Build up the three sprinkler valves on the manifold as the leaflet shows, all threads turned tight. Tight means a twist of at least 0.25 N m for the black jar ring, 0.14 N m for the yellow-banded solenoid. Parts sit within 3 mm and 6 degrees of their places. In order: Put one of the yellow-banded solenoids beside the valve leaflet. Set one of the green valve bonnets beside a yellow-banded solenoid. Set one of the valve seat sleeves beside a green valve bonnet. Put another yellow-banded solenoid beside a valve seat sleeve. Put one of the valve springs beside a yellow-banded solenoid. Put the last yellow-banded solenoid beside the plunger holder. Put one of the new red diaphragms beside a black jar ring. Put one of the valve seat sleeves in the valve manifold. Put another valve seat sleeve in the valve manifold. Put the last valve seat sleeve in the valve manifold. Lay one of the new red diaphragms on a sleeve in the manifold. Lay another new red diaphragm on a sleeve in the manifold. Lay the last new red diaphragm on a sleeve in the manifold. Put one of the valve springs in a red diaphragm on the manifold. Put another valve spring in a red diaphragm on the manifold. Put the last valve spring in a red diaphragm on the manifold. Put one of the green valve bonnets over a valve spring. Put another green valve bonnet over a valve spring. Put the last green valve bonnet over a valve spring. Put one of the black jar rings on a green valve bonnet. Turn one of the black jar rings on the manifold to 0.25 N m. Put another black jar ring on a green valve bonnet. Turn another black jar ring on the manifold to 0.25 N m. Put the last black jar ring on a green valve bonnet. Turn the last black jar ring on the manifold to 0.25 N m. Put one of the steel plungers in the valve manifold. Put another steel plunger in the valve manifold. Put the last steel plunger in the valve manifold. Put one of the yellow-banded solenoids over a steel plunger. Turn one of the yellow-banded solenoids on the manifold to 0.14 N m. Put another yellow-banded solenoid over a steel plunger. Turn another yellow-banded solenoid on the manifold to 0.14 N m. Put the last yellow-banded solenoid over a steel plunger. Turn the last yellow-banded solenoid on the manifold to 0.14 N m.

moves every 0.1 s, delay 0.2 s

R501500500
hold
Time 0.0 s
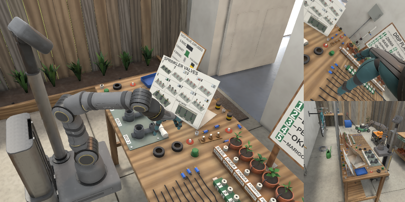C538 R515674425500600500591500541080t513490603i520589604m505590605e422654432

Ri501500500
Rm501500500
Ri502500500m502500500
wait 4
Ri500499500
R502500502500498500500t500506501i500491501m500494500
R503500504500496500500t500511501i500486501m500488500
R505502507500492500500t500512501i500486501m500488500
R507504510500488500500t500512500i500488500m500488500
R508507512500485500500t500511500i500489500m500488500
R509509514500483500500t500512500i500489500m500488500
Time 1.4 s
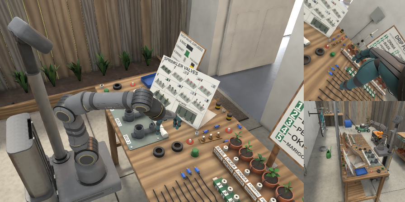C538 R516675427500600500587500548060t513502605i520573606m505577605e424654432

R508510513500484500500t500513500i500488500m500488500
R507510511500486500500t500511500i500495500m500488500
R506507508500489500500t500509500i500495500m500495500
R504506505500492500500t500503500m500495500
Ri500499500m500499500
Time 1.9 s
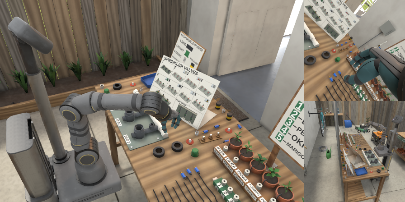C538 R519679433500600500574500567029t513518605i520560606m505560605e429653433

Rt500506499i500495499m500495499
Rt500502500i500499500m500499500
hold
hold
hold
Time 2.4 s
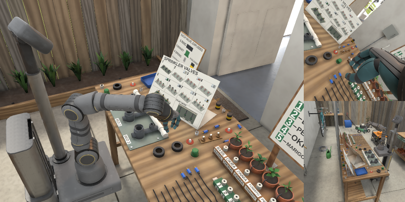C538 R519680433500600500572500570023t513522605i520557606m505557605e430653433

B500503500
B499509500
B498516500
B497523500
B497529500
B496535500
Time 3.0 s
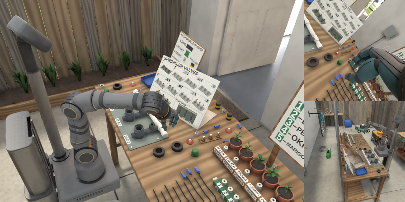C538 R516680438500600500572500570023t513521605i520557606m505558605e427653439

B495541500
B494547500
B494552500
B494556500
B493560500
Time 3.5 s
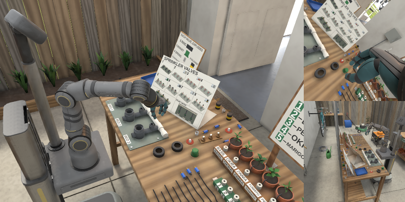C538 R504680459500600500572500570023t513521605i520557606m505558605e415653459

B493564500
B492567500
B492569500
B492571500
B492572501
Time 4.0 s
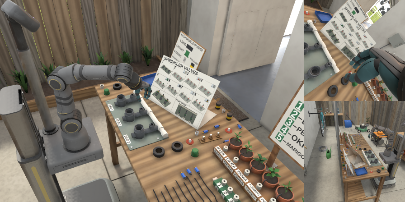C538 R486680489500600500572500570023t513521605i520557606m505558605e397653489

B492572501
B492572500
B492572500
B492571500
B492568500
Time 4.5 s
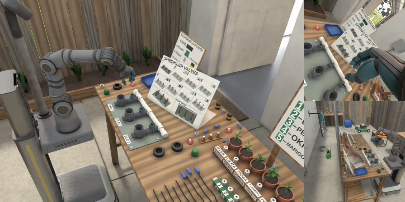C538 R466680523500600500572500570023t513521605i520557606m505558605e377653523

B492565500
B492562500
B493559500
B494555500
B495550500
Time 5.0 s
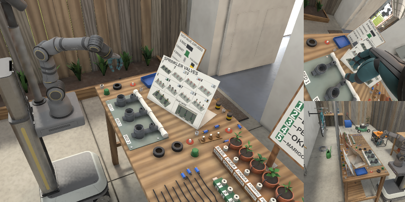C538 R448680554500600500572500570023t513521605i520557606m505558605e359653553

B495544500
B495538500
B496533500
B497527500
B498520500
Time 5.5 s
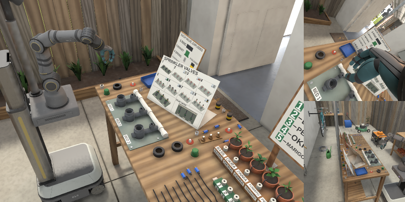C538 R436680574500600500572500570023t513521605i520557606m505558605e347653573

B499513500
B499507500
B500504498
B500506493
B499511487
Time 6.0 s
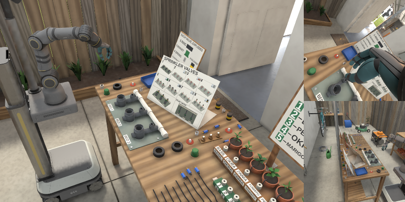C538 R433680579500600500572500570023t513521605i520557606m505558605e343653579

B499517480
B499523473
B500529466
B500535460
B499540454
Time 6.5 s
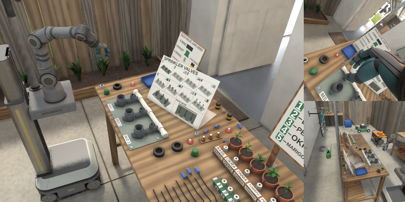C538 R428680579500600500578500563023t513521605i520557606m505558605e339653587

B499545448
B500549443
B501553438
B501557433
B501561429
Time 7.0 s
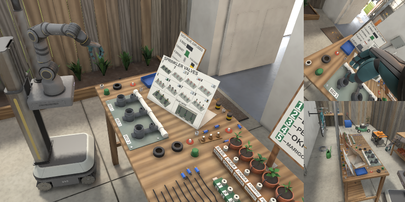C538 R418680583500600500589500546023t513521605i520557606m505558605e332653608

B501564426
B501567422
B501569420
B501570418
B502571416
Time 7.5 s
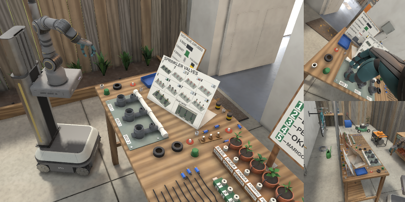C538 R404680590500600500598500519023t513521605i520557606m505558605e329653639

B502572415
B502573415
B502573416
B502572417
B502571418
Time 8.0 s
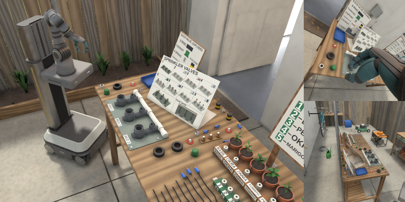C538 R392680603500600500599500488023t513521605i520557606m505558605e337653673

B501569419
B501566422
B501564425
B501561429
B501558433
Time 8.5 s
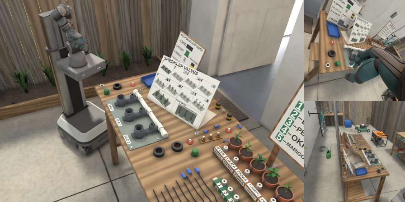C538 R386680618500600500591500459023t513521605i520557606m505558605e353653701

B500554437
B500550442
B500545448
B500540453
B500535459
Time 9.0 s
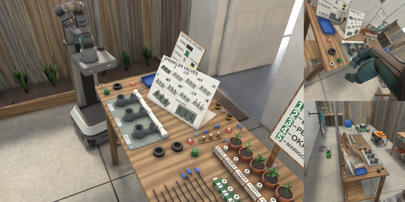C538 R384680630500600499579500439023t513521605i520557606m505558605e371653719

B499530465
B499524472
B499518479
B500512485
B500507492
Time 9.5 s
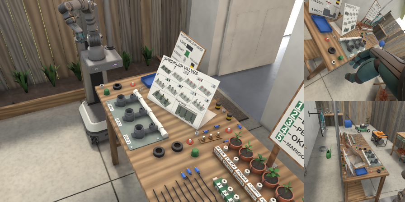C538 R384680637500600500571500430023t513521605i520557606m505558605e382653726

hold
hold
hold
hold
hold
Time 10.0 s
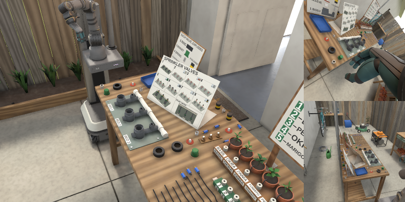C538 R384680638500600500570500429023t513521605i520557606m505558605e383653727

B500501500
B500505500
B500511500
B500518500
B500524501
B500529501
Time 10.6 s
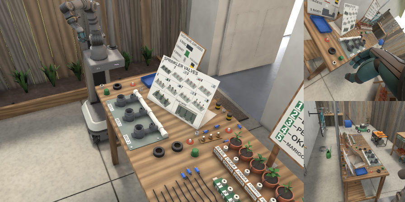C538 R388680639500600500570500429023t513521605i520557606m505558605e387653729

B501534501
B501539501
B500544501
B500549501
B500554501
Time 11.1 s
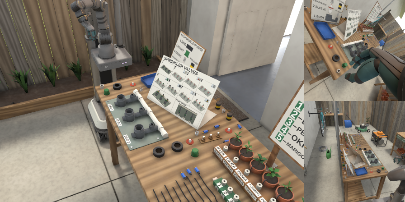C538 R406680647500600500570500429023t513521605i520557606m505558605e405653737

B501558501
B501561501
B500564501
B500567501
B501569501
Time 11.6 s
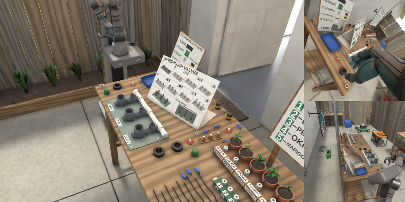C538 R435680660500600500571500429023t513521605i520557606m505558605e434653750

B501571502
B500573502
B500574501
B501574501
B501574502
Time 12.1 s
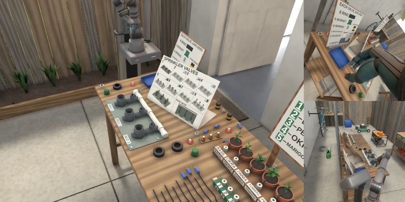C538 R472680677500600500571500430023t513521605i520557606m505558605e470653766

B500573502
B500572501
B500571501
B501569501
B501566502
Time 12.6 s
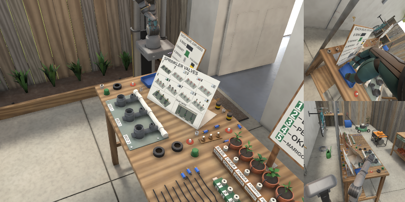C538 R508680693500600500571500430023t513521605i520557606m505558605e506653783

B500563502
B500560501
B501557501
B501552501
B500548501
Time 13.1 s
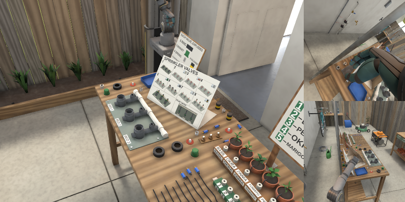C538 R539680708500600500572500430023t513521605i520557606m505558605e537653797

B499546504
B501548505
B503541499
B502530499
R498503503 B500520499
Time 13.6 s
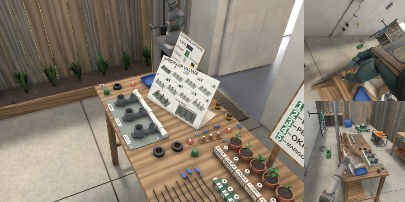C538 R561679717499600499572500431023t513521605i520557606m505558605e556654813

R501505499 B499512499
R506504502502500499500 B499506500
R506504503 B499502500
B500504500
R505504502 B500512500
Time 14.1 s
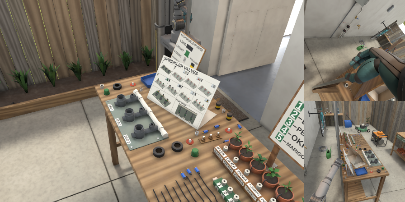C538 R566679720500600499572499431023t513521605i520557606m505558605e563654817

B500523500
R507504502502501500500 B500534501
B500543501
B500550501
B500556501
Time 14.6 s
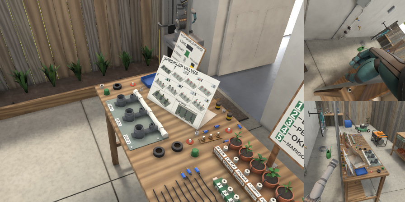C538 R580679727500600500572500431023t513521605i520557606m505558605e575654823

B499562502
B499566502
B500568501
B500568501
B500567501
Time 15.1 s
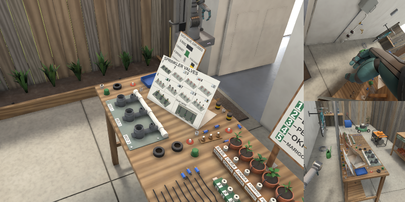C538 R611679742500600500573500431023t513521605i520557606m505558605e606654838

B500565501
B500563503
B498569508
R472509492 B497564508
R485501503499500499500 B498545501
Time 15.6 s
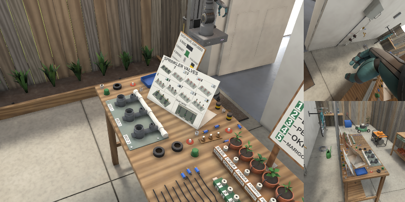C538 R645680756499600501573502431023t513521605i520557606m505558605e637653846

R497502497 B500531498
B501519498
R498501498499500500500 B501508498
B502500499
R500501500 B505498499
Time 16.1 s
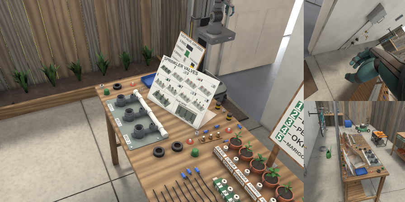C538 R656680764500600500573500432023t513521605i520557606m505558605e651653854

B510498499
B515499500
B520500500
B525500500
B529500500
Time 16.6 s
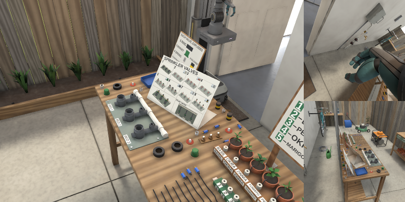C538 R658679759500600499573500432023t513521605i520557606m505558605e653653849

B534500501
B538500501
B542500500
B546500500
B551499501
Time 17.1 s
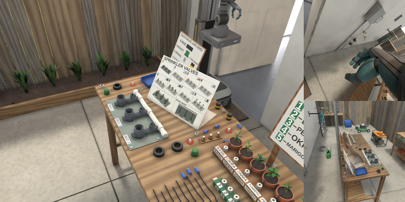C538 R666679742500600499573500432023t513521605i520557606m505558605e662653832

B554499501
B558501501
B561500500
B563500500
B565500501
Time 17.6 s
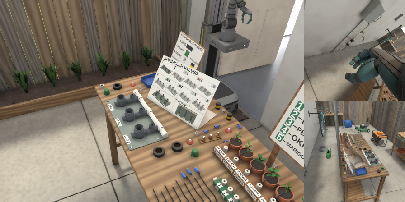C538 R681679715500600499573500432023t513521605i520557606m505558605e676653804

B568499501
B571499501
B573499500
B573500501
B574500501
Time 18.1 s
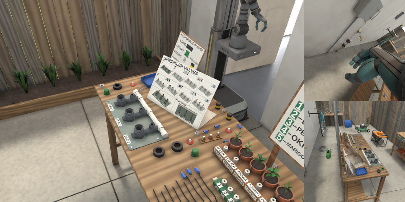C538 R696679681500600499573499432023t513521605i520557606m505558605e692653772

B576500501
B576501501
B573500501
B574500501
R493499502 B573499500
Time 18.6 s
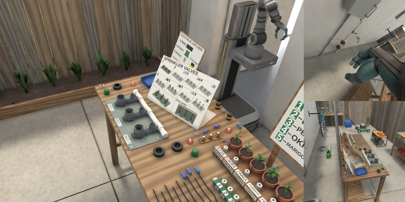C538 R718680645499600499574500432023t513521605i520557606m505558605e708654743

B572499500
B571499500
R501500501 B570499501
B568499501
B566500501
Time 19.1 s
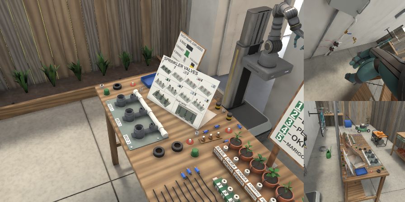C538 R735680610500600500574500433023t513521605i520557606m505558605e726654708

B563500500
B557500500
B555501500
R504508482 B555500501
R499502497 B551499501
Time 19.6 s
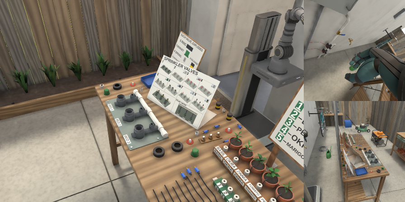C538 R750679581500600499574500433023t513521605i520557606m505558605e744653670

B546499501
B542500500
B537500500
B533500500
B528500501
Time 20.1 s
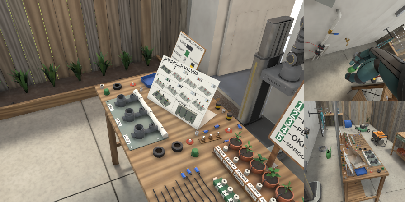C538 R761680559500600500574500433023t513521605i520557606m505558605e755653648

B523500501
B519499500
B514500500
B509500500
hold
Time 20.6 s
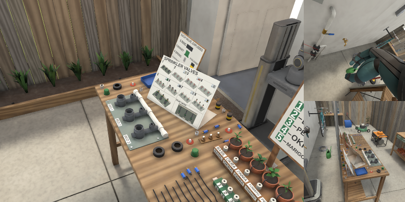C538 R767680548500600500574500433023t513521605i520557606m505558605e761653638

B502500497
B504500491
B509500484
B513500478
B517499471
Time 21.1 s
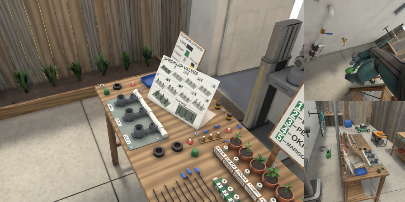C538 R765680546500600499572500431023t513521605i520557606m505558605e762653635

B520499465
B524499459
B527499452
B530499447
B533498442
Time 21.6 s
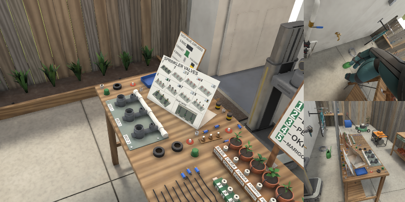C538 R755680535500600499562500421023t513521605i520557606m505558605e764653624

B536498437
B539498432
B541497428
B543497425
B545497422
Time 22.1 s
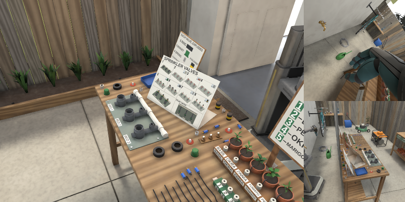C538 R734680521500600499541500409023t513521605i520557606m505558605e764653605

B546497420
B547496418
B548496416
B548496416
B548497416
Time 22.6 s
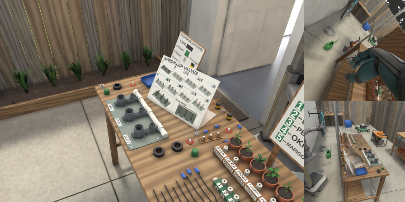C538 R703680510499600500511500401023t513521605i520557606m505558605e758653581

B548497416
B548496416
B547496418
B546497420
B544497423
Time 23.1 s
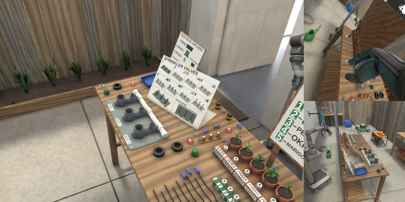C538 R670680510499600500480500402023t513521605i520557606m505558605e744653560

B542497426
B540497429
B538497433
B536498438
B533499443
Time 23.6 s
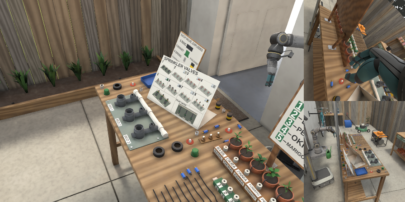C538 R642680518499600500454500411023t513521605i520557606m505558605e727653546

B530499448
B527499453
B523499459
B519499465
B516499472
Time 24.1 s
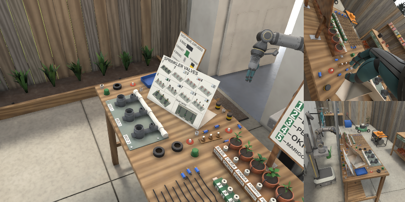C538 R625680528500600500438500422023t513521605i520557606m505558605e714653539

B512500479
B508500486
B505500492
hold
hold
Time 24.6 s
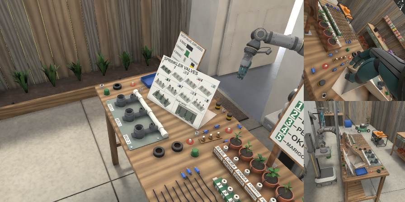C538 R619680532499600500432500426023t513521605i520557606m505558605e708653538

hold
hold
hold
R497499503500503500500t500495500i500505500m500505500
R495500508500506499500t500491500i500509500m500509500
R491506515500510499500
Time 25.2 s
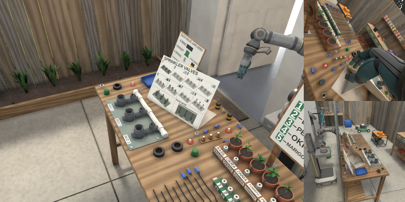C538 R619680533499600500432500427025t513521605i520558606m505558605e708653538

R488514520500514500500
R486522525500518500500t500497500
R485527529500521500500
R484530530500523500500
R483532530500523500500
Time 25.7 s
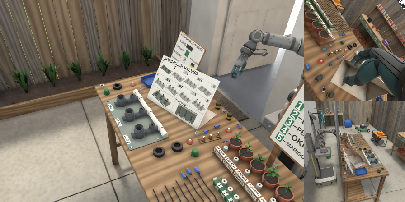C538 R614686542500600500417500444041t513512605i520566606m505567605e707653538

R483533529501523500500
R483533529501523500500
R484534529501524501500
R484534528500524501500
R484534528500524501500
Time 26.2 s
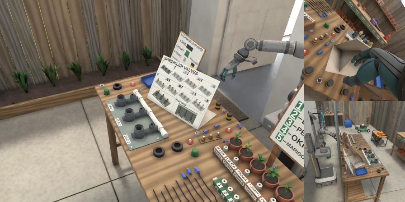C538 R607701555501600500403500477042t513512605i520566606m505567605e705654537

R484534528500523500500
R484535528501523500500
R485536527501523500500
R485536527501524500500
R485536526500524500500
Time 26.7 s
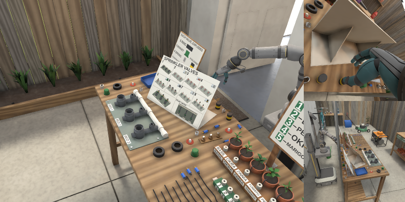C538 R600716567500600500401500512042t513512605i520566606m505567605e696655536

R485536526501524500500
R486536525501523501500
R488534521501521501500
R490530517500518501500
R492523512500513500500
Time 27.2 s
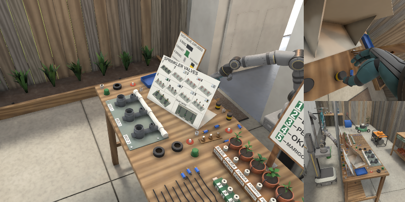C538 R594732578500600500411500546042t513512605i520566606m505567605e683659534

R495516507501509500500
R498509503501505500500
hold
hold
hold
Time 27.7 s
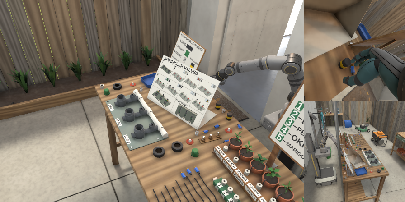C538 R592739582500600500418500558042t513512605i520566606m505567605e677662531

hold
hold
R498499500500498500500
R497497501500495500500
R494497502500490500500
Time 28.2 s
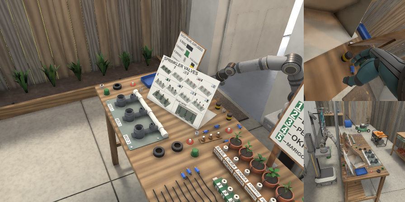C538 R592739582500600500418500557042t513512605i520566606m505567605e677662531

R491497504500486500500
R487497505500483500500
R485497506500480500500
R484498506500478500500
R484499507499477500500
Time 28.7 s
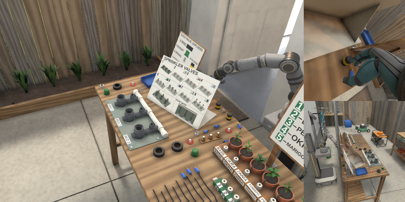C538 R588738583500600501408500539042t513512605i520566606m505567605e676663538

R484500507499477501500
R484501507499478501500
R486502506500480501500
R488502505500483500500
R492503503500487500500
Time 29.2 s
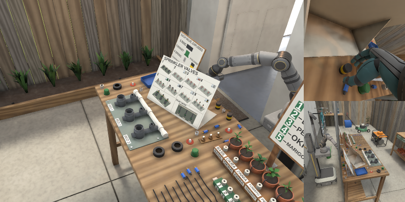C538 R581738586500600500400500506042t513512605i520566606m505567605e671668549

R495503502500491500500
hold
hold
R499500499
hold
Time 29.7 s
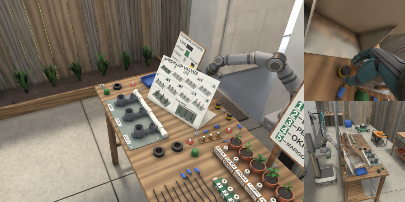C538 R579739587500600500400500493042t513512605i520566606m505567605e669671553

hold
R498503500
R496507501
R492512502500499500500
R490516502
R492517501
R496517500t500504500i500497500m500497500
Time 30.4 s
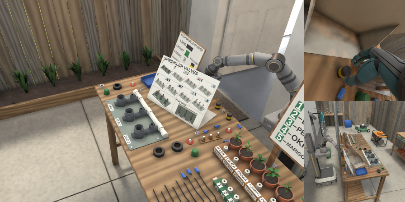C538 R577742588500600500400500492042t513512605i520566606m505567605e667674554

R499514500t500506500i500495500m500495500
R500511500i500494500m500495500
R500506500t500505500i500494500m500495500
R500503500t500505500i500494500m500495500
Ri500494500m500495500
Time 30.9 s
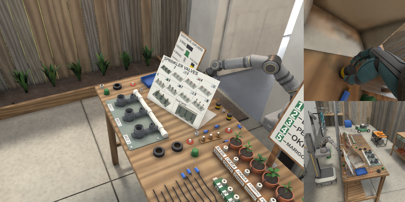C538 R575748588500600500400500492032t513517605i520561606m505562605e665676555

Rt500505500i500494500m500495500
Rt500500499i500499500m500495500
Rt500507499i500496499m500497499
Rt501513497i499493498m500496498
R500499499t501514497
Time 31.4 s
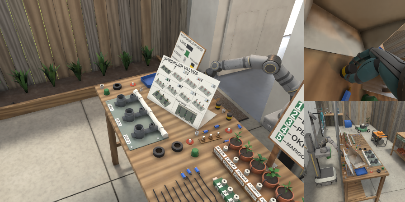C538 R575749588500600500400500492025t513519605i520556606m505557606e665676555

R500494499i499494498m500496498
R501486500t501513497i499493498m500494498
R508477504
R517470508
R529466513t502514497i499492498
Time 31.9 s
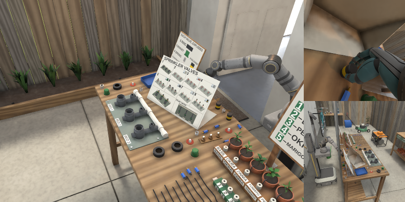C538 R576746588500600500400500492023t512521605i520556606m505557605e666675555

R539465517t502516496i499491498m500493498
R545466520t502517495m500492497
R547470521t502518495i498490497
R544476519
R539482517
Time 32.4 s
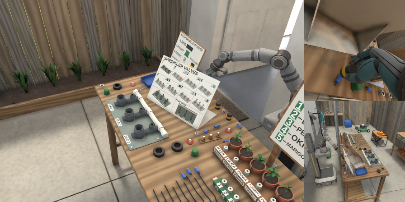C538 R590732595500600500400500492022t512521605i521556606m506557605e678665554

R529490513
R519497509
R510501504
hold
hold
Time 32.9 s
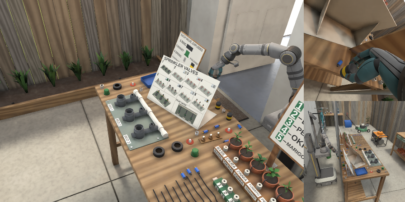C538 R604726601500600500400500492022t512521605i520555606m506556605e685661553

hold
B501500500
B508503498
B520507496
B534512494
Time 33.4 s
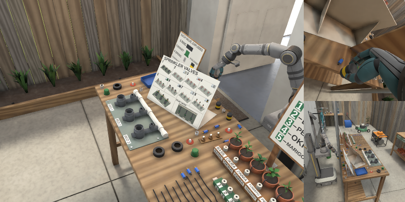C538 R605726601500600500400500492022t512521605i520555606m506556605e684661552

B545516492
Rt503518495 B552519491
B554520490
B551519490
B545516492
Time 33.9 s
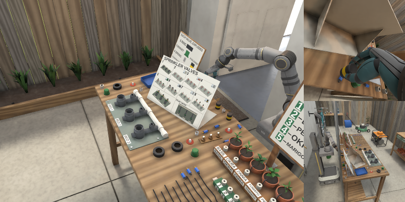C538 R588727585500600500400500495022t513521605i521556606m506556605e667661535

B535512494
B522508496
hold
hold
hold
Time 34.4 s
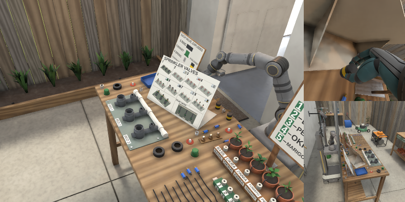C538 R578727575500600500400500497022t513521605i520556606m506556605e656661524

hold
hold
hold
R501493501500502500500
R503484502500504500500
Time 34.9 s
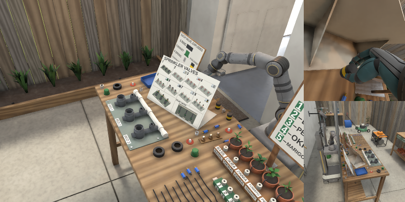C538 R578726576500600500400500497022t513521605i520556606m506556605e656661524

R505471503500507500500
R506460503500509500500
R505448502500513500500
R504440500500515500500
R501436496500518500500
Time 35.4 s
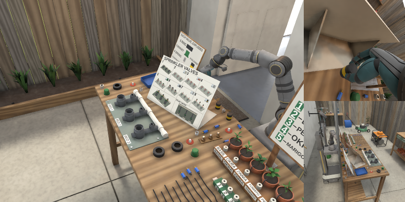C538 R580713577500600500400500508022t513521605i520556606m506556605e659659520

R498435491500519500500
R494436484500519500500
R491438478500519500500
R486443470500519500500
R481451463500519500500
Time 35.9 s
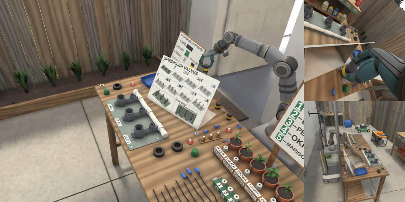C538 R579685573500600500407500536022t513521605i520556606m506556605e661657515

R472468458500518500500
R463488456500518500500
R457510459500517500500
R455526463500515500500
R456537469500514500500
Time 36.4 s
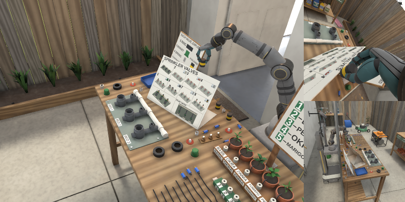C538 R567674555500600500420500560022t513521605i520556606m506556605e654659511

R458544472500513500500
R460548475500512500500
R462550476500511501500
R465551478501510501500
R467553479501510500500
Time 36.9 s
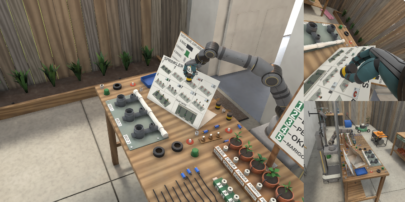C538 R548693543500600500434501575022t513521605i520556606m506556605e641666506

R470555480500510500500
R473557481500510500500
R477559483500510501500
R481559485500510501500
R486555489500510501500
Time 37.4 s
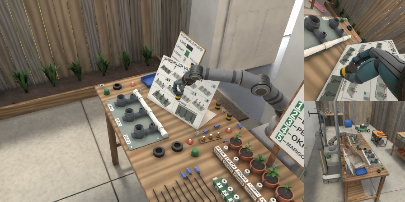C538 R535717534500600500446500584022t513521605i520556606m506556605e629677501

R490548493500510500500
R493537496500508500500
R496526497500505500500
R498513498
R500505500
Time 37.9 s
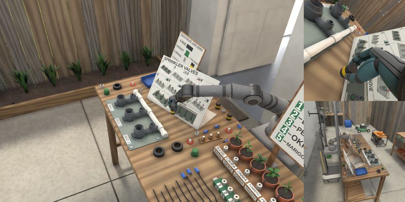C538 R531737531500600500458500591022t513521605i520556606m506556605e622687498

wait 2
R500499500
R500500500
R500503500
R501508500
R501513500
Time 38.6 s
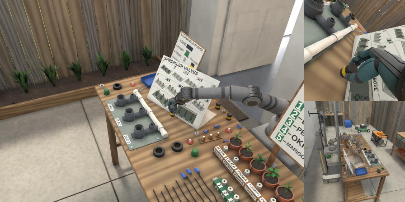C538 R531739530500600500458500591022t513521605i520556606m506556605e622687498

R501517500
R501518500
R501516500
R500513500
R500509500t502514497i498492498m500494499
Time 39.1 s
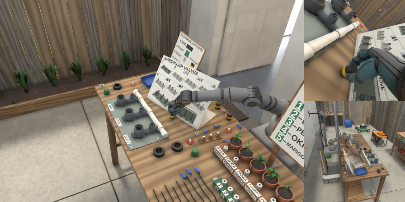C538 R531746530500600500458500591022t513521605i520556606m506556605e622688497

R500505500t501505499i499497499m500498499
R500502500t500499500i500501500m500501500
Rt500499500i500501500
Rt500498500i500502500m500502500
Rt500498500i500502500m500502500
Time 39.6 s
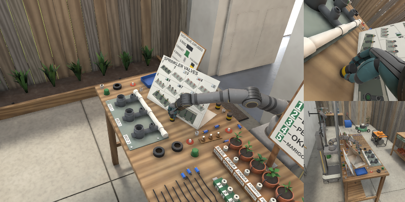C538 R531749530500600500458500591026t513519605i520557606m506558605e621689497

Rt500495500i500507500m500506500
Rm500506500
Rm500504500
Rt500499500
hold
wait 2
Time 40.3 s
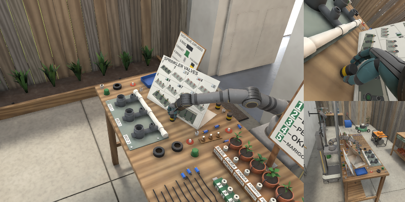C538 R531749530500600500458500591037t513514605i520564606m506564605e621689497

hold
R500493500
R501484500t500499500i500501500m500502500
R504471500500499500500t500496500i500504500m500504500
R508460502500498500500
R515450504500496500500
R521443507500495500500
R527441510500494500500
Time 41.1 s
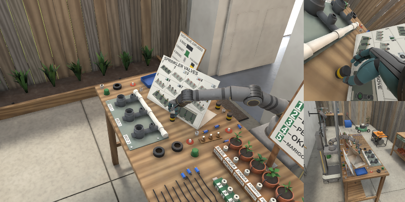C538 R533738531500600500457500590043t513511605i520568606m506568605e625682497

R531441513500494500500
R533443515500493499500
R534444517500493499500
R535445518500493499500
R535445518500493500500
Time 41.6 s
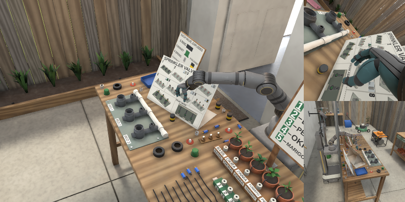C538 R545713536500600500448499586045t513511605i520568606m506568605e640667500

R535446519500493500500
R535447521500493499500
R537452525500493499500
R539459531500493499500
R542473538500493500500
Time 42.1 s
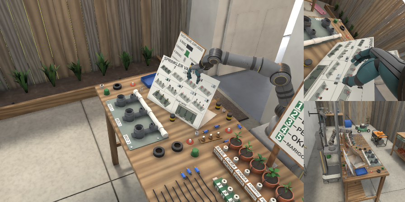C538 R561689544500600500439499579045t513510605i520568606m506568605e654658504

R543488544500494500500
R543504548500494500500
R541516549500495499500
R537525549500495499500
R534530548500496500500
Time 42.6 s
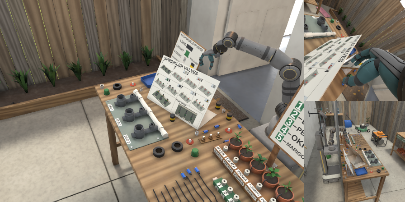C538 R580681563500600500431499573045t513510605i520568606m506568605e666655508

R531534548500496500500
R528537547500496500500
R524541547500496500500
R519544547500497500500
R512546546500497500500
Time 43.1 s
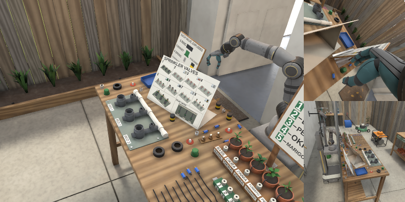C538 R594696584500600500426500568045t513510605i520568606m506568605e667655511

R504549545500497500500
R494551541501497500500
R485552537501496500500
R474551531501496500500
R467549526501496500500
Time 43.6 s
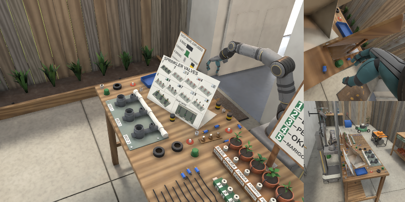C538 R597717604500600500423500564045t513510605i520568606m506568605e655661523

R464544520500496500500
R466537514500496501500
R472528508
R479519504501498501500
R488509502
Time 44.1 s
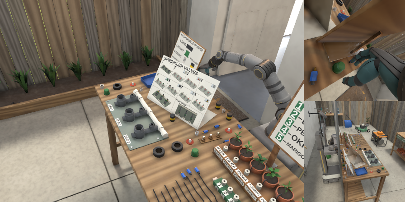C538 R584737614500600499419501559045t513510605i520568606m506568605e643674535

R494503500
hold
hold
hold
hold
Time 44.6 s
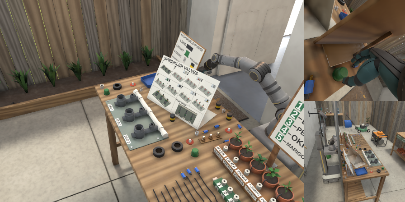C538 R580740615500600500419500558045t513510605i520568606m506568605e642677536

hold
R499499499
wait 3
R499503499
R499508499
R499514499
R499517500
R499518500
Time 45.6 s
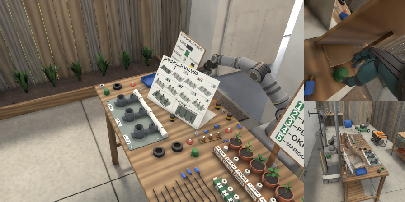C538 R579743615500600500419500558045t513510605i520568606m506568605e641677537

R499517499t500504500i500497500m500497500
R500513499t500506500i500495500m500495500
R500509499i500495500m500495500
R500505500t500505500i500494500m500494500
R499503500t500505500i500493500m500494500
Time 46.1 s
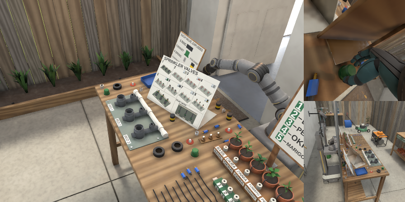C538 R579749615500600500419500558036t513515605i520564606m506564605e641679538

Rt500505500i500493500m500494500
Rt500505500i500493500m500494500
Rt500502499i499497499m500499499
Rt500507498i499496498m500497498
Rt501512497i499495498m499496498
R500498499
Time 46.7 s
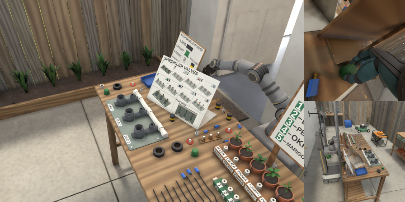C538 R579750615500600500419500558028t513517605i520557606m506559606e641679538

R501493499t501509498i499496499m500497499
R504486498
R513477495
R522470491t500508499
R529461485500501500500
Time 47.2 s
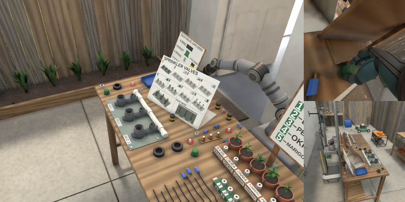C538 R580747614500600500419500558027t513518604i520558605m506559605e642677537

R531455479500502500500
R528450473499503499500t501510498m500496499
R524449467499503499500t501511498i500495499m500495499
R517448463499503499500t501512498i500494499
R511449460500504500500
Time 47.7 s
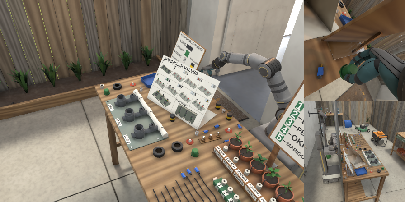C538 R592729606500600500420499560027t513518605i520558605m506559605e653663525

R506449458500504499500i499494499
R503450456499504499500m499494498
R500451455499504499500
R497452454499504500500
R494453453500504500500
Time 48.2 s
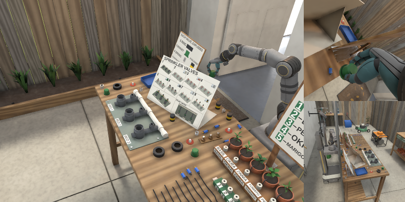C538 R596707588500600500424500565026t513519605i520558606m505559605e668655511

R492453452
R490455451500503499500
R488457451500503499500
R484461449
R480465448499502500500
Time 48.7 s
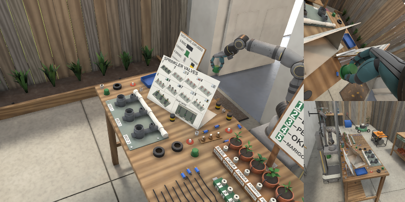C538 R594687568500600500427500568026t513519605i520557606m505559605e678653507

R474473447499502500500
R467483448
R460498453500501500500
R456513458500501500500
R454526465
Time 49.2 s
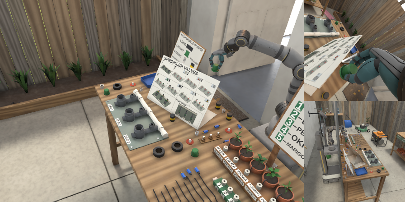C538 R583674545500600500429500571026t513519605i520557606m505559605e673654506

R453535472
R454542477
R456545480
R458547482
R459549483
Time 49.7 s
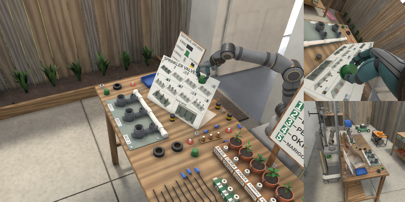C538 R563687531500600500430500571026t513519605i520557606m505559605e658657503

R461550483500499500500
R462551483
R465552483
R467553483
R470556485
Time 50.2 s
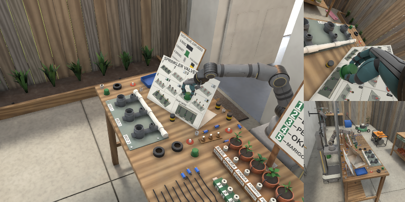C538 R546709523501600500429501571026t513519605i520557606m505559605e643665501

R473558488
R478559491500500501500e475524497
R483557494
R489549498
R494541499
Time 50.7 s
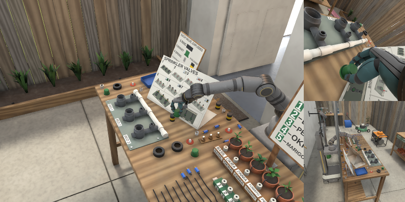C538 R534735517501600500429500571026t513519605i520557606m505559605e630676498

R497529500
R499519500t500509498i499495499m500496499
R500510501500501500500t500503500i500498500m500499500
Rt500499500i500501500m500501500
Rt500499500i500501500m500501500
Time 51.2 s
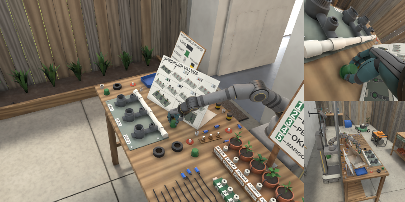C538 R531750517500600500429500571027t513519605i520558606m505559605e627680497

Rt500498500i500502500m500502500
Rt500498500i500503500m500503500
R500500500t500495500i500507500m500506500
Rm500505500
Rt500497500m500503500
hold
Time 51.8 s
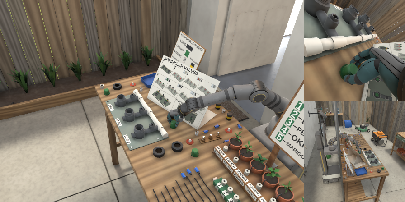C538 R531750517500600500430500571036t512514605i520563606m505564605e627680497

hold
hold
Rt500501500
hold
R500500501
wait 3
R500493500
R501484500t500502500i500498500m500499500
R502472502500499500500t500501500
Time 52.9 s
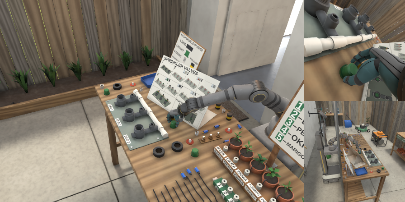C538 R531750517500600500430500571040t512513605i520566606m505566605e627680497

R505462505500498500500
R509452509500497500500m500499500
R514446513500496500500
R519443517500496500500
R523443520500495500500
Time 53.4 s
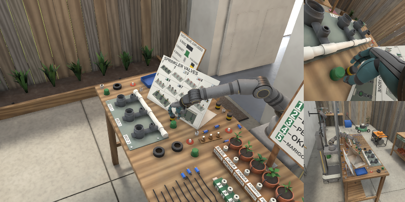C538 R534733520500600500428500569037t513514605i520564606m505564605e633673500

R526445524500495500500
R528447526500494500500
R529449527500494499500
R530450528500494499500
R531451529500494499500
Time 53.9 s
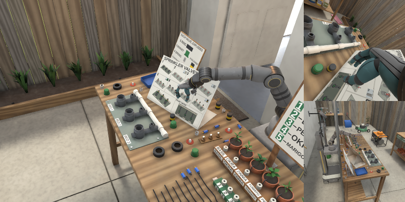C538 R546709530499600500422499563037t513514605i520564606m505564605e646663505

R532452530500494500500
R533453532500495500500
R533456533500495500500
R535461536500495499500
R537468539500495499500
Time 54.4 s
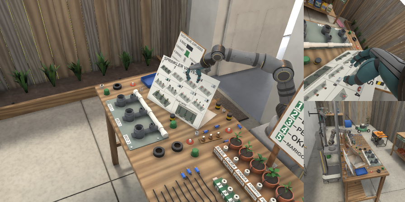C538 R560688544499600500417499556037t513514605i520564606m505564605e657658509

R540480543500496500500
R541493546500497500500
R540508546500497500500
R538520545
R535531543500498499500
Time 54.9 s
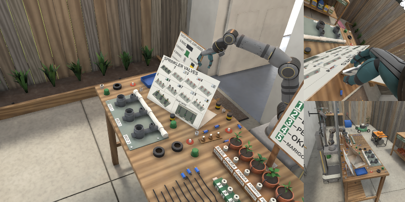C538 R577680562499600500414499550037t513514605i520564606m505564605e665655511

R532538541
R528542540500498499500
R525545539
R521547539500499500500
R518549538500499500500
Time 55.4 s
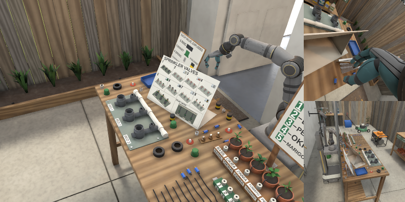C538 R591697581500600500412500548037t513514605i520564606m505564605e668655513

R513550538
R507551537500499500500
R500552535500498500500
R493552532
R487547526501498500500
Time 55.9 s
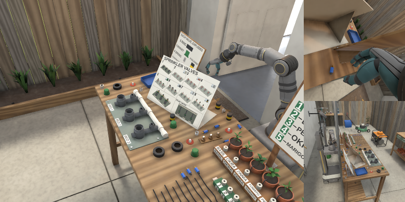C538 R596719598500600499411501546037t513514605i520564606m505564605e661659523

R484541520
R485530513501498500500
R488521508
R493511503
R496504501
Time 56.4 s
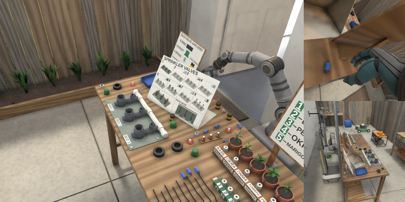C538 R591736607501600500410501543037t513514605i520564606m505564605e653667533

hold
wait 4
R499500498
hold
hold
hold
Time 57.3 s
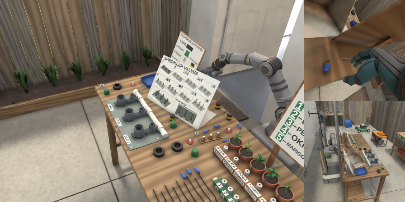C538 R590737607500600500410500543037t513514605i520564606m505564605e653667533

hold
B499494500
B497482500
B496469500
B494458501
B492450501
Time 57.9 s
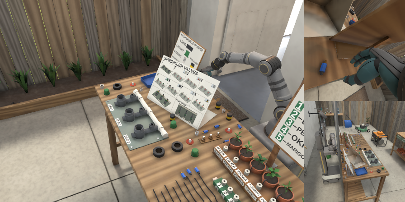C538 R588737613500600500410500543037t513514605i520564606m505564605e651667540

B491443500
B491438500
B491437501
B491439501
B491443501
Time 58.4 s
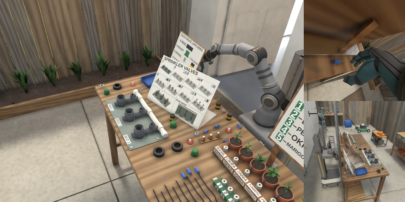C538 R579737644500600500410500543037t513514605i520564606m505564605e642667570

B492449501
B494458500
B496469500
B497481500
hold
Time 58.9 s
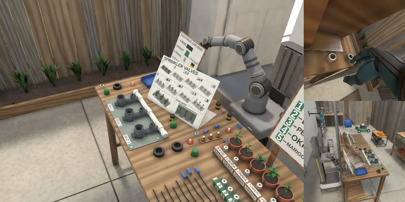C538 R572737668500600500410500543037t513514605i520564606m505564605e635667595

hold
hold
hold
hold
hold
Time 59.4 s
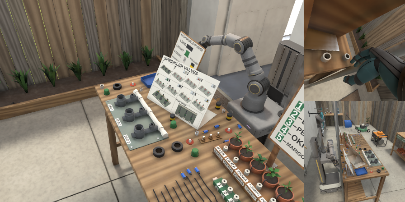C538 R571737670500600500410500543037t513514605i520564606m505564605e635667597

R494498502
R487497505
R477501509
R469506512500499500500
R463510511
R462511509500500501500
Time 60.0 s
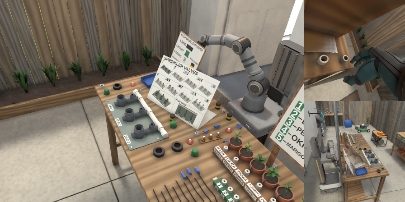C538 R566737672501600500410501543037t513514605i520564606m505564605e630672600

R469508506
R478505504
R487502501
hold
hold
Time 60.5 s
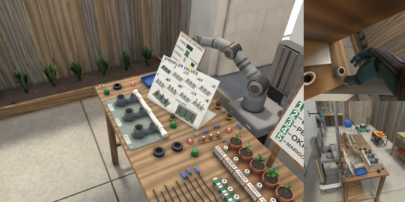C538 R553741675500600499410500543037t513514605i520564606m505564605e623681604

hold
hold
R500503499501502500500
R500506499501503500500
R500509499501506500500
R501509498500508500500
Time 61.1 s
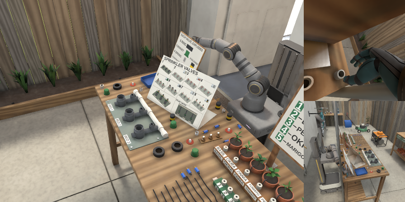C538 R552742675500600500410500544037t513514605i520564606m505564605e623681604

R501510498500510500500
R501511497500511499500
R501514498500509499500
R500515498500506500500t500504500i500496500m500497500
R500515499t500506500i500493500m500495500
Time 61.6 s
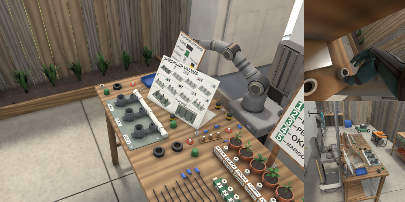C538 R553746674500600500417500555037t513514605i520564606m505564605e621680601

R499512499m500495500
Rt500506500i500493500m500495500
R500503499t500506500i500493500m500495500
R500501499t500506500i500493500m500495500
Rt500501499i499498499m500495499
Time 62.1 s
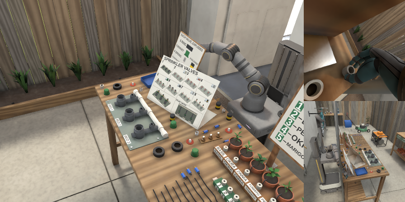C538 R553751674500600500419500558024t513521605i520556606m505558605e620681601

Ri499499499m500494500
Rt501507498i499495498m500498499
Rt501512498i499493499m500498499
R500498500t501513498
R500493499500501500500
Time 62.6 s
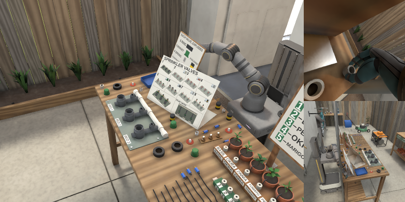C538 R553752674500600500419500558020t512521605i520553605m505554606e620681601

R502487498i499493498
R511480492500503500500t501510498m500496499
R521476485500505500500
R533474477500508500500
R540475472500509499500
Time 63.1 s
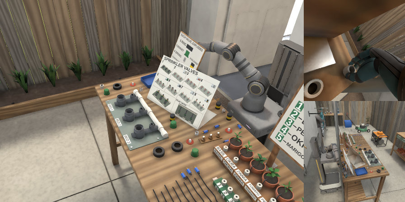C538 R555747673500600500420500560019t512523605i521554606m505555606e622676597

R541480471500509499500t502512497m500496498
R536485474500508499500t502513496i499492498m500495498
R527493480499506500500t502514496
R518498486499504500500
R510501493
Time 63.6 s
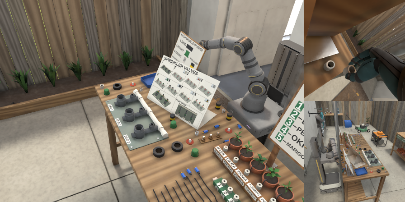C538 R571738662500600501428499570018t512523605i521553606m505555605e634662584

R504501497500501499500t502510498i498493498m500497499
hold
hold
hold
hold
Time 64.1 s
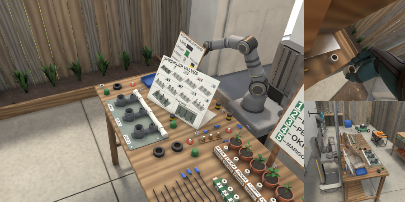C538 R575738659500600501430499572019t512523605i521553606m505555605e636661582

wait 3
B500503500
B500513500
R500499499 B501527500
B501540499
B501550499
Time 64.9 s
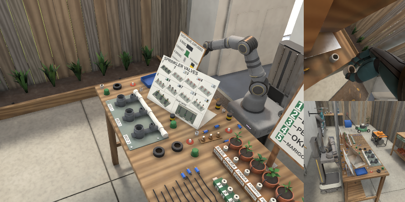C538 R576738656500600500430500572019t512523605i521553606m505555605e638661577

B501557499
B501560499
B501559499
B501555499
B501548499
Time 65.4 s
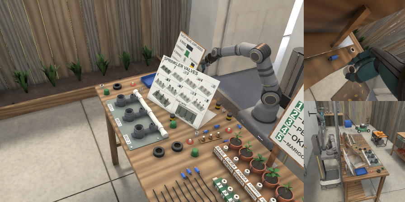C538 R588738630500600501431500572019t512523605i521553606m505555605e650661550

B501537499
Rt503510498 B501524499
hold
hold
hold
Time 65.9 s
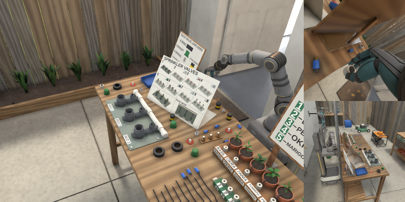C538 R596738611500600501431499572019t513523605i521553606m505555605e656661534

hold
hold
Rt502511497
hold
Rt501512497
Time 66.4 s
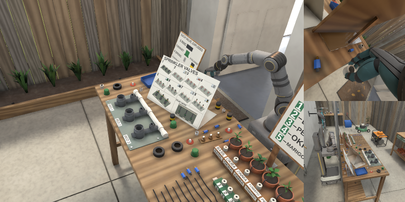C538 R596738612500600501431500572019t513522605i521553606m505555605e656661534

Rm500496498
hold
Rt502512497
Ri498492498
hold
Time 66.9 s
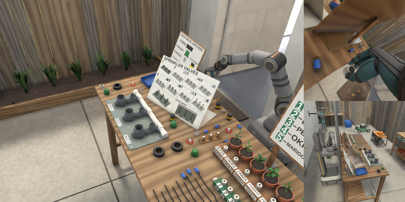C538 R596738612500600501431500572018t513523605i521553606m505554605e656661534

R500496498
R502490496500501500500
R504479492499502500500
R506468487499503500500
R505457480500505500500
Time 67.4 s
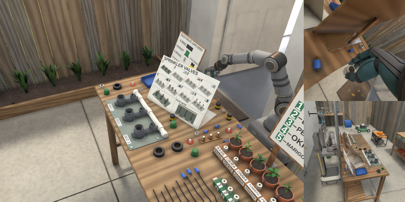C538 R597736611500600500431500573018t513523605i520554606m505554605e658660533

R503449472500506500500
R499446466500507500500t501513497i499491497
R495445462500508500500
R491447459500508499500
R487449457500509499500
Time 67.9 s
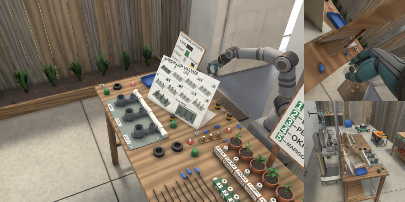C538 R598716600499600500437500578018t513523605i521553606m505554605e671654524

R484451455500509499500
R482452453500509500500
R480454452500508500500
R478457451500508500500
R475460449500507499500
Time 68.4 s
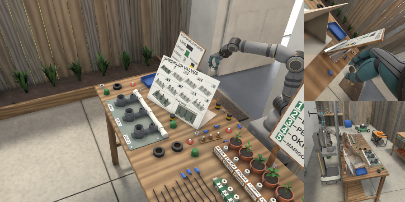C538 R592694581500600500448500585018t512523605i521553606m505554605e677654522

R473464448499507499500t503514497
R470471446499507500500
R467480445500506500500
R464494446500505500500
R462509450500505500500
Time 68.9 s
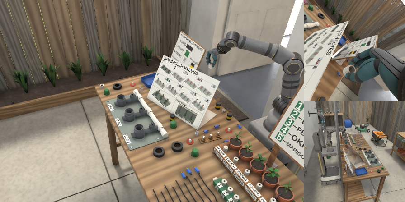C538 R581678558500600500458500591018t512523605i521553606m505555605e666655518

R461525455500505500500
R462538461500504500500
R465546466500503500500
R467551470500503500500
R469553472
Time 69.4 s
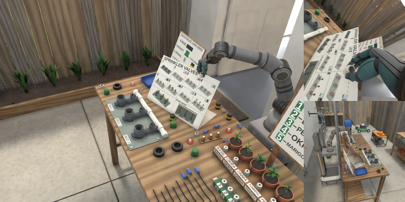C538 R565686537500600500465500594018t512523605i521553606m505555605e650662511

R470555473499502500500
R472555474499503500500
R474556474500503501500
R477558475500503501500
R479559477500503501500
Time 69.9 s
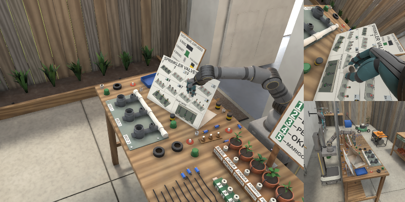C538 R551710525501600500469500595018t512523605i521553606m505555605e639672505

R483558481500504500500
R487553485500503500500
R491543490500503500500
R495532494
R497520497
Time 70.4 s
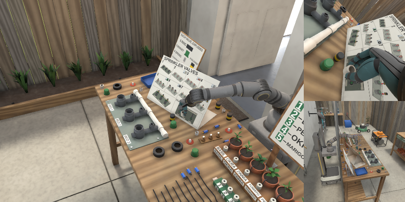C538 R543735516501600500474500597018t512523605i521553606m505555605e630683500

R499510499499501500500
hold
Rt503514496m500496499
hold
hold
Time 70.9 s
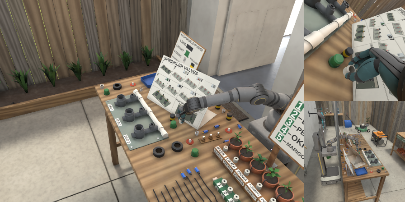C538 R542742515500600500476500597018t512523605i521553606m505555605e629686499

R502503501
R503508501
R504513501
R504517501
R503518501500499501500
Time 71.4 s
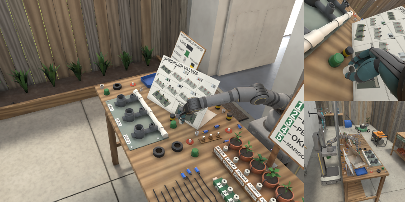C538 R543744515500600500476500597018t513523605i521553606m505555605e629685499

R502517500
R500513500
R500509500500500500500t502510497i498493498m500497499
R500506501t501503499i499498499m500499499
Rt500499500i500501500m500501500
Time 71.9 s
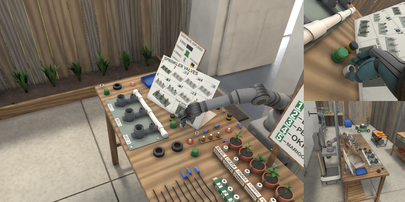C538 R544751515500600500475500597018t513523605i521553606m505555605e629686498

R500501500t500499500i500501500m500502500
Rt500499500i500502500m500502500
Rt500498500i500503500m500503500
Rt500495500i500507500m500506500
Ri499506499m500505500
Rt500498499i499504499m500502500
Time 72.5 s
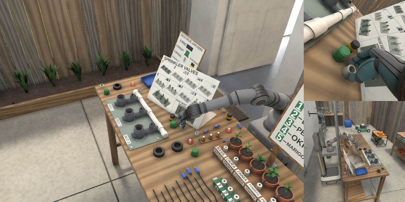C538 R544752515500600500475500597024t513520605i521557606m505558605e629686498

Ri499501499
hold
Ri500499500
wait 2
R500493501t500494500i500506500m500506500
R500484501
R500471502
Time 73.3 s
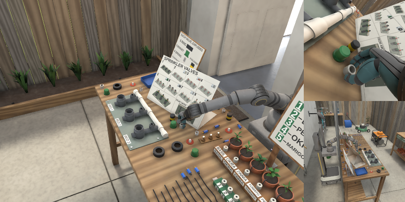C538 R544752515500600500475500597030t513518604i520561605m505561605e629686498

R501460504
R504449506
R509441508500501500500
R514438510500503500500
R519437512500504499500
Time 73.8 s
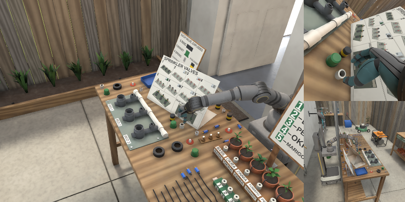C538 R545736516500600500475500597042t513512604i520567605m505567605e632680500

R523439513500505499500
R526441515500506499500
R529443517501506500500
R531445519501506500500
R533446520500505500500
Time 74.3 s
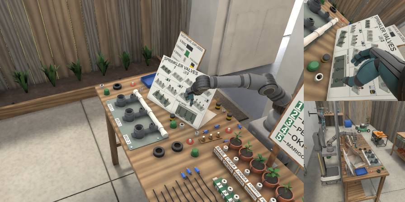C538 R554709522500600500482500598042t513512604i520567605m505567605e640671503

R535448521500505499500
R537450522500504499500
R538452523
R542456525
R546462525
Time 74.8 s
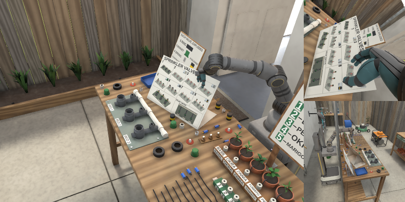C538 R569686531500600500489500599042t513512604i520567605m505567605e651662508

R551479523500498500500
R554498519500496500500
R550523514500494499500
R542541508500493499500
R533553505500492499500
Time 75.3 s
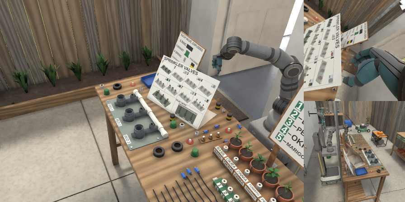C538 R591675541499600500486500599042t513512604i520567605m505567605e675654518

R527559505500491499500
R523561507500491499500
R519562510500491499500
R515562515500491499500
R510562520500491500500
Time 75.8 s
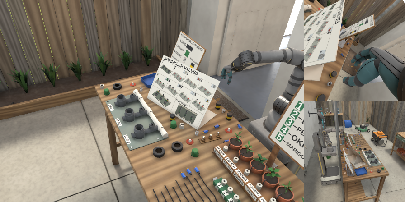C538 R605699544500600500474499596042t513512604i520567605m505567605e693655529

R504561523499491500500
R499559525499493500500
R495553523500495500500
R492545520500496500500
R491533515
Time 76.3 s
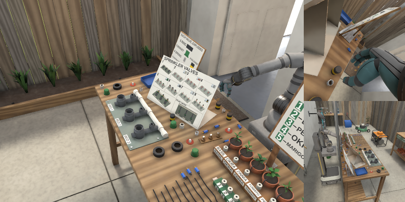C538 R608726553500600500462500592042t513512604i520567605m505567605e694655529

R492522511
R495512507
hold
hold
R499500500
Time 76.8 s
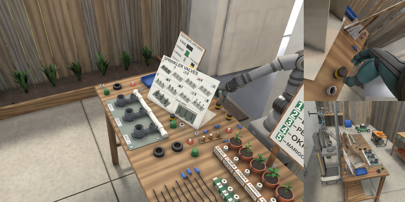C538 R605738559500600500459500591042t513512604i520567605m505567605e686654526

hold
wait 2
R499504500
R499508500
R498514500500499500500
R498517501
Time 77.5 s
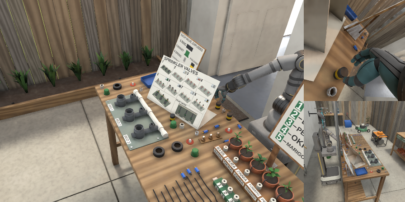C538 R605740559500600500459500591042t513512604i520567605m505567605e685654525

R498518501
R499517500t500503500i500497500m500497500
R499514500t500506500i500495500m500495500
R499510500
R499506500i500495500m500495500
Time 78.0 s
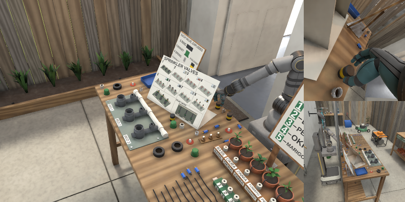C538 R604747559500600500458500591038t513514604i520565605m505565605e679653523

Rt500504500i500495500m500495500
Rm500495500
Rt500503500i500495500m500495500
Rt500501500i500495500m500495500
Rt500498500m500500499
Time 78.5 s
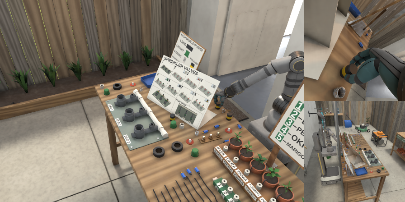C538 R604749559500600500458500591026t513519604i520558605m505558605e678653522

Rt500502500i499500500m500499500
R500499500t501510498i499498499m500497498
R500494499t501516497i499496499m500493498
R502486498500501500500t501512498m500494498
R507476493500503500500t500511498i499494499m500493498
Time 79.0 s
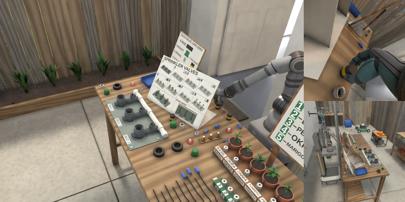C538 R604748559500600500458500591024t513520604i520556605m506557605e679653522

R512467487500505500500
R515458479500509500500t500513497i499493498m499492498
R515452473500512499500t501515496m499492497
R512450465500514499500t501516496i499493498
R507452459500516499500m500492497
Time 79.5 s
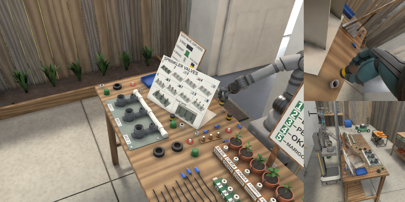C538 R609733553499600500467499594023t513520604i520555605m505556605e693655528

R500459452500517499500
R493467446499518499500
R487478442499517499500
R482487439500516499500
R477495439500515499500
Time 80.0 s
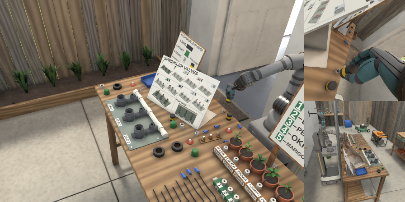C538 R610716532500600500492500600022t513520604i520555605m505556605e689654525

R473500440500513500500
R466504445500510500500
R460506451499507500500
R451506461
R444505472
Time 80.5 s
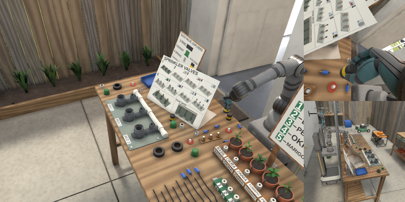C538 R597716506500600501510499599022t513520604i520555605m505556605e668655510

R438505485
R436507495500498501500
R437514503500497501500
R440522507500496501500
R447534510500496501500
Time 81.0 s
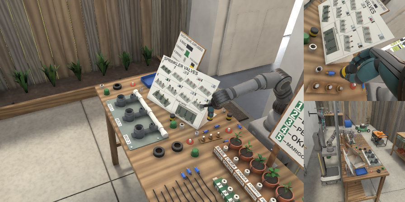C538 R571719499501600500510500599022t513520604i520555605m505556605e645668499

R455543512
R466549516500499501500
R476550518500501501500
R485545516500502501500
R492537512
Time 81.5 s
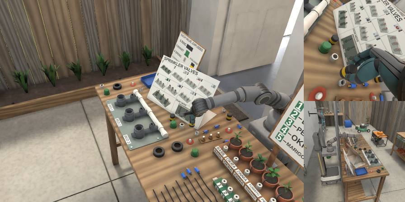C538 R553737504501600500508500600022t513520604i520555605m505556605e629686497

R497526507
R499517504t501512497i499495499m500494498
R500509502t500504499i500498499m500498499
Rt500499500i500501500m500501500
Rt500499500i500501500m500501500
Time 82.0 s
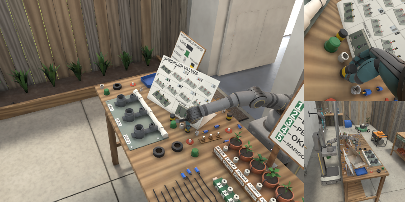C538 R551749507500600500509500600023t513520604i520556605m505556605e627690498

Rt500498500i500502500m500502500
Rt500498500i500503500m500503500
Rt500495500i500507500m500507500
hold
Rt500498500
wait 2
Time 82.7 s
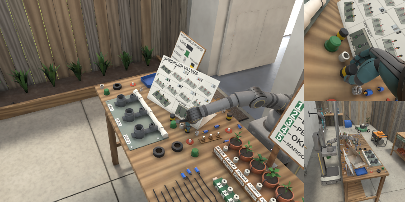C538 R551749507500600500509500600036t512514605i520563605m505563605e627690498

hold
R500493500
R501484500t500503500i500498500m500497500
R507472499t500506500m500498500
R515463497500499500500t500502500m500498500
R527457497500497500500
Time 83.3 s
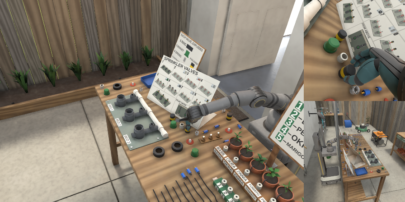C538 R552744507500600500509500600033t513516605i520563605m505563605e628688498

R539455497500496500500
R550459496500496500500
R557467496500496499500
R562477496500495499500
R564486499500495499500
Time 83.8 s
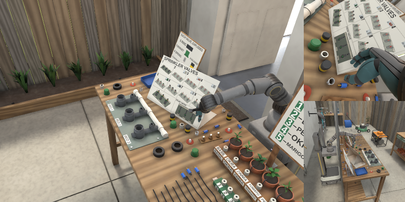C538 R569727505499600500504500600032t512517605i520562605m505562605e646667500

R563496510500496499500
R559503524500497499500
R552508537500497499500
R545511547500497499500
R538514553
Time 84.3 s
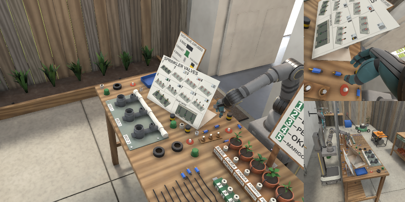C538 R596724511499600500497500600032t512517605i520562605m505562605e670655512

R533517556
R528521557500499499500
R523525556500498499500
R515526550
R507525543501498499500
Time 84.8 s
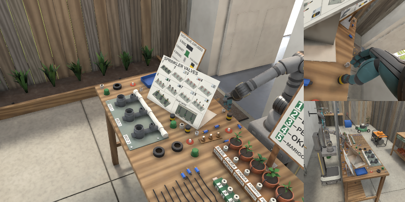C538 R610732536500600500494500600032t512517605i520562605m505562605e685653523

R500520532
R497515522501499500500
R497508512
hold
hold
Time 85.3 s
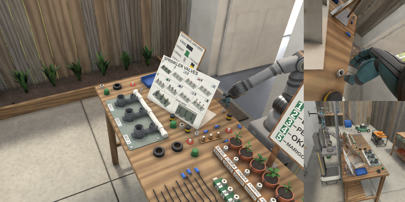C538 R611741549500600500492500600032t512517605i520562605m505562605e683653523

hold
R499504499
R499509499
R499516500
R499521500
R499522500
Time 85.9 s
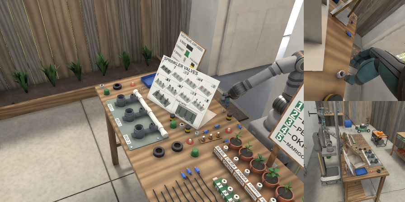C538 R611743549500600500492500600032t512517605i520562605m505562605e681653522

R500520500t500502500i500497500m500497500
R500516501t500505500i500495500m500495500
R500511501i500495500m500495500
R499507500t500505500i500495500m500495500
Rt500504500i500495500m500495500
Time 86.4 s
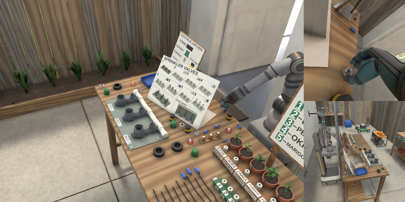C538 R611752549500600501492499600027t513519605i520559605m505559605e675654519

Rt500504500i500495500m500495500
Rt500504500i500495500m500495500
Rt500505500i500495500m500495500
Rt500500499i500494500m500500499
Rt500505499i499498499m500498499
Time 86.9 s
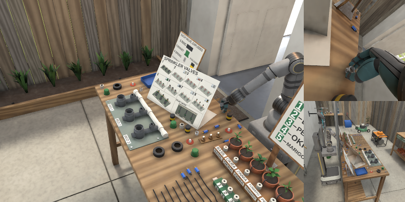C538 R611753549500600500492500600016t513524605i520552606m505553606e674654519

R500499500t501509497i499498498m500497498
R500493499500499500500t501508498i499500499m500497499
R501485498500498500500i500498499
R502474492500495500500t501505499
R502465484500492500500i500496499
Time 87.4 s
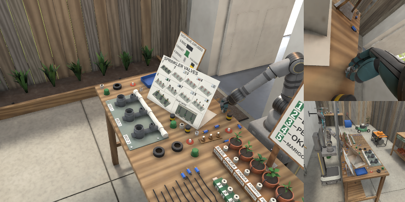C538 R611751549500600500492500600014t513525604i520552605m505552605e676653520

R497459473500490500500
R490458463500489500500t500506499i499496499m500496499
R482465454500489499500t501507498
R477475447499489499500t501508498
R472488442499489499500
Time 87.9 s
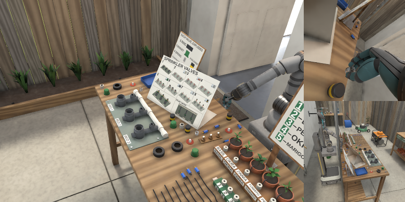C538 R610735539499600501479499598014t513525605i520551605m505552605e688654524

R469497441499489500500
R464503444500488500500
R459505449500487500500
R451504458500484500500
R444502467499482500500
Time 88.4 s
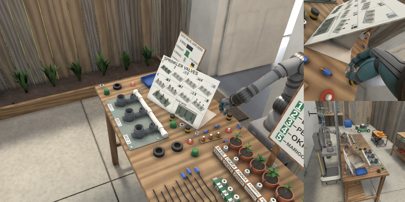C538 R597732514500600501462500593014t513525604i520551605m505552605e675654515

R439500477499480501500
R435499485499479501500
R435500490499478501500
R435503494500477501500
R436510495500477501500
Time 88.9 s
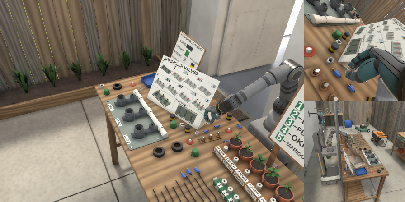C538 R572732501501600500438501578014t513525604i520551605m505552605e658659506

R438517496500477502500
R444528498499478502500
R453536501499480502500
R468539504500485501500
R481536505500491501500
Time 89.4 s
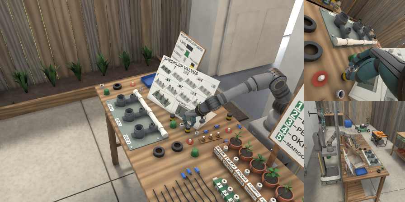C538 R546739498501600500415501553014t513525604i520551605m505552605e641670504

R492527505500495501500
R497519504t501506499i499497500m500497499
R499510503t500502500i500499500m500499500
Rt500499500i500501500m500501500
R500501501t500499500
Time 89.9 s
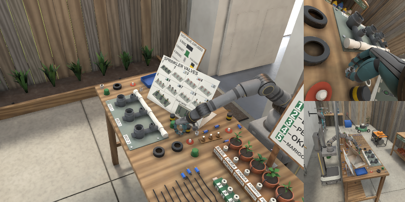C538 R539752499500600500410500543014t513525605i520551606m506552606e635675504

Rt500498500i500502500m500502500
Rt500498500i500503500m500503500
Rt500495500i500506500m500506500
Rt500497500
hold
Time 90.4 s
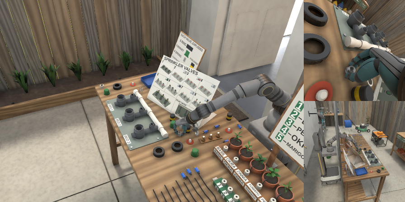C538 R539753499500600500410500543019t513522605i520554606m506555606e635675504

hold
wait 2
R500492500t500496500i500504500m500504500
R500484500500499500500t500492500i500508500m500508500
R503472500500495500500
R508464501500489500500
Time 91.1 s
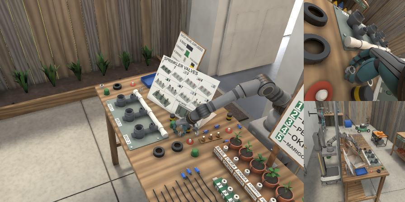C538 R539752499500600500410500543029t512518605i520560606m506561606e636675504

R518457502500483500500
R528456503500479500500
R538461504500477500500
R545468504500476499500
R551478503500476499500
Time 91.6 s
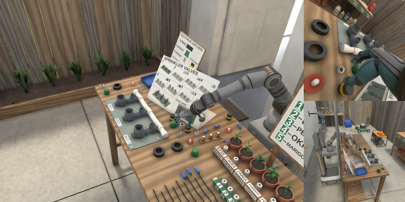C538 R546735500499600500403499523042t512512605i520566606m506567606e648663512

R554485502500477499500
R557491503500477499500
R558494506500477499500
R558495512500476499500
R558495517500476499500
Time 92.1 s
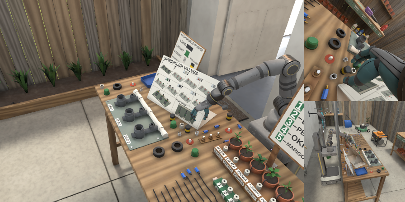C538 R569727501499600501401499487042t512512605i520566606m506567606e671654518

R556494526499476499500
R554494533499476499500
R552496539499476499500
R550501542499476499500
R547511543500476499500
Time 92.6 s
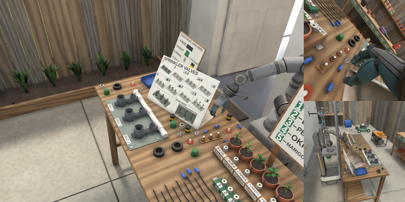C538 R594724512499600501412499453042t512512605i520566606m506567606e691654517

R543521541500477498500
R534529535500479498500
R524532527500482498500
R514528519500486499500
R507522512500490499500
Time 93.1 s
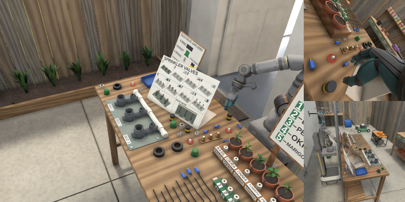C538 R613732529499600500433500426042t512512605i520566606m506567606e692654519

R503513507
hold
hold
hold
hold
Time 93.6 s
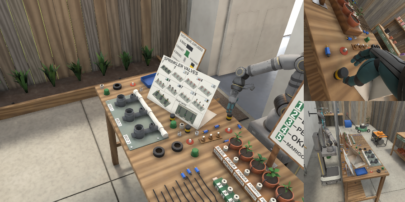C538 R616739534500600500442500419042t512512605i520566606m506567606e686653521

R499504500
R499508499
R499513499
R499516499
R499518499
R499517499t500505500i500497500m500496500
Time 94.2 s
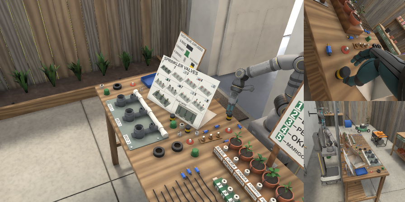C538 R616743533500600500442500419042t512512605i520566606m506567606e684653521

R499514500t500507500i500495500m500494500
R499510500i500494500
Rt500506500i500494500m500494500
Rt500505500i500494500m500494500
R499501500t500505500i500494500m500494500
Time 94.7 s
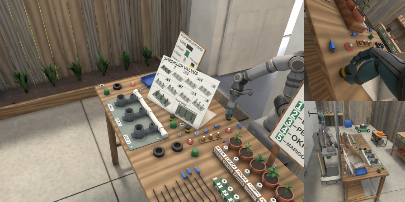C538 R616748533500600500442500419030t513518605i520561606m506561606e679653522

Rt500500499i500494500m500494500
Rt500504499i499497499m500498499
Rt501511497i499495498m500496498
Rt502519495i499494498m499494497
R500499500t502519495i499493498
R500493500i499492498m500493497
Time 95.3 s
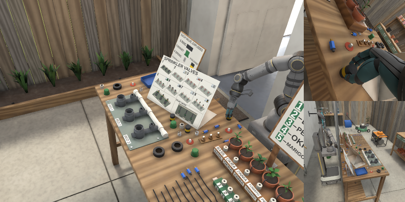C538 R616749533500600500442500419024t512520604i520557605m506556605e679653522

R499485500m500493497
R498473499500501500500
R497463498
R495453495500502500500
R492445492500502500500
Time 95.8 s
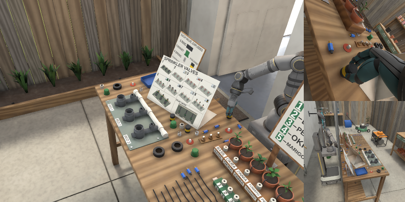C538 R616743533500600500441500419022t513522604i521557605m505556605e685653521

R487442486500503500500
R481443481
R475449475500503500500
R469455470
R464464464499503500500
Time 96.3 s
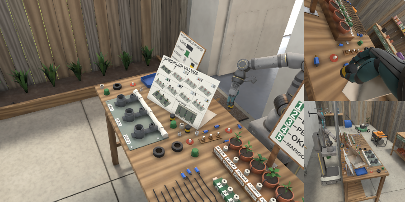C538 R610719528500600501439500421022t513522604i521557605m505556605e694654519

R460472460
R458483457499503500500
R456492456
R456502456500503501500
R456511456500503501500
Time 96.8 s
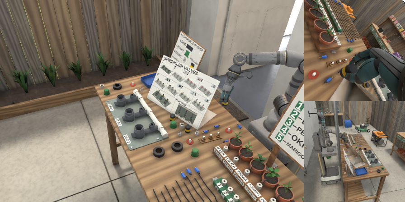C538 R594705511501600500435501424022t513522604i521557605m505556605e684653519

R457520457500503501500
R459528459
R462536463499503501500
R466542467
R471548472500503501500
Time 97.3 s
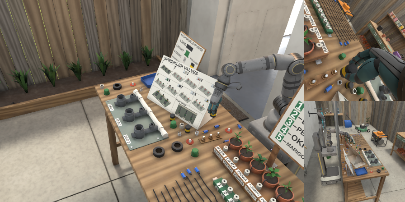C538 R576712492501600500433501426022t513522604i521557605m505556605e666655517

R476553477500503501500
R482556482
R488556489500502501500
R493549495500502501500
R497540499
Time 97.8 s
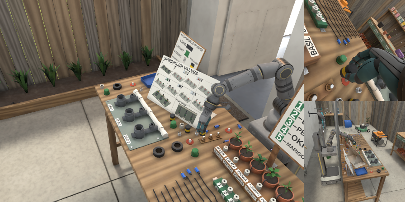C538 R565734480500600500430500429022t513522604i521557605m505556605e652661514

R499528501
R500519501t501512497i498493498m500495498
R501510501t500504499i499498499m500498499
R500504501t500499500i500501500m500501500
Rt500499500i501501500m500501500
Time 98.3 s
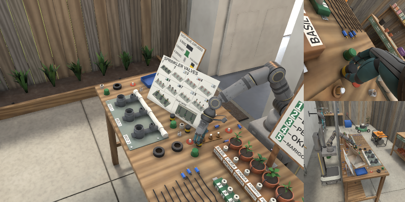C538 R563748479500600500429500430023t513521604i520557605m505557605e647664514

Rt500498500i501502500m500502500
Rt500498500i500502500m500502500
Rt500494500i500506500m500506500
Rt500495500i499505500
Rt500497500
hold
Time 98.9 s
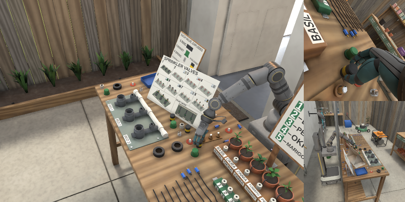C538 R563749479500600500429500430034t512516604i521563605m505563605e647664514

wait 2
R500493500
R501485501t500504500i500497500m500497500
R507474505500498500500t500506500i500495500m500495500
R516467510500496500500i500495500
R530465519500493499500t500501500i500499500m500499500
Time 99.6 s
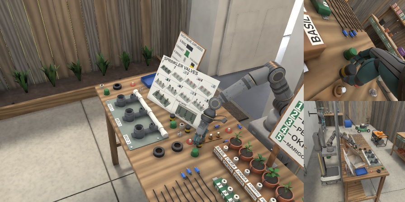C538 R564746480500600500429499430034t512516604i520563605m505563605e649662514

R542467526500491499500t501505499i500498499m500498499
R550471531500490499500t500501500i500498500m500498500
R554475533500490500500t501504499i500497499m500497499
R556482534501490499500t501509498i499495499m500495499
R557489534501490499500t500499500i500499500m500499500
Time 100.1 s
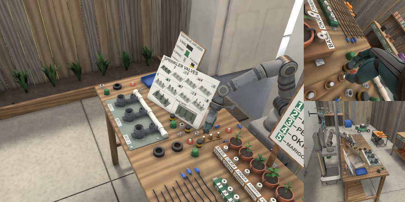C538 R579732489499600500437499422024t513522604i520559605m505559605e668655518

R556500535500489499500t500502500m500499500
R553511533500489499500t499495501m500502501
R542523526500490499500
R530531518500492498500
R516531510500494498500
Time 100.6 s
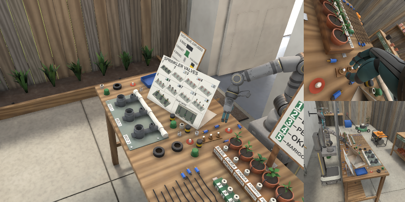C538 R604730504499600500450499413020t513524604i520557605m505557605e686653518

R507525505500496499500
R502515502
hold
hold
hold
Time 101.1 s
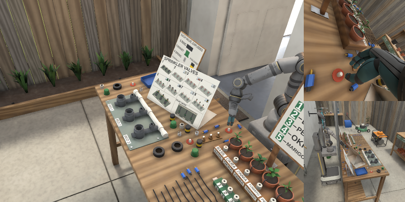C538 R610741508500600499457499410023t513522604i520557605m505557605e683653519

R499504500
R499509500
R499516500
R500521500
R500523500
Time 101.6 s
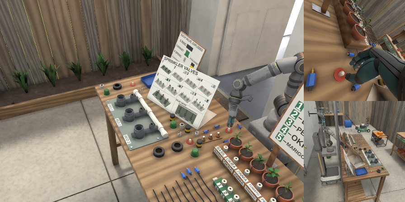C538 R610744508500600500457500410023t513522604i520557605m505557605e681653519

R500521500501500500500t500502500i500498500m500498500
R499516500t500504500i500496500m500495500
R500511500
R499507500t500503500i500496500m500495500
Rt500503500i500496500m500495500
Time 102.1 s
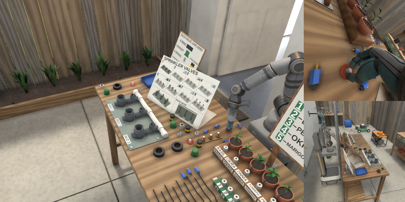C538 R610752508500600500457500410017t513524604i520554605m505554605e676654520

Ri500496500m500495500
Rt500503500i500496500m500495500
Rt500503500i500496500m500495500
Rt500498500i500496500m500499500
Rt500501500i500499500m500499499
R500499501t500506498i499499499m500497498
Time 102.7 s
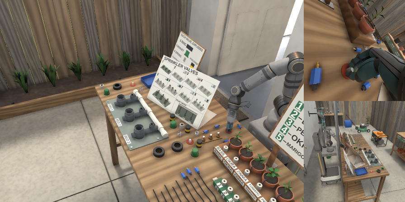C538 R610753508500600501457500410008t513527604i520549605m505547606e675654520

R500493500m500498498
R499485500m500498499
R497472498t500504499i500498499
R494461496500501500500
R487451491500502500500m500497499
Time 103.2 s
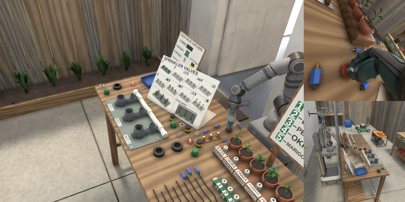C538 R610750508500600501457500410008t513528604i520549605m505547605e678653520

R479446486500503500500t500504499
R470448480499503499500t500505499i499497500
R463453474499503499500t501506499
R456461470499503500500i499497499
R451468466500503500500m500497499
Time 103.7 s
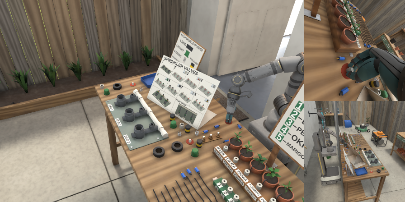C538 R602728502500600500454500411008t513527604i520549605m505547605e682653519

R448477464500503501500
R447484463t500506498
R446492462499503501500
R445498461
R444506462499503501500
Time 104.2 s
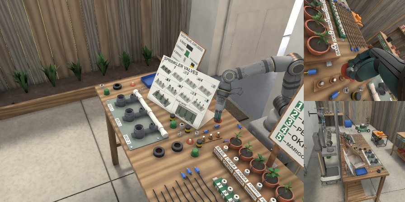C538 R580716487501600501450501413007t513528604i520549605m506547605e665656517

R445513463500503501500e447527490
R447522464500503501500
R450530466499503501500
R455540469499503501500
R461547474500503501500
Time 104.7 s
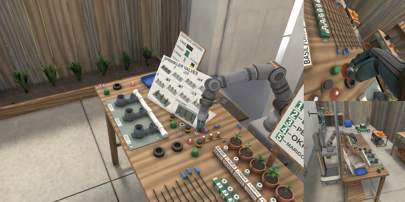C538 R557721470501600501447501415007t513528604i520549605m506547605e641668512

R470554480500503501500
R479557486500503501500
R488552493
R495544497
R498531500500501501500
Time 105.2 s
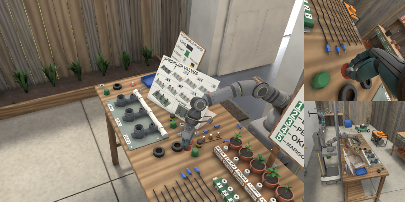C538 R542742460501600500443501418007t513528604i520549605m506547605e628684506

R500521501t500504499i500498499
R500511501t500501500i500499500m500499500
Rt500499500i500501500m500501500
Rt500499500m500502500
Rt500498500i500502500m500502500
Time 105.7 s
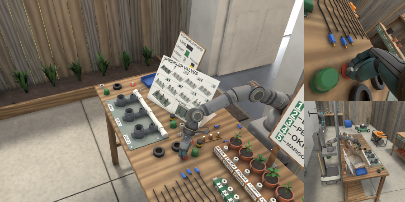C538 R542753460500600500442500419008t513527604i520549605m506547605e626686506

Rt500497500i500503500m500503500
Rt500496500i500504500m500504500
Rt500498500i500504500m500505500
Rm500505500
Ri500502500
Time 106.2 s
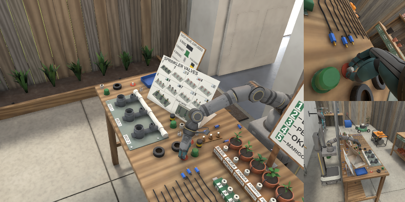C538 R542754460500600500442500419016t513524604i520553605m506551605e626686506

hold
hold
hold
R500492500
R500484501t500497500i500503500m500503500
R501471505500502500500t500491500i500509500m500509500
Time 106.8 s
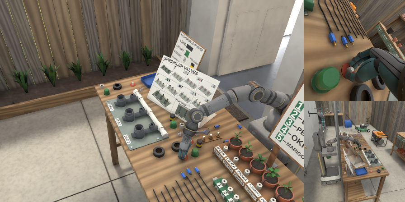C538 R542753460500600500442500419019t513523604i520555605m506555605e627686506

R502461510500503500500
R505452518500505500500
R507446525500507500500
R511444531500508500500
R513446536500509500500
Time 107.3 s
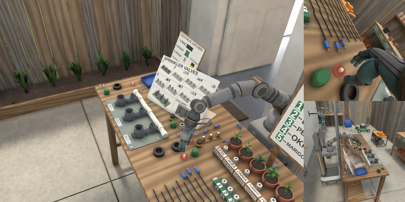C538 R543736465500600500437500422036t513515604i520564605m506564605e632678508

R516449540500509500500
R518452543500509499500
R520455546500509499500
R521458547500509499500
R522460548500509500500
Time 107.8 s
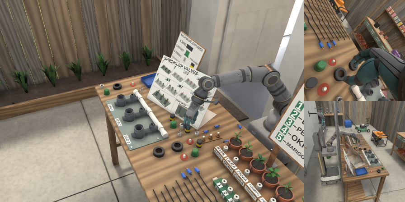C538 R550713483500600500427500431037t513514604i520564605m506564605e644665514

R523462550500509500500
R523464551501509499500
R524465551501509499500
R524467552500509499500
R525468553500509499500
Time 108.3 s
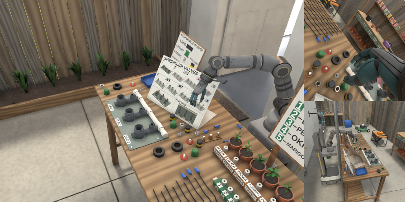C538 R560697505500600500418500442037t513514604i520564605m506564605e658658519

R525470554500508499500
R525472554500508500500
R526475556500507500500
R526478557500507500500
R526482558501507499500
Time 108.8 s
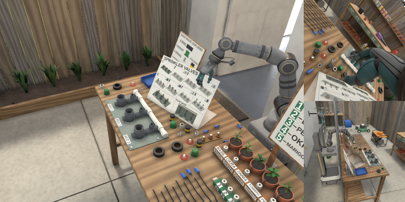C538 R571683529499600500412499453037t513514604i520564605m506564605e666655522

R526487559501507499500
R526497559500506499500
R525507559500506500500
R523520556500505500500
R520530553500505500500
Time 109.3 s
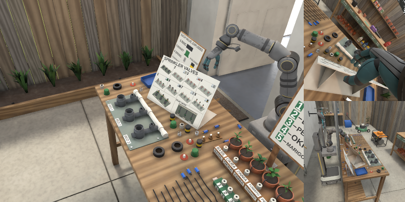C538 R583679555500600500407500462037t513514604i520564605m506564605e668655526

R517539548500505499500
R515545545501506499500
R514549542501506499500
R514551540501505500500
R512553537500505500500
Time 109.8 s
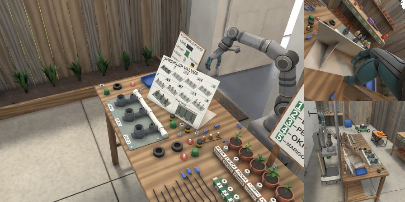C538 R591696576500600500405500470037t513514604i520564605m506564605e667656530

R511555535500506500500
R508557531500506500500
R506558526501506500500
R504554520501506500500
R502548514501505500500
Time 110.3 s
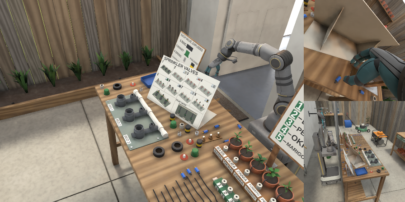C538 R595721592500600499402500478037t513514604i520564605m506564605e662659536

R500537508501504500500
R499526504
R499514502500502500500
hold
hold
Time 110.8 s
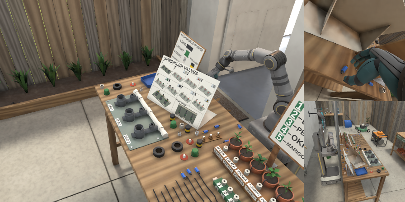C538 R596737596500600500401500484037t513514604i520564605m506564605e658662540

hold
B500499500
B500491500
B499477500
B498462500
B498451501
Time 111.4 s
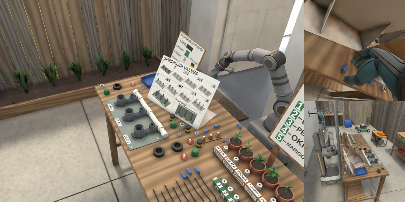C538 R595737598499600500401500484037t513514604i520564605m506564605e657662544

B498446501
B498447500
B498454500
B498466500
B499482500
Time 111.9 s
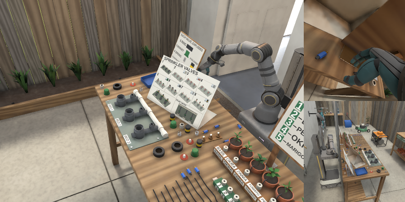C538 R585737623500600500401500484037t513514604i520564605m506564605e646662569

hold
hold
hold
hold
hold
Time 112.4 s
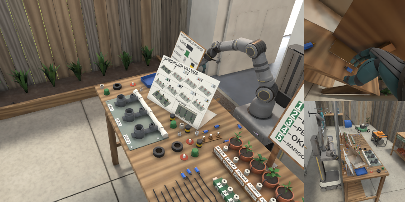C538 R583737629500600500401500484037t513514604i520564605m506564605e645662573

hold
R498497504500501500500
R496495510500502500500
R493494520500504500500
R489495528500506500500
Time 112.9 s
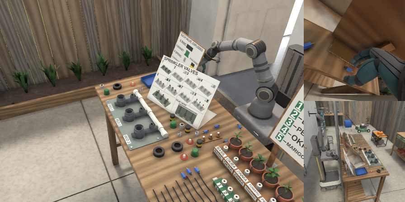C538 R582736630500600500401500485037t513514604i520564605m506564605e644662574

R484499537500508500500
R479504543500510500500
R471507543501511500500
R466508539501511500500
R465509530501510500500
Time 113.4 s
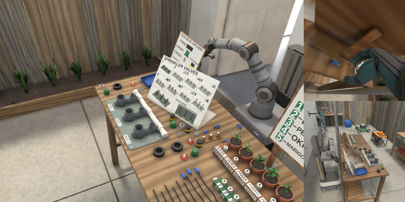C538 R575736646500600499400500497037t513514604i520564605m506564605e637671583

R468510522501509500500
R475510514501506501500
R483508508501504501500
R490505503
hold
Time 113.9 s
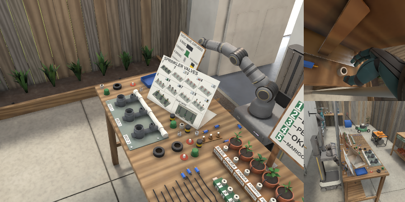C538 R562740656500600500400500509037t513514604i520564605m506564605e629684591

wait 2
R500499500
hold
R500500500
R500503499
R499508499
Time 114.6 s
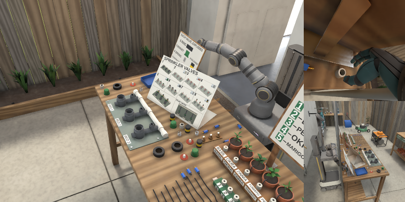C538 R561741656500600500400500509037t513514604i520564605m506564605e629685591

R499513498
R499518498
R499519498
R499518498t500503500i500498500m500497500
R499514499t500505500i500495500m500495500
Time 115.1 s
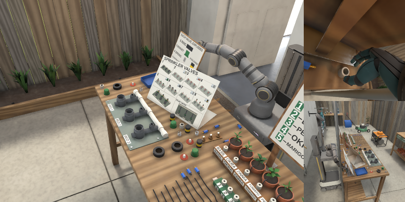C538 R561747656500600500400500509037t513514604i520564605m506564605e628686591

R500510499t500505500m500495500
R500506500t500504500i500496500m500495500
Rt500504500i500496500m500495500
Ri500496500m500495500
Rt500504500i500496500m500495500
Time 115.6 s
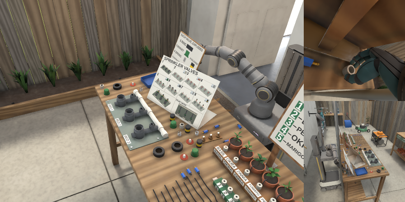C538 R561752656500600500400500509025t513520604i520559605m506558605e628687592

Rt500504500i500496500m500494500
Rt500499500i500496500m500500499
Rt500501500i499500500m500498499
R500499499t500506498i499499499m499497498
R501494499t501512497i499498499m499495498
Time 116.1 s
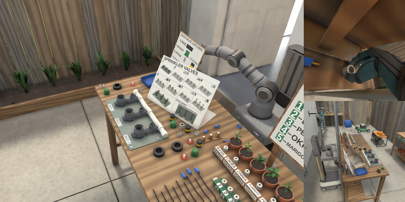C538 R561751656500600500400500509022t513520605i520554605m506555605e628687592

R504486498500499500500t500509498m500496499
R513477493500496500500
R523470488500493500500
R529462479500489500500
R533457472500486500500t500508498i500496499m499495498
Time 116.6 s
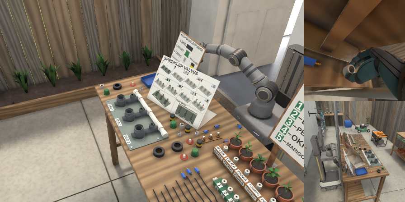C538 R565745654500600500400500505020t513522604i520555605m506555606e631682590

R534455465499483499500t501509498m499494498
R534456462499482499500t501510498i499495499
R534458460499481499500m500494498
R535460458500481500500
R536461457500481499500
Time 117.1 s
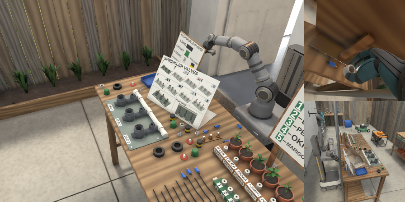C538 R580726640499600500402500481019t513523604i520555605m505554605e642666580

R535462456499481499500
R534462455499482499500
R531462453499483499500
R527461451499485499500
R521461450499487499500
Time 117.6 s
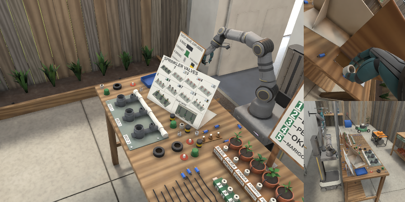C538 R595709621499600501410500456019t513522604i520555605m505554605e656656567

R512459449499489499500
R504458448499491499500
R495458448499493499500
R487458449500494500500
R480459450500496500500
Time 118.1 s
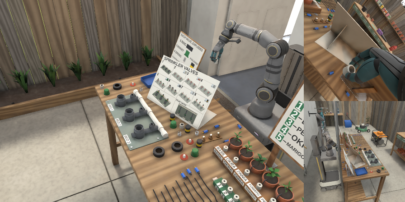C538 R600691598500600500419500442019t513522604i520555605m505554605e668653555

R476460451500497500500
R473462451499497500500
R472463451499497500500
R471465450499496500500
R473468450499495500500
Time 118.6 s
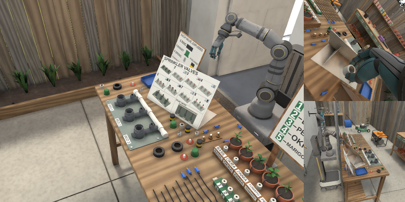C538 R590674576500600501422501437019t513522604i520555605m505554605e669653553

R476474452499494500500t500511497
R481482457500494501500
R485492468500495501500
R489500478
R493503489499498500500
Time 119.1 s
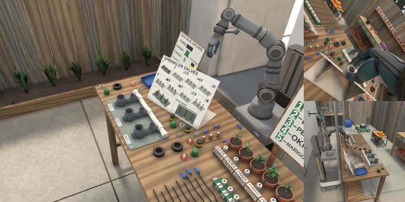C538 R581663556500600501427501431019t513523604i520555605m505554605e662654554

hold
hold
hold
R499500500
B498500503
B494500509
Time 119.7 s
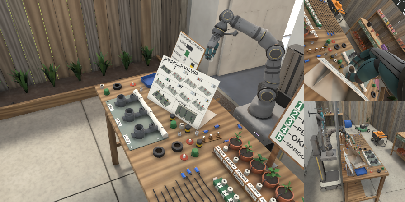C538 R579664554500600500429500430019t513523604i520555605m505554605e662654554

B489500516
B485499523
B481499530
B477499536
B473499542
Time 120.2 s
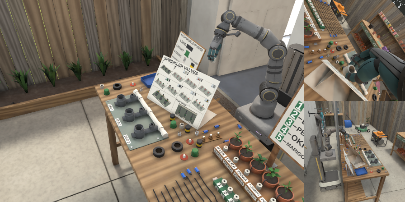C538 R584664550500600500433500426019t513523604i520555605m505554605e668654555

B470499548
B466499554
B463498559
B460497564
B457497568
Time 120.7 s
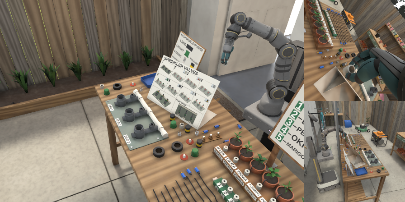C538 R601664540500600500447500415019t513523604i520555605m505554605e683654561

B454497571
B452497575
B450497578
B449496581
B448496583
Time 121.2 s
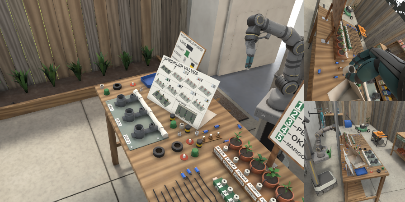C538 R630664533500600500471500404019t513523604i520555605m505554605e704654574

B447496584
B446496584
B446496585
B446496585
B447496584
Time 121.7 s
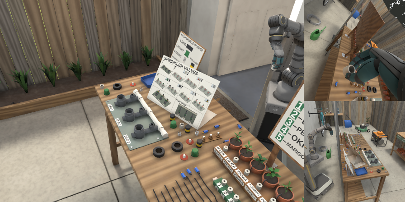C538 R664664533500600500503500400019t513523604i520555605m505554605e722654596

B448496582
B449496580
B450496578
B452496575
B455497571
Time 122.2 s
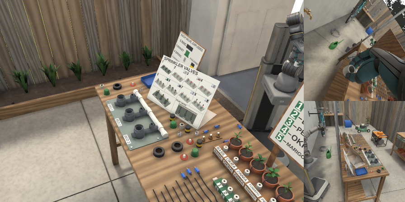C538 R696664544500600500533500406019t513523604i520555605m505554605e731654622

B458498567
B460498562
B463498558
B466498553
B470498547
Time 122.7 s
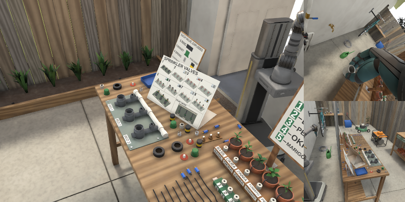C538 R719664561500600500556500417019t513523604i520555605m505554605e734654643

B474499541
B478499535
B482500528
B486500522
B490500515
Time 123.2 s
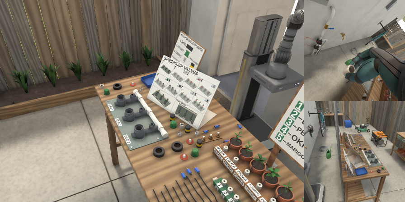C538 R731664574500600500569500427019t513523604i520555605m505554605e732654657

B495500508
B495500503
B487500501
B472501500
B458501500
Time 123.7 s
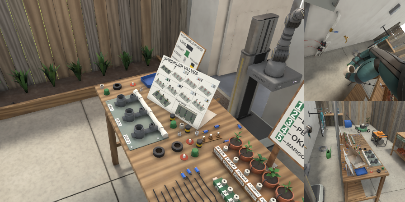C538 R733664577500600500571500430019t513523604i520555605m505554605e731654661

B448502500
B445502501
B445501503
B443502504
B457503500
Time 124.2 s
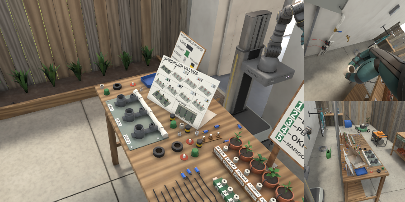C538 R726666589500600503572502430019t512523604i520555605m505554605e721653687

B477501500
B495499499
R500505497 B498499499
B491500499
R494500510 B483500500
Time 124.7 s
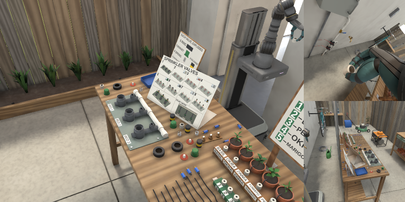C538 R719664611500600500572500430019t512523604i520555605m505554605e717653703

R495502506 B475500500
R495503502501500501500 B468500500
B461500500
B455500500
R496503503 B450500499
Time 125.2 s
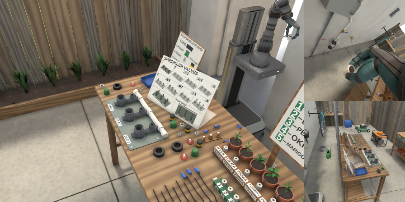C538 R713664624500600500572500430019t512523604i520555605m505554605e711653717

R496503503 B445500499
B440500501
B436500500
B434500500
B432500500
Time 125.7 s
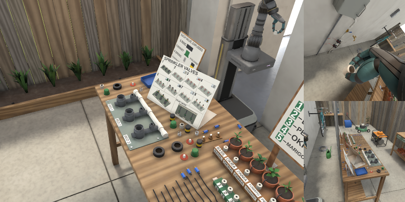C538 R699664651500600500572500430019t512523604i520555605m505554605e698653746

B430500500
B428500500
B418499502
B409495509
R505510485 B422498501
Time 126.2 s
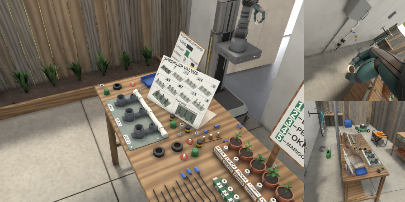C538 R681661689501600498571498429019t512523604i520555605m505554605e681653775

R507502498 B430501498
B434502497
R501502497 B437501498
R507501503499500500500 B439500499
B443501499
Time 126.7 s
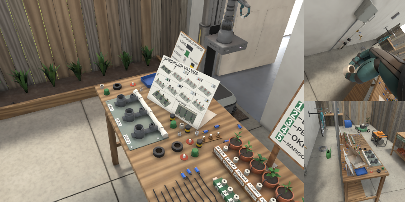C538 R665664719500600501572501430019t512523604i520555605m505554605e663653807

B448501499
B453500499
B457500499
B462500500
B469500500
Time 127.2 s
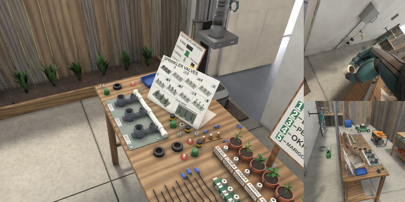C538 R653664747500600500571500430019t512523604i520555605m505554605e651653832

B476500500
B482500500
B488500500
hold
B499498500
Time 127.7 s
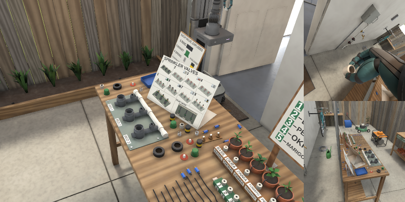C538 R647664760500600500571500430019t512523604i520555605m505554605e646653843

B500494500
B500490500
B500486500
B500482500
B500477500
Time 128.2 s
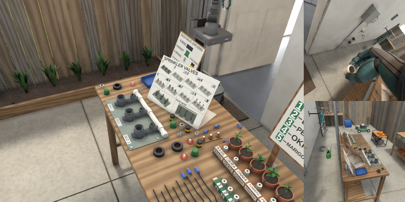C538 R644664759500600500571500430019t512523604i520555605m505554605e642653842

B500473500
B500470500
B500466499
B500462499
B500457499
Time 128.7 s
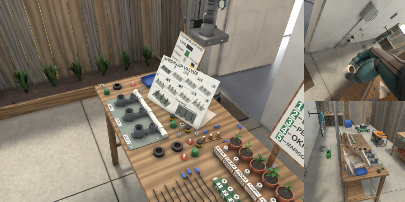C538 R632664753500600500571500430019t512523604i520555605m505554605e629653836

B500454499
B501452499
B501450499
B500446499
B500442499
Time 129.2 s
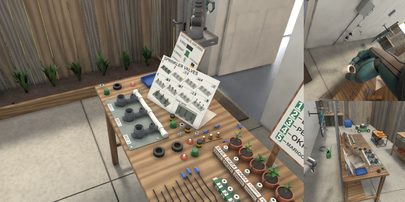C538 R609664742499600500571500430019t512523604i520555605m505554605e608653830

R502502500 B500439499
R505502500 B500436499
R508503498t501510498i500494499m500495499 B499434499
B499433499
B500431499
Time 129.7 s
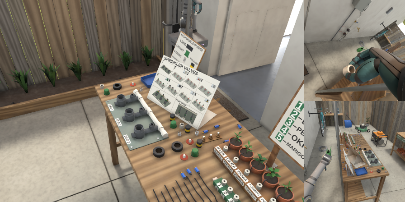C538 R579664728500600500571500430019t512523604i520555605m505554605e578653816

R503502499501500499500t501507499i499497499m500496499 B500429499
Rt501507498 B500428499
B500427499
B500426499
R474500485t501508498i500496499 B501428498
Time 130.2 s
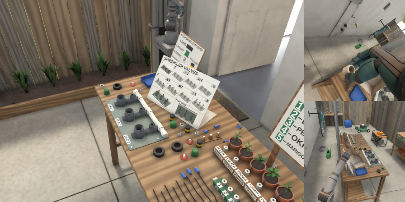C538 R545665713500600500571500429019t513522605i520555605m506554606e541653799

R468505484t501509498m499495498 B500423498
R493501497500500500500t501508498 B500422499
Rt501507499m500496499 B500424499
R501499500 B500425499
B500425499
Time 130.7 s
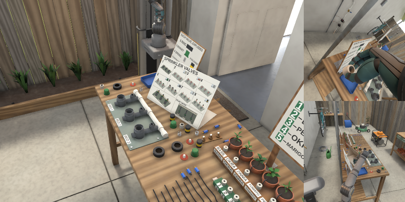C538 R506664695500600500570500429019t513522604i521555605m505554606e502654776

Ri499497499m500496498 B500425499
B500426499
B500428499
B500429499
B499431499
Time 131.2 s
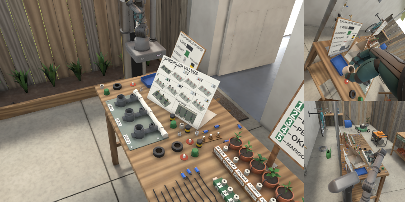C538 R469664678500600500570500429019t513522605i520554605m505554606e465654759

B499432499
B500434499
B500437499
B500440499
B500442499
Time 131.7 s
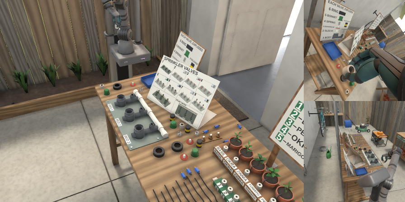C538 R434664663500600500570500428019t513522605i520555605m505554606e432654744

R500500499 B500445499
B500448499
B500451499
B500454499
B500458499
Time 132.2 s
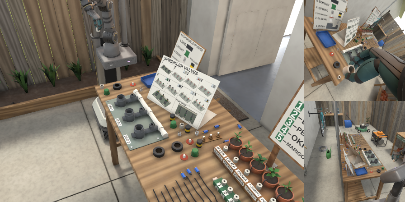C538 R407664651500600500570500428019t513522605i520555605m505554606e405654732

B500461499
B500465499
B500469500
B500473500
B500477500
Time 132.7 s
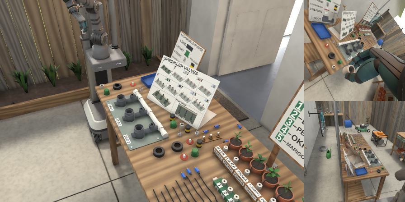C538 R386664642500600500569500428019t513522605i520555605m505554606e386654724

B500481500
B500485500
B500489499
B500494499
hold
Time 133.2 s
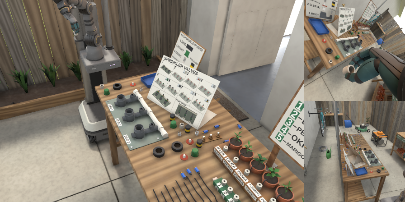C538 R377664638500600500569500428019t513522605i520555605m505554606e377654720

hold
hold
hold
hold
B500497504
B501492510
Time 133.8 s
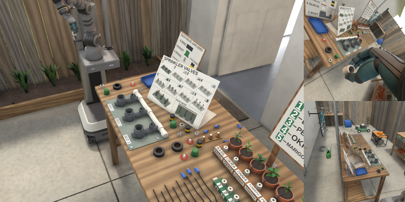C538 R376664638500600500569500428019t513522605i520555605m505554606e377654720

B502486517
B502480524
B503474531
B504469537
B505465543
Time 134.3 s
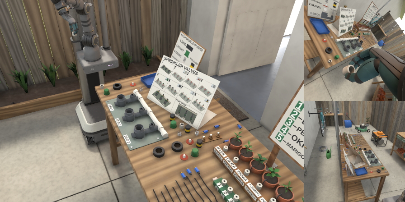C538 R376664634500600500573500432019t513522605i520555605m505554606e371654716

B506460548
B506455554
Rt500508498m500497499 B507451560
B508448564
B509444568
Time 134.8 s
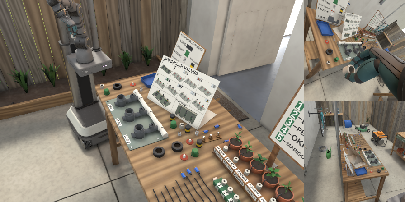C538 R377664625500600500584500446019t513522605i520555605m505554606e357654703

B510441573
B511438576
B511436579
B511434581
B512432583
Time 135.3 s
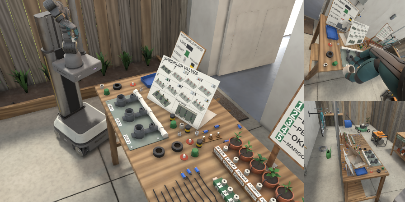C538 R383664611500600500596500471019t513522605i520555605m505554606e342654680

B512431584
B512431584
B512431584
B512431584
B512432584
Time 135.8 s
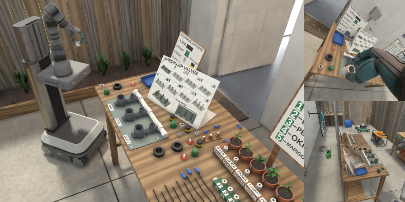C538 R393664597500600500600500502019t513522604i520555605m505554606e333654650

B512434582
B511435579
B511437577
B510440574
B509443570
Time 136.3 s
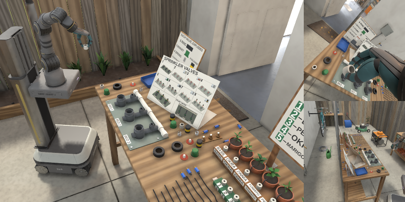C538 R407664587500600500595500533019t513522604i520555605m505554606e334654620

B509446565
B508450561
B507455556
B506459551
B505463545
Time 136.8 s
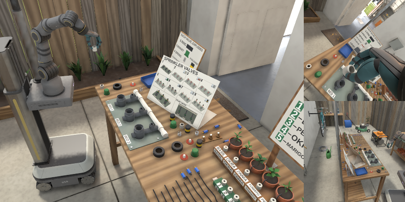C538 R421664583500600500583500555019t513522604i520555605m505554606e341654597

B504468539
B503473532
B503479526
B502484520
B501490513
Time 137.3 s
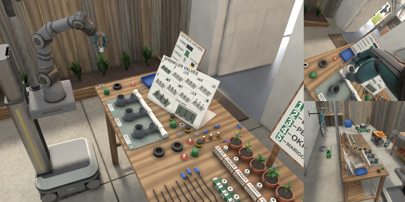C538 R429664582500600500574500567019t513522604i520555605m505554606e347654585

B501495506
B501496501
B502491499
B503483499
B504474500
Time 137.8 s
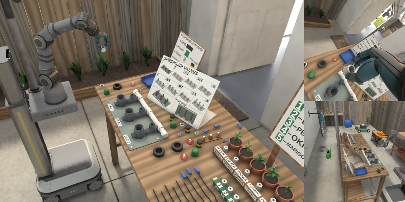C538 R431664582500600500572500570019t513522604i520555605m505554606e349654581

B506466500
B508459499
B509453499
B509448500
B510443500
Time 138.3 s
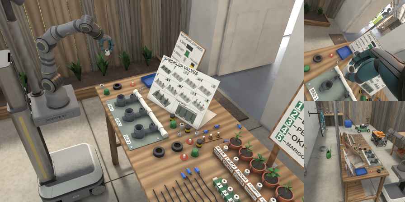C538 R441664567500600500572500569019t513522604i520555605m505554606e361654565

B511438499
B512434499
B513432499
B513431500
B513430500
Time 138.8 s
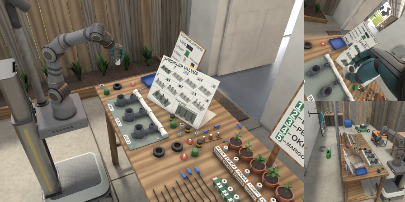C538 R460664539500600500572500569019t513522604i520555605m505554606e380654536

B513430499
B512432499
B512434500
B512437500
B511442499
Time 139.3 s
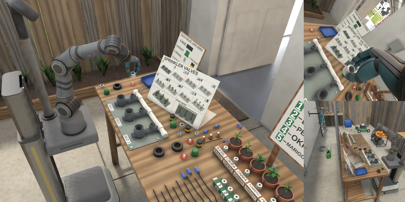C538 R481664507500600500572500569019t513522604i520555605m505554606e401654505

B509447499
B508452500
B508458500
B507466499
B505474500
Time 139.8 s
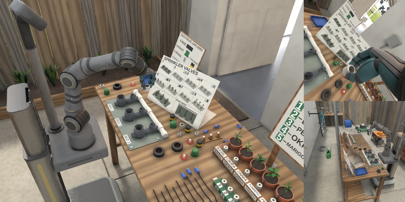C538 R498664481500600500572500569019t513522604i520555605m505554606e417654481

B503481500
B502489500
hold
hold
hold
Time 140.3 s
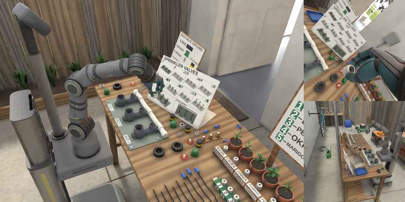C538 R504664472500600500572500569019t513522604i520555605m505554606e422654474

hold
R498505503500498500500
R495511507500495500500
R491522512500492500500
R487532515500489500500
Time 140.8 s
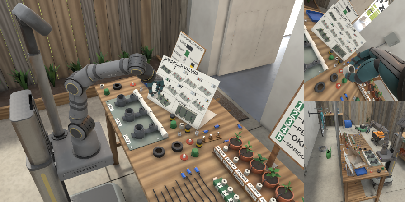C538 R504665473500600500572500570019t513522604i520555605m505554606e420653474

R484544519500485500500
R482552522500482500500t502508498i499495499m500496499
R481556523500481500500t502509497m500495498
R480558523500481501500t502511497i499494498
R480559523500481501500
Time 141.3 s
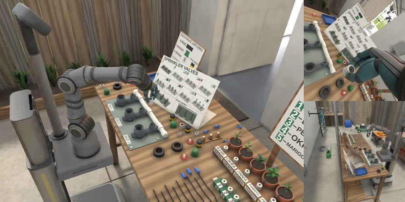C538 R497683481500600500556500583019t513522604i520555605m506554606e411653478

R481559523500481501500t501510498
R482559522500481500500
R482557521500481500500
R484552519500483500500
R487545515500485500500
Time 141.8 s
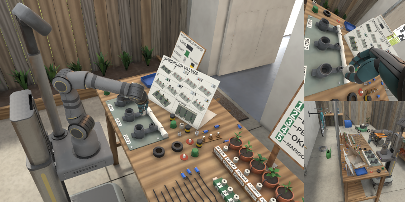C538 R488709491500600500529500596019t514522604i520554605m506554606e407654478

R491534511500489501500
R495524507500492500500
R497513503t500509498i499496499m500496499
R499506501t500507498i499497499m500497499
hold
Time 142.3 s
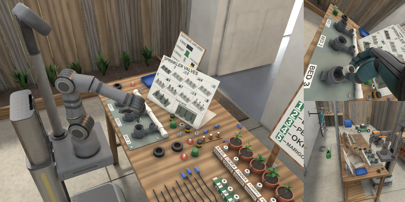C538 R483726497500600500511500599019t514522604i520554605m506554606e411653477

hold
hold
R501503500
R501508500500500501500
R502514501
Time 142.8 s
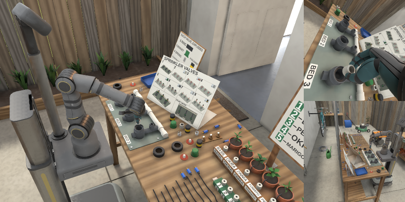C538 R483727497500600500510500600019t513522604i520555605m506554606e411653477

R502518501
R501518501
R501516500
R501512500
R501510500
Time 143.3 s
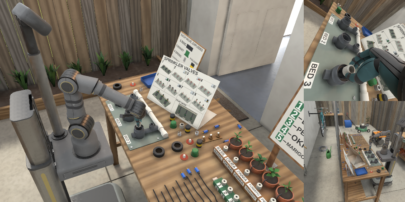C538 R483733497499600500510500600019t513522604i520555605m506554606e414653477

R500508500
R500507500t500506499i500497499m500497499
R501503499t500502500i500499500m500499500
R501500500t500499500i500501500m500501500
Rt500499500i500502500m500502500
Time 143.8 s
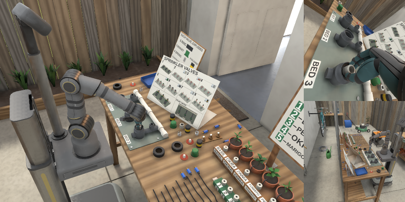C538 R483737497499600500510500600020t513522604i520555605m506554606e416653476

Rt500498500i500502500m500502500
Rt500498500i500503500m500503500
Rt500497500i500503500m500503500
Rt500498500i500502500m500503500
Rm500503500
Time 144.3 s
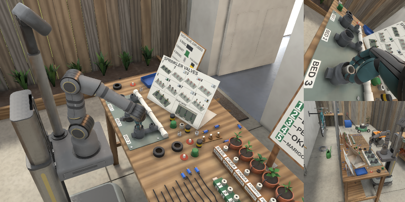C538 R483737497499600500510500600025t513519604i520558605m506557606e416653477

hold
R501499499t500497500i500501500m500504500
R502493500t500494500i500504500m500509500
R505487501t500494500m500509500
R517484505t500497500i500504500m500504500
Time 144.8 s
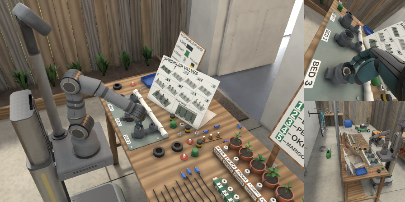C538 R484736497499600500510500599031t513517604i520560605m506562605e416653477

R530486509m500499500
R546490513
R556494516
R561499517
R563502518
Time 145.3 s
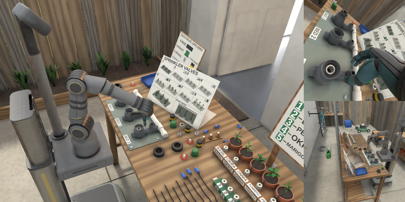C538 R498731501499600500510500600037t513514604i520564605m506564605e427654476

R563506518
R563508519e555528498
R563511519e554533500
R561512517
R554515515
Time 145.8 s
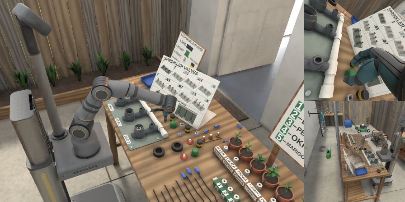C538 R525733509498600500510501600037t513514604i520564605m506564605e452665475

R544517513
R530517509
R519514505
R509509502
hold
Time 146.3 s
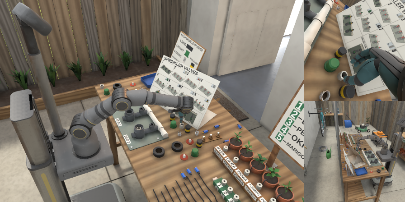C538 R543740515499600500510500600037t513514604i520564605m506564605e467680478

R501501500
hold
hold
R500504499
R500508499
R501514500
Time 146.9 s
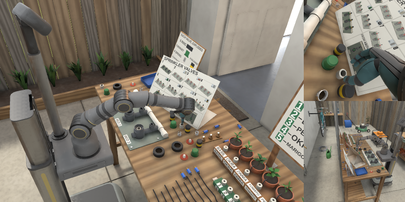C538 R544741515499600500510500600037t513514604i520564605m506564605e468681478

R501518500
R500519500
R500517500t500503500i500498500m500497500
R500514500t500505500i500496500m500495500
R500510500t500505500m500495500
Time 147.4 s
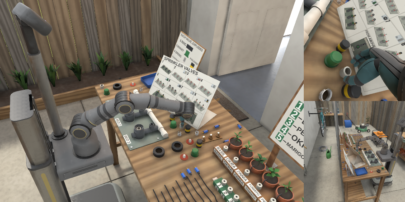C538 R544749515499600500510500600037t513514604i520564605m506564605e470683478

R500506499t500504500i500496500m500494500
Rt500504500i500496500m500495500
R500501500t500504500m500494500
Rt500504500i500496500m500494500
Rt500499500i500496500m500499499
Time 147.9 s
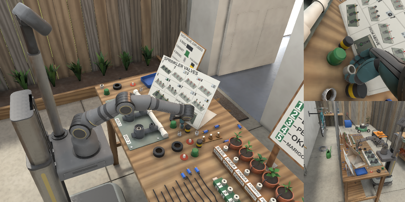C538 R544752515499600500510500600024t513520604i520558605m506556606e470684478

Rm500500499
Ri500496500
R500499499i500498500
R500493499t500506499i499500500m500498500
R500485500500499499500t501510498i499499499m499496499
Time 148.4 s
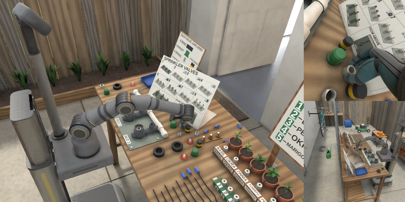C538 R544752515499600500510500600023t513519605i520553605m506555605e470684478

R498474500500498499500t500507499i499500500m500498500
R495464501500497500500i500497499m500497499
R487455502500495500500t500506499m500496499
R479449505500494500500t500507499i500496499
R467451507500493500500
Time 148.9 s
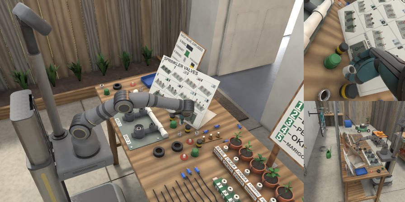C538 R542740515500600500507500600020t513521604i520554605m506555605e467680478

R458456509500493501500t501508498i499496499m500495498
R450464510500494501500t501509498
R446472511500494501500t501510498i499495499m500494498
R442480512500493501500
R440486513500493501500
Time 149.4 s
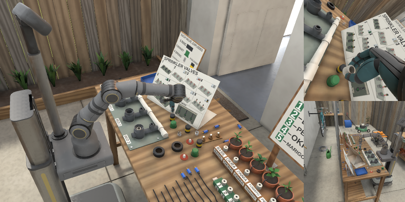C538 R524722519500600500497500600020t513521604i520554605m506554605e452665478

R439491513500493501500
R438496514500493501500
R438501513500493501500
R438504513500493501500
R439508513500493501500
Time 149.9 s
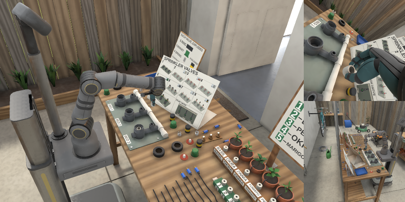C538 R497718525500600500487500599019t513521605i520554605m506554605e430655479

R442512513500494501500
R449515511500494501500
R458516509500495500500
R471515505500496501500
R483513503
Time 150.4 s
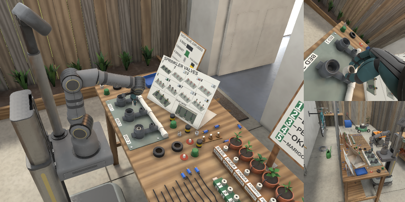C538 R472723530500600500478500597019t513521605i520554605m506554605e412653479

R492509501
R498504501500499500500
R500501500
hold
hold
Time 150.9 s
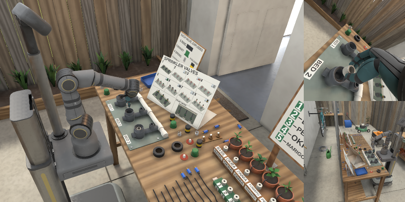C538 R468726531500600500475500597019t513521605i520554605m506554605e409653479

R501504500
R501509501
R500514501
R500517501
R500518500
R500516500
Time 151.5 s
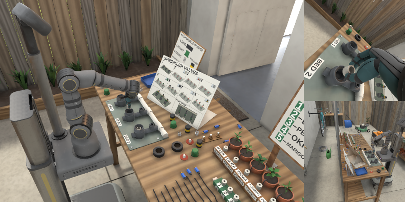C538 R468730531500600500475500597019t513521605i520554605m506554605e411653479

R501513500
R501510500
R501508500
R501506499t500508498i500497499m499496498
R501503499t500503500i500499500m500499500
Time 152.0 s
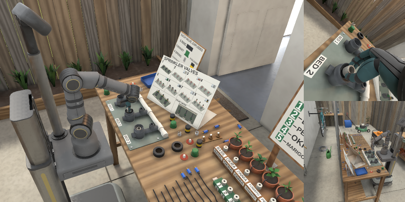C538 R468736532500600500475500597019t513521605i520554605m506554605e414653479

R501500499t500499500i500501500m500501500
Rt500499500i500501500
Rt500498500i500502500m500502500
R501499500t500498500i500503500m500503500
Rt500496500i500504500m500504500
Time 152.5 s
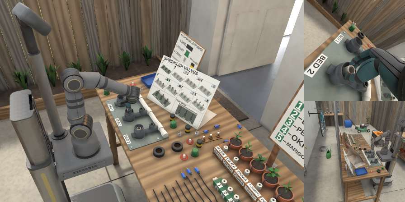C538 R468737531500600500475500597022t513520605i520555605m506555605e414653479

Rt500495500
hold
Ri500502500m500502500
R500499500t500495500i500504500m500504500
R500494501t500492500i500508500m500507500
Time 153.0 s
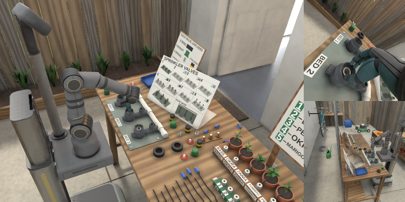C538 R468737532500600500475500597027t513518604i520558605m506559605e414653479

R498488504t500492500m500508500
R491485514500501500500t500499500i500503500m500503500
R483486526500502500500t500502500
R475490539500503500500m500498500
R469493547t500502500
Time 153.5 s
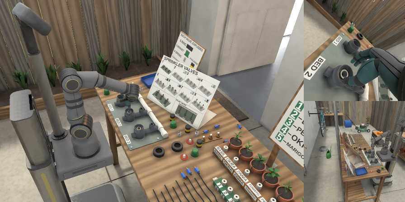C538 R466733534500600500476500597041t513511604i520565605m506566605e411653479

R466496552501503501500
R465498553501503501500t500501500
R465499554501504500500
R464501554501503500500
R464502554501503500500
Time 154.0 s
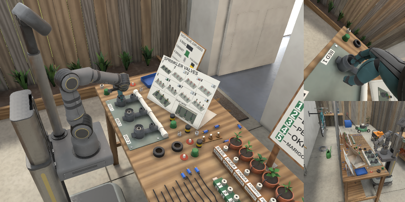C538 R452731556500600499480501598037t513514605i520564605m506564605e410653480

R465503554501503500500
R465503554501503500500
R465504555501504500500
R465505556
R465506556502503500500
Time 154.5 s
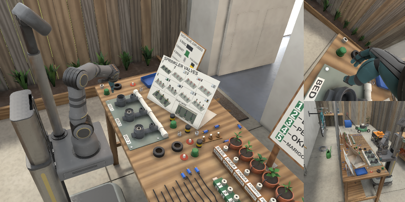C538 R436732579500600499485501599037t513514605i520564605m506564605e422654487

R465509555502503500500
R466511552501504500500
R470513546
R475513538501503500500
R483513527
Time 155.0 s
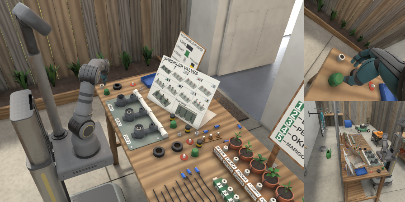C538 R420736603500600499490501599037t513514605i520564605m506564605e428662506

R490512517
R496509508
hold
R501501500
hold
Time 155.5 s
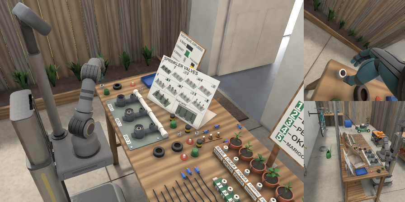C538 R413741613500600500492500600037t513514605i520564605m506564605e426666514

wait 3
R502499499
hold
hold
R501499499
hold
hold
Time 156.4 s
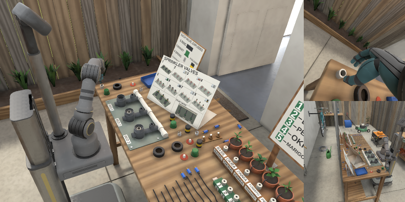C538 R414741613500600500492500600037t513514605i520564605m506564605e426666514

R501503499
R501508499
R501514500
R501518500500501500500
R501519500
R500518500t500503500i500498500m500497500
R501514500t500505500i500495500m500495500
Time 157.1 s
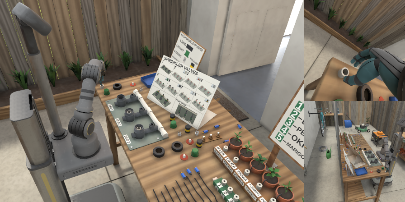C538 R414746613500600500492500600037t513514605i520564605m506564605e426668516

R501510499
Rt500505500i500496500m500495500
R500502499t500504500i500496500m500495500
Rt500504500i500496500m500495500
Rt500504500i500496500m500495500
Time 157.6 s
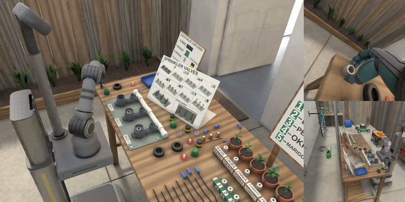C538 R414751613500600500493500600026t513519605i520559605m506558605e426669517

Rt500502500i500496500m500497500
R501500499t499500500i500495500m500500499
Rt500502499i500499500m500498499
R501499499t500507499m500497499
R501493499t501511498i499499499m500495499
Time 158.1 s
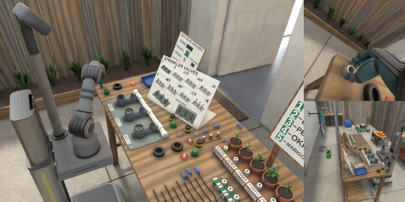C538 R414751613500600500493500600021t513520605i520554606m506555605e426669517

R502486499t501510498i499498499
R505477494500503500500i499496499
R511471487500506500500i500495499m499494498
R518467477500510500500
R526467468500512500500
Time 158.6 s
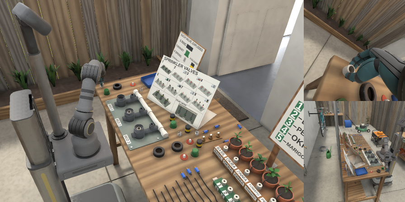C538 R415745611500600500496500600019t513523605i520555605m506555606e425666514

R531469462500512500500t501510498
R534472458500513500500t501511497i499495499m500494498
R536475456499513500500t501512497
R536478454499513500500
R537481453499513500500
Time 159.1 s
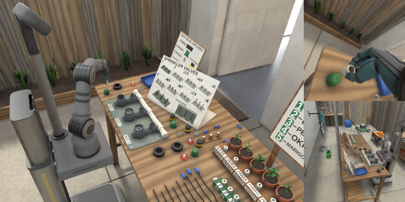C538 R428732596500600501515499599019t513523605i520555605m505554605e422656496

R537484453500513500500
R538487454499513500500
R537489455499512500500
R533494459499511500500
R528499465500509500500
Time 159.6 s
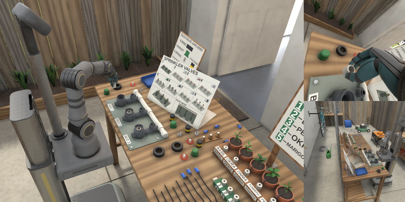C538 R444725575500600501534500594019t513523605i520555605m505554606e413653479

R520504475499507500500
R513506485499505500500
R507505493
R503503497
hold
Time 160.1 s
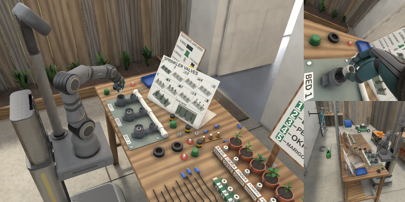C538 R452726565500600500543500590019t513523605i520555605m505554606e410653474

hold
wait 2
R501504500
R502508500
R502514500
R502517500
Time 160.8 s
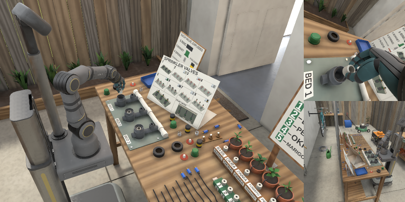C538 R452727565500600500543500590019t513523605i520555605m505554606e410653475

R501518499
R501517499
R501513499
R501510500i499494498
R501508500
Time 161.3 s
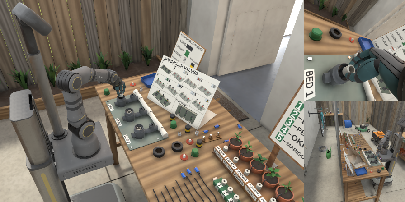C538 R453734565500600500543500590019t513523605i520555605m505554606e413653477

R500506500t500508498i499495499m500495499
Rt500503500i500499500m500498500
R501500499t500499500i500501500m500501500
R501498499t500499500i500502500m500502500
Rt500499500i500503500m500502500
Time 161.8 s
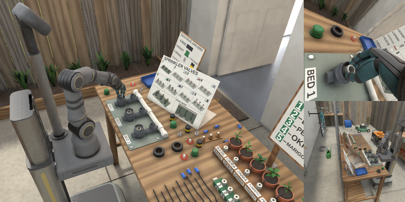C538 R452737565500600500543500590020t513522605i520555606m505554606e413653478

R501499500t500498500i500503500m500503500
Rt500496500i500504500m500505500
Rt500497500
Rm500504500
Rt500498500m500503500
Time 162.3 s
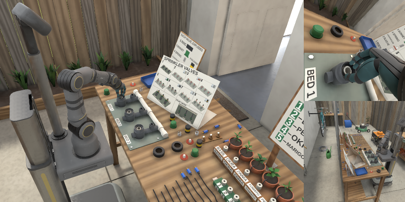C538 R453737565500600500543500590026t513520605i520559605m505558606e413653478

R501499500t500501500i499500500m500500499
R501494500t500502500i500499500
R502488503t500506499i500497500m500497500
R505485514t501510498i500495499m500495499
R508486527t500499500i500499500m500499501
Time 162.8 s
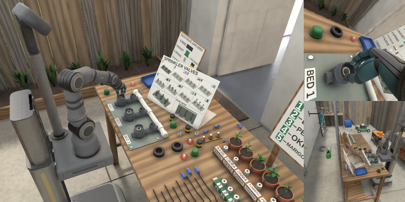C538 R453735566500600500543500590025t513521605i520559605m505559605e413653478

R511490542t500497500
R514494552t499495501
R515498558
R516502560
R516505560
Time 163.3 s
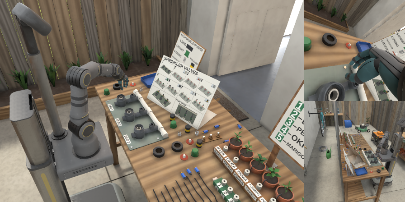C538 R457731584500600499543501590023t513521604i520557605m505558606e423655491

R516507560
R515509559
R515512557
R513514549
R511516540
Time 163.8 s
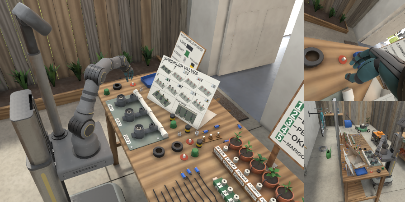C538 R464734610500600499543501590024t513521605i520557605m505558606e435668512

R508515527
R505513517
R502508508
hold
hold
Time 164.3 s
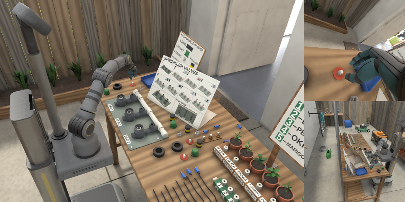C538 R467741622500600499543501590024t513521605i520557605m505558606e438679523

hold
R500504499
R501509500501500500500
R501516500
R501521501
R500522501
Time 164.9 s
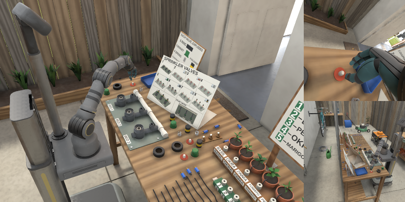C538 R467743623500600500543500590024t513521605i520557605m505558606e438680524

R501520500t500504500i500497500m500496500
R501516499t500506500i500495500m500494500
R500512499i500495500
Rt500505500i500495500m500494500
R500503499t500505500i500495500m500494500
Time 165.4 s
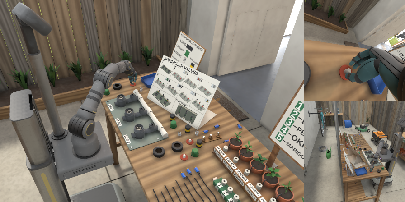C538 R467752623500600500543500590016t513525605i520554605m505554606e438682526

Ri500495500m500494500
Rt500501500i500494500m500499499
Rt500502499i500498499m500497498
Rt501507498i499497499m500496498
Ri499499499
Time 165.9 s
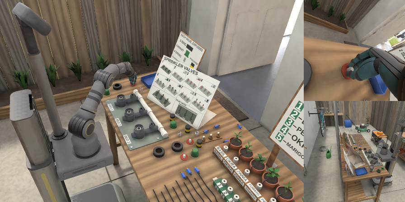C538 R467753623500600501543499590008t513528605i521549606m505549606e438682526

Rt501506498
hold
R500500500
hold
hold
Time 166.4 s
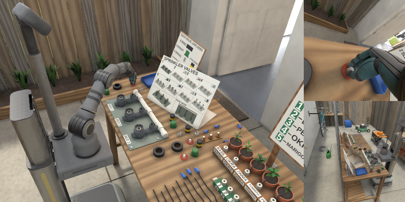C538 R467753623500600500543500590007t513529604i520549606m506549606e438682526

hold
R500494499
R500486498
R499475494
R498467489
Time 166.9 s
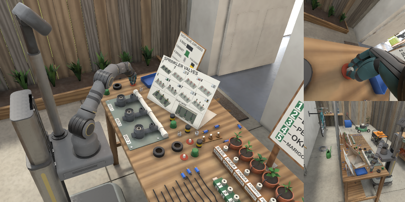C538 R467752623500600500543500590007t513529604i520549606m506549606e438682525

R495463477
R492462466
R489464455
R488468449t499506499i499497499
R487474445t499507498
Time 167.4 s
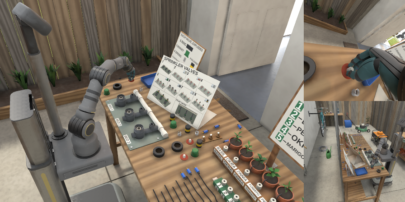C538 R464736613500600501543499590007t513529604i520549606m506549606e435669514

R487478444
R486483442
R486486441
R485490441
R486494443
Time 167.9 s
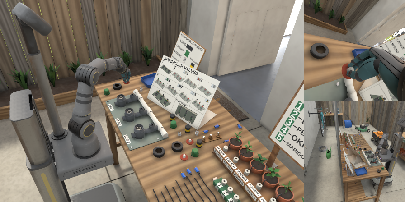C538 R458727588500600501543499590007t513529604i520549606m506549606e424656492

R488498450
R490503458
R494507470
R496509481
R499506491t500506499i500497499
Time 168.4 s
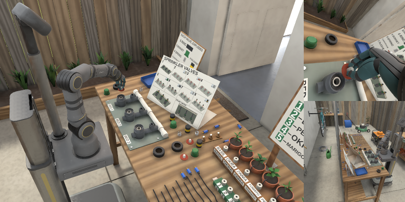C538 R452727567500600501543499590007t513529604i520549606m506549606e411653476

R500503496t500505499
hold
Ri500498499
hold
R501501500
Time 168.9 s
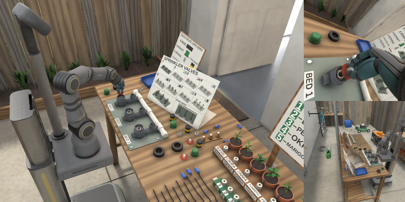C538 R452728565500600501543499590007t513529605i520549605m506549606e410653475

R501505500
R501509499
R501515499
R501518499
R501517500
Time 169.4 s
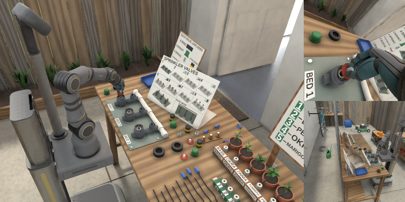C538 R452731565500600500543500590007t513529605i521549605m506549606e411653476

R501513500t500506498
R501510500
R501508499t500505499m500497499
R501505499t500501500i500499500m500499500
R501504500t500499500i500501500m500501500
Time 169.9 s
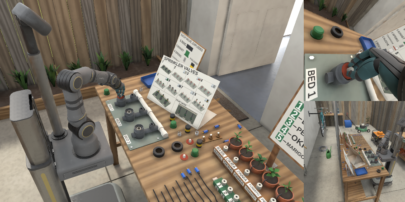C538 R452737565500600501543499590007t512529604i520549605m506549606e413653478

Rt500499500i500502500m500502500
Rt500498500i500503500m500502500
R500503499t501497500i500505501m500503500
Rt501494500i500508501m500506500
Ri500510501
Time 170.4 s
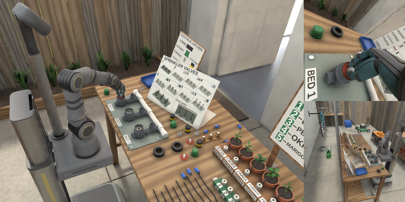C538 R452737565500600501543499590010t512527604i520549604m506551606e413653478

Rt501493500i500511501
Ri500511501m500501499
Rt501494501i501509502
Rt501495501i501508502
Rt501497501i501506502
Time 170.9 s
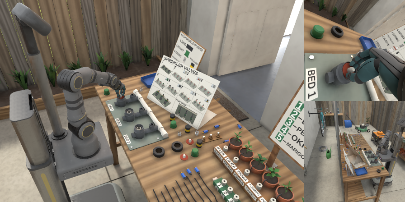C538 R452737565500600501543499590020t512523604i519556604m506556605e413653478

Rt501501500i500503501m500499500
Rt500507499i500498500m500497500
Rm500497499
R501499500t500506499
R501492500t500501500m499500500
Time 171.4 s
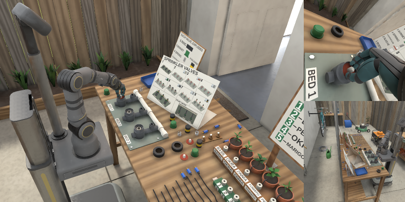C538 R452738565500600501543499590016t513526604i519556605m506554605e413653479

R503485498t500496501i500501500m500503501
R513482490t500493501i500502500m500505501
R525482480
R538486469
R547491462
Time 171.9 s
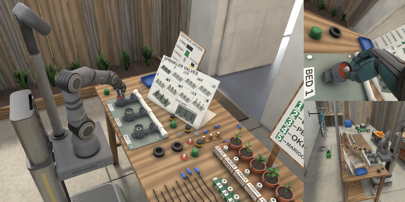C538 R456733562500600500543500590021t513523604i520557605m505557605e411653476

R553495458
R554497457
R555499457
R554501457
R555502457
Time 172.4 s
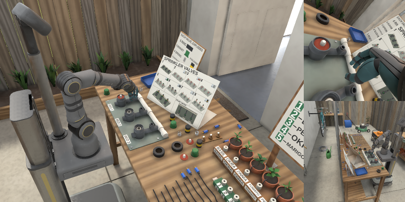C538 R478730545500600501543499590023t513521604i520558605m505558605e414653473

R554502457
R554503457
R554504457
R554504457
R554505457
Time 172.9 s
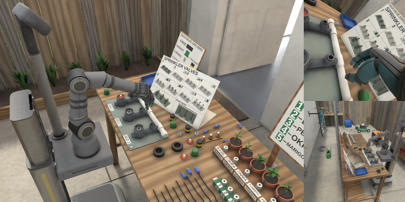C538 R502731526500600501543500590023t513521604i520558605m505558605e424654480

R554505457
R554506457
R554507457
R553508457
R553510457
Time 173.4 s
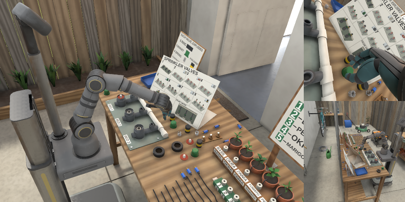C538 R526733507500600501543500590024t513521604i520558605m505558605e444661486

R551511458
R546512463e543538489
R540512468
R529513477
R519512485
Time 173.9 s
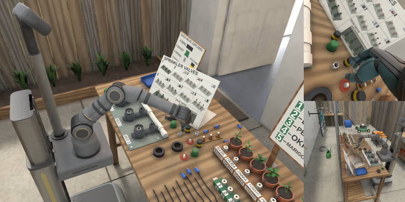C538 R547738490499600501543500590024t513521604i520558605m505558605e464677483

R509508493
hold
hold
hold
hold
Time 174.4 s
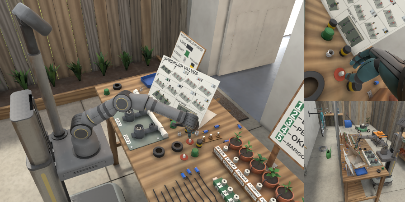C538 R552741486500600501543499590024t513521604i520558605m505558605e469682480

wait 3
R500504501
R500509501
R501516501
R501520501
R501522501
R500520500t500503500i500498500m500497500
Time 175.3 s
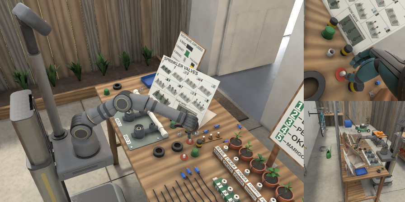C538 R552745486500600501543500590024t513521604i520558605m505558605e470683480

R500516500t500505500i500496500m500495500
R500511500t500505500i500496500
R500507500t500504500i500496500m500495500
Rt500504500i500496500m500495500
Rt500504500i500496500m500495500
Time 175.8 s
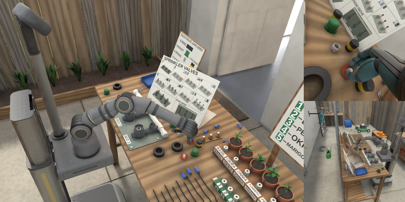C538 R552753487500600501543499590015t513526604i520554605m505553605e471685480

Rt500504500i500495500m500495500
Rt500499500i500495500m500500499
Ri500495500m500500499
Rt500502499i500499500m500498499
R500499500t500508498i500499499m500496499
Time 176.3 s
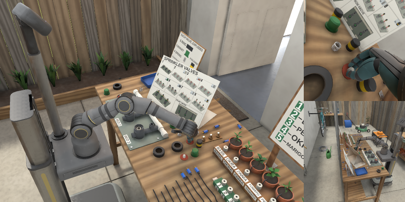C538 R552753487500600501543499590009t513527605i520549606m506550606e471685480

R500493500t500507498i500500499
R499484500
R493473501499498500500t500506499i499498500
R484464502499496500500m499496499
R470460505500493500500
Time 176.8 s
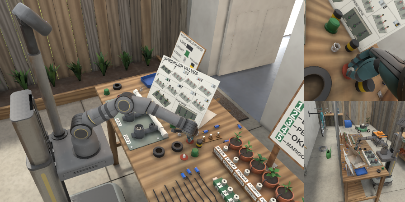C538 R552750487500600500543500590008t513528604i520549605m506549605e470683480

R457460507500492500500t500506498i500498499e466461508
R446465508500492501500t500507498i500497499m500495498e457459508
R441470509500492501500e452460505
R438476509500491501500t500507498i499497499
R436480510500491501500
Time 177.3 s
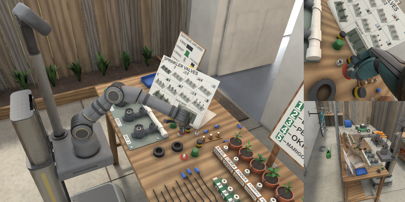C538 R536734489501600500534500594007t513529605i520548606m505549606e454667483

R434484510500491501500
R434487510500491501500
R434491510500491501500
R436494510500491501500
R441499510500492501500
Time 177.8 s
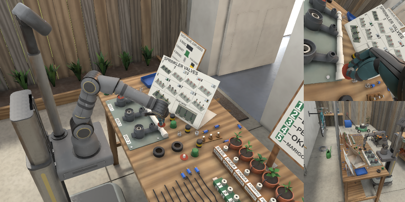C538 R507726493501600500521500598007t513529605i520548605m505549606e428655477

R450503508500493501500
R464508506500495501500
R478510503500497502500
R490508502500498501500
hold
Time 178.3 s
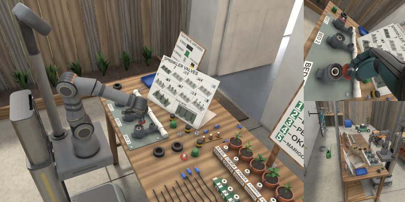C538 R485727497501600500511500599007t513529605i520548605m505549606e411654470

hold
R500500500
R500500500500500501500
hold
Ri500498499m500494497
hold
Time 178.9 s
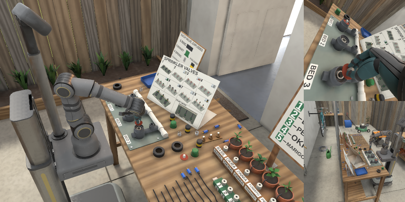C538 R483728497500600500510500599007t513529605i520548605m505549606e411654470

hold
R502500499
hold
hold
R501500500
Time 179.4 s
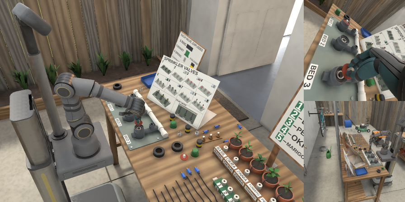C538 R483728497500600500510500599007t513529605i520548605m506549605e411653470

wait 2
R500505500
R500510500
R500516499
R500518499
R501516499
R500513500
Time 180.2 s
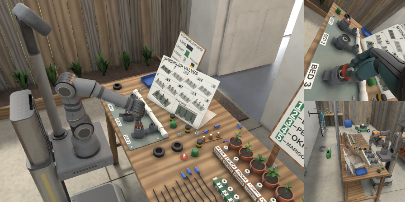C538 R483732497500600500510500600007t513529605i520548605m506549605e413653471

R501510500
R501508500t500505499m499496498
R501506500t500502500i500499500m500499500
Rt500499500i500501500m500501500
Rt500499500i500502500
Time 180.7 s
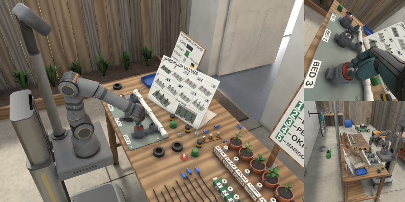C538 R483737497500600500510500599007t513528605i520548605m506549605e415653472

R500501500t500498500i500503500m500502500
Rt500498500i500503500m500503500
Rt500495500i500506500m500507500
Rt500495499m500505500
Rt500495499
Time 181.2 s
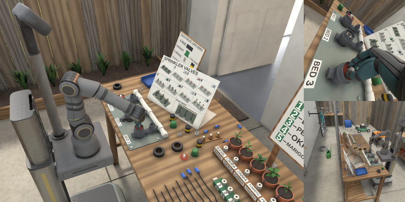C538 R483738497500600500510500599012t513526605i520551605m506552606e415653472

hold
Rt499497500
Rm499502500
Ri500502501
hold
Rt500499501
Rt500502500i500499500m500499500
R501499500t500506499i500497499m500497499
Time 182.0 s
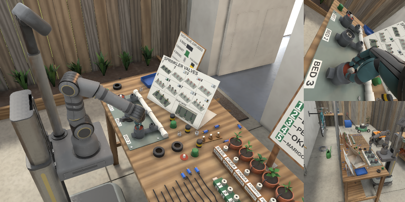C538 R483738497500600500510500599019t513523604i520555606m505555605e415653472

R501494500
R503487499t500504499i500499499
R510482494500501500500t500500501i500501500m500501500
R520481487500502500500t500496501i500504501m500504501
R534485479500503500500t500494501i500505501m500505501
R545491472500504500500
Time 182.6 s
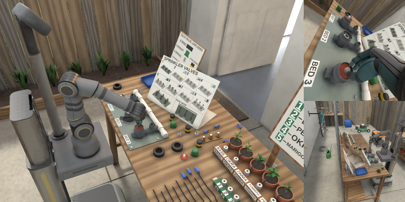C538 R486733495500600500511500599014t513526604i520554605m505554604e415653472

R552497468500504500500
R554500466500504500500t500498500
R554503466500504499500
R554505466500505499500
R553508467500505499500
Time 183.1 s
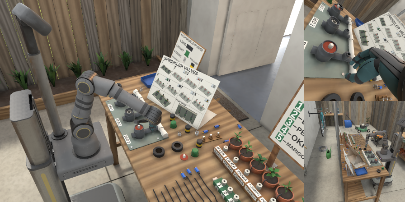C538 R507730482499600500517500599023t513521604i520557605m505557605e437657479

R553510467500505499500
R552512467499504499500
R551513468499504499500
R545515472500504499500
R537516477500504499500
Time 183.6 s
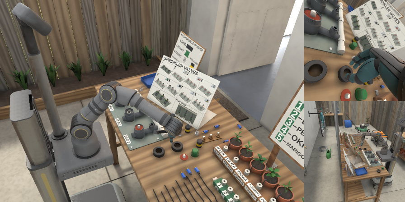C538 R531735467499600500523500597024t513521604i520557605m505557605e460671476

R525516484
R515513490500502499500
R507508496
hold
R501501500
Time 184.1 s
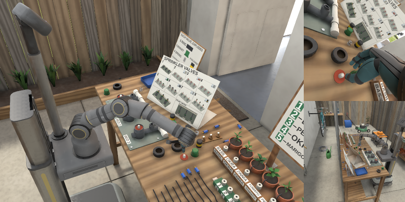C538 R541741460500600500527500596024t513521604i520557605m505557605e469682469

hold
hold
R500504500
R501509500
R501516499
R501520499e505508502
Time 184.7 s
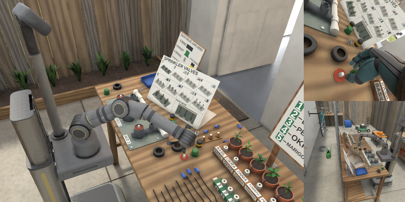C538 R542743460500600500527500596024t513521604i520557605m505557605e469683469

R501522499
R501521500t500502500i500497500m500498500
R500516500t500504500i500495500m500496500
R499512500i500495500m500496500
R500507500t500504500i500494500m500496500
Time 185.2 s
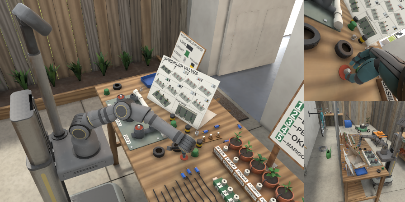C538 R542751460500600500527500596020t513522604i520555606m505556605e471686470

Rt500503500i500494500m500496500
Rt500503500i500494500m500496500
Rt500503500i500494499m500495500
Rt500499500i500499499m500495500
Rm500495500
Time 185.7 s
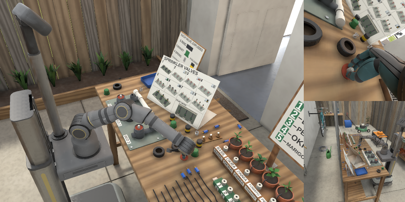C538 R542753460500600500527500596010t513526604i520548606m505550605e471687470

Rm500495500
Rt500503500i500498500m500500499
Rt500507499i499497500m500500499
R499500500
hold
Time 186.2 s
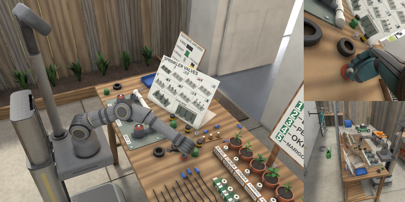C538 R542753460500600500527500596009t513526605i520547605m505547605e471687470

Rt501504499i500497499m500498499
Rt501505499m500497499
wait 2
R500493500
R499484501
R496472504500499500500
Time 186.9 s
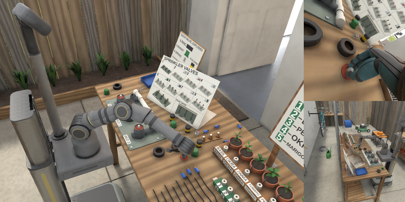C538 R542753460500600500527500596007t513527605i520547605m505547605e471686470

R490464510500497500500
R481458519500495500500
R471458528500495500500
R463463536500494501500t501506498i499497499
R459469540500494501500t501507498i499496499e460462523
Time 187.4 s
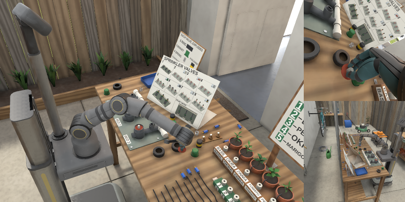C538 R536738466501600500523500597007t513527605i520547605m505547605e464676474

R456475542500494501500t501508498i499495499m500497499
R454480544500494501500
R453484545500494501500i499495498
R453487546501494501500
R453489546501494501500
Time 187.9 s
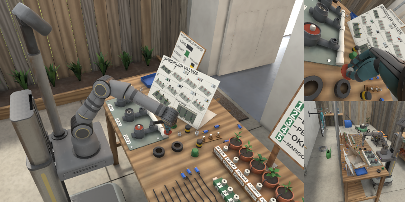C538 R517727484501600499514500599007t513527604i521547606m505547605e444660481

R453492546500494501500
R452494546500494501500
R452496546500494501500
R452498546500493500500
R453499546500494500500
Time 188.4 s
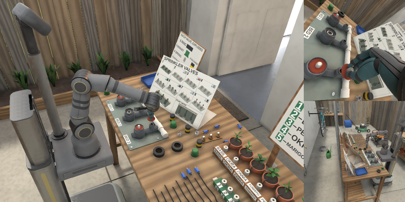C538 R495723505500600500505500600007t513527605i521547605m505547605e423654476

R453502546500494500500
R455504545501494501500
R459507540501494501500
R465509534501495501500
R475511523
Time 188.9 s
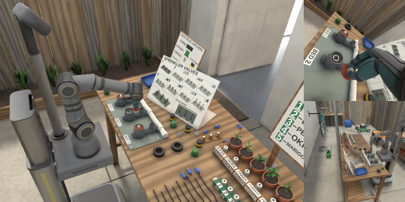C538 R475724525501600500496500600007t513527605i521547605m505547605e410654470

R485511515500498500500t501506499
R493507507t501505499i499496499m500498499
R498503503
hold
hold
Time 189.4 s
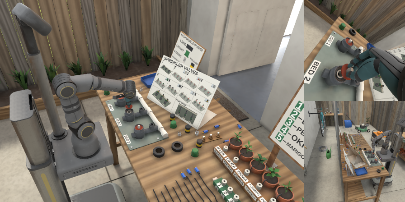C538 R468728531501600500493500600007t513527605i521547606m505547605e409654469

hold
hold
hold
R502500500
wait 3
R501505500
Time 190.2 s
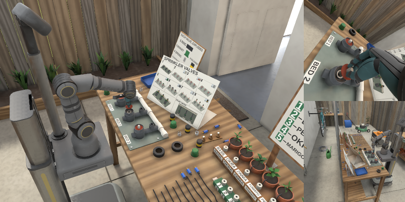C538 R468728531500600500493500600007t513527605i521546606m505547605e409654469

R500510500
R500516500
R500518500
R501516500
R501513500
R501510500
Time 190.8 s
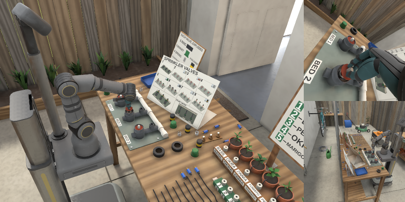C538 R468734532500600500493500600007t513527605i521546606m505547605e412653471

R501508500t501505499i499497499m500499500
R501506500t500502500i500499500
Rt500499500i500501500m500501500
Rt500499500i500501500m500501500
Rt500498500i500502500m500502500
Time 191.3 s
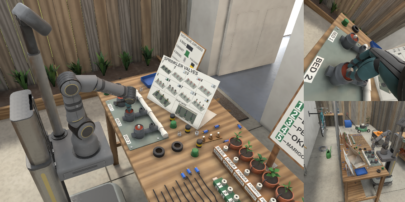C538 R468738532500600500493500600008t513526605i521547606m505547606e413653472

Rt500497500i500503500m500503500
Rt500495500i500507500m500507500
Rt500497500i500508500m500507500
Rt500500499i499506500
Rm500504500
Ri500503500m500504501
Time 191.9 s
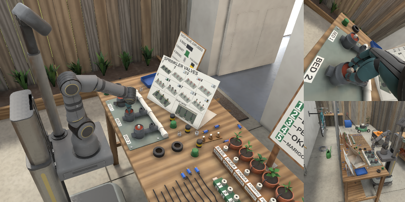C538 R468738532500600500493500600019t512521605i520553606m505553605e413653472

hold
Rm500504501
Rm500505501
hold
Rm500505501
Ri500503500
Rm500505501
R500500500t500497500i500506500m500509501
R500494500t500494500i500509500m500512501
R502487500500501501500i501510500m500512501
R513482497500505501500i501509500m500509501
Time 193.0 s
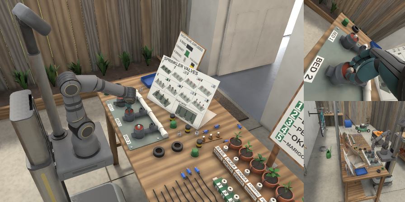C538 R468737531501600500493500600026t512521604i520559605m505560605e413653471

R526482492500511500500i500501500m500499500
R541486486500517500500i500497500m500495500
R550491483500521500500m500494500
R556495482500523500500
R558498481500523500500
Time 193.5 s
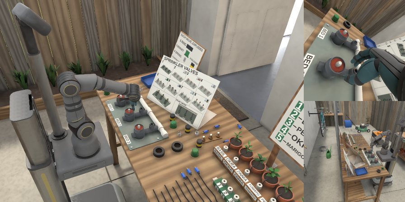C538 R480731528500600500511500599033t512517604i520563605m505563605e414653473

R558500481500524500500i500499501
R558501481500524499500
R558502481500524499500i500499500
R558503481500523499500
R558504481500523499500
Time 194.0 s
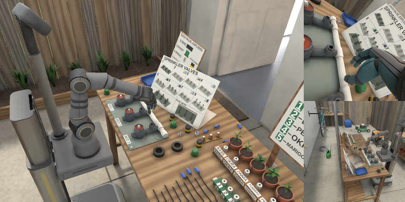C538 R505730520499600500545500589032t512517604i520562606m505562605e425654480

R558505481500524499500
R558506481500524499500
R558506481500524499500
R557507482500524499500
R557508482500524499500e535523519
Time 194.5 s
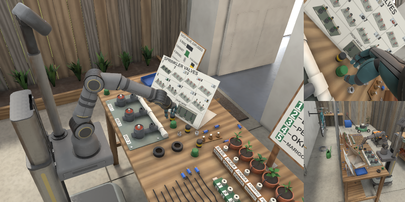C538 R531733511499600500574500568032t512517604i520561605m505562605e440659487

R557509482500524499500
R556511482500523499500
R550512484500521499500
R542513487500518499500
R530513491500514499500
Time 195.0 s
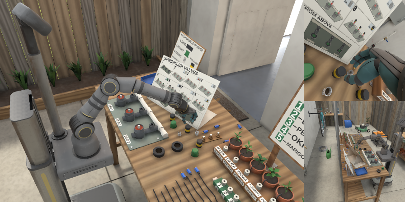C538 R555737504499600500592501538032t512517604i520561605m505562605e456671494

R519512495500509499500
R510508497500505499500
hold
hold
hold
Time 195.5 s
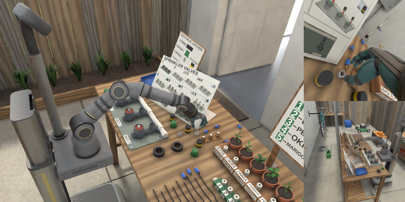C538 R564741501500600500597500525032t512517604i520561605m505562605e462678496

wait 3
R499499499
hold
hold
R500500500
hold
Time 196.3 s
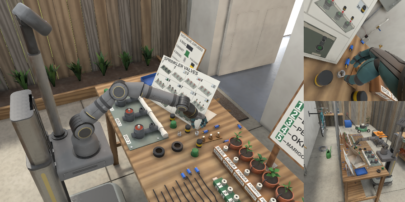C538 R563741501500600500597500525032t512517604i520561605m505562605e462678496

hold
R500504500
R500509500
R500516499
R500520499
R500521499
R500520500t500502500i500498500m500497500
R500515499t500504500i500496500m500495500
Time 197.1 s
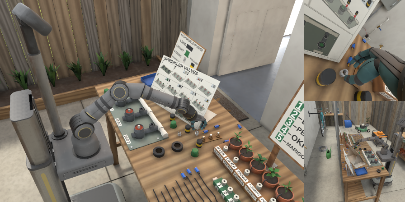C538 R563747501500600500597500525032t512517604i520561605m505562605e463680496

R500511499i500496500m500495500
R500507500t500504500i500496500m500494500
Rt500503500i500496500m500494500
Rt500503500i500496500m500494499
Rt500503500i500496500m500494499
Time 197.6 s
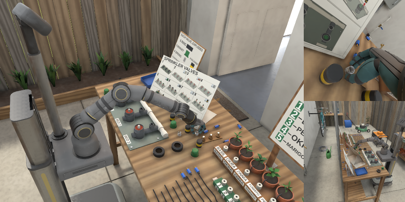C538 R563753501500600500597500525022t513521604i520557605m505556606e465681496

Rt500504500i500496500m500495500
Rt500499500i500496500m500500501
Ri500495500m500501500
R500499499i500495500
R500493499t500502500i499500500m500498499
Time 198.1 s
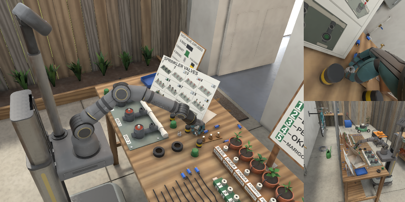C538 R563753501500600500597500525016t513522605i520551605m505551606e465681496

R500485499500498500500t501507499i499500499m500496499
R496474500500493500500
R491466499500488500500i500498499
R480459499500483500500t500504499
R469457498500480500500t500505499m500497499e476471488
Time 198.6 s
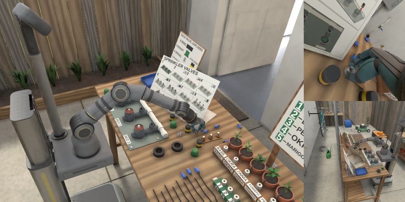C538 R563747501500600500596500530014t513523604i520551605m505550605e463678494

R459459498500478500500
R452465498500477501500t500506499m500496499
R446472498500477501500t500507498i499497499
R443477497500477501500m499496498
R441481497500477501500
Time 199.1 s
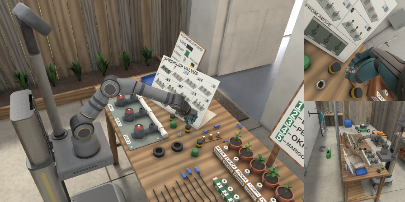C538 R547730500501600500582500557014t513523604i520550605m506550606e449664487

R441485497500477501500
R440489497500477501500
R440492498500477501500
R439494498500477501500
R439497498500477501500
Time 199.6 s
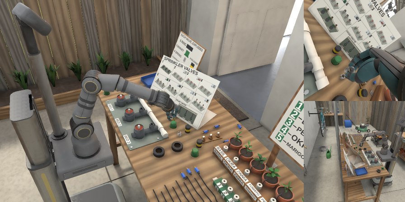C538 R521723499501600500558499582014t513523604i520550605m505549605e431655479

R439500497500477502500
R441503497500477502500
R447506497500479502500
R456509498500482501500
R469511499500487501500
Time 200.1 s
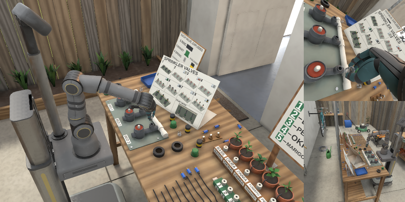C538 R494722498501600500526500596014t513523604i520550605m505549605e414653472

R481511499500491501500
R491508499
hold
R499501500499499501500
hold
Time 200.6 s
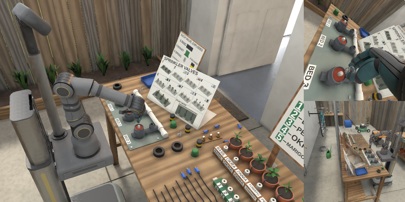C538 R483726497500600501511499599014t513523604i520550605m505549605e410654470

Rt499507499
R501501500
R501504500
R501509501
R500514501
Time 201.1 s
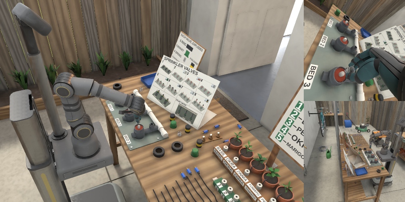C538 R483726497500600500510500600014t512523605i520550605m505549605e410653470

R500517500
R500516500
R501513500
R501511500
R501509500
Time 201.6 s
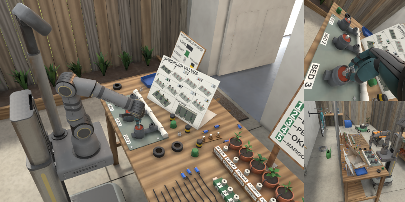C538 R483732497500600500510500600014t512523605i520550605m505550605e413653471

R501508500
R501507500t500505499i500498500m500497499
R500505500t500502500i500499500m500499500
Rt500499500i500501500m500501500
Rt500499500i500502500
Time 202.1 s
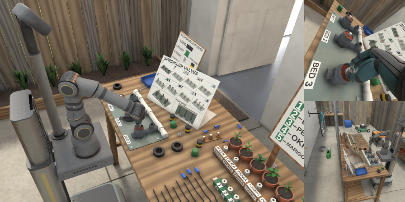C538 R483736497500600500510500600014t512523605i520550605m505550605e415653472

Rt500498500i500503500m500502500
Rt500498500i500503500m500503500
Rt500496500i500505500m500507500
Rt501498500i500505500m500507500
R501500500t501499500
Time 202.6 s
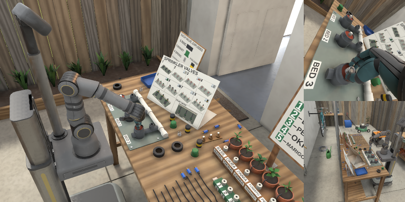C538 R483737497500600500510500600021t512520605i520554605m505553605e415653472

Rt501501500
Ri500501500
Ri500501500
hold
Rm501500500
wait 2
R501494500
R502488500t500498500i500502500m500502500
R511482500t500497500i500503500m500503500
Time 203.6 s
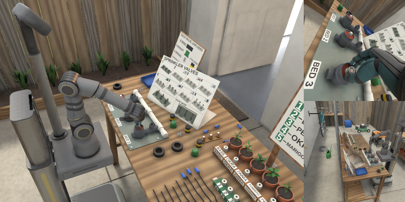C538 R483737497500600500510500600026t512520605i520559605m506559605e414653472

R524481501
R540487501
R552494502
R559501502
R562504502
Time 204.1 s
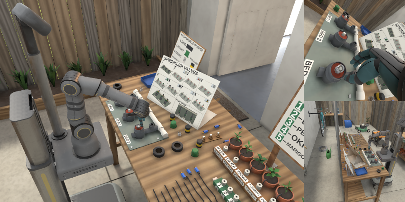C538 R492730498499600500510501600031t512517605i520561605m506561605e423654476

R562507502501500499500
R562510502
R560513502
R558515502
R551516501
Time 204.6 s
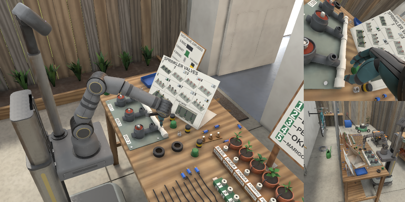C538 R519732499499600500510500600032t512517605i520561605m506562605e449663484

R542517501
R528516501e524525503
R517514500
R508509500
hold
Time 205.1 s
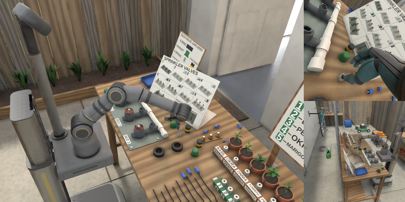C538 R538740500499600500510500600032t512517605i520561605m506562605e464676485

hold
hold
hold
R501504500
R501509500
R501515500
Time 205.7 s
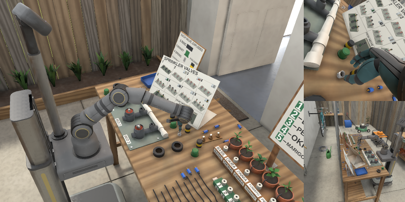C538 R539741500500600500510500600032t512517605i520561605m506562605e465677485

R501520499
R500521499
R500520500t500505500i500497500m500497500
R500516500t500507500i500495500m500495500
R500511500m500495500
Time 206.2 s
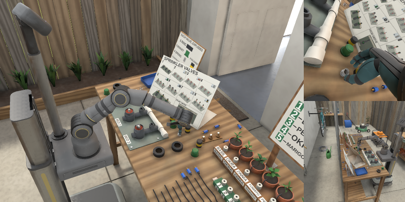C538 R539749500500600500510500600031t512517605i520561605m506562605e466680485

R500506500t500506500i500495500m500495500
Rt500505500i500495500m500495500
Rt500505500i500495500m500495500
Rt500506500i500495500m500494500
Rt500503499i500499500m500499499
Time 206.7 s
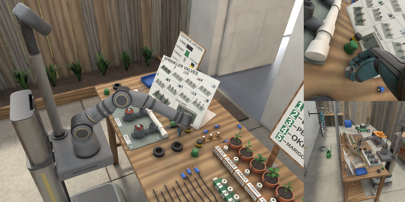C538 R539753500500600500510500600016t513525605i520554605m506555606e467680485

Rt501507497i499498499m499497498
Rt501509497i499498499
R500499499i499496499m499495499
R500493499
R499485500
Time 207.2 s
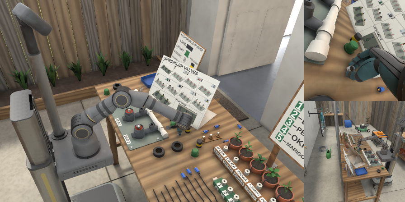C538 R539753500500600500510500600014t513527604i520554605m505554605e467680485

R494475503500498500500
R486467506500496500500
R473462512499494500500
R462462517500493500500
R453466521500493500500
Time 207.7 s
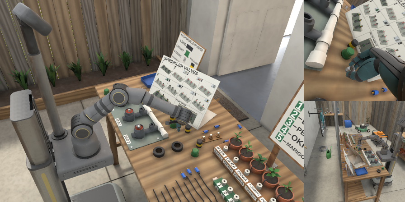C538 R535742502500600500506500600013t513527605i520553606m505553606e462674486

R448471523500493501500
R445475525500492501500
R443479525500492501500
R442482525500492501500
R442485526500492501500t499508498
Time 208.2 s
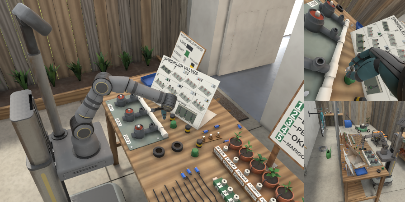C538 R512729512501600500495500600013t513527605i520553606m505553606e442660485

R441488526500492501500
R441490526500492501500
R441493526500492501500
R443495526500493501500
R449500523500493501500
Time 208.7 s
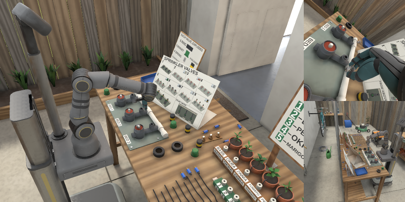C538 R486724523501600500484500599013t512527605i520553606m505553606e422654478

R457503519500494501500
R469507513
R481509508500497500500
R491507504
hold
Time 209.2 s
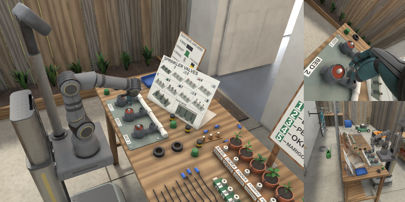C538 R468725531500600500476500597013t512527605i520553606m505553606e412653472

hold
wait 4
R502500500
hold
hold
hold
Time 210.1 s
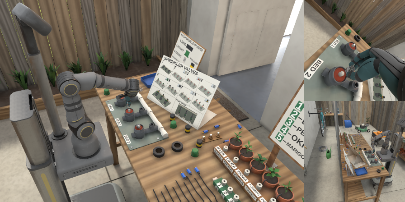C538 R468726531500600500475500597013t512527605i520553606m505553606e412653472

R500504499
R500508499
R500513499
R500516499t501507498m501495497
R501516499
R501514499
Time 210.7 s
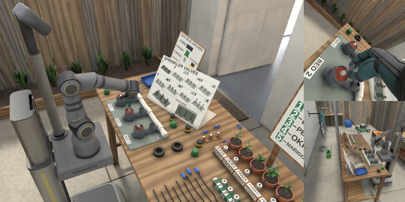C538 R468730531500600500475500597013t512527605i520553606m505553606e413653473

R501511499
R500509500
R500507500
R501506500t500506499m499497499
R501505499t500502500i500499500m500499500
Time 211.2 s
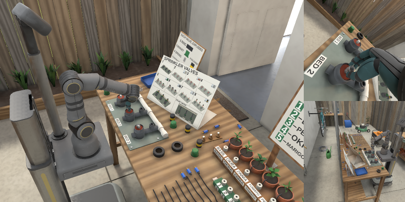C538 R468735531500600500475500597014t512526605i520553605m506553605e415653474

Rt500499500i500501500m500501500
Rt500499500i500502500
Rt500498500i500503500m500502500
Rt500498500i500503500m500503500
R501500500t500495500i500505500m500505500
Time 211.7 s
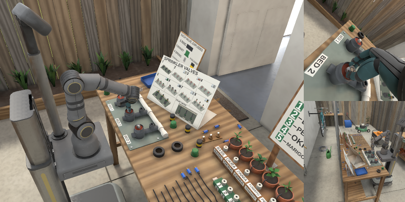C538 R468737531500600500475500597017t512524605i520554606m506554605e416653475

hold
Ri500502500m500502500
Rt501499499
hold
hold
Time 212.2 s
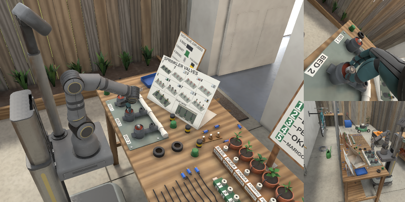C538 R468737531500600500475500597025t512520604i520559606m506559605e416653475

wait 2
R500492500t500497500i500503500m499503500
R501485502
R503481514
R506482529m500501500
R509487546500500501500
R512492557
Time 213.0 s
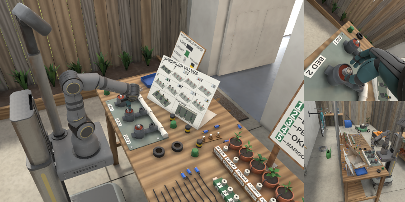C538 R468732533501600500475500597031t512518604i520561606m505561605e416653475

R513498564
R513501566
R513504566
R513506566
R513508566e525521544
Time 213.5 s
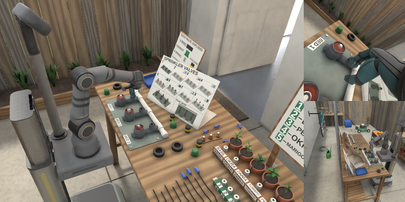C538 R473730559499600499475501597031t512517604i520561606m505561605e428656490

R513510566
R513512565
R513514563
R512515556
R510516548
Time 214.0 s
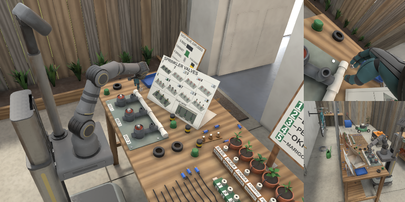C538 R478734589499600499475501597031t512517604i520561606m505561605e439668510

R508516533
R505515521
hold
R501504503
hold
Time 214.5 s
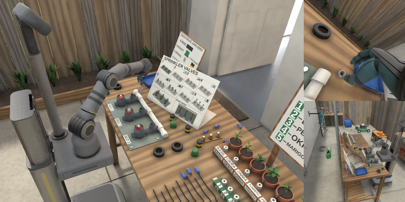C538 R482741606499600499475501597031t512517604i520561606m505561605e445680520

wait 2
R501499499
hold
R501502499
R501506499
R501512499
R501517499
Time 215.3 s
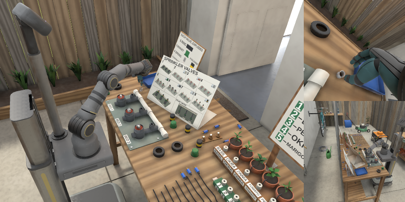C538 R482742606500600500475500597031t512517604i520561606m505561605e445681520

R501520499
R501521499
R501518499t500505500i500494500m500495500
R501513500
R501508500i500494500m500495500
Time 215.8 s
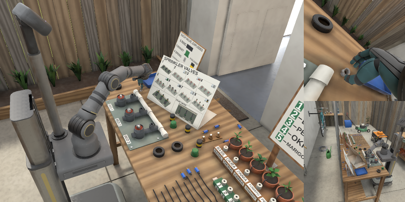C538 R482750606500600500475500597031t512517604i520561606m505561605e446683521

R500504499t500503501i500494500m500495500
R500501499t500503501i500494500m500495500
Rt500504500i500494500m500495500
Rt500506500i500493500m500495500
Rt500501499i500499499m500495500
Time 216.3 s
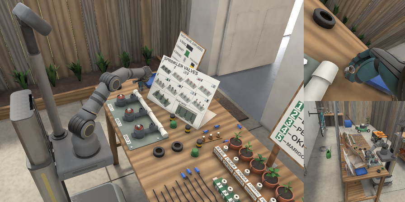C538 R482753606500600500475500597017t513523605i520552606m505553605e447684521

Rm500495500
Rt501506498i499494498m500499499
Rt501511498i499492499m500499499
Rt501510498i499493499m500500499
R500499498m500499499
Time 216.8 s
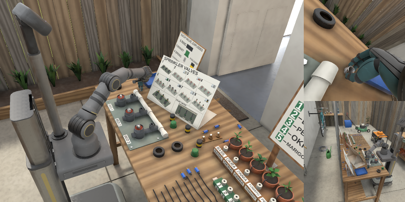C538 R482753606500600500475500597014t512523605i521550606m505549606e447684522

Rt501508499m500498499
hold
hold
Rt502508498
hold
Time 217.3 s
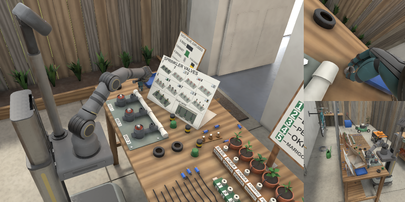C538 R482753606500600500475500597013t511524605i521550606m505550605e446683521

Rt503509498
hold
Ri498493498
hold
hold
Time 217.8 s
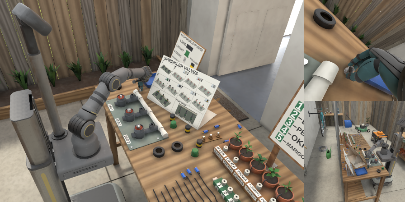C538 R482753606500600500475500597013t512524605i521550606m505550605e446683521

R500493499
R500485499500501500500t502510498
R500473499500505500500
R499462497500509500500
R496451493500513500500
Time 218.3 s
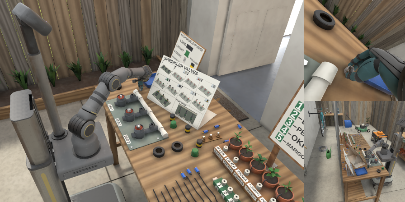C538 R482750606500600500476500597013t512524605i521551607m505550605e445682521

R492445488500515500500
R486444480500516500500e468463477
R481447473500517500500
R475456464500517500500
R470466457500517500500
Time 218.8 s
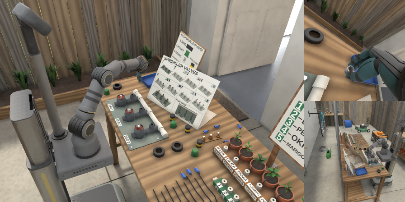C538 R478728601500600500497500600013t512524605i521551607m505550605e434667512

R467479452500517500500
R464491449500517500500
R464503449499516500500
R465511451499516501500
R470517458499514501500
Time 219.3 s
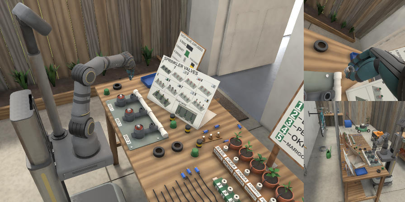C538 R464717582500600501523499597013t512524605i521551607m505550605e420654487

R475519465499512500500
R483519476499509500500
R490515486499506500500
R496510493
hold
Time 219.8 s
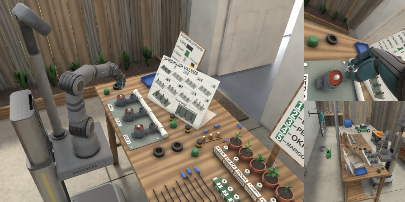C538 R453724566500600501541499591013t512524605i521551607m505550605e415653472

R501501499500501500500
hold
hold
hold
hold
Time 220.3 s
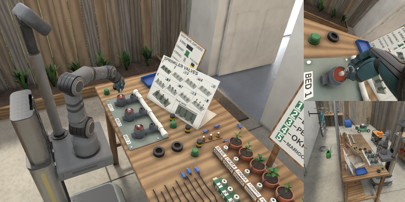C538 R452726565500600500543500590013t512524605i521551607m505550605e415653472

hold
hold
R501500500
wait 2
R501504500
R502509500
R502514501
R502516501
R501516500
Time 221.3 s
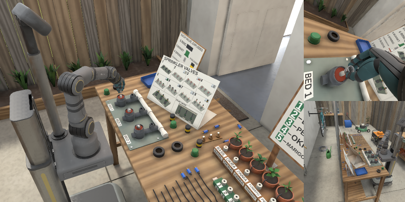C538 R452729566500600500543500590013t512524605i521551607m505550605e415653473

R501514500
R501511500
R501509500
R501507499
R501506499t502507498i499494498
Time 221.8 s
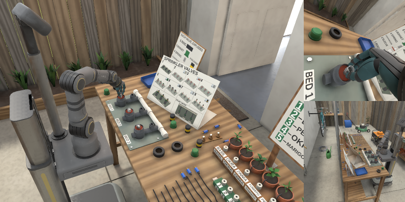C538 R453735566500600500543500590013t512524605i521551607m505550605e416653476

R501505499t501503500i500498500m500499500
R500503500t500499500i500501500m500501500
Rt500499500i500502500m500502500
Rt500498500i499502500m500502500
Rt500498500i499503500m500503500
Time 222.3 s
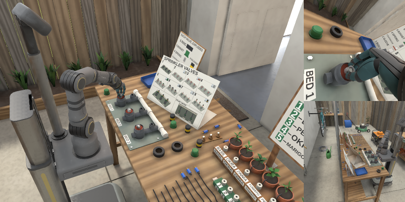C538 R453737566500600500543500590016t512523605i521552607m505551605e416653477

Rt501495499i499506499m500506500
Ri500507499m500507500
Rt501498499i500505499m500505500
Rt500501500
hold
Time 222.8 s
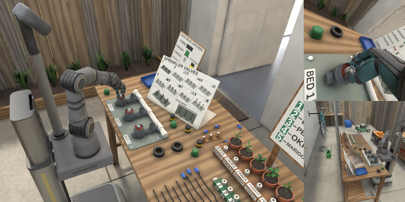C538 R452737566500600500543500590027t513518604i520558605m505558605e416653477

hold
R501493499t500495500i500505500m500506500
R500486501t500491500i500509500m500510500
R491483511
R480485523
R468493535
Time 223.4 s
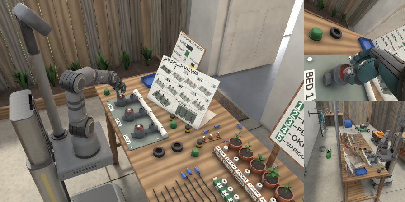C538 R452733567500600500543500590040t512513605i520566606m505566605e416653476

R460501543
R456508547
R456512547
R461515543
R467516536
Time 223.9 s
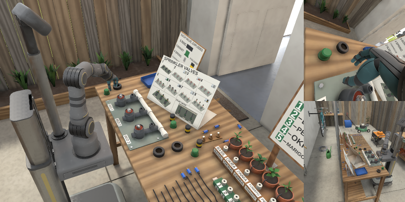C538 R435734585500600499543500590044t512511605i520568606m505568605e417654489

R477516525
R486513515
R494509507
hold
hold
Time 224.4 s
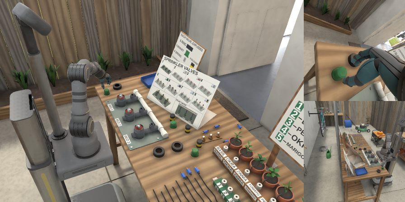C538 R424740596500600500543500590044t512511605i520568606m505568605e416658501

hold
R501503499
R501507499
R500513499
R500516499e495503508
R500517499e495504508
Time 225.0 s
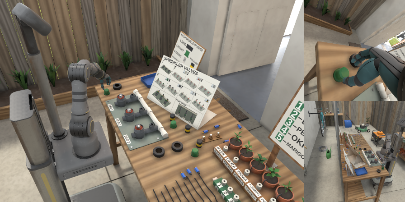C538 R424742596500600500543500590044t512511605i520568606m505568605e416658502

R501516499t500504500i500497500m500497500e496504508
R501513499t500507500i500495500m500495500e498504506
R501509499i500495500m500495500e498502505
R501505499t500505500i500494500m500495500
Rt500505500i500494500m500495500
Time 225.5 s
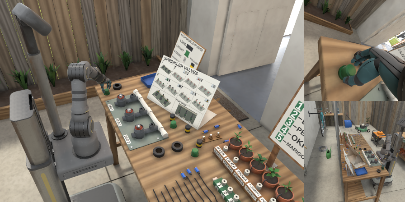C538 R424749596500600500543500590037t513515605i520565606m505565605e414660505

R501501500i500494500m500495500
Rt500505500i500494500m500495500
Rt500503499i500498499m500499499
R501500499t501508498i499497499m500498499
Rt501512497i499496498m500496498
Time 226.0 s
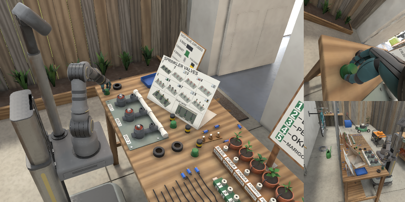C538 R424750596500600500543500590028t512518605i520558606m505560606e414660506

R501498499i499495499
R501493499i499494499m500495499
R502486498
R507477493
R513469486
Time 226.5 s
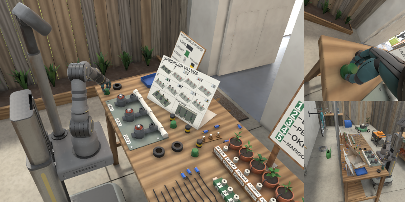C538 R424749596500600500543500590027t513520604i520559605m505560605e414660505

R522464477
R528463469
R533464463
R536466460
R537469459
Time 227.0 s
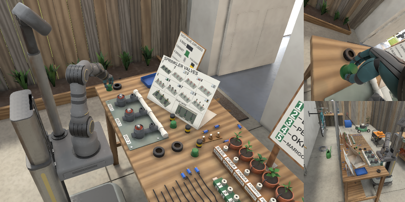C538 R433734586500600501543499590027t513520604i520559606m505560605e416654490

R537473459
R534479462
R530485467
R523493476
R516499484
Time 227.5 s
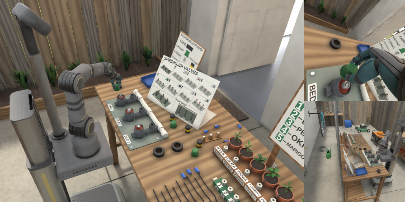C538 R448723569500600501543499590027t513520604i520559606m505560605e415653473

R509502492
hold
hold
hold
hold
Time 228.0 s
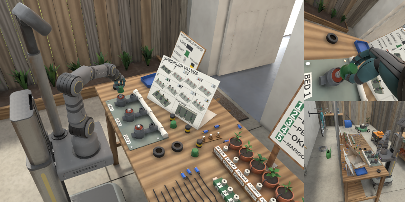C538 R452723565500600500543500590027t513520604i520559606m505560605e414653471

R500504499
R500509499
R499515499
R500518499
R500517499500500501500
R501514500
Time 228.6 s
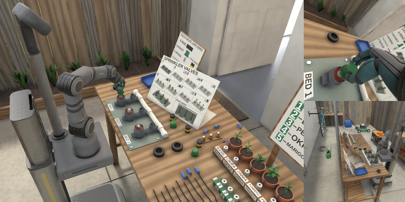C538 R452728565500600500543500590027t513520604i520559606m505560605e415653472

R500511500
R501509500
R501508499
R501507499t501508498i500495499m500496499
R501505499t500503500i500498500m500499500
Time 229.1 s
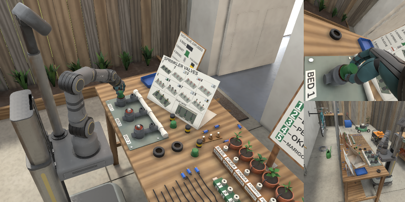C538 R452733565499600500543500590027t513520604i520559606m505560605e415653475

R501503500t500499500i500501500m500501500
Rt500499500i500502500
Rt500498500i500503500m500502500
Rt500498500i500503500m500503500
R500500499t500495500i500506500m500506500
Rm500504500
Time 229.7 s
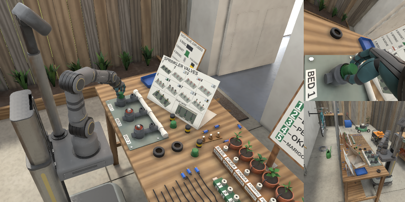C538 R452734565500600500543500590032t512517605i520561606m506562605e416653475

Ri500503500
hold
R501500500
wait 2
R501492499
R502485498t501498500i500502500m500502500
R509480491500503500500
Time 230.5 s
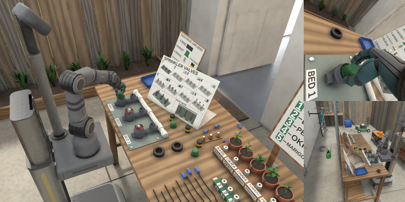C538 R452734565499600500543500590040t512513605i520566606m506566605e415653475

R519479483500506500500
R531484471500509500500t500499500
R541490462500511500500
R546496456500513500500
R548498453499514500500
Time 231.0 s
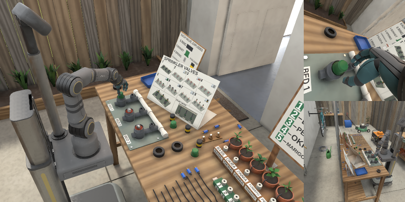C538 R459727558500600500550500587044t513511605i520568606m506568605e414654468

R548500453499514500500e500503488
R549501453499514500500
R549503454499513500500
R549503454500513500500
R548503454500514499500
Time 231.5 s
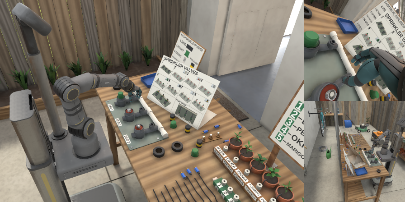C538 R480726538499600500567500574044t513511605i520568606m506568605e413655463

R548504454499514499500
R548504454499514499500
R548505454499514500500
R548505454500514500500
R548506454500514500500
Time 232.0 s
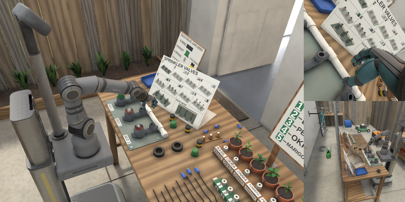C538 R501728518499600500581500559044t513511605i520568606m506568605e417654468

R549506454500513499500
R549506454499513499500
R549506454499514499500
R549508454499514499500
R548509454500514499500
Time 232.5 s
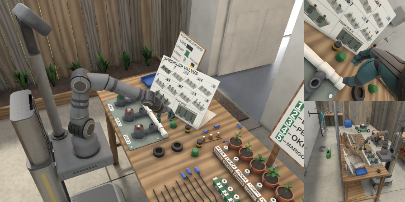C538 R522731498499600500591501541044t513511605i520568606m506568605e429656486

R548510454500514499500
R547511455500514499500
R546512456500513499500e547530504
R541513461500512499500
R535514467500510500500
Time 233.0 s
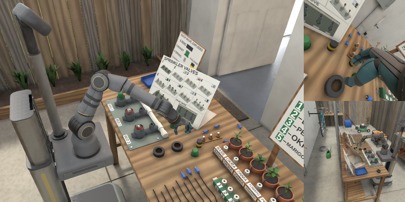C538 R543735477499600500598501521044t513511605i520568606m506568605e450666494

R525513477500508500500
R516512485500506499500
R508507493
R503503497
hold
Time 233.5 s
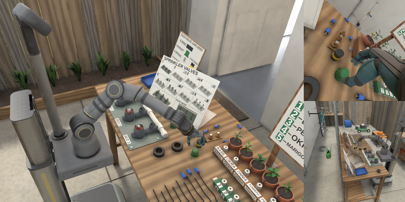C538 R556740465499600500600501508044t513511605i520568606m506568605e461675492

R500500500
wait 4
R500499501
hold
hold
hold
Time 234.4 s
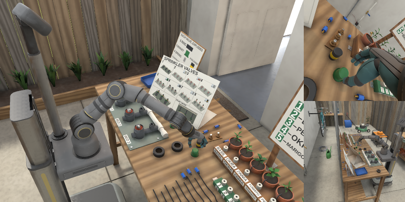C538 R556741465500600500600500508044t513511605i520568606m506568605e461675492

R500504500
R500508499
R500514499
R500517499
R499518499
R499517500t500503500i500497500m500497500
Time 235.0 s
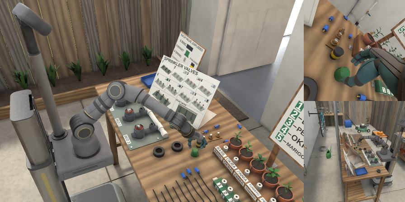C538 R556744465500600500600500508044t513511605i520568606m506568605e462676492

R500513500t500505500i500495500m500495500
R500510500t500505500i500495500m500495500
Rt500505500i500494500m500495500
Rt500504500i500494500m500495500
R500501500t500504500i500494500m500495500
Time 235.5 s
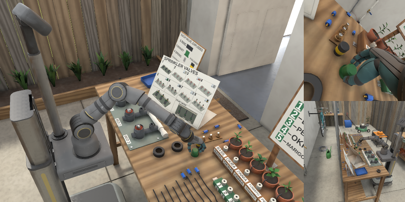C538 R556750465500600499600500508035t513515605i520563606m506563605e463677491

Rt500504500i500494500m500495500
Rt499500500i500498500m500497500
Rt500505499i500497499m500498499
Rt501509498i499496498m500497498
Rt501513497i499495498m500496498
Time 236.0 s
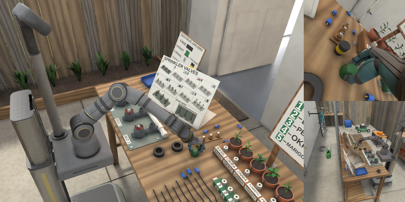C538 R556750465500600500600500508028t513517605i520558606m506558606e463677491

Ri499495499
R500496500i499494499m500495499
R498490500i499493499
R491483501501499500500
R479477502501496500500
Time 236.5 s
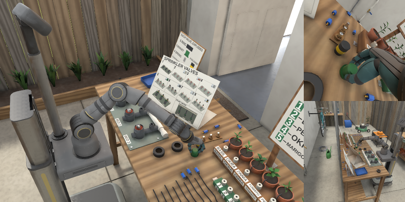C538 R556749465500600500600500508026t513519604i520558606m506558605e463677491

R466472504500491500500e471472499
R455469506500485500500
R448467508500485501500
R445466510500490501500
R450469511500497501500
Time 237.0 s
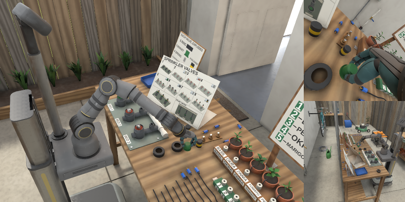C538 R541737467501600500598499522026t513519604i520557606m506558605e449664489

R462473512500504501500
R473476512500508502500
R479477513500510502500
R481478518501511501500e463494452
R483478524501511500500
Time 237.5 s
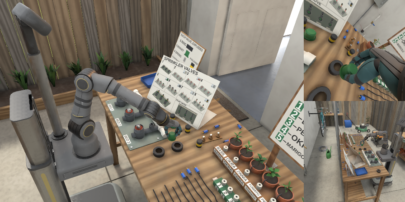C538 R524725472500600500598500517026t513519604i520557606m506558605e426654479

R487481523500509499500
R490489519
R494497512499503500500
R497500506
hold
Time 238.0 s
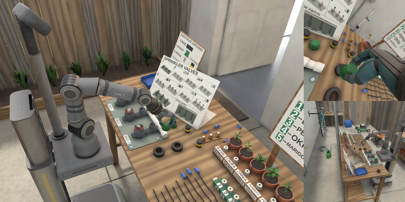C538 R518719481500600500600500506026t513519604i520557606m506558605e416654467

hold
hold
B498502500
B491508501
B481519502
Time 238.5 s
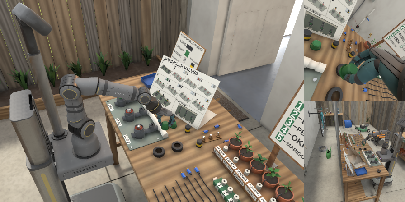C538 R518719482500600500600500506026t513519604i520557606m506558605e416654467

B470529503
B463535504
Rt502511498m499494498 B461538504
B462537504
B467531504
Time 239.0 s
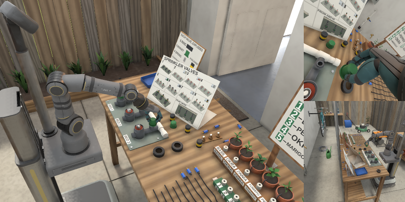C538 R496719491500600500600500507026t513519604i520557606m506558605e395654475

B476523503
B487512501
hold
hold
hold
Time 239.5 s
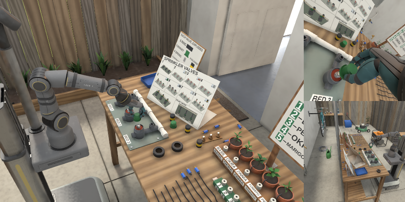C538 R482719497500600500600500508026t514518604i520557606m505558605e381654480

hold
R501503500
R502507500
R502510501
R501510501
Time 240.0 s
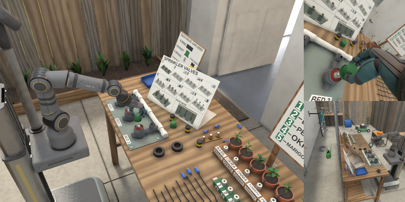C538 R483720497500600500600500508026t514518604i520557606m505558605e382654481

R500508501t500511497m500496498
R501504500
hold
hold
hold
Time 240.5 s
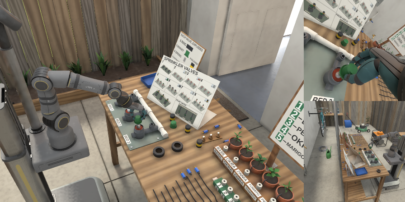C538 R483723497500600500600500508026t513518604i520557606m505558605e383654482

R501504500
R502509501
R502515501
R502519501
R501518500
R501515500
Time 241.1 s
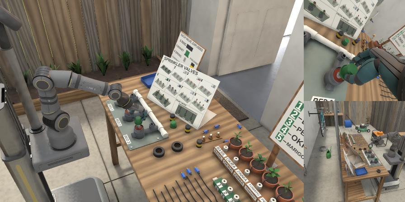C538 R483726497500600500600500508026t513518604i520557606m505558605e384654484

R501511500
R500509500
R500508500t500511498m500495499
R500508500t500508499i499495499m500497500
R501506500t500503500i500498500m500499500
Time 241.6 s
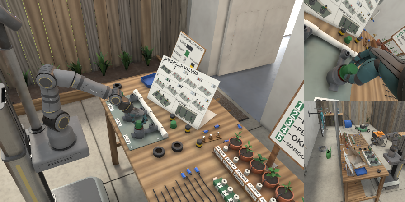C538 R483732497500600500600500508026t513518604i520557606m505558605e386654487

Rt501500500i500501500m500500499
Rt500499500i500501500m500501500
Rt500498500i500502500m500502500
Rt500498500i500503500m500503500
Rt500495500i500507500m500505500
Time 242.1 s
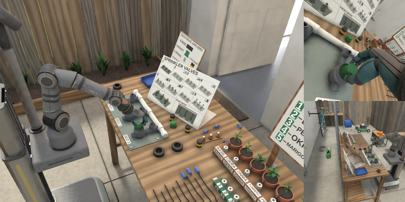C538 R483734497500600500600500508030t513516604i520559606m505559605e387654488

Rt500496500m500505500
Rt500498500
hold
hold
Rm500501500
hold
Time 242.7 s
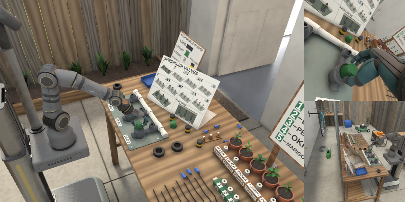C538 R483734497500600500600500508040t513513604i520566606m505566605e387654488

hold
R500494500
R502487500t500498500i500502499m500502500
R508480503
R517478507500502500500
R532483513500503500500
R545490518500505500500
R554498522500505499500
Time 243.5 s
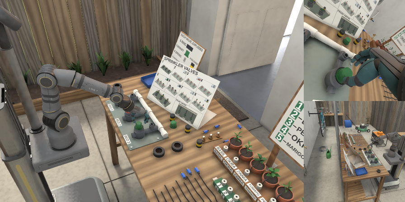C538 R487728499500600500600500506043t513511604i520567605m505567605e389654491

R557504524500505499500
R557509523501505499500
R557513523501505500500
R555516522501505499500
R552520521500505499500
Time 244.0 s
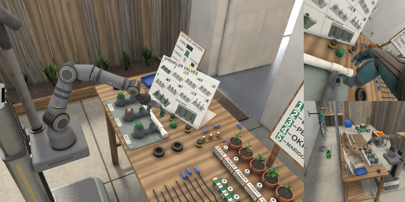C538 R510728508500600500600500499044t513511604i520568605m505568605e410665511

R544523517500505499500
R535524513500504499500
R522521508
R512517504501502499500
R505510501
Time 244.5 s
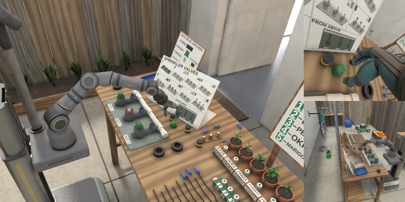C538 R530737517499600500600501492044t513511604i520568605m505568605e427682516

hold
hold
hold
hold
R500503500
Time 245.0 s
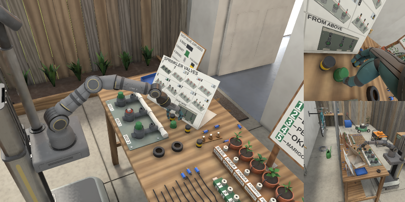C538 R532740517500600500600500490044t513511604i520568605m505568605e428683516

R500507500
R500513499
R500517499
R500518499
R500517499t500503500i500497500m500497500
R500513499t500506500i500495500m500495500
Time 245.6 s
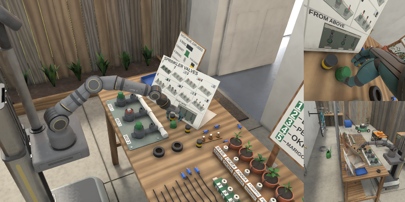C538 R532745517500600500600500491044t513511604i520568605m505568605e428684516

R500510500
R500506500t500505500i500495500m500495500
Rt500504500i500496500m500495500
Rt500504500i500496500m500495500
Rt500504500i500496500m500495500
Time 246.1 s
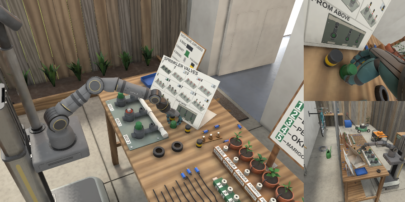C538 R532750517500600500600500491032t513517604i520562605m505562605e429686517

Rt500499500i500496500m501500500
Rt500501500i500501501m500499500
Rt500506499i499500500m500497499
R500499500t501511498i499498499m500495498
R500493499t501509498
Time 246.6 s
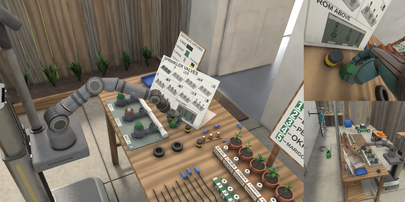C538 R532750517500600500600500491029t513518605i520559606m505559606e429686517

R500485499500499500500t501509498i500496499e497497501
R496473498500496500500m500495499
R490464498500493500500
R477459500500489500500
R463460504500486500500t500509498m500494498
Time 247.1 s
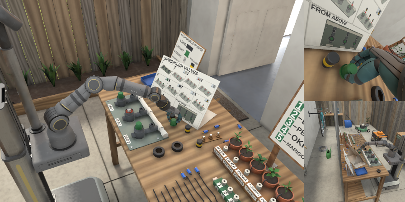C538 R531742517500600500600500494027t513519604i520559605m506559605e427682516

R450467510499485500500i499496499
R443476514500485501500t500511498i499495499m499493498
R439483516500485501500
R438486516500486501500
R437486516500487501500m500494498
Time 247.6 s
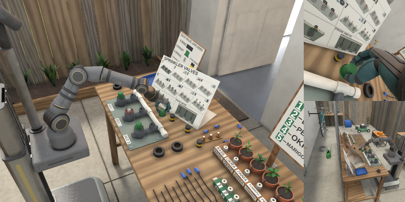C538 R510729521501600500599499516027t513519604i520559605m505559605e408664510

R438485516500489501500
R439484515500490501500
R440484514500490501500
R446489512500491501500
R454496510499492501500
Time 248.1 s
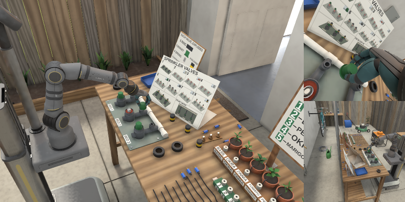C538 R482722528501600500594499533026t513519604i520558605m505559605e387654491

R466503507499494501500
R478506505500496501500
R489506503500498501500
R496503501
hold
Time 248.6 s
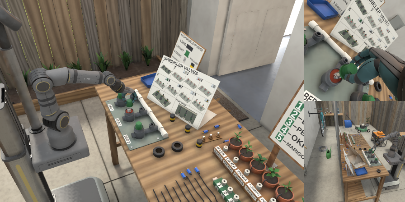C538 R468723531501600500591499541027t513519604i520558605m505559605e380654479

hold
hold
R500504500
R500510500
R500516500
R501519500
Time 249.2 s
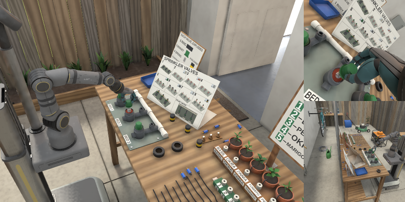C538 R468724531500600500591500541027t513519604i520558605m505559605e381654479

R501517500
R501514500
R500512500
R500510500
R501509500
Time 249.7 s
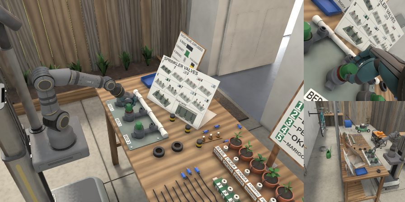C538 R468731531500600500591500541027t513519604i520558605m505559605e382654482

R501508499t500509499i500497500m500495499
Rt500503500i500499500m500498500
R500502500t500499500i500501500m500501500
Ri500501500m500501500
Rt500498500i500502500m500502500
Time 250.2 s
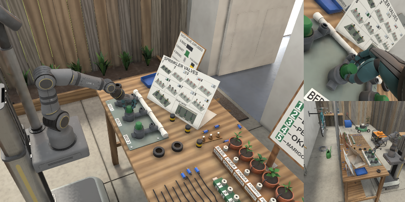C538 R468734531500600500591500541028t513518605i520559605m505559606e383653484

R501501500t500497500i500502500m500502500
Rt500495500i500505500m500506500
hold
Rm500503500
Rt500499500
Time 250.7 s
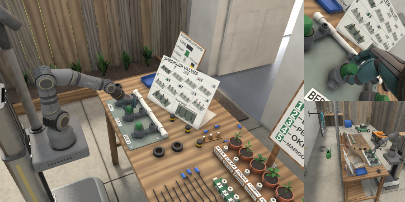C538 R468734531500600500591500541038t513514605i520564605m505565606e383653484

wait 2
R500493499
R500486500500499500500t500498500i500503500m500502500
R498476506500497500500t500493500i500508500m500508500
R496472515500495500500t500487500i500513500m500513500
R491474531500492500500t500486500i500513500m500514500
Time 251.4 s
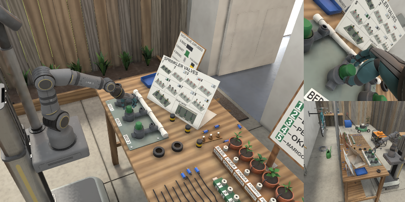C538 R467730532500600500591500542044t512511605i520568605m505568606e382654482

R486481545500489500500
R482489555500487500500
R481495559500486500500
R480500560500486501500
R480503560501486501500
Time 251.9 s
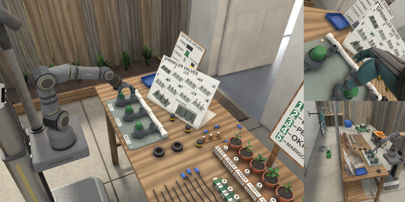C538 R461722551501600499583500556071t512497605i520581605m505581606e383653486

R480505561501487500500
R481507560501487500500
R481509560501487500500
R481511559501486500500e504509540
R481513558501486500500
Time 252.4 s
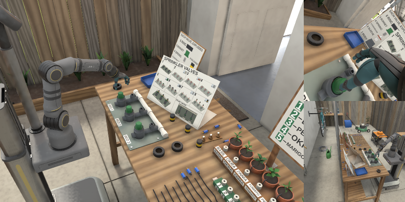C538 R452725578500600499569500572071t512497605i520581605m505581606e386655501

R481515558501486500500
R482518556501487500500
R483521553501487500500
R486523546501488500500
R489523536501490500500
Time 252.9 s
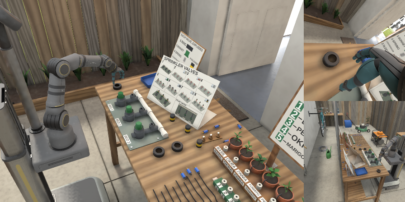C538 R443732603500600499553501585071t512497605i520581605m505581606e389661519

R494521523501493500500
R497517512501495500500
R499511504
hold
hold
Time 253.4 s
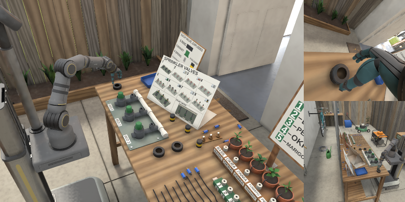C538 R440741614500600500543500590071t512497605i520581605m505581606e392666527

hold
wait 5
R501504499
R501509499
R501516500
R502520500
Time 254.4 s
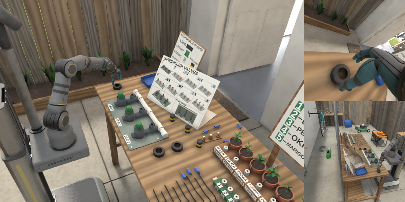C538 R440742614500600500543500590071t512497605i520581605m505581606e393667527

R502522500
R501521499500500500500t500502500i500497500m500498500
R500516499t500504500i500495500m500496500
R501511499
R501507499t500503500i500495500m500496500
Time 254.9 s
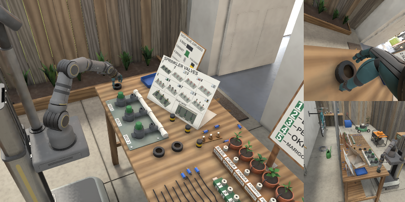C538 R440751614500600500543500590069t512498605i520579605m505581606e395669529

Rt500503500i500495500m500496500
Rt500503500i500495500m500496500
Rt500503500i500495500m500495500
Rt500503500i500495500m500495500
Rt500498500i500501500m500495500
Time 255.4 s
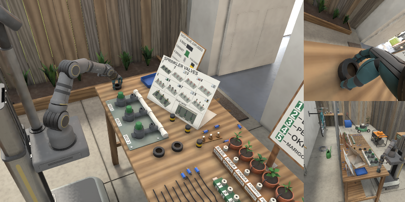C538 R440753614500600500543500590058t513503605i520572605m505575606e395670530

Ri500501500m500495500
R500498499t500502500i500499500m500499499
R500493499t500511500i499495500m500497499
R501487498500498500500t501518500i499491500m500495499
R502478494500494500500t501518499m500492498
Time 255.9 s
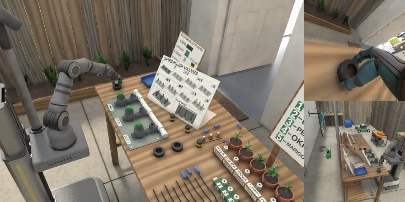C538 R440753614500600500543500590055t513502605i520571605m505571605e395670530

R504472487500489500500t501517499i499491499
R506468477500485500500m500491498
R508466468500481500500
R510466462500479500500m500492499
R511467458500478500500
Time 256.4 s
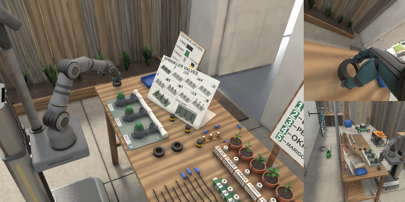C538 R442741607500600500528500596053t513504605i520570605m505570605e398664520

R512470455500478501500
R512472454500478501500
R512474453500478501500
R512477452499478501500
R512480451499479500500
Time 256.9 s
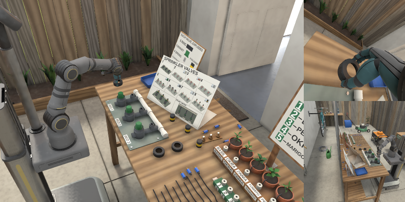C538 R447728588501600501495499600053t513504605i520570605m505570605e400659507

R513484452499480500500
R511491456500482501500
R510498463500484501500e504501497
R507505474500488501500
R504509485499491500500
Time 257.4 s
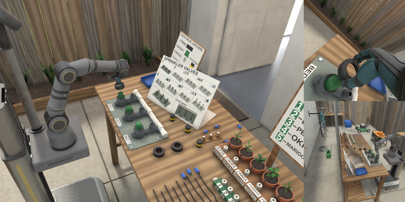C538 R451722569500600501466499594053t513504605i520570605m505570605e400658502

R502507493
hold
R501501499
Rt499517499
hold
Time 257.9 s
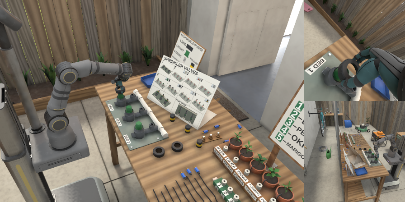C538 R452725565500600500459500591053t513504605i520570605m505570605e401659502

hold
hold
R500504500
R500509501
R500516501
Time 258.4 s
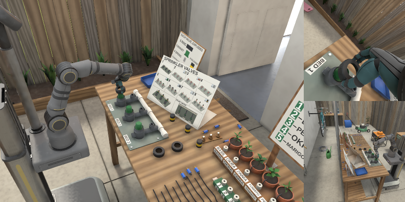C538 R452725565500600500459500591053t511504605i520570605m505570605e402659503

R500520501t502516499
R500521500
R500518500
R500515499
R500511499
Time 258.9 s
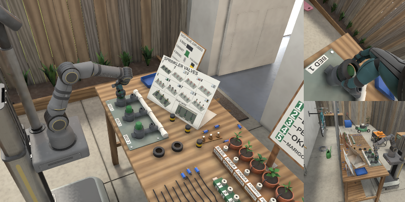C538 R452733566500600500459500591053t512504604i520570605m505570605e404660504

R501508499
R501507500
hold
hold
hold
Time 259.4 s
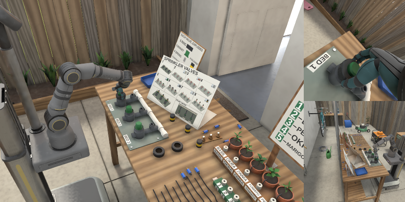C538 R452737566500600500459500591053t513504604i520570605m505570605e405660504

R501500499500505500500
R501500499500512500500
R501500499500523500500
R501500499500533500500
R501501499500544500500
R501501499500552500500
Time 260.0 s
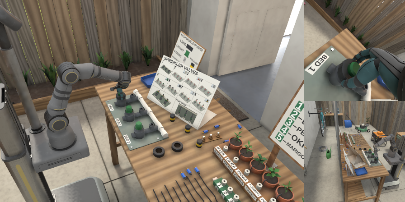C538 R452737566500600500476500597053t512504604i520570605m505570605e400658502

R501500499500551500500
R501501498500547500500
R501501498500542500500
R501501498500538500500
R500501499500535500500
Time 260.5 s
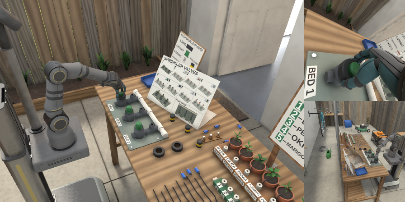C538 R452737565500600499547501589053t512505604i520571605m505571605e388654497

R500500499500533500500
R500501499500534500500
R501501499499538500500
R501500499499543499500
R501500499499550499500
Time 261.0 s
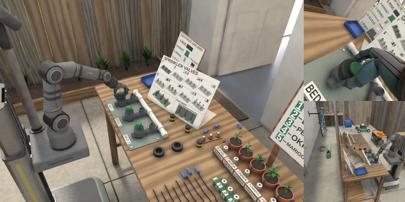C538 R452738565499600501585501552053t512505604i520571605m505571605e386654497

R501500498499555499500
R501500498499559499500
R501500498499560499500
R500500498499561500500
R500500499499560500500
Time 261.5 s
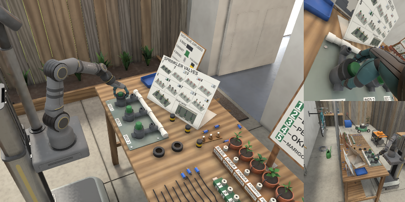C538 R453738565499600501597501476053t512505604i520570605m505571605e391657509

R500501499499556500500
R500500499499550500500
R499500499500539500500
R500500499500529500500t501514500i500492500m500492499
R500500499500518500500t500506500i500496500m500497500
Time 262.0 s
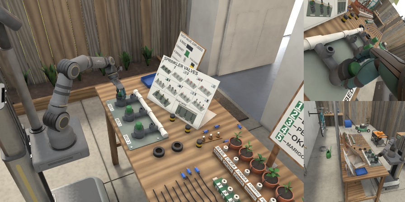C538 R452738565500600500545500411053t512504604i520570605m505571605e399667524

R500500499500510501500t500499500i499500500m500501500
R500500500500501501500i499501500
R500499501500493500500t500499500i499502500m500502500
R500499501500481500500t500498500i500502500m500502500
R500499501500469500500t500496500i500504500m500504500
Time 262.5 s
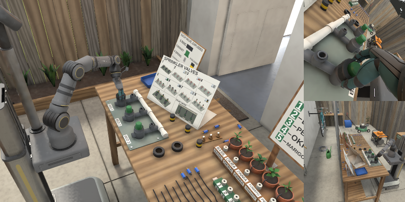C538 R452738565500600500526500403056t512503604i520572605m505572605e401669526

R500499500501456500500i500507500m500507500
R500499499501446500500t500499500i500507500m500505500
R500499499500440500500i500503500
R500499499500438500500
R500500499500437500500
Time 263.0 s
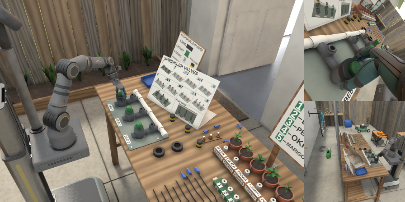C538 R452738565500600500575500434067t512499604i520580605m505579606e394660515

R500500499500437500500i500499500
R500499499501442500500
R500499499501449500500
R500499499501454500500t501500500
R501499499501459500500
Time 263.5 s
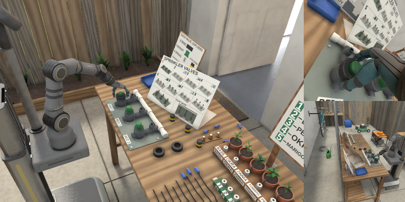C538 R452738565499600499598501522066t512500604i520579605m505579606e387654499

R503499499501464500500
R503499499501467500500
R503499499500467500500
R502499500500464500500
R502499500501460500500
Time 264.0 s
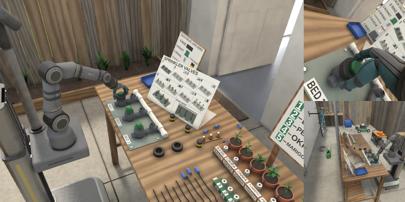C538 R452738565499600499569501572066t513500604i520579605m505579606e387654496

R501499501502456500500
R501499501502449500500
R501499501501443500500
R501499501501438500500
R501500500501437500500
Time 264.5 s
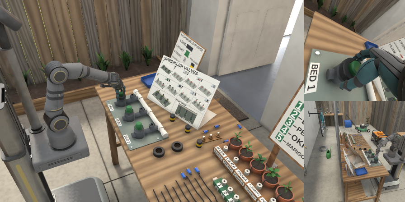C538 R452738565500600499510501599066t513500604i520579605m505579606e396656500

R501500499500436500500
R501501499500437500500
R501501499500442501500e533529526
R501500499500449501500t500504500i500497500m500498500
R501500499499460500500t500506500i500495500m500495500
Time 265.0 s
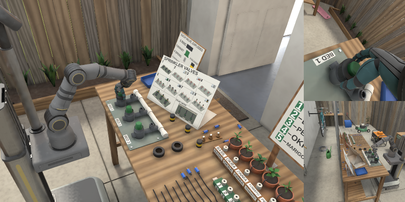C538 R452737565501600500424500565066t513500604i520579605m505579606e414667510

R500500499499471500500i500495500
R500500499499484500500t500506500i500495500m500495500
R500500499500493500500t500506500i500499500m500495500
Rt500501500i500499500m501500500
Rt500507500i500496500m500497499
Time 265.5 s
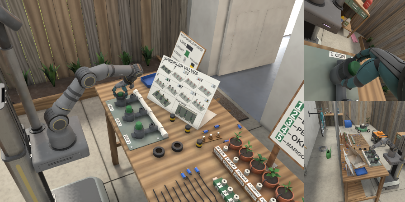C538 R452738565500600500402500521056t513505604i520574605m505574606e419673516

Rt500513499i500493500m500494499
R500499499500501500500t500518499i499491500m500491499
R500499500500505500500
R500499500500512500500t500518498i499490500m500491499
R500500500500523500500t501518498
R500500499500535500500
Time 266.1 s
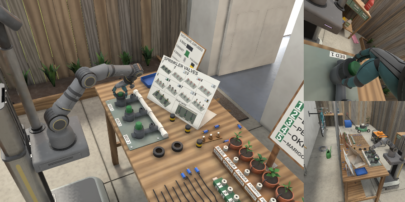C538 R452738565500600500403500524053t513507605i520573605m505574605e418673515

R500500499500547500500
R500500499500556500500
R500499500501561500500
R500499500501563500500
R500500499500563500500
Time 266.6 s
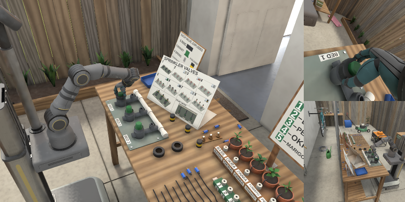C538 R452738565500600499436501577053t513507604i520573605m505573605e408662507

R500500499500562500500
R501500499500559500500
R501500499500555500500
R500500499500548499500
R500500499500540499500
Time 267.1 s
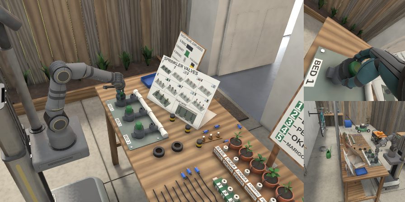C538 R452738565499600499525501597053t512507604i520573605m505573605e391655498

R500500500500534499500
R501500500500532500500
R501500500500532500500t503517499m501490499
R501500500499535500500
R501500500499537499500
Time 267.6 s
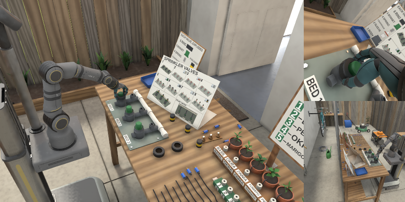C538 R452738565499600500575501566053t512508604i521573605m505574605e386654496

R501500500499541499500
R501500500499549499500
R502500500499556499500
R502500500498561499500
R501500500498563499500
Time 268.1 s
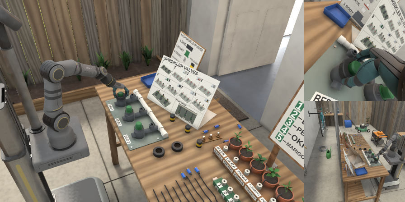C538 R452738565498600501600501509053t514508605i521574605m505574605e388655503

R501500500498564499500
R501500500499562500500e518526546
R501500500499556500500
R501500500499548500500
R501500500499536500500
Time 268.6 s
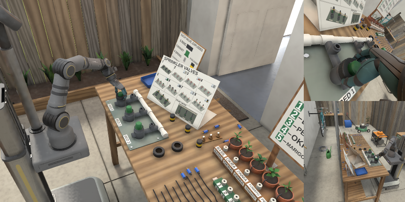C538 R452738565500600501565501424053t514507605i521573605m506573605e396664521

R501500499499525500500t501512499i499494500m500494499
R501500499499515500500t500503500i500498500m500499500
Rt500499500i500501500m500501500
R501499499500497501500t500499500i500502500m500502500
R500500499500487501500t501498500i500502500m500502500
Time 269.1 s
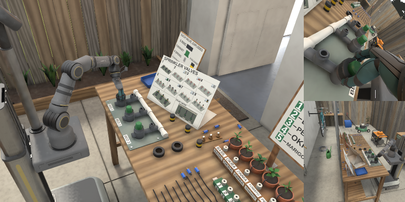C538 R452738565500600500525500403055t513506605i521573605m505574605e400670528

R500499499500474500500t501498500i500503500m500502500
R500500499500463500500t500496500i500503500m500503500
R500499499500451500500m500503500
R500499499500443500500
R500499499500438500500
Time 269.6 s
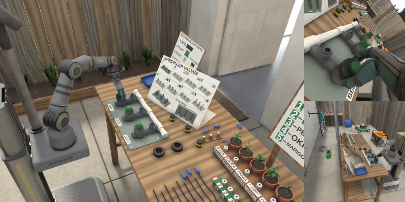C538 R452738565500600500555500417062t514503605i521577605m505577605e396664521

R500499499500437500500t499499500i499501500
R500499499500437500500
R500499499501439500500
R500499499501445500500
R500500499501452500500
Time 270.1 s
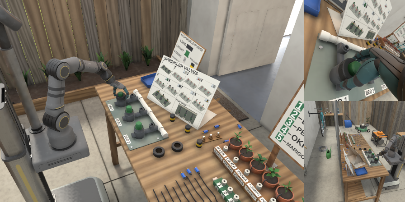C538 R452738565499600499600501496065t513500605i520578605m505579605e388655503

R501500499501457500500
R502499499501462500500
R503498499501466500500
R503499499500468500500
R503500499500467500500
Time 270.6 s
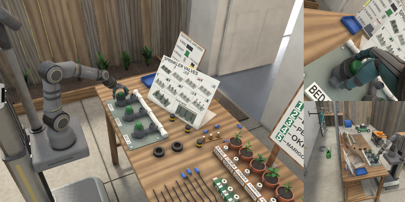C538 R451738565499600499579501562065t513500605i520578605m505579605e386654496

R502500500501463500500
R501499501501459500500
R501498502502453500500
R501498501501446500500
R502499500501441500500
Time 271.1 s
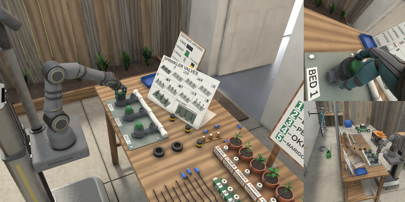C538 R452738565500600499535501594065t513500605i520578605m505579605e392655499

R501500500501438500500
R501500500501437500500
R501500499500436500500
R501500499500439501500
R501501499500444501500
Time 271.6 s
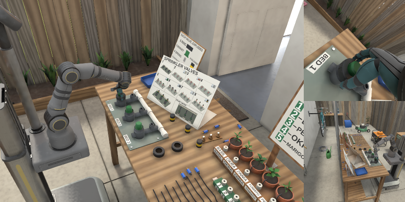C538 R452738565501600500448500585065t513500605i520578605m505579605e409663507

R500500499500453501500t500503500i500496500m500495500
R500500499500464500500
R500500499499477500500i500496500
R500500500499488500500t500503500i500496500m500495500
Rt499503500i500496500m500495500
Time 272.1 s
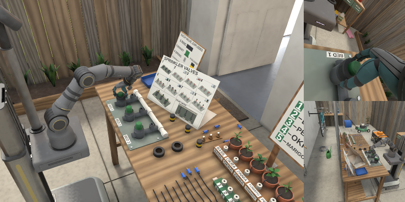C538 R452738565500600501404500527060t513503605i520575605m505575605e419673515

Rt499503500i500501500m500500499
Rt500499500i500501500m500500499
Rt500505500i500497500m500497499
R501499499500503500500t501511500i500493500m500493500
R501499499500508500500t501517499i500491500m500491499
R501499499501516500500m500491499
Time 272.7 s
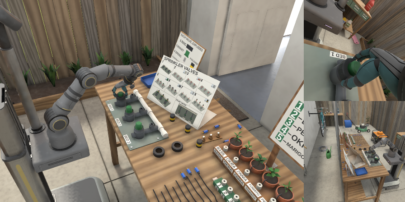C538 R452738565500600500402500520056t513505605i520574605m505573605e419674516

R500500499500528500500i499491500m500490499
R500500499500540500500
R500500499500551500500
R500499499500558500500t501516499
R501499498500562500500
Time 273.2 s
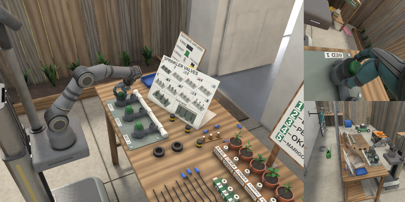C538 R452738565500600500417500555053t512506605i520572606m505572605e414667510

R500500498500563500500
R500500498500564500500
R500500498500562499500
R500500498500557499500t503516499
R500500498500553499500
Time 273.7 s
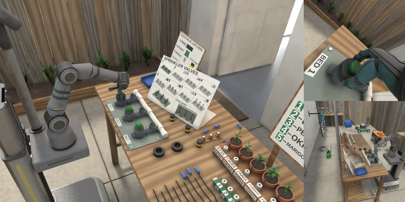C538 R452738565499600499496501600053t512506605i520572606m505572605e396656500

R500500499500545500500
R499500499500538500500
R499500500500533500500
R499500500500532500500
R499500500500533500500
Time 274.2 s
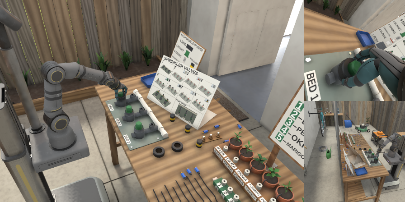C538 R452738565499600499564501577053t513507605i520573606m505573605e387654496

R499500500500536499500
R500500500499538499500
R500500500499544499500
R500500500499552499500
R501500500499559499500
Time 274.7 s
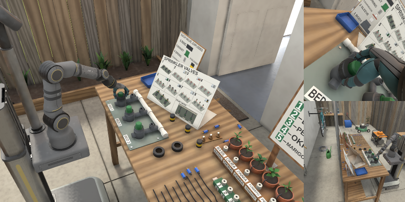C538 R452738565499600500594501534053t513507605i520573606m505573605e387654499

R501500501499563499500e515514543
R500500501499564500500
R500500501499564500500
R500500500499559500500
R500500500499553500500
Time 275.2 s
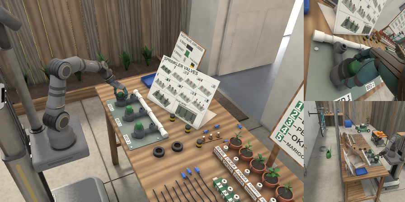C538 R452739565500600501585501447053t513506605i520572606m505572605e393661516

R500500500499543500500
R500500500499532500500t502515499
R501500500500521500500t501507500i499496500m500496499
R501499500500512500500t500499500i500501500m500500501
R501499500500503500500m500501500
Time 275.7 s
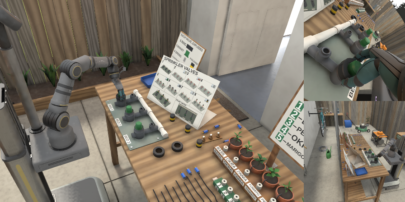C538 R452739565500600500531500405053t513506605i520572606m505572605e400669527

R500499500500494501500t500498500i500502500m500502500
R500500500500482501500t501498500i500502500
R500500500500470500500t500497500i500503500m500503500
R501500499500457500500t500497500i500504500m500504500
R500499499500447500500i500502500m500503500
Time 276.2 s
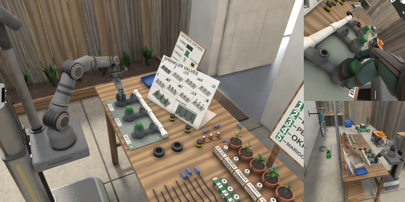C538 R452739565500600500537500407059t513504605i520575606m505575606e398667525

R500499499500441500500i500501500m500503500
R500499499500438500500t500499500m500501500
R500499499500437500500
R500499499501437500500i500501500
R500499499501441500500
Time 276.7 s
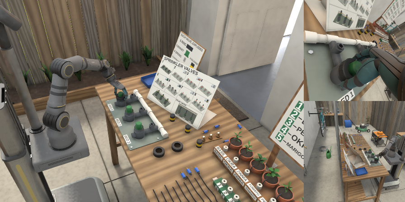C538 R452739565499600500594500465065t513501605i520578606m505579606e390657509

R500500499501448500500
R500500499501454500500
R501499499501459500500
R502499499501464500500
R503498499501467500500
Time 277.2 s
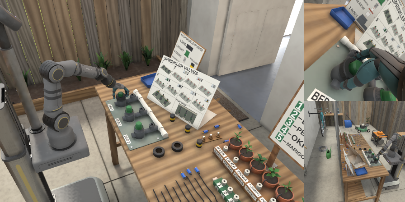C538 R451739565499600499588501547065t513500605i520579606m505579606e386654497

R503499499500468500500
R502499500500465500500
R502499500501461500500
R501499501501457500500
R501499501502451500500
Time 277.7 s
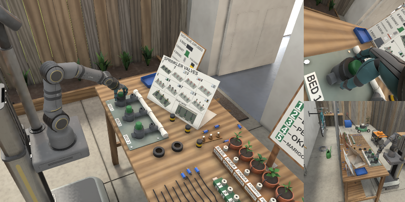C538 R452739565499600499554502584065t513500605i520579606m505579606e389654497

R501499501501444500500
R502499500501439500500
R502500500501437500500
R501500499501437500500
R501501499500437500500
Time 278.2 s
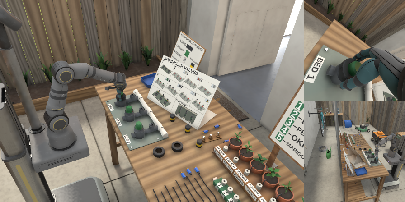C538 R452738565500600500476500597065t513500605i520579606m505579606e403659504

R501500499500441500500
R501500499499447501500m500499500
R500500499499458501500t500503500i500497500m500495500
R500500500500469501500
R500500499500481500500t500503500i500497500m500496500
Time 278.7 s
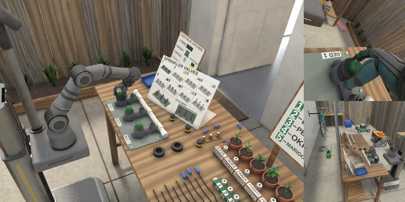C538 R453738565500600500409500542065t513500605i520579606m505578606e418671513

Rt500503500i500497500m500495500
Rt500503500i500497500m500495500
Rt500503500i500497500m500500499
Rt500499500i500497500
Ri500501500m500499500
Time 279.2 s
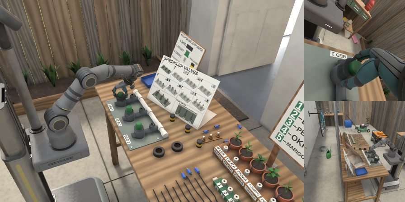C538 R452739565500600500402500520057t513504605i520574606m505574605e419674515

R500500499500504500500t500506500i500498500m500495500
R500500499500510500500t501515499i499493500m500491499
R501500499500521500500t501524498i499489500m500487498
R501499500500533500500e485483489
R500499500500545500500t502524497i499488499m500486498
R500499499500554500500
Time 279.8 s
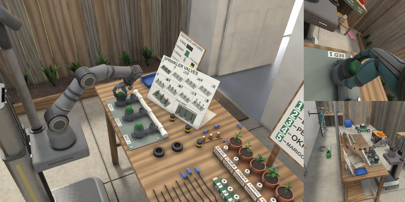C538 R452739565500600500409500541053t512507605i520573606m505572605e417670513

R500499499500560500500
R500499499500563500500
R500500499500563500500
R500500499501563500500
R500500499500559500500
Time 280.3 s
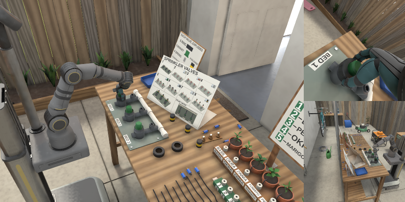C538 R452739565500600499475501597052t512506605i520572605m505572605e402659503

R500500498500555500500
R500500498500550499500
R500500499500542499500
R500500500500535499500
R500500500500531500500
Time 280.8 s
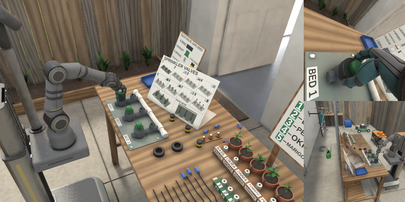C538 R452739565500600500555501584052t513507605i520573605m505573605e388654497

R500500500500531500500
R500500500500533500500
R500500500499535499500
R501499500499538499500
R501499500499545499500
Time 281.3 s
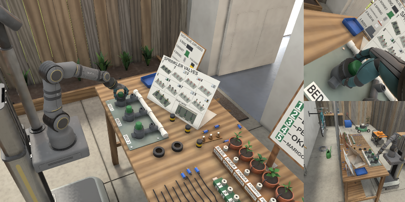C538 R452739565499600501588501547052t512508605i520573605m505573605e386654497

R501500500499553499500
R501499500499560499500
R501499500499563499500
R501499500499564500500
R501499500499563500500
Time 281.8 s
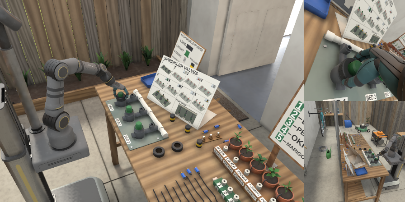C538 R452739565500600501595501470052t512507605i520572605m505572606e391657509

R501500500499558500500
R501500500498552500500
R500499500499541500500
R500499499499529501500t503520498i499490500m500488498
R500499499500518501500t501508500i500496500m500495499
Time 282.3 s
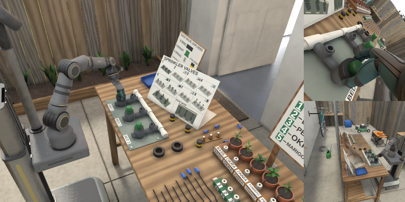C538 R452739565500600500540500408052t512507605i520572605m505572606e399667525

R501499499500510501500t500499500i500501500m500501500
R501499499500501500500t499499500i500501500
R501499500500492500500t499499500i500502500m500502500
R500499500500479500500t500498500i500502500m500502500
R500500499500468500500t500496500i500505500m500505500
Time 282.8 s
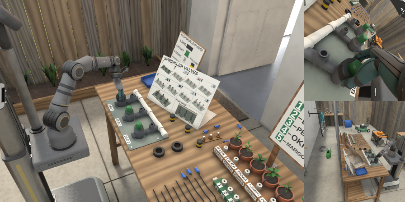C538 R452739565500600500528500404057t512504605i520574605m505574606e400670527

R500500499500455500500m500505500
R500499499500446500500m500503500
R500499499500440500500
R500499499500438500500
R500499499500437500500
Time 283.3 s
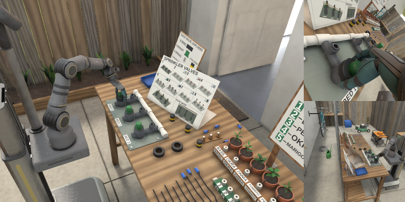C538 R452739565499600500582500443065t512501605i520579606m505579606e393660516

R500499499500437500500
R500499499501442500500
R500500499501449500500
R501500499501455500500
R501500499501461500500
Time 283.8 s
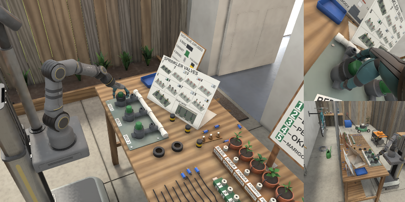C538 R452739565499600499595501531066t512500605i520579605m505579606e387654499

R502499499501465500500
R503498499501468500500
R503499499500469500500
R502499500500466500500
R501499501501461500500
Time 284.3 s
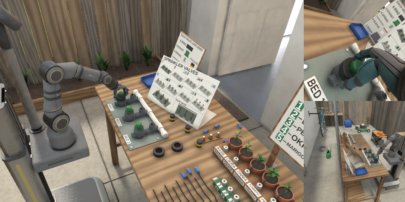C538 R452739565499600499566501575066t512500605i520579605m505579606e387654497

R501499501502456500500
R501499501502450500500
R501499501501443500500
R501499500501439500500
R502500499501437500500
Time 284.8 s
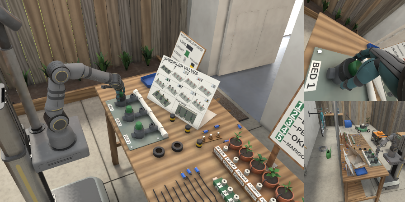C538 R452739565500600499503501600066t512500605i520579605m505579606e397656500

R501500499500437500500e541525525
R501501499500437500500
R501501499500441500500
R501500499500448501500i500499500m500498500
R501500499499459501500t500503500i500496500m500495500
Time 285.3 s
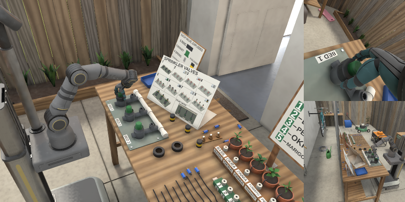C538 R452739565501600500420500560066t512500605i520579605m505579606e414667510

R500500500499470500500
R500500500500482500500i500496500m500495500
R500499499500492500500t500503500i500496500m500495500
Rt500503500i500496500m500495500
Ri500495500m501500500
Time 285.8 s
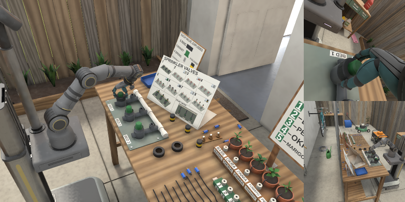C538 R452739565500600500402500520058t512503605i520574605m505574606e419674516

Rt500499500i499500500m501499500
R501500499500501500500t500507500i499497500m500495499
R501500499500505500500t501517499i499492500m500490498
R501500499500511500500t502524497i499488499m500487497
R501499499500522500500m500488498
R500499499500534500500t502523497i499487499m500486498
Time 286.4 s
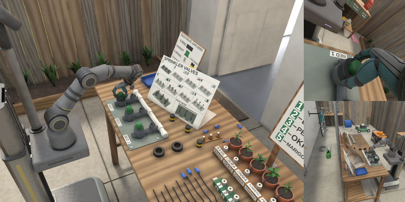C538 R452739565500600500403500525053t512506605i520572605m505572605e419673515

R500499499500546500500
R500499499500555500500
R500499499500561500500
R500499499500563500500
R500500499500564500500
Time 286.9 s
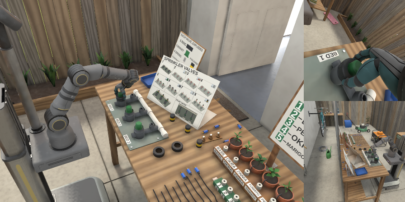C538 R452739565500600499442500581053t512506605i520572605m506572605e409663507

R500500499500563500500
R500500499500560500500
R500500498500555499500
R500500498500549499500
R500500498500542499500
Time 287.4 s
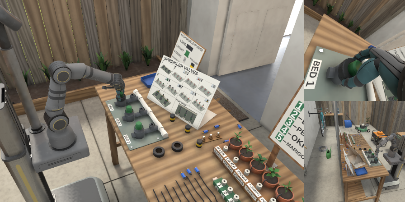C538 R452739565499600499530501595052t512507605i520572605m506572605e392655499

R500500499500535500500
R499500499500532500500
R499500500500532500500
R499500500500534500500
R500500499500536499500
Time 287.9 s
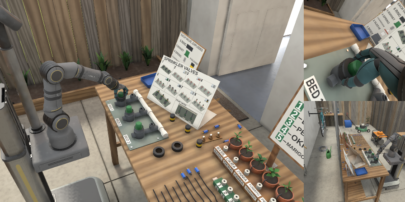C538 R452739565499600500577501564052t512507605i520572605m506572605e387654497

R500499499500538499500
R500499500499545499500
R500499500499554500500
R500499500499561499500
R500499500499563499500e513516544
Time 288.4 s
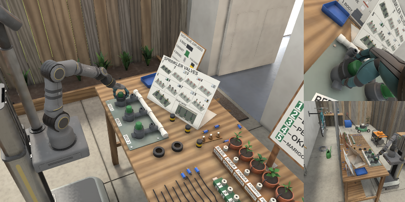C538 R452739565499600500600501506052t513507605i520572605m506572605e388655503

R500499500499564499500
R500499500500563500500
R500499499500558500500t506523497
R499499498500551500500t511523497m498485497
R498499498499540501500t516522498i496489499m497484497
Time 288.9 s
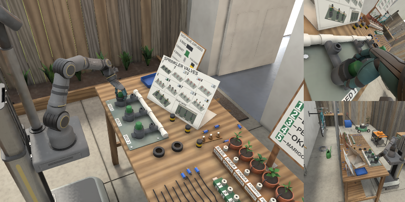C538 R453740566500600501563500423051t503508604i522570605m508573606e395664522

R500499500500529500500t519522498i496488499
R501499501500518500500t522522498m498486497
hold
Rt523521497i496486498m498488497
hold
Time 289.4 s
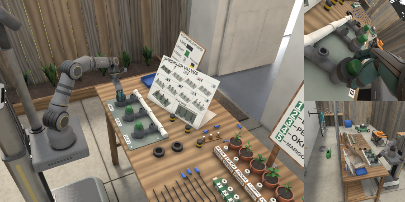C538 R451740565500600499528499404048t501510603i522571605m506570605e399670528

hold
R504499502501498500500t512512500i497492500m499493499
R504498502501494500500t501501500i500499500m501499500
R504498502501491500500t500499500i501501500m501501500
R503498501501490500500t501498500i501501500m501501500
R502499501501489500500t501498500i500501500m501501500
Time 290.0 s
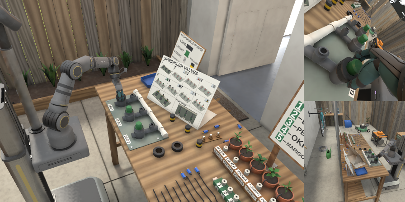C538 R452739565500600499532499405050t500509603i521572605m505571605e398669527

R502499501500489500500t501497500i500502500m501502500
R502499500500492500500t505491501i499507500m501507500
Rt509492501i499508500m500508500
Rt509495501i499504500
Rt507499501i499499500m499501500
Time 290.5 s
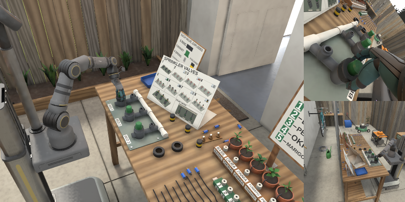C538 R452739565500600500545500411062t503503604i521578605m506577606e397667526

Rt504500501
R500499499t503500500m500498500
R500493499
R500485499t501498500i500502500m500502500
R501473499500499500500m500502500
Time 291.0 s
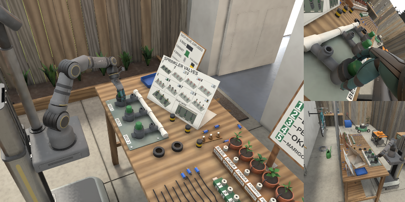C538 R452739565500600500545500411067t512500605i520579605m505579606e397667525

R504464496500497501500
R516464483500491501500
R529471469500486500500
R538480458500482500500
R542488453500481500500
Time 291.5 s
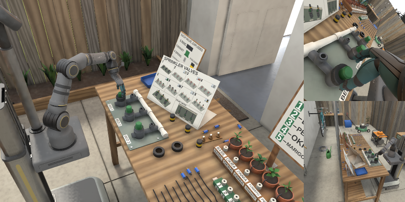C538 R455727562500600500551500414070t512498605i520581605m505581606e395663519

R544494451500480500500
R545497451500480499500
R544499451500480499500
R544501451500480500500
R544503451500480500500
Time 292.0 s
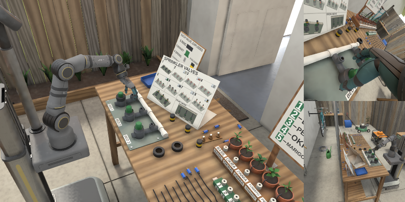C538 R474722542500600500574500433070t512498605i520581605m505581606e395657506

R544504451500480500500
R544505452500481499500
R544506452500481499500
R544507452500480499500
R545507451501480499500
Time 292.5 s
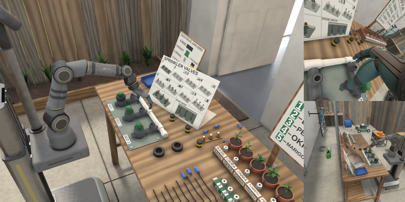C538 R493724521499600500591501458070t512498605i520581605m505581606e399657501

R545509451501480499500
R545510452501481499500
R544512452500481499500
R544514453500480500500
R543517454501480500500
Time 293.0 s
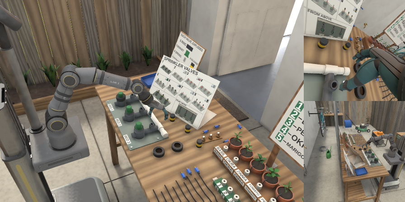C538 R513728500500600500599500487070t512498605i520581605m505581606e412662495

R541519456501481500500
R536521461502483499500
R530521468501485499500
R521520479501488499500
R512517488501492499500
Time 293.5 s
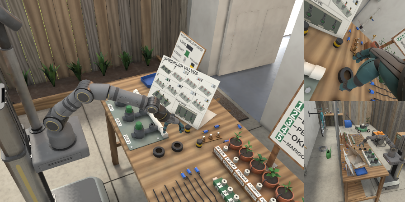C538 R530735480499600499599501516070t512498605i520581605m505581606e429677480

R505511495
hold
hold
hold
hold
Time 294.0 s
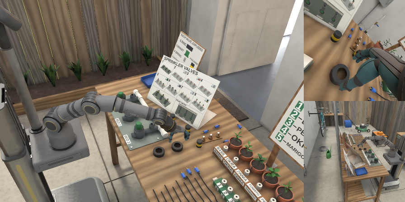C538 R534741476500600500597500525070t512498605i520581605m505581606e433683477

hold
R500500501
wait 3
R500504501
R500510501
R499517501
R499521500
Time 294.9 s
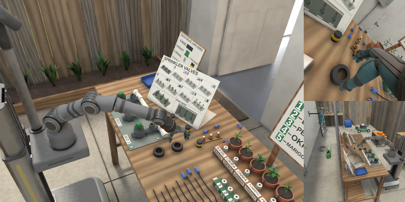C538 R534742476500600500597500525070t512498605i520581605m505581606e433683477

R500522500500499500500
R500521500t500502500i500497500m500498500
R500516500t500504500i500495500m500495500
R500512500
R500507500t500504500i500495500m500495500
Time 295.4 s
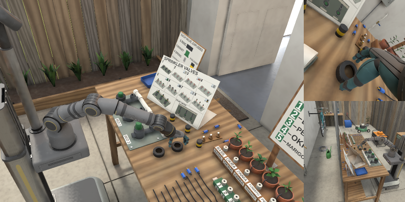C538 R534752476500600500597500525067t512499605i520578605m505579606e434685476

Rt500503500i500495500m500495500
Rt500503500i500495500m500495500
Rt500503500i500495500m500495500
Rt500499500i500495500m500495500
Rt500502500i500499500m500499499
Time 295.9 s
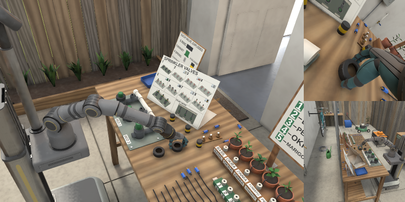C538 R534753476500600500597500525056t512503605i520572605m505573606e435686476

Rt501510500i499497500m500497499
R500499500t501518500i499495500m500495499
R500493500t501518499i499493500m500493499
R500486499500499500500t500517499i499491500m500491499
R498476496500494500500
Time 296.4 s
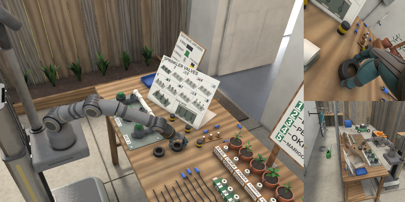C538 R534753476500600500597500525054t513505605i520571605m505572605e434686476

R494467494500489500500i499491499
R485460495500484500500
R475457500500482500500
R464462509500480500500
R456470517500479501500
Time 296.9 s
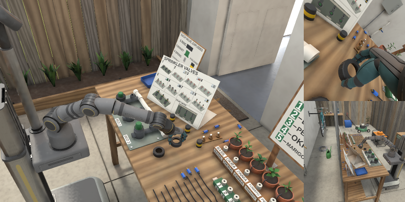C538 R530739475500600500591500541053t512505605i520570605m505571605e430681473

R450479523500478501500
R448484526500478501500
R448484528500478501500
R448483529501478501500
R449482530501478501500
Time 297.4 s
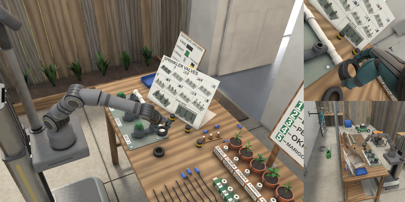C538 R509728484501600499573500568053t512505605i520570605m505571605e415667472

R451483529500479501500
R456490525500481501500
R462498519500484501500
R471505512501488501500
R481507506501492501500
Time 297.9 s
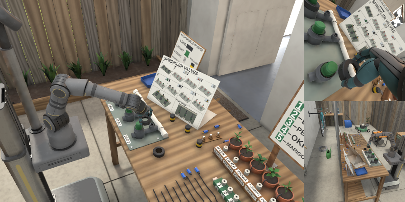C538 R488723495501600500550500587053t512505605i520570605m505571605e402658477

R490506503
R496503501500498501500
R499501500
hold
hold
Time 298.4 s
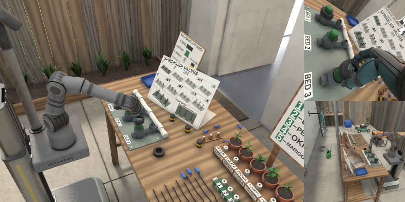C538 R483725497500600500543500590053t512505605i520570605m505571605e400657478

hold
hold
hold
R501500499
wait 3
R500504501
R499509501
R499516501
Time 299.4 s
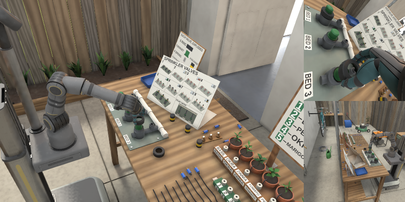C538 R483725497500600500543500590053t512505605i520570605m505571605e400657478

R500520501
R500521501
R500519501
R500515500
R500511500
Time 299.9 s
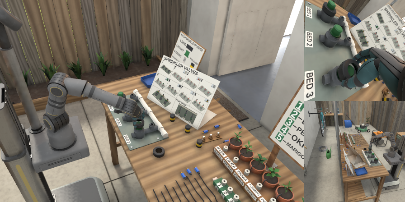C538 R483732497500600500543500590053t512505605i520570605m505571605e402658477

R501509500
R500507500
R500505500
hold
hold
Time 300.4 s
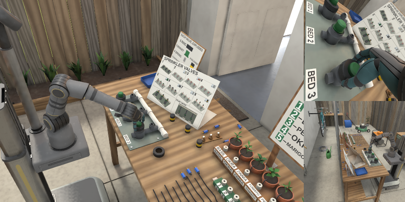C538 R483737497500600500543500590053t512505605i520570605m505572605e403659476

R500501499500506500500
R500501500500513500500
R500501500500525500500
R501501500500535500500
R501501500499546500500
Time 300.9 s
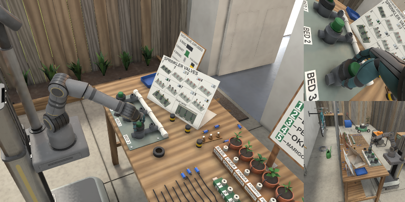C538 R483737497500600500555500583053t511505605i520570605m505572605e400658478

R501501499499552500500
R500501499500550500500
R500501499500543500500
R500501499500537500500
R500501500500534500500
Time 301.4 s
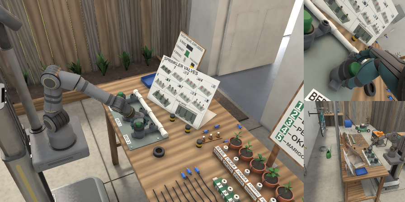C538 R483737497499600500596501528053t511506605i520571605m505572605e390654488

R500501500500534500500
R500501500500535500500
R500501500500536499500
R501501499499538499500t503515499i499491500
R501501499499546500500
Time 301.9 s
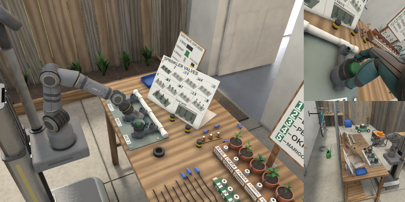C538 R483738497499600501597501476053t511506605i520571605m505572605e389654490

R501501499499556500500
R501501499499563499500e546513495
R501501499499566499500
R501501499499566500500
R500501499500565500500
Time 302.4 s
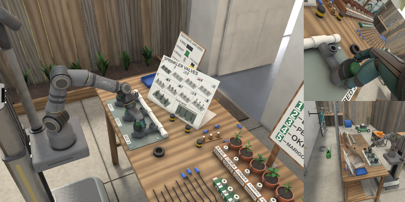C538 R484738497500600501549500413053t512505605i520571605m505572605e404658489

R500501499500560500500
R500501500499552500500
R500501500499540501500
R500501500500529501500t502512500i500494500m500493500
R500501500500518500500t501504500i500498500m500498500e512510498
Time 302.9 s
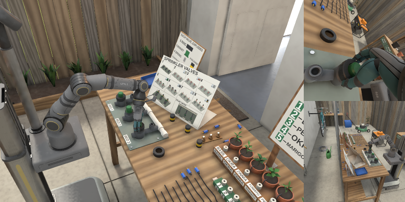C538 R484738497500600500466500406053t512505605i520571605m505572605e421668491

R500500500500509500500t500499500i500501500m500501500
R500500501500499500500t500499500
R500499502500490500500t500498500i499502500m500502500
R500499502500477500500t500498500i500502500m500502500
R500499501500466500500t500496500i500506500m500505500
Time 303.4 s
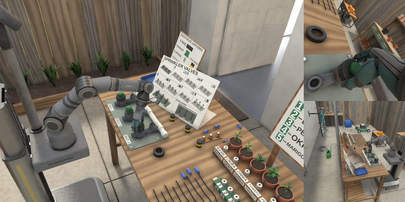C538 R483738497500600500456500410057t512503604i520573605m505574605e424670491

R500500500500453500500t500497500i500506500m500506500
R500499500500444500500m500504500
R499499500500439500500t501500500i500501500m500501500
R499499500500437500500
R499500499500437500500i500499500
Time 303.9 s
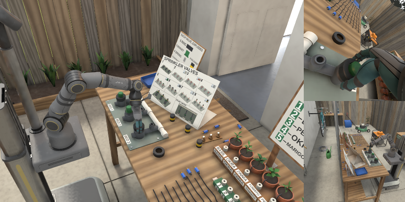C538 R483738497500600500525500403067t512500604i520579605m505579606e409660490

R499500500500438500500
R500499500500444500500
R500499500500450500500
R501499500501456500500
R501499499501461500500
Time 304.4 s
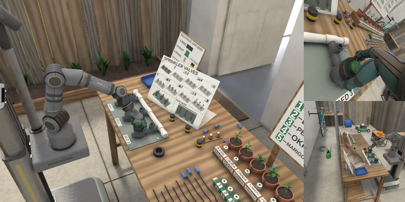C538 R483738497499600499592501460066t513500604i520578605m505579606e390654490

R502499498501465499500
R502499498500467499500
R502499499500466499500
R502499499500462500500
R502499500501458500500
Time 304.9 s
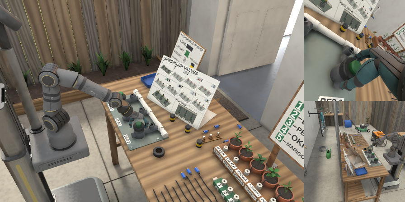C538 R483738497499600499599501514066t513500604i520578605m505579606e388654489

R503499500501453499500
R502499501501446499500e529510471
R502500501501440499500
R501499499501437500500
R501500499501436500500
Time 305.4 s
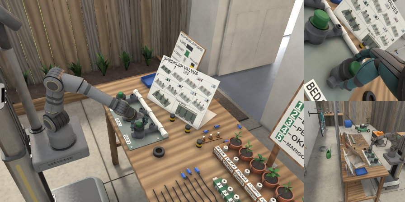C538 R483738497500600499563501577066t513500604i520578605m505579606e399657480

R500500499500436500500
R501501499500438500500
R501501499500444501500
R501501500500452501500t500505500i500496500m500496500
R500501500499463501500m500495500
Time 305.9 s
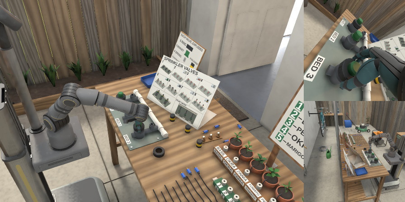C538 R483737497500600501473500596066t513500604i520578605m505579606e418670469

R500500500499475500500t500505500i500496500
R500500500499487500500t500505500i500496500m500495500
R500500500500495500500t500505500i500496500m500495500
Rt499500500i500501500m500500499
Rt500506500i500498500m500498499
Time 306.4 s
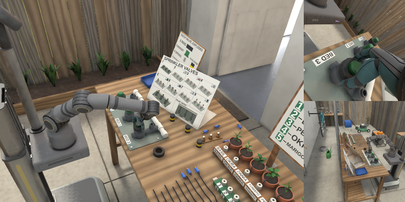C538 R483738497500600500440500580055t513505604i520574605m505573606e425676470

Rt500513499i499495500m500495499
R500499500500502500500t501518499i499491500m500492499
R500499500500507500500
R500499500500515500500t501517498i500490500m500490499
R500499500500527500500
R500499500500539500500m500491499
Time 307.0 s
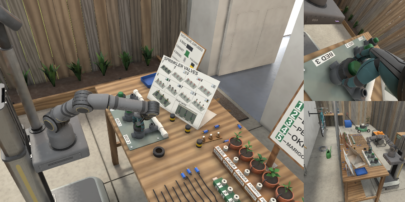C538 R483738497500600500444500583053t513507605i520573605m505573605e424675470

R499500500500550500500t501518498
R499500500500558500500
R499499500500562500500
R500499500500563500500
R500500500500564500500
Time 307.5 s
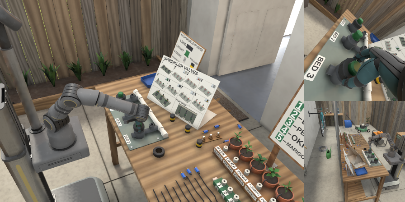C538 R483738497500600500509500600053t512507604i521572606m505572605e409663472

R500500500500563500500t503518498
R500500500500559500500
R499500500499555500500
R499500500499547500500
R500500501499540499500
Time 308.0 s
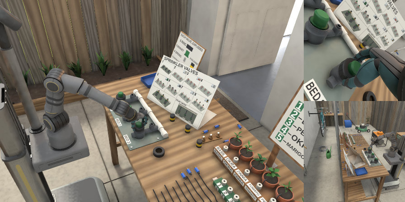C538 R483738497499600500586501551053t512507604i521573606m505573605e392654486

R500500501500534499500
R500500501500533500500
R500500501500534500500
R501500501499535500500
R501500501499537500500t503517499i498490500m500490499
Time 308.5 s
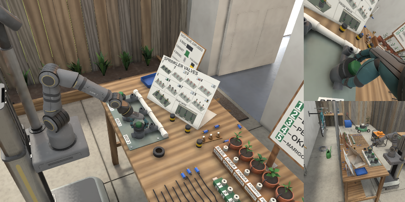C538 R483738497499600501600501494053t513508604i521573606m505573605e388654490

R501499500499543500500
R501499500499552500500
R502500500499559500500
R502500500498563500500e552517496
R502500500498564501500
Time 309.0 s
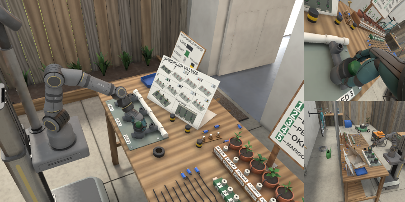C538 R483738497500600502575501434053t514508605i520574606m505573605e397656489

R501500500499564501500
R501500500499560501500
R501500500499554501500
R501500500499544501500
R501500500499532501500t502517498i499492499m500492499
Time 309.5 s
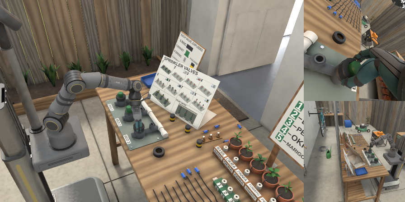C538 R483738497501600501490501401053t513507605i520573606m505572605e418666490

R500499500499521501500t501508500i500496500m500496500
R501499500500512500500t500499500i500500501m500499500
R500499500500503500500i500501500m500501500
R500500500500493500500t500498500i500501500m500502500e498498496
R500500500500481500500t500498500i500502500m500502500
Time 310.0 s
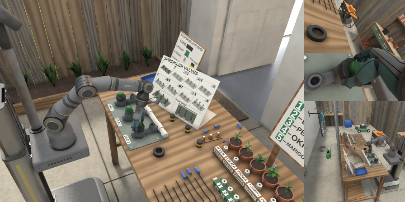C538 R483738497500600500452500412055t513506605i520574606m505573606e424671492

R500500500500470500500t500497500i500503500m500503500
R500499500500458500500t500497500i500504500m500503500
R500499500500447500500t500497500i500501500m500503500
R500499500500440500500
R499499499499437500500t500498500i500500499
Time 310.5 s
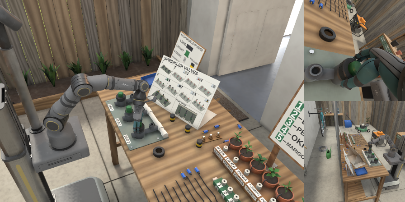C538 R483738497500600500490500400062t513502605i520578606m505577606e415664490

R499499499499437500500m501501500
R499500500500437500500i500501500
R500500500500441500500i500501500
R500500500501448500500
R500499500501454500500
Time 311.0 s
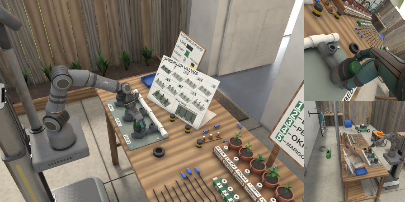C538 R483738497499600500576500435066t513500605i520578605m505579606e394655490

R501499499501460500500
R502499498501464499500
R503499498500467499500
R502499499500468499500
R502499500500465500500
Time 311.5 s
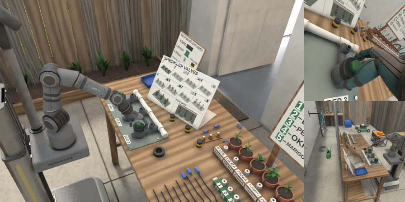C538 R482738497499600500600501495066t513500605i520579605m506579606e388654490

R502499500500460500500
R502499500501456499500
R502499501501449499500e525508474
R501499501501443499500
R501499500501438500500
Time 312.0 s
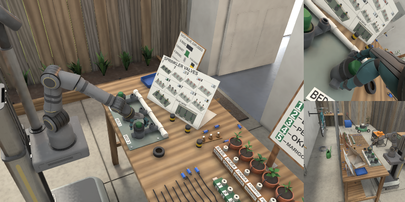C538 R483738497499600499586501550066t513500605i520579605m506579606e394655484

R501500499501436500500
R501501499500436500500
R501501499500437500500
R500501499500441500500
R500501499500447501500i500498500m500499500
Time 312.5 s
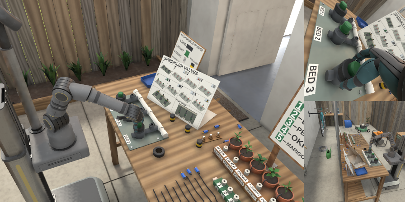C538 R483738497501600500509500600066t513500605i520579605m506579606e412665470

R500500499499458501500t500504500i500494500m500495500
R501500500499468501500
R500500500499481500500i500494500m500495500
R500500500500491500500t500503500i500499500m500495500
Rt500504500m500495500
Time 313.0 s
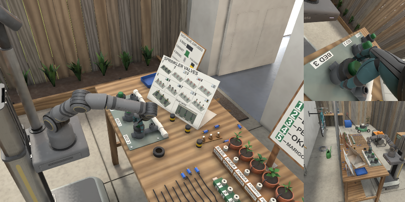C538 R483738497500600500444500583059t513503605i520574605m506575606e425676470

Rm500500499
Rt500501500i500498500m500499499
Rt500507500i500494500m500495499
R500500500500505500500t500514499i499491500m500491499
R500500500500511500500t501516499i499490500m500491499
R500500499500521500500t501517499i499490500m500490499
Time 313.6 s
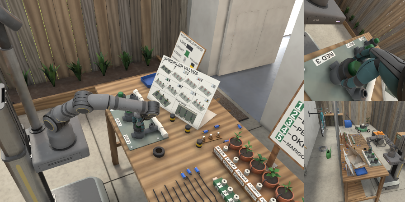C538 R483738497500600500441500581054t513506605i520572605m505573605e425676470

R500500500500532500500
R500499500500545500500
R500500500500555500500
R500500500500561500500
R500500499500564500500
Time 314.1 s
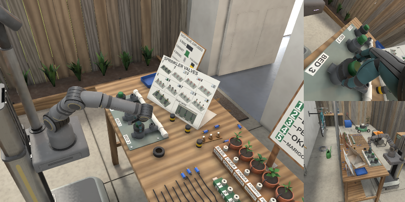C538 R483738497500600500489500599053t512506605i520572605m506572605e415667470

R500500499500564500500
R500500499500564500500
R499500499500562500500t503517499
R499500499500558500500
R499500499500552500500
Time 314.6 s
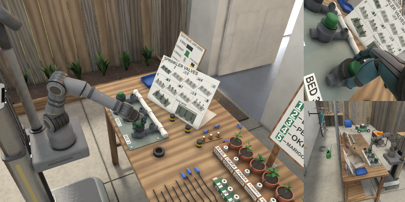C538 R483738497499600500575501566053t512506605i520572605m506572605e396656482

R499500500500544500500
R499500501500537499500
R499500501500533499500
R499500501500533500500
R499500501500535500500
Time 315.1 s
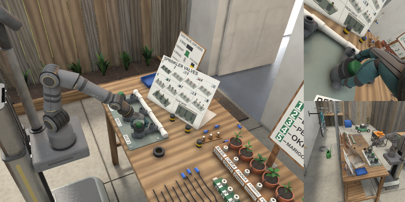C538 R483738497500600500600500505053t514507605i520572606m506572605e389654489

R500500501499537500500
R500500501499539500500
R500500501499547500500
R501500501499555500500
R501500501499561499500
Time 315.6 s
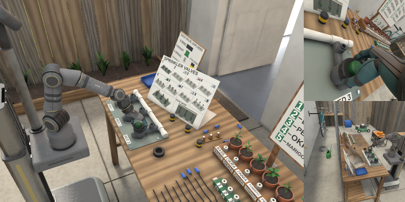C538 R483738497499600501586501449053t514507605i520573606m506573605e392655490

R501500501499564499500e552519498
R501500501499564500500
R501500500499563501500
R500500501499558501500
R500500501499551500500
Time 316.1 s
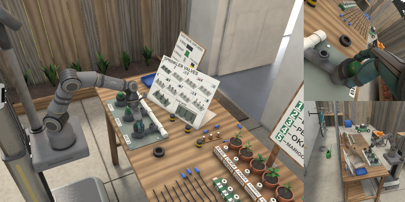C538 R483739497500600501509501400053t513506605i520572606m505572605e413662489

R500500501500539500500
R500500500500528500500t501512499i499493499m500493499
R501500500500517501500t500504500i500497500m500498500
Rt500499500i500501500m500501500
R501500501500499500500t500499500
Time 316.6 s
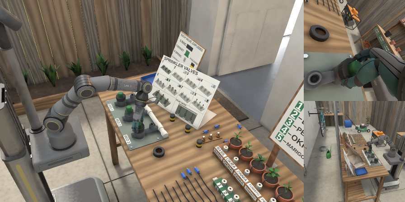C538 R483739497500600500454500411054t513505605i520572605m506572605e424670492

R500500501500490500500t501498500i500502500m500502500
R500499500500477500500t501498500i500502500m500502500e487489495
R500500500500465500500t500496500i500504500m500504500
R500499499500453500500t500498500
R500499500500444500500t500498500m500503500
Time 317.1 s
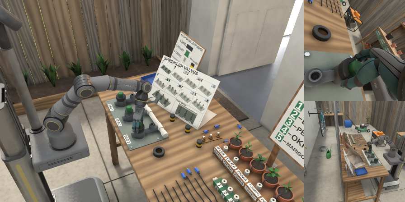C538 R483739497500600500474500403060t513503605i520576605m505576606e421668491

R499499500500439500500
R499500500500437500500t500499500
R499500500500437500500
R500499500500438500500
R500499500500444500500
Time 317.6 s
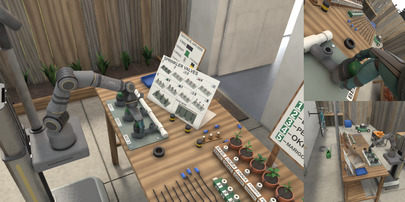C538 R483739497500600500560500420065t513501605i520578605m505578606e401657489

R500499499501450500500
R500500499501456500500
R501499499501461499500
R502499499501465499500
R502499498500468499500
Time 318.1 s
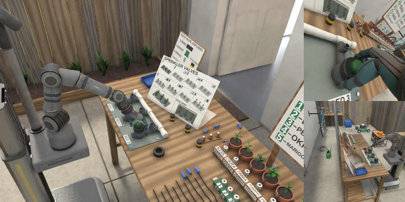C538 R482739497499600500599501484065t513500605i520578605m505578606e389654490

R502499498500468500500
R502499499500463500500
R502499501501458500500
R503499501501453499500e521505477
R502499501501447499500
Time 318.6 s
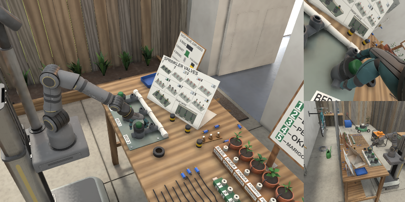C538 R483739497499600499593502536065t513500605i520578605m505578606e391654487

R502499500501441499500
R501499500501437500500
R501500499501436500500
R500501499500436500500
R500501499500438500500
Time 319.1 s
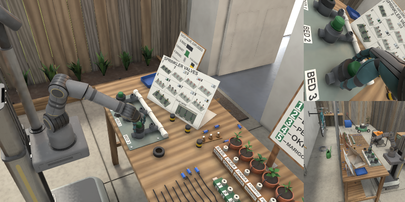C538 R483738497500600500531500595065t513500605i520578605m505578606e406661473

R501501499500443500500
R501501499500451501500t500503500i500497500m500496500
R500501500499462501500t500504500i500496500m500495500
R500500500499473501500i500496500
Rt500504500i500495500m500495500
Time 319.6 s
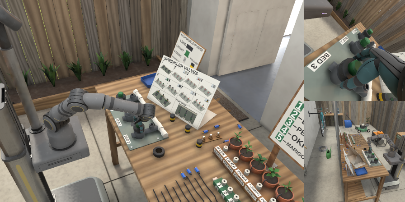C538 R483739497500600500451500587061t513502605i520576605m505576606e423674469

R500500500500494500500t500504500i500495500m500500499
Ri500501500
Ri500499500m500498500
Rt500509500i499495500m500494500
R500499500500502500500t501516499i499490500m500490499
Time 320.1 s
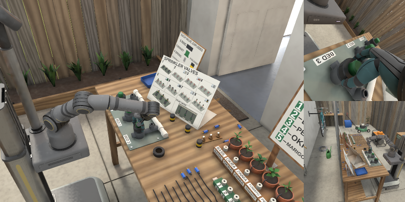C538 R483739497500600500440500580056t513505605i520574605m505574605e426676470

R500499500500507500500t501523497i499488499m500488498
R500500500500514500500
R500500500500526500500t501524497i499487499m500487498
R500500500500537500500
R500499500500549500500
R500500500500557500500
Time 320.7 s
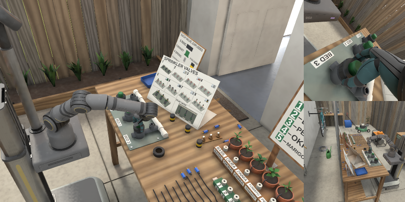C538 R483739497500600500458500591053t513507605i520572605m506572605e420672468

R500500500500562500500
R500500500500564500500
R500500500500564500500
R500500500500563500500
R500500500500559500500
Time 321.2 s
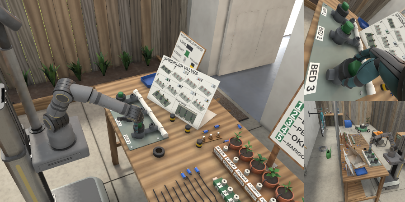C538 R483739497499600500545500590052t512506605i520571605m506572605e402658477

R500500499499555500500t503524496
R500500499499547500500
R500500500499539499500
R500500500500533499500
R500500501500531500500
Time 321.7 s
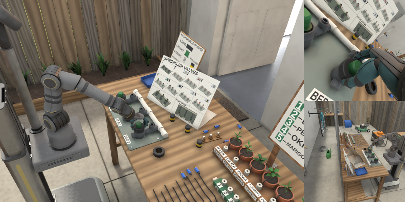C538 R483739497499600500597501526052t513507605i521573605m506573605e390654488

R500500501500532500500
R500500500499534501500
R501500500499536500500
R501500500498541500500
R501500500498549500500
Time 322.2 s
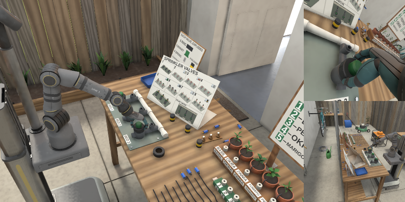C538 R483739497499600501597501476052t513508604i521573605m506573605e390654490

R501500500499557500500
R501499500499562500500e549516496
R501499500499564501500
R501500499499564501500
R501500500499562501500
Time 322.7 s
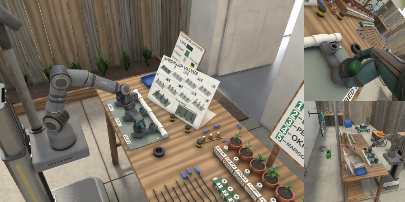C538 R483739497501600501549501413052t513508604i521573605m506573605e406659489

R500500500499556501500
R500500500499546501500
R500499500500534500500
R500499500500523500500t501514499i499492500m499492499
R500499500500514500500t500502500i500499500m500499500
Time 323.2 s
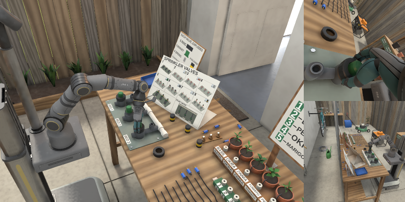C538 R483739497500600500467500406052t513507604i521572605m506573605e422669491

R500500500500506500500t500499500i500501500m500501500
R500499500500496500500t500499500i500502500m500502500
R500499500500486500500t500499500i500502500m500502500e493494496
R500499500500473500500t500498500i500502500m500502500
R500500500500461500500t500492500i500506500m500506500
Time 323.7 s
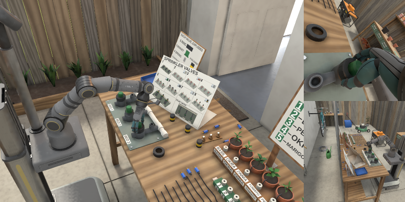C538 R483739497500600500455500411057t514505604i521574605m506575605e423670492

R500500500500450500500t499494500i499505500m500505500
R500499499500442500500t499497500i499502500m500503500
R500499500500438500500m500499500
R499499500500437500500m500499500
R499500500500437500500
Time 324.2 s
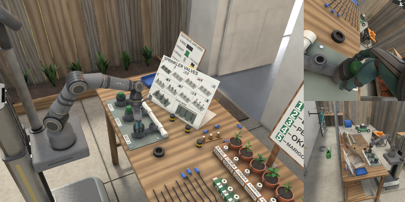C538 R483739497500600500522500402068t513499604i520579605m506580605e409660489

R499500500500439500500
R499500500500445500500
R500499500501451500500
R501499499501457500500
R502499498501463499500
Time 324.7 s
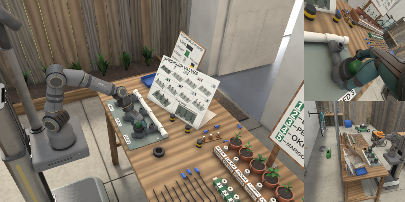C538 R483740497499600499591501458067t513499604i520579605m506579605e391654490

R502499498500467499500
R502499498500469499500
R502499499500467500500
R502499500501463500500
R502499501501458499500
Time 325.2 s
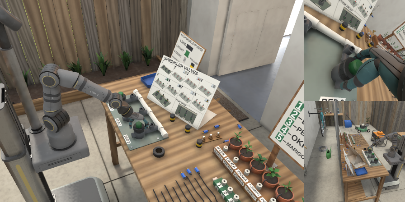C538 R483739497499600499599501511067t513499604i520579605m506579605e389654489

R502499501501453499500e521506475
R502499500501446499500
R502499499501440500500
R501499499501437500500
R501500500500436500500
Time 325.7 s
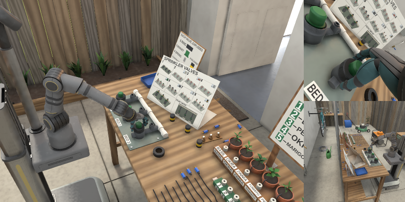C538 R483739497500600500569500572067t513499604i520579605m506579605e400657478

R500501499500437500500
R500501499500439500500
R501501499500444500500
R501501500500453500500t500505500i500495500m500495500
R501500500499464501500
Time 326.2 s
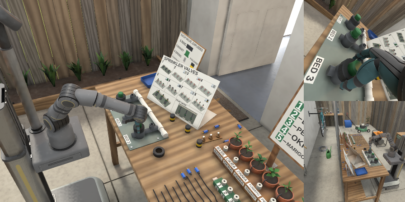C538 R483739497500600500480500598067t513499604i520579605m506579605e418671468

R500500500499476501500t500505500i500495500m500495500
Rt500505500i500495500m500495500
R500500500500495500500t500505500i500501500m500495500
Rt500505500i500501500m500500499
Rt500507500i500496500m500497499
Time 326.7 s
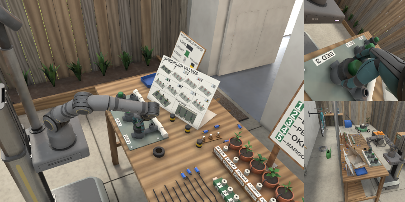C538 R483739497500600500441500580056t513505604i520574605m505574605e426677469

Rt501516499i500491500m500492499
R500500500500503500500t501524497i499487499m500487498
R500500500500508500500
R500500500500517500500t501525496i499487499m500487498
R500500500500528500500
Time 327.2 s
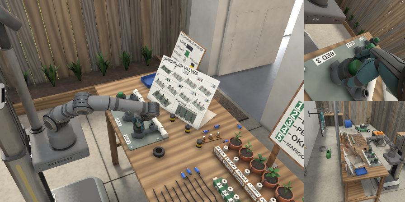C538 R483739497500600500443500582053t513507604i520572605m505573605e425676469

R500499500500540500500
R500499500500551500500
R500500500500559500500
R500500501500562500500
R500500500500563500500
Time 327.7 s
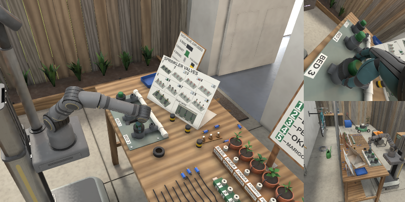C538 R483739497500600500501500600052t512507604i521572605m506572605e413666469

R500500500500563500500
R500500500500562500500
R500500500500559500500
R500500499499554500500t504525496
R500500500499546500500
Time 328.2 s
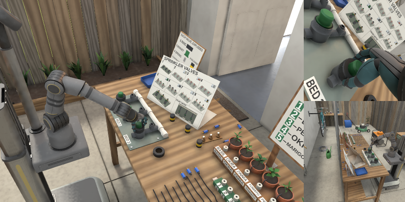C538 R483739497499600500583501556052t512507604i521572605m506572605e395655483

R500500500499538499500
R500500501500532499500
R500500501500531500500
R500500501500532500500
R500500501499535500500
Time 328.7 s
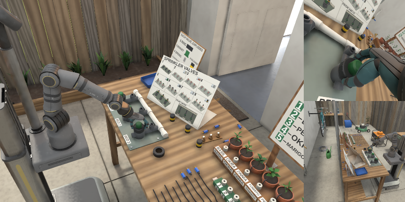C538 R483739497500600501600500499052t513508604i521573605m505573605e389654489

R501500500499536500500
R501500500498542500500
R501500500498551500500
R502499500498559500500
R502499500499563500500e550517497
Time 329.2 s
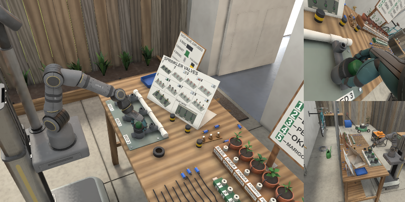C538 R483740497500600501582501442052t514508604i521573605m506573605e394655490

R502499500499564500500
R501499500499564501500
R501499500499560501500
R500499499499555501500
R498499499499545501500t513523497i496488499m497484498
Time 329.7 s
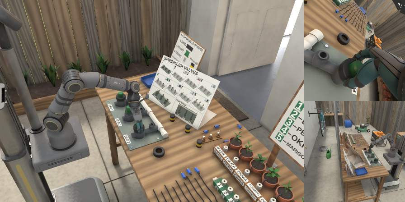C538 R484740497501600501501501400052t506508604i523572605m508574605e415664490

R499499500500534500500t518523497i495487499
R501499500500523500500t521523497
Rt523523497i495487499m499489498
hold
hold
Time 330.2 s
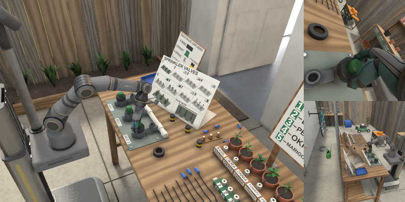C538 R482740497500600500455499411047t501511603i521572605m506570605e423670492

hold
R505499499501498500500t512511500i498493500m499494499e501501496
R505499499501494500500t500499500i501500500m500499500
R504499499500492499500i500501500m500501500
R504499499500490499500t501498500i500501500m500501500
R503499499500489500500t502498500i500502500m501502500
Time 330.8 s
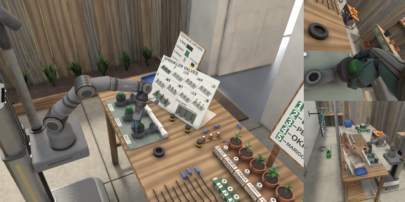C538 R483740497500600500460500408050t499509603i521573605m505572606e423670491

R502499499500489500500t501498500i500502500m501502500
R502499500500492500500t506490501i500508500m501508500
R501499500t510489501m500509499
Rt511492501i499504500m500507499
Rt508498501i499498500m499500500
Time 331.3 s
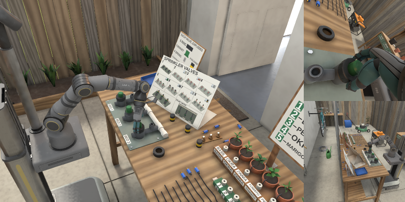C538 R483739497500600500472500404066t504501604i521581605m506579606e421668491

Rt504501501
R500499500m500497500
R500492500t501501500
R500484500t501499500i500502500m500502500
R500474500500498500500m500502500
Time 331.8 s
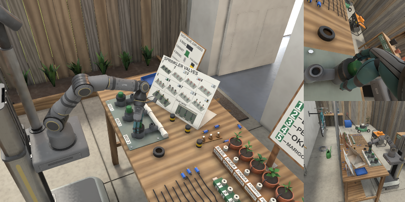C538 R483739497500600500472500404067t512499605i520579605m506579605e421668491

R501468499500496500500
R503469497500489500500t500499500
R506475493500483500500
R509483489500479500500
R512489486500477500500
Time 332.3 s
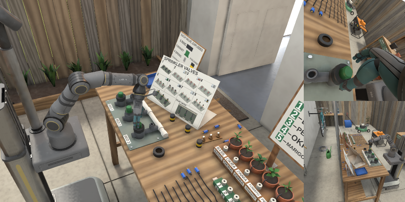C538 R484727496500600500484500401070t513498605i520581605m505581605e416664491

R514494484500477500500
R515497483500477500500
R515500482500476500500
R515502482500476500500e491495490
R515504483500477500500
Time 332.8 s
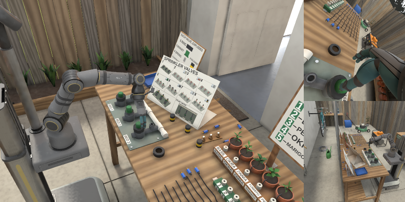C538 R490724490500600500519500402071t513497605i520581605m505581605e410661488

R515505483500477500500
R515506484500477499500
R515506483500477499500
R514507483500477500500
R514508483500477500500
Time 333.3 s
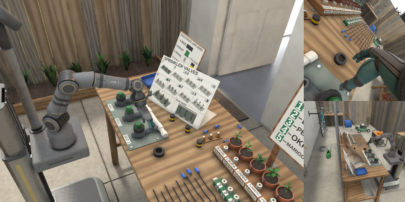C538 R497726482500600500552500415071t513497605i520581605m505581605e407659485

R514509484500477500500
R514509485500477499500
R513510485500476499500
R513511485500476499500
R513512485500477500500
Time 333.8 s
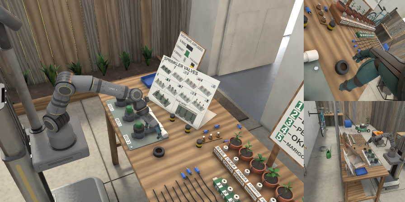C538 R503730475500600500579500439071t513497605i520581605m505581605e406659481

R513513485500477500500
R512514486500477500500e506509475
R511515487501477500500
R509515489501479500500
R507514492500482499500
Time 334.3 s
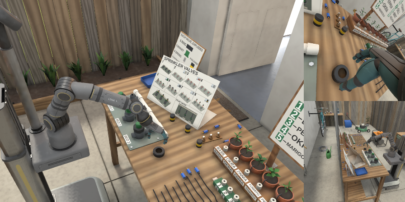C538 R508736469499600500596500470071t513497605i520581605m505581605e409663471

R504511496500487499500
R502508498500491500500
R501505499500495500500
hold
hold
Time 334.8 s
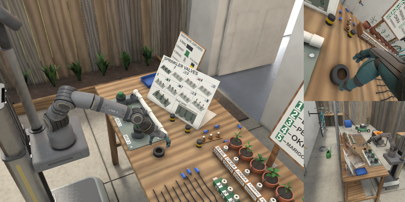C538 R510741467500600500599500490071t513497605i520581605m505581605e410666464

hold
R500504501
R500509501
R500517501
R500521501
R500523500
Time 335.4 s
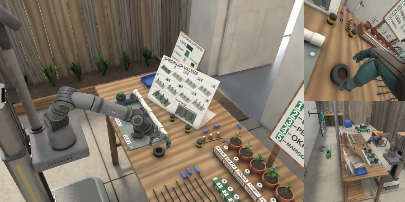C538 R510743467500600500600500490071t513497605i520581605m505581605e411667464

R500521500t500503500i500498500m500497500
R500517500t500505500i500495500m500495500
R500512500m500495500
R500507500t500504500i500495500m500495500
Rt500504500i500495500m500495500
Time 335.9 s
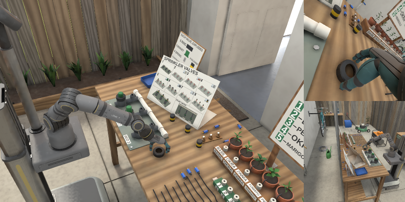C538 R510752467500600500600500490064t513501605i520578605m505578605e414669464

Rt500505500i500495500m500495500
R500500500i500495500m500495500
Rt499500500i500500499m500499500
Rt500506500i500498500m500497500
Rt501514500i499495500m500495499
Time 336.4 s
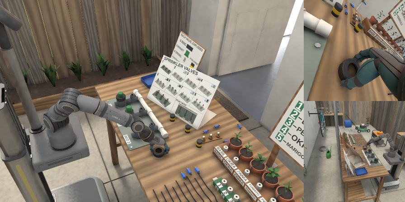C538 R510753467500600500600500490056t512504604i520572605m505572605e414669464

R500499500t501519499i499492500m500492499
R500493500501499500500t501517499
R499486501501498500500t501517499i500491500m500491499
R496475503500494500500
R492466507500489500500
R486458514500484500500
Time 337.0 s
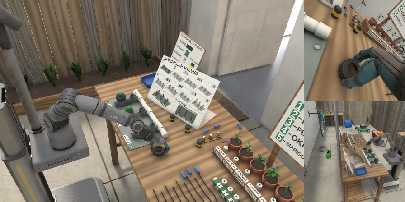C538 R509749467500600500600500493053t513506605i520571605m505572605e412668463

R480454521500480500500e470492487
R472454528500478500500e467491490
R466457531500478501500e465491492
R461461532500478501500
R458465533500478501500
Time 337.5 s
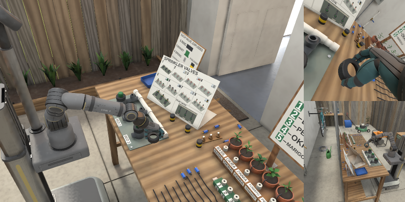C538 R500730476501600500598499521053t513506605i521571605m506572605e399664459

R456470534501477501500
R456473536501477501500
R459476539501478501500
R464479544500478501500
R474483550500478501500
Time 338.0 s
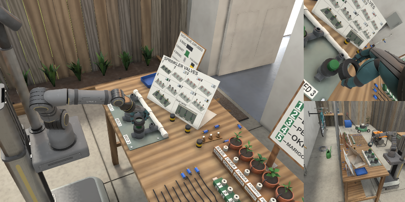C538 R481717492501600500585500552053t513506605i521571605m506572605e384663456

R484488555501477501500
R495493557501477501500
R503498558501478501500
R509502558500478500500
R511504558500478500500
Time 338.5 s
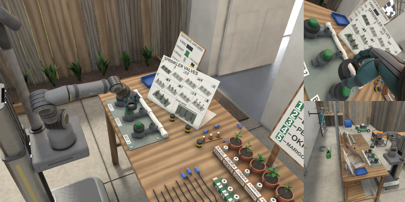C538 R474712515500600500563500578053t513506605i521571605m506572605e391664456

R512507556500478500500
R511510554501479500500
R509515548501481500500
R508518539501484499500
R507518526501488499500
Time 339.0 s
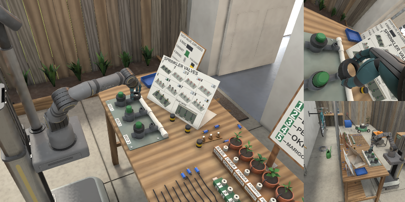C538 R478715539499600500534501594053t513506605i521571605m506572605e412668464

R507515515500492499500
R505509506500496500500
hold
hold
hold
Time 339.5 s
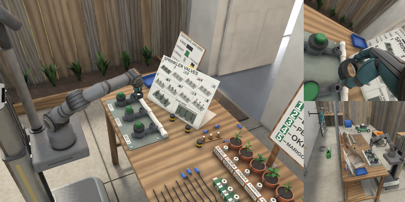C538 R481721547500600500522500597053t513506605i521571605m506572605e420672468

B500499500
B500491500
B499477500
B499463500
B499452499
B499445499
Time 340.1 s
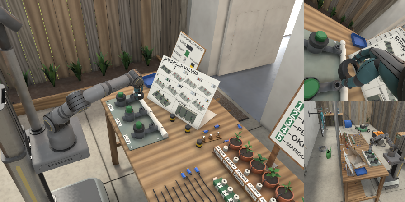C538 R483721541500600500522500597053t513506605i521571605m506572605e424672459

B499445499
B499452500
B500463500
B500477500
hold
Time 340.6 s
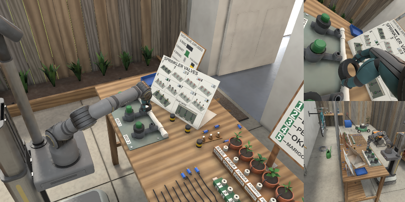C538 R494721515500600500523500597053t513506605i521571605m506572605e434672435

hold
hold
hold
hold
hold
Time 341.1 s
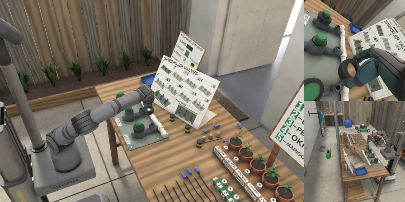C538 R496721512500600500523500597053t513506605i521571605m506572605e435672433

R496497502500498500500
R491495504500495500500
R482495508500492500500
R474496512500489500500
R466500518500485500500
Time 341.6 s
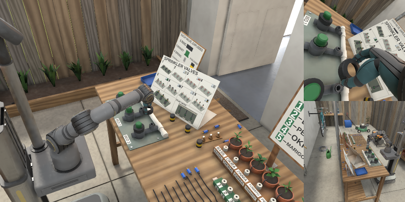C538 R494720513500600500519500598053t513506605i521571605m506572605e435672433

R461502523500482500500
R460505528500480500500t502517498i498491499
R461506530500480501500
R467508528500482501500
R473509524501486501500
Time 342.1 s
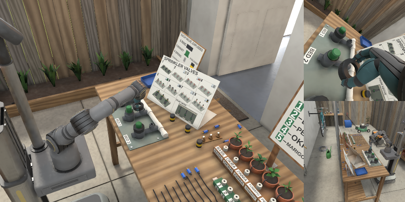C538 R478721522500600500494500600053t513506605i520571605m506572605e436672434

R482509517501489500500
R488508512501493500500
R494505506500496500500
Rt500518499
R500500500
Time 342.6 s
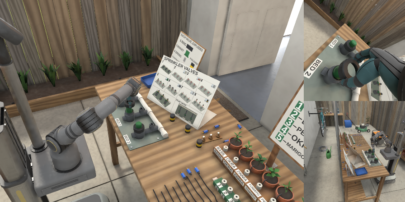C538 R468725531500600500476500597053t514506604i520571605m505572605e439674438

hold
hold
Re496496502
Re487485509
R500500500e479477516
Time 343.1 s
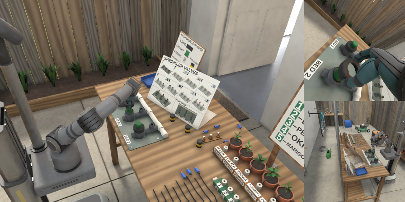C538 R468725531500600500475500597053t514506605i520571605m505572605e439674438

Rt499518499e474473521
Re474475524
Re474478525
Re475482526
Re477485526
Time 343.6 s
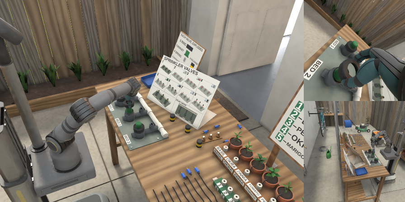C538 R468725531500600500475500597053t512506605i520571605m505572605e429664447

Re479489524
Re482491522
R501499499e486494517
hold
hold
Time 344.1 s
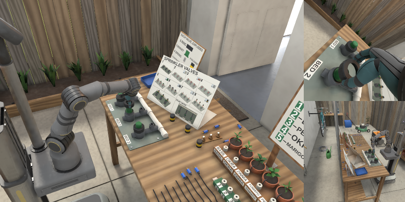C538 R468725531500600500475500597053t512506605i520571605m505572605e420658457

hold
hold
R499504500
R498509500
R498516499t502518498i500492500
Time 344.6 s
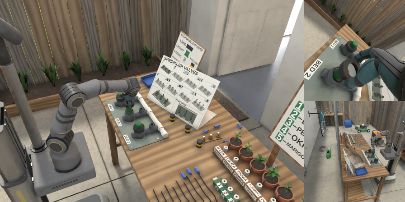C538 R468725531500600500475500597053t512506605i520571605m505572605e419658458

R499520499
R500520499
R500518500
R500514500
R500512500
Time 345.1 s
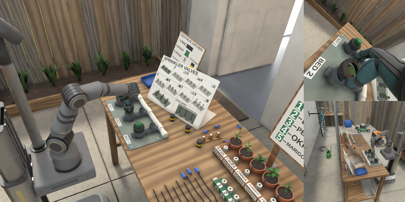C538 R467733531500600500475500597053t513506605i520571605m505572605e422659458

R501509499
R501507499
hold
R500502500
hold
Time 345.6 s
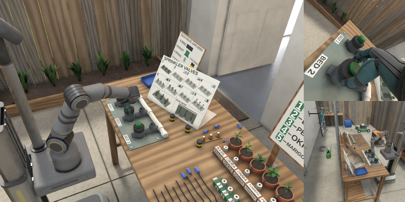C538 R467737531500600500475500597053t513506604i520571605m505572605e423660458

hold
R500501500500505500500
R500501500500512500500
R500501500500524500500
R500501500499535500500
R500501500499545500500
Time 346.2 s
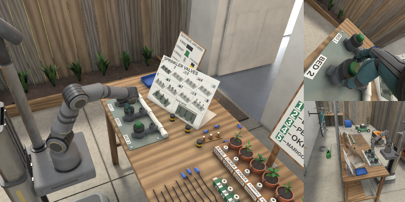C538 R467737531500600500488500599053t512506604i520571605m505572605e420659458

R500501500499551500500
R500501500500549500500
R500501499500543499500
R500501499500537500500
R499501500500535500500t504517499i498491500
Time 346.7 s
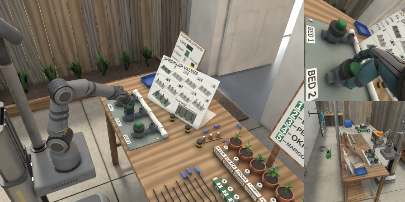C538 R467737531500600499554501584053t512506604i521571605m505572605e405654461

R499501500500535500500
R499501500500537500500
R500501500500538499500
R501501500500542499500m500489498
R501501500500551499500
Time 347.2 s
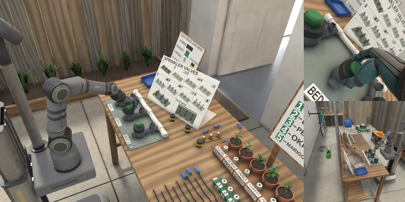C538 R467737531499600500590501544053t512507604i520573606m505573605e403654462

R501501500500559499500
R501501500500564499500
R501501500500565500500
R500501500500566500500
R500501500499563500500
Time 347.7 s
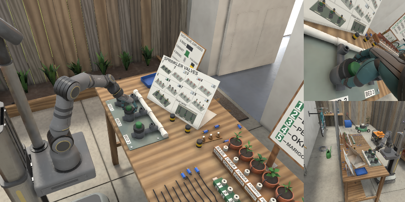C538 R468737531500600501592501460053t514507605i520572606m505572605e414659473

R500501500499557500500t500516499i499490499
R500501500499548500500
R500501500499537500500
R499501500500525500500t500510500i499494500m500494500e513515511
R499501500500515500500t501502500i500499500m500499500
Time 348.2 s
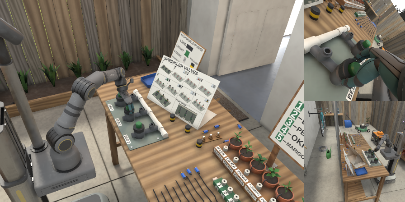C538 R468738531500600500534500406053t513506605i520572605m505572605e425670486

R499500500500506500500t501499500i500501500m500501500
R499500501500497501500t500499500i500502500m500502500
R499499500500486501500t500498500i500502500m500502500
R499499500500474500500t500497500i499502500m500502500
R500499500501462500500t500495500i499504500m500504500
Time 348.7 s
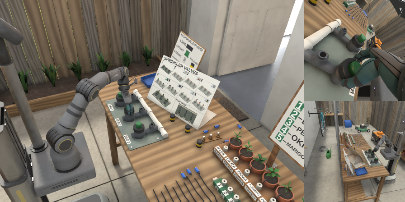C538 R467738531500600500528500404057t514505605i520575605m505575605e426671487

R500499499501450500500i500505500
R500499499500442500500t499497500
R500499499500438500500t499499500i501501500
R500499499500437500500i500499500
R500499498500436500500
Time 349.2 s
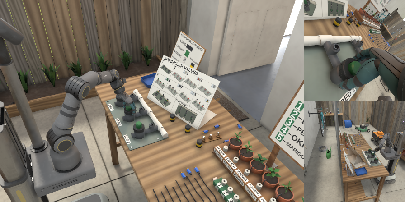C538 R467738532499600500586500449067t513500605i520580605m505579605e416660475

R500499498500438500500
R500500499501444500500
R500500499501450500500
R501499500501456500500
R503498499501461500500
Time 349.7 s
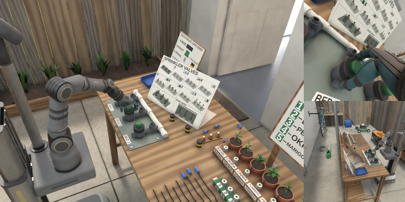C538 R467738531499600499593501536066t513500605i520579605m505579605e403654463

R503498500501465500500
R503499499501466500500
R502500500501464500500
R502499500501459500500
R501499501501455500500
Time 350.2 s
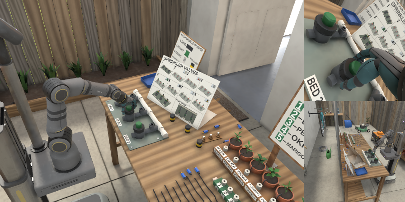C538 R467738531499600499560501580066t513500605i520579605m505579605e404654461

R501499501501449500500e539509493
R501499501501442500500
R502499500501438500500
R502499499501436500500
R501500499500436500500
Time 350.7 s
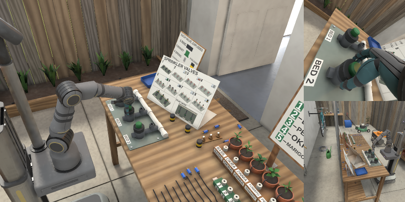C538 R467737531500600499484501599066t513500605i520579605m505579605e421659459

R501501499500437501500
R501501499500441501500
R501501499499448500500t500501500i500498500m500498500
R501500499499459500500t500504500i500495500m500495500
R500500500499470500500i500495500m500495500
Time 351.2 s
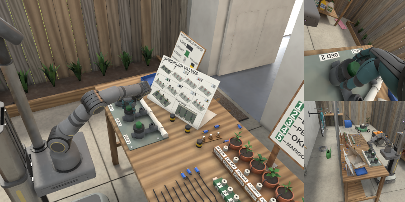C538 R468737531500600501411500546066t513500605i520579605m505579605e441674465

R500500500500482500500t500504500i500495500m500495500
R500500500t500504500i500495500m500495500
Rt500504500i500495500m500495500
Rt500499500i500499500m501500500
Rt500506500i500497500m500498500
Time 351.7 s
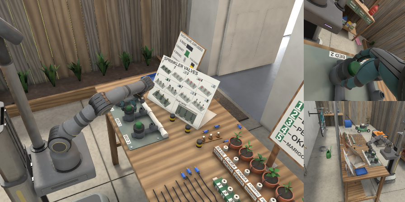C538 R467738531500600500402500520056t513504605i520572605m505572605e444679470

Rt500513500i500494500m500495499
Rt500518499i500492500m500492499
hold
R500499499t500517499i499491500m500491499
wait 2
R501499499500505500500t501517499
R501499499500512500500
R501499499500524500500
R500499499500535500500
R500499499500547500500
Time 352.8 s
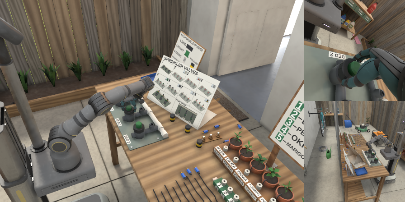C538 R468738531500600500404500529053t512506605i520572606m505572605e443676468

R500500499500556500500
R500499499500562500500
R500499499500564500500
R500500499500565500500
R500500499500564500500
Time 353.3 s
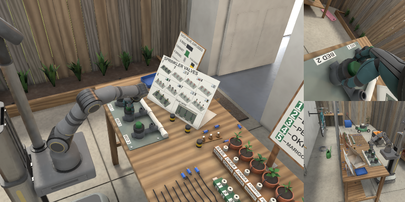C538 R468738531500600500451500587053t512506605i520571606m505572605e428662459

R500500498500561500500t503517498
R499500498500557500500
R499500498500550499500
R499500499500543499500
R499499499500537500500t503515499i499489499m500489498
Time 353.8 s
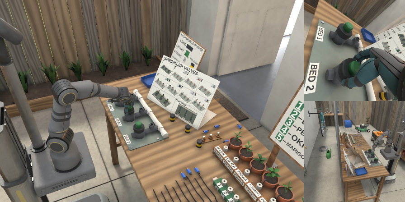C538 R468738531499600499541501591053t513507605i520572606m505573605e406654461

R499499500500534500500
R499500500500535500500
R499500500500538500500
R499499500500540499500
R499499500499545499500
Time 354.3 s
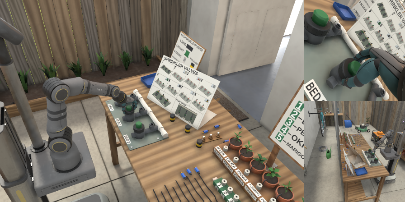C538 R468738531499600500584501555053t513507605i520573605m505573605e402654462

R499499501499553499500
R499499501500560499500
R500499501500563499500
R500499501499564499500
R500499501499564500500
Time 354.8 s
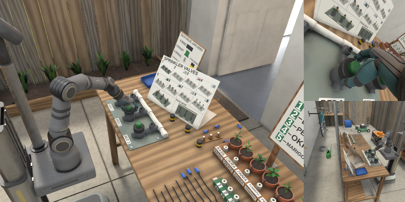C538 R468738531499600501598501481053t514507605i520572605m505573605e412658471

R499499501499561500500
R499499500499554500500
R500499500499543500500t501516499i499490500m500491499
R500499500499532500500t501515499i499491500e516519515
R500499501500521500500t500507500i499496500m500496500
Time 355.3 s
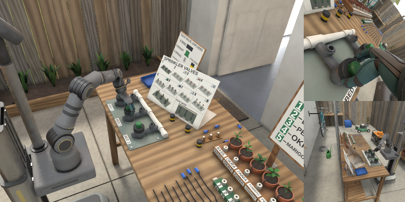C538 R468738531500600500545500411053t514506605i520572605m505572605e424669485

R500499500500513500500t501500500i500500499m500499500
R500499500500503500500t500499500i500501500m500501500
R500499500500494500500t500498500i500501500m500501500
R500499500500481500500t500498500i500502500m500502500
R500499500500470500500t500497500i500503500m500503500
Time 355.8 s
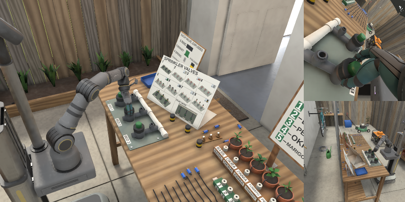C538 R468738531500600500523500403056t513505605i520574605m505574605e427672487

R500499499500457500500t500496500i500505500m500505500
R500500499500447500500i500503500m500504500
R500499499500440500500t499498500m500502500
R500499499500438500500
R500499498500437500500
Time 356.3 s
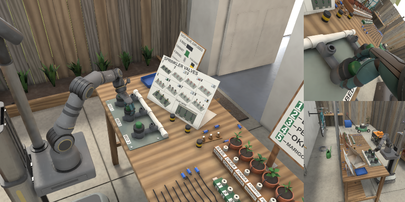C538 R468738531500600500572500431065t513501605i520579605m505579605e418662477

R500500498500437500500
R500499498500440500500
R500499499501446500500
R500499500501452500500
R501499500501458500500
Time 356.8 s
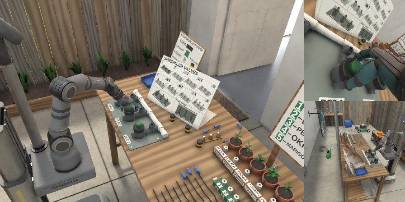C538 R467738531499600499598501519066t513500605i520579605m505579605e404655464

R503499500501462500500
R503499499501465500500
R503499499501466500500
R502499500501462500500
R502499501501458500500
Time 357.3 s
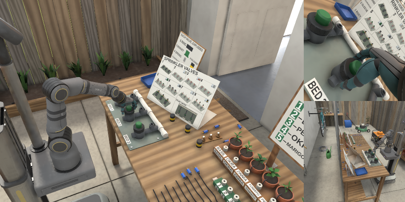C538 R467738531500600499569501572066t513500605i520579605m505579605e403654461

R502499501501453500500e533507493
R501499501501447500500
R501499500501441500500
R501499500501437500500
R501500500500436501500
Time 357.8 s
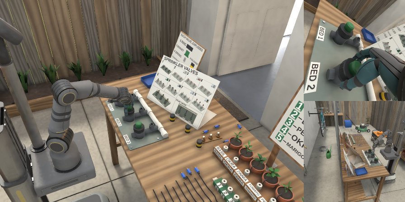C538 R467738531500600499507501600066t513500605i520579605m505579605e417658459

R501500499500436501500
R501501499500438500500
R501501499500443500500
R501501499499450500500t500503500i500495500m500496500
R501500499499462500500t500504500i500494500m500495500
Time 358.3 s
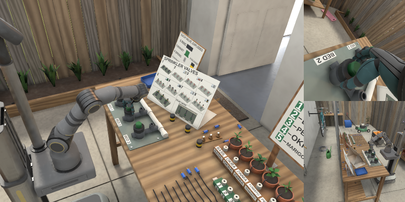C538 R468738531500600501422500563066t513500605i520579605m505579605e439672463

R500500500499473500500t500504500i500494500m500495500
Rt500504500i500494500m500495500
R500500500500494500500t500504500i500499500m500495500
Rt500499500m500495500
Rt500503500i500497500m500498500
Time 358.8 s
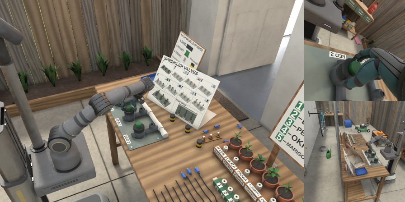C538 R468738531500600500402500521056t513504605i520573605m505573605e444679470

Rt500510500i499493500m500496499
R501499499500502500500t500517499i499490500m500493499
R501499499500507500500t500517499
R501499499500514500500t500517499i499490500m500491499
R500500499500526500500
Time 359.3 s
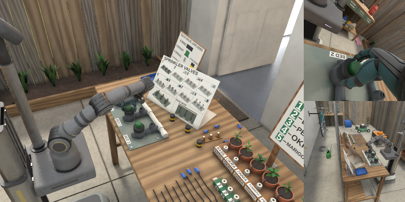C538 R468738531500600500403500522053t512506605i520572605m505572605e444679469

R500500499500537500500
R500499499500549500500t502517499
R500500499500558500500
R500500499500563500500
R500500499500564500500
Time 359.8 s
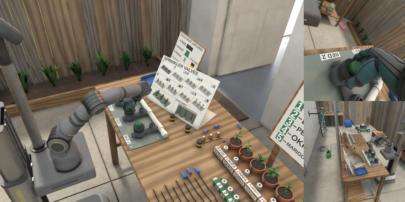C538 R468738531500600500431500572053t512506605i520571605m505572605e436668461

R500500499500564500500
R500500499500563500500
R500500498500560500500
R500500498500557500500
R499500498500549500500
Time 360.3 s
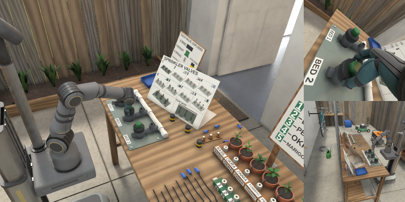C538 R468738531500600500520501598053t512506605i520571605m505572605e413656459

R499500499500541499500
R499500499500535500500t503515498i498489499
R499500499500533500500
R499500499500535500500
R499500500499538500500
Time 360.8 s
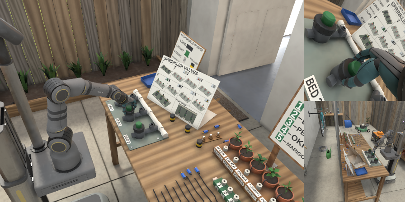C538 R468738531499600500575501567053t513507605i520572605m505573605e403654461

R499500500499540499500
R500500500499546499500
R500500500500554499500
R500499500500561499500
R499499500500564499500
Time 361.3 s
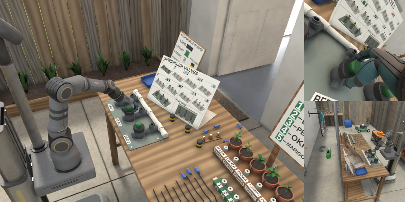C538 R468738531499600500600501508053t514507604i520573605m505573605e407655466

R499500501499564500500
R499500501499564500500
R499500500499560500500
R499500500499553500500
R500499500499542500500t500516499
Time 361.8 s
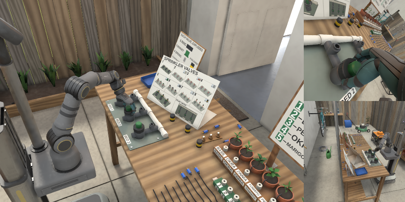C538 R468739531500600500563500422053t514506604i520572605m505572605e421665481

R500499500500531500500t500514500i499490500m500492499
R500499500500520500500t500506500i500496500m500496500
R499499500500511500500t501500500i500501500m500501500
R499500500500501501500t501499500
R500500500500493501500t501498500i499502500m500502500e501497496
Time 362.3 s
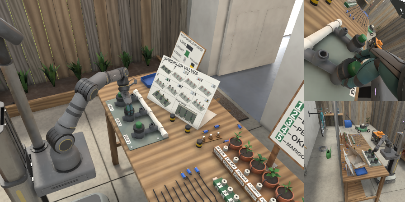C538 R468739531500600500522500403055t513505604i521573605m505573606e426672488

R500499500500481500500t500498500i499502500m500502500
R500499500500469500500t500496500i500504500m500504500
R500499499500456500500t500495500i500505500m500505500
R500499499500446500500t499496500i500503500m500503500
R500499499500440500500t499498500
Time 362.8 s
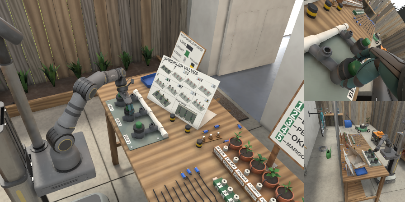C538 R467739531500600500553500415063t514501605i520578605m505578606e423667483

R500499499500437500500t499500500
R500499499500437500500
R500500498500437500500
R500500498501441500500
R500500498501447501500
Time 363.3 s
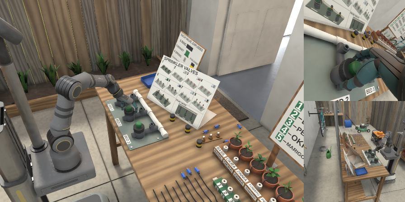C538 R467739531500600499600500493066t513500604i520579605m505579606e409656468

R501499499501452501500
R502498500501458500500
R503498500501463500500
R503499500501467500500
R503499500501467500500
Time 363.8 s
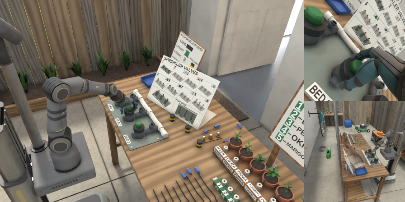C538 R467739531499600499579501561066t513500604i520579605m505579606e402654462

R502499500501463500500
R501499500501458500500
R501498501501453500500e533508490
R501499501501446500500
R502499500501441500500
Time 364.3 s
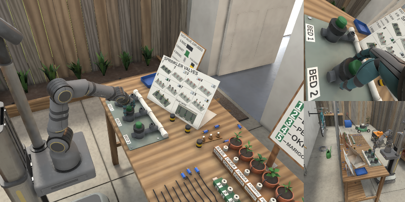C538 R467739531500600499532501595066t513500604i520579605m505579606e410655460

R501499500501437500500
R501500499501436500500
R501500499500436501500
R502501499500438501500
R501501499499443500500
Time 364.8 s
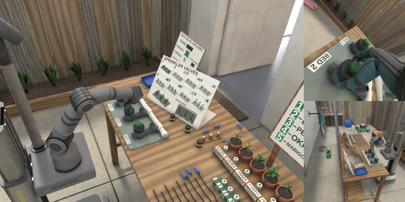C538 R467738531500600500443500582066t513500604i520579605m505579606e433666458

R501501499499451500500t500504500i500496500m501497500
R500500499499462500500t500505500i500495500m501496500
R500500500499473500500t500505500i500495500m500496500
R500500500500485500500t500505500i500495500m500495500
Rt500505500i500495500m500495500
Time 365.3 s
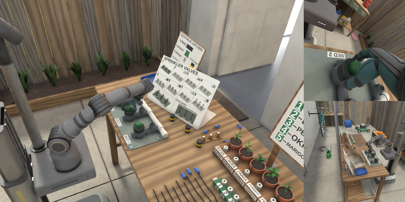C538 R468738531500600500403500525059t513504605i520574605m506576606e445679468

Rt499500500i500499500m500495500
Rt500504500i500498500m500499499
Rt500511500i500495500m500496499
R501500499500502500500t500518499i499491500m500493499
R500499499500507500500t501525497i499488499m500489498
R500499499500514500500i499488499
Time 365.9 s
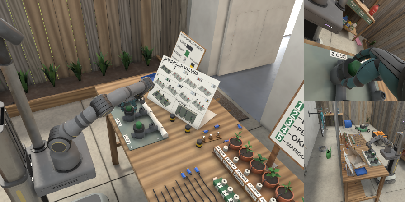C538 R468739531500600500402500520054t513506605i520573605m505573605e445680469

R500500500500525500500t502525496i499486499m500488498
R500499500500537500500
R500499500500549500500
R500499499500558500500
R500499499500562500500
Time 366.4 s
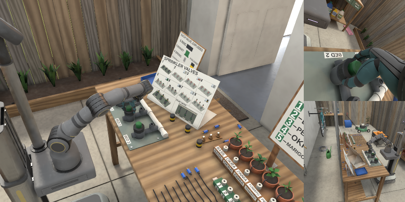C538 R468739531500600500419500559053t512507605i521572605m506572605e440673462

R500500499500564500500
R500500499500564500500
R500500499500563500500
R500500499500560499500t504525496
R500500499500557499500
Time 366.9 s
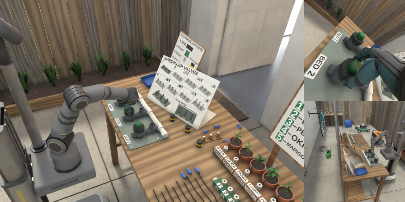C538 R468739531499600499503501600052t512507604i521572605m505572605e418658457

R500500499500549499500
R499500499500540500500
R499500500500534500500
R499500500500533500500
R499500500500535500500
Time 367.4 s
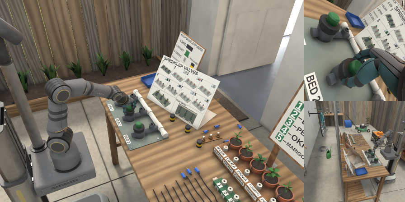C538 R468739531499600500569501573052t513508604i521573605m505573605e403654461

R499500500499537500500
R500499500499539499500
R500500500499546499500t503522497i498485499m500486498
R500499500499555499500
R500499500499561499500
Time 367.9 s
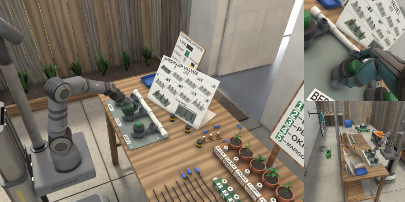C538 R467739531499600501597501523052t513508604i521573605m505574605e405655464

R500499501499564499500
R500500501499564499500
R500500500499564500500
R500500500498559500500
R500500500498552501500
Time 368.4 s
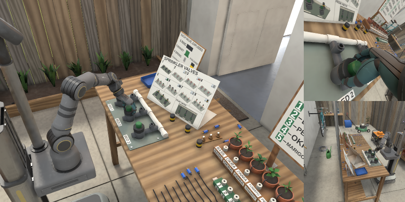C538 R468739531500600502575501434053t514507605i521573605m505573605e419663478

R500499500499540501500
R500499500499529500500t501521497i498488499m500490498
R500499500500518500500t500509500i499495500m500496500
R500499500500510500500t500499500i500501500m500501500
R500499500500501500500i500501500m500501500
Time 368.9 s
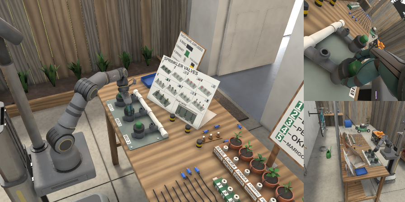C538 R468739531500600500525500403053t514507605i520573605m505573605e426672487

R500500500500492500500t500498500i500502500m500501500
R500500499500479500500t500498500i500502500m500502500
R500499499500467500500t500495500i500504500m500504500
R500499499500455500500t500494500i500505500m500506500
R500499499500446500500t499496500i500503500m500504500
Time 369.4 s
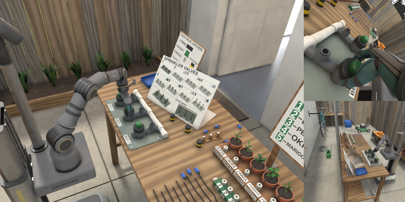C538 R467739531500600500542500409060t514504605i521576605m505576605e424669485

R500499499500440500500i499500500m500501500
R500499499500437500500
R500499499500436500500
R500499498500437500500
R500499498500442500500
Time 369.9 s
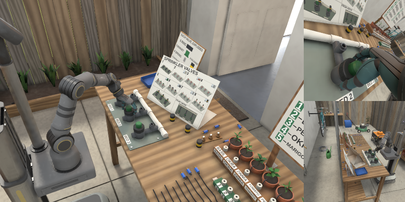C538 R467739531500600500597500476067t513499605i520579605m505579605e411658471

R500500499500448500500
R501500499501453500500
R502499500501459500500
R503498500501464500500
R503498500501467500500
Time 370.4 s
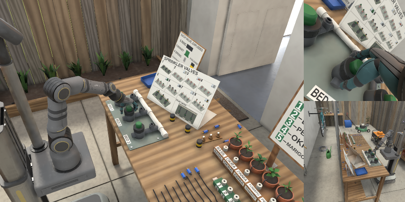C538 R467739531499600499585501553067t513499605i520579605m505579605e402654462

R503499500501467500500
R502499500501463500500
R501499500501457500500e525504493
R501499501501451500500
R501499501501445500500
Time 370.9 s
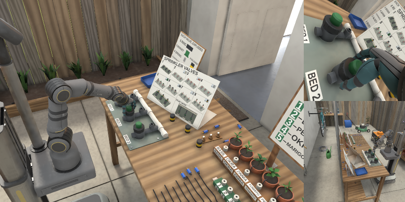C538 R467739531500600499545501589067t513499605i520579605m505579605e407655461

R501499501501440500500
R501499500501437501500
R501500499500436501500
R501501499500436501500
R501501498500438500500
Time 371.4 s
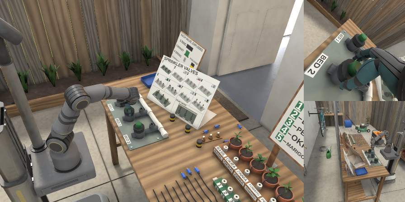C538 R467739531500600500458500591067t513499605i520579605m505579605e429663458

R501501499500443500500
R501500499499451500500t500504500i500495500m500496500
R501500500499463500500t500505500m500495500
R500500500499475500500i500495500
R500500499499487500500t500504500i500495500m500495500
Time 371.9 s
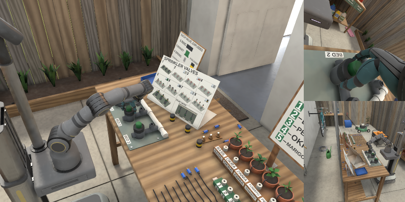C538 R468739531500600500405500531061t513502605i520575605m505576605e444678467

R500500499t500504500i500495500m500495500
Rt500501500i501500500m500495500
Rt500503500i500498500m500499499
Rt500513500i500494500m500495499
R501500499500502500500t501522498i499489499m500491498
R500500499500507500500t501524497i499487499m500489498
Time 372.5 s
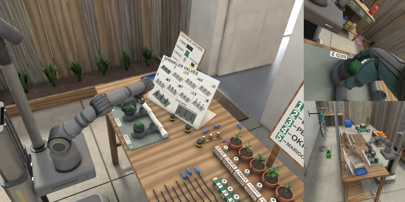C538 R468739531500600500402500520055t513505605i520573605m505573605e445680470

R500500500500515500500t502524497i499486499m500487498
R500499500500527500500
R500499500500538500500
R500499499501550500500
R500500499501558500500
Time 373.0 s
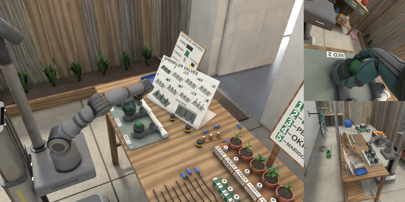C538 R468739531500600499412500547052t513506605i520572605m505571605e442675465

R500500499500563500500
R500500499500564500500
R500500499500564500500
R500500499500563500500
R500500498500560500500
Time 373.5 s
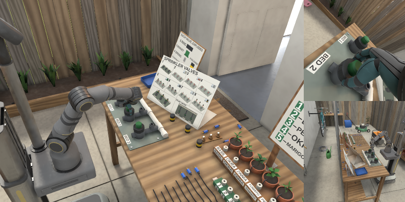C538 R468739531500600500485500599052t512506605i520571605m505571605e423660457

R499500498500556499500
R499500498500548499500
R499500499500540499500
R499500499500534500500
R499500500500532500500
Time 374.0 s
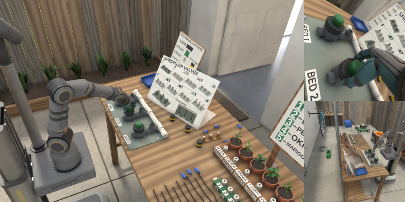C538 R468739531500600499562501579052t512507605i520572605m505572605e404654461

R499500500500534500500
R499500500500537500500
R500500499500540499500t504523497i498485499
R500500500499547499500
R500500500499555499500
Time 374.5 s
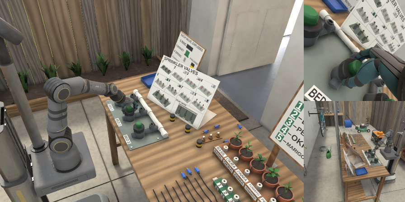C538 R468739531499600501593501536052t512507605i520573605m505573605e404654463

R500499500499561499500
R500499500499563499500
R500500500499564499500
R500500500499564500500
R499500499499560500500
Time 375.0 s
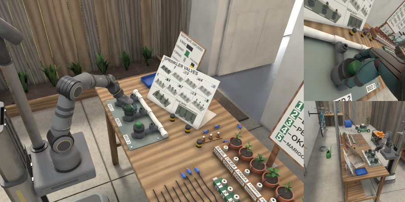C538 R468739531500600501587501450052t510507605i520572605m506572605e416660475

R499499499499553500500t512524497i497487499
R498499499499542500500t517523497m498486498
R500499500500531500500t521523497i496486499
R500499501500519501500t522523497
R501499501
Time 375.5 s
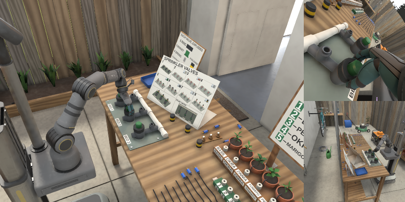C538 R467739531500600500532500405050t502509603i522571605m506572605e424670487

Ri494484498
hold
hold
R503499501501498500500t512514500i498490500m499493499
R503499501501494500500t502502500i502498500m500499500
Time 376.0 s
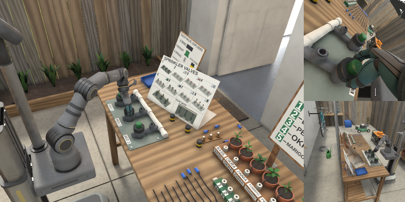C538 R467739531500600499525499403049t503510604i520572605m506571605e425671488

R503499501501491500500t499499500i502501500m500501500
R503499501500490500500t500499500i502501500m500502500
R502499501500489500500t500498500i502501500m500502500
R502499501500489500500t501498500i501502500m501503500
Rt504491500i500507500m501507500
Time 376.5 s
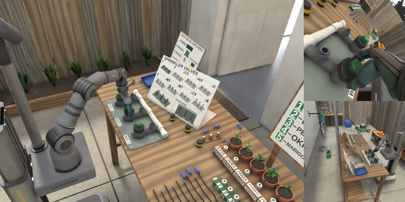C538 R467739531500600499537500407054t501507603i523574606m505574606e424670487

Rt507492501i498507500m501508500
Rt508494501i498504500m500505500
R500499499500499500500t507498501i498499500m500500499
hold
Rt503501500i499498500
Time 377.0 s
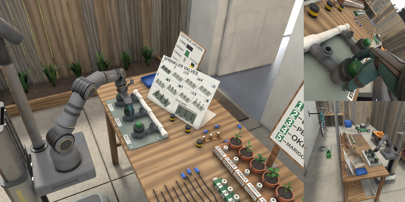C538 R467739531500600499542500409068t509499604i521580606m506581606e423669486

Rm500499500
R501494499
R501486499t501502500i500498500m500497501
R501474499t501507500i500493500m500491500
R504466497501498500500t500512500i500489500m500488500
R517466489501492500500t500512500i500489500m500488500
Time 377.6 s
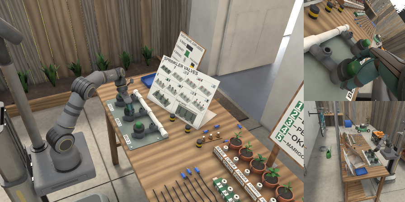C538 R467736531500600499543499410064t512501604i520578606m506578605e422668485

R533471480500486500500t500511500i500489500m500488500
R545479472500481500500t500511500i500488500m500489500
R551485468500479500500t500509500i500494500m500495500
R552490467500479500500t500503500i500494500m500496500
R553493467500479500500t500503500
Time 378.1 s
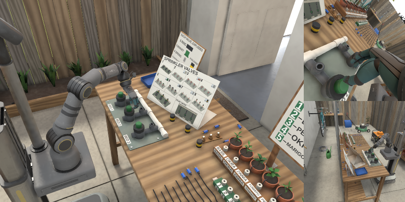C538 R479724524500600500558500419030t513517605i520561606m506560605e421663477

R553497467500479499500t500504499i499495499m499496499
R552500468500480499500t500502500i500499500m500499500e509499481
R546503471500482499500
R539506476500484499500
R527509483500488499500
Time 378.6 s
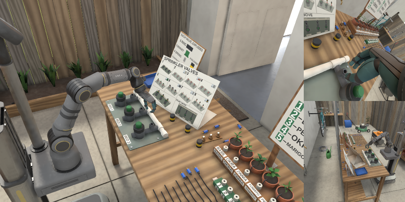C538 R502722510500600500580500441021t513522604i520556605m505556605e424662470

R517510489500492500500
hold
R503504498501498500500
R501501499
hold
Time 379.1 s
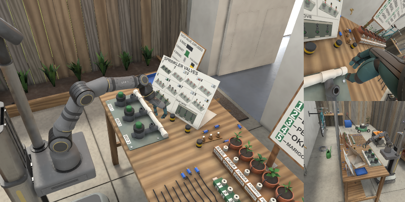C538 R511725505500600499588500453022t513522605i520557606m506557605e426663467

hold
B503498500
B512492500
B524484501
B535476501
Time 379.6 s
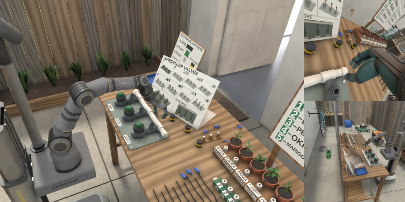C538 R512725504500600500588500453022t513522605i520557606m506557605e428663467

B543471501
B547468501
B547467501
B544470501
B537475501
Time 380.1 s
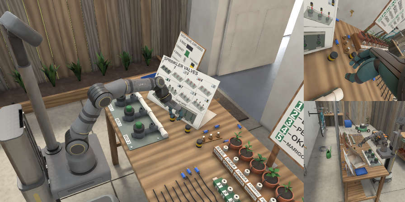C538 R538725500500600500589500454022t513522605i520557606m506557605e455663462

B527481501
B515489500
hold
hold
hold
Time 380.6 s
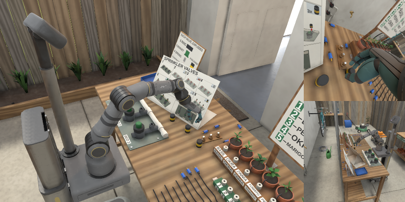C538 R556726497500600500589501454022t513522605i520557606m506557605e470663460

hold
hold
hold
R505502497500498500500
R512505493500496500500
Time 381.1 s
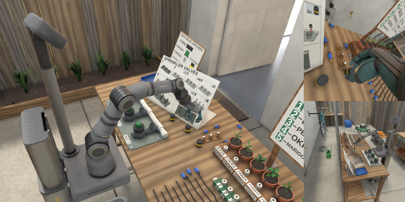C538 R555725498500600500589500454022t513522605i520557606m506557605e470663460

R521513487500493500500
R528520483500490500500
R531526482500489500500
R530528483500489499500
R522524487500491499500
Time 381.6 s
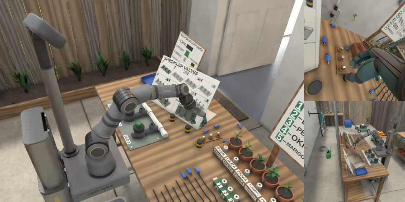C538 R564732492499600500593500464022t513522605i520557606m506557605e475665458

R515519491500493499500
R507511495500496500500
hold
hold
hold
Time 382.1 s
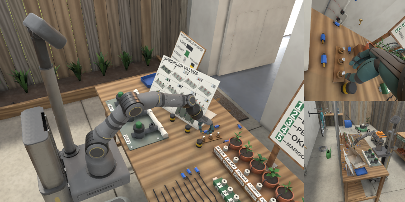C538 R571739489500600500596500473022t513522605i520557606m506557605e479668457

R500503500
R500507499
R500513499
R500517499
R500518500
R500517500t500503500i500496500m500497500
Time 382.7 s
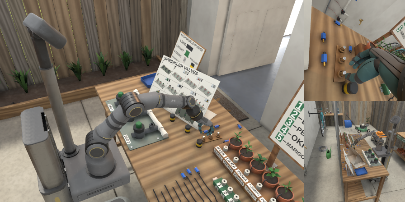C538 R570742488500600500596500473022t513522605i520557606m506557605e480669457

R500513500t500505500i500494500m500495500
R500510500t500505500i500493500m500495500
R500506500t500505500i500493500m500495500
Rt500505500i500493500m500495500
Rt500505500i500493500m500495500
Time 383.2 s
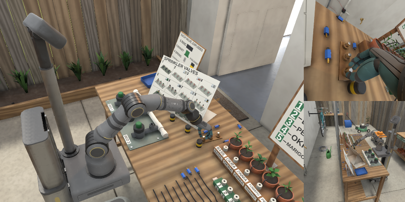C538 R570749489500600500596500473013t513526605i520551606m506552605e482671458

Rt500505500i500494499m500494500
Rt500502499i499496498m500499499
Rt501507498i498496498m499498498
Rt501509497m499497498
R500499499i499497499
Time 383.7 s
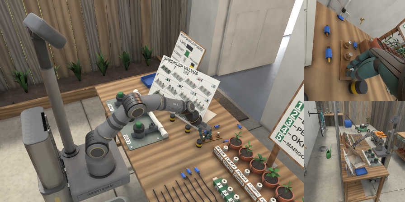C538 R570749489500600500596500473005t513528605i521544606m506548606e482671458

R500493499t501506498m500497499
R499485500
R490477502
R478472505
R462471508
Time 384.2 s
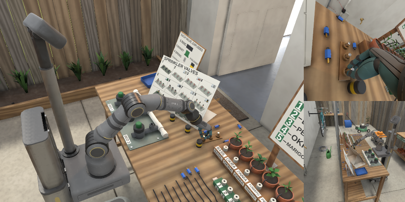C538 R570746489500600500596500473004t513529604i520545606m505548605e480669458

R451473511
R443476513t500507498
R440478514i499496499m500496498
R438480514t500508498
R438482514500500501500t501508498
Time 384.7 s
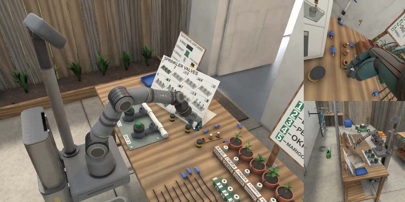C538 R551735493501600500596499473004t513530604i520545606m505548605e462658456

R437484514
R437486514
R437488514
R438490514
R444495512
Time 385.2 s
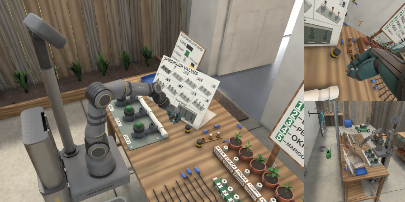C538 R524727499501600500596499473004t512530605i520545606m506548605e442653452

R452499511
R466504508
R479507505
R490506502
hold
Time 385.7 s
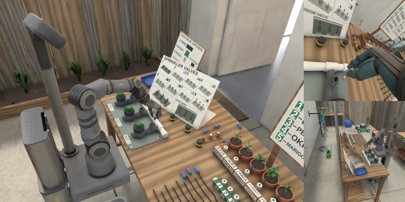C538 R502726504501600500596499473004t512530605i520545606m506548605e431654449

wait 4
R501500500
hold
hold
R501504501
R501509501
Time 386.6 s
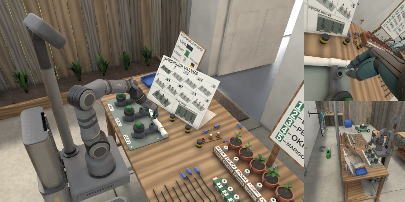C538 R500727504500600500596500473004t512530605i520545606m506548605e431654449

R502515501
R502517501
R501516501
R501513501
R500511500
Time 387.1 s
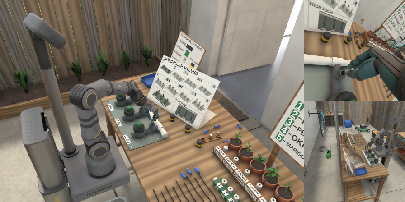C538 R501733505500600500596500473004t512530605i520545606m506548605e434653451

R501509499
R501508499
R501507500t501506498i499497499m500497499
R501505500t500502500i500499500m500499500
R501503500t500499500i500501500m500501500
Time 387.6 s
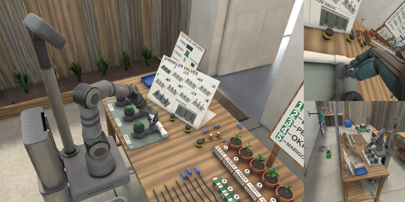C538 R501737505500600500596500473004t512530605i520545606m506548605e437653452

Rt500499500i500501500m500501500
Rt500498500i500503500m500502500
Rt500498500i500503500m500503500
Rt500494500i500508500m500506500
Ri500509500
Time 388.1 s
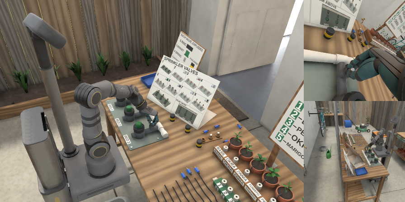C538 R501738505500600500596500473008t512527605i521546606m506550606e437653452

Rt501498500i500507500m500503500
hold
hold
hold
R500493499i499499500
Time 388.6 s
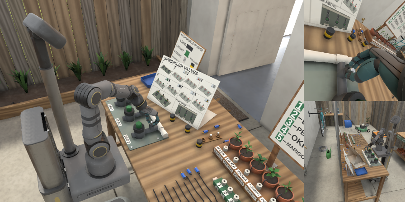C538 R501738505500600500596500473019t513524605i521555606m506555606e437653452

R502487499t500499500i499501500m500501500
R512481497500497500500t500498500
R525480496500495500500
R542484493500492500500
R553489491500490500500
R561494490500489500500
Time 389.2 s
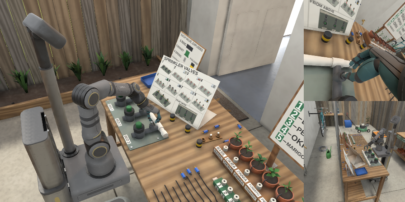C538 R506732504500600500597500477021t513522605i520556606m506556606e436653451

R563497489500489499500
R564500489501489499500
R564502489501489499500
R564503489500489499500
R564504489500489499500e546513499
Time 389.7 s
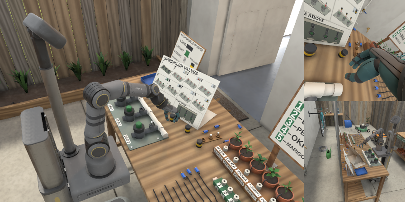C538 R532730500499600500600501493021t513522605i520556606m506556606e451655454

R564506489500488499500
R564507489501488499500
R563509489501489500500
R560511490501489499500
R553513491501490499500
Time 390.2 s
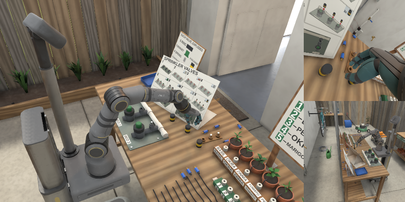C538 R560732496500600500599500511021t513522605i520556606m506556606e472663453

R544514492501491499500
R531514495500494499500
R520513496500496499500
R509508499
hold
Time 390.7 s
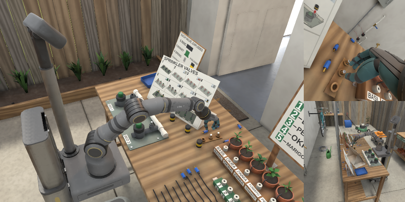C538 R580738492500600500597500523021t513522605i520556606m506556606e486674451

hold
R500500500
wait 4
R499499500
hold
hold
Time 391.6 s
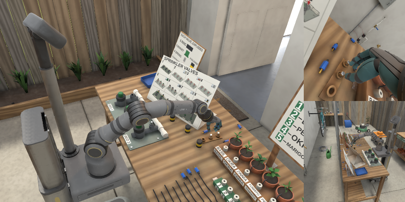C538 R581739492501600500597499525021t513522605i520556606m506556606e487675450

R500500500
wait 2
R500503500
R500508500
R500514500
R500517500
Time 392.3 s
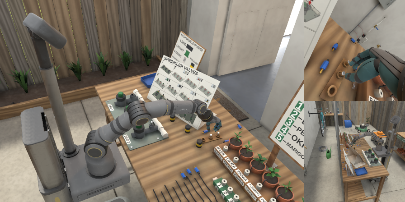C538 R581740492501600500597499525021t513522605i520556606m506556606e487675451

R500518499500500501500
R500517499t500505500i500495500m500496500
R500513499t500507500i500493500m500494500
R500510500i500492499
Rt500506499i500492499m500494499
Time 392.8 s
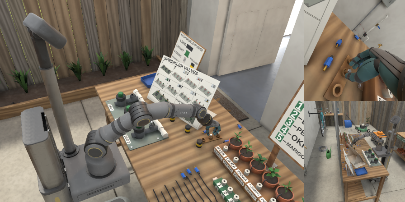C538 R581748492500600500597500525015t513525605i520553606m506553606e489677451

R500503500t500506499i500493499m500494499
Rt500502500m500494500
Rt500502499i500499499m499499499
Rt501507498i499499499m499498499
Rt501509497m499499498
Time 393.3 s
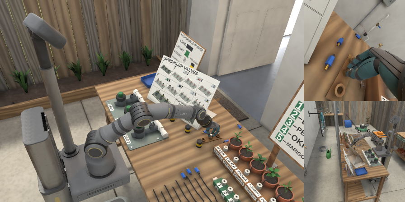C538 R581749493500600500597500525006t513528605i520545605m506548606e489677451

Ri499497499m500497498
R501499499
R501493499
R499486500t500507498m500496499
R489479505
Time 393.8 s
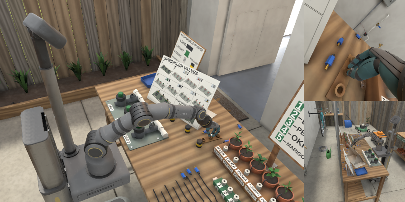C538 R581749492500600500597500525005t513530604i520546605m505549605e489678451

R478475511
R464475518
R453477523
R446480526
R444482527
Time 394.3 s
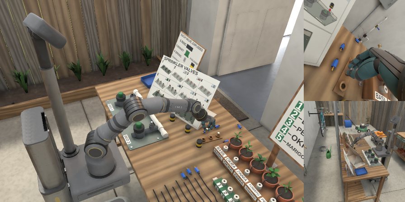C538 R570739498500600500597500525005t513530604i520546605m505549605e480668453

R443484527
R443486527
R442487528
R443488528
R443488528
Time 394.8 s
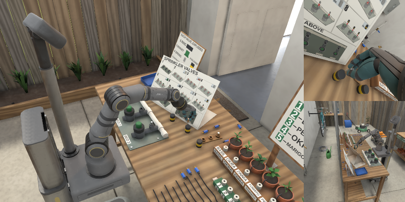C538 R545732510500600500597500525005t513530604i520546605m505549605e462658456

R443489528
R442489528
R442490528
R442492528
R443493528
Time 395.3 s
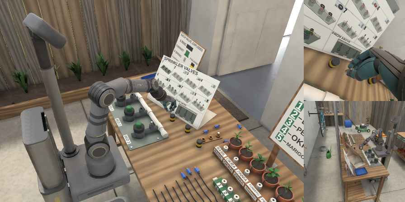C538 R519727522500600500597500525005t513530604i520546605m505549605e448654455

R443494528
R444495527
R449499524
R457501521
R470505515
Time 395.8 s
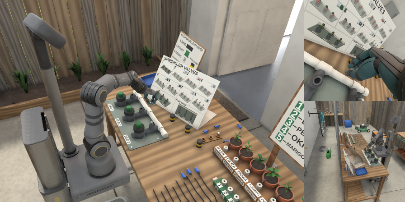C538 R494725534500600500597500524005t513530604i520546605m505549605e442654456

R481507510
R491505505t499506498
hold
hold
R501500499
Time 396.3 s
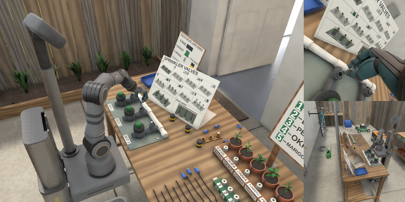C538 R485727539500600500597500525005t513530604i520546605m505549606e443654458

hold
hold
R501504500
R501509500
R501514500
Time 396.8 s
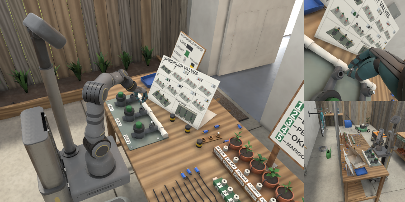C538 R485728539500600500597500525005t512530604i520546605m505549606e443654458

R501517500
R501516500
R501513500
R501510499
R501509499
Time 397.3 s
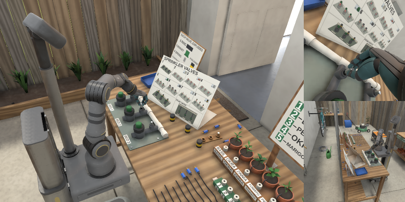C538 R485734539500600500597500525005t512530604i520546605m505549606e446655460

R501508499
R501507500t501505499i500498499
R501505500t500502500i500499500m500499500
Rt500499500i500501500m500501500
R501501499t500499500i500502500m500502500
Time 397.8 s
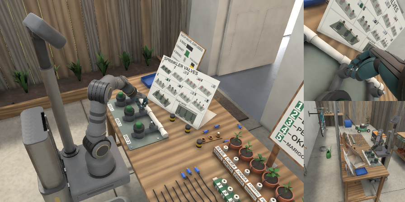C538 R485738539500600500597500525005t512529605i520546605m505549605e447655461

Rt500498500i500503500m500503500
Rt500498500i500503500m500503500
Rt500495500i500506500m500505500
Rt500497500i500506500
Rm500502500
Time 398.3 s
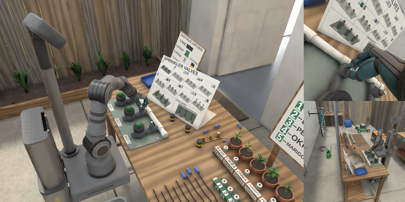C538 R485738539500600500597500525012t512526605i520550605m506553606e448655461

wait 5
R501500499
hold
hold
R501493499
R503486498t501498500i500502500m500502500
R512481494
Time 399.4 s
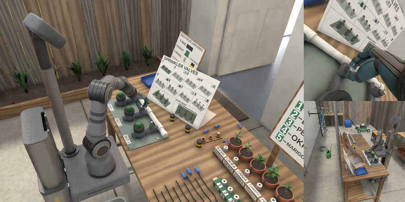C538 R485738539500600500597500525017t512524605i520554605m506555606e447655461

R524480490
R539483484t500499500
R550486480
R557490476
R560493475
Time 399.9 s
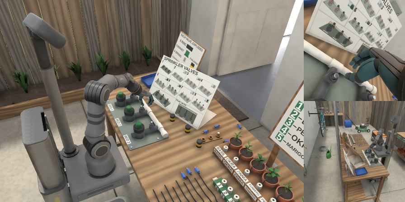C538 R497730534500600500597500525021t513523605i520556605m506557606e445654457

R560495475
R560497475
R560498475e524505497
R560498475
R560499475
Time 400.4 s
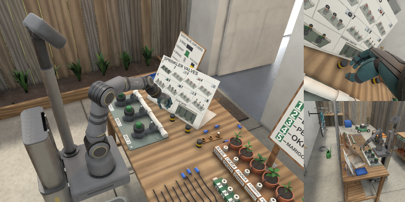C538 R523728524499600500597501525021t513522605i520556605m506557606e452655457

R559500475
R559502475
R559502475
R560503475
R560504475
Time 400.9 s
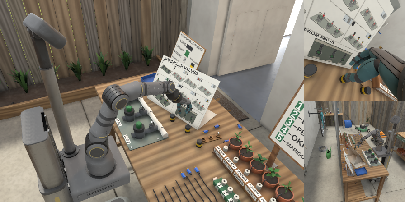C538 R549728513499600500597501525021t513522605i520556605m506557606e467660456

R559506475
R558508475
R558510475
R556512477
R549515480
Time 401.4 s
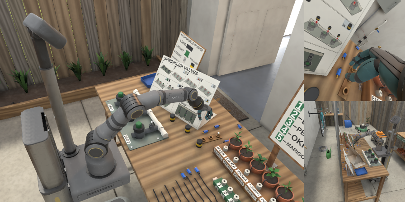C538 R575731503499600500597501525021t513522605i520556605m506557606e484672454

R540517484
R527517489
R515515494
R506510497
R502504499
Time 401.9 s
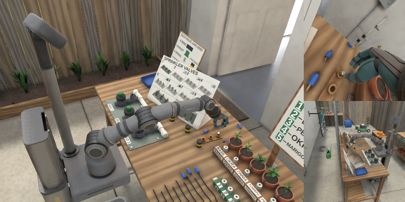C538 R591738496499600500597501525021t513522605i520556605m506557606e495687455

hold
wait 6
R500503500
R499507500
R499513500
R500517500
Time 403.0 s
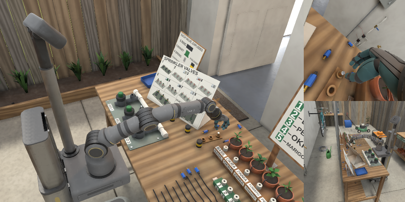C538 R592740496500600500597500525021t513522605i520556605m506557606e496688455

R500518500
R500517500t500504500i500498500m500496500
R500513500t500506500i500496500m500494500
R500509500i500496500
R500506500t500505500i500495500m500494500
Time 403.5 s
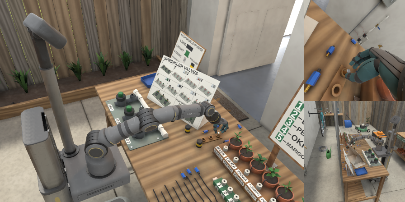C538 R592747496500600500597500525019t513524605i520556605m506555606e496689455

Rt500505500i500495500m500494500
Rt500505500i500495500m500494500
Rt500500499i500495500m500499499
Rt500500499i500495500
Rt500504499i500498500m500497499
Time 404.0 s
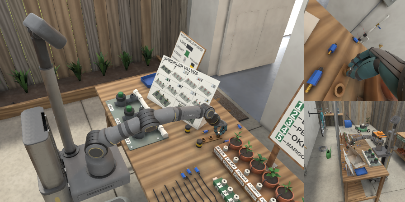C538 R592749496500600500597500525006t513529605i520549605m506548606e496690455

Rt500509498i499499499m500495499
R500498500
R500493500
R499485500500499500500i500498499m499495498
R497472501500497499500i500497499
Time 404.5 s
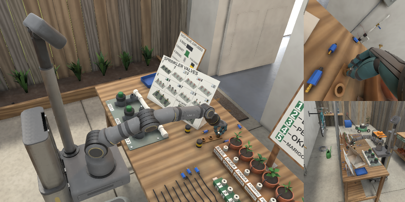C538 R592749496500600500597500525005t513530605i520548605m506548606e496690456

R493461504500494499500
R484454510500491500500e490481491
R473453516500489500500
R463457523500488500500
R455463528500487500500t500508498i499497499
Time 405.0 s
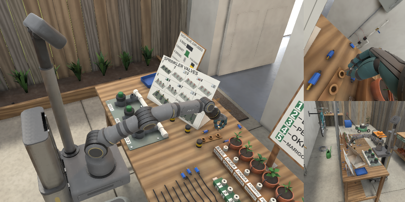C538 R588735498500600500595500532005t513530605i520548605m505547606e493682453

R451471531500487501500m500494497
R448477533500487501500
R446482533500488501500
R445486534500488501500t500509497
R445489534500488501500
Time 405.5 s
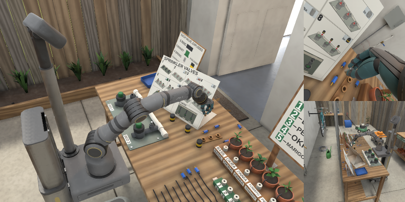C538 R568721511501600500587499550004t513530605i520547605m506547606e480669451

R445492535500487501500
R445494535500487501500
R445496535500487501500
R445497534500487500500
R444499534500488501500
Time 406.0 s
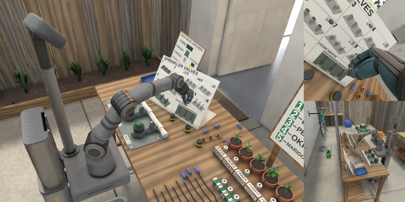C538 R543717527501600500576500565004t513530605i520547605m506547606e469661452

R445500535500488501500
R445501535501488501500e488496505
R445502535500487500500e491497505
R445503534500487500500
R445505535500487500500
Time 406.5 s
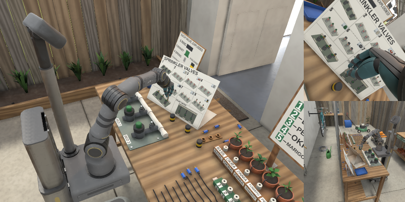C538 R518717542500600500562500578004t513530605i520547605m506547606e462658455

R446506534500488501500
R446507534501488501500
R446509534501487501500
R446510534500487500500
R447511533500488500500
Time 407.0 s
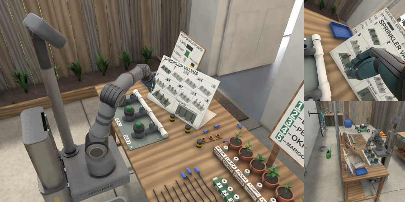C538 R494719557500600500546500589004t513530605i520547605m506547606e460658460

R453512529500489500500
R460513525501491500500
R472513517501493500500
R482512511501495501500
R492507505500497501500
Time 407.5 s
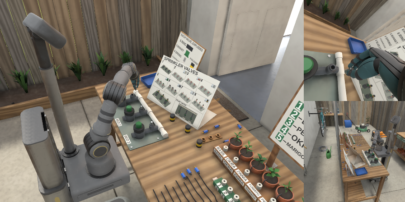C538 R473725571501600500530500595004t513530605i520547605m506547606e461661469

hold
R500500500
hold
hold
hold
hold
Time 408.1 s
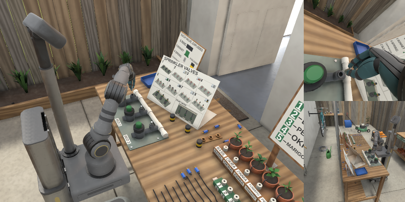C538 R469727573500600500527500596004t513530605i520547605m506547606e462662471

R502499498
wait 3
R501504500
R501508500
R500514499
R500517499
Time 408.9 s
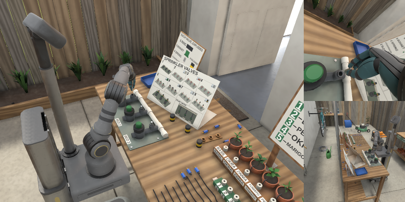C538 R470728573500600500527500596004t513530605i520547605m506547606e462662471

R501516499
R501513500
R501510499
R501509499
R500507499
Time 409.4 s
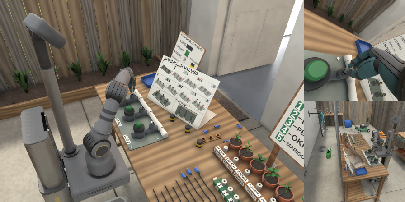C538 R470735573500600500527500596004t513530605i520547605m506547606e463663472

R500506499t499506498m500496498
R501504499t500502500i500499500m500499500
R501503499t500499500i500501500m500501500
Rt500499500i500502500m500501500
Rt500498500i500503500m500502500
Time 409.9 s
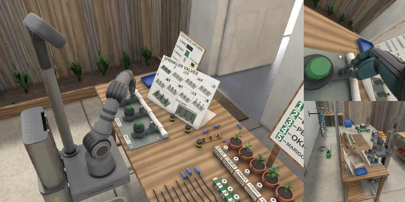C538 R469738573500600500527500596005t513529605i520548605m506548606e463664473

Rt500498500i500503500m500503500
Rt500495500i500506500m500507500
Rt500496499i500504500m500508499
Rm500505499
Rm500501499
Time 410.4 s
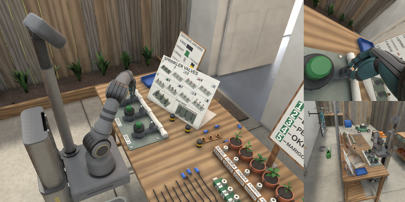C538 R469738573500600500527500596014t513526605i520553605m506553606e463664473

hold
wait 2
R501492499t500494500i500507500m500506500
R502485498t500489500i500512500m500511500
R510479489501501500500t500489500e500494485
R519479478500503500500i500507500e498491477
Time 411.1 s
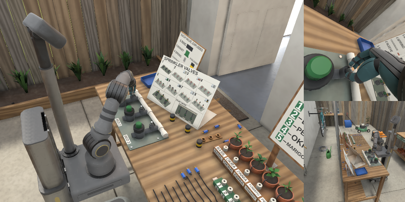C538 R470737573500600500527500596023t513521604i520557605m506558605e463663472

R529483464500506500500e492487469
R535488455500510500500e484484466
R538492449500515500500
R538496445499519500500
R537499444499521500500
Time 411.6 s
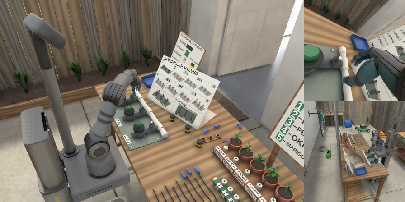C538 R480730560500600501535499594041t513512604i520566605m506566605e458657459

R537501444499522500500
R538501444499521500500
R539501444500519500500
R540501446500515500500
R542502447500510500500
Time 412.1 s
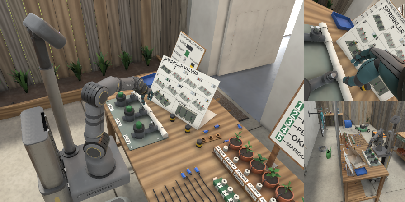C538 R496729536500600500562500578041t513512604i520566605m506566605e438654455

R545502450
R547503452499499500500
R549503454499493500500
R551503456500488500500
R553504459500483500500
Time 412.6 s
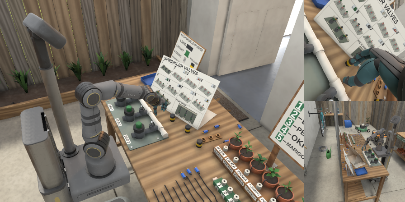C538 R516730514500600500569500572041t513512604i520566605m506566605e441653452

R555504460500480500500
R555505462500479499500
R555506462500479499500e557521477
R554507462500480499500
R553509462500483500500
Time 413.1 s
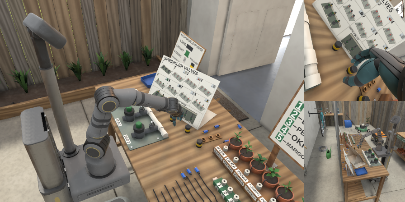C538 R539732496500600500548500588041t513512604i520566605m506566605e463658446

R547511465500487500500
R539512470500492499500
R528512480500496499500
R519511488
R510507495
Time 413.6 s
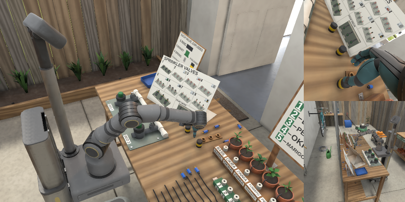C538 R560736481500600500527500596041t513512604i520566605m506566605e483671439

hold
R501500500
hold
hold
hold
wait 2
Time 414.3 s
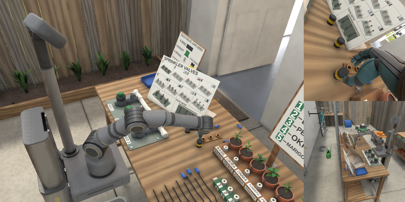C538 R564739479500600500527500596041t513512604i520566605m506566605e485674438

R500499501
hold
hold
R500500500
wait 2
R500503500
R499508500
R499514500
R500517500
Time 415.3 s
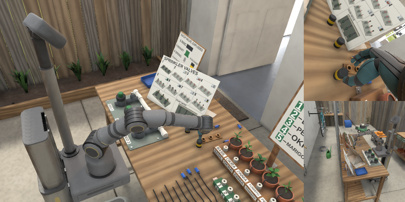C538 R564739480500600500527500596041t513512604i520566605m506566605e485674438

R500518500
R500517500t500504500i500497500m499497500
R500513500t500506500i500495500m499495500
R500509500i500495500
R500506500t500504500i500495500m500495500
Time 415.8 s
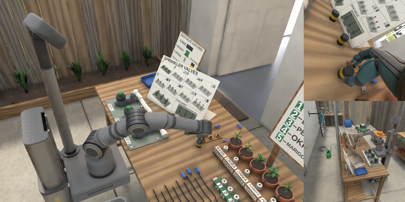C538 R563747480500600500527500596039t513513604i520565605m505565605e487676438

Rt500504500i500495500m500495500
Ri500495500
Rt500504500i500495500m500495500
Rt500499500i500495500m500495500
Rt500502500i499498500m500499500
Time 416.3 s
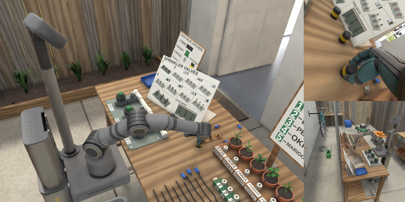C538 R563749480500600500527500596025t513519605i520557606m505557605e487676438

Rt500509498i499496499m500497499
Rt501517496i499495498m500496498
Rt501518495i499493497m500494497
Rt501517495i499491497m500492497
R500500499t501516496
Ri499491498
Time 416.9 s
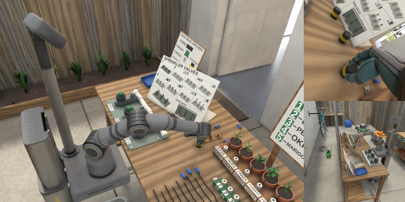C538 R563749480500600500527500596023t513521604i520556605m505557605e487676438

hold
R500500500
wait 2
R500495500500499500500
R500489499500498500500
R497483498500493500500
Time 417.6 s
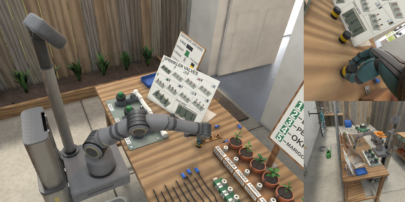C538 R563749480500600500527500596022t513521604i521556605m505556605e487676437

R495480496500488500500
R491477495500483500500
R489474494500480500500
R488473493500479500500
R487473493500478500500
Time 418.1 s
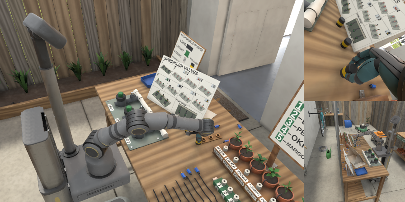C538 R560740478500600500508500600022t513521604i521556605m505556605e486675437

R487473492500477501500
R486473493500477501500
R486474492500477501500
R486474493500478500500
R488477493500480500500
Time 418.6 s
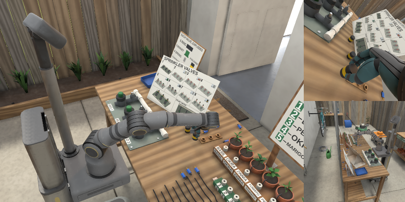C538 R555728475500600501474500597022t513521604i521556605m505556605e487677437

R489480494500483500500
R492487495499488501500
R494491497499492501500
R496496499500495501500
R498498499
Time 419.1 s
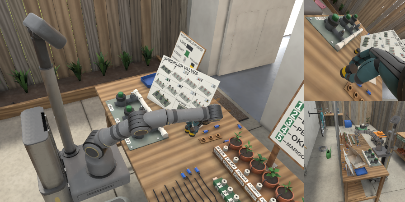C538 R550720472500600500452500588022t513521604i521556605m505556605e489678438

R499499499500499500500
hold
hold
hold
B497506500
B492517500
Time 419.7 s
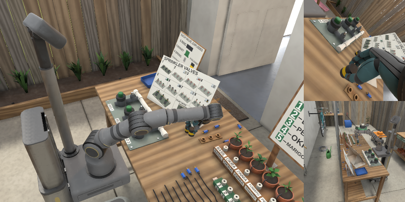C538 R550720472500600500450500587022t513521604i521556605m505556605e489678438

B486529499
B481540499
B477548499
R499499502 B474553499
Rt502516496 B473555499
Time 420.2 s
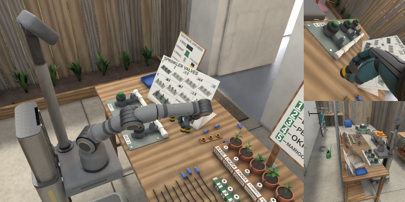C538 R535720483500600500450500587022t513521604i521556605m505556605e474678450

B474555500
B475552500
B478546499
B482537499
B488526500
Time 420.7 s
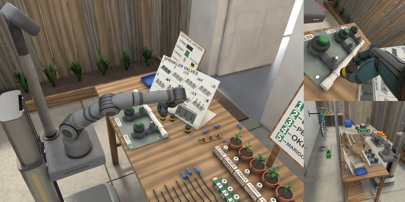C538 R511720504500600500451500587022t514521604i521556605m505556605e450678470

B493514500
hold
hold
R501500499
hold
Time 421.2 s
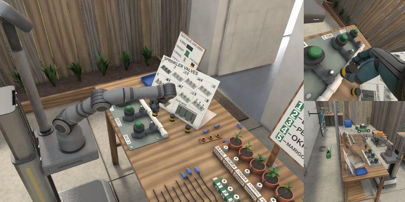C538 R505720508500600500451500587022t514521604i521556605m505556605e444678475

hold
hold
R498500499500498500500
R496500497500495500500
R494502495500491500500
R492504493500488500500
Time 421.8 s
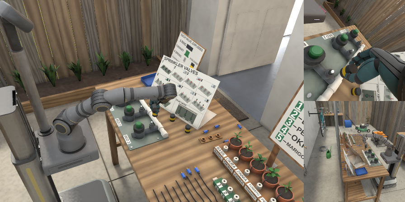C538 R504720508500600500449500586022t514521604i521556605m505556605e444678475

R490506492500486500500
R490506492500486500500
R492506494500488500500
R495505496500492500500
hold
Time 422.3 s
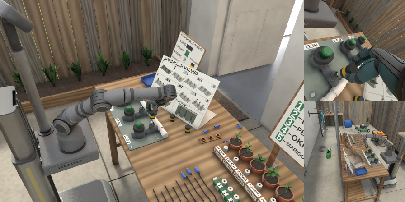C538 R501722505500600500433500574022t514521604i521556605m505556605e444678474

R499501499499498500500
hold
hold
hold
R501503500
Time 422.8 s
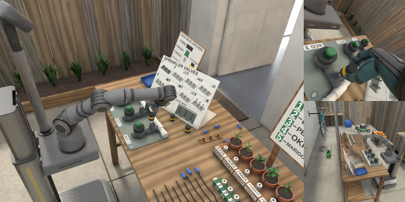C538 R500723505500600499430501571022t514521604i521556605m505556605e444678475

R501508500
R501513500
R501516500501499501500
R501516500
R500514500
R500510500
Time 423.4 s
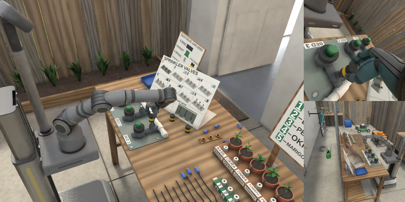C538 R500728505500600500430500571022t514521604i521556605m505556605e445679474

R500508500
R500507500
R500506500
R500504500
hold
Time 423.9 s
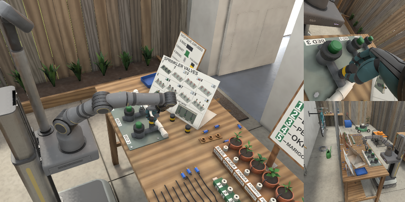C538 R500733505499600500429499571022t514521604i521556605m505556605e445680474

hold
R500501499500506499500
R500501499500513500500
R500500499500524500500
R500500500500534500500
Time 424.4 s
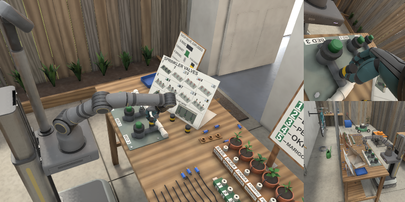C538 R500733505500600500434500575022t513521604i521556605m505556605e444678473

R500500500500546500500
R500501500500555500500
R500501500500560500500
R500501500500562500500
R500501500500562500500
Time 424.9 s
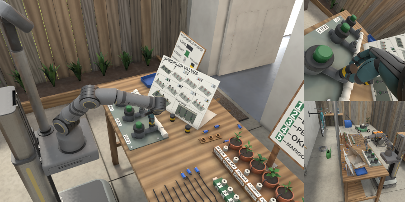C538 R500733505500600500496500600022t513521604i521555605m505556605e430666471

R499501500500562500500
R499501500500562500500
R499501499500561500500
R499501499500554500500
R499501500500546499500
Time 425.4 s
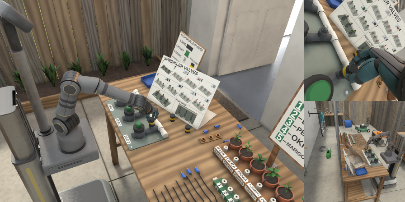C538 R500734505499600499579501562022t512521604i521556605m505557605e410655481

R500501500500541499500
R500501501500539500500
R500501501500538500500
R500501501500538500500
R500501500500543499500
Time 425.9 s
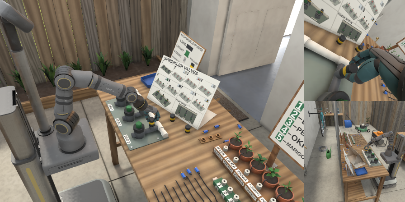C538 R500734505499600500600501502022t512522604i521556605m505557605e405654486

R500501500499551499500
R501501500499558499500
R501501500499562500500
R501501500499563500500
R500501500499563500500
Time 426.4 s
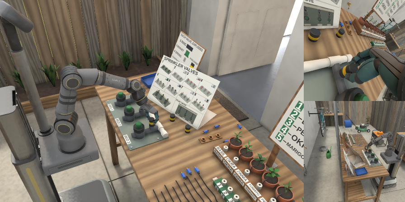C538 R501734505500600501573501431022t513522604i521556605m505557605e414657489

R500501500499559500500
R500501500499553500500e540527512
R500501500499544500500
R500501500500533501500
R500501500500522501500t501508498i499495499m500496499
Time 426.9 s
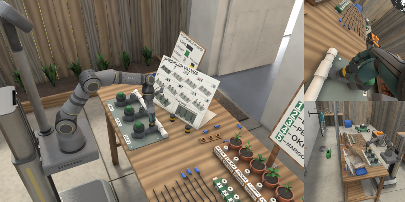C538 R501734505501600500496500400022t513521604i521556605m505557605e432667495

R500501500500513501500t500501500i500500501m500499500
R500500500500504500500t500499500i500501500m500501500
R499500501500494500500t500499500i500502500m500502500
R499500501500483500500t500498500i500502499m500502500
R500499500500471500500t500497500i500503500m500503500
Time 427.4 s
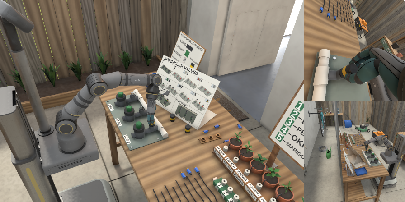C538 R501734505500600500479500402026t513519605i521558606m505558605e435670496

R500499500500458500500t500495500i499507500m500507500
R500499499500446500500i499506500m500505500
R499499500500439500500i499504500m500503500
R499499499500436500500
R499500500500435500500i500499500
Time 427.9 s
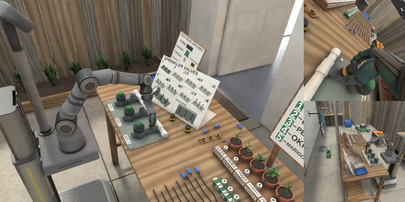C538 R501734505500600500543500410037t513515605i520565606m505564605e422660492

R499500500500435500500
R500500500501440500500
R501499499501450499500
R502498498501458499500
R502498498501462499500
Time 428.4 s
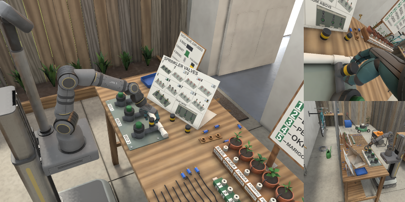C538 R500734505498600500598501481037t513514605i520564606m505564605e406655487

R502499499500463499500
R502499499500463499500
R502500499500462500500
R502499500501457500500
R502499500501448500500e528507479
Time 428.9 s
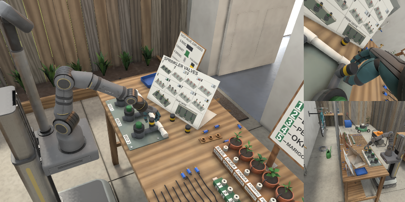C538 R500734505499600499593501537037t513514605i520564606m505564605e406655484

R501499501501440499500
R501499500501435499500
R501499500501434500500
R501500500501434501500
R501501499500437501500
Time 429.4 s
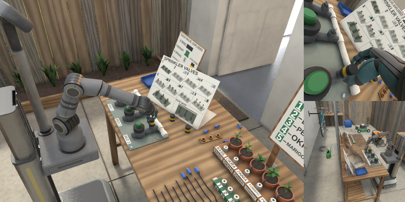C538 R500733505501600500530500595037t513514605i520564606m505564605e422660474

R501501499500443501500
R500501499500453500500t500505500i500494500m500495500
R500501499500464500500
R500501500500476500500t500505500i500494500m500495500
R500500500t500505500i500494500m500495500
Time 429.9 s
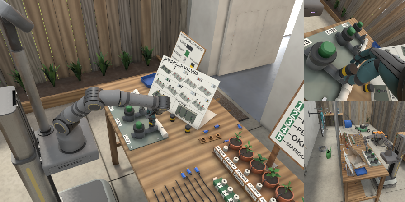C538 R501734505500600501451500587031t513517605i520560606m505561605e440674471

R500500500t500504500i500494500m500495500
Rt500499500i500498500m500495500
Rt500504499i499496499m500498499
Rt500511497i499494498m500496498
R501500499500503500500t501517495i499491497m500494497
R500500499500508500500t501517495i499491497m500493497
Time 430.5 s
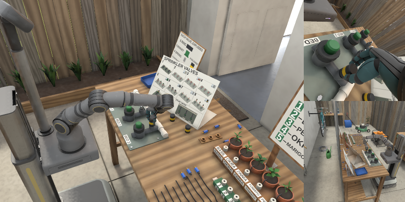C538 R500734505500600500442500582024t513520605i520556606m505557606e442676472

R500499500500518500500i498490497m500492497
R500499500500530500500
R500499500500542500500t502516496
R500499500500553500500
R500499500500561500500
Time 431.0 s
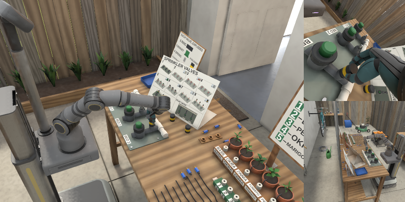C538 R500734505500600500472500596023t512521604i520556605m506557605e435670470

R500499500500565500500
R500500499500565500500
R500500499500565500500
R500500499500560500500
R500500499500552500500
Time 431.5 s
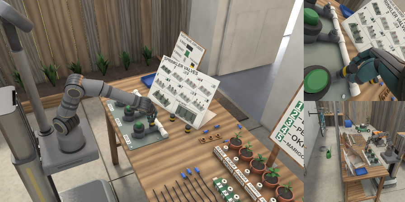C538 R500734505499600500563501578022t512521604i520555605m506557605e415657478

R500500499500545500500t504516496m499491497
R499500499499540500500
R499500500499538500500
R499500500499537500500
R500500500499537500500
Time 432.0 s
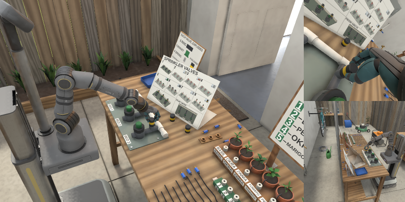C538 R500734505499600500598501518022t513522604i520557606m505558605e405654485

R500500500499543500500
R500500500499552500500
R500500500498560499500
R501499500498564499500
R501499500498565500500
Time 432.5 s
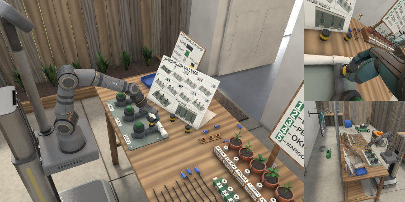C538 R500734505499600502586502450022t514522604i520557606m505558605e410655488

R501500500498565500500e550524515
R500500500498561501500
R500500500499555501500
R500500500499544501500
R500500500499533500500t500515496m500492497
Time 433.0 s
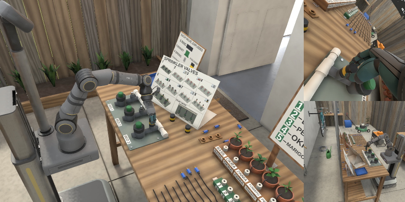C538 R501734505500600501509501400022t514522605i520556606m505557605e429665494

R500500500499521500500t500507498i500495499m500496499
R500499500500512500500t501500500i500501500m499500500
R500499500500502500500t501499500m500501500
R500500500500493500500t501499500i499502500m500502500
R500500500500481500500t500498500i500502500m500502500
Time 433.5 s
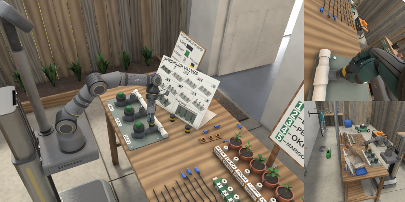C538 R501734505500600500477500403025t514520605i520558606m505559606e436670497

R499500500500469500500t500497500i500503500m500503500
R499499500500457500500t499494500i500507500m500505500
R500499500500446500500t499496500i500505500
R500499499500439500500
R499499500500436500500
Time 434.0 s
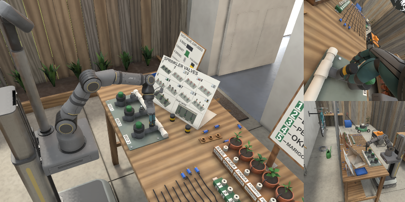C538 R501734505500600500526500404036t513515605i520564606m505563606e426662493

R499499499500435500500i500499500
R499500499500435500500
R500500499500441500500
R500499499501450500500
R501499499501458499500
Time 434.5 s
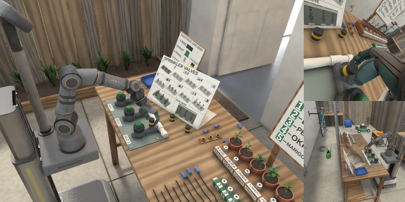C538 R500734505499600500595501468037t513515605i520564606m505565606e407655487

R502499499501462499500
R502499499501463499500
R502499499500463500500
R502499499500463500500
R502499500501456500500
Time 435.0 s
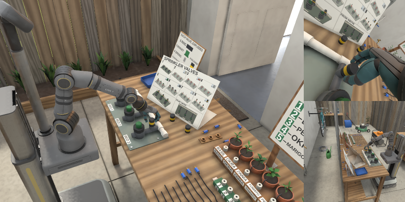C538 R500734505499600500596501528037t513515605i520564606m505565606e406654485

R502499500501447500500e528509478
R502499500501439499500
R502499500502435499500
R501499500501434500500
R500500500501434500500
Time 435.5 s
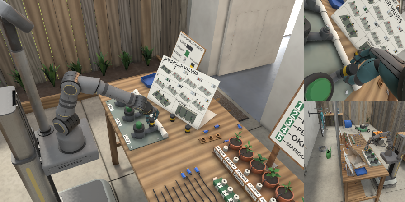C538 R500734505500600499547501588037t513515605i520564606m505565606e418659476

R500501499500438500500
R500501499500443501500t500501500i500498500m500499500
R501501498500454501500t500505500i500493500m500494500
R501501499499465501500
R500501500499478500500t500505500i500493500m500494500
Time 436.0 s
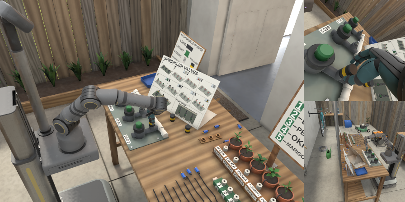C538 R500734505500600501459500591034t513516605i520562606m505563606e438673471

R500500500499489500500t500505500i500497500m500494500
Rt500505500m500494500
Rt500501499i499496499m500499499
Rt500507498i499493498m500497498
Rt500513496i499490497m500494497
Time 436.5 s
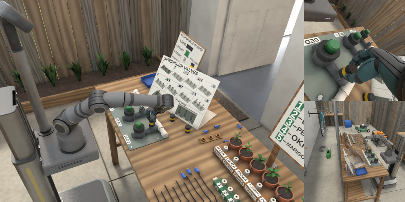C538 R500734505500600500442500582024t513520604i520557606m505557606e442677472

R500500499500504500500t501517496i499489497m500492497
R500500499500509500500t501516496m500492497
R500499499500519500500
R500499500500530500500
R500499500500544500500
R500499500500555500500t503516496
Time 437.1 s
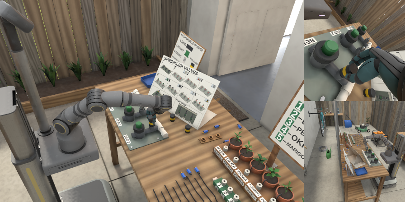C538 R500734505500600500460500591022t512521604i521556606m505557605e438673471

R500500500500562500500
R500500500500565500500
R500500499500566500500
R499500499500565499500
R499500499500560499500
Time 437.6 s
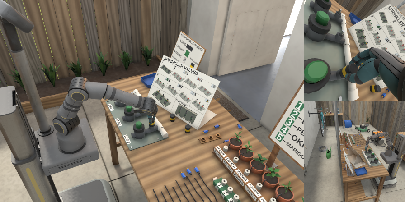C538 R500734505499600499548501588022t512521604i521555606m506556605e419659476

R499500499500552499500
R499500500500544500500
R499500500500540500500t504515496i497489497m499491497
R499500500500538500500
R499500500500538500500
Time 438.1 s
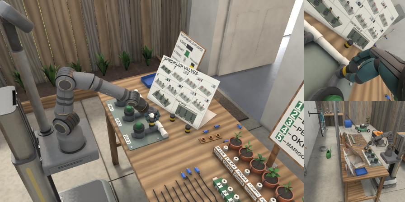C538 R500734505499600500596501528022t513522604i521556606m505557605e406654484

R500500501500538500500
R500500501499545500500
R500500500499553499500
R500500500498560499500
R500500500498564499500
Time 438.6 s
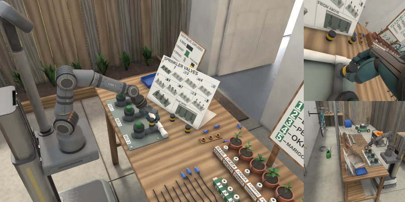C538 R500734505498600501594502465022t514522604i520557606m504557605e408655487

R500500500498565500500
R500500501499566500500t500515496m500493498
R500500501499562500500e547526515
R500500501499555500500
R500500500499543501500
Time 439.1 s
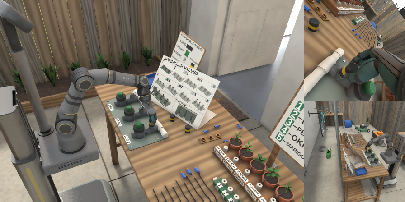C538 R501734505500600501523501403022t514522605i520556606m504556605e426663493

R500500500499531501500t501514496i499490497
R500500500500519501500t500506499i499495499m500497499
R500500500500511500500t500499500i500501500m500501500
R500500500500501500500
R499500501500493500500t501499500i500502500m500502500
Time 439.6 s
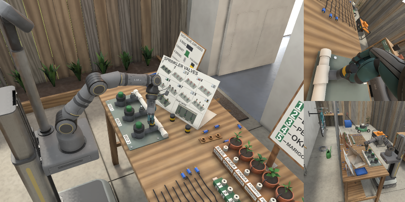C538 R501734505500600500477500403024t513521605i520557606m504557606e436670496

R499500500500480500500t501498500i500502500m500502500
R500500500500468500500t500496500i499504500m500504500
R500499500500455500500t499494500i499508499m500506500
R500499500500445500500t499496500i500505499m501504500
R500499499500438500500
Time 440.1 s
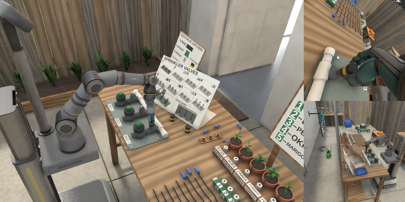C538 R501735505500600500511500401032t514517605i520562606m504562606e429665495

R499499499500436500500
R499499499500435500500i500499500
R499500500501435500500
R500500500501442500500
R501499499501451499500
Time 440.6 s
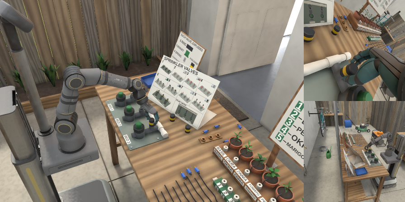C538 R500735505498600500588501453037t513515605i520564605m505564606e410655488

R501498499501459499500
R502499498501462499500
R502499498500463499500
R502500498500463499500
R502499500500462500500
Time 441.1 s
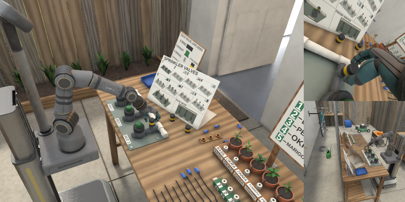C538 R500735505499600500598501518037t513515605i520564605m505564606e405654485

R502499500501455500500
R501499501501446500500e529510477
R502499500502439499500
R502499500502435499500
R501499499501434500500
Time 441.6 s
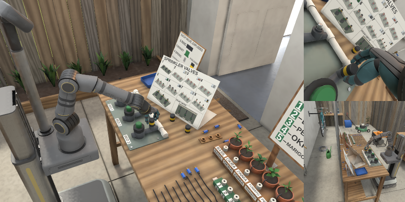C538 R500734505500600499562501578037t513515605i520564605m505564606e415657478

R500500499500434500500
R500501499500438501500
R500501499500444501500t500502500i500499500m500498500
R500501499500455501500t500506500i500495500m500494500
R500501499499466500500
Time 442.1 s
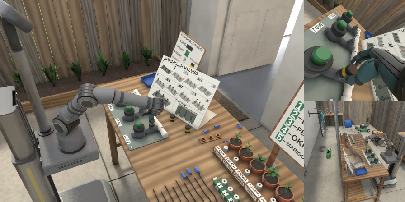C538 R500734505500600501471500596036t513515605i520564605m505564606e435670470

R500501500499479500500t500505500i500495500m500494500
R500500500t500505500i500495500m500494500
Rt500500499i500495500m500499499
Ri500498500
Rt500507498m500496498
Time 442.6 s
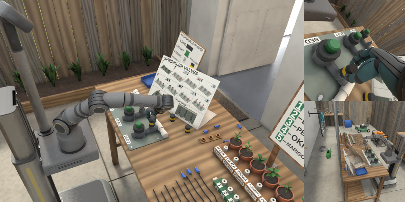C538 R500734505500600500442500582025t513519605i520557606m505558606e442677471

Rt500514497i499496499m500492498
R500500500500504500500t501522494i499491497m499488496
R500500500500510500500t502528490i498487495m499485494
R500500500500521500500i498487496
R501499500500532500500
R500499500500544500500t502519494i499492498m500489496
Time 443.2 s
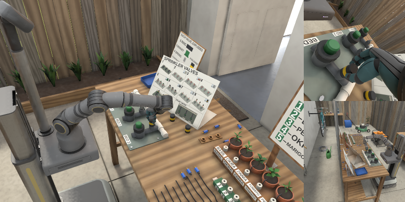C538 R500734505500600500452500588022t513522604i520556605m505557605e440674471

R500499500500555500500
R500500500500562500500t501520494
R500500500500565500500t502523492i498490497m499488495
R500500500500565500500t502526491i498489497m499486495
R500500500500565500500t503528489i498488496m499485494
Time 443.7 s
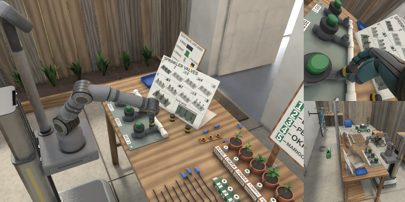C538 R500734505499600500531501595022t513521604i520556605m505557605e422661473

R500500499500558499500t503527490
R500500499500550499500
R500500499500542499500
R500500499500539500500
R500500500500537500500
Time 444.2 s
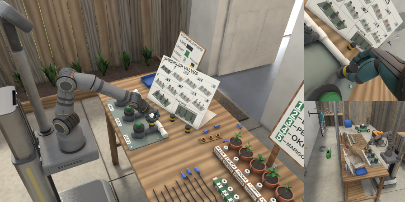C538 R500735505500600500592500539021t513523604i520557605m504557605e407655483

R500500500499537500500
R500500500499537500500
R500500500499544500500
R500500499499553500500
R501500499498560500500
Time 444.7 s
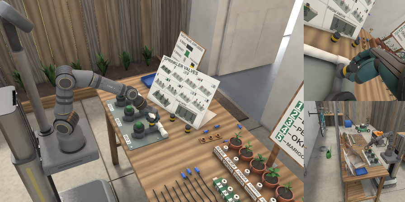C538 R500735505499600501598501481021t513523604i520557605m504558606e406654486

R501500499498564500500
R501500499498565500500
R500500499498566500500
R500500500499561500500t500525490i498486496
R500500500499555501500
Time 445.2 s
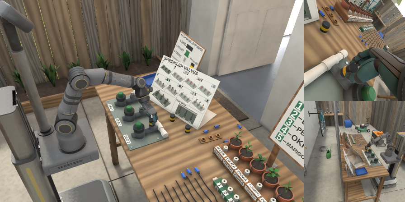C538 R501735505500600501541501409022t514523604i520557605m504557606e422660492

R499500500499543501500e532523509
R499500500499531501500t500524491i499488496m500486494
R499500500500519500500t500511497i499494499m500494498
R499500500500511500500t501500500i500501500m500501500
R499499500500501500500t500499500
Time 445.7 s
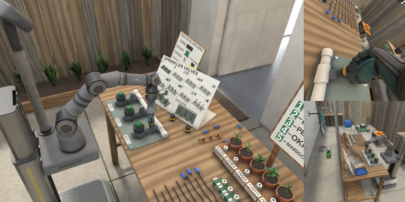C538 R501735505500600500480500402022t513522604i520557605m505557606e435670496

R499500500500492500500t500499500i500502500m500502500
R500500500500479500500t500498500i500502500m500502500
R500500500500468500500t500497500i500504500m500504500
R500499500500455500500t499493500i500507500m500505500
R500499499500444500500t499495500i500505500
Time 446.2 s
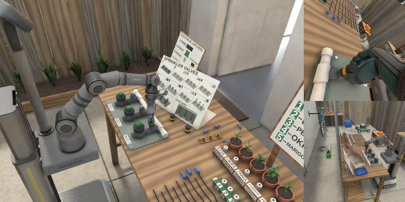C538 R501735505500600500496500400029t514519604i520560605m505560606e432667496

R499499499500438500500t499497500i500502500m501502500
R499499500500435500500
R499499500500435500500
R499500500501435500500
R500500499501442500500
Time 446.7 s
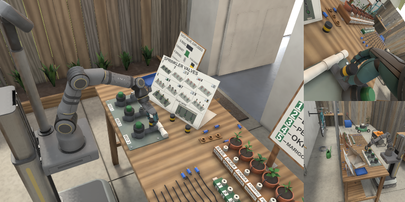C538 R500735505499600500577500436037t513514604i520565605m505564606e414656489

R501499499501451499500
R502498499501459499500
R502499499501462499500
R502499498500463500500
R502499498500463500500
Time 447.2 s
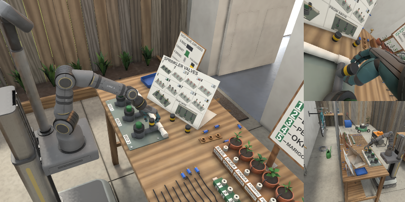C538 R500735505499600500600501507037t513514604i520565605m505564606e405654486

R502499500500462500500
R502499500501455499500
R501500501501446499500
R501499501502439500500e537515471
R501499500501435500500
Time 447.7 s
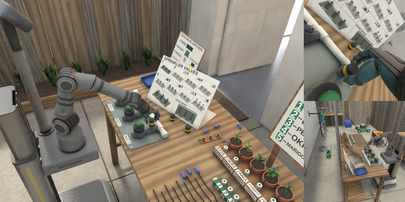C538 R500735505499600499576501565037t513514604i520565605m505564606e411656481

R501499499501434500500
R501500499501434500500
R501501499500438501500
R501501499500444501500t500502500i500499500m500498500
R500501499500455501500t500506500i500495500m500494500
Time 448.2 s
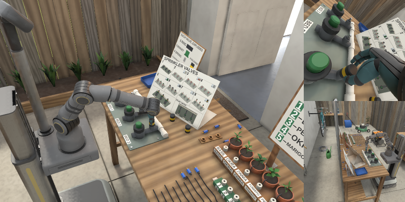C538 R501734505500600500487500599037t513514604i520565605m505564606e432667470

R500501499500467500500
R500500500500480500500i500495500m500494500
R500500500499490500500t500504500i500495500m500494499
Rt499504500i500495500m500499499
Rt499499500i500495500
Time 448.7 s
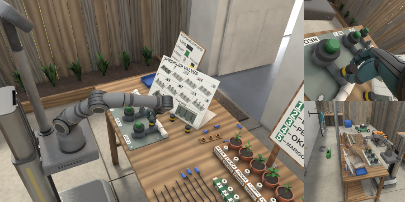C538 R501735505500600501443500582026t513520605i520559605m505558606e442677471

Rt500506498i499497499m500495498
Rt501516496i499493498m500490497
R500500499500504500500t502521494i498491497m499488496
R500500499500510500500
R500500500500521500500i499490497
R500499500500532500500t502520494i499490497m500489496
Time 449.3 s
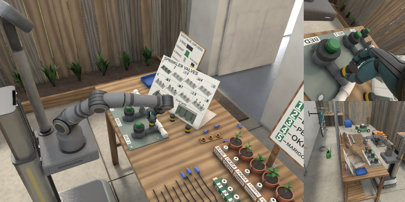C538 R500735505500600500446500584022t513522604i520556605m505557605e441676471

R500499500500544500500t502519494
R500499500500555500500t502521493i498490497m500489496
R500500500500562500500t502523492m500488496
R499500500500565500500t502522493m500489496
R499500500500565499500t503524491i498489496m500488495
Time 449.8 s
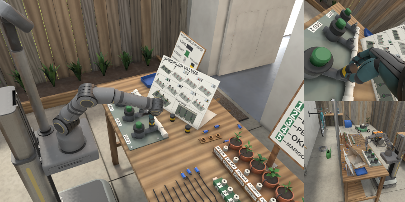C538 R500735505499600499512501599022t513522604i520556605m505556605e427664471

R499500500500565499500t504527489i498487496m500486494
R499500499500558500500
R499500499500550500500m499485494
R500500500500542500500t504526490
R500500500500539500500
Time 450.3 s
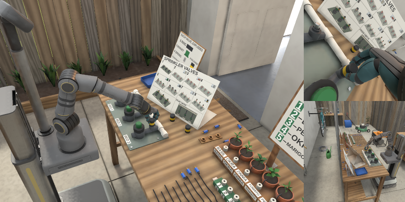C538 R500735505499600500587501550021t513523604i520557605m506557605e409655482

R500500501500537500500
R500500501499537500500
R500500501499537500500
R500500501499544500500
R500500500499553500500
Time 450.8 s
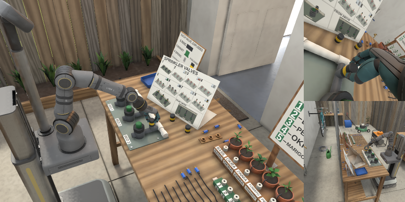C538 R500735505499600501600501494021t513523604i520557605m504557605e405654486

R501500500498560500500
R501499500498564500500
R501499499498565500500
R500499499499566500500e549524515
R499500499499562500500t509526490
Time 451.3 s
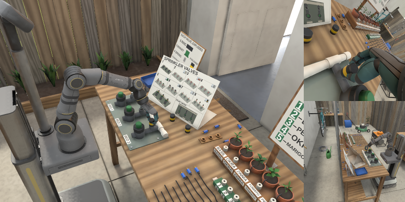C538 R501735505500600501559501419021t508523604i521556605m505557606e418658491

R498499499499556501500t515526490m499483493
R499499500499544501500
R499499501499532501500t520525490i496488495
R498499501500520501500t524525491
hold
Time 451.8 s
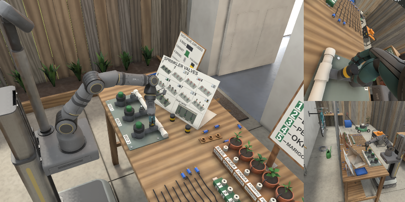C538 R500735505500600500486500401016t500526602i521554605m505555605e434668496

Rt513522492i497488496m500488495
hold
R502498501500501500500
hold
R502498501500498500500t513516495i497491497m499491496
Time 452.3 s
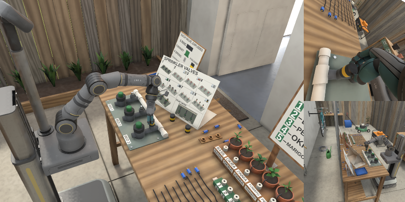C538 R500735505500600500478500402014t500528602i521555605m505554605e435670497

R502498501500494500500t510503500i499499499m500500498
R502498501501490500500t508491502i499507500m500508500
R501498501501489500500t507488502i500508500m500509500
R502498500500488500500t509487502i499507501m500509501
R501499499500488500500t509491501m500505500
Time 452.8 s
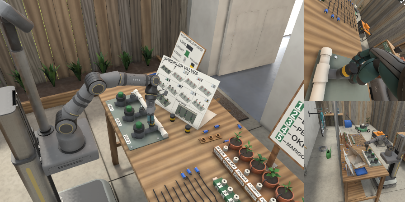C538 R500735505500600500487500401027t506521603i521561605m505560605e434668496

R500499500500491500500t506496501i499501500m500501500
Rt503500501
Rt500501500i500499500
hold
hold
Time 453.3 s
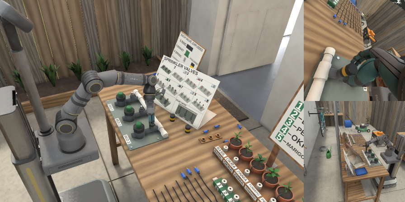C538 R500735505500600500498500400037t513514604i520564605m505564605e432666496

R501493499
R501486499500499500500t500498500i500503500m500503500
R504481500500495500500
R509482500500490500500i500502500m500502500
R516487500500484500500
R521492500500480500500
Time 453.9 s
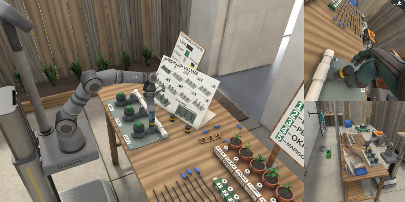C538 R502729505500600500504500400041t513513604i520566605m505567605e430665495

R525496500500477500500
R526499500500477500500
R527500500500477500500
R527501501500477500500
R527502501500476499500
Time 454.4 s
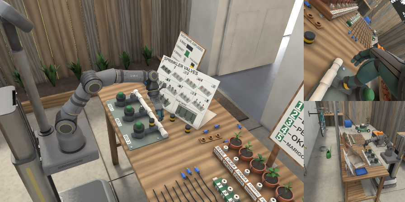C538 R512727505499600500536500407041t513513604i520566605m505567605e431666494

R526503501500476499500
R526503501501477499500
R526503501501477500500e508505490
R526504500500477500500
R526505500500477500500
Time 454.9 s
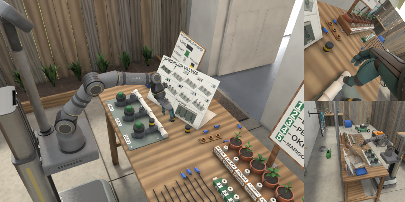C538 R524729506499600500567500425041t513513604i520566605m505567605e434668492

R526505500500477499500
R526506500501477499500
R526506500501476499500
R526506501501476500500
R525507501500477500500
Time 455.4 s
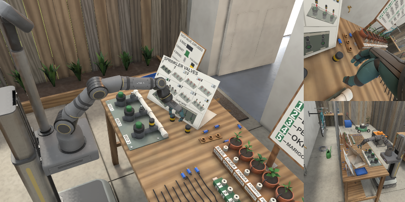C538 R535731506500600500589500454041t513513604i520566605m505567605e439671488

R525508501500477499500
R525509500500477499500
R524510500501477499500
R521510500501479500500
R517511500501482500500
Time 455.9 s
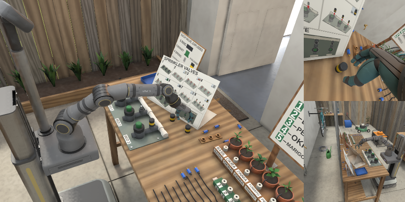C538 R546735507500600500599500488041t513513604i520566605m505567605e446679483

R511509500500487500500
R506508500500491499500
R502504500500495499500
R501502499
hold
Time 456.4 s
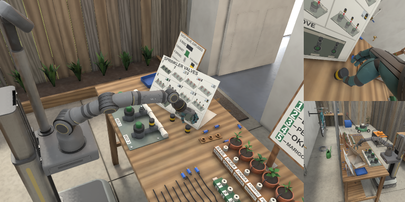C538 R551739507500600500600500508041t513513604i520566605m505567605e450686480

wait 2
R500503500
R500507500
R500513499
R500517499
R500518499
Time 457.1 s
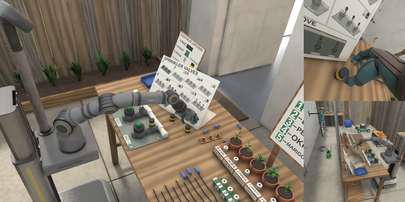C538 R551740507500600500600500508041t513513604i520566605m505567605e450686480

R500517500t500503500i500497500m500498500
R500514500t500505500i500495500m500495500
R500510500i500495500
R500505500t500504500i500494500m500495500
R500502500t500504500i500494500m500496500
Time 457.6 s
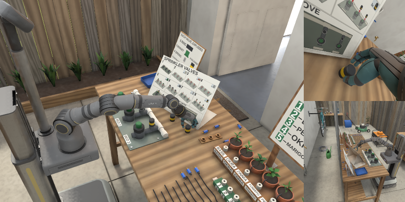C538 R551748507500600500600500508035t513515604i520563606m505564605e451688480

Ri500494500m500496500
Rt499504500i500494500m500496500
Rt499501500i500499500m500496500
Rt500499500m500496500
Rt500503499i499496499m500499500
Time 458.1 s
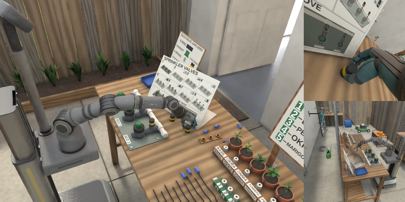C538 R551749507500600500600500508025t513519605i520556606m505558605e451688480

R500499499t501510498i499493498m500497499
R500493500500499500500t501514497i499492498m500497498
R500486500500498500500m500496498
R498476501500493500500
R494468502500488500500m500495498e495494488
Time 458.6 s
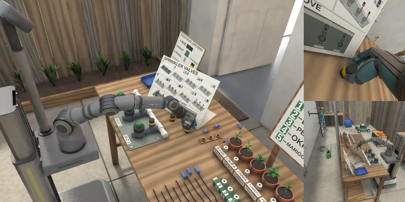C538 R551748507500600500600500509023t512520604i520555605m505557605e451687480

R487462506500482500500t502513497i499492498
R480458508500479500500t502515496m500494498
R472459511500477500500t502517496i499491498
R466463513500477501500
R461468514501477501500i498491497m499493498
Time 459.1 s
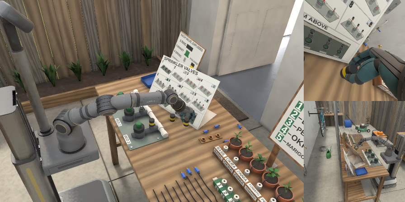C538 R546733509500600500595500530023t512520604i521555605m505557605e447682473

R458472515501477501500
R456477516500476501500
R455481517500476501500
R454485518500476501500
R453489519500477501500e482491483
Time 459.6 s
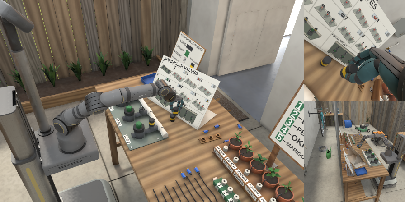C538 R529720515500600500579500562022t512520604i520555605m505556605e437673466

R453493521500477501500
R453497523501477501500
R454501525501476501500
R454504525500476501500
R456507526500476501500
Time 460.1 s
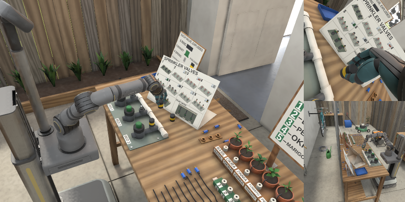C538 R508716524501600500553500585022t512520604i520555605m505556605e430670459

R457509525500477501500
R462511524500479501500
R468512520500482501500
R478511516501487501500
R487510511501491501500
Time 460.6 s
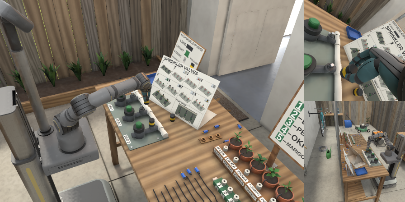C538 R490720535500600499520500598022t512520604i520555605m505556605e429671457

R494507506
R498503502500498500500
hold
hold
hold
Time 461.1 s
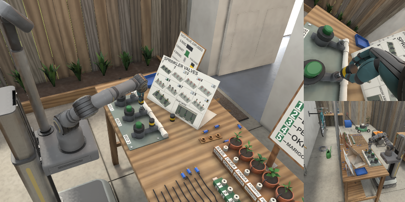C538 R485723539500600500510500600022t512520604i520555605m505556605e431672456

R501500500e494492508
Re487481518
Re481475526
R500499500500500500500e480475530
Re480478532
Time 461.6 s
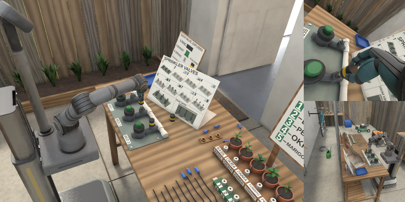C538 R485723539500600500510500600022t512520604i520555605m505556605e427667461

Re482481533
R501499500e484484532
Re486487530
Re487491528
Re489493525
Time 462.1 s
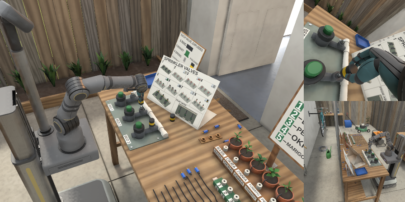C538 R485723539500600500510500600022t512520604i520555605m505556605e419659475

Re491495522
Re492496519
Re494498516
hold
hold
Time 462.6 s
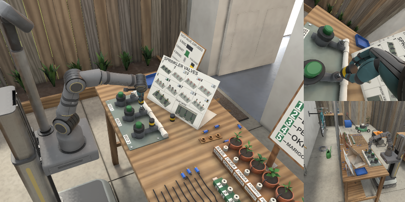C538 R485723539500600500510500600022t512520604i520555605m505556605e415657485

hold
hold
hold
R500503500
R500508500
R499514500
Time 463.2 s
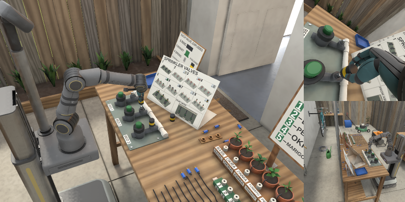C538 R485724539500600500510500600022t512520604i520555605m505556605e415657486

R499517500
R500516500
R500513499
R500510499
R500509499
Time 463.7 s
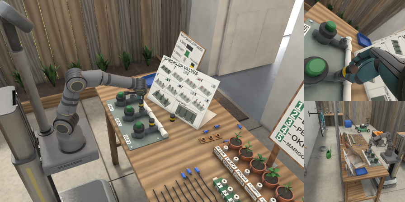C538 R485730539500600500510500600022t512520604i520555605m505556605e417657485

R501507500
R501507500
hold
hold
hold
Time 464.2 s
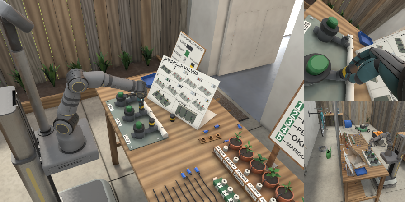C538 R485733539500600500510500600022t512521604i520555605m505556605e418658485

R500501499500505500500
R500501500500512500500
R500501500500524500500
R500501500500534500500
R501501500500542500500
R501501500500547500500
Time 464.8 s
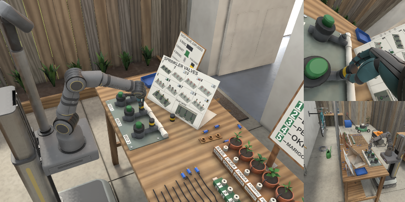C538 R485733539500600500528500596022t512521604i520555605m505557605e412656486

R501501499500547500500
R500501499500544500500
R500501500500540500500
R500501500500539500500
R500501500500540499500
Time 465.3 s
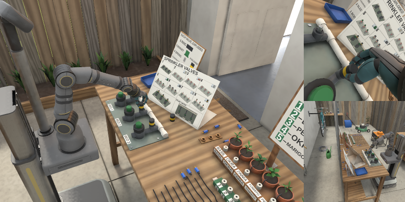C538 R485733539499600499582501558022t512521604i520556605m505557605e402654488

R501501500500542499500
R501501499500545499500
R502501499500552499500
R502501499500558499500
R502501499499562499500
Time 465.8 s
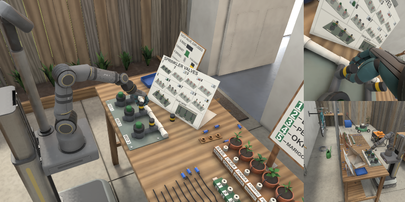C538 R485733539499600500600501499022t512522604i520556605m505558605e405655491

R502501499499564499500
R501501499499564500500
R501501498499562500500
R500501498499556500500
R500501499499548500500t504516496m500492497
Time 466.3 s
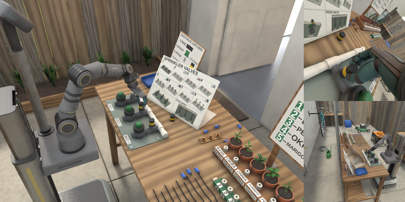C538 R485733539500600501558501419022t512521604i520555605m505557605e422663502

R500501499500536500500
R500501499500525500500t502510497i499494498m500495498
R500501499500515500500t500502500i500498500m500499500
Rt499499500i500501500m500501500
R499500500500498500500t500499500i500502500m500502500
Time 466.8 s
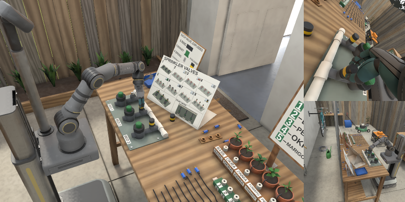C538 R485734539500600500502500400023t512520604i520555605m505557605e430670509

R498500501500488501500t500499500i500502500m500502500
R498499501500475500500t500498500i500503500m500503500
R499499500500463500500t500495500i500507500m500506500
R500499499500451500500i499508500m500505500
R500499499500443500500t501497500m500503500
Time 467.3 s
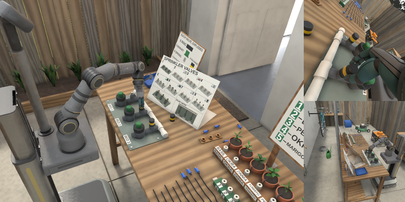C538 R485734539500600500517500402029t512518605i520559606m505560605e426667506

R500499499500438500500i500502500
R500499499500437500500i500499500
R500499499500437500500
R500500499500439500500
R500500499501444500500
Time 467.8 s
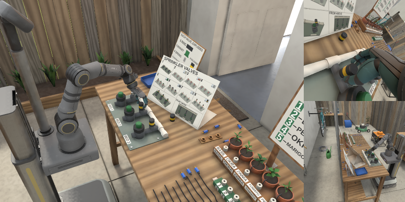C538 R485734539499600500587501451037t513514605i520565606m505564605e410656495

R500499499501450500500
R501499499501455500500
R502498499501460499500
R503499499501463499500
R503499499501464500500
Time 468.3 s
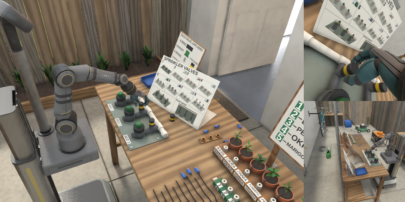C538 R484734539499600499595501530037t513514605i520564606m505564605e401654489

R502499500501460500500
R502499500501456500500
R502499501501452499500
R502499501501446500500
R501499501501440500500
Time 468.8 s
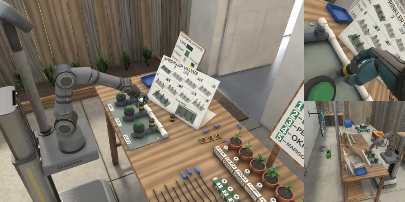C538 R485734538499600499562501578037t513514605i520564606m505564605e407655488

R501499500501437500500e551519493
R501500500501436500500
R501500499500437500500
R501500499500438501500
R501500499500443501500
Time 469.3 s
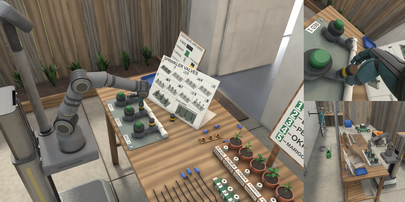C538 R485733539501600500475500597037t513514605i520564606m505564605e428663486

R501501499500451501500t500504500i500496500m501497500
R501501499500462500500t500505500i500495500m501495500
R500500500499473500500t500505500i500494500
Rt500505500i500494500m500495500
R500500500t500505500i500494500m500495500
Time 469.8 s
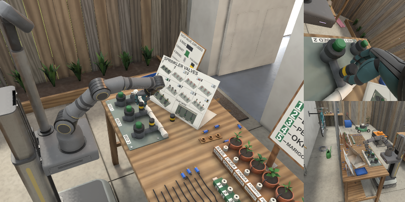C538 R485734539500600501415500553030t513517605i520561606m506561605e442675491

R500500499500499500500i500499500m500495500
Rt500504499i500497499m500499499
Rt501510497i499494498m499497498
R501500499500502500500t501516495i499491497m499494497
R500500500500506500500t501516496m499493498
R500499500500514500500t501516496i499491498m500492498
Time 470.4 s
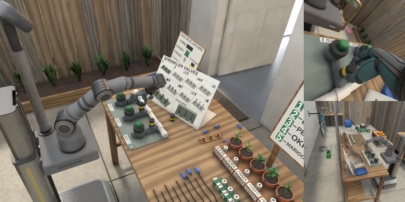C538 R485734539500600500411500545024t513521604i520557605m505558605e442676492

R500499500500526500500
R500499500500537500500
R500500500500549500500
R500500500500557500500
R500500499500562500500
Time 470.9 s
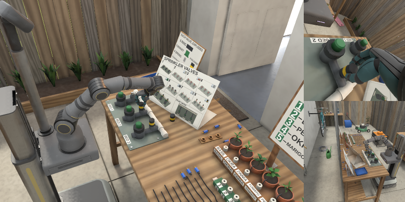C538 R485734539500600500432500573023t512521604i520556605m506557605e435668488

R500500499500563500500
R501500499500563500500
R501500499500562499500
R500500499500560499500
R500500499500557499500
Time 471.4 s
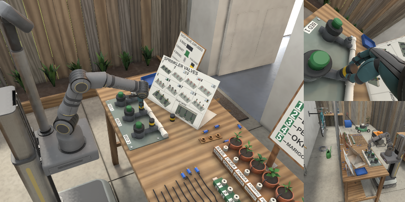C538 R485734539499600500519501598023t512521604i520556605m506557605e414656487

R500500499500550500500t504516495
R500500499500542500500
R500500500500537500500
R500500500500537500500t502514496i498490497
R500500500499538500500
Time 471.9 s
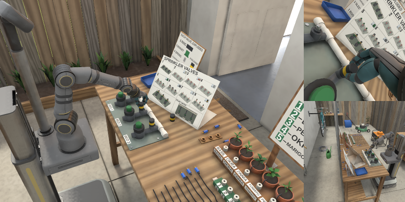C538 R485734539499600500583501555022t513522604i520557606m506558605e402654488

R500500500499540499500
R501500500499543499500
R501500500499551499500
R501500500499558499500
R501500500498562500500
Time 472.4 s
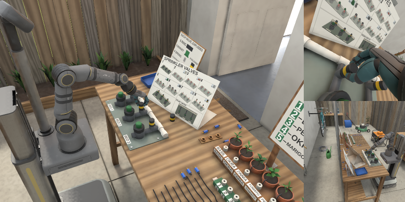C538 R485734539499600501600501498023t513522604i520557605m506558605e405655491

R501500500498563500500
R501500500498564500500
R500500500499562500500
R500500500499556500500
R500500500499546500500
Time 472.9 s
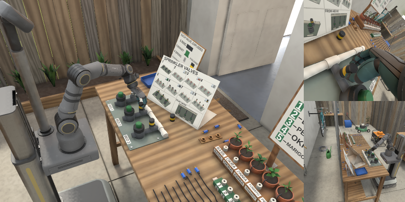C538 R485734539500600501557501418023t513522604i520557605m506558605e422663503

R500500500499534501500
R500500499500523501500t501509498i499494499m500495498
R500500499500514500500t500502500i500499500m500499500
R500499500500506500500t500499500i500501500m500501500
R500500500500496500500t500499500i500502500m500502500
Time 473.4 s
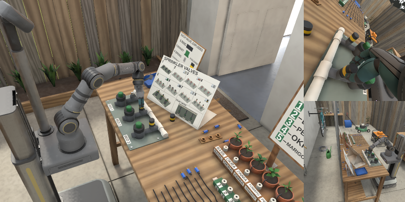C538 R485734539500600500501500400023t513521604i520557605m506557605e430670509

R500500500500486500500t500498500i500502500m500502500
R500500499500473500500t500498500i500502500m500502500
R500499499500462500500t500495500i500506500m500505500
R500499499500450500500i500505500m500504500e473475476
R500499499500442500500i500503500
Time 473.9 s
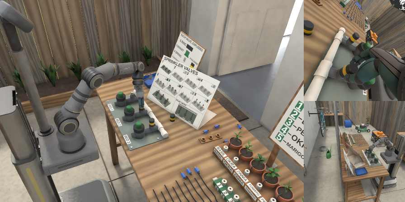C538 R485734539500600500519500402029t513519605i520560606m506561605e426666507

R500499499500438500500
R499499499500437500500
R499499499500437500500
R500499499500439500500
R500499499501445500500
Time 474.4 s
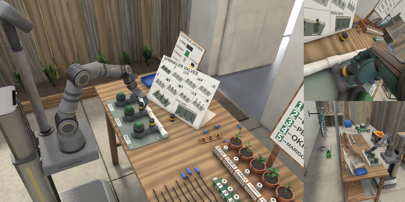C538 R485734539499600500588501453036t513515605i520564606m506564605e410656494

R501500499501451500500
R501499499501456500500
R502499499501460499500
R503498499501463499500
R503499499501463500500
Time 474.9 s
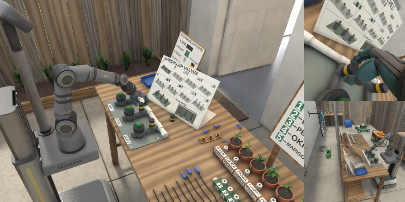C538 R484734539499600499595501531036t513515605i520564606m506564605e401654489

R503499499501460500500
R502499501501456500500
R502499501501451499500
R501499501501445500500
R501499500501440500500
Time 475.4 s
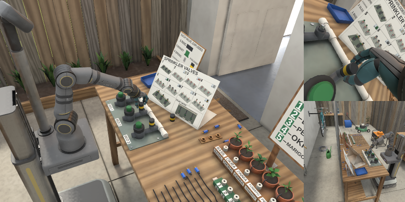C538 R485734539499600499561501579036t513515605i520564606m506564605e407655488

R501499500501437500500
R501500500501436500500
R501501500500436500500e554530499
R501501499500439501500
R502500498500444501500
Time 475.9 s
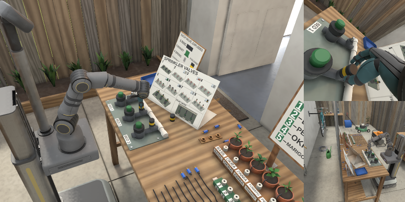C538 R485734539501600500473500596036t513515605i520564606m506564605e428663487

R501500499500452501500t500505500i500494500m500495500
R500500499499463500500t500506500
R500500500499475500500i500494500m500495500
R500500500500487500500t500505500i500494500m500495500
R500500500t500504500i500493500m500495500
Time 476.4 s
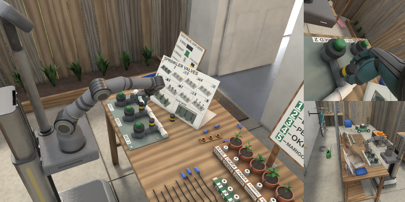C538 R485734539500600500415500552028t513519605i520559606m506560605e442675491

R500500499500499500500t500501500i500498500m500499500
Rt500507498i499496498m500497498
Rt501514496i499493497m499495497
R501500500500502500500t501517495i499491497m499493497
R500500500500507500500
R500499500500515500500i498491498m500492498
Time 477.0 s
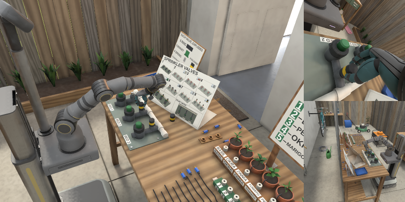C538 R485734539500600500411500545023t513521604i520557605m505558605e443676492

R500499500500527500500
R500499500500538500500
R500499500500550500500
R500500500500558500500
R500500500500562500500
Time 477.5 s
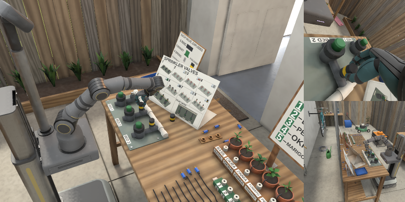C538 R485734539500600500433500574023t513521604i520556605m505557605e435668487

R500500499500563500500
R500500499500563500500
R501500499500562499500
R500500499500560499500
R500500498500556500500
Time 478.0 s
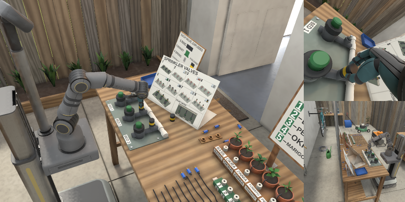C538 R485734539499600500521500598023t512521604i520556605m505557605e414656487

R500500499500549500500
R500500499500542500500
R500500500500537499500
R500500500499537500500
R500500500499538500500
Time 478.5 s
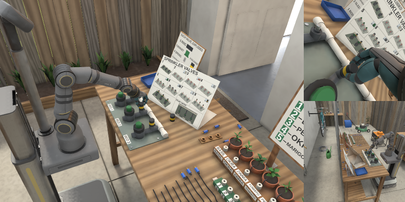C538 R485734539499600500584501554023t513522604i520557606m505558605e402654489

R501500499499540500500
R501500499499544499500
R501500499499552499500
R501500499498559499500
R501500500498562499500
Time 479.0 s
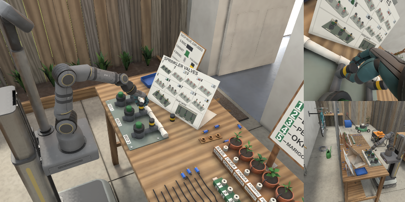C538 R485734539499600501600501496023t513522604i520557606m505558605e405654491

R501499500498563500500
R501499499499564500500
R500500499499561500500
R500500499499555500500
R500500499499545500500
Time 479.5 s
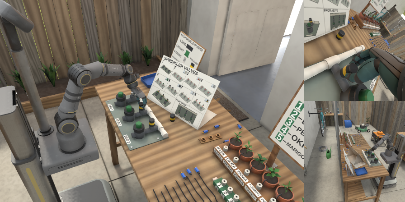C538 R485734539500600501555501416023t513522604i520557606m505558605e422663503

R500500499499534501500
R500500500500522501500t501509498i500495499m500496499
R500500500500513500500t500501500i500499500m500499500
R499499500500504500500t500499500i500501500m500501500
R500500500500495500500t500499500i499502500m500502500
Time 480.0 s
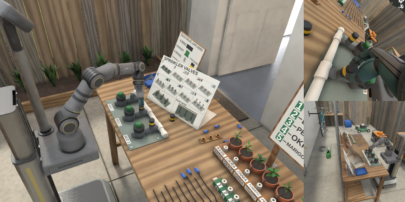C538 R485734539500600500500500400023t513521604i520557606m505558605e430670510

R500500499500484500500t500498500i499502500m500502500
R500500499500472500500t500497500i500503500m500503500
R500499499500461500500t500494500i500507500m500505500e480479481
R500499499500449500500i500505500m500504500
R500499499500442500500t500497500
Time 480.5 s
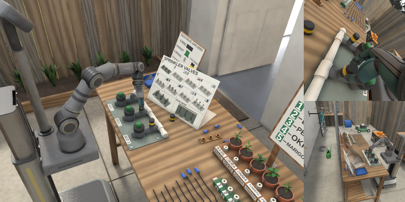C538 R485735539500600500520500402030t513518604i520560606m506561606e426666507

R499499499500438500500i500500499
R499499500500437500500
R500499499500437500500
R500499499501440500500
R500500499501446500500
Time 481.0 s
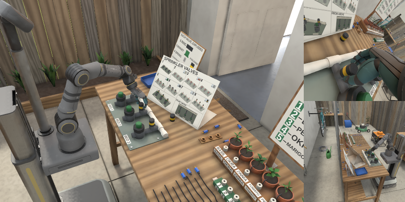C538 R485734539500600500589500455037t513514604i520564605m506564606e410656494

R500499499501451500500
R501499499501456500500
R503499499501460500500
R503499499501463500500
R503499499501463500500
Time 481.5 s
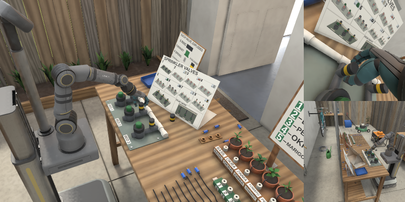C538 R484735539499600499595501532037t513514604i520564605m506564606e401654489

R502499499501459499500
R502499500501456499500
R502498501501451499500
R502499501501445500500
R502499501501439500500
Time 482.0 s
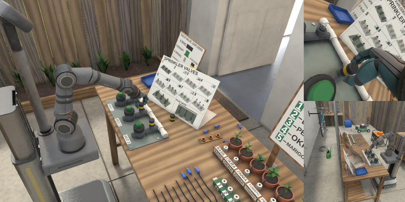C538 R485735538500600499560501580037t513514604i520564605m506564606e408655488

R501500500501437500500
R501500500501436500500
R501500499500437500500
R501500499500439500500
R501501499499444500500
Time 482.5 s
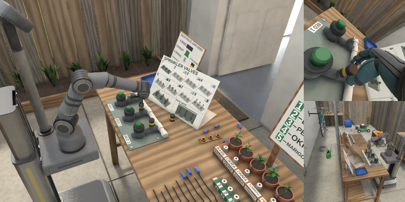C538 R485734539500600500472500596037t513514604i520564605m506564606e429663487

R500501499499453501500t500505500i500496500m500494499
R500501499499464501500
R500500499500476501500t500505500i500496500
R500500500500488500500t500504500i500496500m500495500
R500499500t500504500i500496500
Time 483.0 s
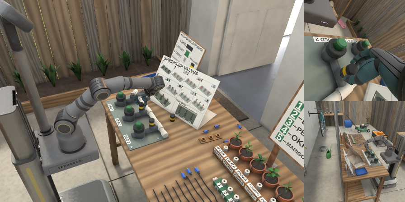C538 R485734539500600500414500551029t513518604i520561605m506560605e442675492

Rt500504500i500496500m500501500
Rt500499500i500496500
Rt500505499i500499500m500496499
R500500500500502500500t501512497i499496499m500492498
R501500500500507500500t501514496
R501500499500516500500t501516496i499494498m499493498
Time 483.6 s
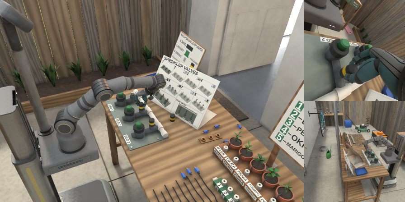C538 R485734539500600500411500545025t513520605i520558605m506558605e442675492

R500500499500528500500t501518495i499492498m499491497
R500500500500540500500t501519494
R500499500500551500500i499491498m500489497
R500499500500559500500t501520494
R500500500500562500500t501521493i499490497m500489496
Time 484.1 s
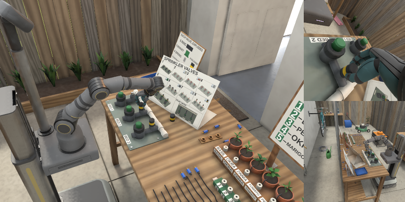C538 R485734539500600500434500575023t513522604i520557605m505557605e435668488

R500500499500563500500t502524492i499490497m499488495
R500500499500563500500t503527490i499489496m499487494
R500500499500562499500t503528489i498488496m499486494
R500500499500558499500
R500500499500554500500
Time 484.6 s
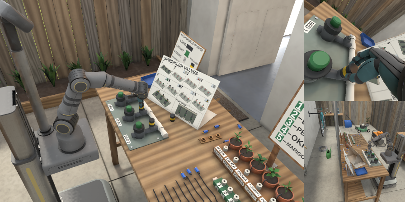C538 R485735539499600500523500597022t512522604i520556605m506557605e413656487

R500500499500547500500
R500500499500541500500
R500500500500536499500
R500500500500536500500t504526490m499484494
R500500500499537500500
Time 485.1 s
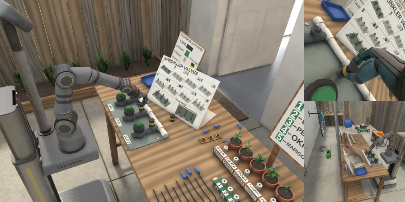C538 R485735539499600500584501555022t512523604i520557605m506558605e402654489

R501500500499539500500
R501500499499543499500
R501500499499551499500
R501500500498558499500
R501499500498563500500
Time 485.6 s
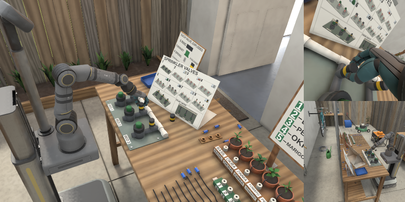C538 R485735539499600501600501498022t513523604i520557605m506558605e405654491

R501499500499564500500
R501500500499564500500e544525529
R501500499499561500500
R500500499499555500500
R500500499499546500500
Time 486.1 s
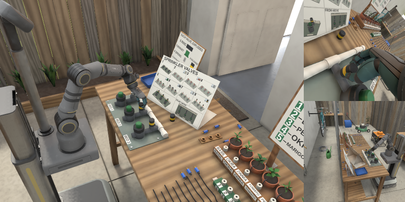C538 R485735539500600501556501417022t514523604i520557605m506557605e422663503

R500500499499535501500
R500499499500524501500t501517495i499492498m499491497
R500499499500514500500t500503500i500499500m500498500
R500499499500505500500t500499500i500501500m500501500
R500500500500496500500t500499500i500502500m500502500
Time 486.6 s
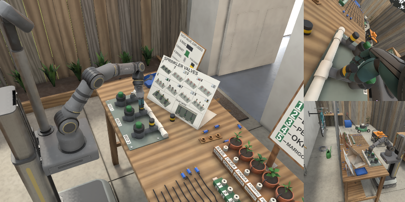C538 R485735539500600500501500400022t514522604i520557605m506557605e430670509

R500500500500486500500t500499500i500502500m500502500
R500500500500473500500t500498500i500503500m500503500
R500499499500461500500t499493500i500507500m500506500
R500499499500450500500t499494500i500506500m500505500
R500499499500443500500t499496500i500503500m500503500
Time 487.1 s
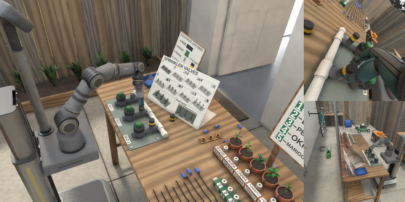C538 R485735539500600500519500402029t514519605i520560605m506561606e426666507

R500499499500439500500
R500499499500437500500i500499500
R500499499500437500500
R500500499500439500500
R500500499501445500500
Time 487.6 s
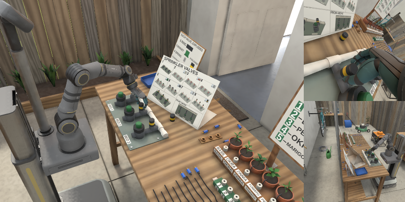C538 R485735539499600500588500453038t513514605i520565605m506565606e410656495

R500500499501450500500t500501500
R501499499501455500500
R502498499501460499500
R503498499501464499500
R503499499501465500500
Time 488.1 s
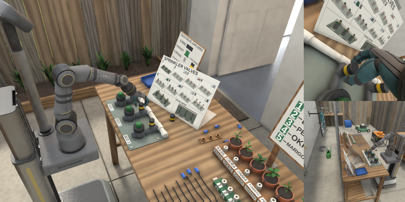C538 R484735539499600499595501531037t513514605i520564605m506565606e402654489

R502500499501461500500
R502499500501457500500
R502498501501452499500
R502499501501446500500
R501499501501440500500e546514491
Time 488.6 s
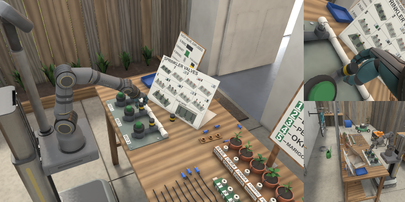C538 R485735538499600499562501578037t513515605i520564605m506565606e407655488

R501500500501437500500
R501499499501436500500
R501500499500437500500
R501500499500438500500
R501501499500443501500
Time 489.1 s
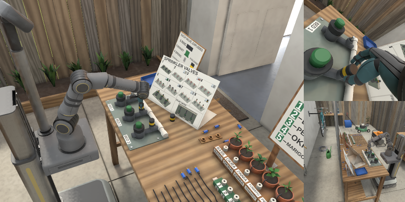C538 R485734539501600500475500597037t513515605i520564605m506565606e429663485

R501501499500451501500t500504500i500496500m499495500
R501501499499462500500t500506500i500495500m499494500
R500500500499474500500
R500500500499486500500t500505500i500495500m500494500
Rt500505500i500495500m500494500
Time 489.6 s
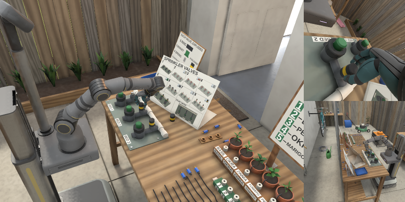C538 R485735539500600501415500553029t513518605i520561605m505560606e442675491

Rt500500499m500499499
R500500499500500500500t500508498i499498499m500496498
Rt501519494i499493498m500491496
R501499499500501500500t502528490i498488496m500487495
R500499500500506500500t502528489i499487496m500486494
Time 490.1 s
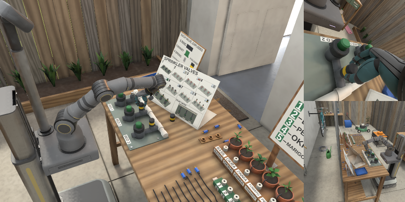C538 R485735539500600500411500545024t513521604i520558605m505557605e443676491

R500499500500514500500t502527490
R500499500500526500500t502526490
R500499500500537500500t502519494i498492498m499489496
R500499500500549500500
R500499500500557500500
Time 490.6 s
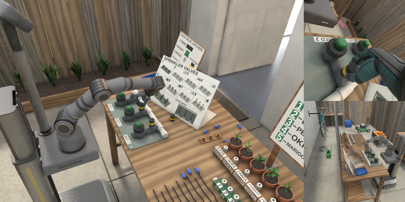C538 R485735539500600500426500568022t513522604i521557605m506557605e439672488

R500499500501562500500t502520494
R500499500501563499500t502523492i499490497m499488495
R500499500500563499500t502526490i499489497m499487495
R500500499500562500500t502528489i498488497m500487495
R500499499500559500500
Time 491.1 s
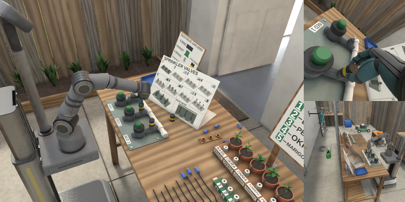C538 R485735539500600500509500600022t513522604i520556605m505557605e419658485

R500500499500556500500i498488496
R500500499500549500500m499485494
R500500500500542499500
R500500500500536499500
R500499500500535500500
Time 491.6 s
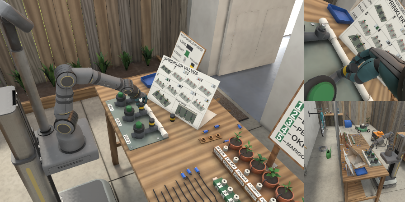C538 R485735539499600500579500561022t513523604i520557605m505558605e403654488

R501500500499537500500
R501500500499539500500t504526490
R501499499499542499500
R501499499499549499500
R501499500499557500500
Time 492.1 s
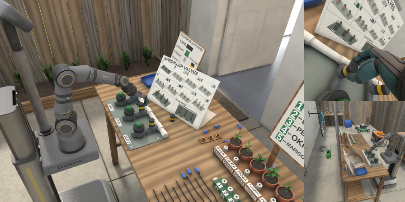C538 R485735539499600501600501508022t513523604i520557605m505558605e403654490

R502499500498562500500
R501499499498564500500
R501499499498564500500
R500499499499563500500
R500499498499557500500t509526490
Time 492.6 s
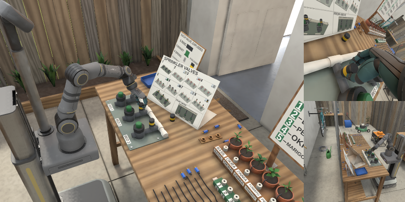C538 R485735539500600501567501426021t508523604i521556605m505558605e418660500

R499499498499549500500t513526490m499484493
R498499498499538500500
R497498498500527501500t521525490m498482492
R497498499500516500500t524525490
Ri496489496m500485494
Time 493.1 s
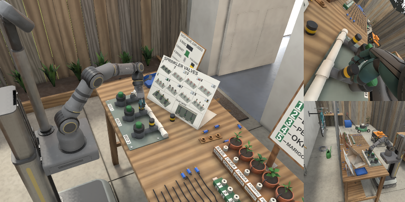C538 R485735539500600500505500400017t501526602i522554604m505556605e429669509

Rt524525489m500486494
hold
hold
R500498500501497501500t517518494i497491497m500490496
R500498500501494501500t505505499i499497499m500497499
R500498500500491501500t500499500i500501500m501500500
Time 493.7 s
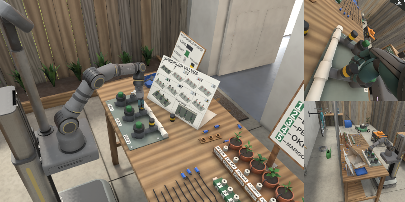C538 R485735539501600500501500400017t502526602i522555604m505556605e430670509

R500498500500490500500t500499500i500501500m500501500
R500498500500490500500t500498500i500502500m500502500
R500499499500490500500t501498500i500502500m500502500
R500499499500493500500t503491500i499506500m500506499
Rt506491502i498508501m500507500
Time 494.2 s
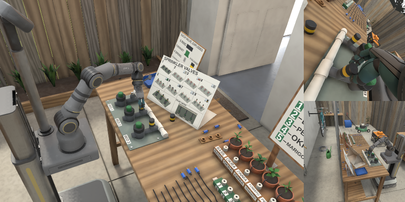C538 R485735539500600500515500401022t501524602i523558605m505559605e427668508

Rt508493502i498506501m500504500
Rt507497501i499501500
Rt505499501i499499500
R501498499t503500500
R501493499
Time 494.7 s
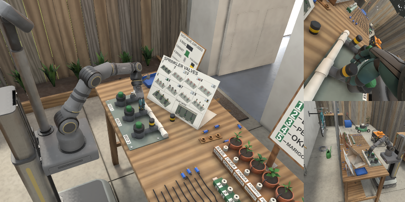C538 R485735539500600500520500402037t510515604i521565605m505565605e427667508

R502486499500499500500t502497500i500502500m500502500
R509482498500496500500t501497500
R518481496500491500500i500502500
R532487493500485500500e508503494
R542494491500481500500
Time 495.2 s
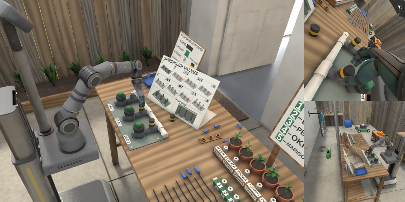C538 R487730539500600500523500403040t512513604i520566605m505566605e426667507

R549502490500479500500
R551506490500478500500
R551508490500478499500
R550510489500477499500
R550512490501477499500
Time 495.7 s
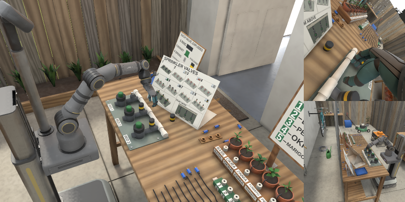C538 R505729535499600500550500413041t512512604i520566605m505566605e433671505

R548514490501478499500
R543515491500480499500
R535516493500483499500
R524515495500487499500
R515512497501491499500
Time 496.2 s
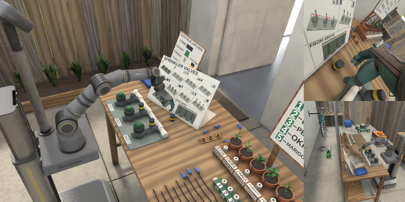C538 R526735531500600500575500434041t512512604i520566605m505566605e441677503

R507508498
hold
hold
R500499500500500500500
R500499500
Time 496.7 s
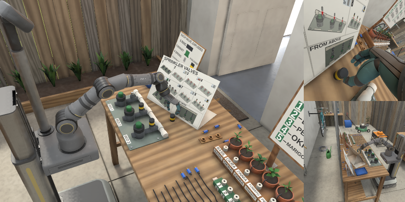C538 R531739530500600500581500442041t512512604i520566605m505566605e442679502

hold
R500501500
R500504500
R500508499
R500513499
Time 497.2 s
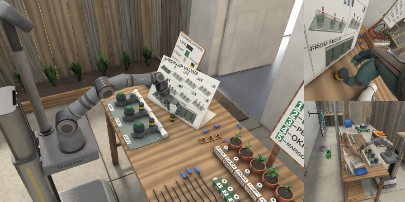C538 R531739530500600500581500442041t512512604i520566605m505566605e443679502

R500517499
R500518499
R500516499t500503500i500497500m500497500
R500512499t500506500i500495500m500495500
R500509500i500495500
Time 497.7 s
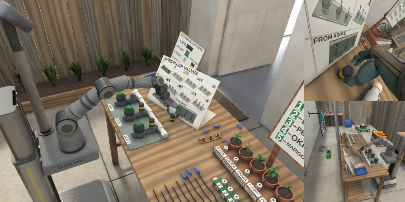C538 R531746530500600500581500442041t512512604i520566605m505566605e444680502

R500506500i500495500m500495500
Rt500504500i500495500m500495500
Ri500495500m500495500
Rt500504500i500495500m500495500
R500500499t500501500i500494500m500495500
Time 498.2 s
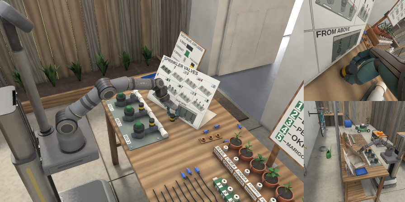C538 R531749530500600500581500442026t513519604i520558605m505558605e444681503

Rt500503499i500498499m500499499
Rt501510498i499496499m500497499
R500499500t502517496i499494498m500495498
R500494500500499500500t502517496m500494498
R499487500500497500500t501517496i499491498m500492498
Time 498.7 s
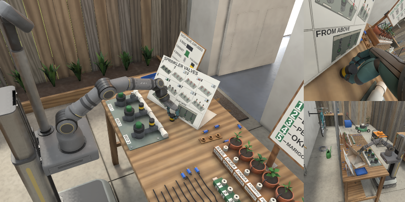C538 R531749530500600500581500442023t513520604i520556605m505557605e444681503

R495481503500493500500t501516496m500492497e494489491
R491476506500488500500
R485473510500483500500i498491497
R481471513500480500500
R477471515500478500500
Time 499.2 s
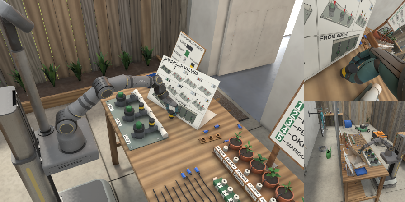C538 R528741532500600500588500453022t512521604i521556606m505556605e440676499

R475472517500478501500
R475473517500478501500
R474473517500478501500
R474474517500477500500
R473475518500477500500
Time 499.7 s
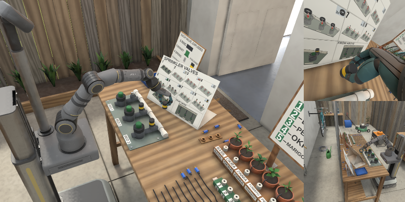C538 R517729540500600500599500485022t512521604i520556605m505556605e430665494

R473476519500477500500
R473477519500478501500
R473477519500478501500
R472478519500478501500
R471479520500477500500
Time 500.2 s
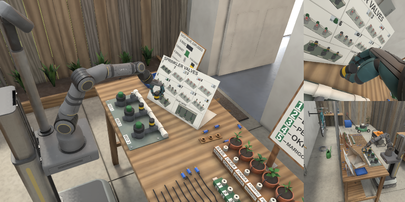C538 R505718548500600500598500520022t512521604i520556605m505556605e421659490

R471480520501477500500
R471482521501477500500
R470484521500478501500
R469486521500478501500
R469488522500477501500
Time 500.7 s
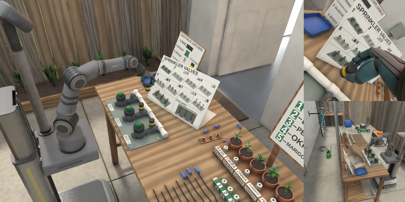C538 R492710557500600500585500552022t512521604i520556605m505556605e413656488

R468492522500477500500
R468497522500477500500e497498497
R469505522500477500500
R471512520500478501500
R476522517500478501500
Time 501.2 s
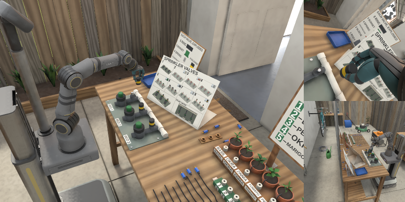C538 R478708567501600500562500578022t512521604i520556605m505556605e410655488

R481528513501478501500
R489531508501480501500
R494528504501483500500
R497522502500487500500
R499515500500491500500
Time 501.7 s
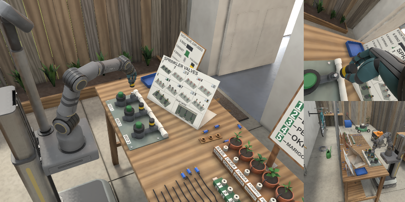C538 R470719573500600500535500594022t512521604i520556605m505556605e418658485

R500509500
hold
hold
hold
R501499499
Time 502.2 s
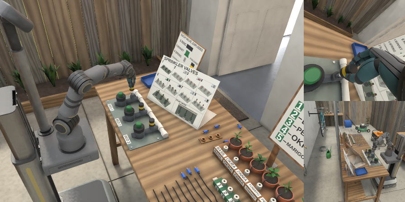C538 R469723573500600500527500596022t512521604i520556605m505556605e421659484

Re497499503
Re493497506
Rt503516495e490496509
hold
hold
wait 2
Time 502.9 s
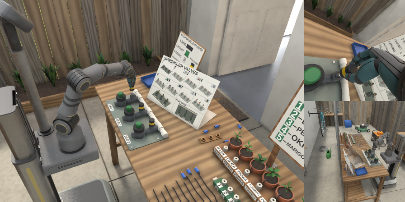C538 R469723573500600500527500596022t513521604i520556605m505556605e419658487

R500503500500499500500
R500508500
R500514500
R500516500
R500516500t501516496
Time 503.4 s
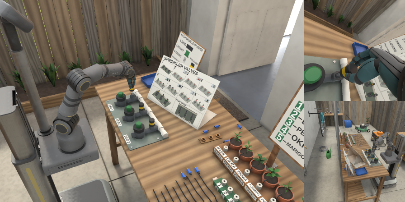C538 R469726573500600500526500596022t514521604i520556605m505556605e420659487

R501513500
R501510500
R500508500
R500507499
R500506499
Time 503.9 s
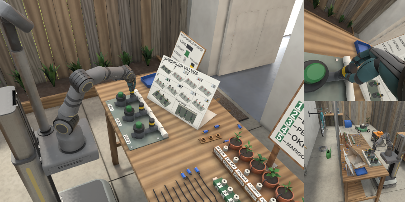C538 R469732573500600500526500596022t513521604i520556605m505556605e422660487

R501504499
hold
hold
R499500500500505500500
R499501500500512500500
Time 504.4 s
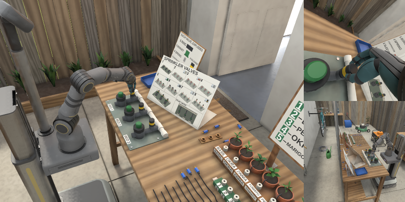C538 R470733573500600500527500596022t512521604i520556605m505556605e423660487

R499501500500523500500
R499501500500533500500
R499501500500541500500
R499501500500545500500
R499501499500548500500
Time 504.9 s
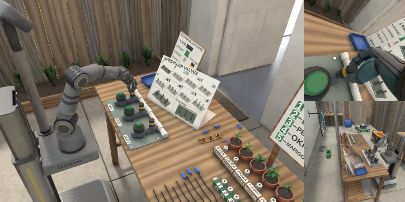C538 R469734573500600499559500581022t511521604i520555605m505556605e413657493

R500501499500553500500
R500500500500557499500
R501500500500560499500
R500500500500562498500
R500501500500562499500
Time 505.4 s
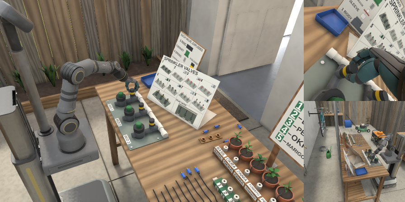C538 R469733573499600500599501514022t511522604i520556605m505557605e410658502

R500501500499562499500t505515496m500491497
R500501500499562500500
R500501500499560500500
R500501500500555500500
R500501500500546499500
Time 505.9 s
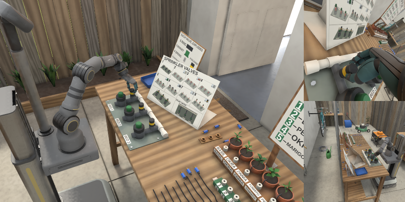C538 R470734573499600500570501428022t512521604i520556605m505557605e418669520

R499501500499534500500
R500501500499523500500t502510498i499494499m500495499
R500501500500514500500t500502500i500499500m500499500
R500500500500506500500t499499500i500501500m500501500
R500500500500497500500t500498500i500501500m500501500
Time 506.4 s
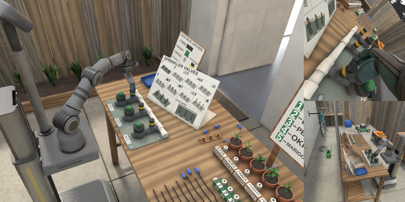C538 R469734573500600500527500404023t513521604i520557606m505557605e423681529

R500500500500486501500t500498500i500502500m500502500
R500499500500473500500t500497500i500502500m500502500e493478483
R500499500500460500500t500495500i499506500m500506500
R500499500501449500500m500506500
R500499499501441500500m500504500
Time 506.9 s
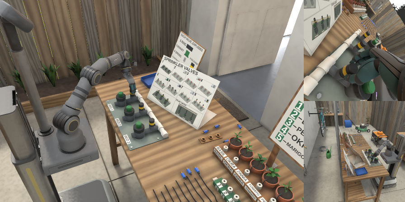C538 R469734573500600500551500414030t512517604i521561606m505561605e421675524

R500499498500437500500i500501500m500501500
R499499498500435500500
R499499499500435500500
R500499499500436500500
R500499499501439500500
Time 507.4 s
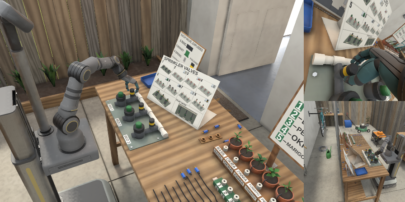C538 R469734573500600500600500491037t512515604i520564606m505565605e412660506

R500500498501442501500
R501499499501447500500
R503499499501451500500e514500481
R504499500501452500500
R504499500501448501500
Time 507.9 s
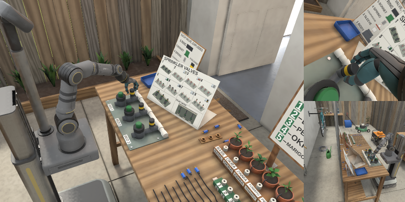C538 R468734573500600498571501571037t512515604i520564606m505565605e410656495

R502498501502442502500
R502496501503438502500
R502496500503436502500
R503497500502435502500
R502499500501435502500
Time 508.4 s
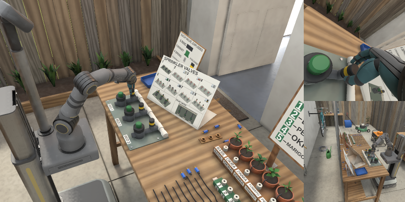C538 R469734573501600499491501600037t512515604i520564606m505565605e432665485

R502500500500435502500
R501501499500437501500
R501501499499441501500
R501501498499448501500t500504500i500496500m500496500
R500501498498459501500t500505500i500494500m500495500
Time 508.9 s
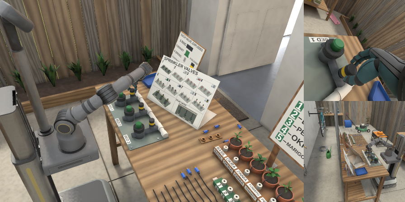C538 R470733574501600501413501548037t512515604i520564606m505565605e449686499

R499501498499471501500t500505500i500494500m500494500
R499500499499484501500t500505500i500494500m500494500
Rt500504500i500494500m500494500
Rt500499500i500496500m500494500
R500500499t501504499i500497499m500498499
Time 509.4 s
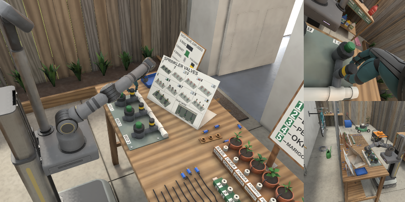C538 R469733573500600501400500509025t512519605i520557606m505557606e447695513

Rt501511497i499495498m500496498
Rt501518495i499492497m500494496
hold
Rt501517496i499491498m499493498
R500499499500503500500m499493498
R500499499500509500500
R500499499500519500500t502512497i499493498m500495498
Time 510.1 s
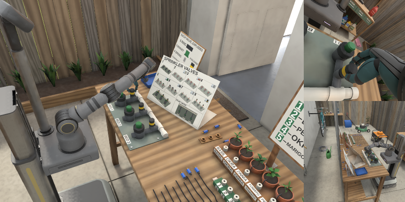C538 R469734573500600500400500509023t512520604i521556605m505556605e447695513

R500499499500531500500
R500499499500543500500
R500499499500554500500t502513497i498493498e494464444
R500499499501561500500t503515496m500494498
R500499499501565500500t503516496i498492498
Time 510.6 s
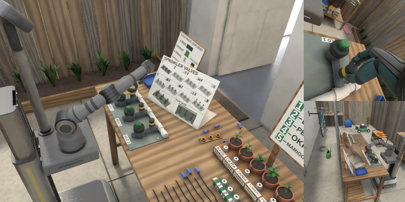C538 R470734573501600499417501556023t512520604i521556605m505556605e448685497

R499499499501566501500t503517496m500493498
R499500499501566501500
R499500499500566500500
R499501499500565500500
R499501499500561500500
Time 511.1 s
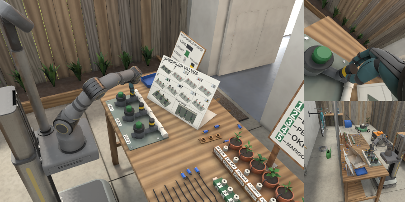C538 R469734573500600499502501600022t510521604i520555605m505556605e430664485

R499500499501555499500t506517495
R499500499501550499500
R498500500501550499500
R499500500500552500500t505515496i498490497m500492497e485501521
R499499501500556499500
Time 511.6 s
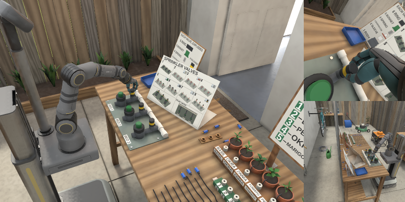C538 R469734573499600500576501565022t511522604i520557606m505557605e410656495

R499499501499560499500
R500499501499563498500
R500499501499565498500
R500499501499565499500
R500499501499565499500
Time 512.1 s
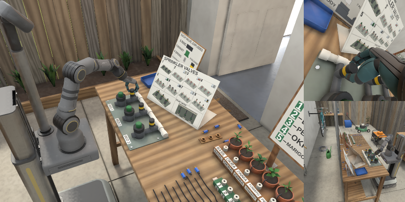C538 R469734573499600500598501480022t512521604i520557605m505557605e411660509

R500499501500563499500
R500500501499557499500
R500500501499547500500
R500499501499535500500
R500499501500523500500t503509498i499494499m500495499
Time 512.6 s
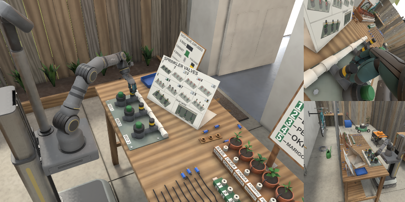C538 R469734573500600500545500411022t512521604i520557605m505557605e419675526

R500499501500514500500t500501500i500499500m500499500
R500499500500505500500t500499500i500501500m500501500
R500499500500495500500t500498500i500501500m500501500
R500500500500484500500t500498500i500502500m500502500
R500499500500472500500t500497500i500502500m500502500
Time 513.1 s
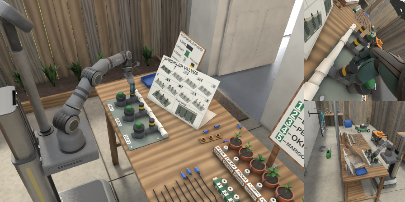C538 R469734573500600500527500404026t511520604i520559606m505559606e422680530

R500500500500459500500t501495500i499506499m500506499
R500499499500448500500
R499499499500440500500i500503499m500503499
R500498498500437500500i500501500m500501500
R500499499500435500500
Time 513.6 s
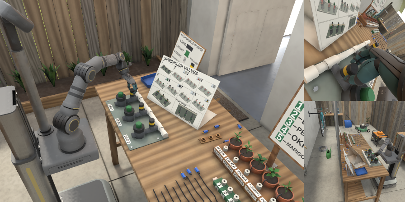C538 R469734574500600500579500438036t512515604i520564605m505564605e415667519

R500499498500435500500
R499500499500437500500
R500500498501441501500
R500500499501444501500
R502499499501449501500
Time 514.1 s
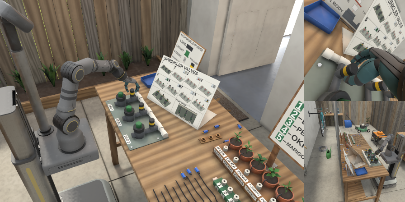C538 R469734573500600499595501530037t512515604i520564605m505565605e407657501

R503498500501452500500e513500482
R503499500501454500500
R503499500501451500500
R502498500502447501500
R502497501502442502500
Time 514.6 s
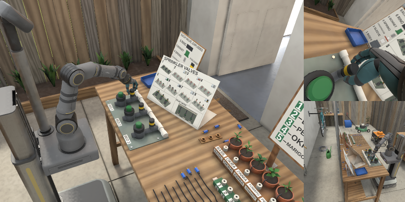C538 R469735573501600497548502588037t512515604i520564605m505565605e413657493

R502496501502439502500
R502497501502436502500
R502498500501435502500
R502500499501435502500
R502501499500436502500
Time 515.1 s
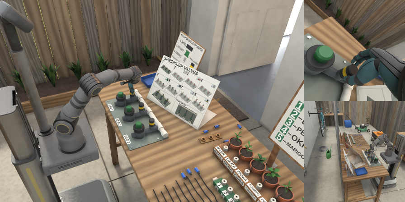C538 R469734573502600500458501591037t512515604i520564605m505565605e436669490

R501501499499439502500
R501501499499445501500t500502500i500499500m500499500
R500501499499456501500t500505500i500495500m500495500
R500500499499468501500
R500500498499481501500t500504500i500495500m500495500
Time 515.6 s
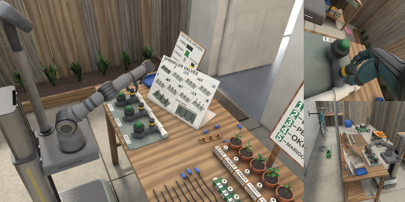C538 R470734573501600501403501525034t513516604i520563605m505563605e447689508

R500500498499491501500t500504500i500495500m500495500
Rt500499500i500495500m500495500
Ri500495500m500495500
R500500499t500502500i500499500m500499500
Rt501510498i500497499m500498499
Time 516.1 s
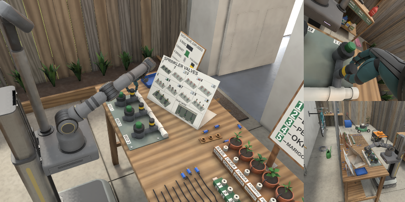C538 R469734573500600500400500508026t512518604i520557606m505557605e446693514

R501500499500504500500t502517496i499495498m500496498
R501500499500510500500t502518495i499493498m500494497
R500499499500522500500i499492498m500493497
R500499499500533500500t502516496
R500499499500546500500
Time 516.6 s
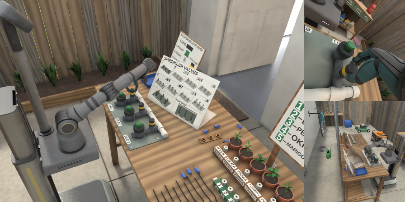C538 R470734573500600500402500520023t512521604i520557605m505556605e447691510

R500499499500556500500
R499499499500563500500
R499499499501565500500
R499499499501566500500
R499500499501566500500
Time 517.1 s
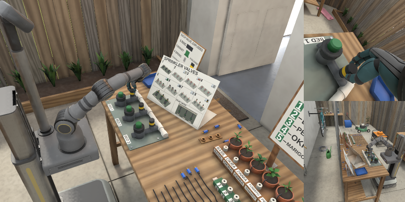C538 R470734573500600499448501585023t511520604i520556605m505556605e439672491

R499500499500566500500t505517496
R499501499500565500500
R499500499500560500500
R499500500501553499500
R498500500501548499500
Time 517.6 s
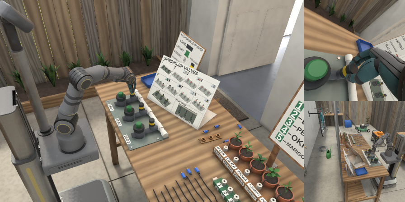C538 R470734573499600498543502590022t512522604i520557605m505557605e415657493

R498500501501547499500
R498500501500549500500e486501520
R499499501500554499500
R499499501500559499500
R500499502500563498500t504514496i498490497m500491497
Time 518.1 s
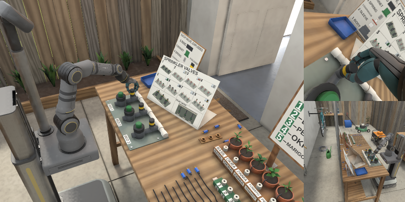C538 R469734573498600500593502537022t512522604i520558605m505558605e407657500

R500499502499565498500
R500499502499565499500
R500500501499566499500
R500500501499563499500
R500500501499557500500
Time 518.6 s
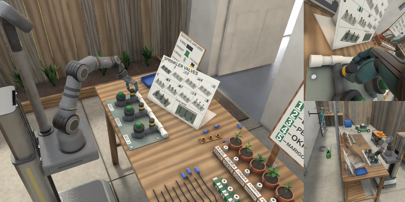C538 R469734573499600501583501444023t512521604i520557605m506557605e412666518

R500499501499546500500
R500499501500535500500
R500499501500523500500t502509498i500495499m500496499
R500499501500514500500t500501500i500499500m500499500
R500499501500505500500t500499500i500501500m500501500
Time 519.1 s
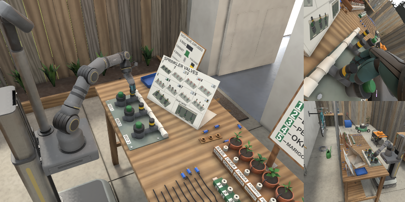C538 R469734573500600500530500405023t513521604i520557605m506557605e419679530

R500499500500495500500t500498500i499501500m500501500
R500500500500484500500t501498500i499502500m500502500
R500500500500472500500t501497500i500502500m500502500
R500500500500460500500t500495500i500505500m500505500
R500499499500448500500i501505500
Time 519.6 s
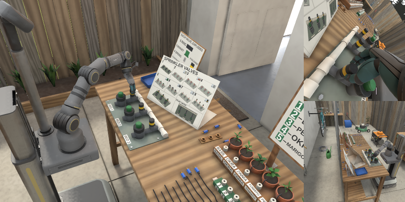C538 R469734573500600500540500409029t513519604i519560605m506560605e417677529

R500498499500440500500t500497500i500503500
R499498499500436500500
R499499499500435500500
R500500498500435500500
R500500498501437500500
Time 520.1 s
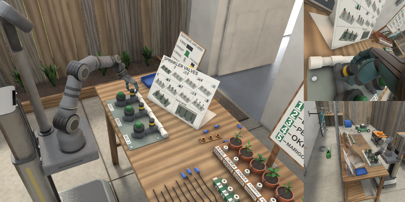C538 R469734573499600500596500474037t513515604i520565605m506564605e409661512

R500499498501442500500
R500499499501446500500
R502499499501450500500
R503499499501454500500
R504498500501456500500
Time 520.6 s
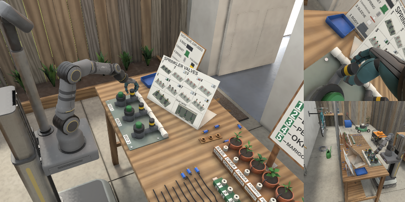C538 R468735573499600499581501559037t513515604i520565605m506564605e406656498

R503499500501455501500
R503498501502452501500e533508489
R502498501502447502500
R502497501502441502500
R502498501502437502500
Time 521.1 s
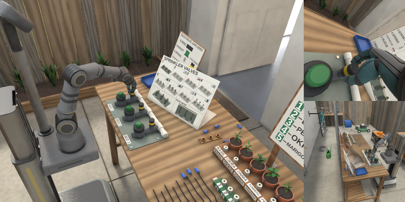C538 R469735573501600498523502597037t513515604i520565605m506564605e417658494

R502498500502436502500
R502499500501435502500
R501499499500435502500
R501500499500438501500
R501501499500443501500
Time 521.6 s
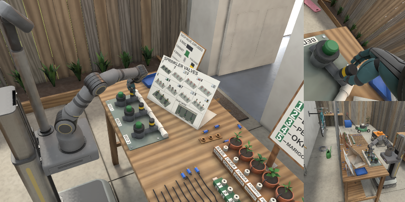C538 R469734573501600500432501573037t513515604i520565605m506564605e439673498

R501501499499452501500t500506500i500495500m500495500
R501501499499463501500
R500500498499475501500i500495500m500495500
R500500498499487501500t500504500i500495500m500495500
Rt500499500i500495500m500495500
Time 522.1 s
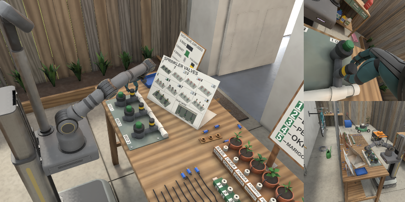C538 R470734573500600501401500513028t513519604i520560605m506560605e445690514

Ri500495500m500495500
Rt500503499i500498499m500499499
Rt501511498i500496499m500497499
R501499499500503500500t502519495i499493498m499494497
R500499499500508500500t503527491i498488496m499489495
R500499499500517500500t503527490i498486496m499487495
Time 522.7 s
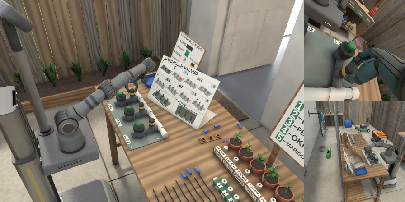C538 R469734573500600500400500509024t513520604i520557605m506557605e444692515

R500499499500528500500t503527490i498485496
R500499499500540500500
R500499499500552500500
R499499499500560500500i498486495m500488495
R499499499501564500500
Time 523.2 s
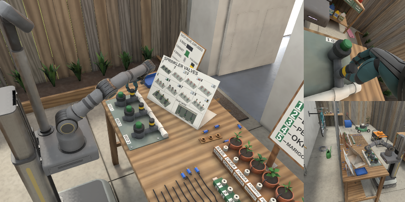C538 R470734573500600500411500545022t512522604i520557606m505555605e443680503

R499499499501565500500
R499499499500565500500
R500499499500565500500t506528489
R499500499500563500500
R499500499500559499500
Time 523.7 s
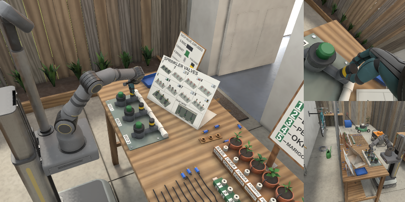C538 R469735573500600499488501599021t510521604i519556605m506556605e424661493

R499500499500553499500
R499500500501548500500e468493513
R498500501501546500500
R498499501500547500500e480500519
R499499501499549499500
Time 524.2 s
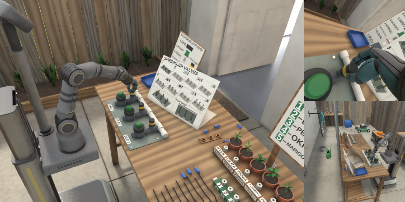C538 R470735573499600500566501575021t511523604i519557605m506557605e407656497

R499499501499554499500
R500499501499559498500t506526490i499484495m499485494
R500499501499563498500
R500499501499565498500
R500499501499566499500
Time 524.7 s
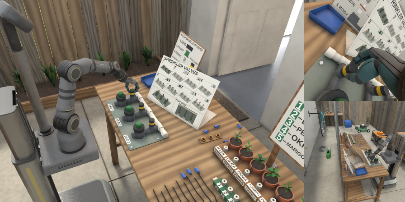C538 R469735573499600501600501504021t512523604i520557605m505557605e404659509

R500499501499565500500
R500499501499561500500
R500499501499554500500
R500499501499543500500
R500499501499531500500t505524491i497487496m500488495
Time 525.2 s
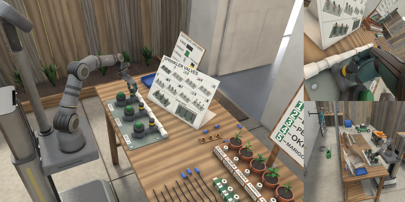C538 R469735573500600501559501420021t512522604i521556605m505556605e411674529

R500499501499520500500t502511497i498494498m500494498
R500499500500511500500t500499500i501500500m500500501
R500499500500501500500i501501500m500501500
R500499500500492500500t500498500i501501500m500501500
R500499500500480500500t500498500i500502500m500502499
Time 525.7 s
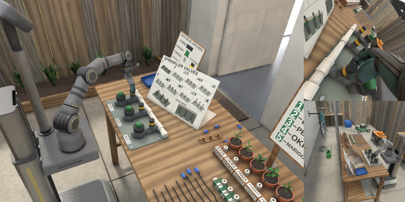C538 R469735573500600500525500403024t512521604i521558605m505557606e416681533

R500499500500468500500t500496500i500504500m500504500
R500499500500455500500t500494500i499506500m500507500
R500499500500445500500i499504500m500507500
R500499499500439500500t501497500m500503500
R499499499500436500500i499500500
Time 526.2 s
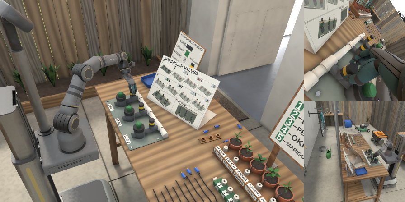C538 R469735574500600500563500422034t512516604i521563605m505563605e408670526

R499499499500435500500
R500499498500435500500
R500499498501438500500
R500500498501442500500
R501500499501446500500
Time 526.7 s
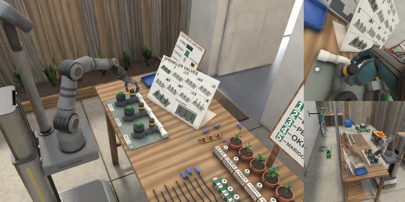C538 R469735573499600499600501509037t513514604i520564605m505565605e404658506

R502499499501450500500e513497478
R504498499501453500500
R504498499501454500500
R503498500501452501500
R502498501502449501500e537510490
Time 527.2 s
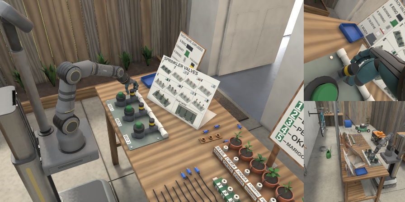C538 R469735573500600498563501578037t513514604i520564605m505565605e409656496

R502498502502444502500
R502497501502439502500
R502497501502436502500
R502498500502435502500
R502499499501435502500
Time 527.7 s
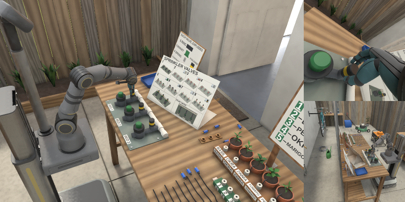C538 R469735573501600498485502599037t513514604i520564605m505565605e427663495

R502500499500436502500
R502500499500440501500
R502501498499447501500t500502500i500497500m500498500
R501501498499458501500t500505500i500495500m500495500
R500501498499469501500i500495500
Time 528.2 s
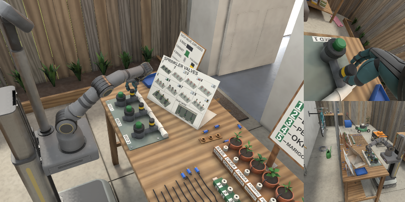C538 R470734574501600501410500544037t513514604i520564605m505565605e443683507

R500500499499482501500t500504500i500495500m500495500
Rt500504500i500494500m500495500
Ri500494500m500495500
Rt500499500i500500499m500495500
R500500499500500500500
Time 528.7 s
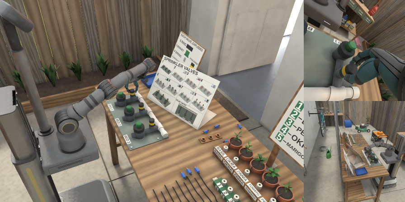C538 R469735573500600500400500509026t513519604i520557606m505558605e444691516

Rt500510498i499493498m500496498
Rt501519495i498488497m500493496
R501499499t501519495m500492496
R501499499500505500500t502519494i498489497m500491496
R501499499500512500500t502519495
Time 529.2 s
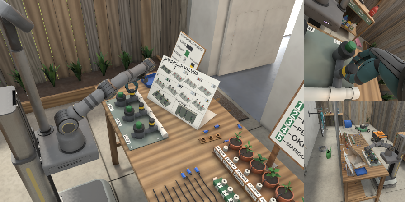C538 R469735573500600500400500509022t513520604i520556605m505555605e444691516

R501499499500523500500
R500499499500534500500t502521493i498487496m500490496
R500499499500547500500t502524492i498486496m500489496
R500499499500557500500t503526490i498484495m500488495
R500499499501563500500i498485495
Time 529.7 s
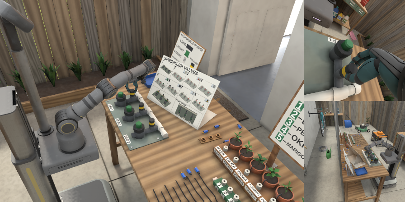C538 R469735573500600500408500538022t513521604i520556605m505555605e443681506

R500499499501565500500t504527490
R499499498500566500500m499488495
R499499498500566500500
R499500498500564500500
R499500498500562500500
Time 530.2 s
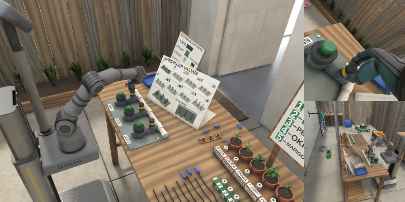C538 R470735573500600499478501597021t511521604i521554605m506555605e425662494

R499500498500557500500
R499500499501551500500t507526490
R498500499501547500500e471496514
R498500500501547500500
R498500500500549500500e481501521
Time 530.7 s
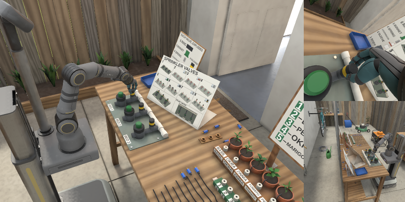C538 R470735573499600499561501579021t511522604i521555605m505556605e408656497

R499499501500552499500t507525491i497484495m499486494
R499499501499556499500
R499499501499561499500
R499499501499565499500
R499499501499566499500
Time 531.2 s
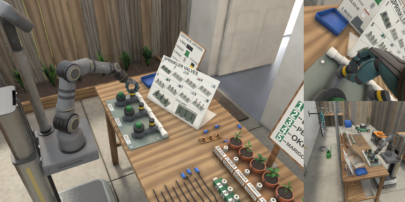C538 R470735573499600500599501514021t512522604i521556605m505555605e403658508

R499499501499566499500
R499499501499564499500t510526491m500487495
R498499500499558500500
R498499500500550500500t516526491m499485494
R498499500500538500500t519525490i495486494
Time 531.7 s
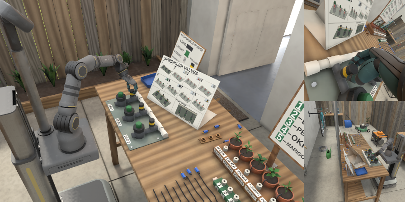C538 R470735573500600500567500426019t504523603i522553605m505557605e409672528

R498499500500527501500
R498499500500515501500t524523491i495485494m499484493
hold
hold
Rt526523491i494484494
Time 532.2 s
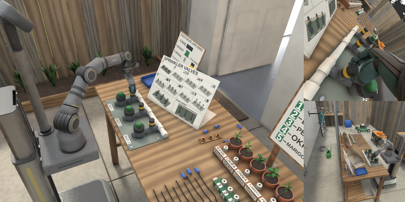C538 R470735573501600500528500404015t499526602i522552605m504556605e414681534

hold
R498498501500501501500t515516496i495488496m501490496
R499498502500497500500t503504500i500496499m500499500
R500498502500493501500t498500499i502499499m500503500
R500498502500491501500t499499499i502499499m500503500
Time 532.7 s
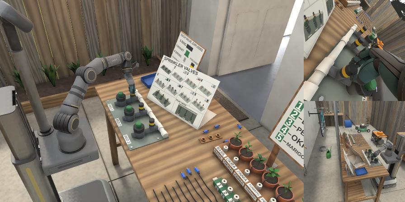C538 R469735573500600500528500404015t501526602i521555606m504554605e414681534

R500498501501490501500t499498500i501500499m500503500
R500498500500489500500t500497500i500500499m500503500
R500499500500489500500t503492501i499505499m500507500
Rt508490502i499508500m501510500
Rt510492502i496508500m502506500
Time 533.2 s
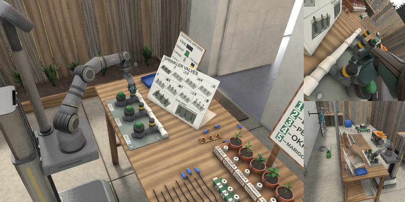C538 R469735573500600500542500409022t499524602i524558605m503559605e411677532

Rt509495502i497504501m502501500
Rt506498501i497500500
Rt504499501
Rm500499500
hold
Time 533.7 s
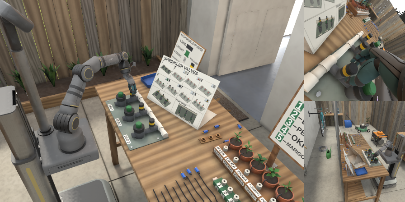C538 R469735574500600500546500411038t511514604i520564605m505565605e411677532

R501499499
hold
R501499498
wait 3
R501493499
R500485499500499500500t501497500i500503500m500503500
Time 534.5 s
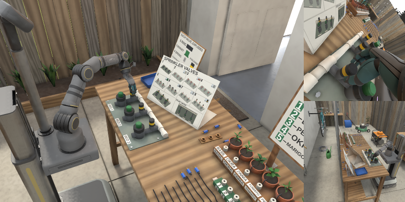C538 R469735573500600500545500411037t512514605i520564605m505564605e411676531

R498478497500496500500t501492500i500509500m500508500
R496473494500491500500t500486500i500514500m500514500
R493470489500485500500t500483500i500517500m500517500
R490467486500481500500t500482499i500517500m500518500
R487466484500479500500t500487498
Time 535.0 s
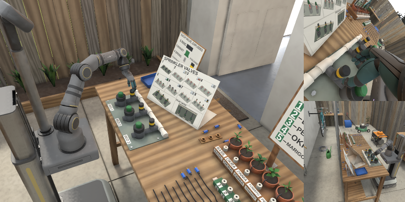C538 R468725572500600500554500416062t513502605i520577605m505577606e408671527

R486465482500478500500
R486466482500478500500i500502499
R487467482500479500500i500501500
R488471484500481500500
R490476486500484500500
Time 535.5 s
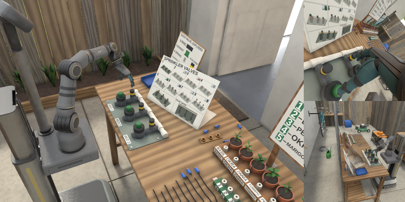C538 R462711564500600500578500438080t513489603i520589604m505589605e401659510

R492483489500488501500
R495489491500492501500
R497495495
R499498497499498500500
hold
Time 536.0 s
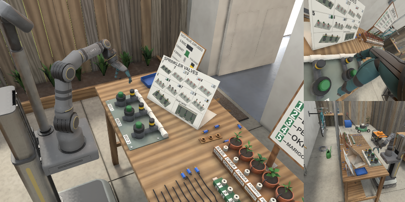C538 R458703560500600501588500453080t513489603i520589604m505589605e398655500

hold
hold
hold
hold
hold
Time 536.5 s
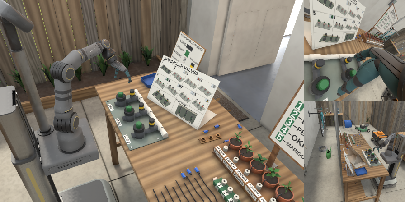C538 R458703560500600500588500453080t513489603i520589604m505589605e398655499

hold
hold
hold
hold
hold
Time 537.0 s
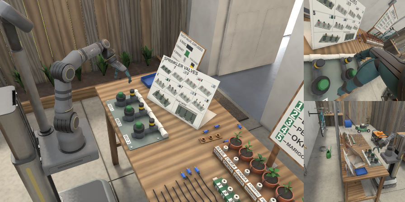C538 R458703560500600500588500453080t513489603i520589604m505589605e398655499

done
